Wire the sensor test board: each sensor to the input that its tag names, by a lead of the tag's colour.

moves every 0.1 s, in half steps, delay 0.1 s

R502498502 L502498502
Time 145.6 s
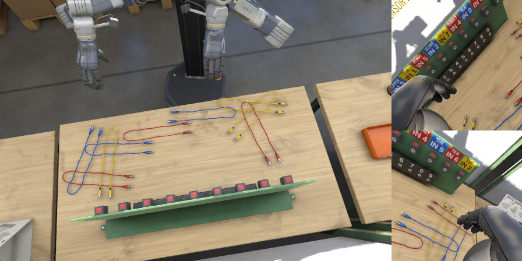C572 R399698375500600500490500401096t515488623i521606624m504606625r487607622l472604602e359695444 L498699384500600500509500600096t515512623i521394624m504394625r487393622l472396602e563696416

Lm500502500
Li498500500m500519499r500511501l500502501
Li496500500m500544485r500542494l502524507
L500500504i495500500m502556462r502564467l506554496
Li496500500m502543456r503553448l507562468
Lm502520467r502525452l504540454
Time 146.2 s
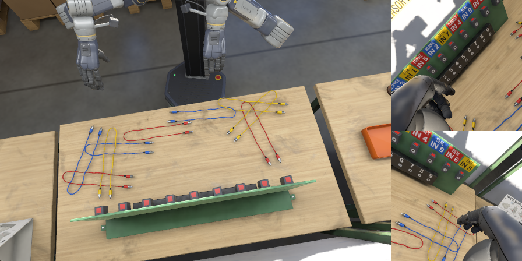C572 R400698375500600500490500401096t515488623i521606624m504606625r487607622l472604602e359695444 L498699384500600500509500600074t515512623i516395624m505452592r489456593l477448599e563696416

Ll502514464
Lm500501493
Lm500500495r500500498l501500497
Rm500498500 Lr500500499l501500498
Ri498500500m500481499r500489501l500498501 Ll501500498
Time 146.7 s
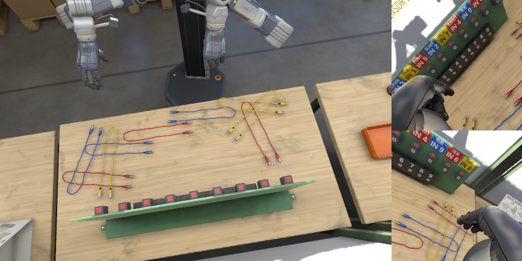C572 R400698375500600500490500401096t515488623i521606624m504606625r487607622l472604602e359695444 L498699384500600500509500600072t515512623i515395624m506457574r490460567l479462563e563696416

Ri496500500m500456485r500458494l502476507
Ri495500500m502444462r502436467l506446496 Ll500500498
Ri496500500m502457456r503447447l507438468
Rm502480467r502475452l504460454
Ll500499499
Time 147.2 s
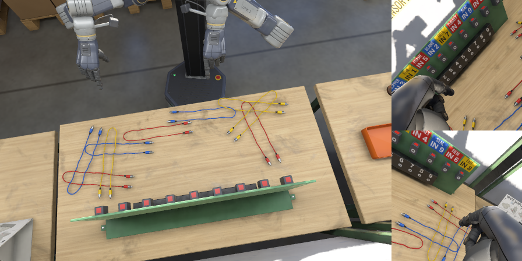C572 R400698375500600500490500401072t515488623i516605624m506546586r490540582l478542588e359695444 L498699384500600500509500600072t515512623i515395624m506457574r490460566l479462561e563696416

Rm500498493l501500485
Rm500500495r500500498l501500497
R500494504l501500498 L502494502
R500484504r500500499e500486500 L502482502e500486500
R500468502l500500498e500470498 L500468502e500470500
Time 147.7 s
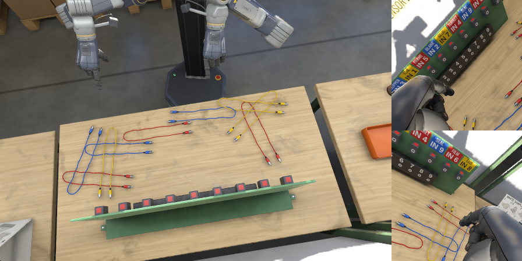C572 R399697375500600500490500401072t515488623i515605624m506543574r490540567l479539562e359695444 L498698384500600500509500600072t515512623i515395624m506457574r490460566l478461560e563695416

R502454502l500500498e502458498 L500456504e498458500
R502452504e504458496 L502452504e496458500
R502460504e502464496 L502460502e498464498
R502462502e500464498 L500462502e500464498
R500458502e500460498 L500460502e500460500
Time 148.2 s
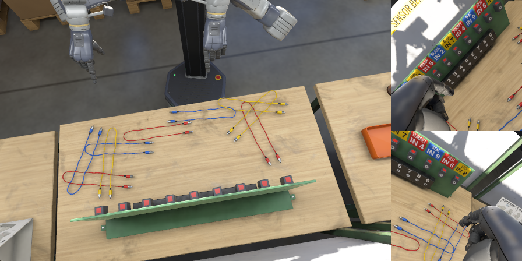C572 R400684375500600500490500401072t515488623i515605624m506543574r490540566l478539560e360683444 L498686384500600500509500600072t515512623i515395624m506457574r490460566l478461560e562683415

R500460502e500460498 L500460502e500462500
R502458502e502460498 L502458504e500460500
R502460504e502462498 L502460504e500462500
R502464504e500466498 L502464502e500466500
R500468502e498468500 L502468502e500468498
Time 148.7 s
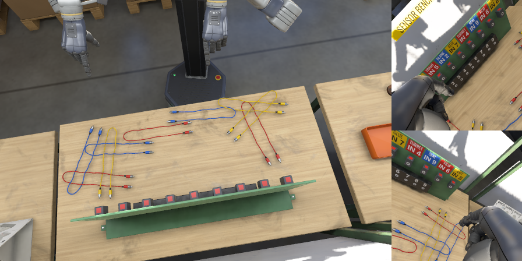C572 R399674375500600500490500400072t515488623i515605624m506543574r490540566l478539560e360674444 L498676384500600500509500600072t515512623i515395624m506457574r490460566l478461560e562674416

R500478502e498474500 L500478502e502476500
hold
hold
hold
R502496502
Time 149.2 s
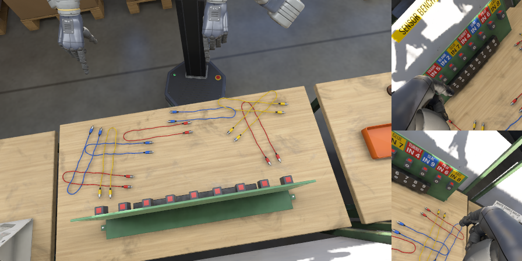C572 R399671375500600500490500401072t515488623i515605624m506543574r490540566l478539560e359669444 L498673384500600500509500600072t515512623i515395624m506457574r490460566l478461560e563669416

L502496504
hold
L500498504500502502500
L498500504500504504500
L494502503502508504500
L490504505503512506500e495526492
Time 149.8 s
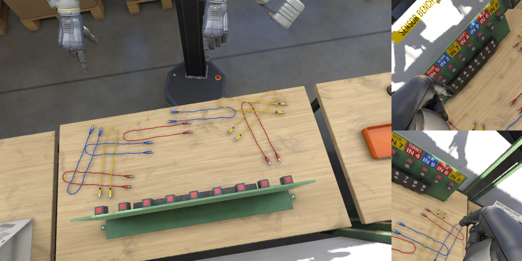C572 R399671375500600500490500401072t515488623i515605624m506543574r490540566l478539560e359669444 L498672384499600500511500599072t515512623i515395624m506457574r490460566l478461560e563669416

L488506505503516510500e493540489
L486506505503518514500e495546492
L483506507503520516500e491548491
L481504508502524520500e489554493
L483504509502526522500e486560495
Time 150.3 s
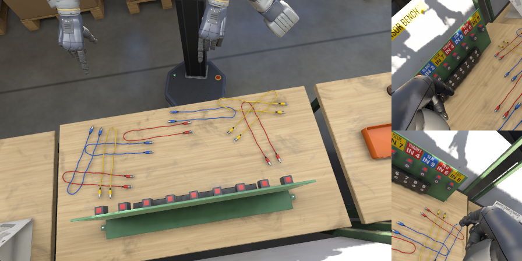C572 R399671375500600500490500401072t515488623i515605624m506543574r490540566l478539560e359669444 L494674385489599504526500597072t515512623i515395624m506457574r490460566l478461560e561679413

L485506507500526524500e482570496
L486506505500526528500e474576498
L488506505499526532500e474580504
L492506503497524534500e471580509
L498508502495522534500e469584515
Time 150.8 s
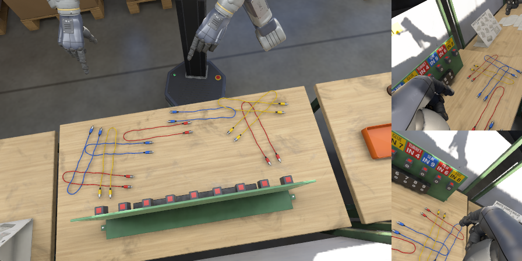C572 R399671375500600500490500401072t515488623i515605624m506543574r490540566l478539560e359669444 L488676386466594510548509587072t515512623i515395624m506457574r490460566l478461560e556698413

L504510498493520536500e466586523
L508514497493516537500e463588531
L515520493492512539500e462588539
L521526490490508539500e458586544
L529532489491502537500e455580550
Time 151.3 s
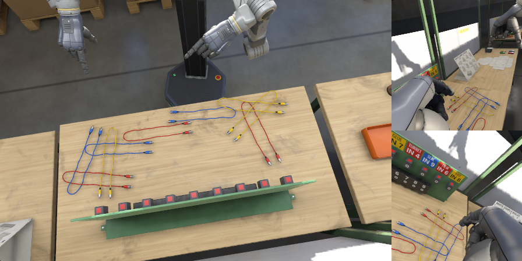C572 R399671375500600500490500401072t515488623i515605624m506543574r490540566l478539560e359669444 L489679385435575512555535576072t515512623i515395624m506457574r490460566l478461560e544727423

L535540489491496533500e455574558
L539548489491490531500e456570566
L543556492493486530500e457564573
L547566492494482526500e459558577
L551574496496478522500e463550579
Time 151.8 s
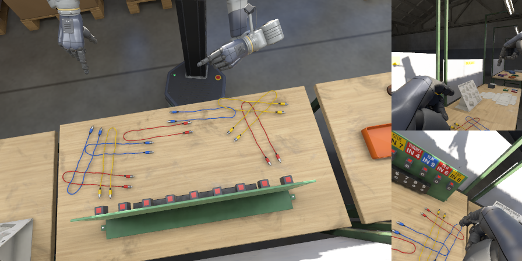C572 R399671375500600500490500401072t515488623i515605624m506543574r490540566l478539560e359669444 L497690381416554502537555575072t515512623i515395624m506457574r490460566l478461560e534742437

L554578501499476516500e465542581
L556582507499474510500e469534582
L557588515499472506500e470528584
L556590523502472502500e472522584
L558586527504472498500e477514580
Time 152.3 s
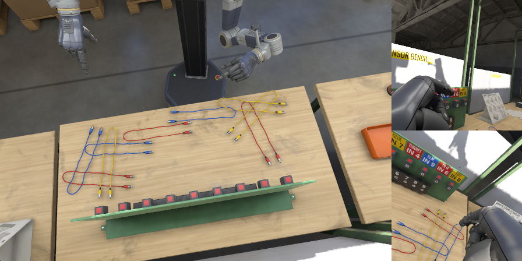C572 R399671375500600500490500401072t515488623i515605624m506543574r490540566l478539560e359669444 L512712381411542480511560579072t515512623i515395624m506457574r490460566l478461560e525754460

L557584533507472495500e481508577
L555580537507474491500
L553574541507476489500
L552568545507478487500
L548560544507482487500
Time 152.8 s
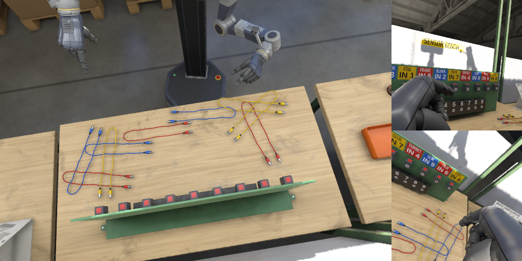C572 R399671375500600500490500401072t515488623i515605624m506543574r490540566l478539560e359669444 L527735389421548461493556583072t515512623i515395624m506457574r490460566l478461560e519756482

L542552544507484487500e496492550
L538546542507486487500e500490548
L533538537507488487500e500490540
L529530533507490489500e499492530
L524522526505494492500e500494522
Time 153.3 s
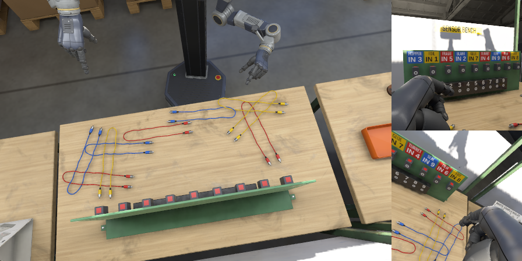C572 R399671375500600500490500401072t515488623i515605624m506543574r490540566l478539560e359669444 L539749400435560454487552585072t515512623i515395624m506457574r490460566l478461560e517753496

L516514520503496494500
L509508513
L505504507500498498500
L502500502
hold
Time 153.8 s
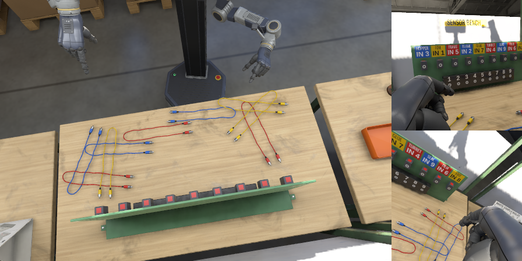C572 R399671375500600500490500401072t515488623i515605624m506543574r490540566l478539560e359669444 L543753404440564452486550585072t515512623i515395624m506457574r490460566l478461560e517752500

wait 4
L500498504
hold
hold
L502500502
R502498502
R506498501498496498500
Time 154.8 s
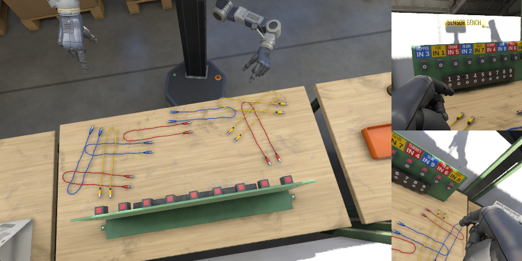C572 R399671375500600500490500401072t515488623i515605624m506543574r490540566l478539560e359669444 L543753404440564452486550585072t515512623i515395624m506457574r490460566l478461560e517752501

R516500501498492496500
R524502502499490492500e507520487
R532502501499486488500e512530479
R540502500497480486500e514534477
R548502498496476482500e514540479
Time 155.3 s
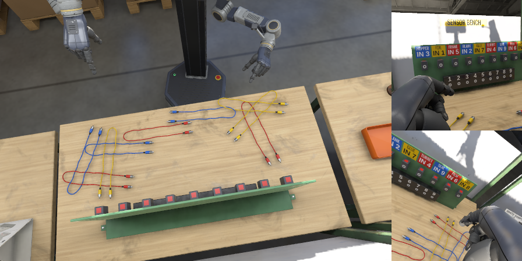C572 R406671374508600499500499400072t515488623i515605624m506543574r490540566l478539560e361673442 L543753404440564452486550585072t515512623i515395624m506457574r490460566l478461560e517752500

R554502501494474479500e518548474
R556502503494472475500e527556470
R560500505492470473500e531562473 Le502498500
R562500507493468469500e537566473
R561498511491466467500e542570476
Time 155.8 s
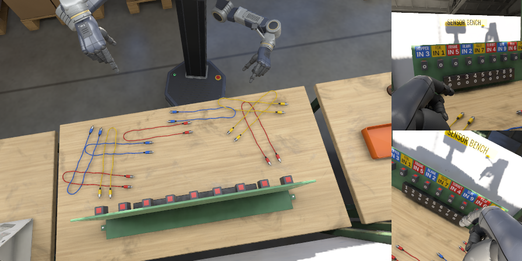C572 R422672374530595498525490404072t515488623i515605624m506543574r490540566l478539560e367686435 L543753404440564452486550585072t515512623i515395624m506457574r490460566l478461560e517753500

R557500513489466465500e550578478
R551500513489468461500e556580483
R547504514490470459500e561584489
R541508514490474457500e567584496
R533512513490476455500e572584504
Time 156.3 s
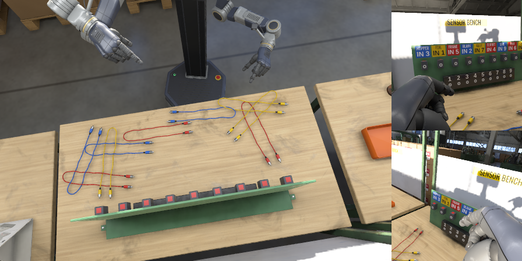C572 R437672377562579504545468417072t515488623i515605624m506543574r490540566l478539560e381707430 L543753404440564452486550585072t515512623i515395624m506457574r490460566l478461560e517752501

R525518512490480455500e575584515
R517528512492486455500e578582525
R509536509494492455500e577580535
R501548508496496457500e574576547
R495560508498500460500e571570557
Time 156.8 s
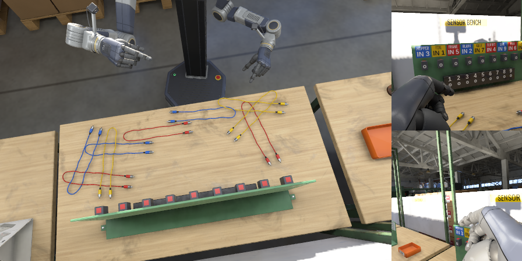C572 R443679380590543509535442426072t515488623i515605624m506543574r490540566l478539560e405734438 L543753404440564452486550585072t515512623i515395624m506457574r490460566l478461560e517752501

R489572511501504462500e566564568
R485582513505510468500e560558576
R480592516506516474500e551552583
R474600522508518479500e542544588
R469604527509520485500e532536591
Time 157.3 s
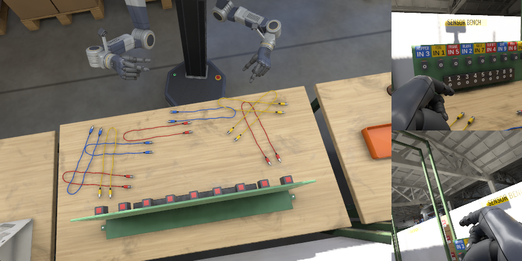C572 R440699382598517500511438422072t515488623i515605624m506543574r490540566l478539560e418747455 L543753404440564452486550585072t515512623i515395624m506457574r490460566l478461560e517752501

R465606535511522491500e522530594
R458606540512524497500e514522596
R452604548514524503500e504516593
R447596552513522509500e494510590
R443588555511522515500
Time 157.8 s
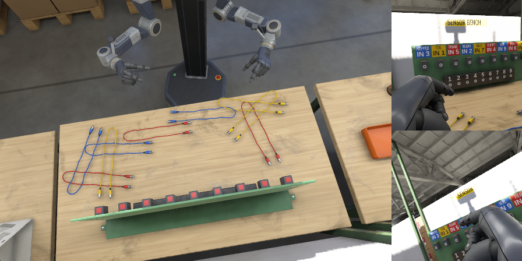C572 R427731393596516478489448415072t515488623i515605624m506543574r490540566l478539560e423756486 L543753404440564452486550585072t515512623i515395624m506457574r490460566l478461560e517752501

R437578557510522519500
R435568558510520521500e475494574
R433556556508518523500e468490571
R433542552506514527500e464486561
R431532550506514527500e465484553
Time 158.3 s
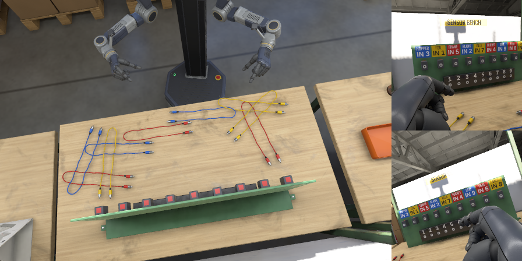C572 R408749408585537463484452414072t515488623i515605624m506543574r490540566l478539560e416753506 L543753404440564452486550585072t515512623i515395624m506457574r490460566l478461560e517752500

R436524545504512526500e466484549
R440514539504508524500e466484541
R445506533502506522500e467484535
R451502528502506522500e471484530
R458500524500506520500e476486526
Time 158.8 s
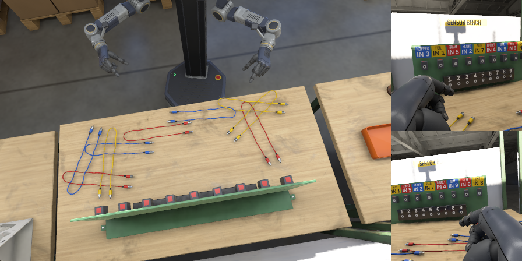C572 R392754417572555458487451414072t515488623i515605624m506543574r490540566l478539560e408750516 L543753404440564452486550585072t515512623i515395624m506457574r490460566l478461560e517752500

R466496519501504516500e478486520
R473496514501502512500e483490515
R481496510499502510500e487492509
R487498507499502506500
hold
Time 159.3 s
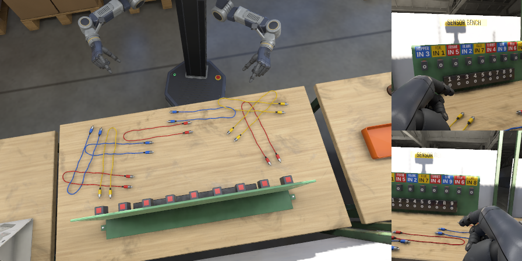C572 R384753421563564456491450414072t515488623i515605624m506543574r490540566l478539560e402747521 L543753404440564452486550585072t515512623i515395624m506457574r490460566l478461560e517752500

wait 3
R502498502
hold
hold
R497502494502506500500t500502500i500495501
R489508485504516502500t500510501i500485501
R482514474510528503500t500512501i500484498
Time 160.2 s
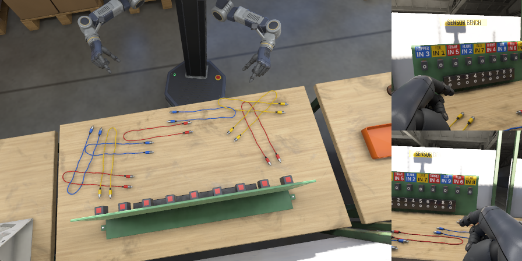C572 R383754419561565455488451414069t515489623i515602625m506543574r490540566l478539560e403747521 L543753404440564452486550585072t515512623i515395624m506457574r490460566l478461560e517752500

R477516464514540501500t500513499i500486493
R472518455516550501500t500512494i501486483
R468520451518554502500t500513486i501489485
R468522453518554500500t501512484i501490490
R468520453516554497500t501511488i501491497
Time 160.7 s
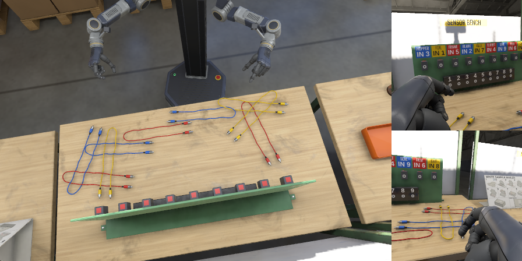C572 R375760408539573444453463420034t516511615i516577609m506543574r490540566l478539560e410749519 L543753404440564452486550585072t515512623i515395624m506457574r490460566l478461560e517752501

R470520453514552495500t501513494i500495500
R470520455514552495500i501495500
R468520453517552493500t500502499i501495499r500500499l501500499
R466520451517554491500t500508497i502486495m500500498r500500497l501500497
R464522451517556489500t500499500i500499500m500500501r501500500l501500500
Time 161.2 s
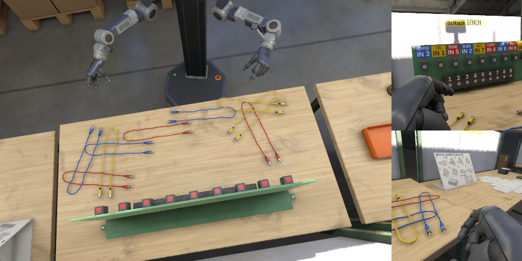C572 R366765395517579441421476444017t517524606i517569608m506543574r490540566l478539560e418754504 L543753404440564452486550585072t515512623i515395624m506457574r490460566l478461560e517752501

R464524451515558489500t500502500m500500501r500500501
R464524451513556487500l500500501
R466524453513556485500
R468522457511552485500
R473518461507544489500e525464394
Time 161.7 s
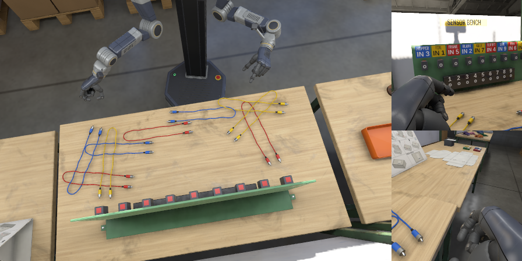C572 R356772381499586448401492489014t517526606i518568607m506543574r490540566l479539560e426753473 L543753404440564452486550585072t515512623i515395624m506457574r490460566l478461560e517752501

R481514470505532490500
R488508479503522494500
R491504491502512498500
R496502498
hold
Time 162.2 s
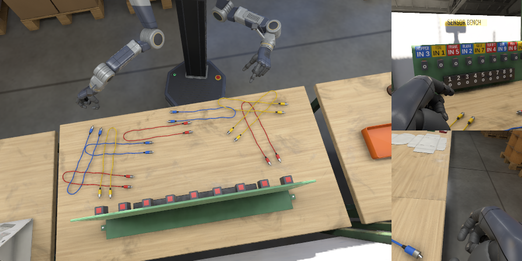C572 R351775373492588453401499516014t517526606i518568608m506543574r490540566l479539560e430746454 L543753404440564452486550585072t515512623i515395624m506457574r490460566l478461560e517752501

hold
hold
B503500502
B511498506
B521497512
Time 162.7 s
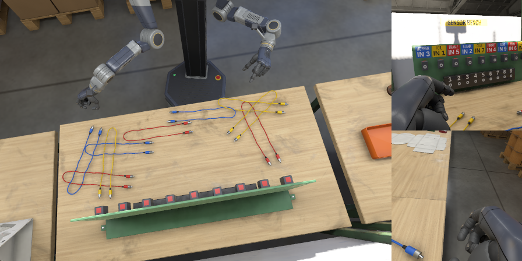C572 R352775371492588453401499516014t517526606i518568608m506543574r490540566l479539560e430746452 L544753404440564452485551585072t515512623i515395624m506457574r490460566l478461560e517752499

B531496519
B540495524
B548494528
B552494530
R500500500 B555494532
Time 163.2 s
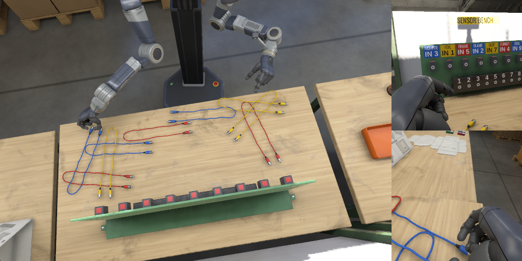C572 R360775337497588453400499506014t517526606i518568608m506543574r490540566l479539560e430746425 L548753387445564447478550583072t515512623i515395624m506457574r490460566l478461560e513752481

B555494532
B554494532
B550494530
B544494526
B536495522
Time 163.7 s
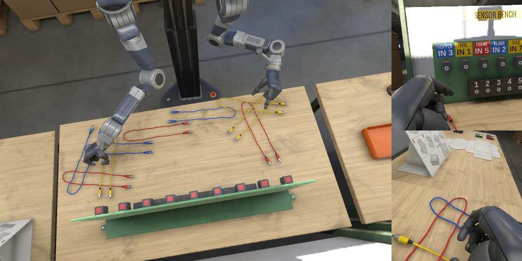C572 R375776297502588453400499495014t517526606i518568608m506543574r490540566l479539560e434746393 L556753368452564441468550580072t515512623i515395624m506457574r490460566l478461560e509752458

L499496508500500500500 B528497517
B518498511
B508499504
R499496506 L500500504
hold
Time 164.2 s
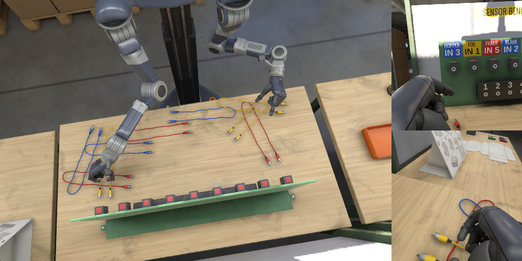C572 R380775286504588453400499491014t517526606i518568608m506543574r490540566l479539560e436746384 L559753364454564439465550579072t515512623i515395624m506457574r490460566l478461560e509752451

hold
hold
hold
hold
L500498504
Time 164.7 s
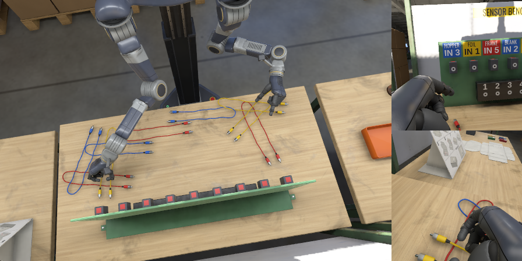C572 R380775286504588453400499491014t517526606i518568608m506543574r490540566l479539560e436746383 L558753363454564439465550579072t515512623i515395624m506457574r490460566l478461560e509752450

hold
hold
R503512490
R506528476
R509546465500498500500
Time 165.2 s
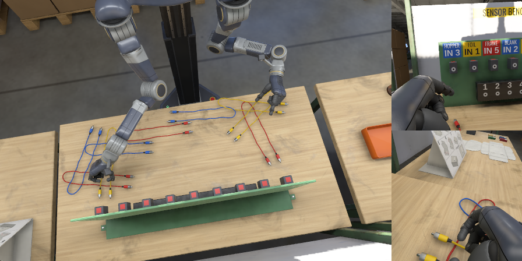C572 R381778283504588453400499491014t517526606i518568608m506543574r490540566l479539560e436745382 L558753364454564439465550579072t515512623i515395624m506457574r490460566l478461560e509752450

R510560461500496500500
R507562468
R504556480
R503540490
R502526498
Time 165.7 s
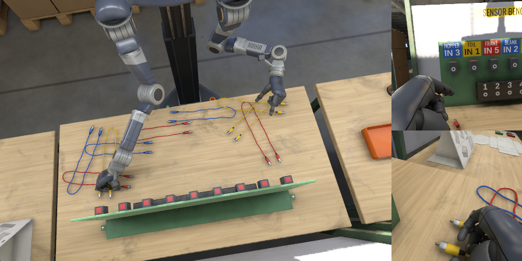C572 R383793275505588453401499489014t517526606i518568608m506543574r490540566l479539560e434743377 L558753364454564439465550579072t515512623i515395624m506457574r490460566l478461560e509752450

R504514502
R506508505
hold
R502500502
hold
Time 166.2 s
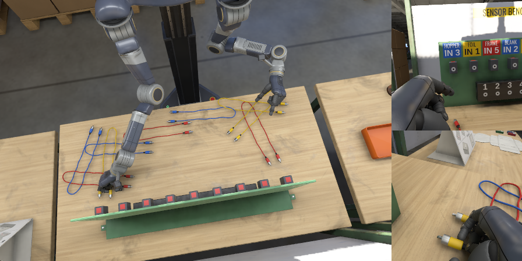C572 R383796276504588453401499489014t517526606i518568608m506543574r490540566l479539560e433744377 L558753364454564439465550579072t515512623i515395624m506457574r490460566l478461560e509752450

hold
R496498502t501504500i500495500
R492496501
hold
Rt500503500i500495500
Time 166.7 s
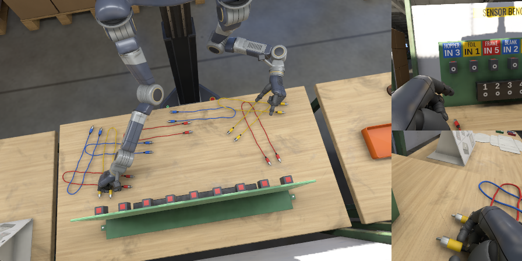C572 R383795275504588453401499489009t517529606i518564608m506543574r490540566l479539560e433744377 L558753364454564439465550579072t515512623i515395624m506457574r490460566l478461560e509752450

R498498502i501495500
Ri501495500
Rt500502500i500495500
Rt500503500i500495500
Rt500501500i500499499
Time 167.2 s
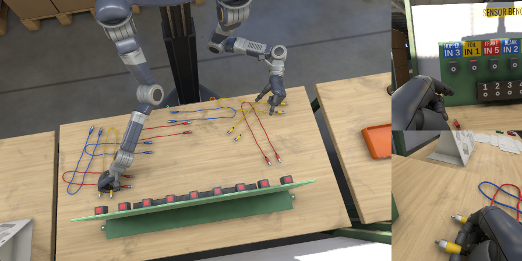C572 R382795275504588453401499489004t517532606i518558608m506543574r490540566l479539560e433744377 L558753364454564439465550579072t515512623i515395624m506457574r490460566l478461560e509752450

Rt501509495i502490493m500500498r500500499l500500499
Rt503520488i504481486m500500497r500500497l500500497
Rt504527482i506476481m500500497l501500497
R500494502t504525483m500500497r500500497
R502482502t504527482i506475481m500500497r500500497l501501497
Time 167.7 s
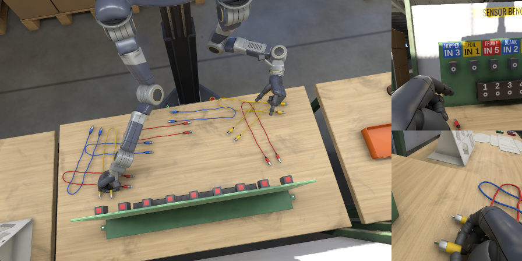C572 R382795275504588453401499489001t517534606i519557607m506543571r490540563l479539557e433744377 L558753364454564439465550579072t515512623i515395624m506457574r490460566l478461560e509752450

R506464505500500498500i506475480m500500497
R515442509503500494500m500500497r500500497
R533428517503498490500t504526481m500500497r500501497l500500498
R562424528505498486500
R587434540508498483500m500500497r500501497l500501498e542498522
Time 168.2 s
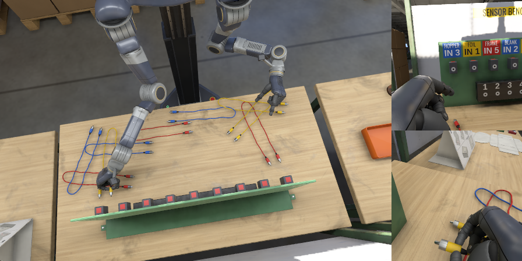C572 R388782278509589455401505489000t517535606i518558608m506543567r490540559l479540554e436743378 L558753364454564439465550579072t515512623i515395624m506457574r490460566l478461560e509752450

R606450548508496481500e542500530
R614466550508496481500e537502535
R614474552510496481500i506474478m500501498r500501499l500501499
R614482548510496479500
R613492534510496481500
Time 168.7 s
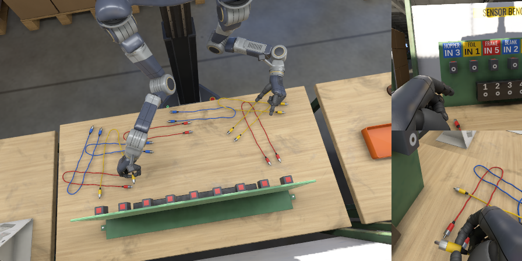C572 R418770291526589462404523487000t517535606i519558608m506544564r490541557l478541552e446744387 L559753364454564439465550579072t515512623i515395624m506457574r490460566l478461560e509752450

R597508511508496481500m500501499r499501499
R564538480508496483500
R532554461505498488500
R511544465503498494500
R502526478
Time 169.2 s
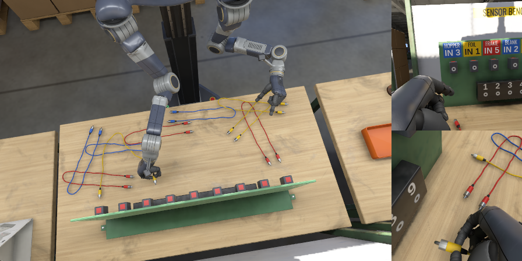C572 R437778289539586468408537486001t517535606i519558608m506545562r490542556l478542551e451741387 L559753364454564439465550579072t515512623i515395624m506457574r490460566l478461560e509752450

R499510492500500498500
hold
hold
hold
hold
hold
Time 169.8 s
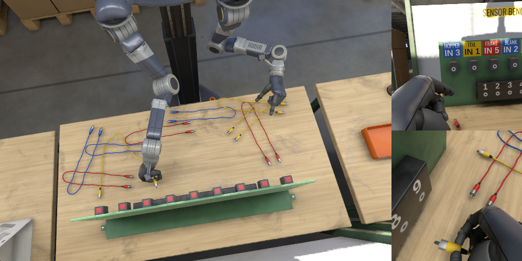C572 R438780287540586469409538486001t517535606i519558608m506545562r490542556l478542551e451740384 L559753364454564439465550579072t515512623i515395624m506457574r490460566l478461560e509752450

hold
R496498504
hold
R498500502
hold
hold
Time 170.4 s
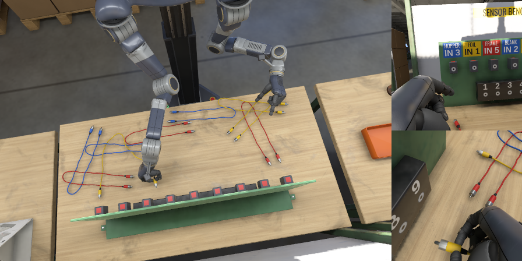C572 R437781287540586469409538486001t517535606i519558608m506545562r490542556l478542551e451740384 L559753364454564439465550579072t515512623i515395624m506457574r490460566l478461560e509752450

hold
R501498488494504499500
R504500474490506499500
R505500470490508499500
R504500472490506499500
R504500474492506497500
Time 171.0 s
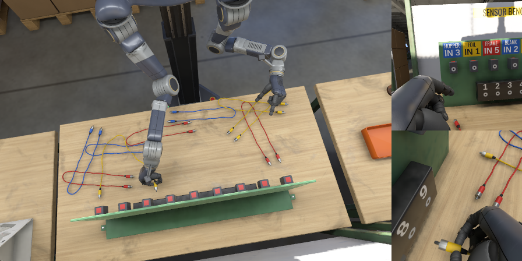C572 R438781282539584463408538487001t517535606i519558608m506545562r490542556l478542551e451739383 L559753364454564439465550579072t515512623i515395624m506457574r490460566l478461560e509752450

R504500478494504497500
R502498482496502500500
R501498488
R501498494
hold
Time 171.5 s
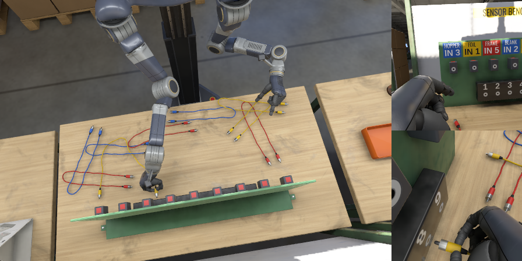C572 R439781276539582458408538488001t517535606i519558608m506545562r490542556l478542551e451737379 L559753364454564439465550579072t515512623i515395624m506457574r490460566l478461560e509752450

hold
hold
R498498500
R498498496
R501498494
R501500494
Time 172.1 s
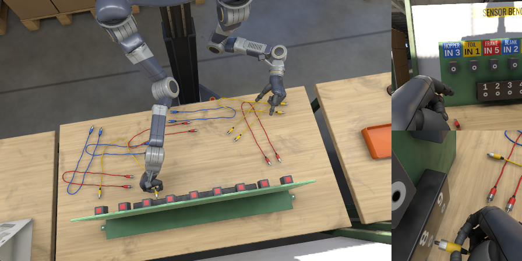C572 R439781275539582458408538488001t517535606i519558608m506545562r490542556l478542551e451737378 L559753364454564439465550579072t515512623i515395624m506457574r490460566l478461560e509752450

R501498492
R501498492
R501498492
R503498488498500500500
R506496482
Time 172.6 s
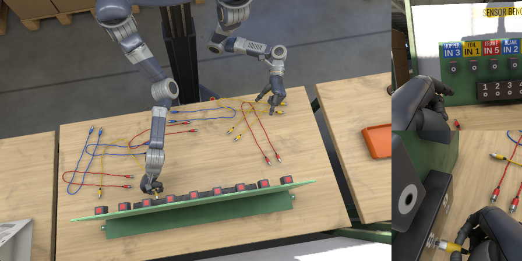C572 R440781273539582458408538489001t517535606i519558608m506545562r490542556l478542551e451736376 L559753364454564439465550579072t515512623i515395624m506457574r490460566l478461560e509752450

R508494477
R512492473
R515490469
R512490477
hold
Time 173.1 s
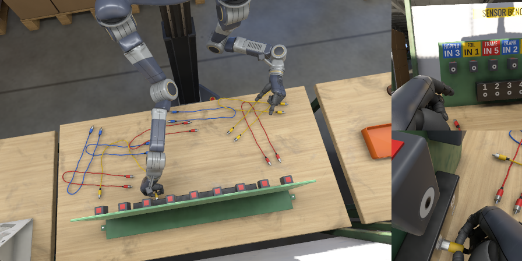C572 R440781270538582458408538489000t514537605i518558608m506545562r490542556l478542551e450733373 L558753364454564439465550579072t515512623i515395624m506457574r490460566l478461560e509752450

R510492481
hold
Rt506519489i505478486r500501500
R509492491t502507497i502491496r500501500
R508492501t500499500i500500501r500499500
R508494501t500498500i500502500r500499500
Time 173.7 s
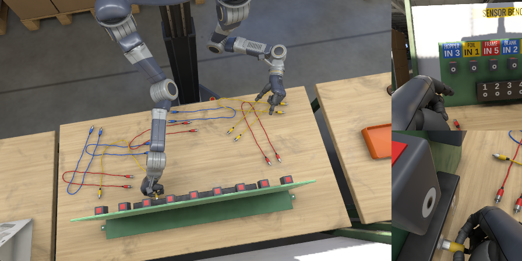C572 R441780270538582457408538489000t514537605i518559608m506545562r490543556l478542551e451733373 L558753364454564439465550579072t515512623i515395624m506457574r490460566l478461560e509752450

R506494503t500496501i500502499
R501484510t500495501i500502499
R492470521t501491501i499506499m500499505r500500503l501498502e511502513
R484454543500500502500t502493501i499506498m500498507r500499504l500499503
R480442565500502504500t503495501i499504499m500499508r500499507l501498506
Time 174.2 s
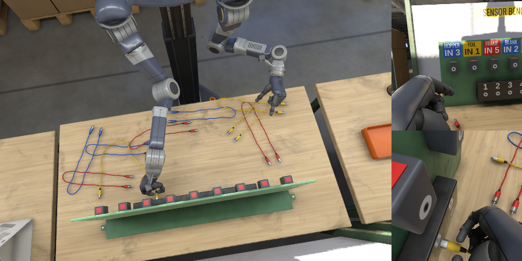C572 R440774274539582457408537488013t514528606i517568608m506544566r490541559l478540553e453735378 L559753364454564439465550579072t515512623i515395624m506457574r490460566l478461560e509752451

R478442584499502510500i500501500m500500507
R470452594499504514500i500499500m500500505r500500504l500500503
R436476563499506516500t501499500r500500502l500500502
R400500521499504516500r500500502l500500502
R382516494501504516500m500500501
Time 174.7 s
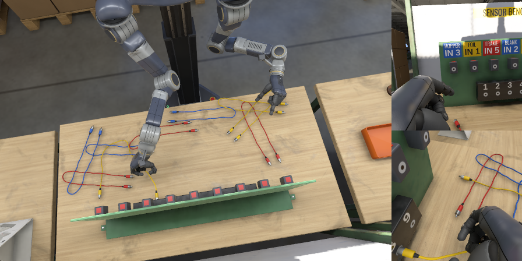C572 R428765291528584454404527491015t517526606i517568608m506543574r490541564l478540558e451743390 L559753364454564439465550579072t515512623i515395624m506457574r490460566l478461560e509752450

R381522483501506516500
R381522481498506518500r500500501e476500476
R383520484496504518500
R385518484497504516500
R385518482499506516500
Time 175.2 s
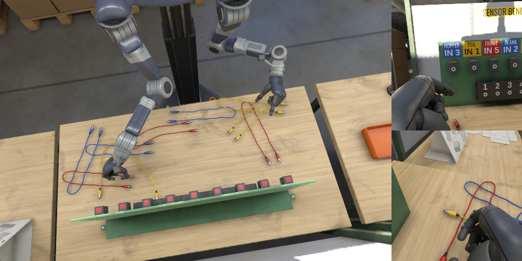C572 R395771286513587453401512495015t517526606i517568608m506543574r490541566l478539559e443744384 L559753364454564439465550579072t515512623i515395624m506457574r490460566l478461560e509752450

R397516483499506516500
R415514486499504514500
R439510491499502510500
R460504494
R482500498
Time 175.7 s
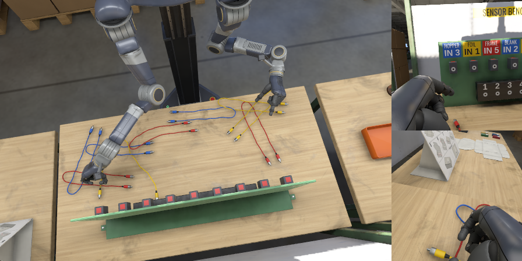C572 R372775282501588453400501498015t517526606i517568608m506543574r490541566l478539559e435743376 L558753364454564439465550579072t515512623i515395624m506457574r490460566l478461560e509752450

hold
hold
hold
hold
R502498502
hold
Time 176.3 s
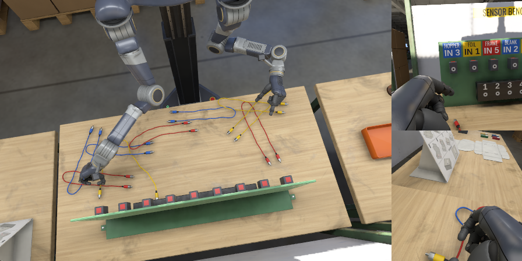C572 R370775282501588452400500498015t517526606i517568608m506543574r490541566l478539559e434742375 L558753364454564439465550579072t515512623i515395624m506457574r490460566l478461560e509752451

R502498502
hold
hold
hold
R497514494
R493532485
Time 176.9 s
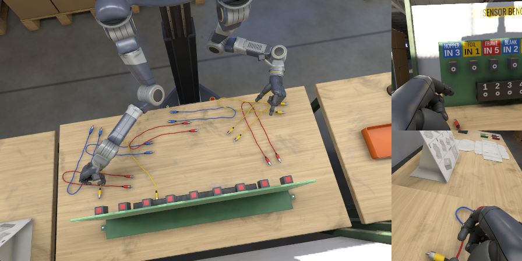C572 R371775281501588452400500498015t517526606i517568608m506543574r490541566l478539559e434742376 L558753364454564439465550579072t515512623i515395624m506457574r490460566l478461560e509752450

R492552477500498502500
R490566475500496502500
R492566481
R493556489
R496540496
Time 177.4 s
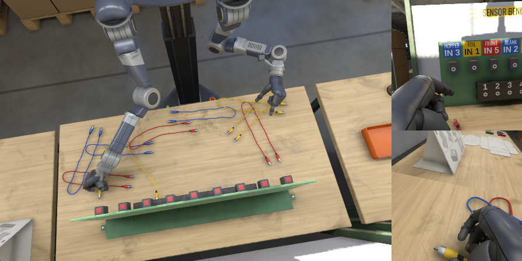C572 R369792275501588453400500496015t517526606i517568608m506543574r490541566l478539559e429741372 L558753364454564439465550579072t515512623i515395624m506457574r490460566l478461560e509752450

R500526500
hold
R500502502
hold
hold
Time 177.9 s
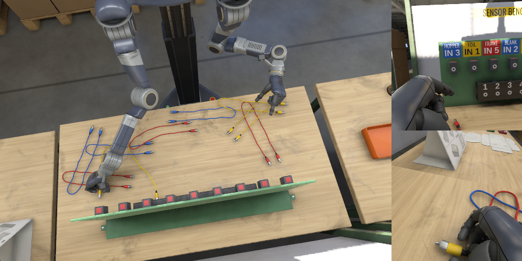C572 R368796275501588452400500496015t518526606i517568607m506543574r490541566l478539559e428741371 L558753364454564439465550579072t515512623i515395624m506457574r490460566l478461560e509752451

R500500502t500501500i500499500
R500498502t500505500i501495500
hold
Ri501495500
Ri500495500
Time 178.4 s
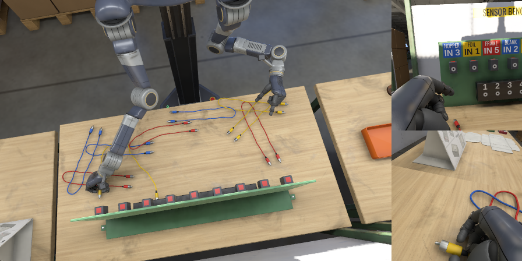C572 R368796275501588452400500496009t518530606i518564608m506543574r490541566l478539559e428741371 L558753364454564439465550579072t515512623i515395624m506457574r490460566l478461560e509752450

Ri500495500
Rt500502500i500495500
R500496502t500503500i501495500
R500486502t500504500i501495500
R502470502t501504498i501496498
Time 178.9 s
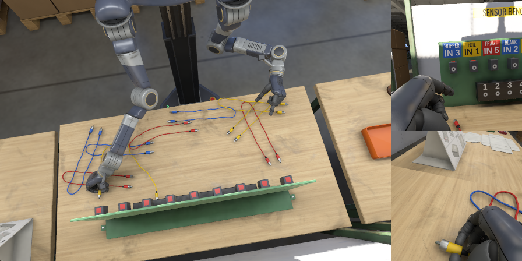C572 R368795275501588452400500496004t517532606i518558608m506543574r490541566l478539559e428741372 L558753364454564439465550579072t515512623i515395624m506457574r490460566l478461560e509752450

R504446504502498496500t502515492i503486491m500500497r500500498l501500498e519492494
R509426511505496490500t503524484i505478482r500500497
R524408520505494484500t504526483i506477481m500500497l501500497
R535398531508494479500t504527482i506475481m500500497r500500497
R543394538508492477500m500500497r500500497l501500498
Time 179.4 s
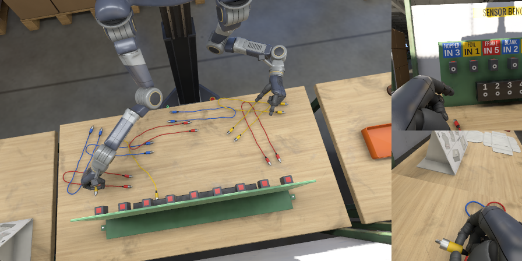C572 R373777278510589456401508493000t518535605i519557607m506543571r490540563l479539557e433740371 L558753364454564439465550579072t515512623i515395624m506457574r490460566l478461560e509752450

R547392540510490475500i506475480m500500497l501500498
R548392542510490475500m500500497r500500497l500500498
R547400534510492477500
R540438498510492479500m500500497r500501497l500500498
R534476461510492483500
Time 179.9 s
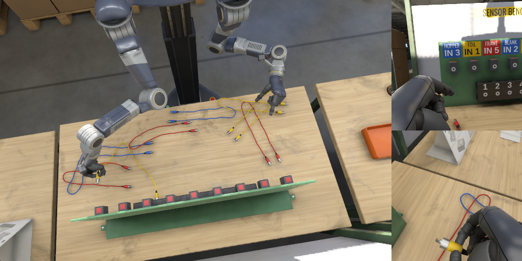C572 R386749287533587464406530487000t518536606i519557608m506544567r490540560l479539554e439732365 L558753364454564439465550579072t515512623i515395624m506457574r490460566l478461560e509752450

R520500454507496491500m500500497r500501498l500501498e495462465
R507510464502498496500e498478482
R501508484t503525482m500501498r500501498
hold
Rm500501499l500501499
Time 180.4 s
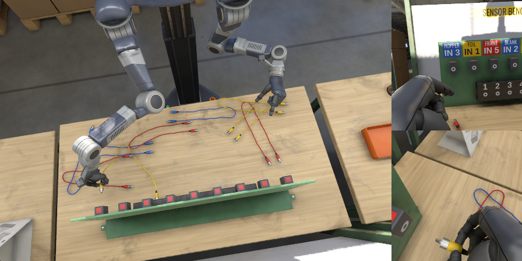C572 R390750279540586469408537486000t518536606i519557608m506544563r490542557l478540552e439724357 L558753363454564439465550579072t515512623i515395624m506457574r490460566l478461560e509752450

hold
R500498498
R502498482
R505498468500502500500
R505498464
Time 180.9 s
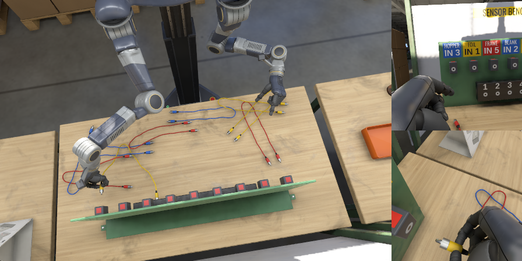C572 R391750276540586469408537486000t518536606i519557608m506545562r490542556l478541551e438724357 L558753364454564439465550579072t515512623i515395624m506457574r490460566l478461560e509752450

R505498468
R502498474
R502496480
R501498490
hold
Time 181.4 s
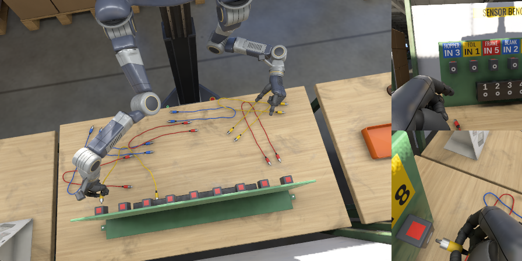C572 R392750268540587469408537486000t518536606i519557608m506545562r490542556l478541551e435719353 L558753364454564439465550579072t515512623i515395624m506457574r490460566l478461560e509752451

hold
hold
R502498500
R502498496
R501498494
R501498494
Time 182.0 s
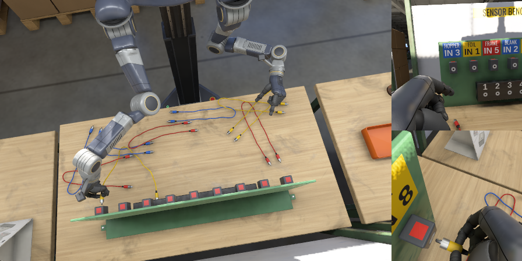C572 R392750267540586469408537486000t518536606i519557608m506545562r490542556l478541551e435719352 L558753364454564439465550579072t515512623i515395624m506457574r490460566l478461560e509752451

R503498494
R503498494
R501498494
R503498490
R508496483
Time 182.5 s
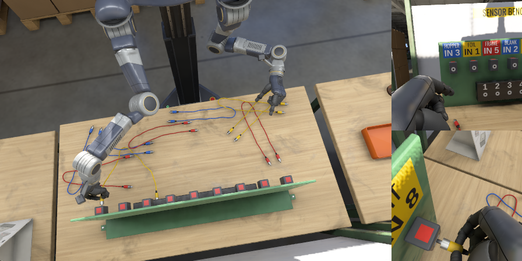C572 R392750265539587469408537487000t517536606i519557608m506545562r490542556l478541551e434717351 L558753364454564439465550579072t515512623i515395624m506457574r490460566l478461560e509752450

R512494477
R516494473
R521492472
R518494478
hold
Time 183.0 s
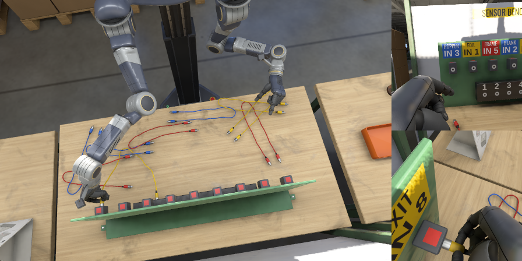C572 R393750263539587469408537488000t515537605i518558608m506545562r490542556l478541551e433715350 L558753364454564439465550579072t515512623i515395624m506457574r490460566l478461560e509752450

hold
hold
R515494493t503513492i503484491
R514494501t501500500i500499500
R514494501t500498500i500501500
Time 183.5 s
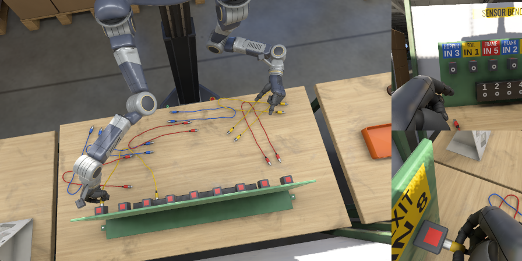C572 R393750263539586468408537488000t515537605i519559608m506545562r490542556l478541551e433715350 L558753364454564439465550579072t515512623i515395624m506457574r490460566l478461560e509752450

R514492501t499497500i499502499
R507484509t500495502i500501499
R498472520500496500500t500492501i499504499m500499503r500499502l500499501
R486460543500490502500t502492502i500504498m500499507r500497503l501497503
R480456565498482504500t502494501i500504498m500498507r500499506l501498505
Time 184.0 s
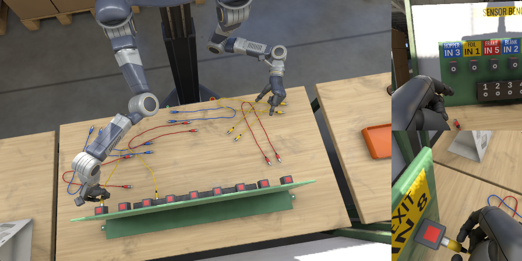C572 R394745265540586469408537485009t515530606i517566608m506544564r490541557l478541552e435716350 L559753363454564439465550579072t515512623i515395624m506457574r490460566l478461560e509752450

R482466573495466506500t502497500i500502499m500499507r500499504l501499503
R488480571493452509500m500500505r500500503l500500502e506532523
R492492570493446511500m500501504r500500502l500501503e502534524
R494498568491444509500r500500502
R494502568491442507500r500500502l500501503
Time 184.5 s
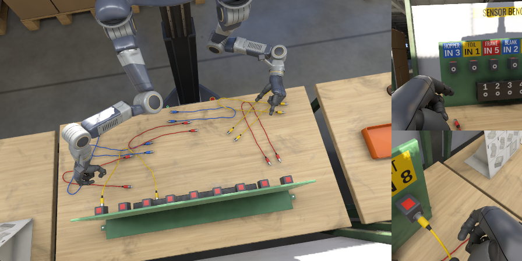C572 R390739286543588482421527445015t517526606i517569607m506543574r490540563l478540557e436726358 L558753364454564439465550579072t515512623i515395624m506457574r490460566l478461560e509752451

R494510568489444507500r500500502l500500502
R495524562488444505500r500500502
R495538554488444505500
R496552540488444503500r500500501
R498562524488444501500l501499500
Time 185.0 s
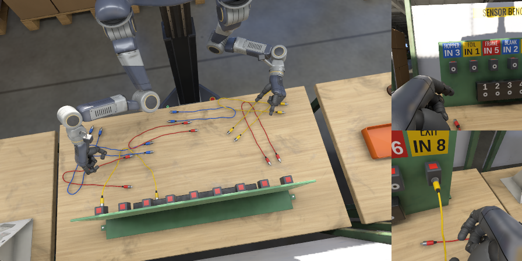C572 R388746301544589494455516412015t517526606i517569607m506544574r490540565l478540559e431734364 L558753364454564439465550579072t515512623i515395624m506457574r490460566l478461560e509752450

R499566516488444501500
R499566516488444499500e469512509
R499566516488444497500e468506503
R501566516488444497500e464504501
R501558514488450497500
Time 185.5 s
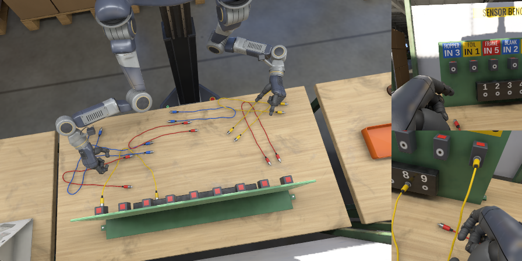C572 R388766306545589510512505401015t517526606i517569607m506544574r491540566l479539559e420739367 L558753364454564439465550579072t515512623i515395624m506457574r490460566l478461560e509752450

R501548512490460497500
R501536510492472497500
R501524508496482498500
R499512506
hold
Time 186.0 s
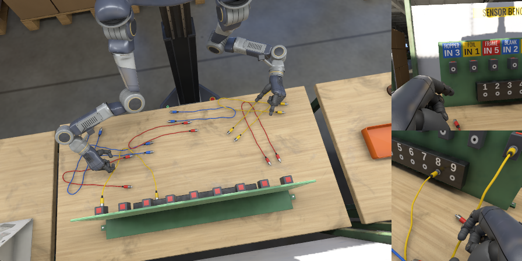C572 R388775308544588516535499406015t517526606i517569607m506544574r491540566l479539559e415739367 L558753364454564439465550579072t515512623i515395624m506457574r490460566l478461560e509752450

hold
hold
R513510507500498500500
R527524514500496500500
R540542522500494500500
R546556524502492500500
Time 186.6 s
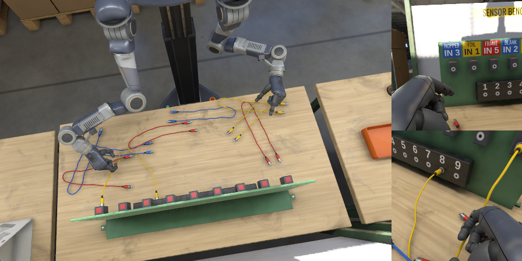C572 R391778310544588516537499407015t517526606i517569607m506544574r491540566l479539559e416741370 L558753364454564439465550579072t515512623i515395624m506457574r490460566l478461560e509752450

R538560521502494500500
R525556514500496500500
R513542509
R506528503
R504514496r499501501
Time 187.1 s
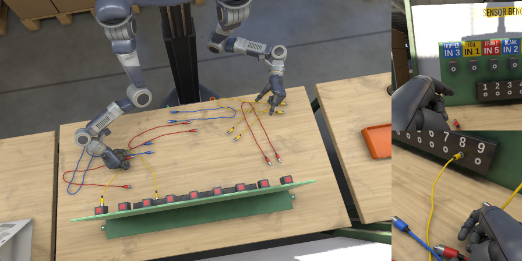C572 R399792314543588519541500409015t517526606i517569607m506544574r491540566l479539559e420746377 L558753364454564439465550579072t515512623i515395624m506457574r490460566l478461560e509752450

R505506492
R507506491m500500501
R507508491
R503506494
Rt500500501
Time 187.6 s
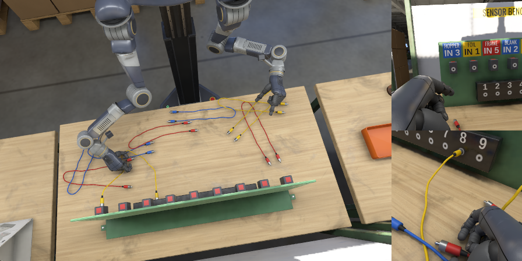C572 R401795312543588519541500409015t517526606i517569607m506544575r490540566l479539559e420745376 L558753364454564439465550579072t515512623i515395624m506457574r490460566l478461560e509752450

Rt499500501
hold
hold
Ri500496501
hold
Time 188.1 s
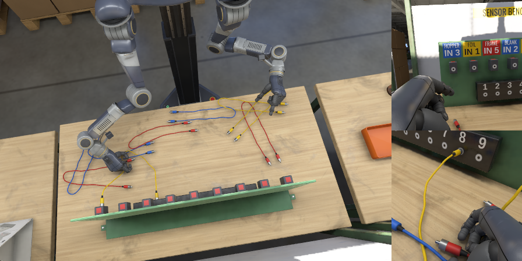C572 R401795312543588519541500409016t518525606i517569607m506544575r490540566l479539559e420745376 L558753364454564439465550579072t515512623i515395624m506457574r490460566l478461560e509752450

Rt499500500i501495500
Ri501495500
Ri501495500
Ri500495500
Ri500495500
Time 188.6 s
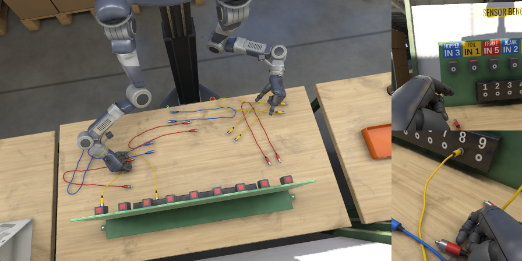C572 R401795312543588519541500409012t518525606i518562608m506544575r490540566l479539559e420745376 L558753364454564439465550579072t515512623i515395624m506457574r490460566l478461560e509752450

Ri501495500
Ri501495500
Ri501495500
Ri500495500
Ri500495499
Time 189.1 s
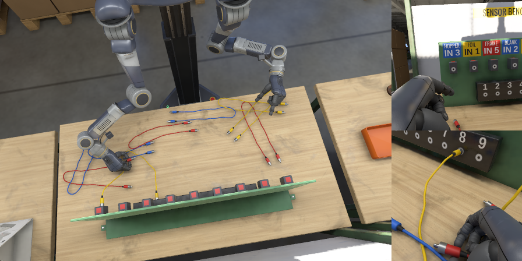C572 R401795312543588519541500409009t518525606i519554608m506544575r490540566l479539559e420745376 L558753364454564439465550579072t515512623i515395624m506457574r490460566l478461560e509752450

Rt499504500i500496498m500500499r500500499
Rt500515496i503488492m500500497r500500497l500501498
Rt502525489i505480483l500500497
Rt502529484i506476478m500500497r500500497l501500497
Rt502528482i507474476m500500497r500500497l501501497
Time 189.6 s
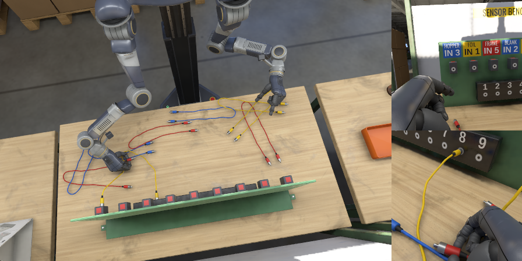C572 R401795311543588519541500409002t519531606i519553608m506544572r490540564l479539557e420745376 L558753364454564439465550579072t515512623i515395624m506457574r490460566l478461560e509752450

Rt502528482i507473475m500500497r500500497l501501498
Rm500500497r500500497l500500498
Ri508471473m500500497r500500497l500500498
hold
Rt502526481i508470473m500500497r500501497l500501498
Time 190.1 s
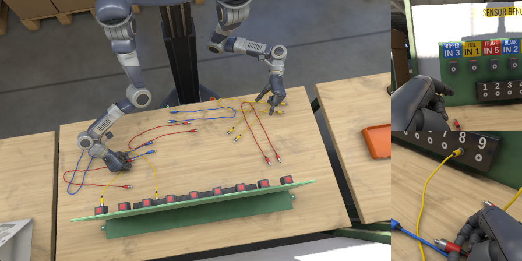C572 R401795311543588519541500409001t520534606i519555609m506544568r490540560l479540554e420745376 L558753364454564439465550579072t515512623i515395624m506457574r490460566l478461560e509752450

hold
Rm500500497r500501498l500501498
hold
R502500502t501525482m500501497r500501499l500501499
R504490502
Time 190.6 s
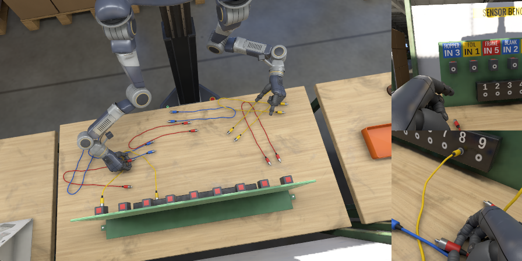C572 R401795311543588519541500409000t521535606i518556610m506544564r490541557l478541551e420745376 L558753364454564439465550579072t515512623i515395624m506457574r490460566l478461560e509752450

R506474503500502500500
R510454501502512502500r499501499e526502506
R520442500504524502500
R536440499508536505500
R549444496510546505500
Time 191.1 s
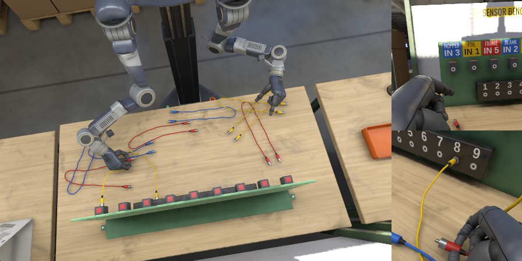C572 R403787311543589517533502405001t520535606i518556610m506545562r490543556l478542551e425746378 L558753364454564439465550579072t515512623i515395624m506457574r490460566l478461560e509752450

R561454495510550503500
R567464494510552503500
R571472494512552501500
R575478493512552499500e529506553
R577484493512552499500e532500543
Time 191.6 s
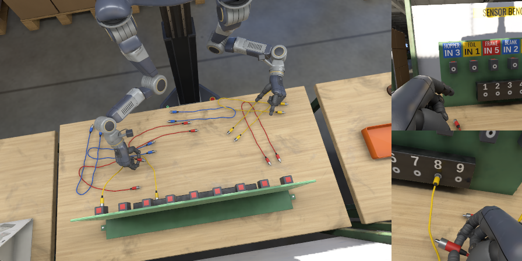C572 R422775309545589503482513403001t520535606i518556610m506545562r490543556l478542551e437751398 L558753364454564439465550579072t515512623i515395624m506457574r490460566l478461560e509752450

R579486493510552499500
R579488493510552497500
R579488493510552495500
R579488493510552495500
R577486491510552495500
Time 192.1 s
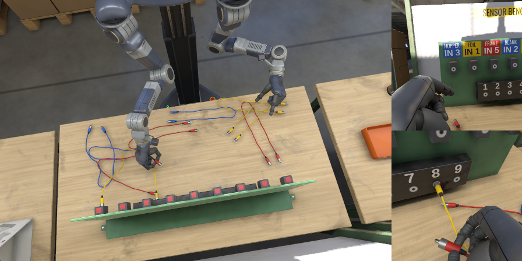C572 R441772306545589491442522421001t520535606i518556610m506545562r490543556l478542551e445749404 L559753364454564439465550579072t515512623i515395624m506457574r490460566l478461560e509752450

R575488489511552493500
R570494482509554493500
R557514471509554493500
R542532460507550491500
R526542458505544490500
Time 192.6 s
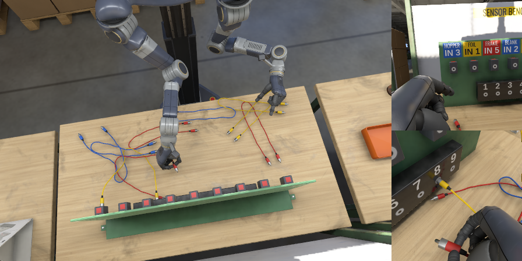C572 R461771301543587477414532460001t520535606i518556610m506545562r490543556l478542551e462739400 L559753364454564439465550579072t515512623i515395624m506457574r490460566l478461560e509752450

R515542461503534492500
R507534470500520496500
R502522482500510498500
R499510494
R498502500
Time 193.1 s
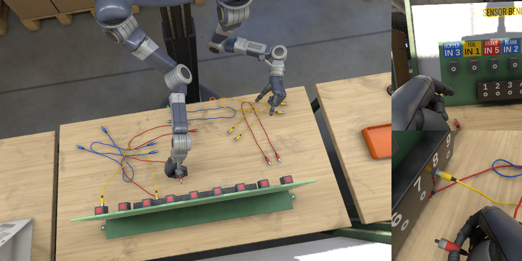C572 R466781291540586469408537485001t520535606i518556610m506545562r490543556l478542551e465733390 L559753364454564439465550579072t515512623i515395624m506457574r490460566l478461560e509752450

hold
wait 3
R496498502
hold
hold
R498500500498500500500
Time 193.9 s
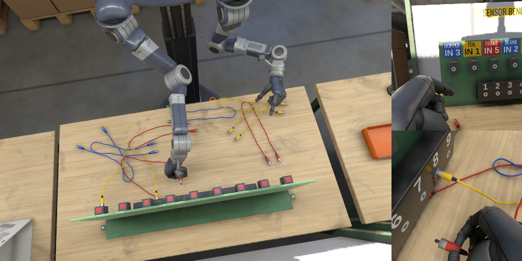C572 R465781290540586468408537485001t520535606i518556610m506545562r490543556l478542551e465733390 L559753364454564439465550579072t515512623i515395624m506457574r490460566l478461560e509752450

R499500490492500499500e502498500
R500500478486500499500
R502498474484500497500
R500500474484498497500
R500500476486498499500
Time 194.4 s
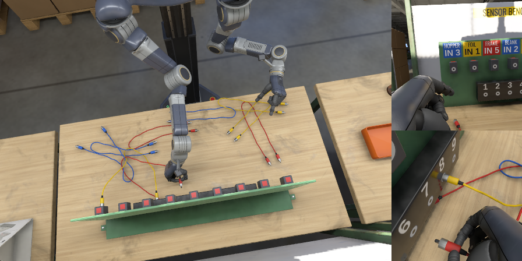C572 R466781286541583461409537482001t520535606i518556610m506545562r490543556l478542551e464733390 L559753364454564439465550579072t515512623i515395624m506457574r490460566l478461560e509752450

R500500480490500499500
R501498484494500499500
R501498488
hold
hold
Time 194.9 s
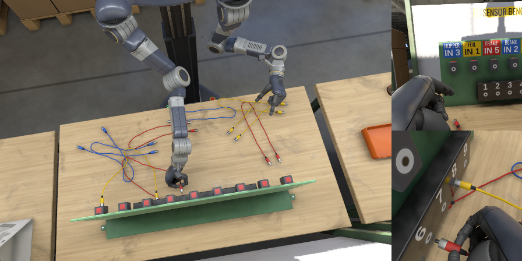C572 R467781280542579456409536478001t520535606i518556610m506545562r490543556l478542551e463733388 L559753364454564439465550579072t515512623i515395624m506457574r490460566l478461560e509752450

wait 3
R500498502
hold
hold
R500500498
R501500494
R501498492
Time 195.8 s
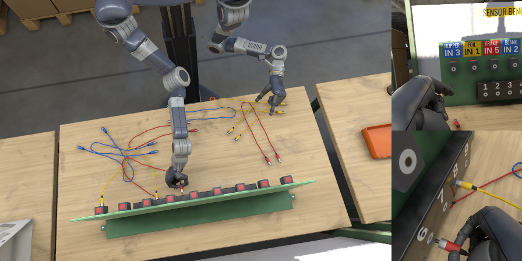C572 R467781280542579456409536478001t520535606i518556610m506545562r490543556l478542551e463733387 L559753364454564439465550579072t515512623i515395624m506457574r490460566l478461560e509752451

R499498492
R499498494
R499498494
R501498492
R501498488
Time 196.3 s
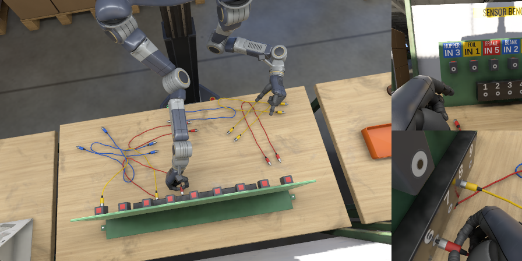C572 R467781277542579456409536479001t520535606i518556610m506545562r490543556l478542551e463732385 L559753364454564439465550579072t515512623i515395624m506457574r490460566l478461560e509752450

R504496482
R506496478
R510494475498500498500
R512494475
R510492475
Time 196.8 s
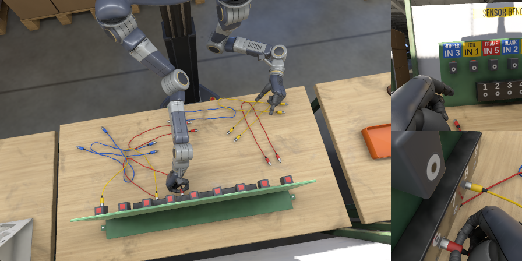C572 R468781275542579456409537479000t518536605i518557609m506545562r490543556l478542551e463729381 L558753364454564439465550579072t515512623i515395624m506457574r490460566l478461560e509752450

hold
hold
hold
R507494493t505523486i508469476
R504494500t504517491i506475482m500499503r500499502l500499501
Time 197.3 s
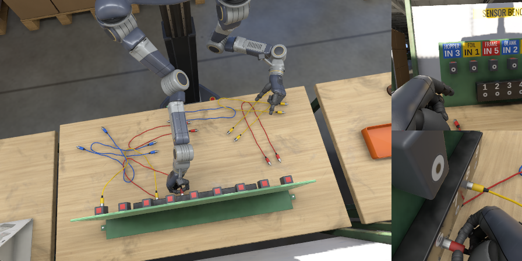C572 R468781274542579456409537480000t516537604i518558609m506545562r490543556l478542551e462729380 L558753364454564439465550579072t515512623i515395624m506457574r490460566l478461560e509752450

R506494501t502502499i502494494m500498507r500499504l500499503
R506492503t500492501i499508498m500499507r500498508l501497506
R501484508t500490501i499511498m500499508l501498507
R492470517t500488503i499510499m500500506
R483458539500496502500t500494501i499507499r500500502
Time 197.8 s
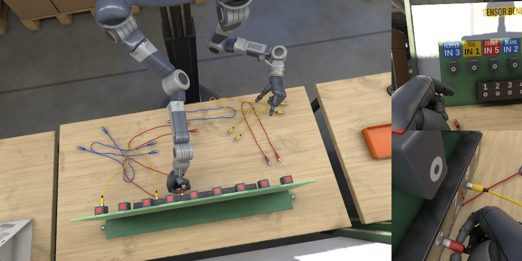C572 R469780275543578455410537479008t517531605i518564607m506543570r490540563l478539557e463730383 L559753363454564439465550579072t515512623i515395624m506457574r490460566l478461560e509752450

R477446558500490504500t500499500i500501500r500500502l500500501e514516551
R481444575499480510500
R483452579499470514500t500501500i500498501
R459472555497464516500
R428492522497462516500
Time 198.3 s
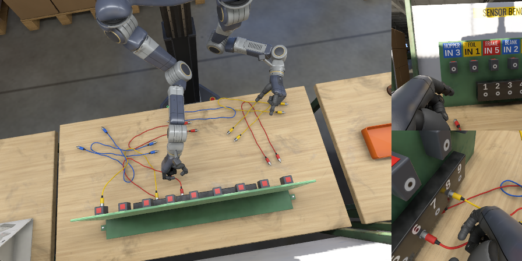C572 R464766293544581462412529462015t517526606i517569608m506543574r490540566l478539559e462739400 L559753364454564439465550579072t515512623i515395624m506457574r490460566l478461560e509752450

R411508488495462516500
R406518468493464515500
R407520462493464515500
R409520462491464515500
R409520464489464513500
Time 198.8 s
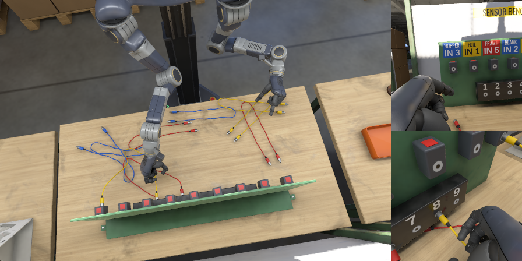C572 R442769288543586471425516435015t517526607i517569608m506543574r490540566l478539559e452744395 L558753363454564439465550579072t515512623i515395624m506457574r490460566l478461560e509752450

R409520464489464513500
R419518467489468511500
R432516472491474509500
R452510480493482505500
R469504487494490503500
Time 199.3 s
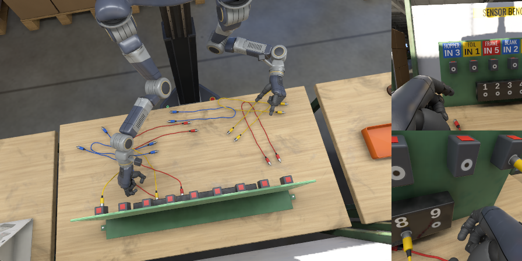C572 R418775278541588477449501414015t517526607i517569608m506543574r490540566l478539559e439745382 L558753364454564439465550579072t515512623i515395624m506457574r490460566l478461560e509752450

R484502497
R496500502
hold
hold
R510514499t500504500i501495500e508496499
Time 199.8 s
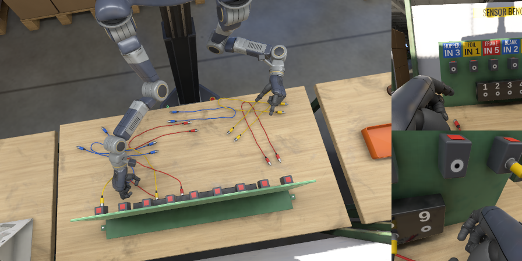C572 R416775277541588476452499412015t517526607i517569608m506543574r490540566l478539559e438745382 L558753364454564439465550579072t515512623i515395624m506457574r490460566l478461560e509752450

R520530498502500500500
R531550495
R535566495502502500500t500500499i500498499
R528566496t500506497i501492496m500500498r500500498l501501499
R518556498t500499499i500498499m499500500r501500500l501500500
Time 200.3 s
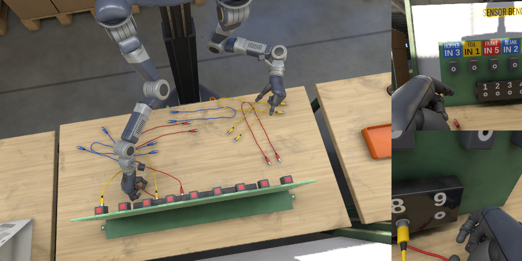C572 R423788275541588478451500413009t518529606i518564607m506543574r490540566l478539559e439745383 L559753364454564439465550579072t515512623i515395624m506457574r490460566l478461560e509752450

R508542499t500506498i501493498m500500498r500500498l501501499
R504528502t500498502i499504503m500500501r500500501l500500501
R500512502i499504502
hold
R500500502
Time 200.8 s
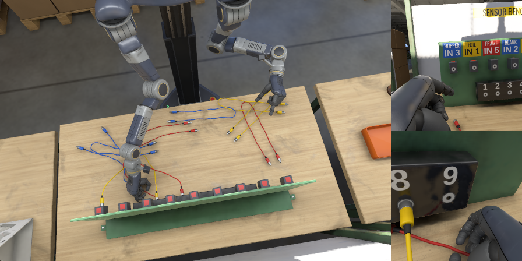C572 R424796275541588477451500413006t518531606i518562607m506543574r490540566l479539559e439746384 L558753364454564439465550579072t515512623i515395624m506457574r490460566l478461560e509752451

Ri500502501
Rt500503500i501497500
Rt500504500i501496500
Ri500495500
Rt500503500i500495500
Ri500495500
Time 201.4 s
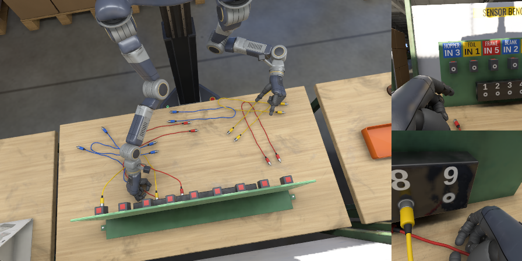C572 R424796275541588477451500413001t518535606i518558608m506543574r490540566l478539560e439746384 L559753364454564439465550579072t515512623i515395624m506457574r490460566l478461560e509752450

Rt499502500i500495500
Rt499502500i500495500
Rt499503500i500496500
Ri501496500
Rt500503500i501496499
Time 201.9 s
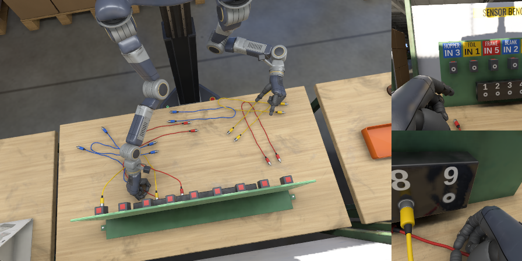C572 R424796275541588477451500413000t518537606i519553608m506543574r490540566l478539560e439745384 L559753364454564439465550579072t515512623i515395624m506457574r490460566l478461560e509752450

Rt500504500i501495499
Rt500502500i500498499
Rt500503498i500497498
Rt500506497i501494496m500500497r500500497l500500498
Rt501508496i502492495l501500497
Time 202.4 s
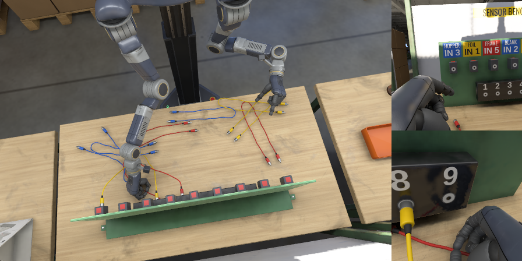C572 R424796275541588477451500413000t518537607i519552608m506543574r490540566l478539560e439745384 L559753364454564439465550579072t515512623i515395624m506457574r490460566l478461560e509752450

Rm500500497r500500497
Rt500508496m500500497r500500497l501501497
Rm500500497r500500497
Ri496494496m500500497l500500498
Rm500500497r500501497l500500498
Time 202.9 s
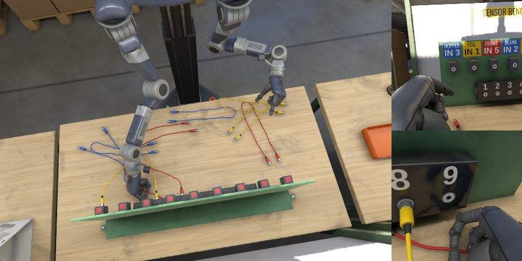C572 R424796275541588477451500413000t520538607i524551608m506543568r490540561l479540555e439746384 L558753364454564439465550579072t515512623i515395624m506457574r490460566l478461560e509752450

R498498502m500500497l500500498
R494494503i500492495m500500497r500501497l500501498
R487488507m500500497l500501498
R473484512t501507496i501493495m500501498r500501498
R458486516t501504498i501495497l500501499
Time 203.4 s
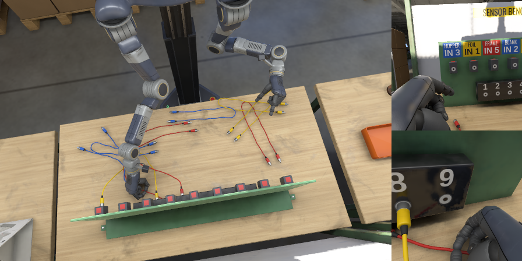C572 R423794275541588477451500413000t517538607i519552609m507543564r490541557l478541552e438746384 L559753364454564439465550579072t515512623i515395624m506457574r490460566l478461560e509752450

R448488521i501496497m500501500
R444490525m500500501r500500501l500500501
R440494525m500500502
R440496525
R442500525r500500501
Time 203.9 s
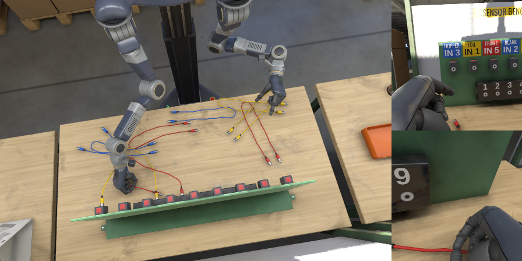C572 R406792282541588477451500413000t517538607i519552608m507544565r490542558l478541553e433748386 L558753364454564439465550579072t515512623i515395624m506457574r490460566l478461560e509752450

R444502525m500500501l501500501
R448504521
R456506518e491500493
R471510513e497498494
R485512509
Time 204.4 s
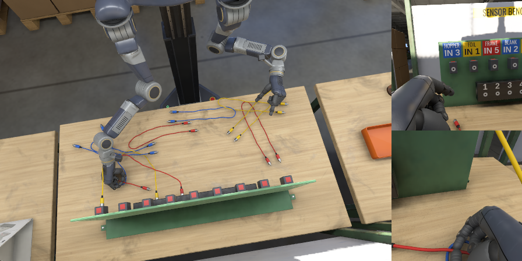C572 R394793286541589478451500413000t517538607i519552608m507544566r490542558l479541553e429748385 L558753364454564439465550579072t515512623i515395624m506457574r490460566l478461560e509752450

R493508505i501495497
R498502504498500500500t501505497i501494496m500500499r500501499l500500499
Rt501506497m500501498r499501498l500500498
Rt501507497i501493496
Rt501508496i502492495m500501498l500501499
hold
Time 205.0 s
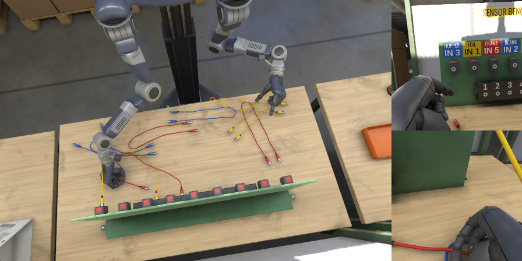C572 R393795287540589478452500412000t517538607i519552608m507545564r490543557l478541552e429748384 L559753364454564439465550579072t515512623i515395624m506457574r490460566l478461560e509752450

Ri502493495
Rt501502498i501499497m500500502r500500502l501499501
Rt500494501i498509499m500498507r501497504l501498505
Rt498488500i496516500m500500508r500499505l501498507
Rt499487501i497516501m500500506r500498507
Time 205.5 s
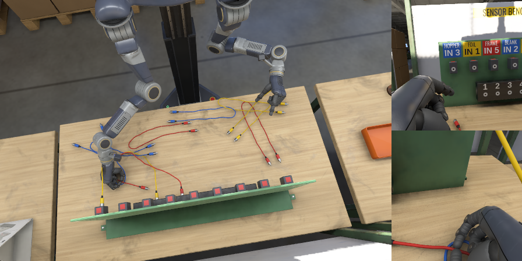C572 R393795287540589478451500413003t518534607i519559607m507544569r490541560l479540556e429748385 L558753364454564439465550579072t515512623i515395624m506457574r490460566l478461560e509752450

Rt499492500i498510500m500500505l500499504
Rt500496500i499505500
Rt500499500r500500502
Ri499502500
hold
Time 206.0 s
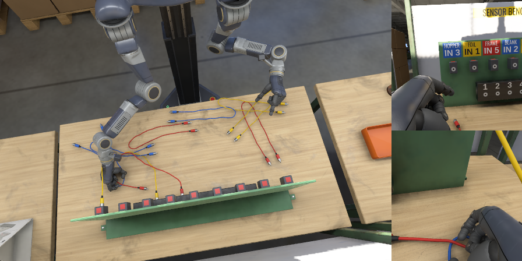C572 R393795287540589478451500413016t517526606i517569607m507544574r490540566l478539560e429748385 L559753364454564439465550579072t515512623i515395624m506457574r490460566l478461560e509752450

R498496502
R500486502
R500470502t500502499i500498499r500500499
R506448501498498498500t500505498i501495498m500500498r500500497l501501498
R514432499498494500500t500508498i501493498m500500497
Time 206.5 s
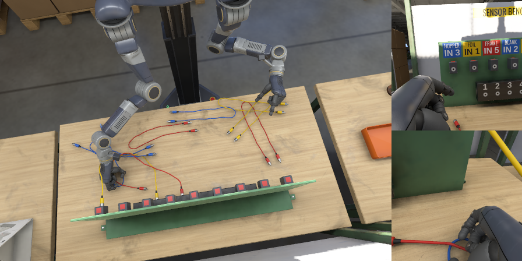C572 R393790287541589477451500413015t517526606i517569607m507544574r490540566l478539560e429748385 L558753364454564439465550579072t515512623i515395624m506457574r490460566l478461560e509752450

R533426495498488500500t500500501i500500501m500500501r500500501l501500500
R549432492500486498500t500496502
R559458491500486498500
R559484491498488500500t500497500l500500501
R547498492498492500500
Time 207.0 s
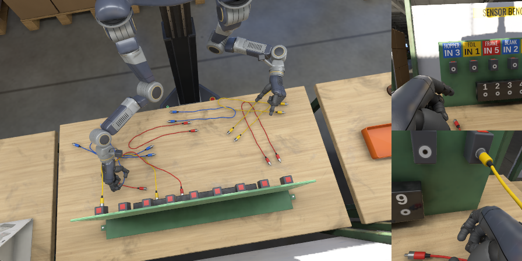C572 R405775285543588481461500408014t517526607i517568607m507544574r490540566l479539559e432747383 L558753364454564439465550579072t515512623i515395624m506457574r490460566l478461560e509752450

R528502496
R512502499
hold
hold
hold
hold
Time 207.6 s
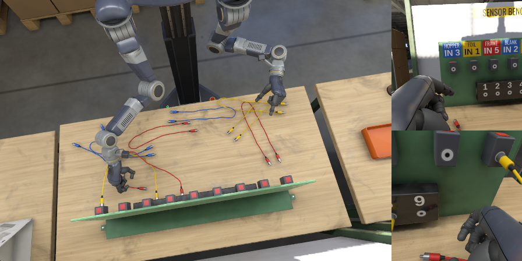C572 R410775284544588482463499407015t517526606i517568607m507544574r490540566l479539560e433747384 L558753364454564439465550579072t515512623i515395624m506457574r490460566l478461560e509752450

R508512497500490500500
R517528489500482500500
R524546480502472500500
R528560478502466500500
R524562482500470500500e487484467
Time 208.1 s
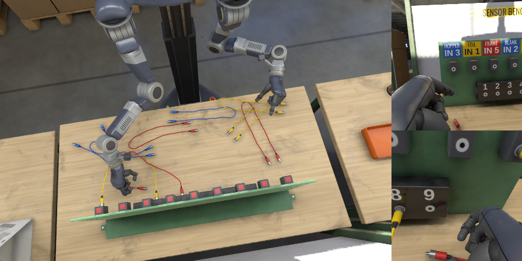C572 R414782282546588488476500403015t517526606i517568607m507544574r490540566l479539560e432746381 L558753364454564439465550579072t515512623i515395624m506457574r490460566l478461560e509752450

R515558489500480500500e490488475
R508542497e493494487
R504528500
hold
R500504504
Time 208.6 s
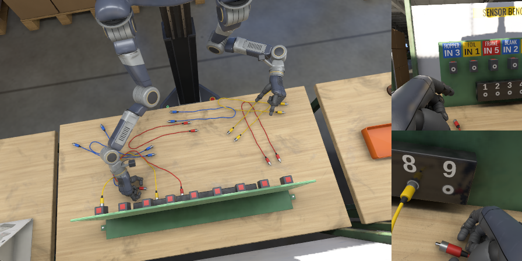C572 R418795279547588496491500400015t517526606i517568607m507544574r490540566l479539560e429743375 L558753364454564439465550579072t515512623i515395624m506457574r490460566l478461560e509752450

hold
R500500502
Rt500504500i500496500
R500498502
Ri500495500
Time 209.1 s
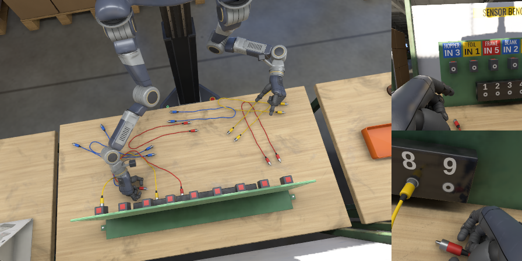C572 R418796279547588496491500400011t517528606i517565607m507544574r490540566l479539560e429744375 L558753364454564439465550579072t515512623i515395624m506457574r490460566l478461560e509752450

Rt500503500i500495500
hold
Ri501495500
Rt500502500i501495500
Rt500502500
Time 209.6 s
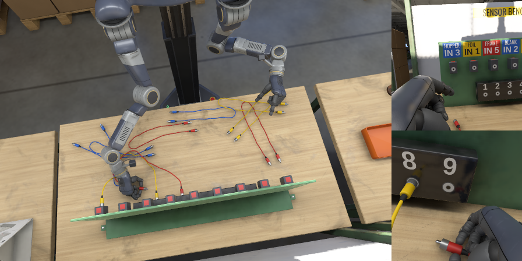C572 R418796279547588496491500400005t517531606i518560608m507544574r490540566l479539560e429744375 L558753364454564439465550579072t515512623i515395624m506457574r490460566l478461560e509752450

R500494502t500501500i499500500
R500484502t501509495i501491494m500500498r500500498l500500499
R500472502t503520488i504482487m500500497r500500497l500500497
R498454504502510500500t504528481i506475480l501500497
R497440508506524501500t504526483i506476482m500500497r500500497
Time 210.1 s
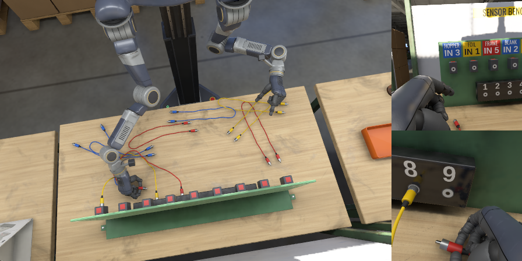C572 R418791279547588496490501401001t518534605i519557607m507544572r490540564l478539558e429744376 L558753364454564439465550579072t515512623i515395624m506457574r490460566l478461560e509752450

R495432516512538501500m500500497r500500497l501501497
R492430521516548499500i506476482m500500497
R490430525516554497500m500500497r500500497
R487430529516556495500i506475481m500500497r500501497l500500498e538490505
R485428531516556495500
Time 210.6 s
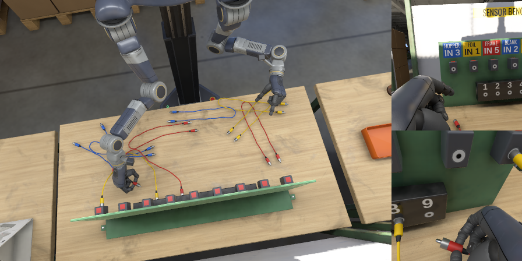C572 R416773283544589487451512414000t518536605i519557607m507544568r490540560l479540554e436745381 L558753364454564439465550579072t515512623i515395624m506457574r490460566l478461560e509752451

R487428531517556493500m500500497r500501497l500500498
R487430531515554491500t504526482i506474481m500500497l500501498
R487430529515554489500
R488430523513554487500m500501498r500501499
R489436513511554487500
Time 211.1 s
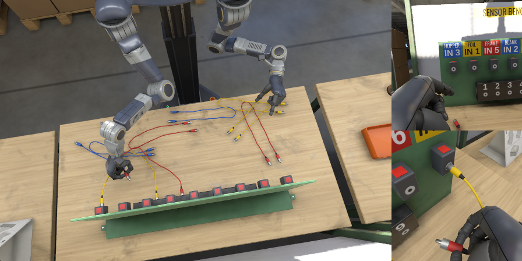C572 R412754291542588477416527452000t517536605i519557607m507544564r490541557l478541552e446739378 L559753364454564439465550579072t515512623i515395624m506457574r490460566l478461560e509752451

R495466486509546489500
R504496460507538489500i506474480r499501499l500501499
R506512458505524492500t504524483i506475482
R503512468502510498500t504521486i505478485m500501499
R501506484t503517490i504481489m500501498r500501498l500501498
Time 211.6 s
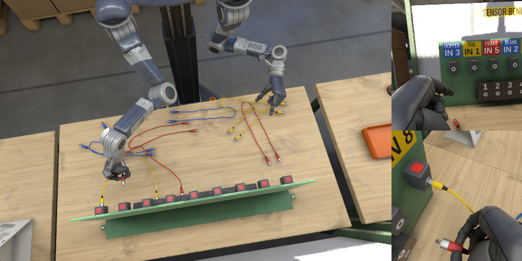C572 R412749284540586468408537485000t517536605i518557607m507545563r490542556l478542551e450729368 L559753363454564439465550579072t515512623i515395624m506457574r490460566l478461560e509752451

Rt502513493i503485492
Rt502512493i503486492r500501499l500500499
Rm500499501l500499501
R500500498
R502500482498502500500
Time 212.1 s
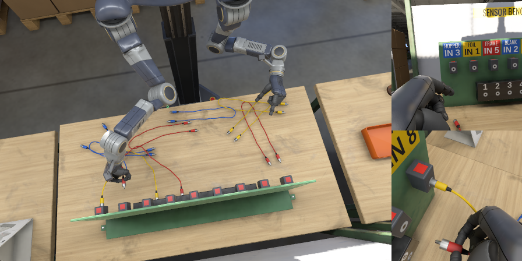C572 R413750282540586468408537485001t518535606i518557608m507545562r490543555l477542550e449728367 L559753364454564439465550579072t515512623i515395624m506457574r490460566l478461560e509752451

R505500466496506498500
R505500464494506497500
R505498466
R504498472
R504498480
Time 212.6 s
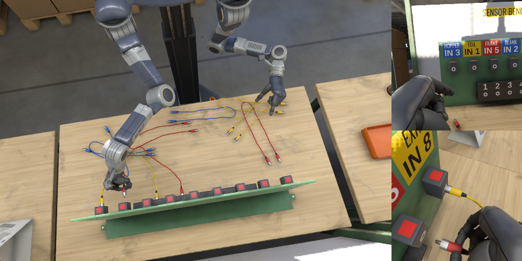C572 R414750273540585464408537487001t518535606i518557608m507545562r490543555l477542550e448725362 L559753364454564439465550579072t515512623i515395624m506457574r490460566l478461560e509752451

R501498492
hold
R498498502
hold
hold
R500500500
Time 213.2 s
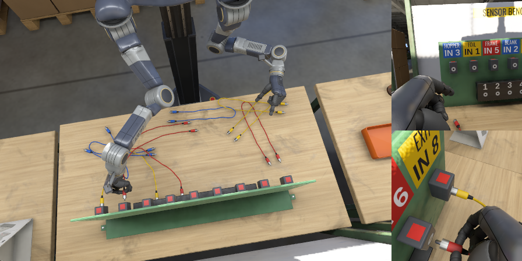C572 R414750271540585464408537487001t518535606i518557608m507545562r490543555l477542550e448724362 L559753364454564439465550579072t515512623i515395624m506457574r490460566l478461560e509752451

R500500496
R499500494
R499498494
R501498494
R503498494
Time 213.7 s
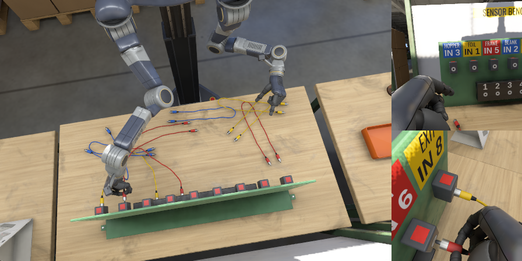C572 R414750269540585464408537487001t518535606i518557608m507545562r490543555l477542550e447723361 L558753364454564439465550579072t515512623i515395624m506457574r490460566l478461560e509752451

R503498492
R503498490t501514493i503484490r500500501l501500501
R505496484498500500500t502517491i504482488
R510496479t503520489i505479486
R516494475t505522487i505477484
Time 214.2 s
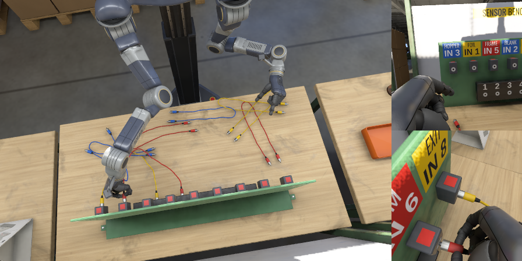C572 R415750267539585464408537488001t516535605i519557608m507545562r490543556l478542551e447722359 L558753364454564439465550579072t515512623i515395624m506457574r490460566l478461560e509752451

R518494476t506524484i506476481
R516494479t506526482i506474480
hold
R514494481i507473479
hold
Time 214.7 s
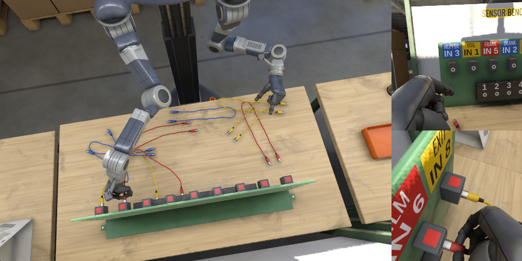C572 R415750266539585464408538489000t514537605i518558608m507545562r490543556l478542551e446720358 L558753364454564439465550579072t515512623i515395624m506457574r490460566l478461560e509752450

Rt506520488i505478486
R511496491t502507497i502491496
R510496501t500499500i500499500
R512496501t500497500i500501500
R510496501t500496500i499502499e508494501
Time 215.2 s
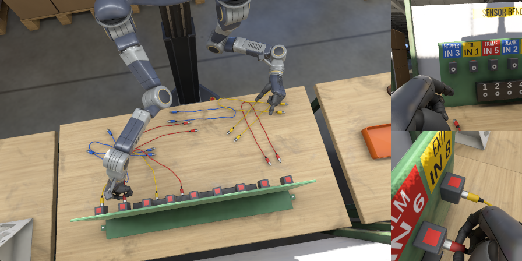C572 R416749266539584463408537488001t514536605i518561609m507545562r490543556l478542551e447721359 L558753364454564439465550579072t515512623i515395624m506457574r490460566l478461560e509752450

R503486508t500495500i500502499
R494472522t501492501i499507498m500499505r500498503l501498502
R486460547500492502500t502493502i499506498m500498507r500499503l500499503
R480456566500482504500t503495502m500498508r500498507l501498506
R481468575497466508500t502498501i500501500m499500506r500499504l500499503
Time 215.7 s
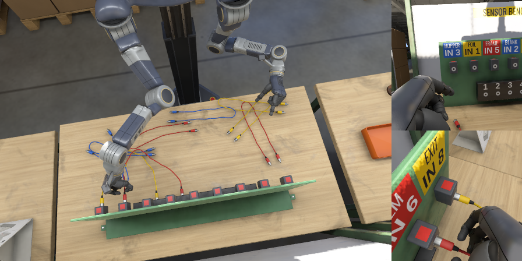C572 R414742274540585466409536481015t516527606i517569607m507543569r490542559l478540554e449722361 L559753364454564439465550579072t515512623i515395624m506457574r490460566l478461560e509752451

R486482573495452510500m499500505l501498503
R490490571495444512500r500500502l501499503
R494494572493444511500i500499500m500500502
R495500574491444509500r500500502
R496508572491444507500r500500502
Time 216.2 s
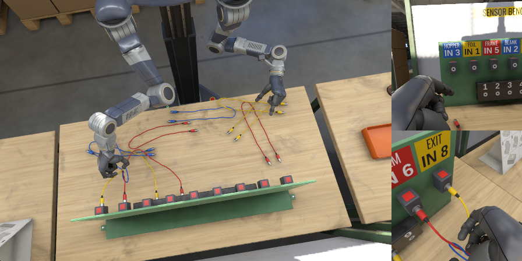C572 R411739293544587480423526442015t517526606i517569607m506543574r490541564l479538559e447732369 L558753364454564439465550579072t515512623i515395624m506457574r490460566l478461560e509752451

R498524564491444507500e479536532
R501540554490444505500
R504554541490444505500r500499501
R505562531490444503500
R506566527488444501500
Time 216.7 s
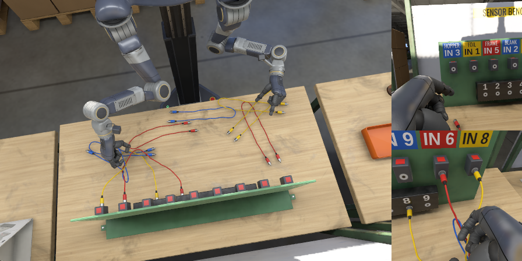C572 R412751308546589497467514406015t517526606i517568607m506543574r490540566l479539559e439745382 L558753364454564439465550579072t515512623i515395624m506457574r490460566l478461560e509752450

R506568525486444501500
R508566525488444499500
R508564527488446497500
R508558525488452497500
R506550521490460497500
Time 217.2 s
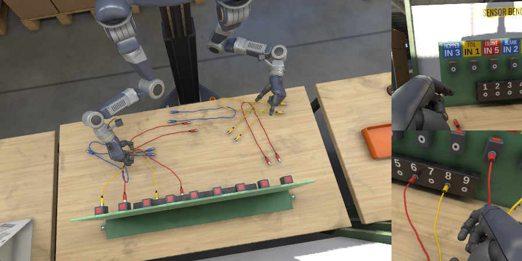C572 R414769315545589510517503402015t517526606i517568607m506543574r490540566l479539559e431750389 L558753364454564439465550579072t515512623i515395624m506457574r490460566l478461560e509752450

R505536514494472497500
R503524510496482498500
R501512508498492500500
hold
hold
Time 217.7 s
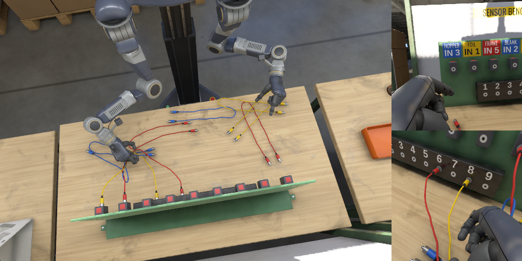C572 R415775318544589514532499405015t517526606i517568607m506543574r490540566l479539559e429750390 L558753364454564439465550579072t515512623i515395624m506457574r490460566l478461560e509752450

hold
R511512509499502506500t501503500i500497500e508506523
R524526518497504512500t501506498i501495498r500500499l500501500
R538540529494506520500t501503500i500497500r500501500
R543552536494506524500t501505498i501495498m500500499r500500499
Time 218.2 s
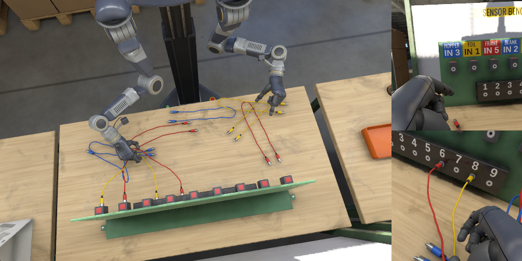C572 R418780320539591512530500405010t517529606i518565606m506543574r490540566l479539559e430752396 L558753363454564439465550579072t515512623i515395624m506457574r490460566l478461560e509752450

R535556531494506520500t501512495i502489495m500500497r500500497l500500498
R522554520495504514500t500500499i500498500m500501500r499500500l500499500
R511542509t499495502i499504503m500500502r500500501l500500501
R506528505m500500502
R502514502m500500501
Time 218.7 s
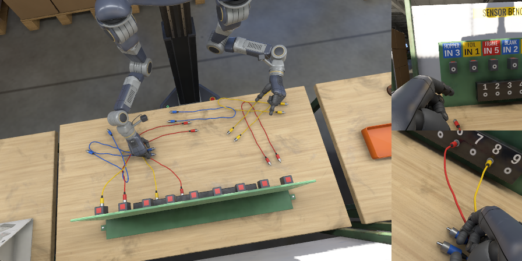C572 R425793325526596507527500404008t517530606i518563607m506543574r490540566l478539559e416755421 L558753364454564439465550579072t515512623i515395624m506457574r490460566l478461560e509752450

hold
R500508504502500500500
Ri499503502
Ri499504502
Rt500505500i500498502
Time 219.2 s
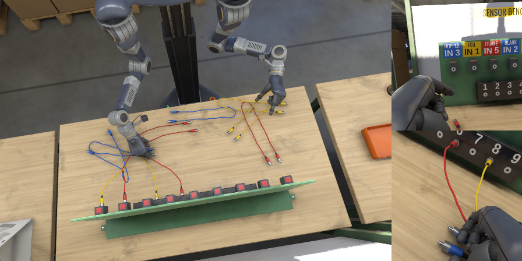C572 R425793326527596506526499404009t517529606i518563606m506543574r490540566l478539560e415755422 L558753364454564439465550579072t515512623i515395624m506457574r490460566l478461560e509752450

R499504506i500497501
R499504512
R497506516t500503500i500496501
R497508516
R497510512i500501501
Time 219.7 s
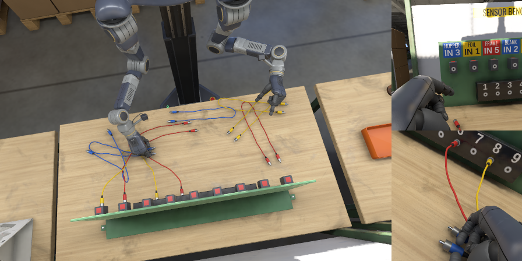C572 R425793328527596506527499404001t517535606i518558607m506543574r490540566l478539560e412755424 L559753364454564439465550579072t515512623i515395624m506457574r490460566l478461560e509752450

R497510510t500502500
R503510508t500502500i499504502
R511508509502498500500t500503500
R525506512502494500500t500503500
R533504513504492500500t501500500
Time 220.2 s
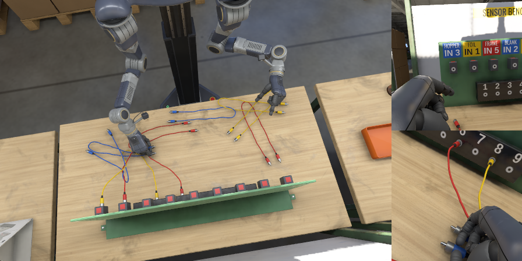C572 R427794329527596507528499404000t517537607i518561607m506544574r490540566l478539560e410755426 L558753364454564439465550579072t515512623i515395624m506457574r490460566l478461560e509752450

R541502514504492500500t501501498i500498499
R543500514500492500500t501502497i501495497m500500497r500500498l501500498
R539500513500494500500t500503497i501494497r500500497
R531500511500496500500t500502499i501497499m500500497l501500497
R521500508500496500500m500500497r500500497
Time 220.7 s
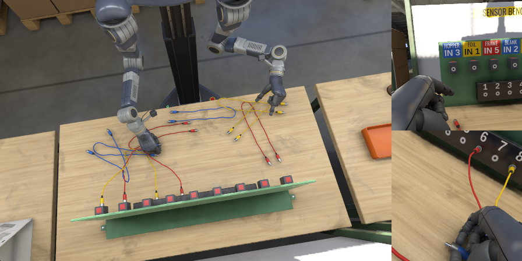C572 R437794332526596510533500406002t517535606i518560607m506544571r490540564l479539558e407754428 L558753364454564439465550579072t515512623i515395624m506457574r490460566l478461560e509752450

R514500505m500500497r500500497l500500498
Rm500500497l500500498
hold
Rm500501498r500501498l500501498
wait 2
R502500502
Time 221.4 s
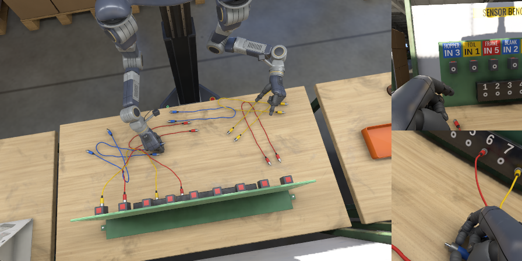C572 R439794333526596510535500406002t517535606i519560607m506544567r490541559l479540554e406754428 L558753364454564439465550579072t515512623i515395624m506457574r490460566l478461560e509752450

R502502502
hold
hold
Ri500497498m500500499r499501499
hold
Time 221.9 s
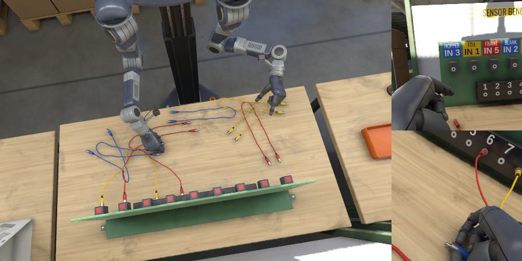C572 R439794333526596510535500406002t517535606i519560607m506545567r490541559l479540554e406754428 L558753364454564439465550579072t515512623i515395624m506457574r490460566l478461560e509752450

Rt500501499i500498499
Rt500500499i500500501m500500501r501499501
Rt500498500i500502501m500500501
Rt500497500i500503500
Rt500495502i500505500
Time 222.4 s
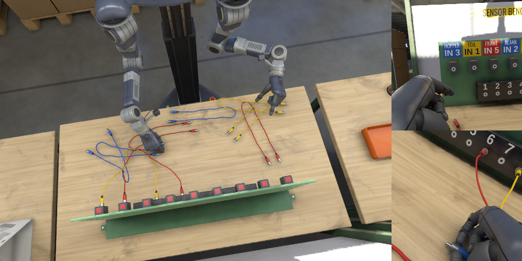C572 R439795333526596510535500406003t517535606i518561608m506545566r491541559l479540554e406754428 L558753364454564439465550579072t515512623i515395624m506457574r490460566l478461560e509752450

Rt500494501i500505500m500499502r500500502l500500502
Rt500495501i499503500m500499505l500500503
Rt500497499i499502500m500500505r499500502
Rm500500505r499500502
Rl500500502
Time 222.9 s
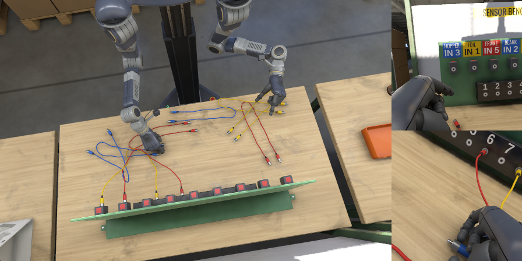C572 R439795333526596510535500406012t517528606i517567608m506544571r490540562l478540556e406754428 L558753364454564439465550579072t515512623i515395624m506457574r490460566l478461560e509752450

R498498500500502498500t500499500r500500502
R496498500501506494500m500500501r500500502
R492498501503514488500m500500501r500500502
R486500503506524480500r500500502l500499501
R482504500504528476500r500500502
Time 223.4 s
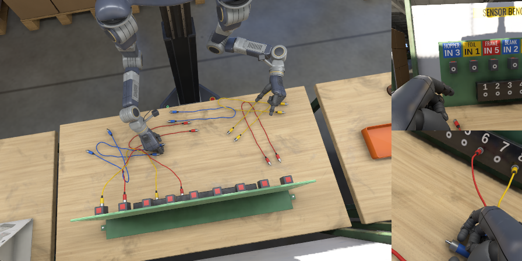C572 R439794333531595510530500405013t517527606i517567608m506544574r490540564l478540558e406754429 L558753364454564439465550579072t515512623i515395624m506457574r490460566l478461560e509752450

R484508501504524478500
R490508501503516486500
R498506502501508494500l501500501
R500504502
hold
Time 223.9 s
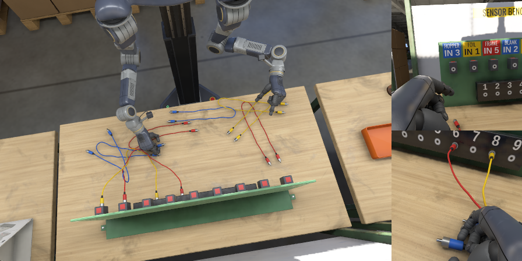C572 R436796332546588505512500401013t517527606i517567608m506544574r490540566l478539559e403752433 L558753364454564439465550579072t515512623i515395624m506457574r490460566l478461560e509752450

hold
R502502498t500505500i500495500
R503502494
Ri501495500
Ri501495500
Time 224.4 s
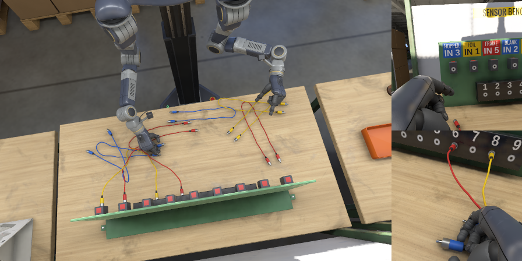C572 R437796332547588505512500401010t518529606i518564608m506544574r490540566l479539560e404753432 L558753364454564439465550579072t515512623i515395624m506457574r490460566l478461560e509752450

Ri501495500
R500502500t499503500i500495500
Rt499503500i500495500
Rt500504500i499500500
Rt500505497i501494497r500500499l500500499
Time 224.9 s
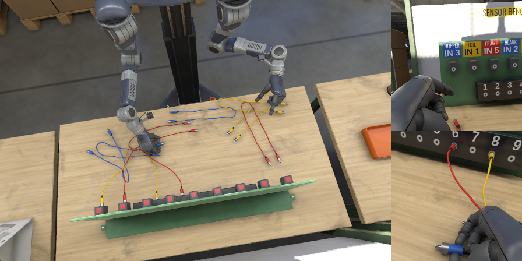C572 R437796331546588505511500401004t518532607i518558608m506544574r490540566l479539560e404753432 L558753364454564439465550579072t515512623i515395624m506457574r490460566l478461560e509752450

Rt502517491i504484490m500500497r500500497l500500498
R500500500t503525483i506476482l500500497
R500488502t503523486i505479485m500500497r500500497e494498499
R500474502t502520488i504482488m500500497r500500497l501501498e492498501
R495454506502510500500t501516492i503485492m500500497r500500497l501501498
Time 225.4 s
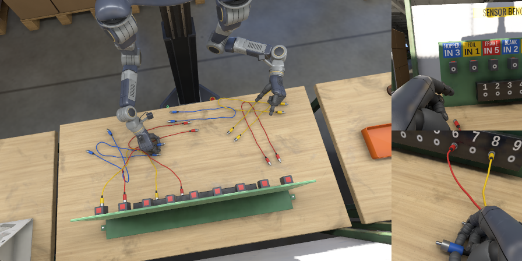C572 R437795331546589505512500401001t518534606i519556607m506544571r490540563l479540557e404753432 L558753364454564439465550579072t515512623i515395624m506457574r490460566l478461560e509752450

R491438509504520500500t501513493i503487493m500500497r500500497l501501498
R486426517508532501500m500500497r500500497l500500498
R482422521512542503500t501516490i503485490m500500497l500500498
R472420518512548501500t502519488i504482488m500500497r500501497l500500498
R465424509512548499500t502522486i505480486m500500497l500501498
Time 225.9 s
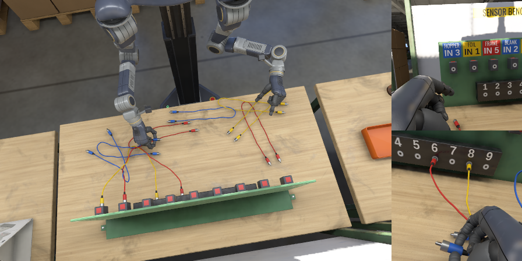C572 R433776334545589499484507402001t518534606i519556608m507544566r490540559l479540554e402751435 L558753364454564439465550579072t515512623i515395624m506457574r490460566l478461560e509752450

R462444479514548499500t503524484i505478484l500501498
R463464446514548499500t503526481i506476481m500501498r500501499
R472482427514548497500t503527480i506475480
R481494418512550495500r499501499
R487500417512550495500r499501499
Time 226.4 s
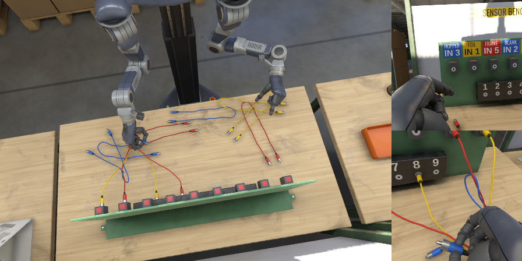C572 R424765322545589489442519421001t518535606i519556607m507545563r490542557l478542551e421756414 L558753364454564439465550579072t515512623i515395624m506457574r490460566l478461560e509752450

R491504417510548495500
R495512419509548493500
R499522420509548493500
R501534424509548493500e550466430
R504542430507546491500
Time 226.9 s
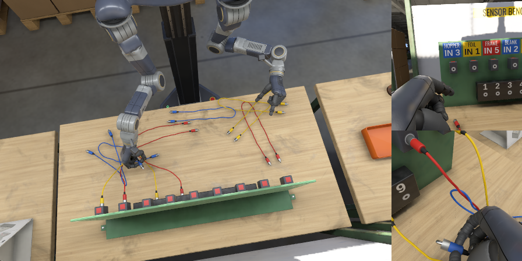C572 R422768301543588479417530453001t518535606i519556608m507545563r490542556l478542551e435751394 L558753364454564439465550579072t515512623i515395624m506457574r490460566l478461560e509752450

R507546440505540490500
R504544452503532494500
R503536466500520496500
R502526478500510498500
R501512492t503525482i506476481r500501499l500500499
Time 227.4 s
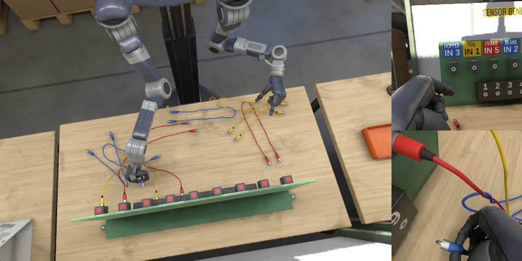C572 R424779285541586469409537484001t518535606i519556608m507545563r490542556l478542551e442743382 L559753364454564439465550579072t515512623i515395624m506457574r490460566l478461560e509752451

R500502500t502521486i505479485m500501499l500501499
Rt501517489i504482488m500501498r500501498l500501498
Rt501513493i503486492r500501498
Rt501512493i503487492r500501499
Rm500500501r500500501l500500501
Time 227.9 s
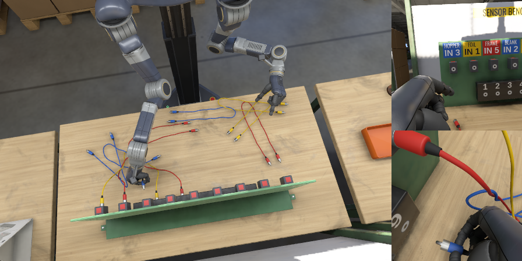C572 R424781284540586468408537485001t518535607i519556608m507546561r490543554l478543550e442743381 L559753364454564439465550579072t515512623i515395624m506457574r490460566l478461560e509752451

hold
R500498500
R501498488500504500500
R503496470500508500500
R503496462502510500500
R503498464502510500500
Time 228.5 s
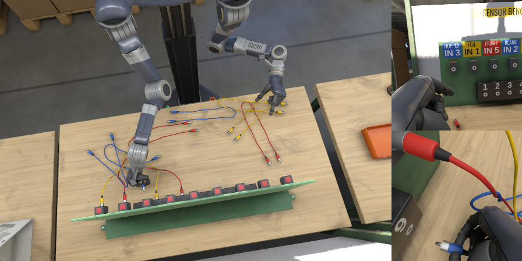C572 R425781279539586467408538489002t518534607i519556608m506546562r490543556l477543550e443739375 L559753364454564439465550579072t515512623i515395624m506457574r490460566l478461560e509752450

R502498472
R502498478
R501496486
hold
hold
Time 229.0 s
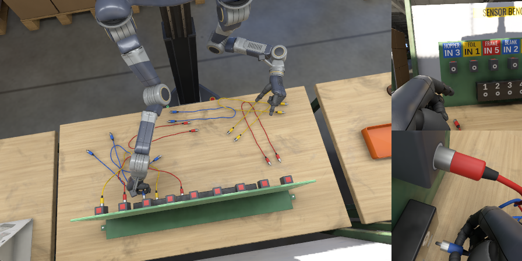C572 R425781273538586467408537492002t518534607i519556608m506546562r490543556l477543550e442735370 L559753364454564439465550579072t515512623i515395624m506457574r490460566l478461560e509752451

hold
R500500500
R502502496
R501500494
R501500494
R501498494
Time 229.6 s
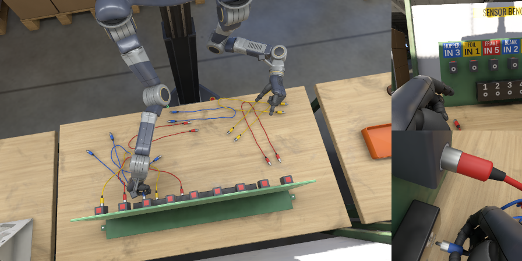C572 R426781272538586467408538492002t518534607i519556608m506546562r490543556l477543550e442735369 L559753364454564439465550579072t515512623i515395624m506457574r490460566l478461560e509752451

R501498494
R501498492
R501496490
R505494484t502516491i504484490l501499500
R510494479t502519489i504482488
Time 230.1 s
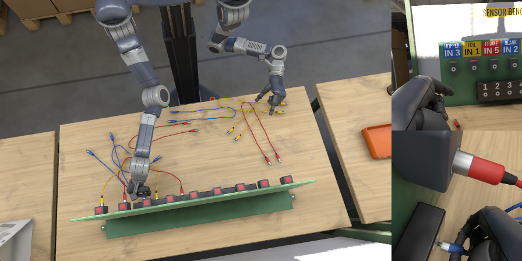C572 R426781270538586467408538492002t518534606i519556608m506546562r490543556l477543550e442733367 L558753364454564439465550579072t515512623i515395624m506457574r490460566l478461560e509752451

R512492475t503521487i505480486
R515492471t504523485i505478483
Rt505525482i506475480
R512488483t506526482
hold
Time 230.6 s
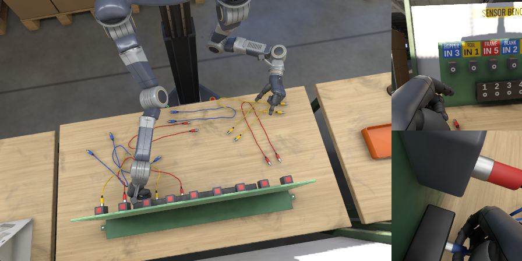C572 R427781267538587467408538493001t514536605i518557608m506546562r490543556l478542550e441730364 L558753364454564439465550579072t515512623i515395624m506457574r490460566l478461560e509752450

hold
R509490493t506519488i505479486
R508490501t502507497i502491496
R508490503t500499500i500499500
R508490503t500497500i500501500
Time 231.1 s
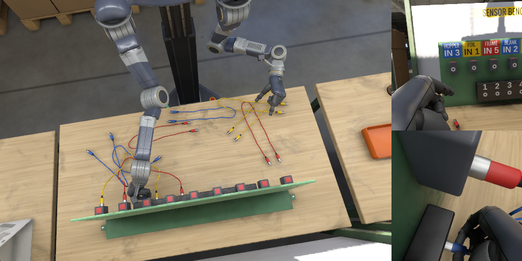C572 R427781267538586467408538493001t514536605i518559609m506546562r490543556l478542550e442731365 L558753363454565439465550579072t515512623i515395624m506457574r490460566l478461560e509752450

R503480508t500496500i500502499
R500468518t500495500i500502499
R499454534500488502500t501491502i499507498m500499505r500498504l500499504
R502450548498476504500t502493501m500499506l500499503
R504462545495460508500i499505499m500498508r500498507l501498506
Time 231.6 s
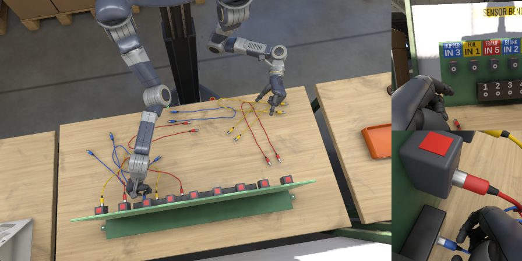C572 R427773272539586468408537487011t515529606i517566608m507545565r490542557l478541552e443733368 L559753364454564439465550579072t515512623i515395624m506457574r490460566l478461560e509752451

R507476535495446510500t502498500i500501500m500499507r500500504l500499503
R509484529495438510500r500500503
R513486529493436507500t501500500i500499500m500500504r500500502l500500502
R513486529491438507500r500500502
R513488531489438507500r500500502
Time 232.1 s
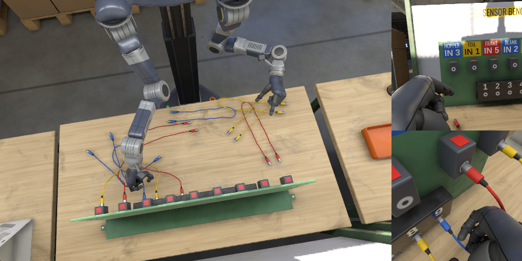C572 R430767282544588485425527440015t517526606i517568608m506543574r490541563l478540557e441742378 L559753364454564439465550579072t515512623i515395624m506457574r490460566l478461560e509752450

R513490531490436505500r500500502l501500502
R513492531490436503500
R511494531488438501500r500499501e485510511
R509496533488438501500
R503504532488436499500
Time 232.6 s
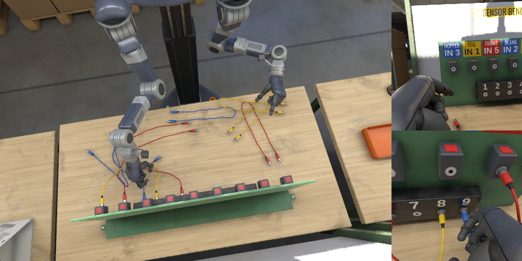C572 R434765292544590504477516404014t517526606i517568608m506543574r490540566l479540559e434747384 L558753364454564439465550579072t515512623i515395624m506457574r490460566l478461560e509752450

R496510528488436499500
R488518523490436497500
R482524521490436495500
R480524518491438493500
R482522517491438493500
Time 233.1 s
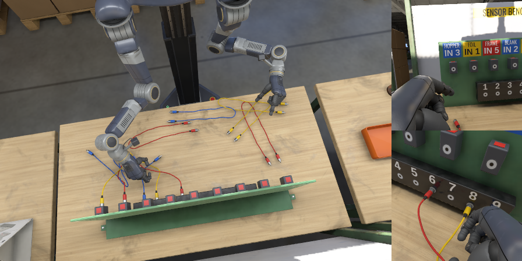C572 R431770298540590519531507405014t517526606i517568608m506543574r490540566l479540559e428747380 L558753364454564439465550579072t515512623i515395624m506457574r490460566l478461560e509752450

R484520517493444493500
R487518515494454495500
R491514513496466496500
R493508509498478498500
R495504506
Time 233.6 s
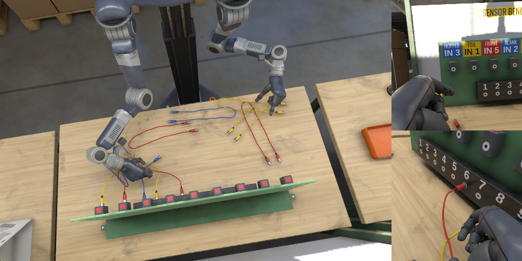C572 R428775302534589531568499427014t517526606i517568608m506543574r490540566l479540559e422742372 L558753364454564439465550579072t515512623i515395624m506457574r490460566l478461560e509752450

R498500504500498500500
hold
hold
R507512513500504500500
R516528525500506500500
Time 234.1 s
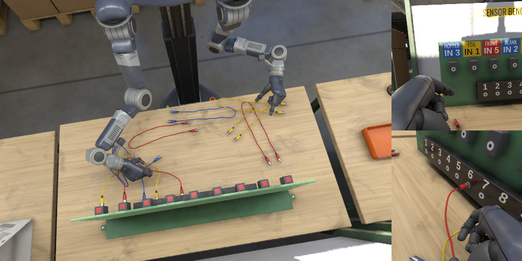C572 R428775302533589532570499428014t517526606i517568608m506543574r490540566l479540559e421742371 L558753364454564439465550579072t515512623i515395624m506457574r490460566l478461560e509752450

R525550540500508500500
R528564545500510500500
R523566538500510498500
R514560527500506498500
R507546515
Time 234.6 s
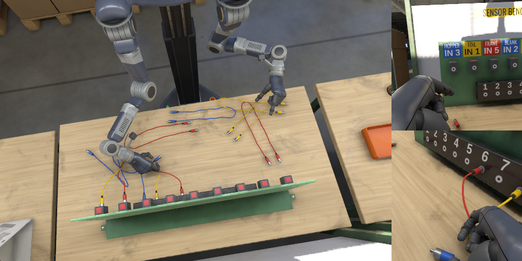C572 R434790312536588529564499423014t517526606i517568608m506543574r490540566l479540559e424749385 L559753364454564439465550579072t515512623i515395624m506457574r490460566l478461560e509752450

R503530506
R502514504
hold
R500502502
hold
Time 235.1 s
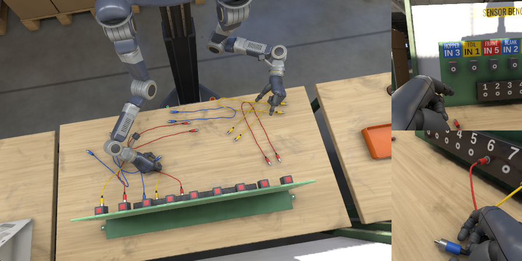C572 R434796313536588529564499423014t517526606i517568608m506543574r490540566l479540559e424750387 L558753364454564439465550579072t515512623i515395624m506457574r490460566l478461560e509752450

Rt500499501
Rr500500501
Rt500505500i501495500
R500500504
R500498504i501495500
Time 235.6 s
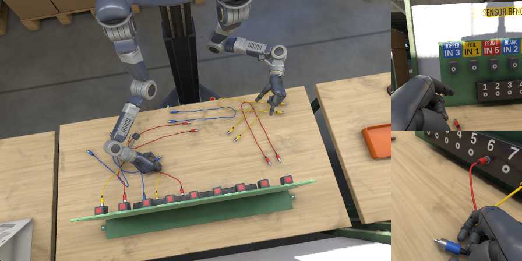C572 R434796313536588529564499423012t518527606i518566608m507543574r490540566l479540559e424750387 L558753364454564439465550579072t515512623i515395624m506457574r490460566l478461560e509752450

R500498502i500495500
Ri500495500r500500499
Rt500501500i500495500
Rt500503500i501495500
Rt500504500i501495500
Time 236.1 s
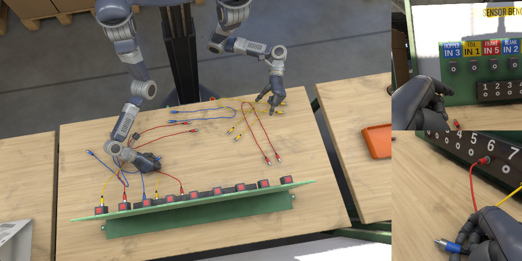C572 R434796313536588529564499423005t517531606i518559608m507543574r490540566l479540559e424750387 L558753364454564439465550579072t515512623i515395624m506457574r490460566l478461560e509752450

R500496502t501507497i502493496m500500499
R500484502t502518490i503483488m500500497r500500497l500500498
R500470502502504502500t504527481i506475479
R498456500502516502500t504528481i505475480m500500497r500500497l501500497
R498448498504530504500m500500497r500500497e514506523
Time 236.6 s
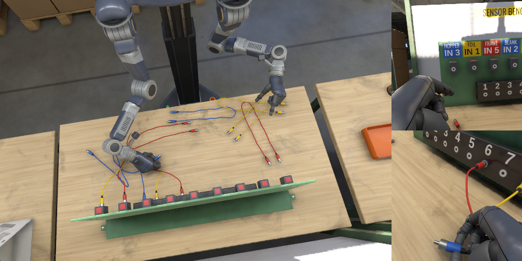C572 R434791313536589529562501421000t517535605i519556607m507544572r490540564l479540558e424750388 L558753364454564439465550579072t515512623i515395624m506457574r490460566l478461560e509752450

R498446496505544507500m500500497r500500497l501501498e515508531
R497448494507554507500m500500497r500500497l500500498
R497448492510558505500m500500497r500500497l500500498
R497448488510560505500
R495450486512560503500m500500497r500501497l500501498
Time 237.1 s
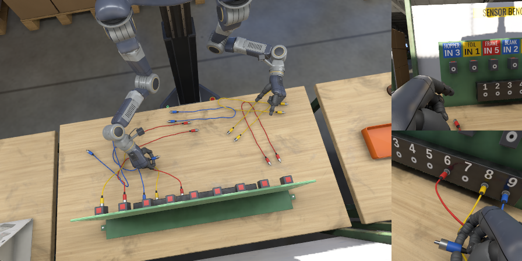C572 R434777310542589516520509402000t517536606i519557607m507544567r490540560l479540554e426753396 L558753364454564439465550579072t515512623i515395624m506457574r490460566l478461560e509752450

R497450486512558503500
R497448486512558501500
R497448486512560501500m500501498r499501499l500501498
R497450486512560499500
R497450486510560497500
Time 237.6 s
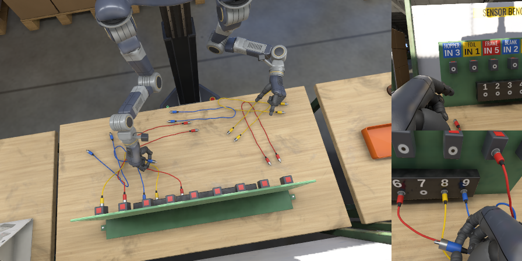C572 R433763305545589501464519409000t517536606i519557607m507544564r490541557l478541552e430752396 L558753364454564439465550579072t515512623i515395624m506457574r490460566l478461560e509752450

R497448486510558497500m500501499r500502499
R499448486510558497500e544472456
R499452484510560495500
R500458478509560493500
R501472468509558493500
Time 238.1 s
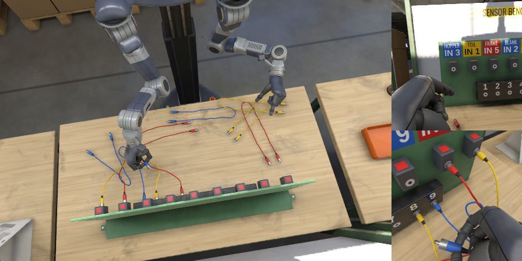C572 R433750300545588484422529444000t517536606i519557607m507545563r490543556l478542551e440746386 L559753364454564439465550579072t515512623i515395624m506457574r490460566l478461560e509752450

R504488458507556493500
R504502456505548492500
R506510460503538492500
R503512468502524496500
R502510476500510498500
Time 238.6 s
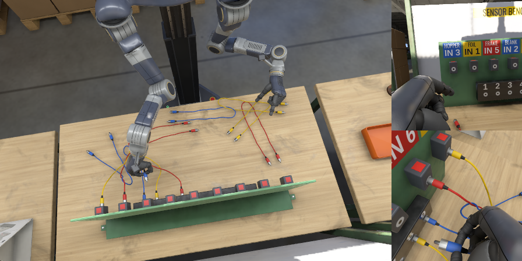C572 R434749288540586469409537484000t517536606i519557607m507545563r490543556l478542551e448737375 L559753364454564439465550579072t515512623i515395624m506457574r490460566l478461560e509752450

hold
R498500500500500500500
hold
hold
hold
R501500484498506500500
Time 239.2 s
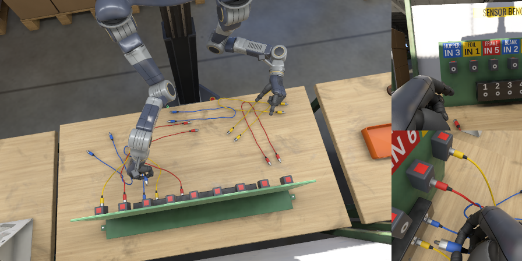C572 R435750286540586469408537486000t517536606i519557607m507545563r490543556l478542551e448735373 L559753364454564439465550579072t515512623i515395624m506457574r490460566l478461560e509752451

R505500468496512500500
R507500464496514500500
R507500468496510500500
R504498474498506500500
R502498482
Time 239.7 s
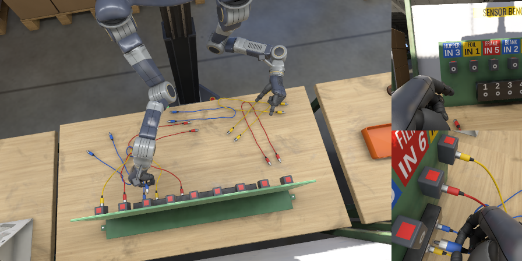C572 R436750277537585463407537494000t517536606i519557607m507545563r490543556l478542551e449730368 L559753364454564439465550579072t515512623i515395624m506457574r490460566l478461560e509752450

hold
R498498500
hold
hold
R500498498
R503498494
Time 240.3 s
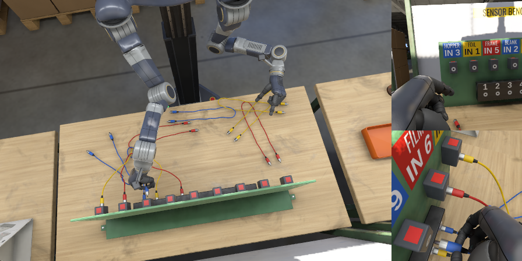C572 R436750275537585463407537494000t517536606i519557607m507545563r490543556l478542551e449729367 L559753364454564439465550579072t515512623i515395624m506457574r490460566l478461560e509752451

R503498492
R501498494
R499498494
R501498494
R501498492
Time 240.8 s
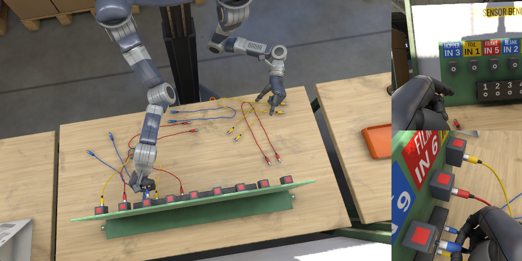C572 R437750273537585463407537494000t516536606i519557607m507545563r490543556l478542551e449728366 L559753364454564439465550579072t515512623i515395624m506457574r490460566l478461560e509752451

R501498488
R506498482
R510496479
R512494475
R514494475498498500500
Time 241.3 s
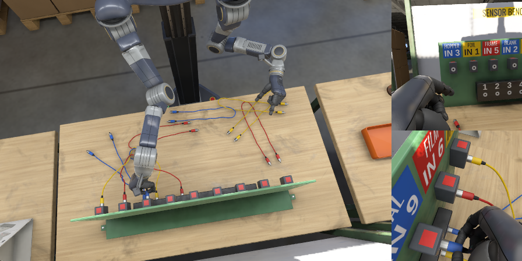C572 R437750270536586463407537495000t515537605i519558607m507545563r490543556l478542551e449726364 L558753364454564439465550579072t515512623i515395624m506457574r490460566l478461560e509752450

R512492477
hold
R510494481
hold
R510494483t507518489i505478486 L498502496t500496501i500509501
R509494493t502506497i501491496 L486504495502504500500t500488501i500517499
R508494501t500499500i500499500 L470504495504508500500t500489501i500516497
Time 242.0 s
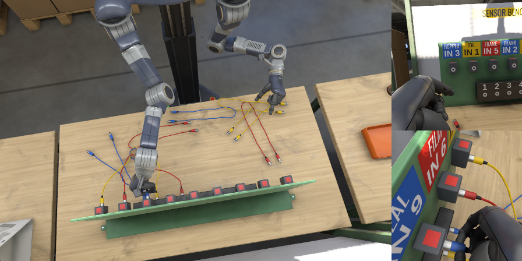C572 R438750270536585463407537495000t513538604i518559608m507545563r490543556l478542551e449725363 L558753364454564439465550579070t515512623i515397624m506457574r490460566l478461560e509752451

R508494501t500498500i500501500 L446506497508514501500t500488499i500514488
R508494503t500496501i500502499 L424508499510522499500t500490494i501512484
R501484510t500495501i500502499 L405510502512530499500t500488487i501511487
R494472524t502491501i500506498m500499505r500498503l500498504 L395508503514534497500t500488484i501510494
R486460547500496502500t503493501i499505498m500498507r500498506l500499503 L391508502514534495500t501489487i501509498
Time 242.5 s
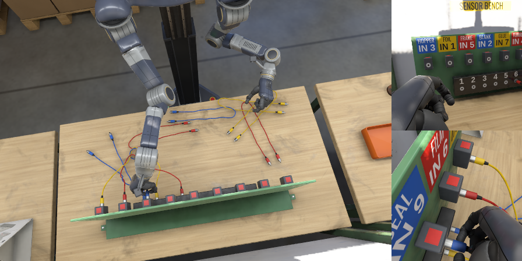C572 R438749270537585463407537494006t512534605i517565609m507545563r490543556l478542551e449726364 L541755363445569453480544588037t516492619i516423609m506457574r490460566l478461560e509749459

R480458570500488504500t503495501i499505499m500498507r500499505l501498506 L392508500512534495500t501488493i500505500
R480468587497476508500t503498501i500501500m500499507r500499503 L390510500512534495500t501490498i500504500
R486480593495466512500t502499501i500499501r500500502l500500503 L390510500513534493500t500495499i501508498m500500499r500500499l501500499
R485490597495460514500r500500502l500500502 L390508498513534493500t500502500i500502500m500500501l501500500
R483498599495458514500r500500502l500500502 L392508498513534491500t500501500m500500501
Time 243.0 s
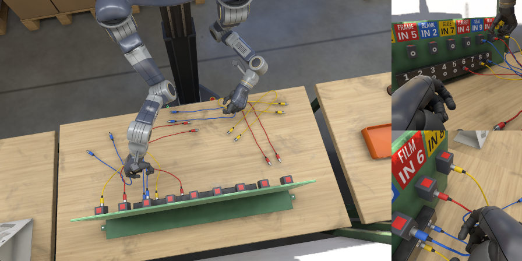C572 R434739291538586467408530474014t517526606i517569608m507543573r490541562l478540557e447738377 L507759364438577485515530594015t517476606i517434607m506457573r490460566l479461560e516748464

R476508594493458511500r500500502 L392510498511534491500t500499500i500501500m500500501
R464516589491458511500m500500501r500500502 L390508498511536491500t501488496i502511495m500500498r500500498l500500498
R449528580491458511500r500500502 L390508500511536489500t501497500i500499500m500499500r500500501l499500500
R440538569491458509500 L390510500509534487500r500500501l500500501
R434542562489458509500 L390510498507534487500t500504502m500500501l500500501
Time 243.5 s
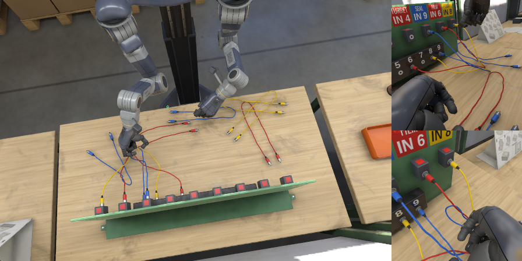C572 R424744315539589475423517438014t517526607i517568608m507543574r490541565l478539559e431753399 L478762365446583514548517586009t517471605i518437606m506456573r490460565l478461559e523753449

R434540562487458507500 L390508498507536489500
R436540565488458505500 L392508500505536488500
R440538563488460505500 L394510501505534486500
R447534558488464505500 L403508501503530488500
R456530548488470503500 L420506501501524490500
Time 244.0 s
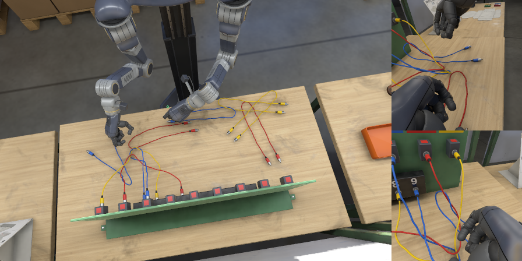C572 R408754330542589481449506414014t517526606i517568608m507543574r490541566l478539559e416755423 L451765365463587533573505568015t517474606i517432608m506457574r490460566l478461560e520756428

R469522535492480501500e484490547 L444504501501516494500
R480512522496488500500e490494525 L466502501500510498500
R493504511498494500500e497496510 L486500503
L498498502
L502500502500500500500
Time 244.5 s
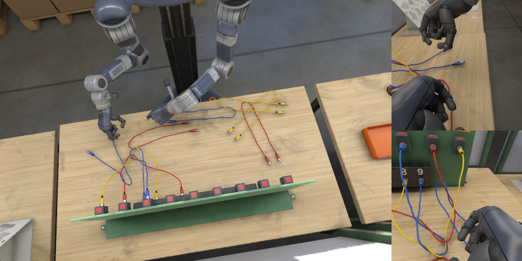C572 R400760338544588482464499407014t517526606i517568608m507543574r490541566l478539559e412753435 L437766365473588539582500557015t517474606i517432608m506457574r490460566l478461560e514754415

hold
R502500502
hold
hold
hold
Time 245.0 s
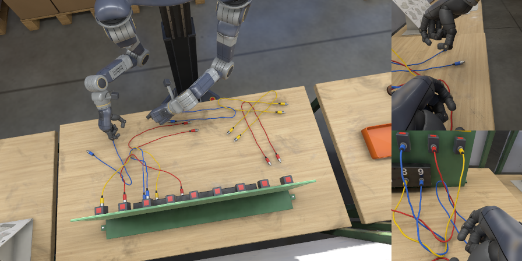C572 R400760338544588482464499407014t517526606i517568608m507543574r490541566l478539559e412753435 L437766365473588539582500557015t517474606i517432608m506457574r490460566l478461560e514754415

L504498502
R504498504
hold
hold
hold
L502500502 B501497500
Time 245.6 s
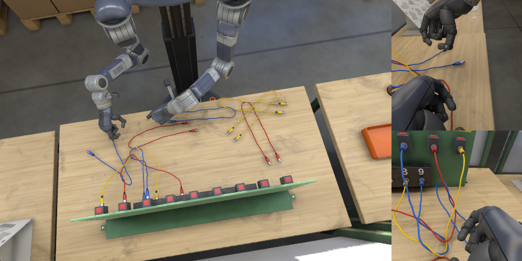C572 R400760339544588482464499407014t517526606i517568608m507543574r490541566l478539559e412752436 L437766365473588539582500557015t517474606i517432608m506457574r490460566l478461560e514754415

B502489500
B505478500
R494500499 B508467500
B510458500
B511450500
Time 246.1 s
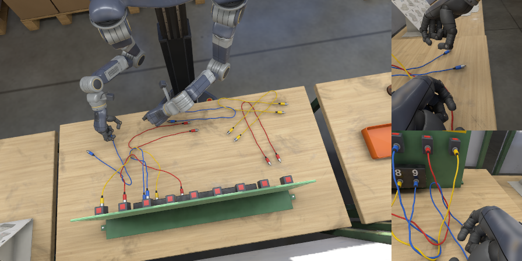C572 R391759335543588482464499407014t517526606i517568608m507543574r490541566l478539559e399753430 L428766361473588539582500557015t517474606i517432608m506457574r490460566l478461560e501754410

B512445500
B513443500
B513443500
B513445500
B512450499
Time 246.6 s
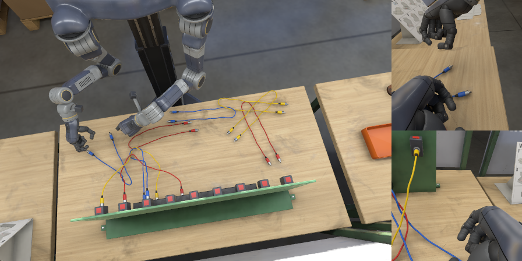C572 R363760324544588482464499407014t517526606i517568608m507543574r490541566l478539559e376753421 L401766350473588539582500557015t517474606i517432608m506457574r490460566l478461560e478754401

B510457499
B507466500
B505476500
B503488500
hold
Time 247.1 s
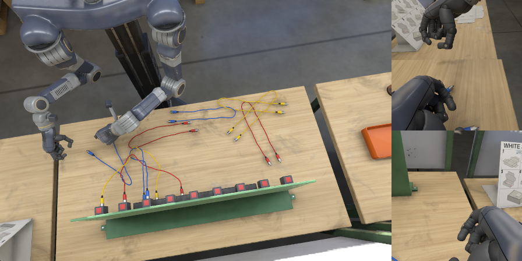C572 R342760316544588482464499407014t517526606i517568608m507543574r490541566l478539559e355752413 L379766342474588539582500557015t517474606i517432608m506457574r490460566l478461560e457754393

hold
hold
hold
hold
hold
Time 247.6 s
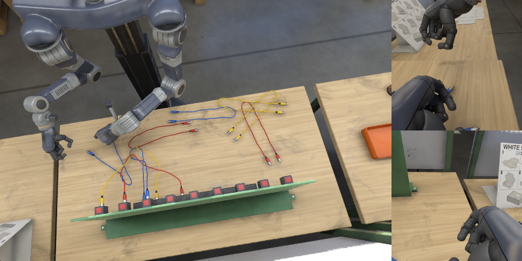C572 R343759316544588482464499407014t517526606i517568608m507543574r490541566l478539559e354753412 L380766342473588539582500557015t517474606i517432608m506457574r490460566l478461560e456754392

hold
hold
hold
L505508492
L506520482
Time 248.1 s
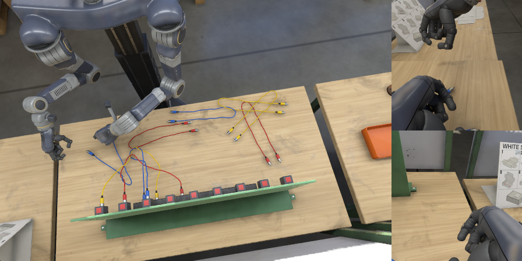C572 R342759316544588482464499407014t517526606i517568608m507543574r490541566l478539559e354753412 L379766342473588539582500557015t517474606i517432608m506457574r490460566l478461560e456754392

L509532469
L510538461
L509532469
L508522481
L505510490
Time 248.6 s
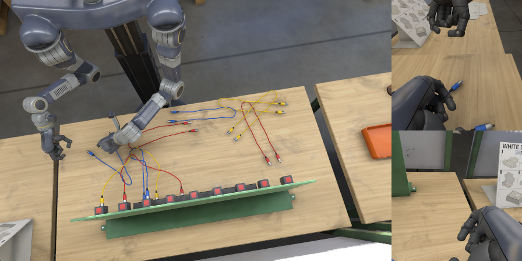C572 R342760315544588482464499407014t517526606i517568608m507543574r490541566l478539559e354753412 L381774334474588539583500556015t517474606i517432608m506457574r490460566l478461560e456753390

L502502498
hold
hold
L495512514
L486528525
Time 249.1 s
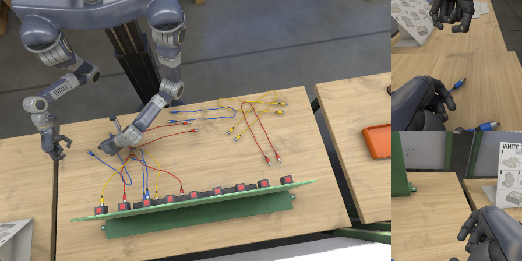C572 R342760316544588482464499407014t517526606i517568608m507543574r490541566l478539559e354753412 L381776332473588539582500557015t517474606i517432608m506457574r490460566l478461560e456753389

L479548536500502502500
L474562540498504502500
L479566534498504500500
L486558523
L493542513
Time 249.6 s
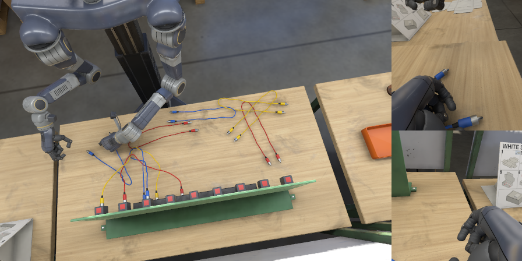C572 R342759316544588482464499407014t517526606i517568608m507543574r490541566l478539559e354753412 L375791341474588539584500554015t517474606i517432608m506457574r490460566l478461560e457754395

L499526506
L502512502
L502506502
hold
hold
L502502502t499495500i500505500
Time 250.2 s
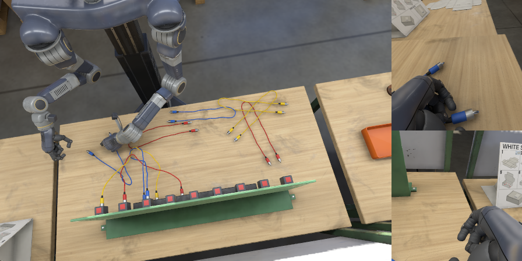C572 R342759316544588482464499407014t517526606i517568608m507543574r490541566l478539559e354753412 L375795341474588539584501555015t518474606i517432607m506457574r490460566l478461560e458755396

hold
hold
Li501505500
hold
Lt500498500i501505500
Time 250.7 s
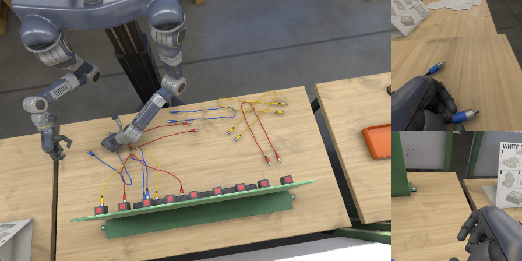C572 R342760316544588482464499407014t517526606i517568608m507543574r490541566l478539559e354753412 L375795341474588539584501555007t518470606i518439608m506457574r490460566l478461560e458755396

Lt500497501i500505501
L502498502
L504488502i499500500
L508474503500498500500t501490495i502510494m500500499r500500498l501500499
L520454500500490500500t502480489i504518487m500500497r500500497l501500497
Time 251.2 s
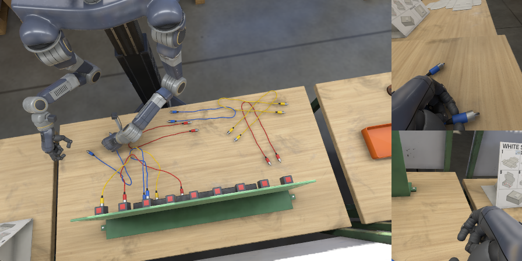C572 R342760315544588482464499407014t517526606i517568608m507543574r490541566l478539559e354753412 L375793341474588539583501555002t518467607i518442608m506457574r490460566l478461560e458755396

L538440497502482498500t501485492i503515491
L559432495502472496500t501487493i503513493m500500497r500500497
L577432493503464494500t501484491i503515491m500500497r500500497l501499497
L587438492505460494500t502482489i504518489m500500497
L593442490505458494500t503479486i505520486m500500497r500500497
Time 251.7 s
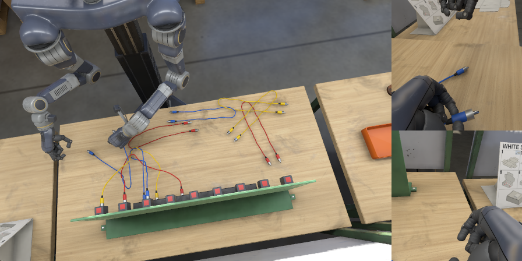C572 R342759316544588482464499407014t517526606i517568608m507543574r490541566l478539559e354753412 L392776339467589532565497576001t518465606i518443608m506457569r490460561l479460555e462756406

L597448489505456494500t503477484i505522483m500500497r500499497l500500498
L599454489507456495500t503475482i506524481m500500497l500500498
L599460491507456495500t503474481i506525480m500500497r500499497l500500498
L601464491507456495500l500499498
L605470489507456495500i506525479m500499498r500499498
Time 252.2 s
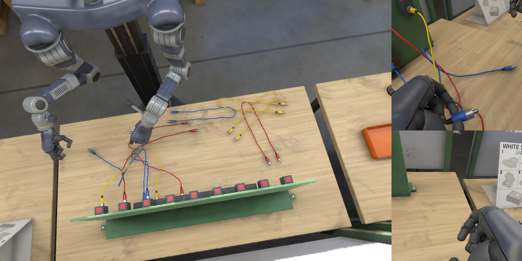C572 R342760316544588482464499407014t517526606i517568608m507543574r490541566l478539559e354753412 L416764336460589522531491595000t518465606i518443608m506457565r490459558l479460553e464755414

L608476487506456497500
L608480487506458497500
L605486489506458497500m500499499r499499499l500499499
L605490489506456499500t503476482i506525480
L607494489508456499500t502478485i505523483r500499499
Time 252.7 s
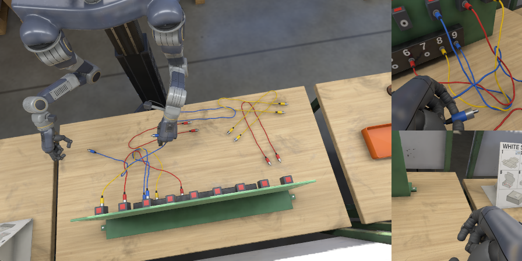C572 R342759316544588482464499407014t517526606i517568608m507543574r490541566l478539559e354753412 L448759332455589508486484598001t518465606i519443608m506455563r490458556l478458551e462755416

L607498489508456499500t501482488i504519486m500499498r500499499l500499499
L607502489506456499500t501486492i503516490
L607504489506458499500t501489493i503514492r500499499
L605504489506458501500m500500501
L605508489506456501500
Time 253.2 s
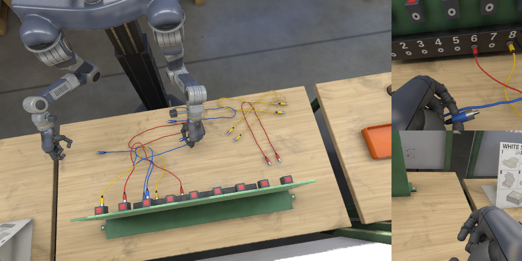C572 R342759316544588482464499407014t517526606i517568608m507543574r490541566l478539559e354753412 L474759328454589496452479585002t518466606i518443608m506454561r490457555l478457550e460756410

L605512489506456501500
L605514491506456503500
L605516491506456503500i503513492r500500501l501501501
L603520489506456503500
L601524489506456503500t501485491i503515490
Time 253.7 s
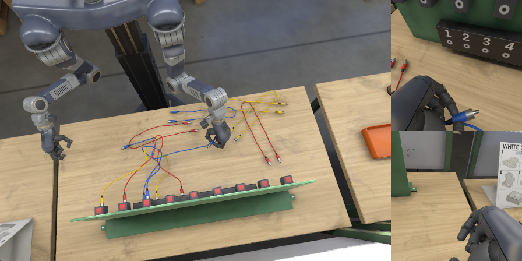C572 R342759316544588482464499407014t517526606i517568608m507543574r490541566l478539559e354753412 L503763324456588482422472557002t518466606i519444608m506454562r490457555l478458550e462755398

L602526487504456502500t502482489i504518488
L594526484504456504500t502479487i505520486
L563520469504456504500t503477484i505522483m500501500e508486451
L526512454504456504500t503474482i506524481
L479514440502456504500t503473481i506524480
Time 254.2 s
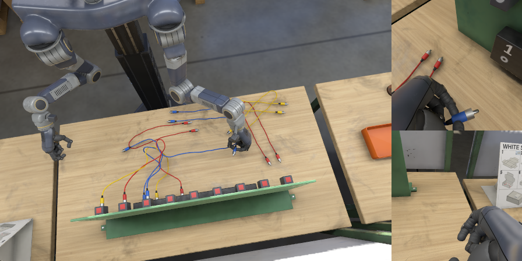C572 R343759316544588482464499407014t517526606i517568608m507543574r490541566l478539559e354753412 L526770316462587467407465515001t518466606i519444608m506455562r490457556l478458551e467751382

L450526433502458502500t503474481
L455540436502466502500t503476484i506523482
L479548444502472504500t503474481i506525479
L496542459500482502500t503475483i506524481
L502530476500492500500t502479486i505521484r499500499
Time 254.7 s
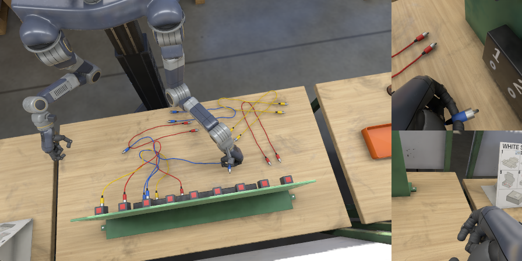C572 R342759316544588482464499407014t517526606i517568608m507543574r490541566l478539559e354753412 L519779300470586459408463488001t518465606i519443608m506455562r490457556l478458551e463750378

L503514490500496500500t502480487i505520485
L500502500t501484491i504516489m500499499r500499499l500499499
Lt501488494i503513492
hold
Lt501488493m500500501l500501501
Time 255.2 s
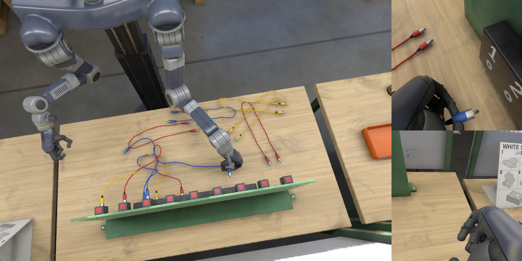C572 R342759316544588482464499407014t517526606i517568608m507543574r490541566l478539559e354753413 L519782298471586458408463486002t518466607i519444608m506454561r490456555l478457550e463749377

hold
hold
L503496492498498500500
L504492476496496500500r500501501
L507490468496494500500
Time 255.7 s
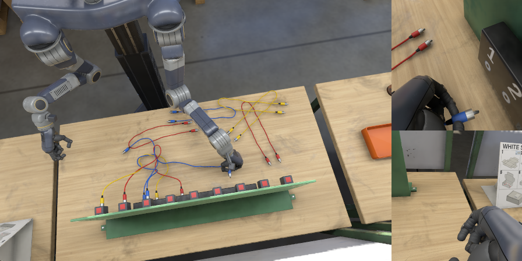C572 R342759316544588482464499407014t517526606i517568608m507543574r490541566l478539559e354753412 L520782296472586457408463485002t518466606i519444608m506454562r490456555l478458551e463749376

L507492468498494500500
L504494472498494500500
L502496478
L501498488
hold
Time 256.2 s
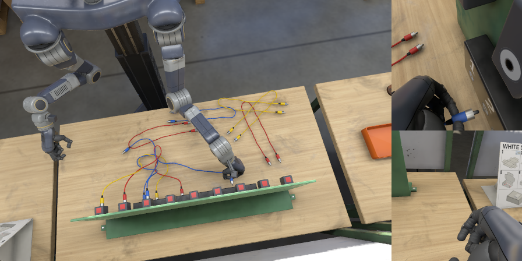C572 R342759316544588482464499407014t517526606i517568608m507543574r490541566l478539559e354753412 L521780288474585455409462482002t518466606i519444608m506454562r490457556l478458551e465746370

hold
hold
L500498502
hold
hold
L498498500
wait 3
L502498500
L502500498
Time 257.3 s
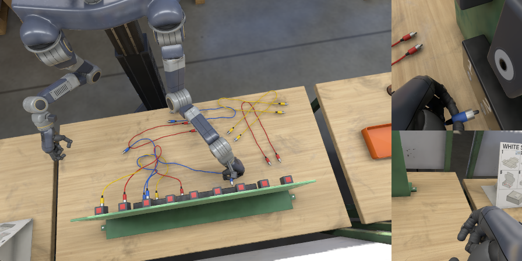C572 R342759316544588482464499407014t517526606i517568608m507543574r490541566l478539559e354753412 L521780288474585454409462482002t518466606i519444608m506454562r490457556l478458551e465745369

L502500496
L503500494
L501498492
L501498492
L501496492
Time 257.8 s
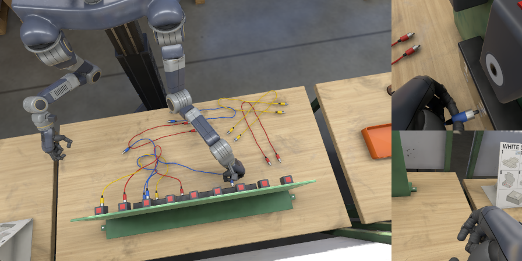C572 R342759316544588482464499407014t517526606i517568608m507543574r490541566l478539559e354753412 L521780286474585455409462482002t518466606i519444608m506454562r490457556l478458551e465745368

L501496490t501486492i503514490
L500496482t502484491i504517488
L496494476t502481489i504519486
L495492471t503479487i505521484
L493492467t505476485i506523481
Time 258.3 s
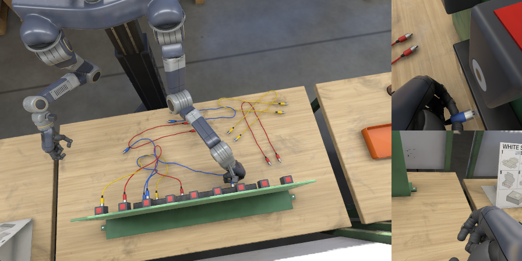C572 R342759316544588482464499407014t517526606i517568608m507543574r490541566l478539559e354753412 L521780284474585455409462481001t516465606i519443608m506454562r490457556l478458551e466743366

L492494475t505475483i506525478
Lt506475483i506525480
hold
hold
L491492487t503487492i503515491
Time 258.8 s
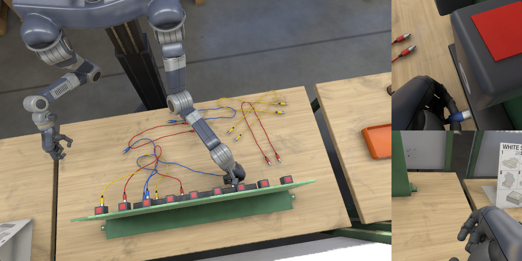C572 R343759316544588482464499407014t517526606i517568608m507543574r490541566l478539559e354753412 L521780282474585455410462480000t515464605i518442608m506454562r490457556l478458551e466742364

L490492495t500501500i500501500
L490492497t500502500i500499500
L490492497t500504502i500499500
L495484506t500505501i500499499
L498468518500504500500t500508501i499494499m500501503r500501502l500500501
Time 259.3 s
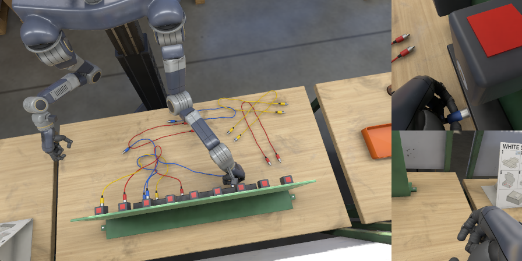C572 R342759315544588482464499407014t517526606i517568608m507543574r490541566l478539559e354753412 L521779282474585454409462482005t515466606i518438609m506454562r490457556l478458551e466743365

L500452540500508498500t501507501i499493498m500502507r500500504l501503503
L501442560499512494500t502505500m500502507r500501503l501501504
L493446576499526490500t502502500i500498499m500501507r500502506l501503504
L487456583497538486500i500501500m500500505r500502505l501500505
L496472588495544484500m500500504r499500504
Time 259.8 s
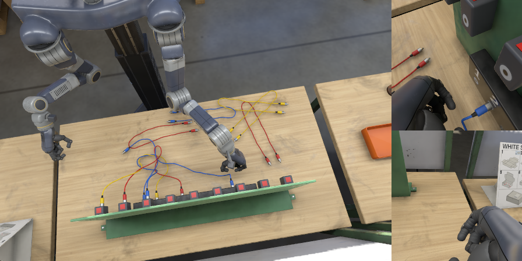C572 R342759316544588482464499407014t517526606i517568608m507543574r490541566l478539559e354753413 L520766296472586458405468496015t516474606i517431607m506457571r490459561l478461555e464747372

L512488589495546484500r500500502
L533504585493546485500r500500502l500500502
L547518578491546485500
L553524577491546487500
L554524575489546487500
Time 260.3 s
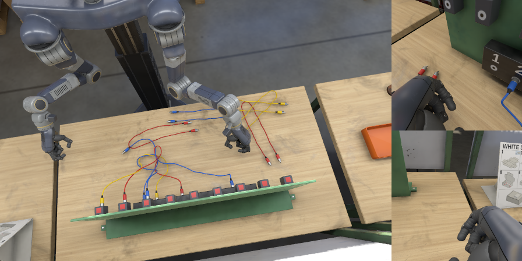C572 R342759316544588482464499407014t517526606i517568608m507543574r490541566l478539559e354753412 L527767320469588465409483538015t517474606i517432607m506457574r490459565l479461559e465754390

L552522575487544487500
L550522575487544487500
L544520566489540489500
L539516556491534493500
L529512541492524495500
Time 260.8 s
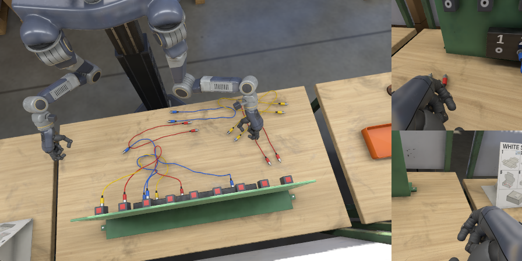C572 R342759316544588482464499407014t517526606i517568608m507543574r490541566l478539559e354753412 L540773339465588469430498571015t517474606i517432607m506457574r490459566l479461560e470754392

L518508528494516495500
L507504515
hold
hold
hold
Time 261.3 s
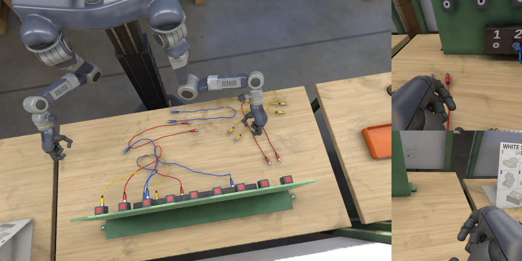C572 R342759316544588482464499407014t517526606i517568608m507543574r490541566l478539559e354753412 L544775344464588469438502578015t517474606i517432607m506457574r490459566l479461560e475752389

hold
L490512497502496500500
L478530494502492500500
L469548489500488502500
L465562489500486502500
L471566491502488500500
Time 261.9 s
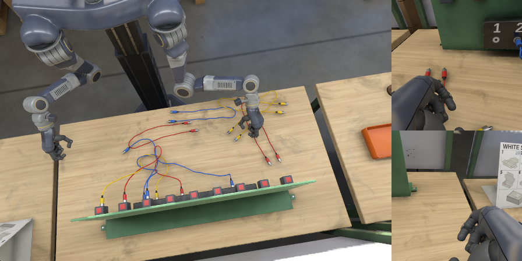C572 R342759316544588482464499407014t517526606i517568608m507543574r490541566l478539559e354753412 L540781342465588468433500575015t517474606i517432607m506457574r490459566l479461560e469754394

L480558494
L490542497500496500500
L496528500
hold
L500502502
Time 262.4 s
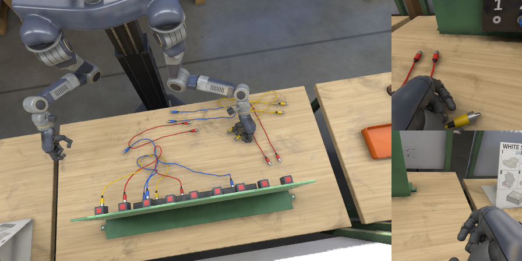C572 R342759316544588482464499407014t517526606i517568608m507543574r490541566l478539559e354753412 L535795340467588467429499570015t517474606i517432607m506457574r490459566l479461560e462755401

L500500502
hold
Lt501496500i501504500
L498498504t501495500
L495496506i500505500
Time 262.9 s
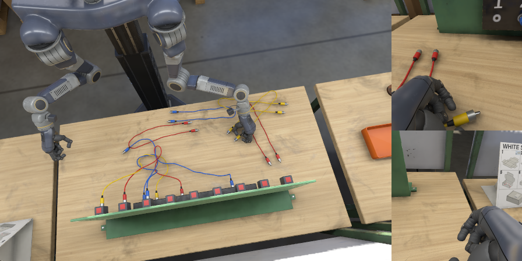C572 R342759316544588482464499407014t517526606i517568608m507543574r490541566l478539559e354753412 L535795340467588467429500570014t517474606i517433607m506457574r490459566l479461560e462755401

Li500505500
Li500505500
Lt500499500i501505500
Lt500498500i501505500
Lt500497500i501505500
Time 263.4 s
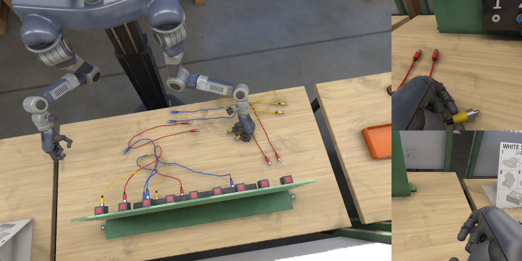C572 R342759316544588482464499407014t517526606i517568608m507543574r490541566l478539559e354753412 L535795340467588467429499570005t518469606i518440608m506457574r490459566l479461560e462756402

L500496502t500496500i500502500
L500486502t500495498i500505497
L500472500t502485491i503514490m500500498r500500498l500500498
L499456494504492502500t503476484i505522482m500500497r500500497l501500497
L495442486508482505500t504474482i506524480m500500497
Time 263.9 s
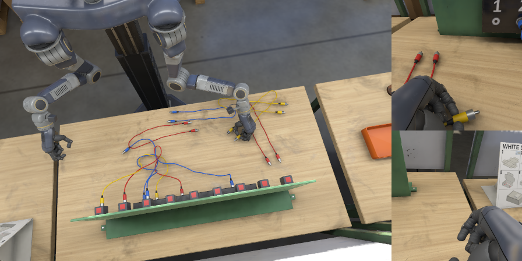C572 R342759316544588482464499407014t517526606i517568608m507543574r490541566l478539559e354753412 L535792340467588467429499570001t518466606i518443608m506457573r490459565l479461559e462756402

L493436469511470507500t503474482i506525480m500500497r500500497l501499497
L492438453513460511500t503474482m500500497r500500497
L491442441513454513500m500500497l500500498
L490448435513452515500m500500497r500500497l500500498
L490456431511452517500
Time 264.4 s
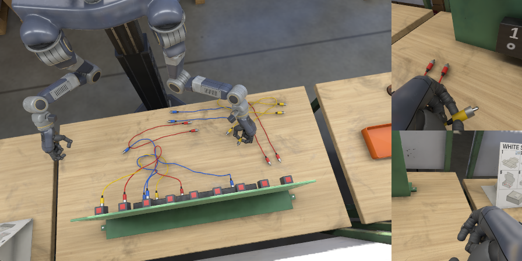C572 R342759316544588482464499407014t517526606i517568608m507543574r490541566l478539559e354753412 L533776330470589466412487545000t518464606i519443608m506457568r490459561l479460555e464755398

L492466429511454517500i506526479m500500497r500499497l500499498
L496494427508454519500
L500522430506454519500
L501538440505460516500m500499498r499499498l500499498
L502542454503468512500
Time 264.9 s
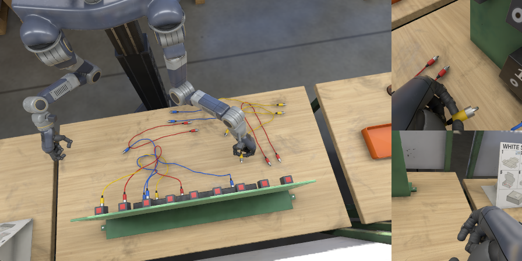C572 R342759316544588482464499407014t517526606i517568608m507543574r490541566l478539559e354753412 L532773308471587460405467498000t518464606i519443608m506457565r490459557l479459552e468749377

L503536468501480508500
L504524480
L503512492500498500500t503476483i506525480m500499499r500499499
L500502498t502480487i505522484m500499498l500499499
Lt501484490i504519487r500499498
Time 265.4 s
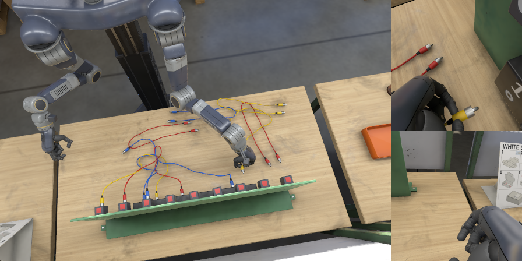C572 R342759316544588482464499407014t517526606i517568608m507543574r490541566l478539559e354753413 L533780301471586458408463486000t518464606i519443608m506455563r490458556l478459551e469747374

Lt501488493i503515491m500499498r500499499l500499499
Lt501489494m500500499
Li503514491m500500501
L500498496502502500500
L504498480506504501500
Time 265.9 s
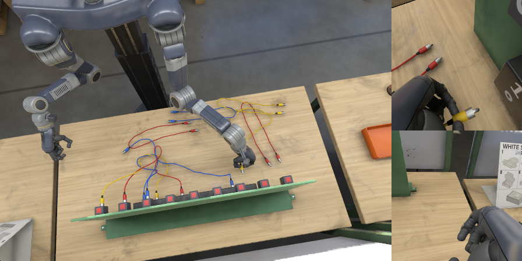C572 R342759316544588482464499407014t517526606i517568608m507543574r490541566l478539559e354753412 L533780301472586458408463486002t518465606i519443608m506454561r490457555l478457550e469747374

L505498466508506503500r500500501l501501501
L505498464508506501500
L505498468506504501500
L504498476
L501498484
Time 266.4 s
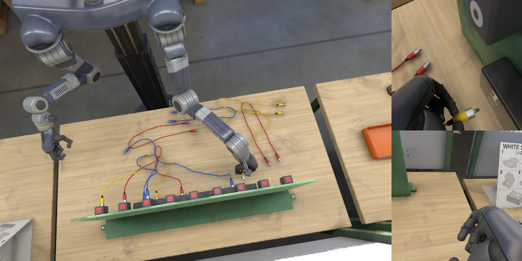C572 R342759315544588482464499407014t517526606i517568608m507543574r490541566l478539559e354753412 L534780292469588465408462488002t518466606i518443608m506454562r490457556l478458551e473741364

hold
hold
hold
hold
L502498500
L504498498
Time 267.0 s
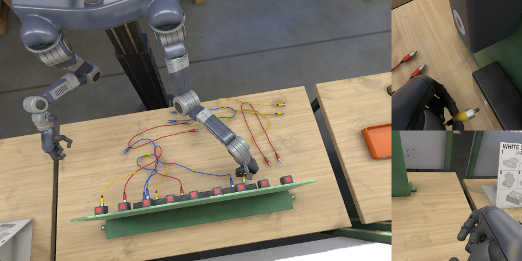C572 R342759316544588482464499407014t517526606i517568608m507543574r490541566l478539559e354753413 L535780291469588465408463488002t518466606i518443608m506454562r490457556l478458551e474741364

L502498498
L500498496
L500498496
L501498494
L499498494
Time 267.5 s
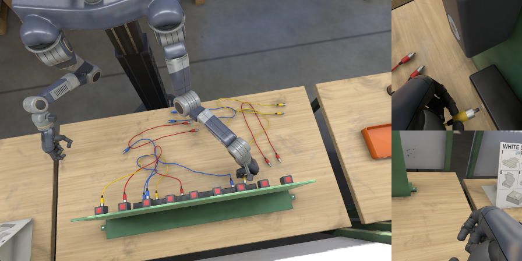C572 R342759316544588482464499407014t517526606i517568608m507543574r490541566l478539559e354753413 L535780290469588465408463488002t518466606i518443608m506454562r490457556l478458551e474740363

L499498494
L499498492
L499496488
L497496484500500500500t502485492i504516489
L496494478t502482490i504519487
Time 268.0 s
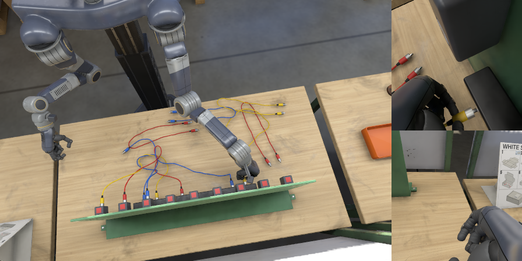C572 R342759316544588482464499407014t517526606i517568608m507543574r490541566l478539559e354753412 L535780288469588465408462487002t517465606i518443608m506454562r490457556l478458551e475738361

L493492471t503480487i505521484
L493492469t503477486i505523482
L492490473t505475483i506525480
Lt506474482i507526479
hold
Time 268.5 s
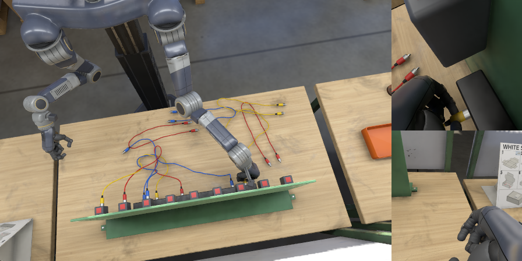C572 R343759316544588482464499407014t517526606i517568608m507543574r490541566l478539559e354753412 L535780286469588466408462486001t515464605i518442609m506454562r490457556l478458551e476736359

hold
L491492487t503486492i503516491
L490492497t500501500i500501500
L490492497t500502500i500499500
L490492495t500504501i500498499
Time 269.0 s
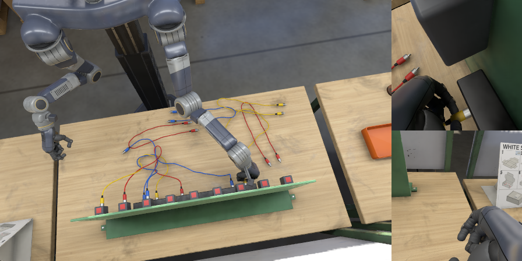C572 R343759316543588482464499407014t517526606i517568608m507543574r490541566l478539559e354753412 L535779286469588465408462487001t515464606i518440609m506454562r490457556l478458551e475737360

L494482503t500505501i500498499
L499468516t500508501i499494498m500501503r500501502l500501501
L503452536500498496500t501507500i499494498m500502507r500504503l500502505
L501442558499492494500m500502507r500501505l500501504
L491446578497480486500t502503500i500498500m500501507r500501504l501502504
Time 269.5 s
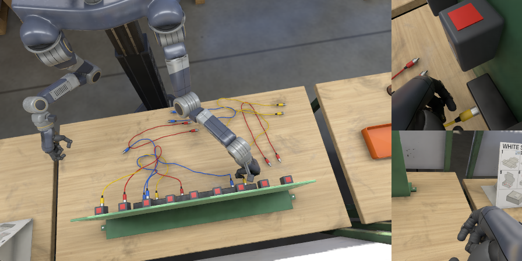C572 R342759316544588482464499407014t517526606i517568608m507543574r490541566l478539559e354753413 L535770292472589463408465485014t516473606i517431608m506456568r490460559l478460554e473740362

L486458587496468478500i500501500m500500505r500499505l501501505
L507480583496464474500m500500504r500501505
L540504572496464474500r500501504
L568524550498466474500r500500502
L582536531500466474500m500500501r500500501
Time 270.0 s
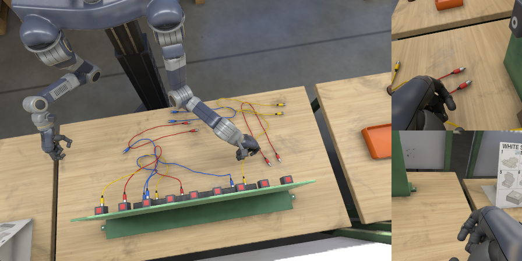C572 R342759316544588482464499407014t517526606i517568608m507543574r490541566l478539559e354753412 L543767311506590457411485457015t517474606i517432608m506457574r490460565l479461559e467749376

L576536521502470476500
L565528518502476480500
L547518514501482486500
L529512511501488492500
L514506505
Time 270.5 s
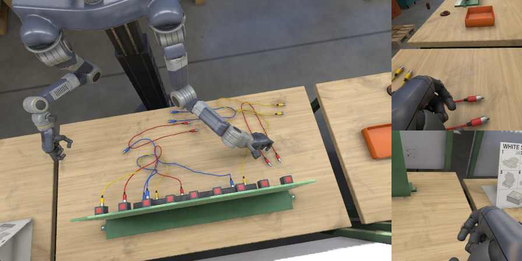C572 R342759316544588482464499407014t517526606i517568608m507543574r490541566l478539559e354753412 L559774315528588462420499440015t517474606i517432608m506457574r490460566l479461559e470748375

hold
L500498502
hold
L500500502
L506514497500504498500
L515530491500508498500
L523550486502512500500
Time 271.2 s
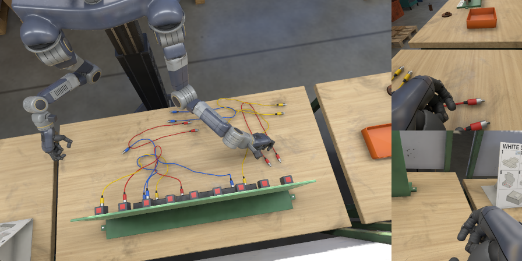C572 R342759316544588482464499407014t517526606i517568608m507543574r490541566l478539559e354753412 L561776315529588461419500441015t517474606i517432608m506457574r490460566l479461559e471748375

L527564484502514500500
L521566488500510500500
L513558493500506500500
L506542497500504500500
L502526500
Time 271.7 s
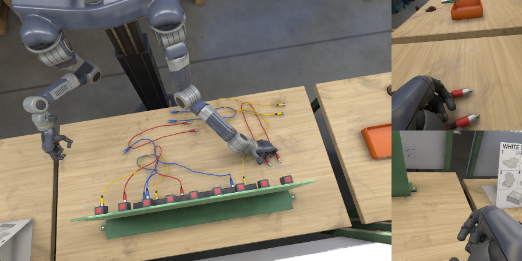C572 R342759316544588482464499407014t517526606i517568608m507543574r490541566l478539559e354753412 L567793311525588460414501448015t517474606i517432608m506457574r490460566l479461559e475747374

L498512502
hold
hold
hold
L500500502t500495500i501505500
L500498502
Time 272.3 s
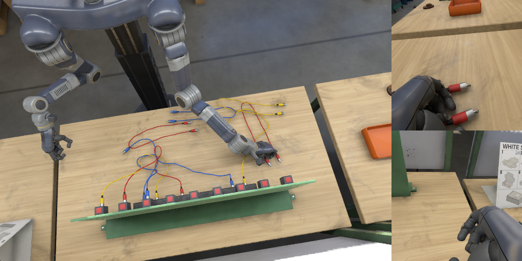C572 R342759316544588482464499407014t517526606i517568608m507543574r490541566l478539559e354753412 L567795311525588460414501449014t518474606i517433608m506457574r490460566l479461559e475747374

hold
Li500505500
Li500505500
Lt499499500i500505500
Lt500497500i501505500
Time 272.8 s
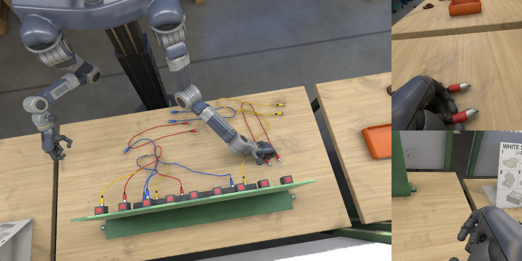C572 R342759316544588482464499407014t517526606i517568608m507543574r490541566l478539559e354753412 L567795311525588460414501449005t518469606i518441608m506457574r490460566l479461559e475747374

L500496502t500496500i501505500
L498486502t500501500i500501500
L494470501t501490495i502510494m500500498r500500499l500500499
L482450500498502502500t503478487i504520485m500500497r500500497l500500497
L466434501498504504500t504471481i506525479m500500497l501500497
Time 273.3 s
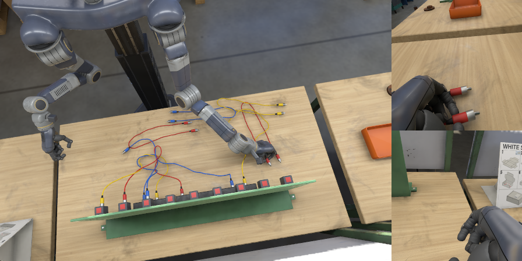C572 R342759316544588482464499407014t517526606i517568608m507543574r490541566l478539559e354753412 L566790311524588460414500449002t517467606i519444608m506457573r490460565l479461559e474747374

L442424501499506506500i505524480m500500497r500500497
L420420499499510510500m500500497r500500497l501499498
L402428499497510510500m500500497l501499498
L392438498497510510500i506525481m500500497r500500497l500500498
L386450498499512512500m500500497r500500497l500500498
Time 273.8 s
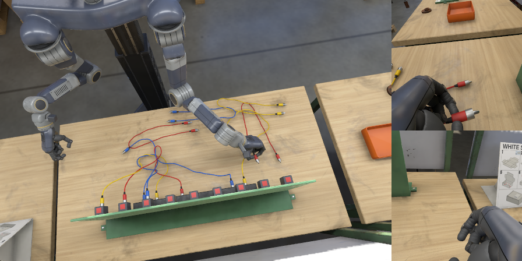C572 R342759316544588482464499407014t517526606i517568608m507543574r490541566l478539559e354753412 L545771310516589456411493455000t517465606i519444607m507457568r490460561l479460555e467750378

L382460498499512512500
L378472499499510512500i506525480m500500497r500499498l500499498
L376484499499510512500
L376494499501510512500
L376500499501510512500m500499498r499499499l500499499
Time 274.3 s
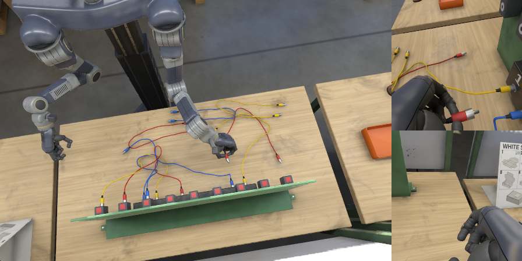C572 R342759316544588482464499407014t517526606i517568608m507543574r490541566l478539559e354753412 L512763310502589454408484465000t517465606i519443608m507457564r491459558l479460552e460753386

L374506497499512512500
L374510497499512512500
L376516499501510512500r500499499l500499499
L382522500501510510500
L400522493501512510500
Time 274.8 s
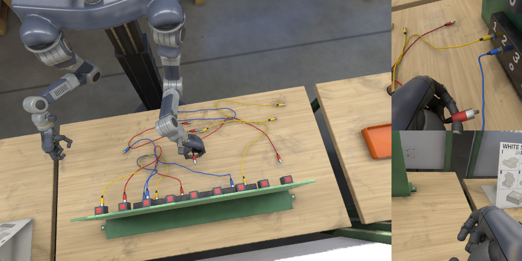C572 R342759316544588482464499407014t517526606i517568608m507543574r490541566l478539559e354753412 L477766309488588454407474474000t517465606i519443608m507456563r490458556l478458551e457754392

L431518486501512512500t504476483i506524481m500499500r500499499
L500516472501512512500
L564520459501510512500t504479486i505522484m500499499
L573534450499508510500t504480487i505520486
L547548448499508508500t504477485i505522484
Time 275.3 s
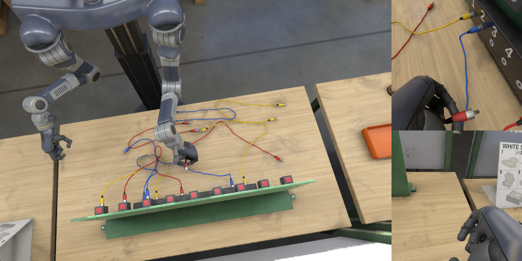C572 R342760316544588482464499407014t517526606i517568608m507543574r490541566l478539559e354753412 L473772301475587457408465483001t517465606i519444608m507455562r490457555l478458551e456753389

L522544460t504475482i506524481
L508530477t504474481i506525480m500500501
L503514490498500500500
Lt504475483i506524481
Lt503479487i505521485m500500499r499499499l500500499
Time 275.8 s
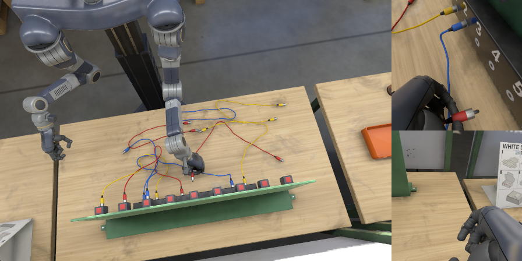C572 R342759316544588482464499407014t517526606i517568608m507543574r490541566l478539559e354753412 L477780293471586458408462486001t517465606i519443607m507454563r490457555l478458551e456752385

Lt502483490i504518488m500500498l500499499
L500500498t502487493i503514492
L502500482496494500500t502488493i503513492
L503498466494488499500m500500501l500501501e486490473
L505500462494488499500
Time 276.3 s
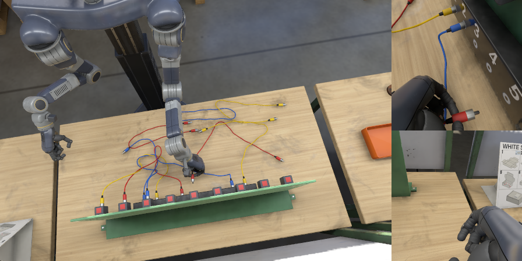C572 R342759316544588482464499407014t517526606i517568608m507543574r490541566l478539559e354753412 L478780289473585455409462483002t517465606i518443608m507454561r489456555l478457550e455751382

L505500466496492500500
L504498472498494498500
L504498478498498500500r500500501l501500500
L503498490
hold
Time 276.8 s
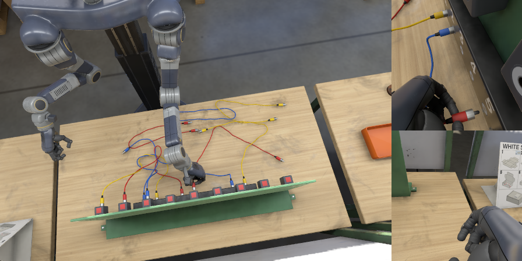C572 R342759316544588482464499407014t517526606i517568608m507543574r490541566l478539559e354753412 L479780281475584452410462480002t517466606i518443608m507454562r489456555l477458550e454749376

hold
L502500500
L502500496
L503500494
L503498494
L503498494
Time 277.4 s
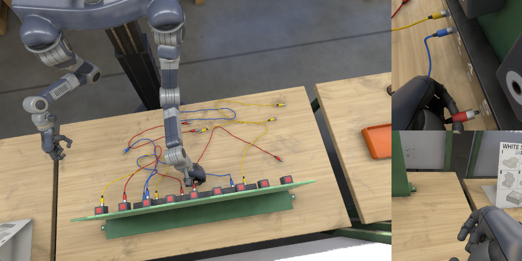C572 R342759316544588482464499407014t517526606i517568608m507543574r490541566l478539559e354753412 L479780280475584452410462480002t517466606i518443608m507454562r489456556l478458550e454748375

L501498494
L501498492
L501498490
L499498484t502485492i504516489
L498498478t502482490i504519487
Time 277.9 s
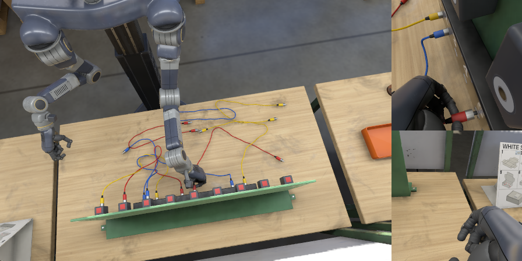C572 R342759316544588482464499407014t517526606i517568608m507543574r490541566l478539559e354753412 L480780278476584452410462480002t517465606i518443608m507454562r489456556l478458550e454747373

L496494472t504480488i505521485
L495494471t504477486i505523483
L494492475t506475484i506525481
Lt507474483
hold
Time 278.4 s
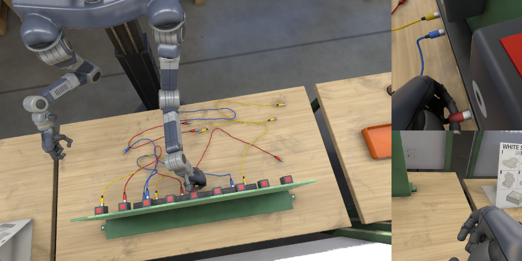C572 R342759316544588482464499407014t517526606i517568608m507543574r490541566l478539559e354753412 L480781276476585452410462478000t514464604i519443607m507454562r489456556l478458550e454745370

hold
L495492490t504487493i503515492
L494492497t500501500i500501500
L492494497t500502500i500500499
L492492497t500504501i500499499
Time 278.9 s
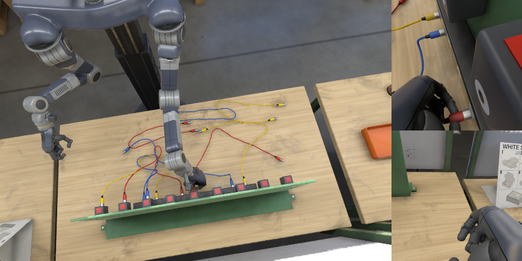C572 R342759316544588482464499407014t517526606i517568608m507543574r490541566l478539559e354753412 L480780276476584451410462479002t513464605i518441608m507454562r489456556l478458550e454746371

L495482506t500504501i500499499
L500468520t500508501i499494499m500501503r500501502l500501501
L500450544500498498500t502507502i499493499m500502507r500502505l501503503
L500438568500494496500t503505500m500502508r500501504l501502504
L500442590501490492500t503502500i500497500m500501507r500502506l501502506
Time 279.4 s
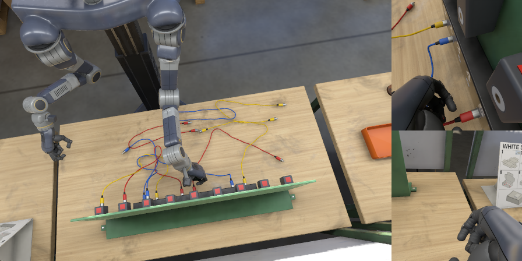C572 R342759315544588482464499407014t517526606i517568608m507543574r490541566l478539559e354753412 L479772282477584451410463479014t514473606i517433607m507456567r490458559l478460552e454747373

L509454599503484488500i500500501m500500505r500500504
L549476581503480488500i500501500m500500504l501500504
L591496556503480488500r500500502
L617508536503480488500
L620512527503480488500l500500501
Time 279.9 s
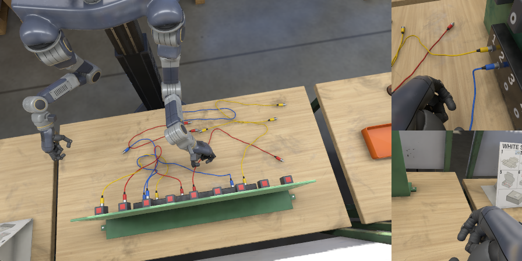C572 R342759316544588482464499407014t517526606i517568608m507543574r490541566l478539559e354753412 L493765302494586450411473464015t517474606i517432608m507457574r490459564l479461558e455752384

L620514525503480488500r500501501
L618514523503482486500
L618512523505480486500r500501501
L618512523505480488500
L618514523505480488500
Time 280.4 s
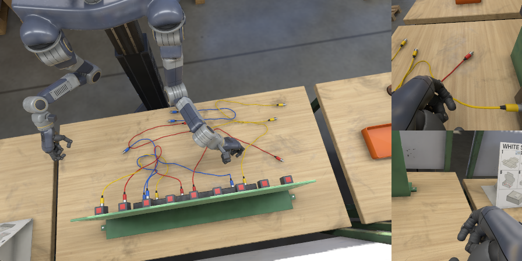C572 R342759316544588482464499407014t517526606i517568608m507543574r490541566l478539559e354753412 L527768308512588454417484447015t517474606i517432608m507457574r490460565l478461559e461751381

L618514523505480486500
L618512523505480486500
L615512520505482488500
L603512519505484490500
L587508516503486490500
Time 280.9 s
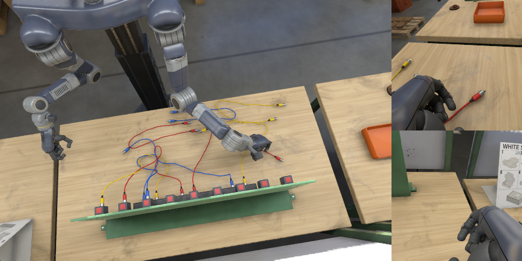C572 R342759316544588482464499407014t517526606i517568608m507543574r490541566l478539559e354753412 L560772314529588463426495433015t517474606i517432608m507457574r490460566l478461559e470746371

L561504511503490494500
L537502507502496496500
L516500503500498498500
hold
hold
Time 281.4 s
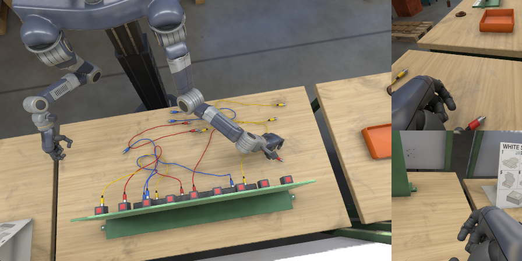C572 R342759316544588482464499407014t517526606i517568608m507543574r490541566l478539559e354753412 L572774316534588466431499428015t517474606i517432608m507457574r490460566l478461559e478742366

hold
hold
L508514499
L518532496500498500500
L525552494502494500500
L527566494502494500500
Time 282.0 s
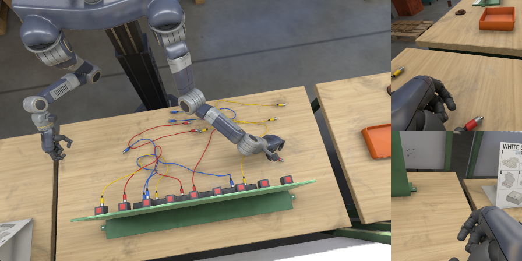C572 R342759316544588482464499407014t517526606i517568608m507543574r490541566l478539559e354753412 L576781315535588468432500427015t517474606i517432608m507457574r490460566l478461559e481740365

L522566496500496500500
L514558497500496500500
L506540501
L502524502
L498512502
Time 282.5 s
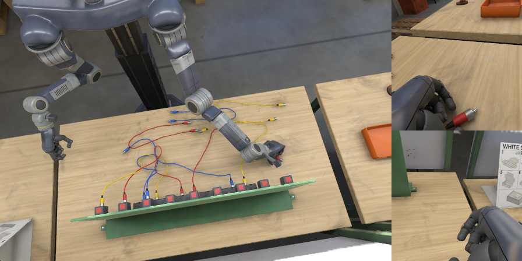C572 R342759316544588482464499407014t517526606i517568608m507543574r490541566l478539559e354753412 L580794314535588469434500425015t517474606i517432608m507457574r490460566l478461559e487736363

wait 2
Lt500501501
Lt500497501i500504501
L498500502t500496501
L498498502i500505500
Lt500497500i501505500
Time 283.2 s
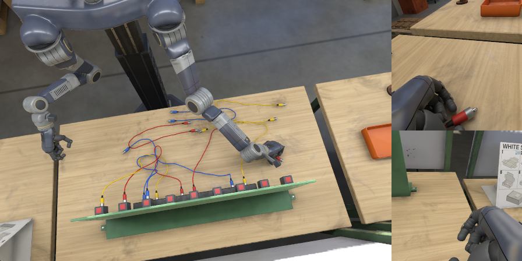C572 R342759316544588482464499407014t517526606i517568608m507543574r490541566l478539559e354753412 L580795314536588469434500425010t517471607i517435608m507457574r490460566l478461559e488736363

Lt500498500i501505500
Lt500498500i501505500
Lt500497500i500505500
Lt500497500i500505500
L500496502t500497498i501505498
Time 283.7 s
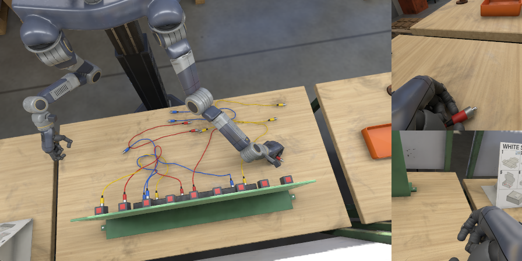C572 R342759316544588482464499407014t517526606i517568608m507543574r490541566l478539559e354753412 L580795314535588469434500425004t518468607i518442608m507457574r490460566l478461559e487736363

L500486502t501486492i503514491m500500498r500499498l501500498
L496472500498502500500t503477485i505521483m500500497r500500497
L488450501498506502500t503481489i504517487m500500497l501499497
L476432502498512504500t502484493i503516491m500500497r500500497
L452424502495520510500t502488495i503513493m500500497r500500497l501500498
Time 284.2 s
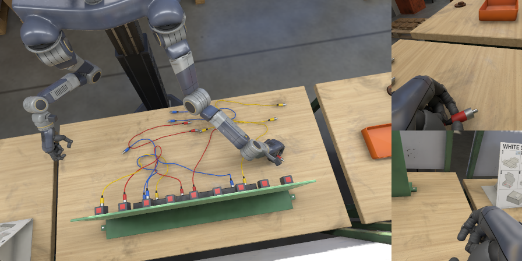C572 R343759316543588482464499407014t517526606i517568608m507543574r490541566l478539559e354753412 L578787314533588467432499427001t518466605i519443607m507457571r490460563l479460557e485738364

L428424500493526513500t502485493i503516491m500500497l500500498
L414426498493530515500t503482490i504518488m500500497r500500497l500500498
L408430498495530516500t503479487i505520485m500500497l500500498
L406432498495530516500t504477485i505522483m500500497r500499497l500499498
L406432498494532518500t504475482i506524480m500500497l500499498
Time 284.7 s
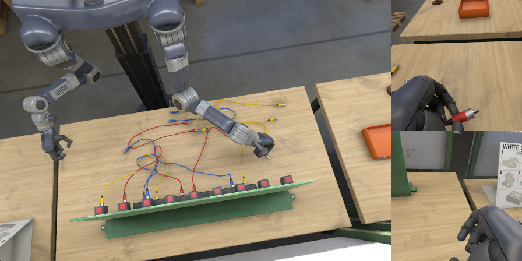C572 R342759316544588482464499407014t517526606i517568608m507543574r490541566l478539559e354753412 L556767313512589456417485447000t517466606i519444608m507457566r490460559l479460554e472745370

L406432498496532518500t504474482i506525479r500499498l500499498
L406432498498532518500m500499498r500499498
L406434494498532518500l500499499
L411440484500530518500
L435468460501526516500m500499499r500498499
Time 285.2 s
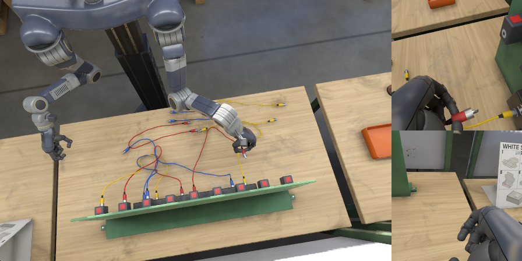C572 R342759316544588482464499407014t517526606i517568608m507543574r490541566l478539559e354753412 L529749311485588454408470474000t517465606i519443608m507456563r490458556l478458551e467746371

L463496441501522514500
L485510446501514510500t505476483i506524480
L499510466t504480487i505521484l500500499
L503506486t504481488i505520485
Lt503485491i504517488m500500499r499499499
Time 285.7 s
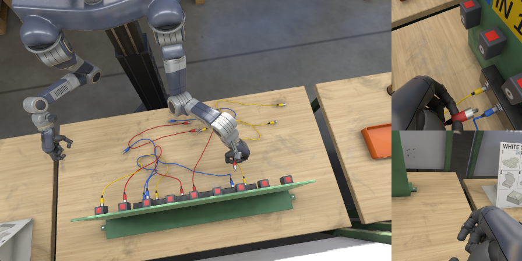C572 R342760315544588482464499407014t517526606i517568608m507543574r490541566l478539559e354753412 L522749299471586458408463486001t517465606i518444608m507455562r490457555l478458551e467742364

L500498502t502489494i503513492
hold
hold
L500500502i503513491m500500501r500501501l501500501
hold
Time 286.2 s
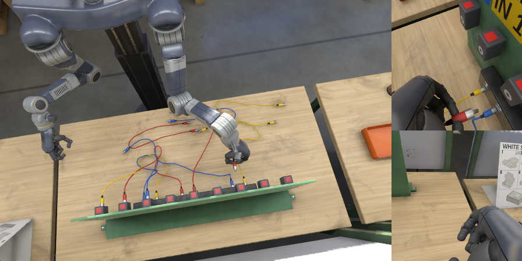C572 R342759316544588482464499407014t517526606i517568608m507543574r490541566l478539559e354753412 L522749299472586458408463486001t517466606i518444608m507455562r490457555l478458550e467741363

L500498500
L503498484
L507500466
L509500463
L507498466
L504498474
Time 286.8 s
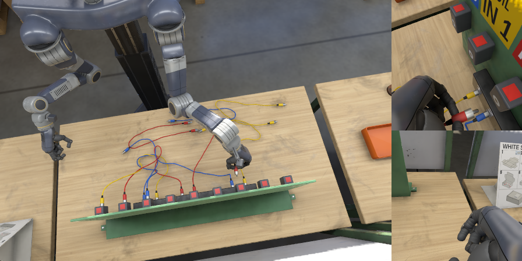C572 R342759316544588482464499407014t517526606i517568608m507543574r490541566l478539559e354753412 L523749293471586458408463486001t517466606i519444608m507455562r490457556l478458551e469739360

L504498482
hold
L500498500
hold
hold
L500498498
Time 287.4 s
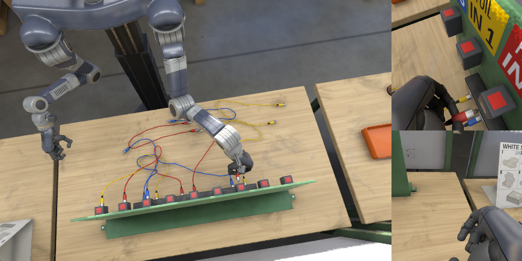C572 R342759316544588482464499407014t517526606i517568608m507543574r490541566l478539559e354753412 L524749289472586458408463486001t517466606i519444608m507455562r490457556l478458551e470736357

L500498496
L501498494
L501498494
L501498494
L501498494
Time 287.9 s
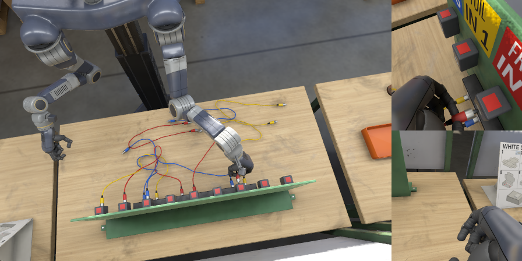C572 R342759316544588482464499407014t517526606i517568608m507543574r490541566l478539559e354753412 L524749287472586458408463486001t517466606i519444608m507455562r490457556l478458551e470736357

L499498492
L499498488t503486493i503515490
L498498482t504484491i504517488
L494498477t504481489i504519486
L493494471t505479487i505522484
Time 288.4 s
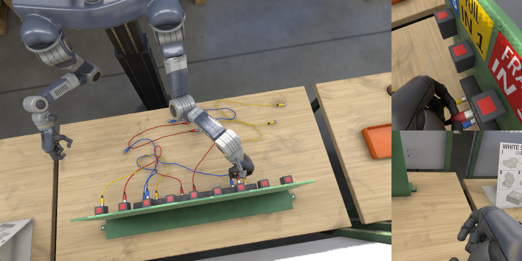C572 R342759316544588482464499407014t517526606i517568608m507543574r490541566l478539559e354753412 L525749285472586458408463485001t517465606i519443608m507455562r490457556l478458551e470734355

L491494469t505476485i506523481
L490494473t505474482i506525479
hold
L492494475
hold
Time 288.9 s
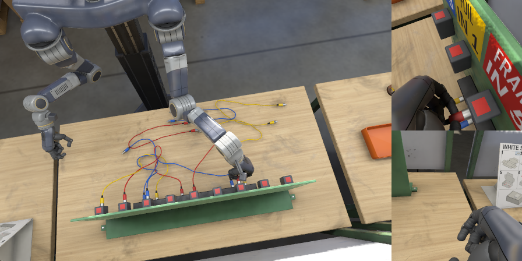C572 R343759317544588482464499407014t517526606i517568608m507543574r490541566l478539559e354753412 L524749283472586458409462484000t514464604i518442608m507455562r490457556l478458551e470733354

L492494479t506481489i505522486
L491496489t502494497i501509496
L490496497t500501500i500501500
L488496497t500503500i500499500
L490494497t500504500i500498499
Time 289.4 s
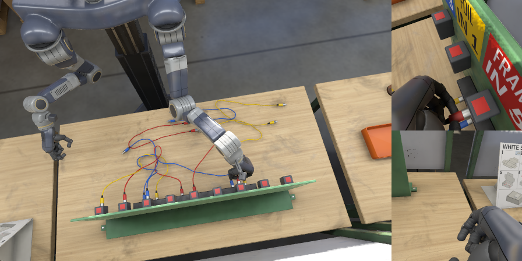C572 R343759316543588482464499407014t517526606i517568608m507543574r490541566l478539559e354753412 L524749283472586457408463485002t514464605i518440609m507455562r490457556l478458551e470734354

L493484507t500505501i500498499
L498472522t501508502i499493498m500501505r500502503l500502504
L500460548500506498500t502507502i499494498m500502507r500503504l500501503
L499456574500514496500t503505501m500501508r500501505l501502506
L494466590499528492500i500499500m500500506r500501503l501500503
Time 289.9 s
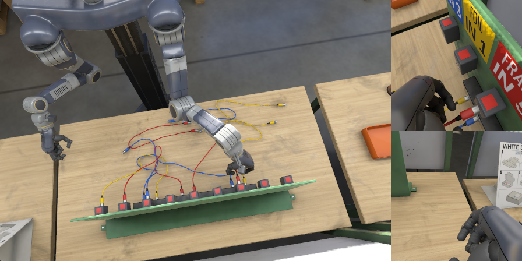C572 R342759316544588482464499407014t517526606i517568608m507543574r490541566l478539559e354753412 L523742290471586459408464488014t515473606i517431607m507456568r490459559l478460554e470734355

L485478597497540488500m500500505l500500503
L481492599495546486500i500502500r500500502l500500502
L477502596493546487500r500500502
L474516592493546487500
L472532586493546487500r500500502l501500501
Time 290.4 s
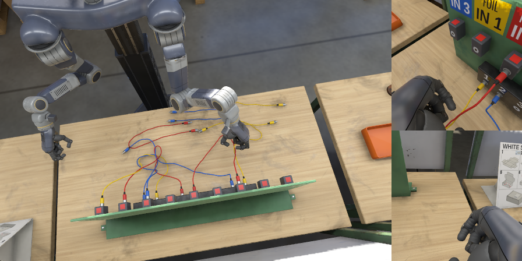C572 R342759316544588482464499407014t517526606i517568608m507543574r490541566l478539559e354753412 L519739316468588466407475526015t517475606i517432607m507457574r490459563l478460558e470745369

L473550576491546489500r500500502
L472564566491546491500r500500502
L472570562489546491500r500500502l500501501
L472570562487546493500
L470570562486546495500
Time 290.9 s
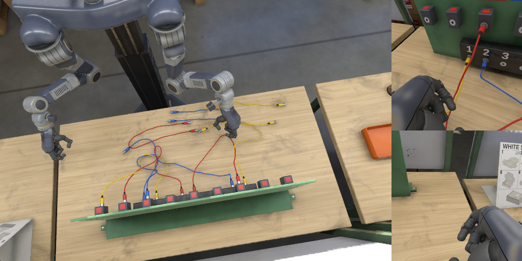C572 R342759316544588482464499407014t517526606i517568608m507543574r490541566l478539559e354753412 L511755335464589474425489565015t517474606i517432607m507457574r490460566l479461559e462755398

L471570560486546495500
L473562554488540495500
L478552546490534497500
L485538533492524499500
L490526521496514500500
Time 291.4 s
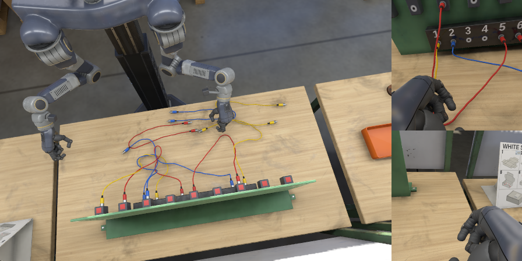C572 R342759316544588482464499407014t517526606i517568608m507543574r490541566l478539559e354753412 L503773350458588479455500589015t517474606i517432607m507457574r490460566l478461560e452754422

L493512511
L497504506500502500500
hold
hold
L488512499
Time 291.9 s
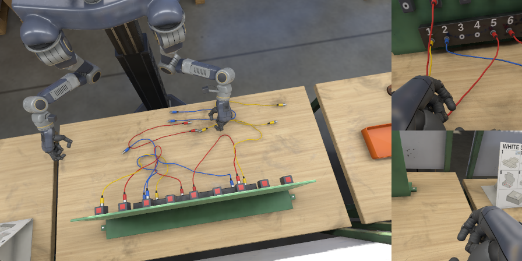C572 R342759316544588482464499407014t517526606i517568608m507543574r490541566l478539559e354753412 L503775351458588480458501591015t517474606i517432607m507457574r490460566l478461560e452753423

L474528498
L464548501500498500500
L460562500500496500500
L466564501
L478556500
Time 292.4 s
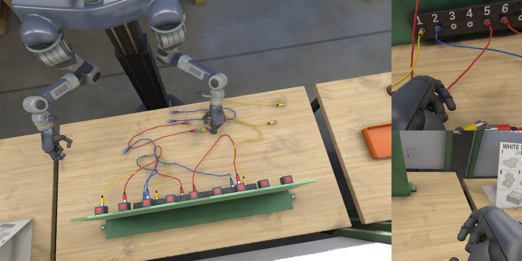C572 R342759316544588482464499407014t517526606i517568608m507543574r490541566l478539559e354753412 L495787351458588480456500590015t517474606i517432607m507457574r490460566l478461560e448750433

L490542501
L496528502
L498514502
hold
hold
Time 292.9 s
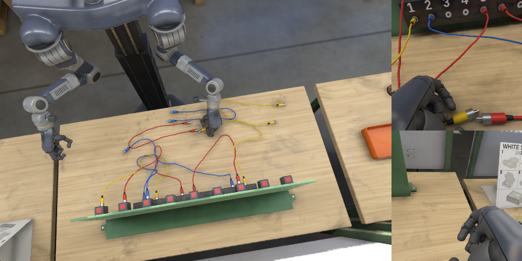C572 R342759316544588482464499407014t517526606i517568608m507543574r490541566l478539559e354753412 L492795351458588479456500590015t517474606i517432607m507457574r490460566l478461560e447748437

Lt500496500i500504500
Lt501495500
Li501504500
Li500504500
Lt500498500i501504501
Li501504501
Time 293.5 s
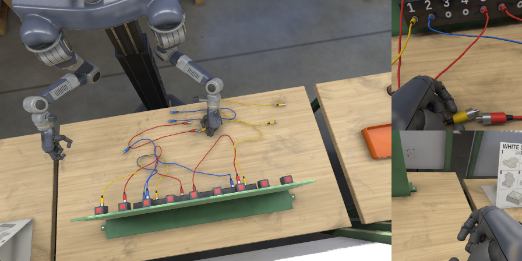C572 R342759316544588482464499407014t517526606i517568608m507543574r490541566l478539559e354753412 L492795351458588479456500590007t518469606i518438608m507457574r490460566l478461560e447748437

Lt500498500i501505500
Lt500497500i500505500
Lt500496500i500505500
Lt500496498i500505498r500500499
Lt502485491i503514490m500500498r500500497l501499498
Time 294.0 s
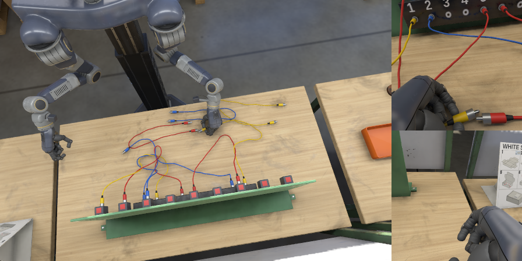C572 R342759316544588482464499407014t517526606i517568608m507543574r490541566l478539559e354753412 L492795351458588479456500590002t518467607i518443609m507457574r490460566l478461560e447748437

Lt503476483i505522481m500500497
Lt504474482i506524480m500500497r500500497l501499497
Lt504473481i506526479m500500497r500500497
Lt503475483i505525481m500500497l500500498
Lt502479487i505522485m500500497r500500497l500500498
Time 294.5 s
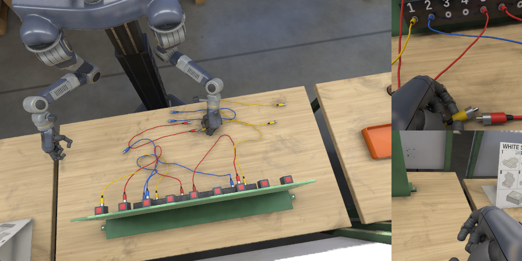C572 R342759316544588482464499407014t517526606i517568608m507543574r490541566l478539559e354753412 L492795351458588479456500590000t518465606i519443608m507457570r490460562l479460556e447748437

Lt502483490i504519488m500500497l500500498
L500500500t501487493i503515491m500500497r500499497l500499498
L500498500t501488493i503514491m500500497r500499497l500499498
L500486500m500500497l500499498
L502472498500498500500
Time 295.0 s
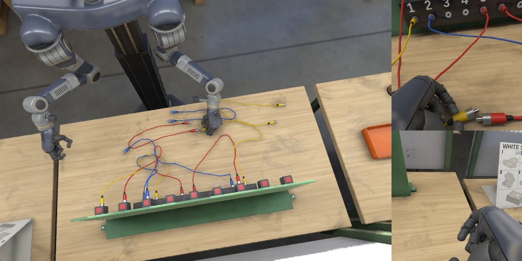C572 R342759316544588482464499407014t517526606i517568608m507543574r490541566l478539559e354753412 L492794351458588479456500590000t518465606i518443608m507456565r490459558l478459553e447748437

L510450495502490502500m500499498r500499498l500499498
L517434489506480503500
L532422481510470503500
L545418470512460505500t501486492i503515490r500499499
L558422461513456507500t502483490i504518488
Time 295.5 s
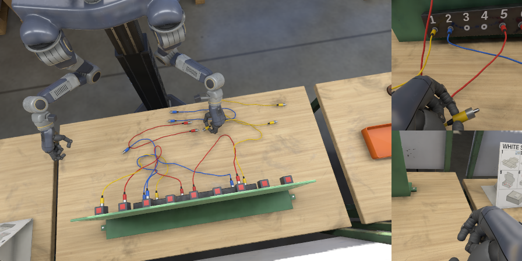C572 R342759316544588482464499407014t517526606i517568608m507543574r490541566l478539559e354753412 L498778347460589477441495580001t518465606i518443608m507455563r490458556l478458551e448750433

L564428455513454507500t502480488i504520485
L571438452513454509500t503478486i505522483
L575446448511454509500t504476483i506524480
L579450447511454509500t504475482i506525479
L579452447509456511500t504473481i507526478
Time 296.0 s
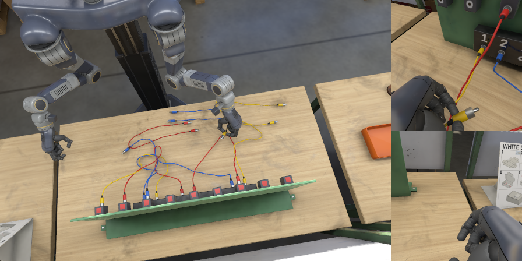C572 R342759316544588482464499407014t517526606i517568608m507543574r490541566l478539559e354753412 L517761334465589470413481546001t518465606i518443608m507455563r490457556l478458551e461756404

L577452449509456511500
L575450448507454511500
L571450442505454512500
L566458436505456512500
L550480432503462510500
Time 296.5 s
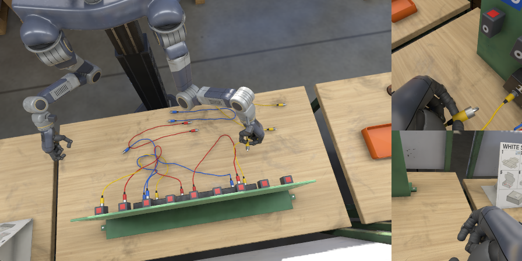C572 R342759316544588482464499407014t517526606i517568608m507543574r490541566l478539559e354753412 L538748318468587462406467505000t518465606i518443608m507455563r490457556l478458551e476746373

L532502433501470508500
L517514447502482504500
L507512466500492500500
L501506484
hold
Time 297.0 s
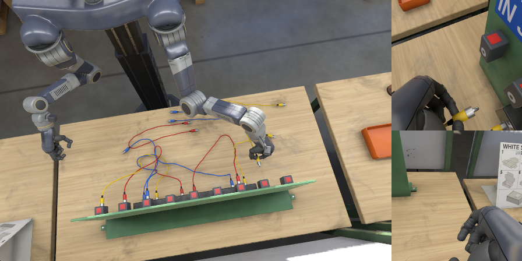C572 R342759316544588482464499407014t517526606i517568608m507543574r490541566l478539559e354753412 L545749303471586458408462486000t518465606i518443608m507455563r490457556l478458551e481737361

L498500502500500500500
hold
hold
hold
L499498484504504500500
L503496468508506501500
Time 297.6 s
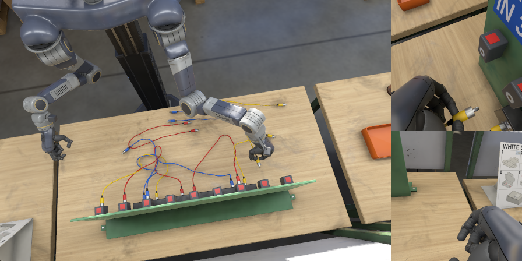C572 R342759316544588482464499407014t517526606i517568608m507543574r490541566l478539559e354753412 L545749303471586458408462486000t518465606i518443608m507455563r490457556l478458551e481737361

L503496462508506501500
L503498466506506501500
L502498474504504500500
L502498482
L501498492
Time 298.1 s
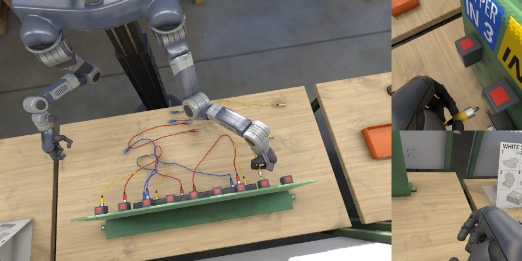C572 R342759316544588482464499407014t517526606i517568608m507543574r490541566l478539559e354753412 L546749294468588465408462488000t518465606i518443608m507455563r490457556l478458551e485730356

hold
hold
hold
L500498498
L501498494
L501498494
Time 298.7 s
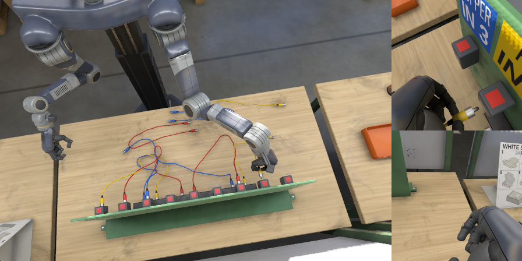C572 R342759316544588482464499407014t517526606i517568608m507543574r490541566l478539559e354753412 L546749292468588465408462488000t518465606i518443608m507455563r490457556l478458551e485729355

L498498496
L499498494
L499498492
L499498492
L499498490t503474482i507526477
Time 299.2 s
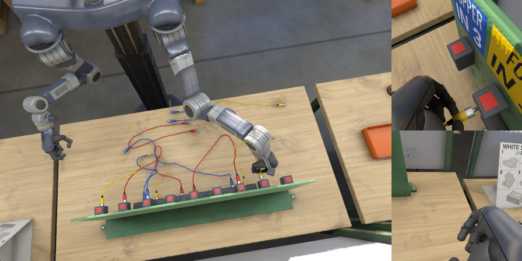C572 R342759316544588482464499407014t517526606i517568608m507543574r490541566l478539559e354753412 L546749290468588465408462488000t518465606i518443608m507455563r490457556l478458551e486728354

L498496482
L496494476
L493494471
L489494467498502500500
L488494473
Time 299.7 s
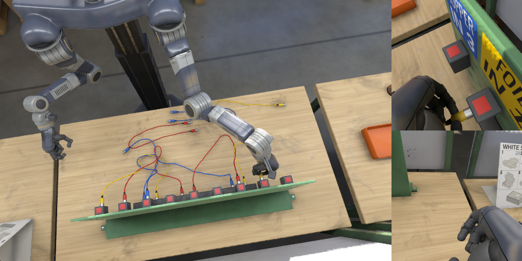C572 R343759316543588482464499407014t517526606i517568608m507543574r490541566l478539559e354753412 L547749288468588465408462487000t515464606i518442608m507455563r490457556l478458551e486726352

Lt507475481i507527478
hold
hold
L491494487t503486492i503516491
L488494497t499500500i500501500
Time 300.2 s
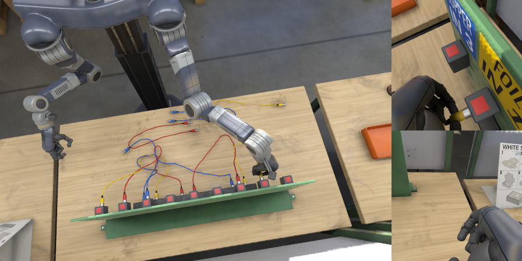C572 R343759316544588482464499407014t517526606i517568608m507543574r490541566l478539559e354753412 L546749288469588465409462486000t515463605i518441609m507455563r490457556l478458551e486725352

L488496497t500502500i500499500
L488494497t499503500i499498499
L493484505t500505501i500498499
L498470520t500508501i499495498m500501503r500501502l500501501
L500458546498506498500t502508501i500494498m500500506r500502506l501502505
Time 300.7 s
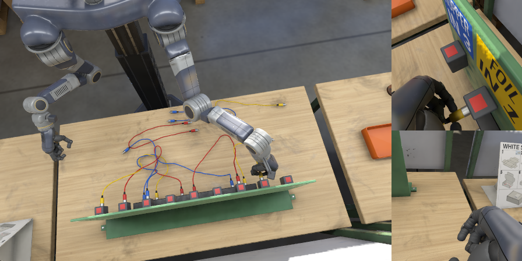C572 R342759315543588482464499407014t517526606i517568608m507543574r490541566l478539559e354753412 L546746288468588465408462488006t514467606i517435609m507455563r490457556l478458551e486726352

L499454574498514496500t502506500m500502507r500502505l500501503
L492466596499526494500t502503500i500498500m499500506l501502506
L483480603497534492500i500501500m499500505r500500502
L471494604495540492500m500499504r500500502
L459502599495542492500m500500503r500500502l500500502
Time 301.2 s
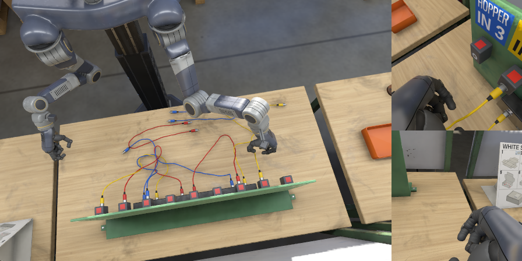C572 R342759316544588482464499407014t517526606i517568608m507543574r490541566l478539559e354753413 L543738310467589469406468509015t517474606i517431608m506457572r490460562l479461558e486733359

L444514589495542492500r500500502
L433524578493542491500r500500502l500500501
L422534563493542493500r500500502
L415540551493542493500r500500502
L412542544490540495500
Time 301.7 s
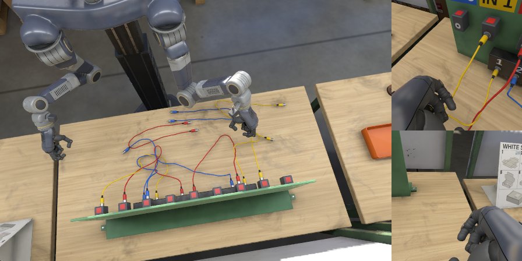C572 R342759316544588482464499407014t517526606i517568608m507543574r490541566l478539559e354753412 L526745331464591478414477546015t517474606i517432608m506457574r490460565l478461559e477748377

L412542544490540495500
L412542544490542495500
L412542544490542497500
L414542545490542499500
L414542543490542499500
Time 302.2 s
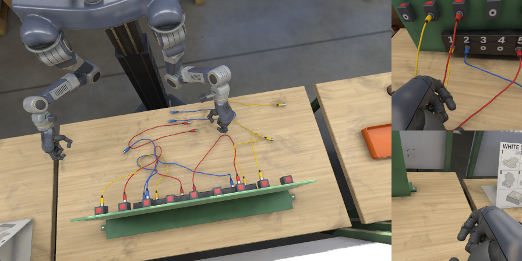C572 R342759316544588482464499407014t517526606i517568608m507543574r490541566l478539559e354753412 L501756343461591484438487577015t517474606i517432608m506457574r490460566l479461559e460756405

L412544542488542501500
L412544544488540501500
L412544544488540501500
L414542543490540503500
L424538539492536503500
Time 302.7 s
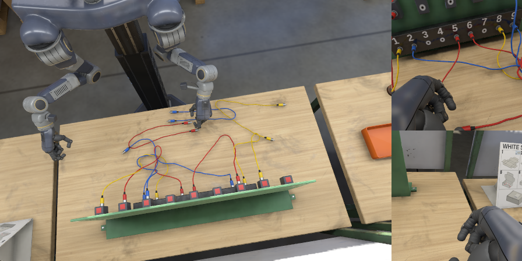C572 R342759316544588482464499407014t517526606i517568608m507543574r490541566l478539559e354753412 L477768355456590491473496596015t517474606i517432608m506457574r490460566l479461559e446748437

L435532532492530503500
L454524524494520501500
L471516515498512502500
L485506509
L496502504500502500500
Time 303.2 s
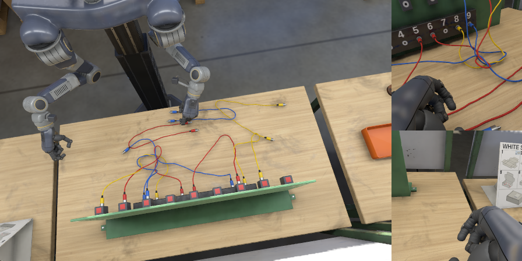C572 R342759316544588482464499407014t517526606i517568608m507543574r490541566l478539559e354753412 L463775362453588496494501600015t517474606i517432608m506457574r490460566l479461559e442738451

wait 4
L502500500
hold
hold
hold
L493512515
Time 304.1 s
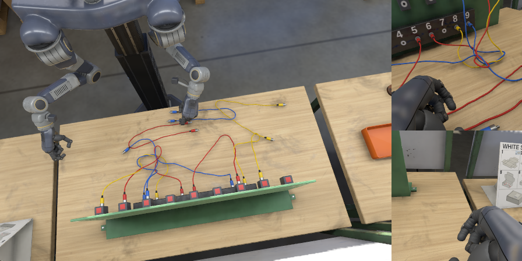C572 R342759316544588482464499407014t517526606i517568608m507543574r490541566l478539559e354753412 L463775362454589496494501600015t517474606i517432608m506457574r490460566l479461559e442738451

L483526531500502500500
L474544546
L469558553500504502500
L474562546
L481558532502502500500
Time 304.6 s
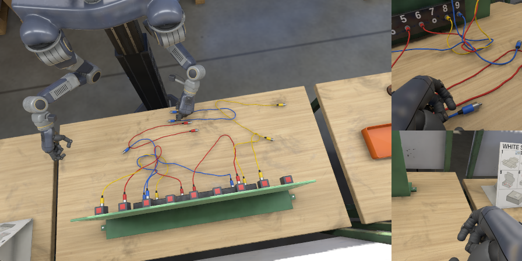C572 R342759316544588482464499407014t517526606i517568608m507543574r490541566l478539559e354753412 L457786372453588498497501600015t517474606i517432608m506457574r490460566l479461559e437730458

L490546519
L497530508
L500514502
L500504500
hold
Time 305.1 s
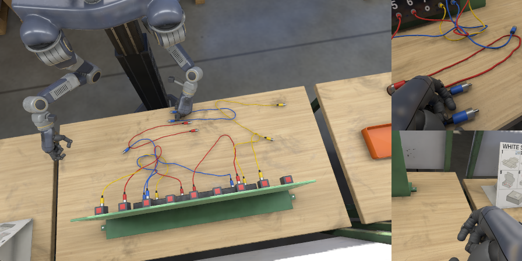C572 R342759316544588482464499407014t517526606i517568608m507543574r490541566l478539559e354753412 L455795375453588499497500600015t517474606i517432608m506457574r490460566l479461559e436728460

hold
Lt501495500i501505500
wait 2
Li500505500
Lt500499500i500505500
Lt500499500i500505500
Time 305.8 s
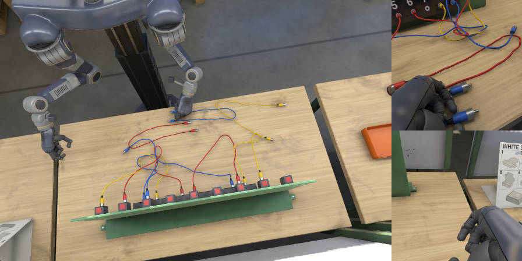C572 R342759316544588482464499407014t517526606i517568608m507543574r490541566l478539559e354753412 L455795375453588499497500600007t518469606i518437608m506457574r490460566l479461559e436728460

Lt500497500i501505500
Lt500497500i501505500
Lt500499500i500501500
Lt501490495i501509494m500500499r500500499l500500499
Lt503480487i504518486m500500497r500500497l501500497
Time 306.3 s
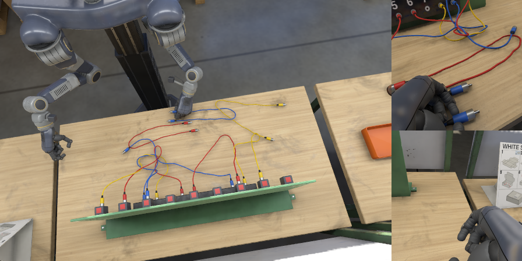C572 R342759316544588482464499407014t517526606i517568608m507543574r490541566l478539559e354753412 L455795375453588499497500600003t517468607i519442608m506457574r490460566l479461559e436728460

Lt504473481i506524480
Lm500500497r500500497
Lt503473482i506525480m500500497r500500497l501499498
Lt503477485i506523483m500500497l501499498
Lt502481488i504520486m500500497r500500497l500500498
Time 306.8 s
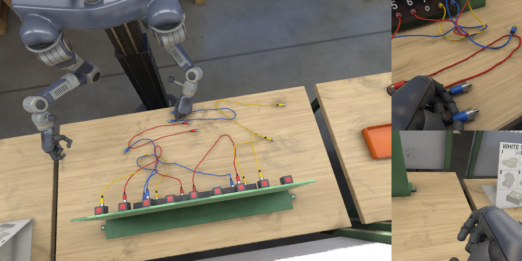C572 R342759316544588482464499407014t517526606i517568608m507543574r490541566l478539559e354753412 L455795375453588499497500600000t518465606i518442608m506457570r491460562l479461556e436728460

Lt502485491i504517489m500500497r500500497l500500498
Lt501488493i503514491m500500497l500500498
L500494500m500500497r499499497l500499498
L502482498
L507462495500494500500m500499497l500499499
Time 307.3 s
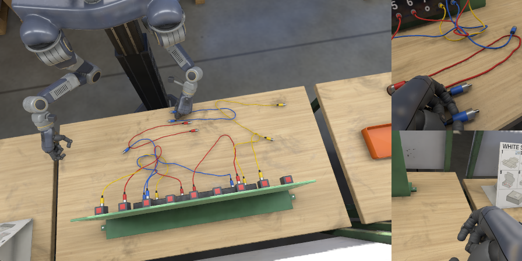C572 R342759316544588482464499407014t517526606i517568608m507543574r490541566l478539559e354753412 L455795375453588499497500600001t518465606i518443608m506457566r491460558l479460553e436728460

L511442489500484500500e489480511
L518428478500474498500r500499499l500499499e491476513
L529420464502464498500e495484512
L536420453502456498500e498498502
L541424443502452498500m500499500r500498499e503518488
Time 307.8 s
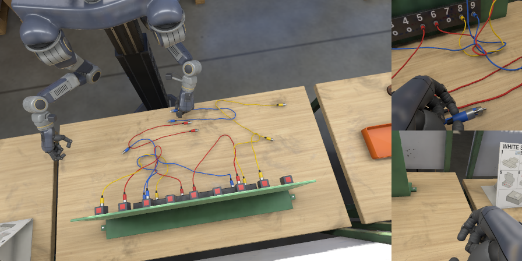C572 R342759316544588482464499407014t517526606i517568608m507543574r490541566l478539559e354753412 L459778370455589491478499598001t518465606i519443608m506456563r490458556l478459551e434723462

L548434436502452498500e513544469
L553444428502452500500t502485491i504516489e519568443
L559458423502450500500t502484490i504518488e521582418
L563474421504450498500t502481489i504520486e531586400
L563488419504450498500t502478486i505522483e547580396
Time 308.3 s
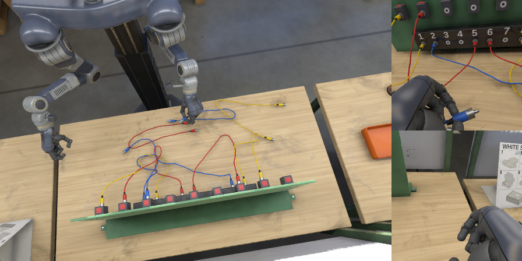C572 R342759316544588482464499407014t517526606i517568608m507543574r490541566l478539559e354752412 L473762351464590474438498578001t518465606i518443608m506455563r490457556l478458551e438737450

L564498417504450498500t503476484i506524481
L566504417504452500500t504474481i506526478
L566506417502452500500
L562512417502450498500
L557518419504450498500
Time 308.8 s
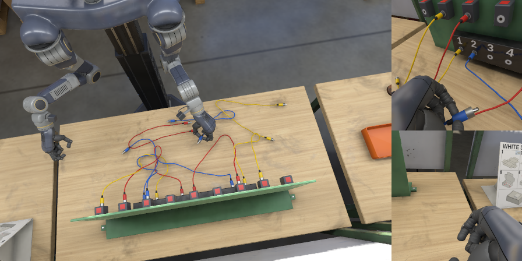C572 R342759316544588482464499407014t517526606i517568608m507543574r490541566l478539559e354753412 L491761327479591464409496542001t518465606i518443608m506455563r490457556l478458551e454754421

L551530420504452500500
L543546421502452500500
L530554428502454500500
L519554439502462502500
L512548455500474502500
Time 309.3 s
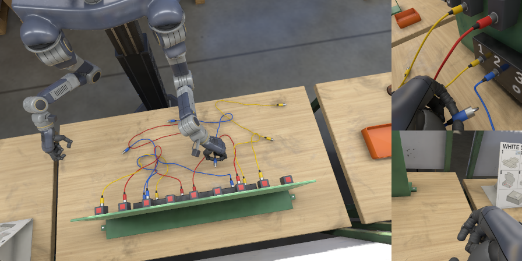C572 R342759316544588482464499407014t517526606i517568608m507543574r490541566l478539559e354753412 L505773303498592462400495494001t518464606i518443608m506455563r490457556l478458551e471754393

L507536470500486500500
L503522484500494500500
L501508494
hold
hold
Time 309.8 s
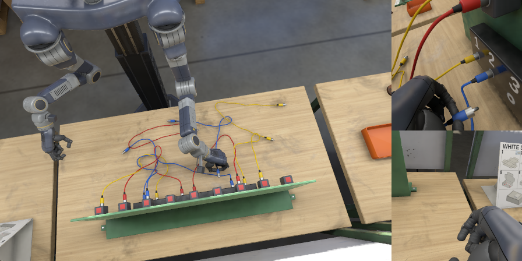C572 R342759316544588482464499407014t517526606i517568608m507543574r490541566l478539559e354753412 L507780297501592462401495484001t518464606i518443608m506455563r490457556l478458551e472753388

hold
hold
L501500484504502500500
L503500466510504501500
L503500462510504501500
L503500466508502503500
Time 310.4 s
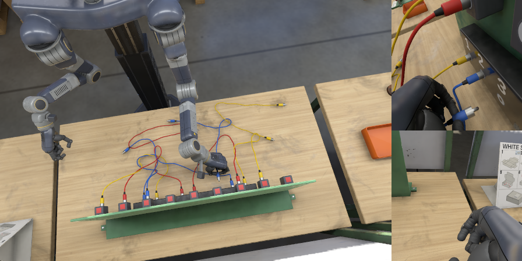C572 R342759316544588482464499407014t517526606i517568608m507543574r490541566l478539559e354753412 L507780291500594467401495486001t518464606i518443608m506455563r490457556l478458551e474750381

L502498474504502502500
L502498482
L503498492
hold
hold
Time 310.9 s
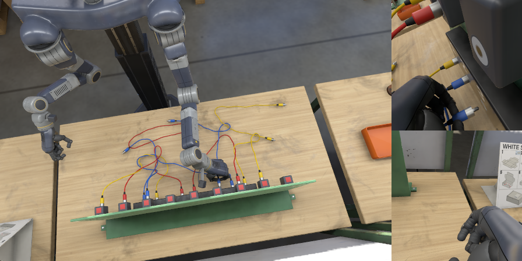C572 R342759316544588482464499407014t517526606i517568608m507543574r490541566l478539559e354753412 L508780287498595469401494487001t518464606i518443608m506455563r490457556l478458551e475748376

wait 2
Lt503475482
L500500498
L501500494
L501500492
L501500494
L501498494
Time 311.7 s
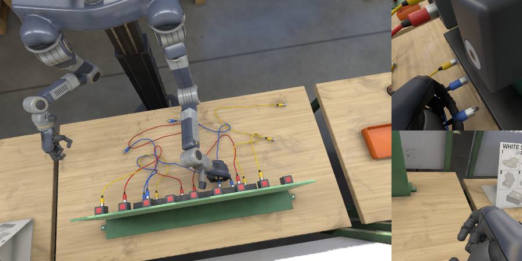C572 R342759316544588482464499407014t517526606i517568608m507543574r490541566l478539559e354753412 L508780285499595469401494487001t518464606i518443608m506455563r490457556l478458551e476747375

L501496494
L501496492
L499496490
L497496484
L496496478
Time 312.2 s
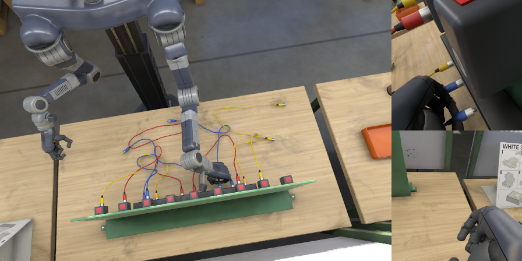C572 R342759316544588482464499407014t517526606i517568608m507543574r490541566l478539559e354753412 L508780283499595469401494487001t517464606i518443608m506455563r490457556l478458551e476746373

L494494473
L495494471
L494494473
hold
hold
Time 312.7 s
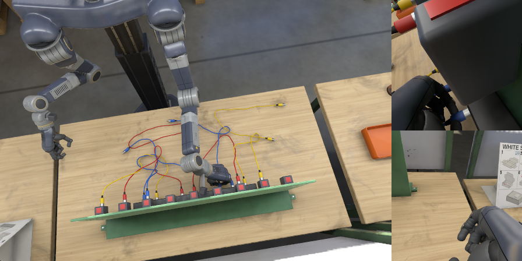C572 R342759317544588482464499407014t517526606i517568608m507543574r490541566l478539559e354753412 L508780281499595470401494485000t516464605i518442608m506455563r490457556l478458551e476744370

hold
hold
Le489494487
Le481496486
L494496481t504485491i504517490
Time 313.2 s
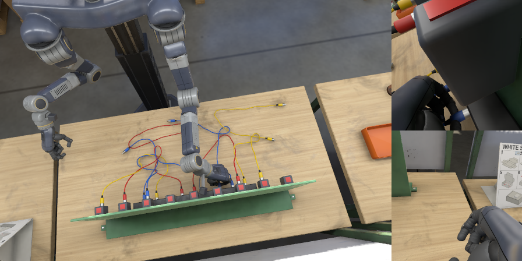C572 R342759316544588482464499407014t517526606i517568608m507543574r490541566l478539559e354753412 L508780281499595470401494485000t515463605i518442608m506455563r490457556l478458551e475744370

L493496491t500499499i500502499
L492496497t500501500i500499500
Lt500503500i500498500
L492492501t500505501i500498499
L493478511t500508502i499495499m500501502r500501502l500501501
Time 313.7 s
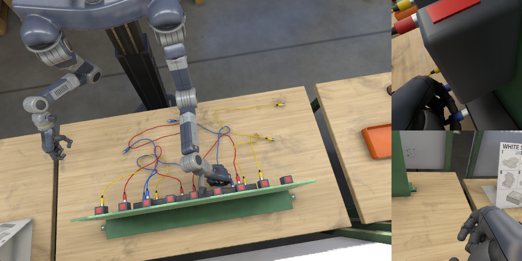C572 R342760315543588482464499407014t517526606i517568608m507543574r490541566l478539559e354753412 L508780280499595468401494487004t515465605i518438609m506455563r490457556l478458551e473745371

L490460527500506498500t501508502i499493498m500502506r500502504l500501504
L486442547500512498500t502506501m500502507r500504505l500501503
L478440564498524498500t502503500i500497500m500501507r500502506l501501505
L471452576496542500500i500501500m500500506r500501504l500500503
L465470581494552499500l500500503
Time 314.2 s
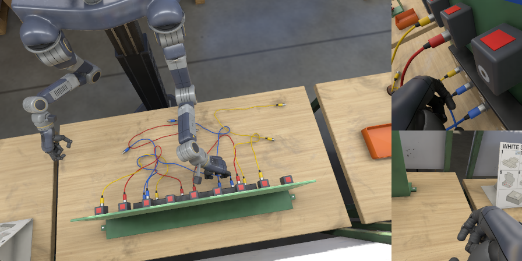C572 R342759316544588482464499407014t517526606i517568608m507543574r490541566l478539559e354753413 L504768289497595468400495497015t516474607i517431608m506457570r490460561l478460555e472749378

L461482583494556499500i500501500r500500502l500500502
L457492582494556499500r500500502
L455504580494556499500m500500501r500500502
L455512580494556501500r500500502l501500501
L455516580494554501500
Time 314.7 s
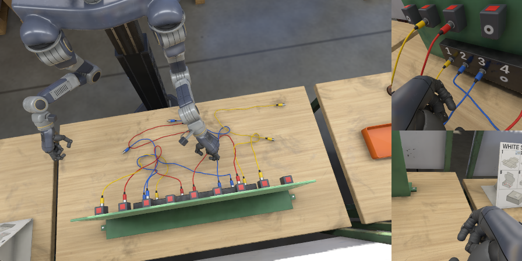C572 R342759316544588482464499407014t517526606i517568608m507543574r490541566l478539559e354753412 L492765312481593469412497547015t517474607i517432608m506457574r490460565l478460558e463756407

L455516578494554501500
L455518578496556504500l500501501
L455518578496556504500
L453516578496556504500
L453516578496558504500
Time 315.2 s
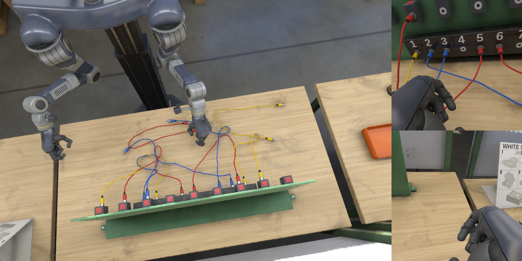C572 R342759316544588482464499407014t517526606i517568608m507543574r490541566l478539559e354753412 L479769333465591479447499585015t517474607i517432608m506457574r490460566l479461560e448751430

L453516578495558506500
L455516574497554506500
L460516565498546504500
L467514551500538504500
L477508538500526504500
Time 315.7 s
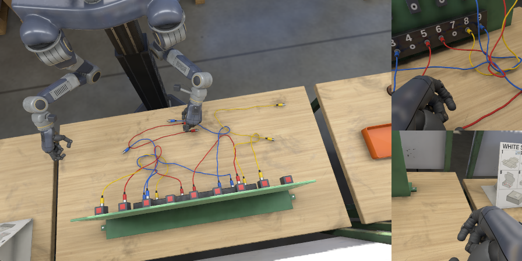C572 R342759316544588482464499407014t517526606i517568608m507543574r490541566l478539559e354753412 L466774354455589496493501600015t517474607i517432608m506457574r490460566l479461560e442745440

L486504523500514502500
L495502512
hold
L500500500
hold
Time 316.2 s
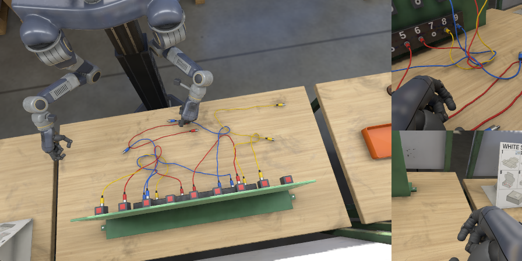C572 R342759316544588482464499407014t517526606i517568608m507543574r490541566l478539559e354753412 L463775360454589502506501600015t517474607i517432608m506457574r490460566l479461560e441744442

L496506504500498500500
L485516509500496500500
L473530516502494502500
L462548521502490502500
L462558519500490500500e482456549
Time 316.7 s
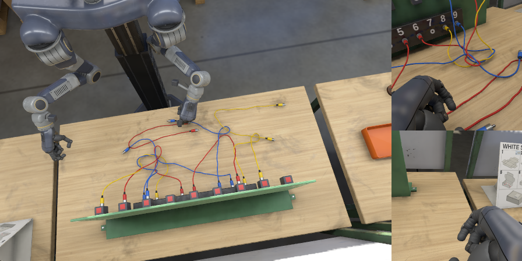C572 R342759316544588482464499407014t517526606i517568608m507543574r490541566l478539559e354753412 L458780362453588501503500600015t517474607i517432608m506457574r490460566l479461560e437738448

L471558515500492500500
L483550511
L494536503
L500520502
L501510508
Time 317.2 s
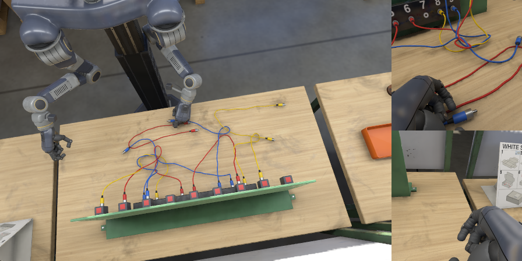C572 R342759316544588482464499407014t517526606i517568608m507543574r490541566l478539559e354753412 L453793364453588499498500600015t517474607i517432608m506457574r490460566l479461560e436734453

L501506512
L501508514
L501508510
L501506506
hold
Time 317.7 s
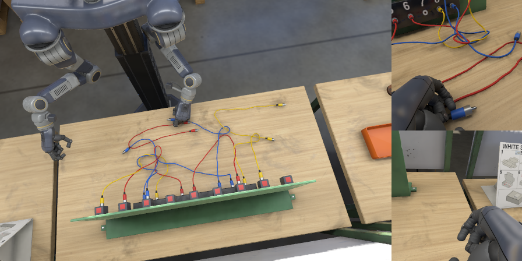C572 R342759316544588482464499407014t517526606i517568608m507543574r490541566l478539559e354752412 L453795367453588499498501600015t517474607i517432608m506457574r490460566l479461559e435733454

Lr500499500
hold
L500504498t501495500i501505500
L501504494
L501502492i500505500
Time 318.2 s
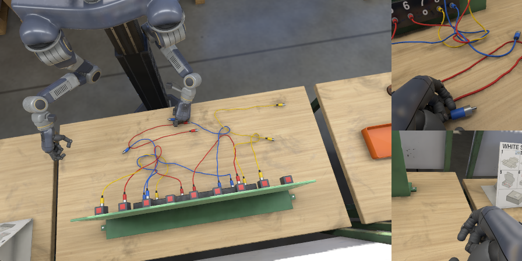C572 R342759316544588482464499407014t517526606i517568608m507543574r490541566l478539559e354753412 L453795366453588498498501600012t517472607i518434608m506457574r490460566l479461560e435733454

Lt500498500i500505500
Li501505500
Lt500499500i501505500
Lt500497500i501505500
Lt500496500i500505500
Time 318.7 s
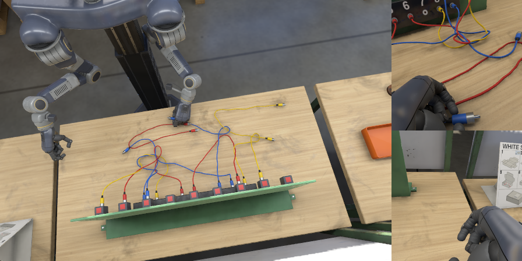C572 R342759316544588482464499407014t517526606i517568608m507543574r490541566l478539559e354753412 L453795366453588499498500600005t518469607i519441608m506457574r490460566l479461560e435733453

Lt500500499i500501499
Lt501491494i502509494m500500498r500500499l500500499
Lt502480488i504518487m500500497r500500497l501500497
Lt504472481i506524480m500500497
Lt503474482i505524481m500500497r500500497
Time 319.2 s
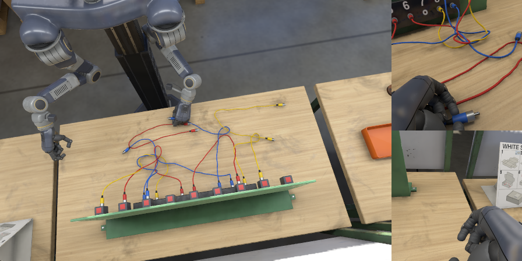C572 R342759316544588482464499407014t517526606i517568608m507543574r490541566l478539559e354753412 L453795366453588499498500600001t518466606i519443608m506457572r490460564l479461558e435733453

L502494500m500500497r500500497l501500497
L504482500t502478486i505522485m500500497
L510462497502494500500t501482489i504519488m500500497r500500497e505496507
L521444492504488500500t501487492i503515491m500500497r500500497l500500498e513496513
L537432485504480498500t501487492m500500497l500500498e510504501
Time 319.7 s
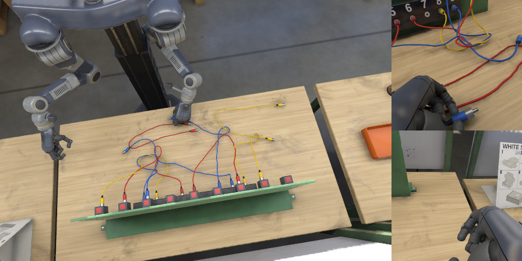C572 R342759316544588482464499407014t517526606i517568608m507543574r490541566l478539559e354753412 L454791365453588499496499600000t518465606i518443609m506457568r490460560l479461555e436733454

L556424477506470499500m500500497r500499497l500499498
L573424472508464501500
L581428467510462501500m500499498l500499499
L586436463510460501500m500499498r499499499l500499499
L590444464510460501500
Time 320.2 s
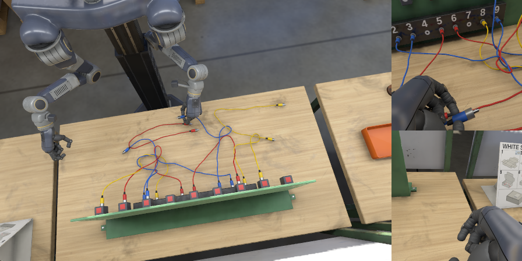C572 R342759316544588482464499407014t517526606i517568608m507543574r490541566l478539559e354753412 L470771358455589491468493595001t518465606i519443609m506456564r491459557l479460552e438740446

L594454462510460503500m500499499r499498499l500499499
L598462460510460503500
L600470461510460503500
L602476459508460505500
L602484459508462505500t501485491i503515490
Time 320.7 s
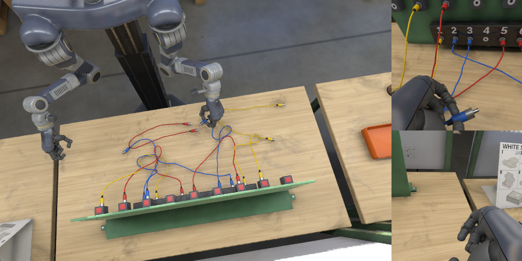C572 R342759316544588482464499407014t517526606i517568608m507543574r490541566l478539559e354753412 L496759347458589483435484575001t518465606i519443609m506455563r490458556l478459551e454755417

L604488459508462503500t501487492i503514491
L604488459508460505500t501484491i503517489e562490415
L602486459508460505500t502481489i505519487
L602484459508460505500t502478486i505521484
L600480459505460507500t503476484i506523482
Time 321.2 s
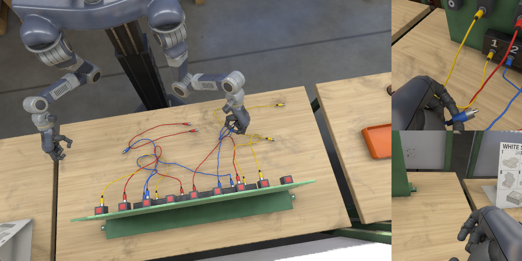C572 R342759316544588482464499407014t517526606i517568608m507543574r490541566l478539559e354753412 L528755334461588473413474541001t518465606i518443609m506455563r490457556l478459551e475752387

L600476459505462507500t503474481i506525479
L598472458504462504500t503473480i506526478
L594472454504460504500i507526478
L591476446503460506500
L578488439503464506500
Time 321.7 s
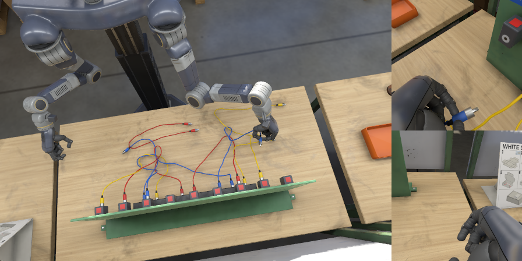C572 R342759316544588482464499407014t517526606i517568608m507543574r490541566l478539559e354753412 L555748322466587463406466505001t519465606i518443609m506455563r490457556l478459551e492738369

L558504433502470504500
L536514439500480502500
L516514455500490500500
L504510474
L499504490498498500500t502475481i506525479
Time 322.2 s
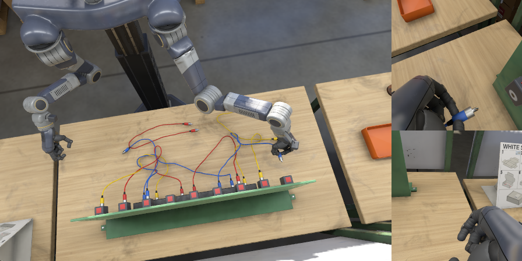C572 R343759316544588482464499407014t517526606i517568608m507543574r490541566l478539559e354753413 L567749307470586459409462486001t519465606i518443609m506455563r490457556l478459551e497729362

Lt502479485i505522483m500500499r500499499l500499499
Lt501482489i504519487m500499498r500499498
Lt500487492i503515490
Li503514491r500499499
Lm500501501
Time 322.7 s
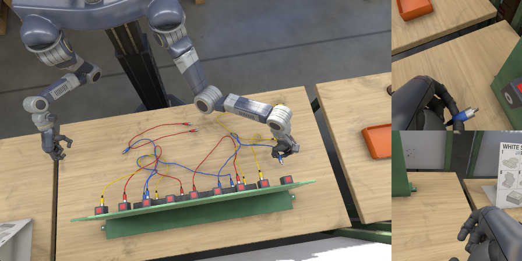C572 R342759316544588482464499407014t517526606i517568608m507543574r490541566l478539559e354753413 L567750306471586458409462486001t519465606i519443609m506454561r490457555l478458550e497729362

L496498504
L496496504r500500501l500500501
hold
hold
hold
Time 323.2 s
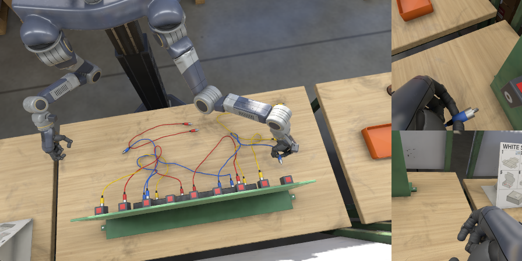C572 R342759316544588482464499407014t517526606i517568608m507543574r490541566l478539559e354753413 L567750306471586458409462486001t518465606i518443609m506455562r490456555l478458550e497729362

L501496484504504500500
L503496468508506501500
L505494466510506501500
L505494470508506501500
L502496476
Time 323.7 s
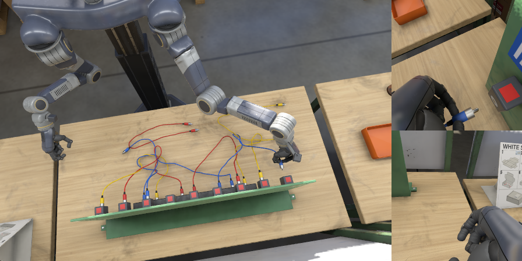C572 R342759316544588482464499407014t517526606i517568608m507543574r490541566l478539559e354753412 L568749299468588465408462488001t518465606i518443609m506455562r490456556l478458551e500722358

L500498482
L499496490
hold
hold
hold
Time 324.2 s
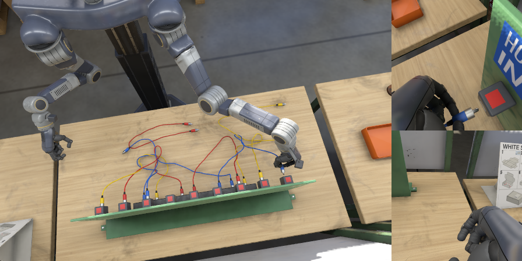C572 R342759316544588482464499407014t517526606i517568608m507543574r490541566l478539559e354753413 L568749296468588465408462488001t518465606i518443609m506455562r490456556l478458551e501720357

hold
L500498500
L502496496
L500496496
L501498494
L499498494
L499496494
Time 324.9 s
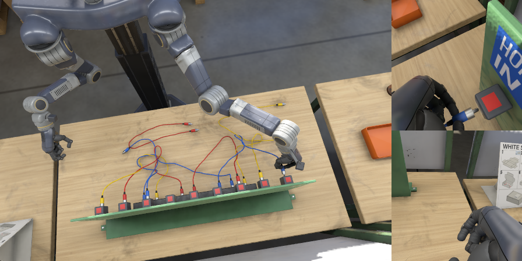C572 R342759316544588482464499407014t517526606i517568608m507543574r490541566l478539559e354753413 L569749294468588465408462488001t518465606i518443609m506455562r490456556l478458551e502719356

L497498492
L497498488
L496496482t502484491i504517489m500500501
L494494475t503481489i505519487
L491494471t504479487i505521484
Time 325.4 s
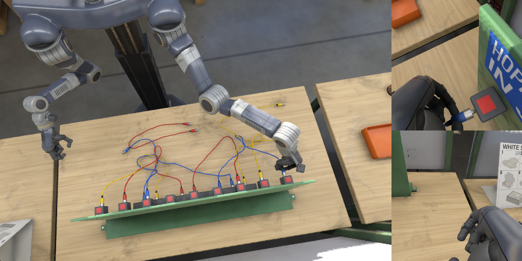C572 R343759316544588482464499407014t517526606i517568608m507543574r490541566l478539559e354753412 L569749293468588465409462487001t517465606i518443609m506455562r490456556l478458551e502717355

L489494469t505477484i506524481
L491492471t506474482i507525479
Lt506474481i507526478
Lt506474481
hold
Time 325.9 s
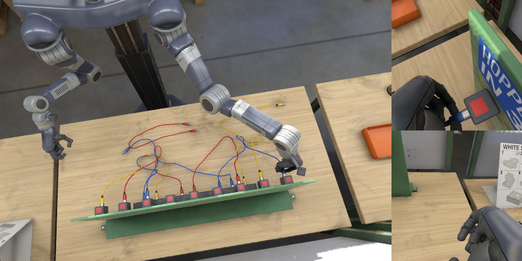C572 R343759316543588482464499407014t517526606i517568608m507543574r490541566l478539559e354753412 L569749291468588465409462486000t515464605i518442609m506455563r490456556l478458551e503715354

hold
L490496479
R498504498500498500500 L490496481t504482489i504520487
R502508504500490500500 L489496489t501496498i501506498
R505512512502480500500 L486496495t500501500i500499500
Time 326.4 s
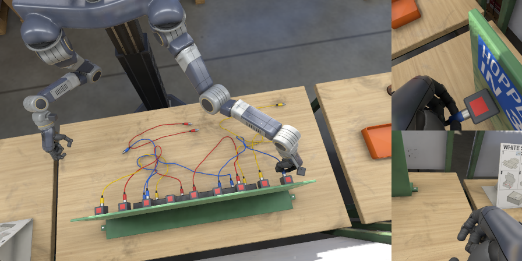C572 R343759317544588483466498406014t517526606i517568608m507543574r490541566l478539559e354753412 L569748291468588465409462486000t515464605i518442609m506455563r490456556l478458551e503715354

R510516523502468498500 L486496495t500503500i500498500
R515520531500456498500 L488494497t500505501i500498499
R515520533500454500500 L495482508t500506500i499497499m500500501r500501501l500501501
R513518531500458500500 L500468524t501508502i499493498m500501505r500502504l501503503
R512512525502470500500 L501456554498506498500t502506501i500494497m500501506r500503505l501503504
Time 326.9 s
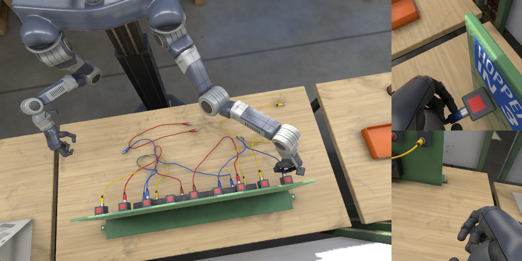C572 R347764324547588499499499400014t517526606i517568608m507543574r490541566l478539559e354753411 L568746291468588465408462488009t515469606i517435609m506455563r490457556l477458551e502716354

R508508519502482500500 L497456582499512494500i500496499m500500506r500502506l501501504
R503504510500492500500 L487468603497520490500i500500499m500500506r500501503l501500503
R500500504 L476482612495526488500i500502501m500500505r500500502
L470492616493530487500m500501504r500500502l500500502
L462500613493530487500
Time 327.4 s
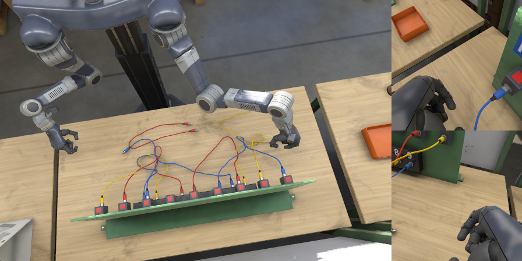C572 R348766327546588505512500401014t517526606i517568608m507543574r490541566l478539559e355753410 L565738316470590467405470504015t517474607i517432608m506456573r490460562l479460556e499728362

L452508608493530487500r500500502l500500502
L445514604491532487500r500500502
L439520599489532489500r500500502l500500502
L435522597489532489500
L433524596489532489500l501500501
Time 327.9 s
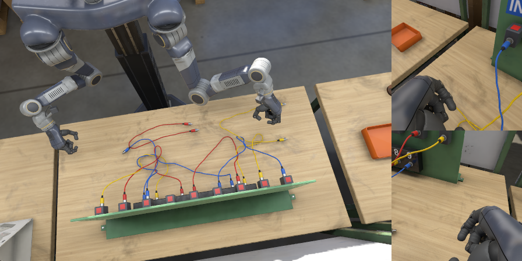C572 R348766327546588505511500401014t517526606i517568608m507543574r490541566l478539559e355753409 L550742346472590467408485536014t517474607i517432608m506457574r490460566l478460559e487747382

L433524596489532491500l501501501
L433524596487532493500
L436524593487530493500
L445522581488528495500
L454518568490522497500
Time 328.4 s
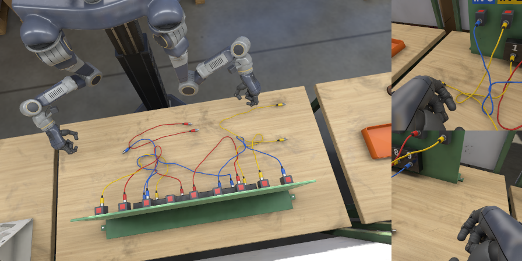C572 R348766327546588505511500401014t517526606i517568608m507543574r490541566l478539559e355753409 L532748370471589465421498561014t517474607i517432608m506457574r490460566l479461560e473754397

L468512549492516497500
L479508530
L491504513
L498500504500502502500
hold
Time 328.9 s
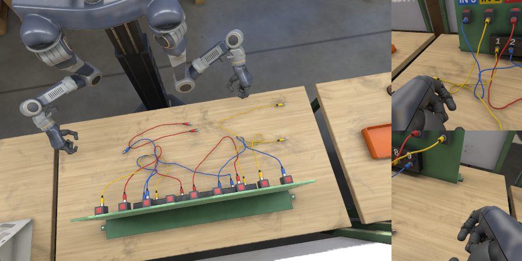C572 R348766327546588505511500401014t517526606i517568608m507543574r490541566l478539559e355753409 L527750377469588464426501567014t517474607i517432608m506457574r490460566l479461560e469755399

L500500502500500500500
hold
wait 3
R498500502
hold
R498500500
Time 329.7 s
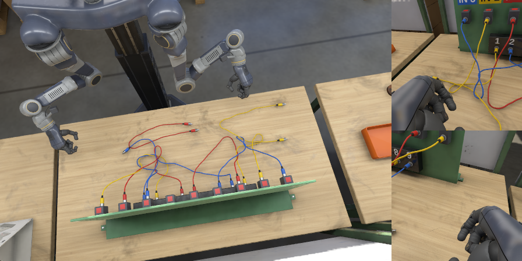C572 R348766327546588505511500401014t517526606i517568608m507543574r490541566l478539559e355754409 L527750377469588465426501567014t517474607i517432608m506457574r490460566l479461560e469755399

hold
hold
hold
B500503500
B499509500
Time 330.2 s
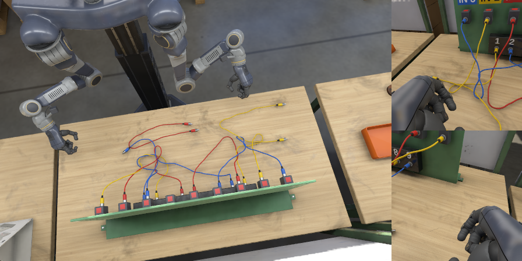C572 R348766327546588505511500401014t517526606i517568608m507543574r490541566l478539559e355754409 L527750377469588465426501567014t517474607i517432608m506457574r490460566l479461560e469755399

B498517500
R506498505500500500500 B497524500
B497532500
B496539500
B496546499
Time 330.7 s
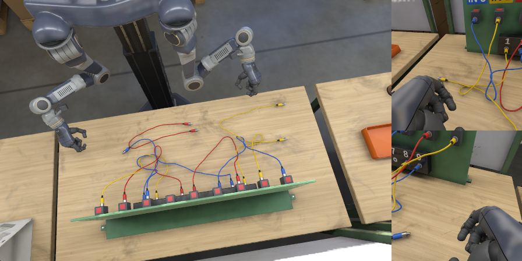C572 R360766330547588506511500401014t517526606i517568608m507543574r490541566l478539559e365754412 L539750381469588465426501567014t517474607i517432608m506457574r490460566l479461560e479755402

R502498502 B495551499
B494555499
B494559500
B494563500
L502500502 B493565500
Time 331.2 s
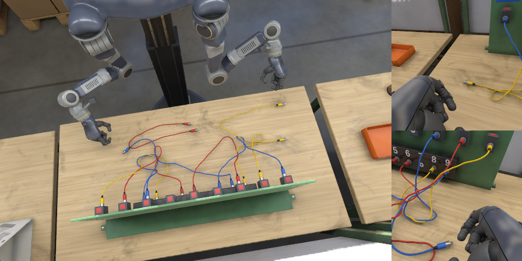C572 R389766337547588505511500401014t517526606i517568608m507543574r490541566l478539559e393754419 L568750388469588465426501567014t517474607i517432608m506457574r490460566l479461560e507755409

B493566499
B494566499
B494566499
B493564500
B493562500
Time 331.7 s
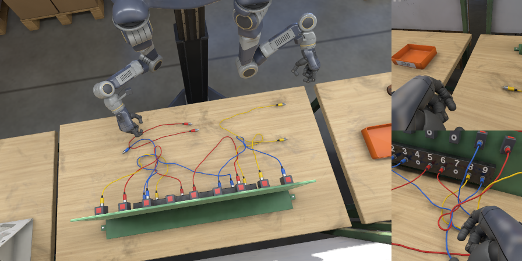C572 R428766347547588505511500401014t517526606i517568608m507543574r490541566l478539559e435754429 L607751397469588465426501568014t517474607i517432608m506457574r490460566l479461560e549755420

B494558500
B495554499
B495549499
B496543500
B496536500
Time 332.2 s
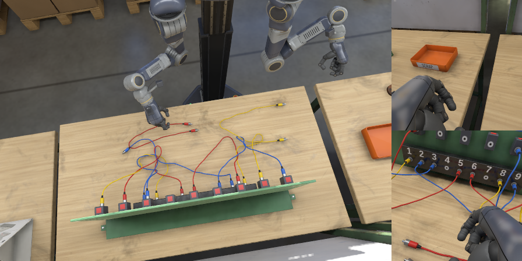C572 R456766355546588505511500401014t517526606i517568608m507543574r490541566l478539559e463754437 L636751404468588465426501568014t517474607i517432608m506457574r490460566l479461560e577755427

B497529500
B498522500
B499514500
B499506500
hold
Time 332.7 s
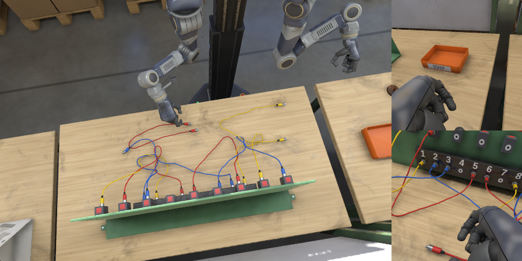C572 R466766357546588505511500401014t517526606i517568608m507543574r490541566l478539559e473754439 L646751407468588465426501568014t517474607i517432608m506457574r490460566l479461560e588755429

hold
hold
hold
hold
R505508492
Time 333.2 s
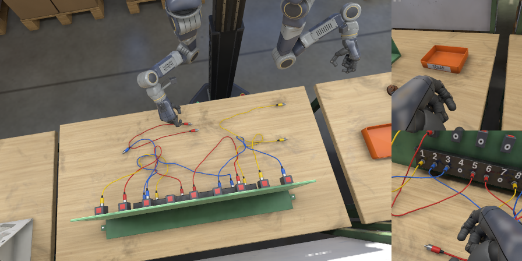C572 R466766357547588505511500401014t517526606i517568608m507543574r490541566l478539559e473754439 L645750407469588465426501568014t517474607i517432608m506457574r490460566l479461560e587755429

R504520482
R507532470
R507538463500498500500
R507532468
R506522478
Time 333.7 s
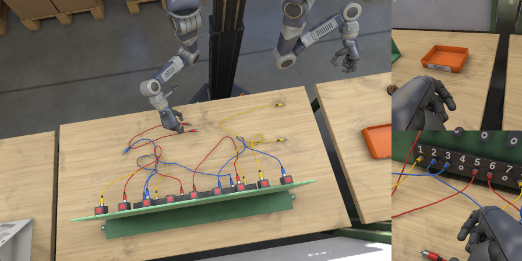C572 R468773350547588506512500401014t517526606i517568608m507543574r490541566l478539559e474754435 L645750407469588465426501568014t517474607i517432608m506457574r490460566l479461560e588755429

hold
R500500500
hold
hold
hold
hold
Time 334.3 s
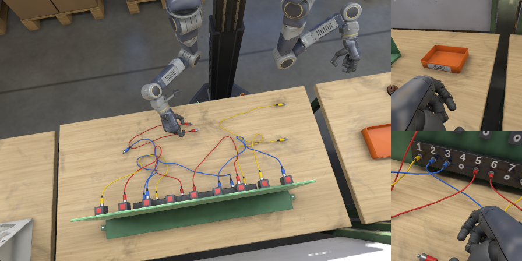C572 R468775348547588506512500401014t517526606i517568608m507543574r490541566l478539559e475755434 L645750407469588465426501568014t517474607i517432608m506457574r490460566l479461560e588755429

R498500502
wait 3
R510510501
R524522500498498500500
R534540501
R538554503500498500500
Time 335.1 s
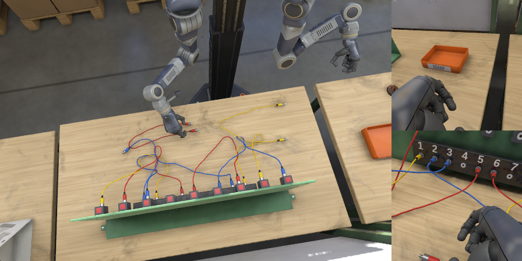C572 R471778348547588506513500401014t517526606i517568608m507543574r490541566l478539559e473754437 L645750407469588465426501568014t517474607i517432608m506457574r490460566l479461560e588755429

R532558503
R520552502
R508538501
R502526500498500500500
R503516494
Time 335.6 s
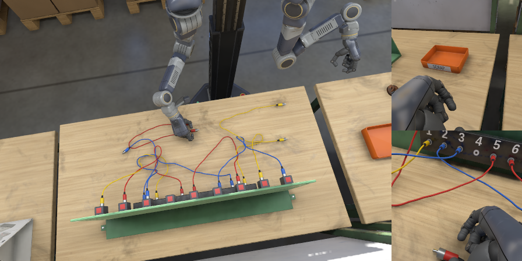C572 R478792348547588506513500401014t517526606i517568608m507543574r490541566l478539559e468752444 L645750407469588465426501568014t517474607i517432608m506457574r490460566l479461560e588755429

R501512486
R501514484
R503516486t499500500
R501510490t499499500
hold
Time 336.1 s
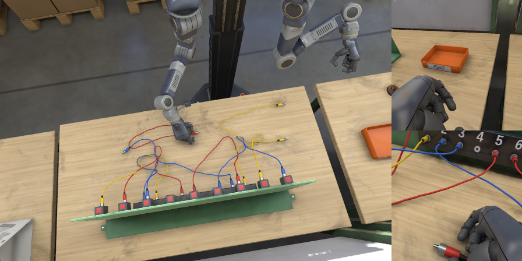C572 R478795344547588506514500401014t517526606i517568608m507543574r490541566l478539559e470753441 L645751407469588465426501568014t517474607i517432608m506457574r490460566l479461560e587755429

R498500502
hold
hold
hold
R499498506t500505500i501495500
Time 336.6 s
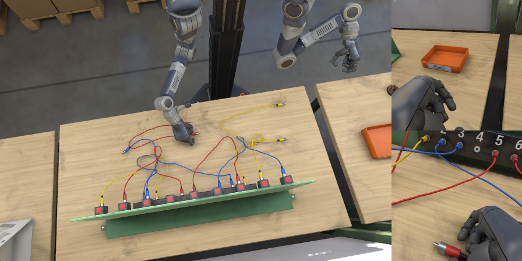C572 R478796344547588506514499401015t517526606i517568608m507543574r490541566l478539559e470753440 L645750407469588465426501568014t517474607i517432608m506457574r490460566l479461560e588755429

R497496510
R497496508i500495500
R500498504i500495500
Rt500501500i500495500
Rt500501500i501495500
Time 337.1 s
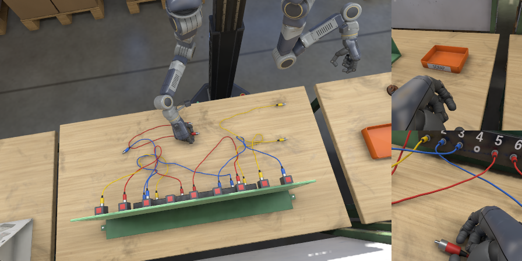C572 R478795345547588506514499401007t517531606i518562608m507543574r490541566l478539559e470753441 L645750407469588465426501568014t517474607i517432608m506457574r490460566l479461560e588755429

Rt500503500i501495500
Rt500504500i501495500
Rt500500499i500499499
Rt502510494i502490493m500500498r500500499l501500499
R500498502t503520488i504481486m500500497r500500497l501500497
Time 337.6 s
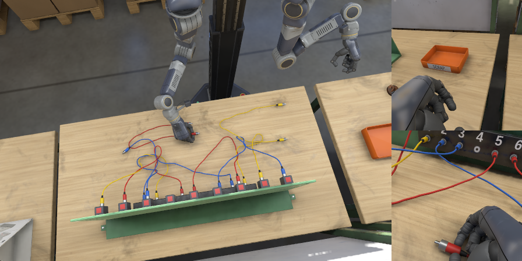C572 R478795345547588506514499401003t517532606i519557608m507543574r490541566l478539559e470753441 L645750407469588465426501568014t517474607i517432608m506457574r490460566l479461560e588755429

R500488502t504527483i506476481m500500497
R500472500500502500500m500500497r500500497
R500454496500512502500m500500497r500500497l500500498
R503438492502524502500t503522486i505478484m500500497l500500498
R505430486502538502500t502518489i504481487m500500497r500500497l500501498
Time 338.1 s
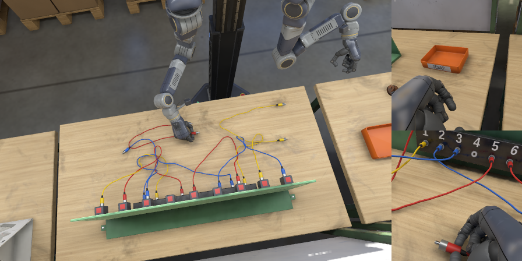C572 R478788344546589503507500400001t517534606i518557609m507543570r490541562l479539555e469752443 L645750407469588465426501568014t517474607i517432608m506457574r490460566l479461560e588755429

R510428477502548502500t502514492i504484490m500500497r500500497l501501498
R515430465502554502500t502517490i504482487m500500497l500501498
R518436455504556502500t503520488i505480485m500500497r500501497l500501498
R519450443504558502500t503522485i505478482m500500497l500501498
R522464432504558502500t504525483i506476480m500501498
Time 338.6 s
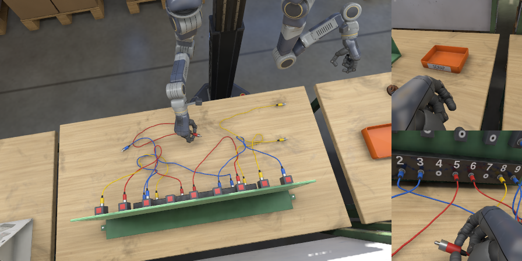C572 R482771336542590487466502406001t517534606i518557609m507543565r490541558l479541553e470753441 L645750407469588465426501568014t517474607i517432608m506457574r490460566l479461560e588755429

R524482428504558502500t504527480i507474477r499501499l500501499
R525494426504558502500m500501499
R525502426504558502500m500501499r500501499
R525508426504558502500t504526481r500501499
R520524432502556502500t503524483i506475479e567480422
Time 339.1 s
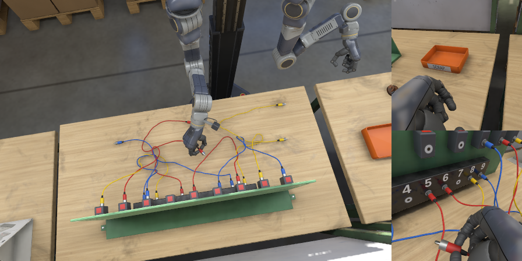C572 R488767315528591471422504437001t517535606i518557609m507545563r490542556l478542551e483755416 L645750407469588465426501568014t517474607i517432608m506457574r490460566l479461560e588755429

R515542439502556500500t504526481i507473477
R510548451502548500500
R506546458502540500500
R503538468502526498500
R502526478
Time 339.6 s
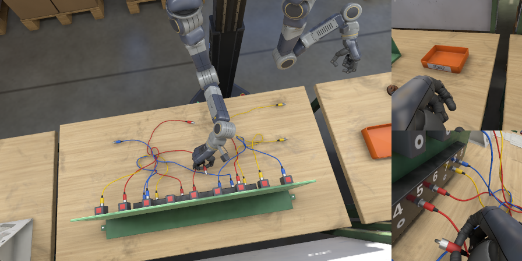C572 R492777299512593464402504479001t517535606i518557609m507545563r490543556l478542551e497749398 L646751407469588465426501568014t517474607i517432608m506457574r490460566l479461560e588755429

R499514492500502500500t504525482i507475478
R498504500t503521486i505478482m500501499r500501499l500500499
Rt502517490i504481486m500501498r500501498l500501498
Rt502513493i504485490
Rt502512493i503485490r500501500l501500500
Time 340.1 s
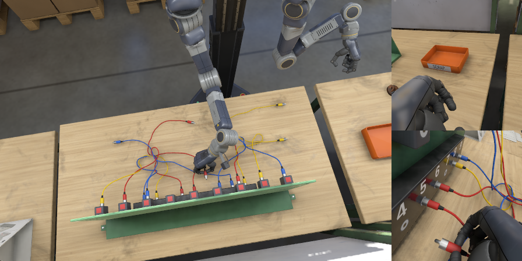C572 R493781295510593464401505484001t517535606i519557609m507546562r490543555l478542550e499747395 L645750407469588465426501568014t517474607i517432608m506457574r490460566l479461560e588755429

Rm500499501r500500501l500499501
R498498496
R500498478
R499498464
R499498462
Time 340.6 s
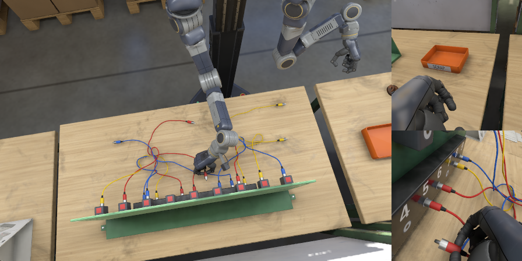C572 R493781292510593464401505484001t518534606i518557609m507545562r490543555l477542550e500745391 L645750407469588465426501568014t517474607i517432608m506457574r490460566l479461560e588755429

R501498466
R502498474
R499498484500500500500
R499498494
hold
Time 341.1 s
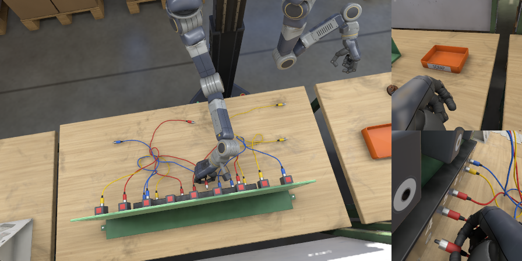C572 R493781285510593464401505484001t518534606i518557609m507545562r490543555l477542550e501741385 L645751407469588465426501568014t517474607i517432608m506457574r490460566l479461560e588755429

hold
hold
hold
hold
R500498500
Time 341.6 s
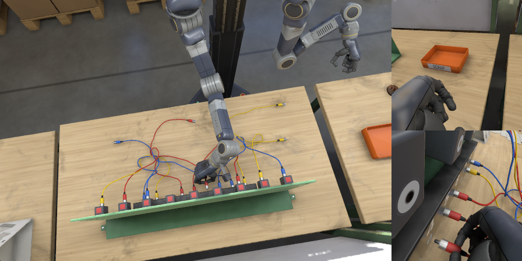C572 R493781284510593464401505484001t518534606i518557609m507545562r490543555l477542550e501741385 L645750407469588465426501568014t517474607i517432608m506457574r490460566l479461560e588755429

R502498496
R501498494
R501498494
R501498492
R501498492
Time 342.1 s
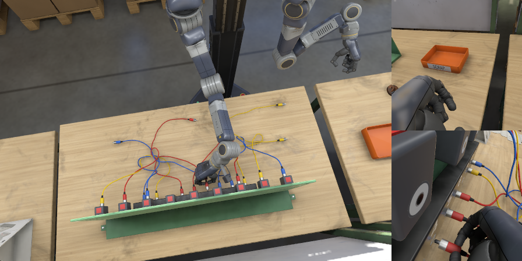C572 R494781283510593464401505484001t518534606i518557609m507545562r490543555l477542550e502740383 L645750407469588465426501568014t517474607i517432608m506457574r490460566l479461560e588755429

R499498492
R501498488t501514493i503484489m500500501l501500501
R506496482t502517491i504482487
R508494477t503519489i504480484
R512494475t505522486i505477481
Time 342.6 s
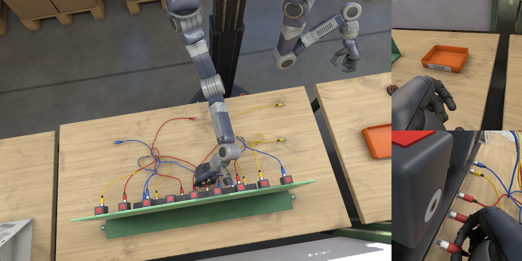C572 R494781281510593465401505485001t516535606i519557609m507545563r490543555l478542551e502738381 L645750407469588465426501568014t517474607i517432608m506457574r490460566l479461560e588755429

R515492471t506524485i506475479
R514492475t507526481i506474478
hold
hold
hold
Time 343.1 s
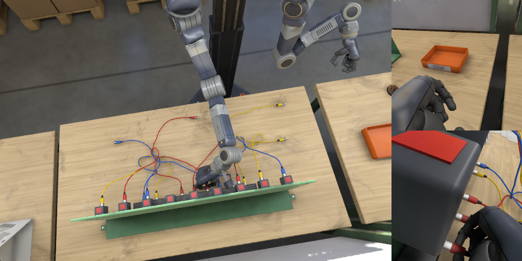C572 R495781279510593465401505485000t513536605i518558609m507545563r490543556l478542551e502735377 L645750407469588465426501568014t517474607i517432608m506457574r490460566l479461560e588755429

hold
hold
hold
hold
hold
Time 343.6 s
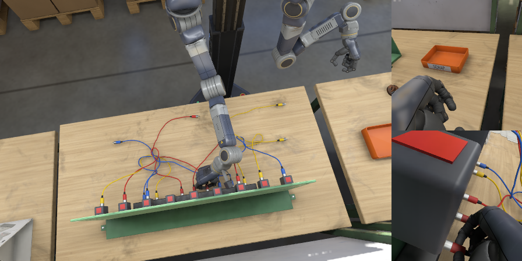C572 R495781279510593465401505486000t513537605i518558609m507545563r490543556l478542551e503735377 L645750407469588465426501568014t517474607i517432608m506457574r490460566l479461560e588755429

hold
hold
hold
R509494493t504514492i503484490
R508494501t500499500i500499500
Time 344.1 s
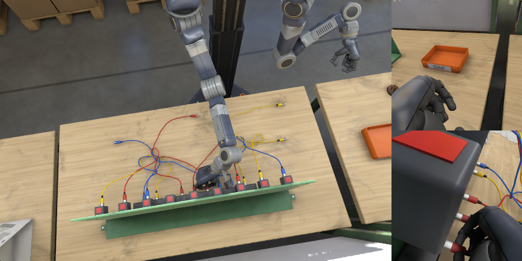C572 R495781279510593465401505486000t513537605i518558609m507545563r490543556l478542551e503735377 L645750407469588465426501568014t517474607i517432608m506457574r490460566l479461560e588755429

R508496501t500498500i500501500
R508494501t499497500i499502500
R505484508t500496500i500502499
R500468520500498500500t500493501i499506498m500499503r500499502l500499501
R492448543500492500500t502492501i499507497m500499507r500496504l501498505
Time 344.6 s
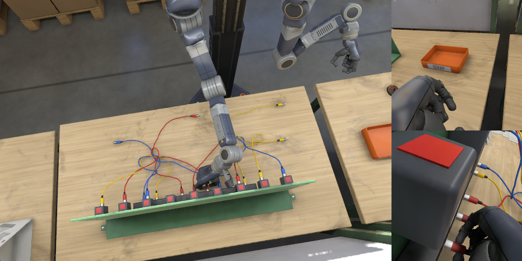C572 R496779279510593464401505484005t513534605i518563610m507545563r490543556l478542551e503737379 L645750406469588465426501568014t517474607i517432608m506457574r490460566l479461560e588755429

R488436567500484500500t503494501i499506499m500498507r500499505l500499503
R488442587498472500500i500502500m500499507r500499503l501499506
R495456600496462502500t502499500m499500505r500500506l500499504
R517468604496456502500i500499500
R539476600498454500500r500499505l500499502
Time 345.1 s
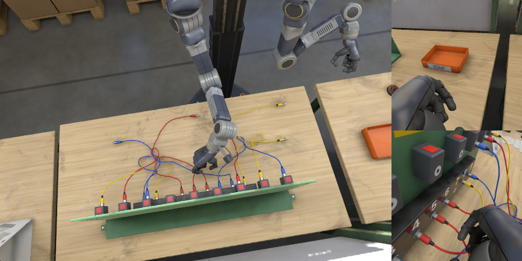C572 R495764301518592465408503461015t516526606i517569608m506543573r490541563l478540558e495751402 L645750407469588465426501568014t517474607i517432608m506457574r490460566l479461560e588755429

R556482593498454500500m500500501
R569488586498454500500l501500501
R579494579498454498500
R586500572496454498500
R593504564496454498500
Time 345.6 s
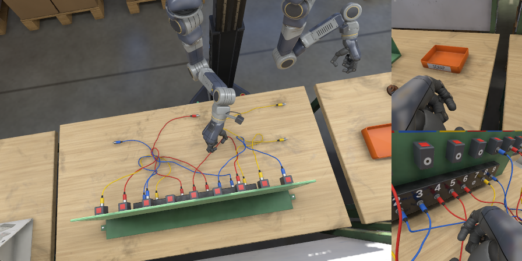C572 R511760322531591473430502429015t517526606i517568608m506543574r490540566l479539559e485755416 L645750407468588465426501568014t517474607i517432608m506457574r490460566l479461560e588755429

R598508555498456498500
R601514541498456498500
R604518529498454498500
R607524516498454496500
R606528503498454496500
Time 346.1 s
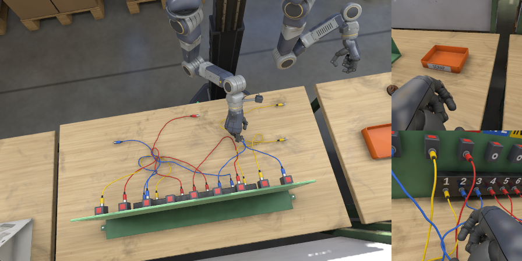C572 R539763336541590486466501406015t517526606i517568608m506543574r490540566l479539559e481756420 L645750407469588465426501568014t517474607i517432608m506457574r490460566l479461560e588755429

R605532493498456496500
R602532487496456496500
R590530484498462496500
R574526480498468496500
R554520485498478498500
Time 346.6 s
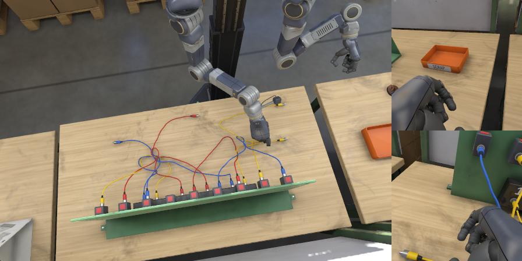C572 R567772335546589503506500400015t517526606i517568608m506543574r490540566l479539559e489754413 L646751407469588465426501568014t517474607i517432608m506457574r490460566l479461560e588755429

R533512491498488498500
R512504495
R500500498
hold
hold
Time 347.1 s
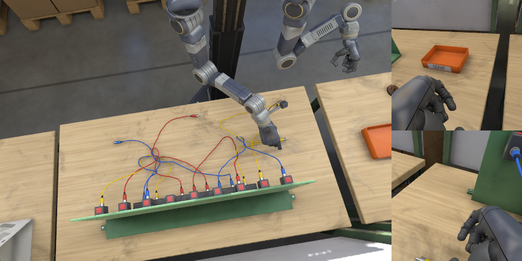C572 R576775333546588507517499402015t517526606i517568608m506543574r490540566l479539559e494753409 L645750407469588465426501568014t517474607i517432608m506457574r490460566l479461560e588755429

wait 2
R508512505
R519530510502502500500
R531548515502504500500
R535562517500504500500
R527564514500504500500
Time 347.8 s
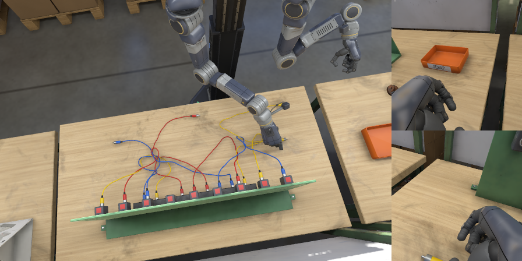C572 R580782334546588507516500401015t517526606i517568608m506543574r490540566l479539559e495752409 L645750407469588465426501568014t517474607i517432608m506457574r490460566l479461560e588755429

R517558512
R507542507
R502526504
R498512502
hold
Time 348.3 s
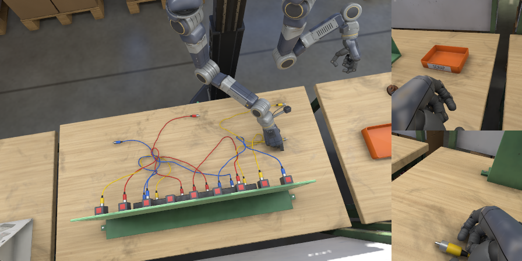C572 R585795336546588507514500401015t517526606i517568608m506543574r490540566l479539559e496752409 L645750407469588465426501568014t517474607i517432608m506457574r490460566l479461560e588755429

hold
Rt500500501i500499500
R498500502t501505500i501495500
R498498502
Ri500495500
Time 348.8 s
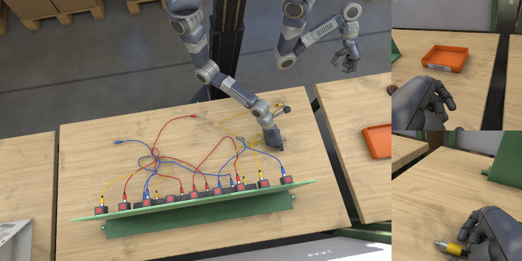C572 R585796336546588507514500401010t518529606i518565608m506543574r490540566l479539559e496752409 L645751407469588465426501568014t517474607i517432608m506457574r490460566l479461560e588755429

Rt500502500i500495500
Ri500495500
Rt500501500i501495500
Rt500503500i501495500
R498496502t500504500i501495500
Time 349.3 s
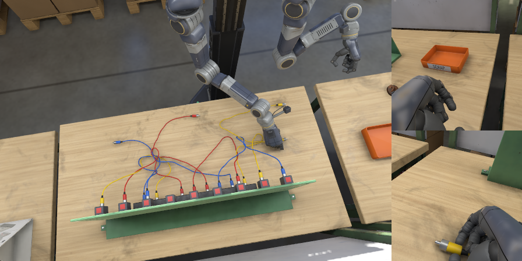C572 R585796336546588507514500401005t518531606i518559608m506543574r490540566l479539559e496752409 L646751407468588465426501568014t517474607i517432608m506457574r490460566l479461560e588755429

R496484502500502500500t500501500i500499500e505500507
R492470501t501510495i502490494m500500499r500500498l500500499
R478452502500506500500t502520487i504481485m500500497r500500497l500500497
R458436502500512500500t504527481i506476479
R436426502500518500500t504526483i505477481m500500497r500500497
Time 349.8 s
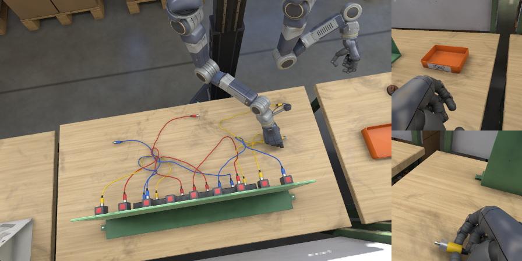C572 R582788336546588505510500401001t518534605i519556607m506543572r490540564l479539557e496752410 L646751407468588465426501568014t517474607i517432608m506457574r490460566l479461560e588755429

R415422503502524502500t504526483i506475482m500500497r500500497l501501498
R403426503502528502500m500500497l501501498
R395430503502528502500i506475481m500500497r500500497l501501498
R389438502502528502500m500500497r500500497l500500498
R386444500502530502500
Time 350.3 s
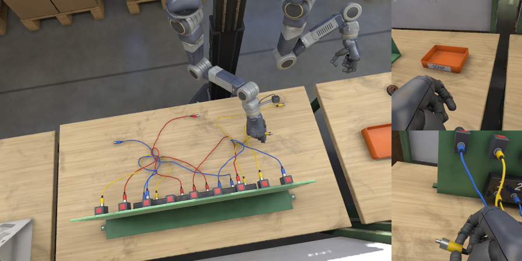C572 R558768336545589495487501401000t518535605i519557607m506543568r491540560l479540554e487755416 L645750407468588465426501568014t517474607i517432608m506457574r490460566l479461560e588755429

R382454496502530502500t504525482m500500497r500501497l500500498
R380462491502530502500
R378468489502530502500
R377474487502528502500m500501498r499501499l500501499
R377484485502528502500
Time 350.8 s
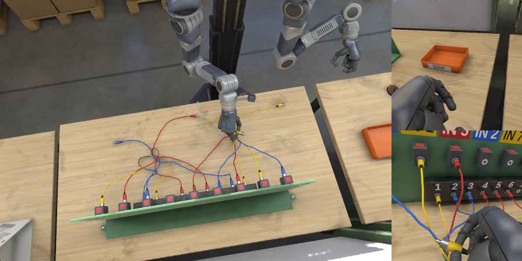C572 R525757334541590484460502408000t518536605i519557607m506543564r491541557l479540552e480756420 L645750407468588465426501568014t517474607i517432608m506457574r490460566l479461560e588755429

R377490483502530502500
R377496479502530502500m500501499r500502499l500501499
R378500477502528502500
R378504475502528502500
R378508473502530502500
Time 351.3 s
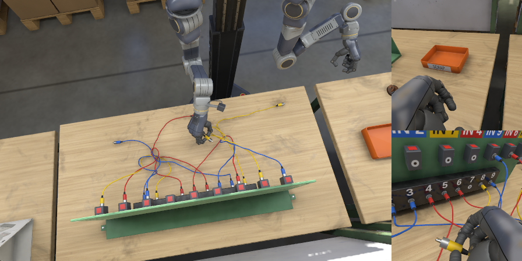C572 R492755327534591475437503423000t519536605i519557607m506545562r490543556l478542551e479756423 L645750407469588465426501568014t517474607i517432608m506457574r490460566l479461560e588755429

R380514471502530502500
R382518469502530500500
R385522466502530500500
R385526464502528502500e525492448
R387532460502528502500
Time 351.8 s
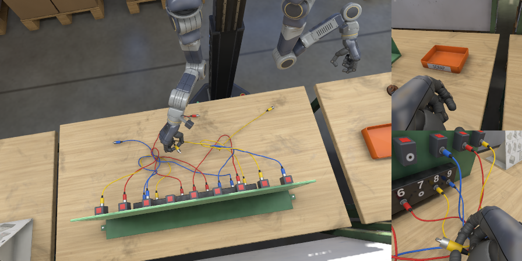C572 R459760318526592469418505443000t519536605i519557607m506545562r490543556l478542551e483755415 L645750407469588465426501568014t517474607i517432608m506457574r490460566l479461560e588755429

R395534457502530502500
R412532448502530502500
R443530439500530502500
R509524441500530502500
R569522448502528502500
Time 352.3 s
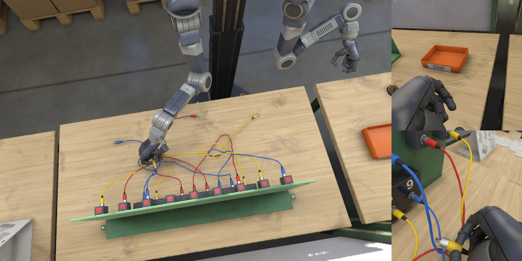C572 R437770303517592465405506468000t519536605i519557607m506545562r490543556l478542551e487750396 L645750407469588465426501568014t517474607i517432608m506457574r490460566l479461560e588755429

R573534448502524502500
R545550448500518500500
R520546460500510500500
R506530474500506500500t503526481i506474479
R501514488
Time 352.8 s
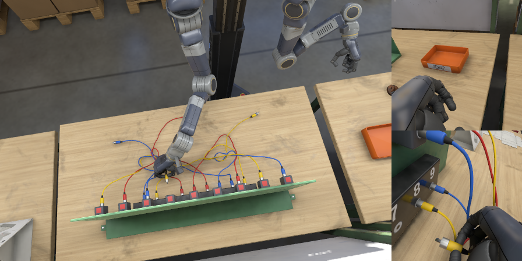C572 R450780290510593464401505485000t519536605i519557607m506545562r490543556l478542551e493746388 L645751407469588465426501568014t517474607i517432608m506457574r490460566l479461560e588755429

hold
hold
hold
hold
R504498482498500500500
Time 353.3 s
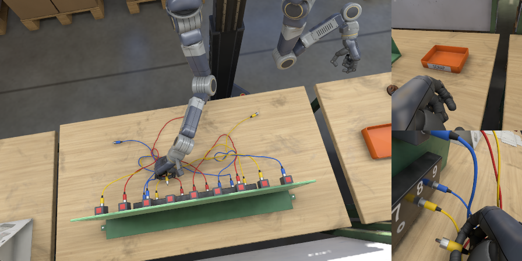C572 R450781289510593464401505485000t518536605i519557607m506545562r490543556l478542551e493745387 L645750407469588465426501568014t517474607i517432608m506457574r490460566l479461560e588755429

R509498465496500500500
R510498461494500499500
R509498465
R506496472
R502498480
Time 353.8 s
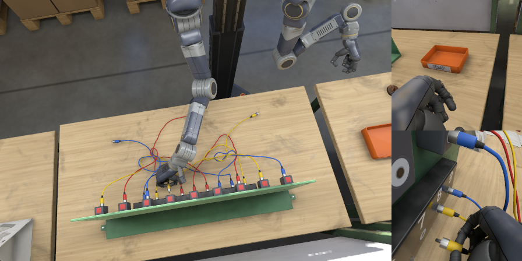C572 R453781280511592461401505485000t518536605i519557607m506545562r490543556l478542551e493742381 L645750407469588465426501568014t517474607i517432608m506457574r490460566l479461560e588755429

R501498490
R500498498498500500500
R500498502
hold
hold
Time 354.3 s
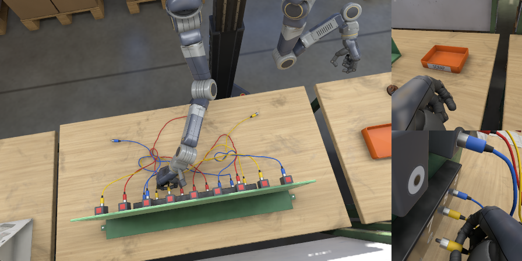C572 R453781278510591461401505485000t518536605i519557607m506545562r490543556l478542551e493740379 L645750407469588465426501568014t517474607i517432608m506457574r490460566l479461560e588755429

hold
hold
hold
R498500498
R499500494
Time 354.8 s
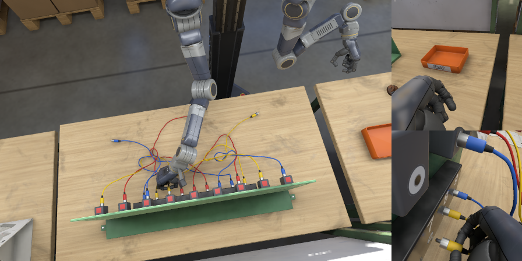C572 R453781278510591461401505485000t518536605i519557607m506545562r490543556l478542551e493740379 L645750407469588465426501568014t517474607i517432608m506457574r490460566l479461560e588755429

R501500494
R501500494
R501498494
R501496494
R501498492
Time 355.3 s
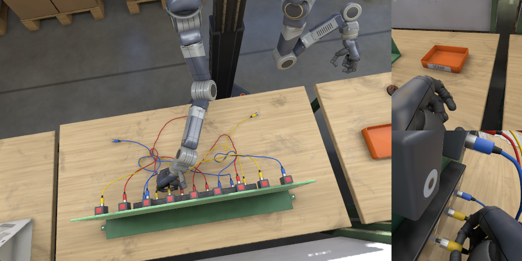C572 R453781275510591461401505485000t518536605i519557607m506545562r490543556l478542551e492739377 L645750407469588465426501568014t517474607i517432608m506457574r490460566l479461560e588755429

R503498488
R508496483
R510496479
R514494475
R519492472
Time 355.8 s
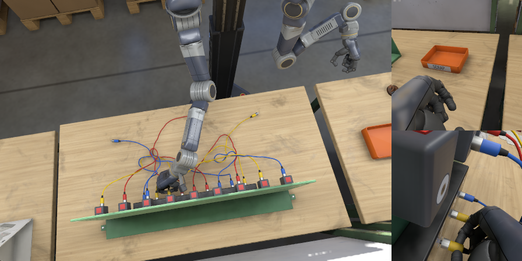C572 R454781273510592461401505486000t517537605i518558608m506545562r490543556l478542551e492736374 L645750407469588465426501568014t517474607i517432608m506457574r490460566l479461560e588755429

R516494475
hold
R514492481
hold
R514492483t505519488i505477485
R513492491t502507497i502491496
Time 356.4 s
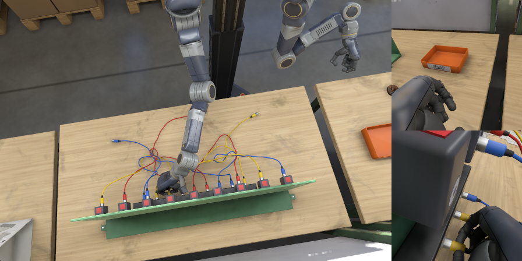C572 R454781272510592461401505487000t515537604i518559608m506545562r490543556l478542551e492735373 L645750407469588465426501568014t517474607i517432608m506457574r490460566l479461560e588755429

R512492499t500499500i500500501
R512492499t500498500i500501500
R510492499500498500500t500496501i500501499
R507482509t500495501i500501498
R502468518500498500500t501491501i500505498m500499505r500498504l500498504
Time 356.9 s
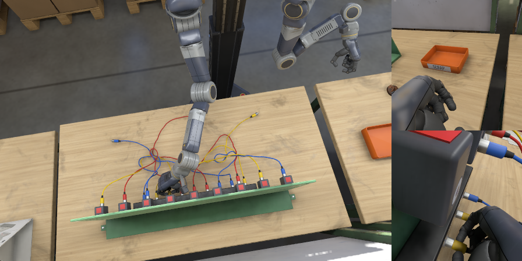C572 R455779272511591461401505486006t515534605i518565609m506545562r490543556l478542551e493737374 L645750406469588465426501568014t517474607i517432608m506457574r490460566l479461560e588755429

R496452540500494500500i499505498m500498507r500499504l500499503
R489440561500486500500t501494501i499504499m500498508r500498507l501498506
R487446579498474500500t501497501i500501500m500500507l500499503
R488460591498462500500t501499501i500499500m500500505r500500504l500500503
R493476598498454502500r500500502l500500502
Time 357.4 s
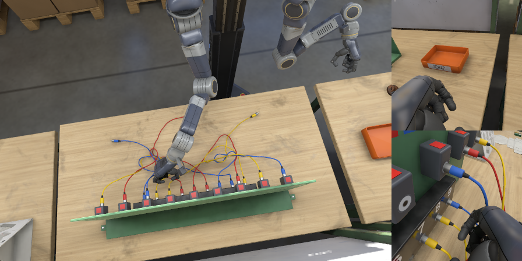C572 R453766290518591462405505468015t516526606i517569608m506543573r490541563l478540557e493746388 L645750407469588465426501568014t517474607i517432608m506457574r490460566l479461560e588755429

R501488599498452502500r500500502
R509502599498454500500m500500501
R517510598496454500500r500500502l500500501
R522514596496454500500
R522516596498454498500
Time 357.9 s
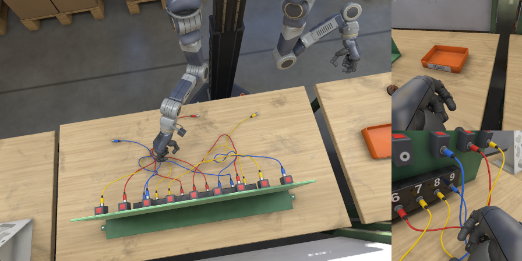C572 R456766314530590469425502434015t517526606i517568608m506543574r490541566l478540558e485755411 L645750407469588465426501568014t517474607i517432608m506457574r490460566l479461560e588755429

R521518598498454498500
R521520598498454498500l501499501
R521520598498454498500e460478607
R522518596498454498500
R522518596498454496500
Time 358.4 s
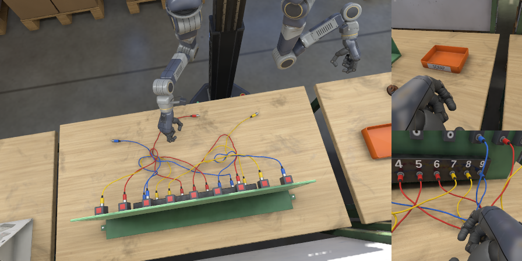C572 R463771341541590483460501408014t517526606i517568608m506543574r490541566l479539560e473753441 L645750407469588465426501568014t517474607i517432608m506457574r490460566l479461560e588755429

R522516594498456496500
R521514584498460498500
R516514572498466498500
R511512553500476496500
R507508535500486498500
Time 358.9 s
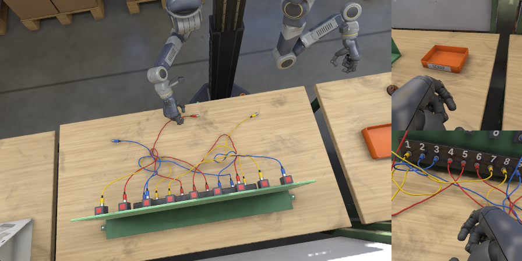C572 R468775364546589497496499400014t517526606i517568608m506543574r490541566l479539560e467743463 L645750407469588465426501568014t517474607i517432608m506457574r490460566l479461560e588755429

R505502516
R502500504
hold
hold
R510514505
R521530510
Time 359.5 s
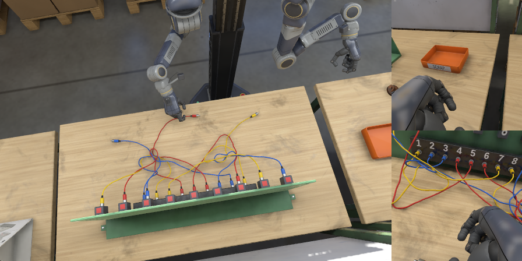C572 R469775367547589499500499400014t517526606i517568608m506543574r490541566l479539560e466740466 L645750407469588465426501568014t517474607i517432608m506457574r490460566l479461560e588755429

R533550513500502498500
R537564513
R531566511502502500500e497488514
R521558508
R510542503
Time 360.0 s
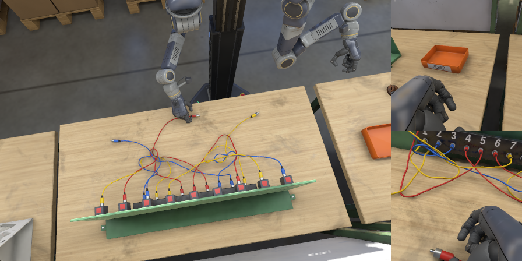C572 R478791370547588500499500400014t517526606i517568608m506543574r490541566l479539560e467737471 L645750407469588465426501568014t517474607i517432608m506457574r490460566l479461560e588755429

R502528502
hold
R500504502
hold
hold
R500500500t500504500i500495500
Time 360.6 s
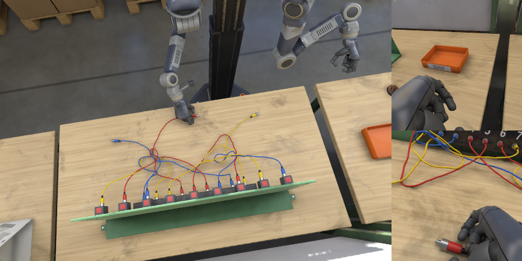C572 R479796370547588499499500400014t517526606i517568607m506543574r490541566l479539560e467737471 L645750407469588465426501568014t517474607i517432608m506457574r490460566l479461560e588755429

R500498500
hold
Rt500502500i500495500
Rt500502500i500495500
hold
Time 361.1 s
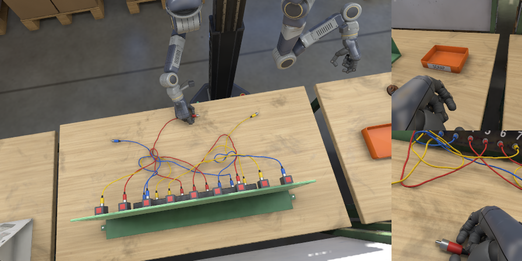C572 R479796370547588500499500400006t517531606i518561608m506543574r490541566l479539560e467737471 L645750407469588465426501568014t517474607i517432608m506457574r490460566l479461560e588755429

Rt500503500i500495500
R498498500t500503500i500495500
R498486500i500497500
R498472498500502500500t501508495i502491494m500500499r500500498l500500499
R495454490502508500500t503519488i504482486m500500497r500500497l500500497
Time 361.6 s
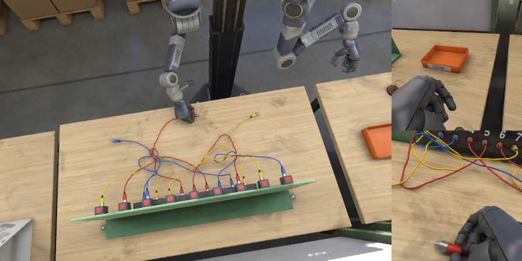C572 R479793370547588500498500400003t517533607i518558609m506543574r490541566l479539560e467737471 L645750407469588465426501568014t517474607i517432608m506457574r490460566l479461560e588755429

R490440477504518500500t504526482i506476480l501500497
R484434456508528501500m500500497r500500497
R477436438512538501500t504527482i506475481m500500497r500500497l501501497
R471440423514544501500m500500497
R467446417512546499500m500500497r500500497
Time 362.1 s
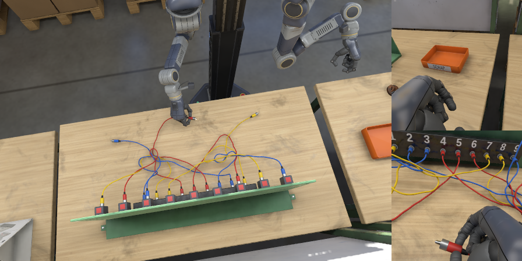C572 R475777358545589494474507404000t517535606i518557608m506543570r490541562l479539555e471743464 L645750407469588465426501568014t517474607i517432608m506457574r490460566l479461560e588755429

R467448417512546497500i506474479m500500497r500500497l500500498
R469448419512544497500
R469448417512544497500m500500497r499501497l500500498
R469448417512544495500
R469448417510544495500
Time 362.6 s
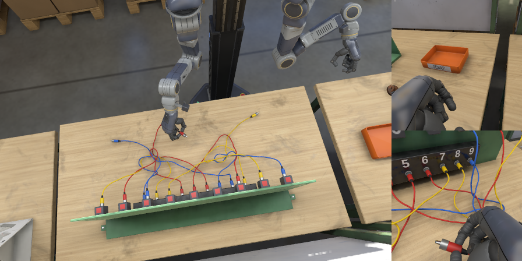C572 R465762332544589485434521428000t517536606i519558608m506543565r490541558l479540552e479756421 L645750407469588465426501568014t517474607i517432608m506457574r490460566l479461560e588755429

R469448417510544495500m500501498r500501498l500501499
R469446419511544493500
R469448417509544491500
R474458413507544491500
R480470410507544493500
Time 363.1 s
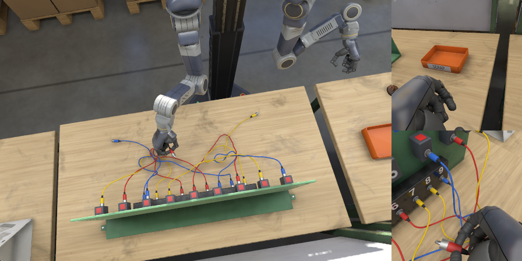C572 R458750311543587476414531459000t517536606i519558608m506544563r490542556l478541551e484749391 L645750407469588465426501568014t517474607i517432608m506457574r490460566l479461560e588755429

R487488415505538492500
R497504425503528494500
R501512448500518496500
R503512468500508498500
R501508486
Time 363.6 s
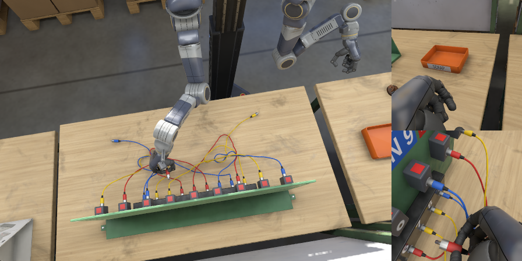C572 R456749290540586469409538485000t517536606i519558608m506544563r490542556l478541551e486737373 L645750407469588465426501568014t517474607i517432608m506457574r490460566l479461560e588755429

R500502498
hold
hold
R503498484494504499500
R507498466492506499500
R507500463492506499500
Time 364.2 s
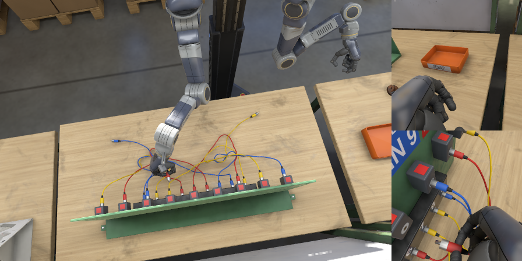C572 R457750288540585467408538486000t517536606i519558608m506544563r490542556l478541551e486736372 L645750407469588465426501568014t517474607i517432608m506457574r490460566l479461560e588755429

R507500466492506499500
R504498474
R502496482
R501498492
R500498498
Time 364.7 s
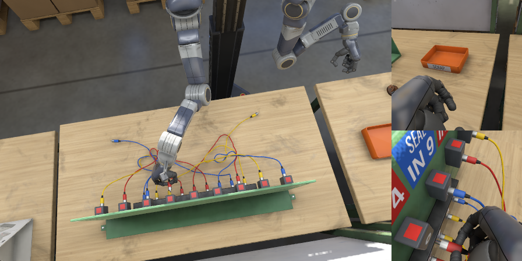C572 R459750279539583461408537488000t517536606i519558608m506544563r490542556l478541551e486733369 L645750407469588465426501568014t517474607i517432608m506457574r490460566l479461560e588755429

hold
hold
R498500500
R498502496
R501500494
R501498494
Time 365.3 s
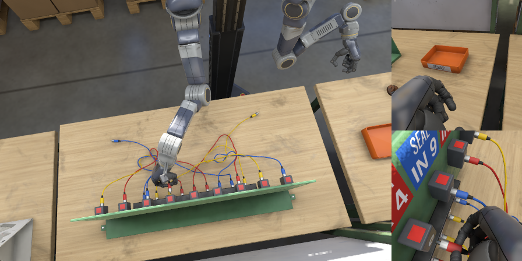C572 R459750278539583461408537488000t517536606i519558608m506544563r490542556l478541551e486732368 L645750407469588465426501568014t517474607i517432608m506457574r490460566l479461560e588755429

R501498494
R501498494
R503498492
R503498488
R508496483
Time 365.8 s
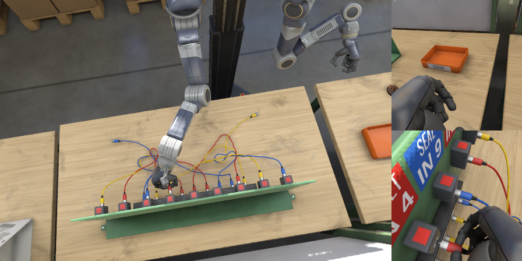C572 R459750276539583461408538488000t517536606i518558608m506544563r490542556l478541551e486731367 L645750407469588465426501568014t517474607i517432608m506457574r490460566l479461560e588755429

R510496479
R512496473
R517492469
R514494475
hold
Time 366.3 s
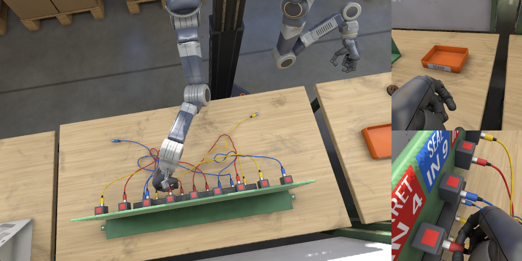C572 R460750273539584462408538489000t514537605i518559608m506544563r490542556l478541551e486728365 L645750407469588465427501568014t517474607i517432608m506457574r490460566l479461560e587755429

hold
hold
R511496491t504513492i503484491
R510496501t501500500i500499500
R510496501t500498500i500501500
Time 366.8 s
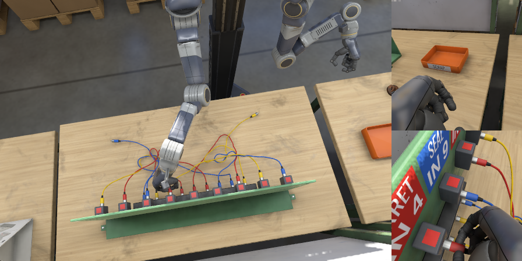C572 R460750273539584461408538489000t514537605i519559608m506544563r490542556l478541551e486728365 L645750407469588465426501568014t517474607i517432608m506457574r490460566l479461560e588755429

R510494501t499497501i499502500
R503484510t500495501i500502499
R496472524500496500500t500492501i499505499m500499503r500499502l500499502
R485460551500492502500t501492502i499505498m500500506r500497503
R479454578500484504500t502494501i499505498m500498507r500499506l500499505
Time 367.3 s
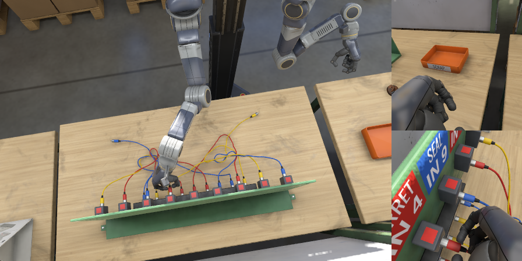C572 R460745276540583462408537486009t514530606i517566608m506544565r490541557l478540552e487729366 L645750406469588465426501568014t517474607i517432608m506457574r490460566l479461560e588755429

R481466599497470506500i500502499m500500506
R486482607497458506500t502499500m500500505r500500503
R502496609497452508500m500501504r500500502l500500502
R521506604497452508500i500499501r500500502
R544516592495452508500r500500502l501500502
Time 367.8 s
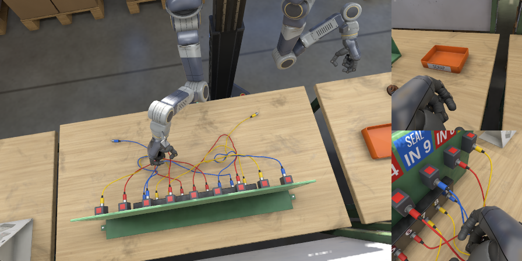C572 R458740303545585473416531456015t517526607i517569607m506544573r490540563l478540557e484740377 L645750407469588465426501568014t517474607i517432608m506457574r490460566l479461560e588755429

R563524580493450507500r500500502
R579532565493450505500r500500502
R588536554493452505500l500500501
R590538548493452505500
R590538548494452503500
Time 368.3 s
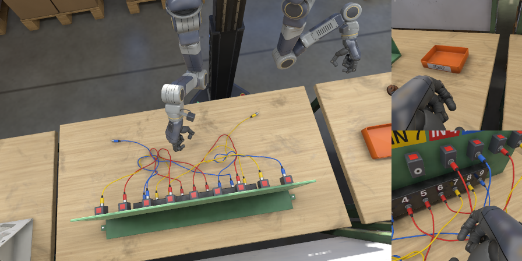C572 R478748323547587489442522421015t517526607i517568608m506544574r490540566l479540559e484752399 L645750407469588465426501568014t517474607i517432608m506457574r490460566l479461560e588755429

R590536548492452501500
R588536548492452501500
R588536548492452501500
R590536548492452501500
R590536548490452499500
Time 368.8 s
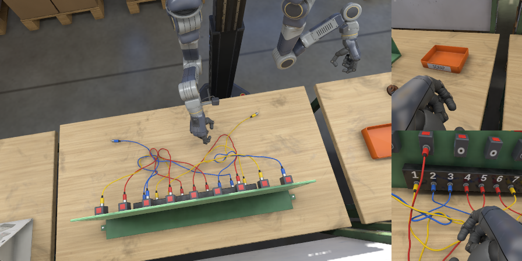C572 R505759337546589506488513402015t517526607i517568608m506544574r490540566l478539559e478756423 L645750407469588465426501568014t517474607i517432608m506457574r490460566l479461560e588755429

R590536548490454497500
R588536546492454497500
R588536546492452497500
R590536548490452497500
R588536548490454495500
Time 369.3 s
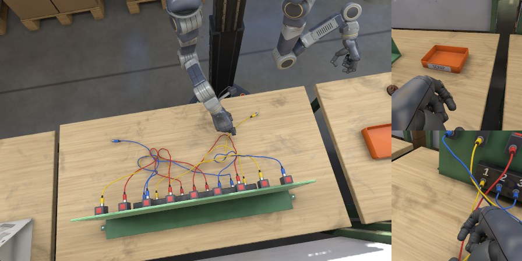C572 R530769351542589519533504406015t517526607i517568608m506544574r490540566l478539559e472755431 L645750407469588465426501568014t517474607i517432608m506457574r490460566l479461560e588755429

R579532543494460495500
R567526536494466495500
R550518527496478496500
R530512519498488498500
R513504509
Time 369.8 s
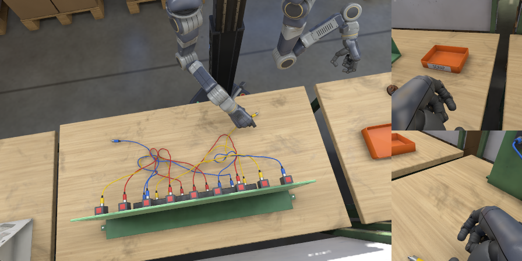C572 R546776359538589526556500417015t517526607i517568608m506544574r490540566l478539559e472755430 L645751407469588465426501568014t517474607i517432608m506457574r490460566l479461560e588755429

R502500504500498500500
R498498502
hold
R500500502
R507512511500504498500
R514526523500506498500
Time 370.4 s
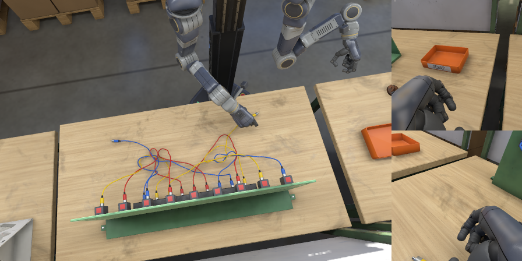C572 R548776360538589526557499418015t517526607i517568608m506544574r490540566l478539559e472755429 L645750407469588465426501568014t517474607i517432608m506457574r490460566l479461560e588755429

R521544534500510500500
R527560537500512500500
R521564532500510500500
R514558521500506498500
R507542511
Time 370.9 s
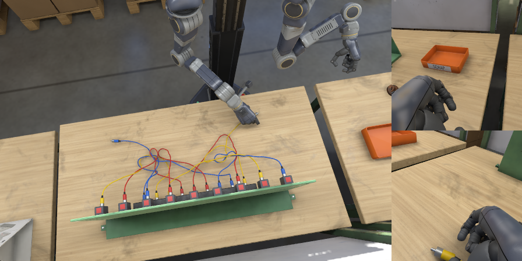C572 R554791368541588523550500414015t517526607i517568608m506544574r490540566l478539559e466754435 L645750407469588465426501568014t517474607i517432608m506457574r490460566l479461560e588755429

R502528504
R498512502
R498502502
Rt500499500
hold
Rt500503500i500495500
R498500502t500504500
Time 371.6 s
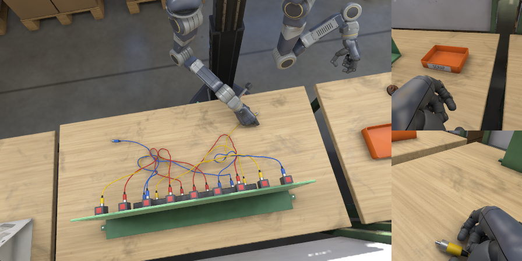C572 R555796369541588523550499413014t517526606i517568608m506544574r490540566l478539559e465754435 L645750407469588465426501568014t517474607i517432608m506457574r490460566l479461560e588755429

R498498502i501495500
Rt500503500i501495500
Ri501495500
Rt500502500i500495500
Rt500502500i500495500
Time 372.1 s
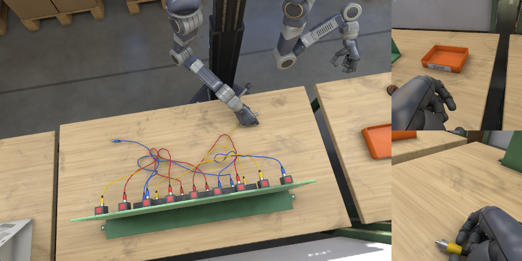C572 R554796369541588523550500413006t518531606i518561608m506544574r490540566l478539559e465754435 L645750407469588465426501568014t517474607i517432608m506457574r490460566l479461560e588755429

Rt500503500i500495500
R498496502t500504498i501495497
R498484500t502516492i504485490m500500498r500500498l501500498
R496470500500504500500t504526483i506477481m500500497r500500497
R487452493502512502500t504528481i506475480m500500497l501500497
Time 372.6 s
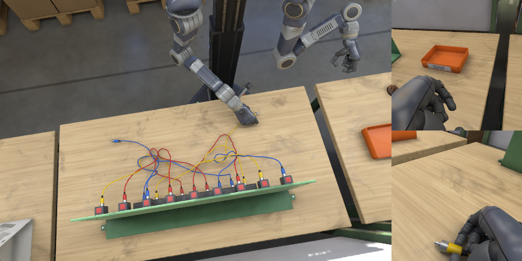C572 R554793368541588523549499413001t517533606i519556607m507544573r490540565l479540558e465754435 L645750407469588465426501568014t517474607i517432608m506457574r490460566l479461560e588755429

R477436486504520504500m500500497r500500497
R464424475506532505500m500500497r500500497l500500498
R451422466508542505500m500500497l500500498
R440428457508548505500m500500497r500500497l500500498
R434432452510550505500
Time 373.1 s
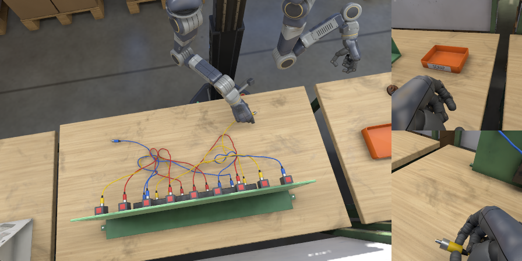C572 R547777362543589517527505404000t518535606i519557608m507544569r490540561l479540555e467754435 L645750407469588465426501568014t517474607i517432608m506457574r490460566l479461560e588755429

R430440448510550505500m500500497r500501497l500501498
R427448445510550503500
R423456443510550501500m500500497l500501498
R419464441510548501500m500501498r499501498
R419474441510548501500
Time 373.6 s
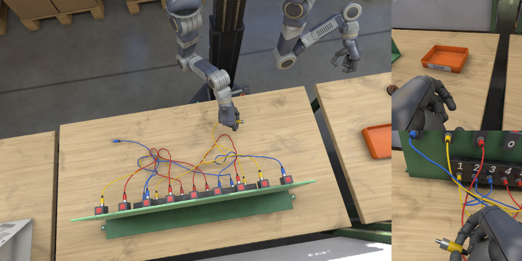C572 R526761345546589502476515404000t518535606i519557608m507544564r490541558l478541552e475756424 L645750407469588465426501568014t517474607i517432608m506457574r490460566l479461560e588755429

R419482439510550499500
R417482438510550499500m500501499r500502499l500501499
R417482438510548497500
R419478439510548497500
R419474439508548497500e532484429
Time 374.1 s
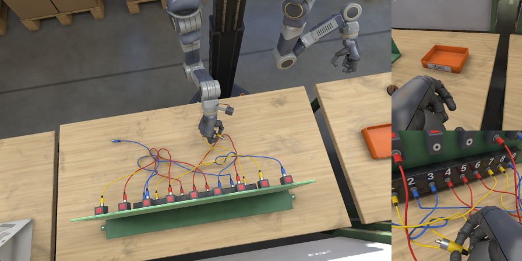C572 R506756329546588491439523424001t518535606i519557608m507545563r490543556l478542551e481755412 L645750407469588465426501568014t517474607i517432608m506457574r490460566l479461560e588755429

R421470441507548495500
R425468441507550493500
R428470433507550493500
R438476426507548495500
R456492426505540494500
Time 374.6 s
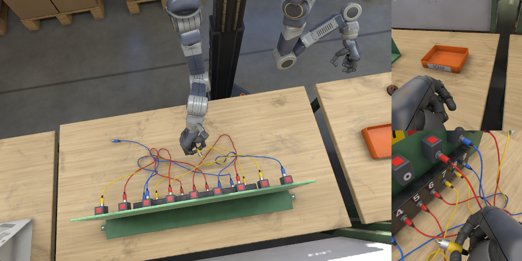C572 R483747308543587475412534466001t518535606i519557608m507546563r490543556l478542551e489746386 L645750407469588465426501568014t517474607i517432608m506457574r490460566l479461560e588755429

R476506430503532494500
R491512447500520498500
R497512466500510500500
R499506484
R500502498
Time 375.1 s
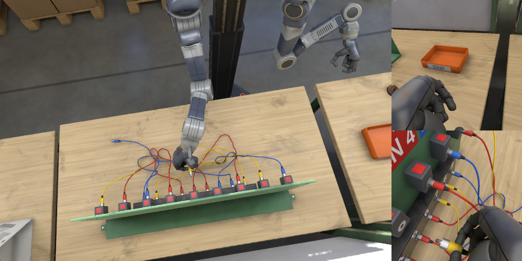C572 R479749293540586469408537486001t518535606i519557608m507546563r490543556l478542551e490740378 L645750407469588465426501568014t517474607i517432608m506457574r490460566l479461560e588755429

R500500502498500500500
hold
R500498500
R503498484
R505500468
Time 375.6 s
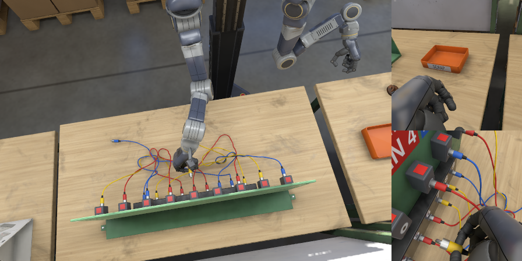C572 R479749292540586468408537486001t518535606i519557608m507546563r490543556l478542551e491739377 L645750407469588465426501568014t517474607i517432608m506457574r490460566l479461560e588755429

R505500462
R505500466
R504500474
R502498480
R501498490
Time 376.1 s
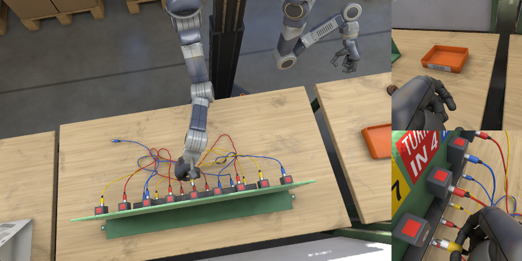C572 R481750283540586468408537486001t518535606i519557608m507546563r490543556l478542551e491735372 L645750407469588465426501568014t517474607i517432608m506457574r490460566l479461560e588755429

hold
hold
R498500500
R496500496
R497500494
R498500496
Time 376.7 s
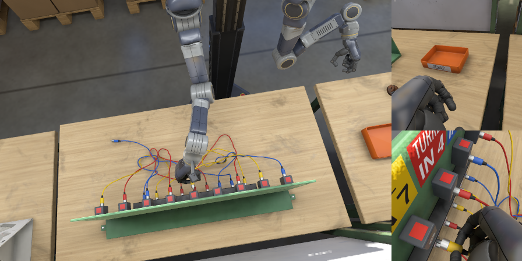C572 R481750281540586468408537486001t518535606i519557608m507546563r490543556l478542551e491733370 L645750407469588465426501568014t517474607i517432608m506457574r490460566l479461560e588755429

R500498496
R501496494
R501498492
R503498488500500500500
R506496482
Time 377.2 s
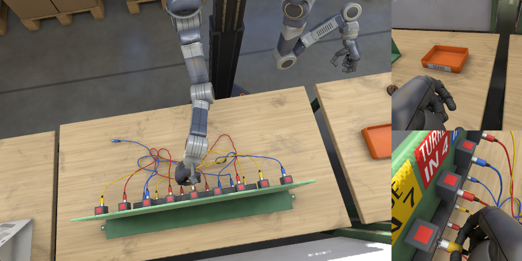C572 R481750280540586468408537486001t517536606i519557608m507546563r490543556l478542551e491732369 L645750407469588465426501568014t517474607i517432608m506457574r490460566l479461560e588755429

R508494477
R512494473
R517494471
R514494477
hold
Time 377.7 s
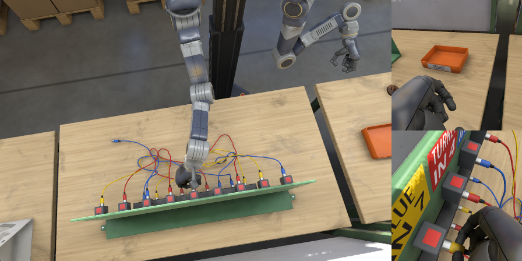C572 R482750277539587469408537488000t515536605i518558608m507546563r490543556l478542551e491729367 L645750407469588465427501568014t517474607i517432608m506457574r490460566l479461560e588755429

hold
hold
R509494493t504513492i503484491 L493502483500502500500
R508494503t501500500i500499500 L483506466500504500500
R508494503t500498500i500501500 L467508443500510500500
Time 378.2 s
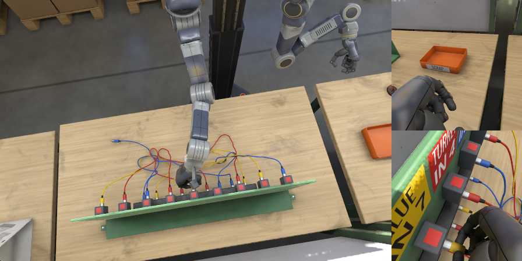C572 R482750277539586468408537487000t515536605i519558608m507546563r490543556l478542551e491730367 L644750405468588465427501568014t517474607i517432608m506457574r490460566l479461560e587755430

R508494503t499497500i499502499 L452510428500514500500
R501484508t499496501i500502499 L437510418500518500500
R494472522t500492501i499506499m500499503r500499502l500499501 L427512413500520500500
R484460547500494502500t501492502i499507498m500498507r500497503l501497503 L419512413500520500500
R480456572497486506500t502494501i499505499m500498507r500498506l500499504 L413512418498520500500
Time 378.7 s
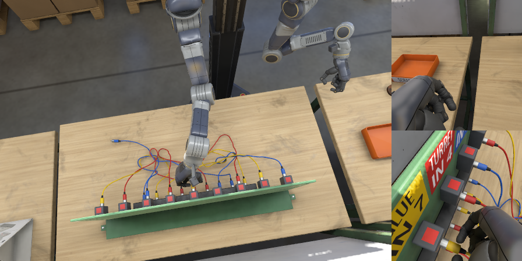C572 R482745279540586468408537486010t514530606i517565608m507545564r490542557l478541551e492731368 L628754383463588471439500579014t517474607i517432608m506457574r490460566l479461560e575756438

R480466591495474510500t503498500m500499507r500499504l500499503 L406512425498520500500
R485480601493462511500i500499501m500500505r500500503l501500506 L400514431500520500500
R487492603491458513500t501500500i500499500r500500502 L395514438500520500500
R487500603491456513500m500500502r500500502 L390514446498520500500
R483512599489456513500r500500502 L387514458498520500500
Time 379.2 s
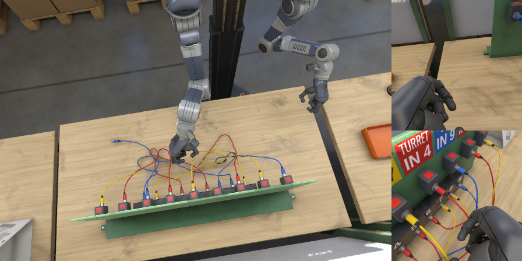C572 R476739308539588475415524453015t517526606i517568608m507543573r490541563l479539559e486746385 L598758362458588480457500590014t517474607i517432608m506457574r490460566l479461560e572754452

R476526594487456511500r500500502 L384514468500520502500
R464540589487456509500r500500502 L382512473500522502500
R461548583487454509500r500500502 L379514479500522500500
R459552579485456507500 L381516481500520500500
R459550577486458505500 L381520483500520500500
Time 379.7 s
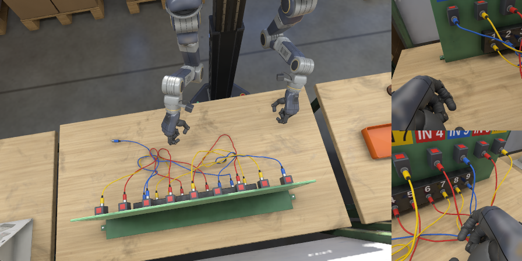C572 R468749329540589480438510422015t517526607i517568608m507543574r490541565l479540559e480755410 L568762355455588488474500597014t517474607i517432608m506457574r490460566l479461560e575753456

R464544569486460505500 L381520483498520500500
R471538558488466503500 L383520486498520500500
R480528542492478501500 L383522488500522502500
R488518527494486499500 L383522488500522502500
R495508514 L383524488500520500500
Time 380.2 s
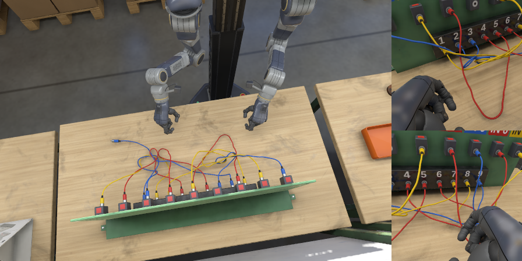C572 R460759345543588482463500407015t517526607i517568608m507543574r490541566l479540559e480755434 L535768351453588497494500600014t517474607i517432608m506457574r490460566l479461560e581755448

R499502506 L384524490500520500500
L396522493500518502500
L414520496500514502500
L440514499500508500500
L464506499500504500500
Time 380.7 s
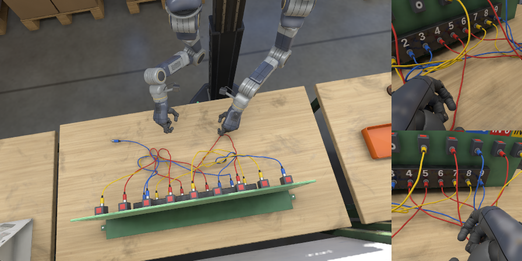C572 R460760345544588482464499407015t517526607i517568608m507543574r490541566l479540559e481754436 L507774349453588505511499599014t517474607i517432608m506457574r490460566l479461560e582755431

L484502501
hold
hold
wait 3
R502500502 L504498500
hold
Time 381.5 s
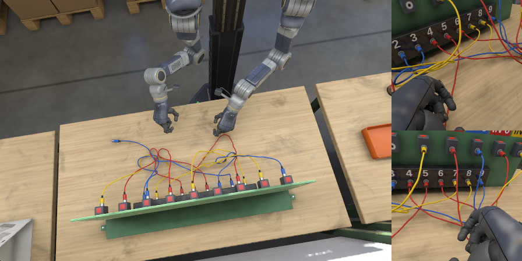C572 R460760345544588482464499407015t517526607i517568608m507543574r490541566l479540559e481754436 L504775348453588506511499599014t517474607i517432608m506457574r490460566l479461560e582755427

hold
hold
R502498502 B500498500
B500492500
B500485500
B499477500
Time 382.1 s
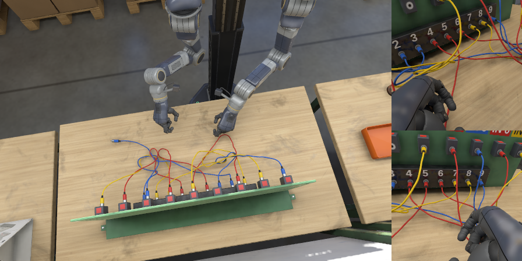C572 R459760345544588482464499407015t517526607i517568608m507543574r490541566l479540559e477754436 L503775348453588506511500599014t517474607i517432608m506457574r490460566l479461560e578755427

R494502501500500500500 B499469500
B499461500
B499455500
R496500502 B499450500
L498500502 B499446499
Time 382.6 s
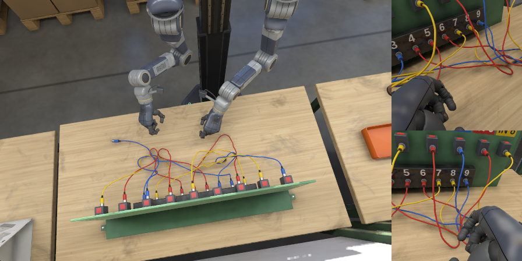C572 R441760343544588482464499407015t517526607i517568608m507543574r490541566l479540559e461754434 L485775346453588506511500599014t517474607i517432608m506457574r490460566l479461560e562755425

B499442499
B499439500
B498437500
B498436500
B499436500
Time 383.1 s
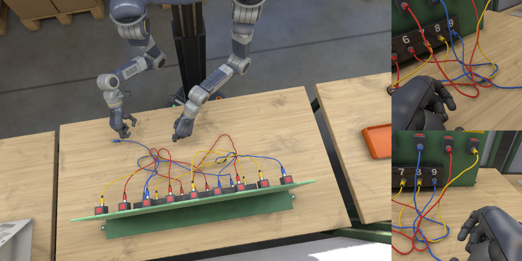C572 R408760339544588482464499407015t517526607i517568608m507543574r490541566l479540559e429754430 L453775342453588506512499599014t517474607i517432608m506457574r490460566l479461560e530755421

B499437500
B498439499
B498443499
B499447500
B499452500
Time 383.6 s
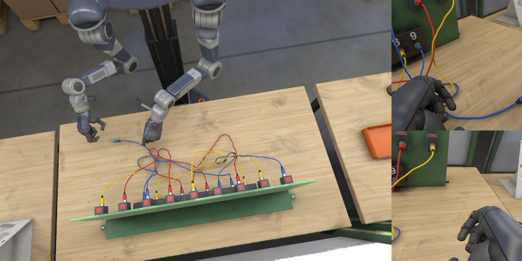C572 R374760335544588482464499407015t517526607i517568608m507543574r490541566l479540559e395754426 L418775338454588506512499599014t517474607i517432608m506457574r490460566l479461560e496755417

B499457500
B499464500
B500471500
B500479500
B500486500
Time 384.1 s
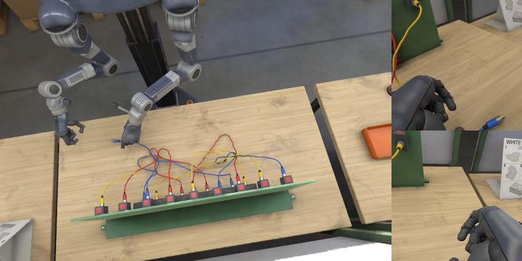C572 R351760332544588482464499407015t517526607i517568608m507543574r490541566l479540559e371754423 L395775335454588506512499599014t517474607i517432608m506457574r490460566l479461560e472755414

hold
hold
hold
hold
hold
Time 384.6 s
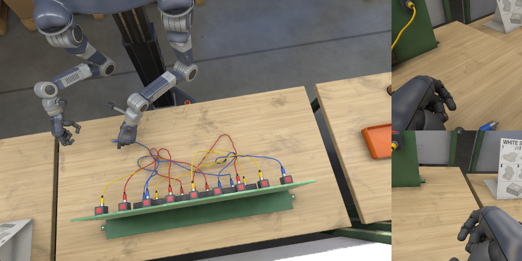C572 R349760332544588482464499407015t517526607i517568608m507543574r490541566l479540559e370754423 L393775335453588506512499599014t517474607i517432608m506457574r490460566l479461560e471755414

hold
hold
hold
hold
L490512505500498500500
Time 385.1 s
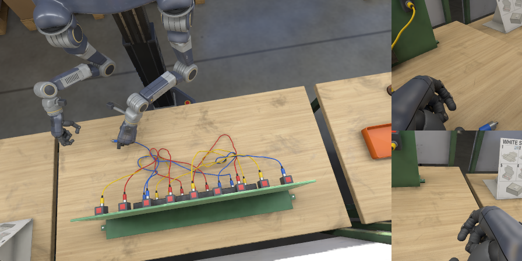C572 R349760332544588482464499407015t517526607i517568608m507543574r490541566l479540559e370754423 L393775335454588506512499599014t517474607i517432608m506457574r490460566l479461560e471755414

L477528508500494500500
L465548511498490500500
L459562510498488500500
L467564509500492502500
L479556506500494502500
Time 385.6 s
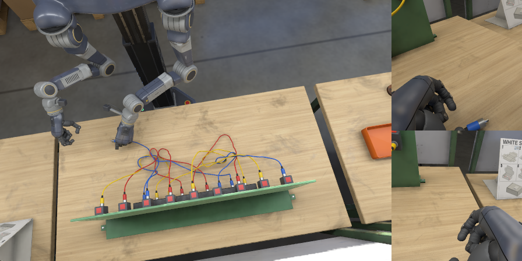C572 R349760332544588482464499407015t517526607i517568608m507543574r490541566l479540559e370754423 L385787336453588502505500600014t517474607i517432608m506457574r490460566l479461560e470755413

L492542505
L498526504
L502512502
hold
L502500502
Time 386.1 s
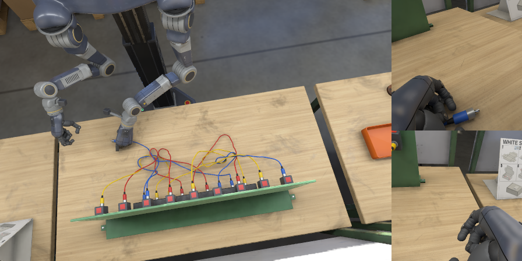C572 R349760332544588482464499407015t517526607i517568608m507543574r490541566l479540559e370754423 L383795337453588501503500600014t517474607i517432608m506457574r490460566l479461560e469755413

hold
Lt501496500i501505500
L502498502t501495500
L500496502i500505500
Li500505500
Li500505500
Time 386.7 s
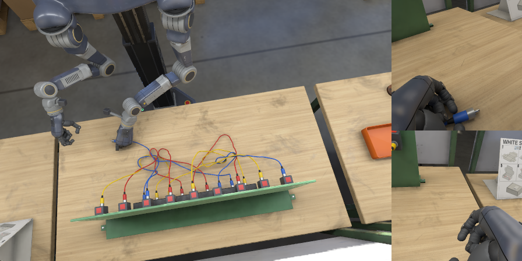C572 R349760332544588482464499407015t517526607i517568608m507543574r490541566l479540559e370754423 L383795337453588501503500600007t518469607i518437608m506457574r490460566l479461560e469755413

Lt500498500i501505500
Lt500497500i501506500
Lt500496500i501506500
L502496500t500496497i501505497l500500499
L504486500t501485490i503514489m500500498r500500498l500500498
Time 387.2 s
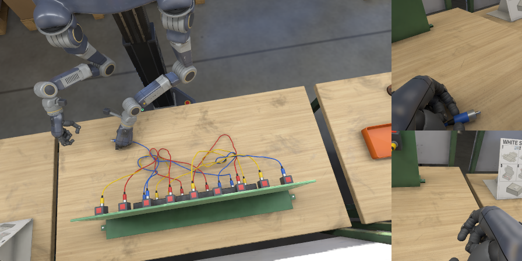C572 R349760332544588482464499407015t517526607i517568608m507543574r490541566l479540559e370754423 L383794337453588501503500600002t518467607i519443609m506457574r490460566l479461560e469755413

L506472501500498500500t503475483i505522481m500500497r500500497l501500497
L516454499502492498500t504473481i506523480m500500497
L530436497502484498500t503472481i506525479m500500497r500500497l501499497
L549426492504474498500i506526479m500500497r500500497
L565424488508466499500t503473481m500500497l500500498
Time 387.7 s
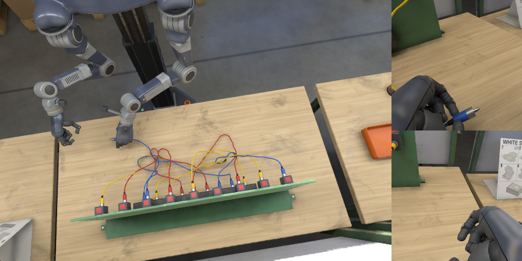C572 R349760332544588482464499407015t517526607i517568608m507543574r490541566l479540559e370754423 L389781335453588497491498600000t518465606i519443608m507457570r490460562l479460556e469755413

L578426485510460499500m500500497r500500497l500500498
L584432483510458499500
L592438480510458501500m500500497r500499497l500499498
L596446478510460501500
L598454479510460501500i507527478m500500497r500499498l500499498
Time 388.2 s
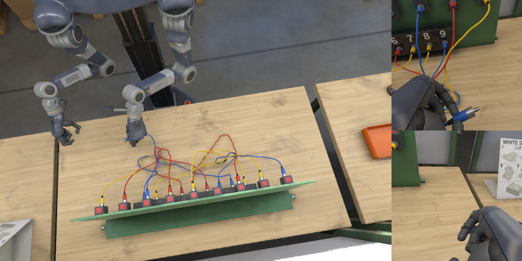C572 R349760332544588482464499407015t517526607i517568608m507543574r490541566l479540559e370754423 L410764330455589489457490590000t518465606i519443608m507457566r490459558l479460553e469755412

L602462479508458501500
L604472477508458503500
L606478477508458505500t504474481m500499499r499499499l500499499
L606486477510460505500
L606488477508460505500
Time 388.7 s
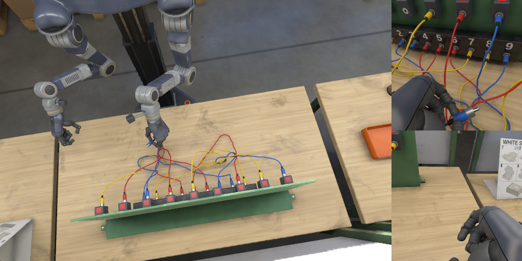C572 R349760332544588482464499407015t517526607i517568608m507543574r490541566l479540559e370754423 L441756323459589479425480563000t518465606i518443608m507456563r490458556l478458551e469754407

L606488477508460505500r500499499
L606486477508460505500
L604480477505458507500
L604476477505458507500
L602472477505460507500
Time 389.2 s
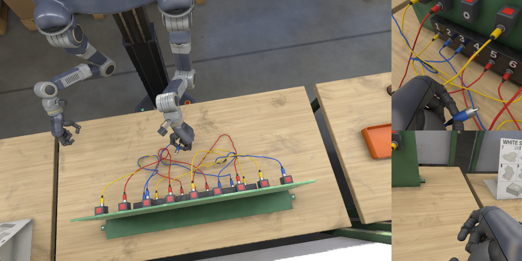C572 R349760332544588482464499407015t517526607i517568608m507543574r490541566l479540559e370754423 L468752317463588470409472532000t518465606i518443608m507456563r490457556l478458551e471752401

L600468477503460506500
L597472468503460508500e525472442
L592480458503460508500
L575494448501466506500
L551508442500474504500
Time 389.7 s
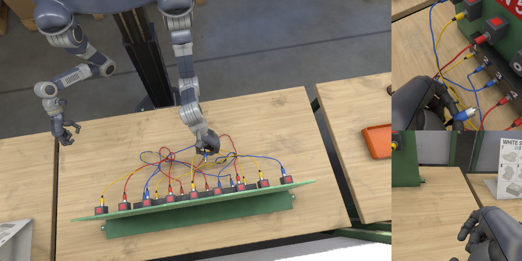C572 R349760332544588482464499407015t517526607i517568608m507543574r490541566l479540559e370754423 L495746307469586460407464495000t518465606i518443608m507456563r490457556l478458551e476745385

L528512452500484502500
L513510469500492500500
L503506486
hold
hold
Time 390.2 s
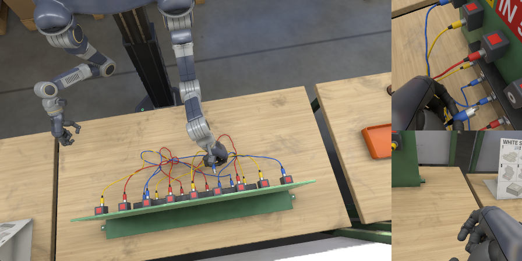C572 R349760332544588482464499407015t517526607i517568608m507543574r490541566l479540559e370754423 L500748297472586458408463485000t518465606i518443608m507456563r490457556l478458551e477740378

hold
hold
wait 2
L501498484506506503500
L505500466510510503500
L506500460510510503500
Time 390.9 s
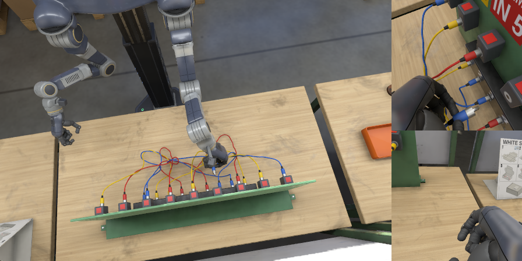C572 R349760332544588482464499407015t517526607i517568608m507543574r490541566l479540559e370754423 L501748293470587462408463487000t518465606i518443608m507456563r490457556l478458551e478737374

L503500464510508501500
L502498472
L504498480
L503498490i507527477m500499500r500499500
hold
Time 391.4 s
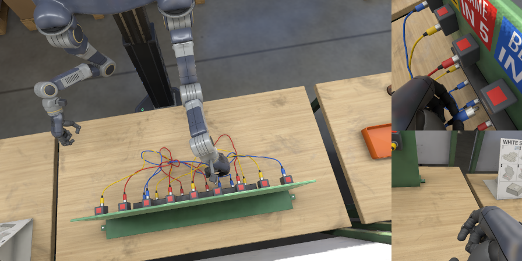C572 R349760332544588482464499407015t517526607i517568608m507543574r490541566l479540559e370754423 L502749286468589467408463489000t518465606i518443608m507456563r490457556l478458551e479731369

hold
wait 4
L500498500
L500500496
L501500494
L501498494
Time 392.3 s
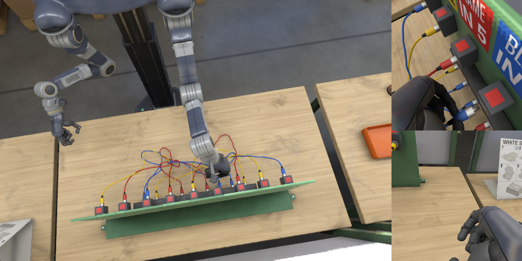C572 R349760332544588482464499407015t517526607i517568608m507543574r490541566l479540559e370754423 L502749285468589467408463489001t518465606i518443608m507455563r490457556l478458551e480731368

L501498494
L501498494
L501496492
L503496490
L501496484
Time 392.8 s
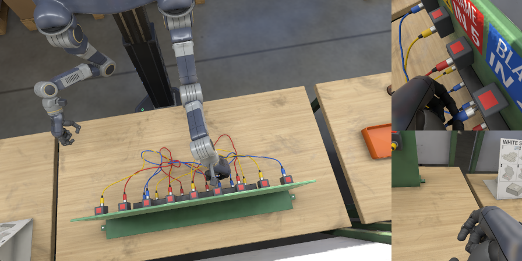C572 R349760332544588482464499407015t517526607i517568608m507543574r490541566l479540559e370754423 L502749283468589467408463489001t518465606i518443608m507455563r490457556l478458551e480729367

L500496476
L496494472
L497494470
L496494476
L496494478
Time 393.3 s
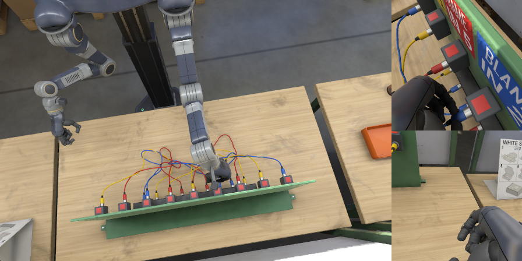C572 R349760333544588482464499407015t517526607i517568608m507543574r490541566l479540559e370754423 L502749281468589468408463488000t516464606i518442609m507455563r490457556l478458551e480726364

hold
hold
L495496490t503486492i503516491
L492496499t501500500i500501500
L492496501t500502500i500499500
L492494501t500503500i500498500
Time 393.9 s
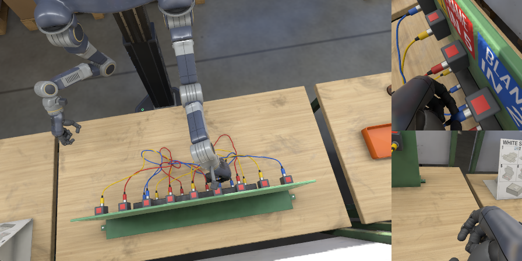C572 R349760332544588482464499407015t517526607i517568608m507543574r490541566l479540559e370754423 L502748281468589467408463488001t516464606i519442609m507455563r490457556l478458551e480727365

L497484508t500505501i500498499
L502470522t500508501i499493499m500501503r500501502l500501501
L502458550498506498500t500514501i498485497m500502507r500500504l501503503
L499456578498514496500t499517506i497478504m500502507r500501504l501502505
L492466596495526490500t498517508i498483508m500501507r500503504l500501503
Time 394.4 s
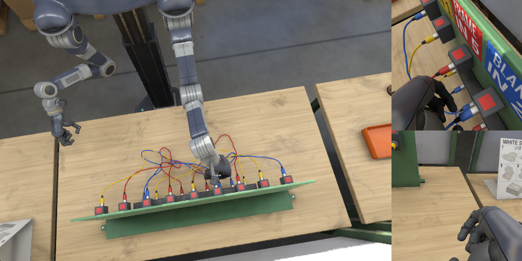C572 R349760332544588482464499407015t517526607i517568608m507543574r490541566l479540559e370754423 L502743285468589467407463491014t515473606i517432608m507456566r490457558l478459552e480729366

L485480605493536485500m500500505r500503504l500500502
L480494609491540485500t500506504r500501504l500500502e507564581
L482504609491542485500t501503502r500500504
L494520608489544487500r500500502
L509532603487544489500r500500502l500500502
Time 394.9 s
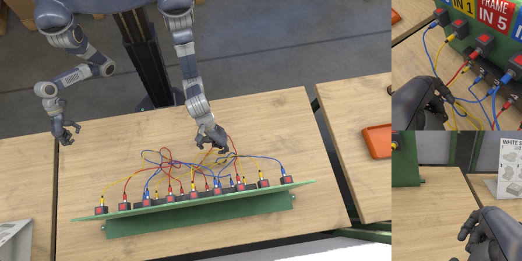C572 R349760332544588482464499407015t517526607i517568608m507543574r490541566l479540559e370754423 L498738313470590470406476522039t514490615i515415616m507457574r490460564l478461557e481745386

L521542598487542489500
L528550593485542489500
L532554591483542490500l501500501
L530552589483542492500l501500501
L527544581484536495500
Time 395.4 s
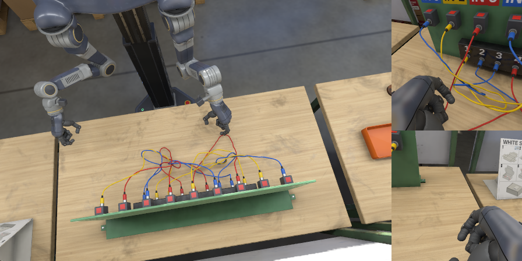C572 R349760332544588482464499407015t517526607i517568608m507543574r490541566l479540559e370754423 L504751339467590471421491561040t515491616i515415616m507457574r490460566l478461559e471756421

L522538568486530495500
L516528548492522497500
L511518531496514498500
L505510516498508500500
hold
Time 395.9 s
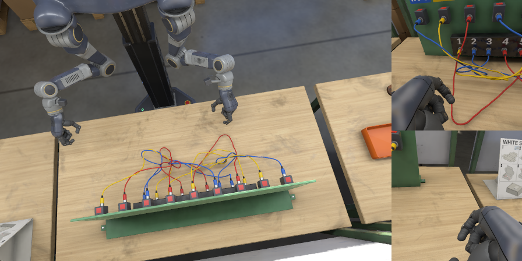C572 R349760332544588482464499407015t517526607i517568608m507543574r490541566l479540559e370754423 L509760355463588470438501579040t515491616i515415616m507457574r490460566l479461559e460755432

L498498502500500500500
hold
hold
L500500502
hold
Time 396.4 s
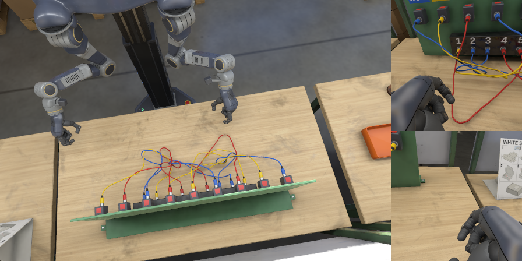C572 R349760332544588482464499407015t517526607i517568608m507543574r490541566l479540559e370754423 L509760356463588470439501579040t515491616i515415616m507457574r490460566l479461559e460755432

hold
hold
hold
hold
hold
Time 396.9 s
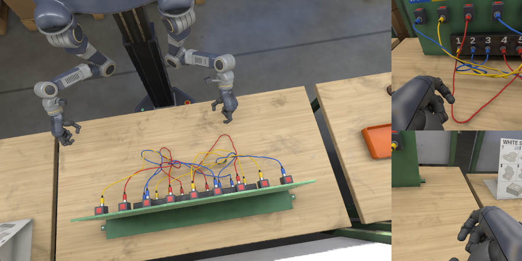C572 R349760332544588482464499407015t517526607i517568608m507543574r490541566l479540559e370754423 L509760356463588470439501579040t515491616i515415616m507457574r490460566l479461559e460755432

hold
hold
hold
hold
hold
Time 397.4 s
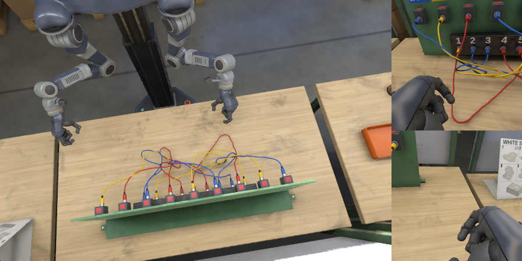C572 R349760332544588482464499407015t517526607i517568608m507543574r490541566l479540559e370754423 L509760356463588470439501579040t515491616i515415616m507457574r490460566l479461559e460755432

done
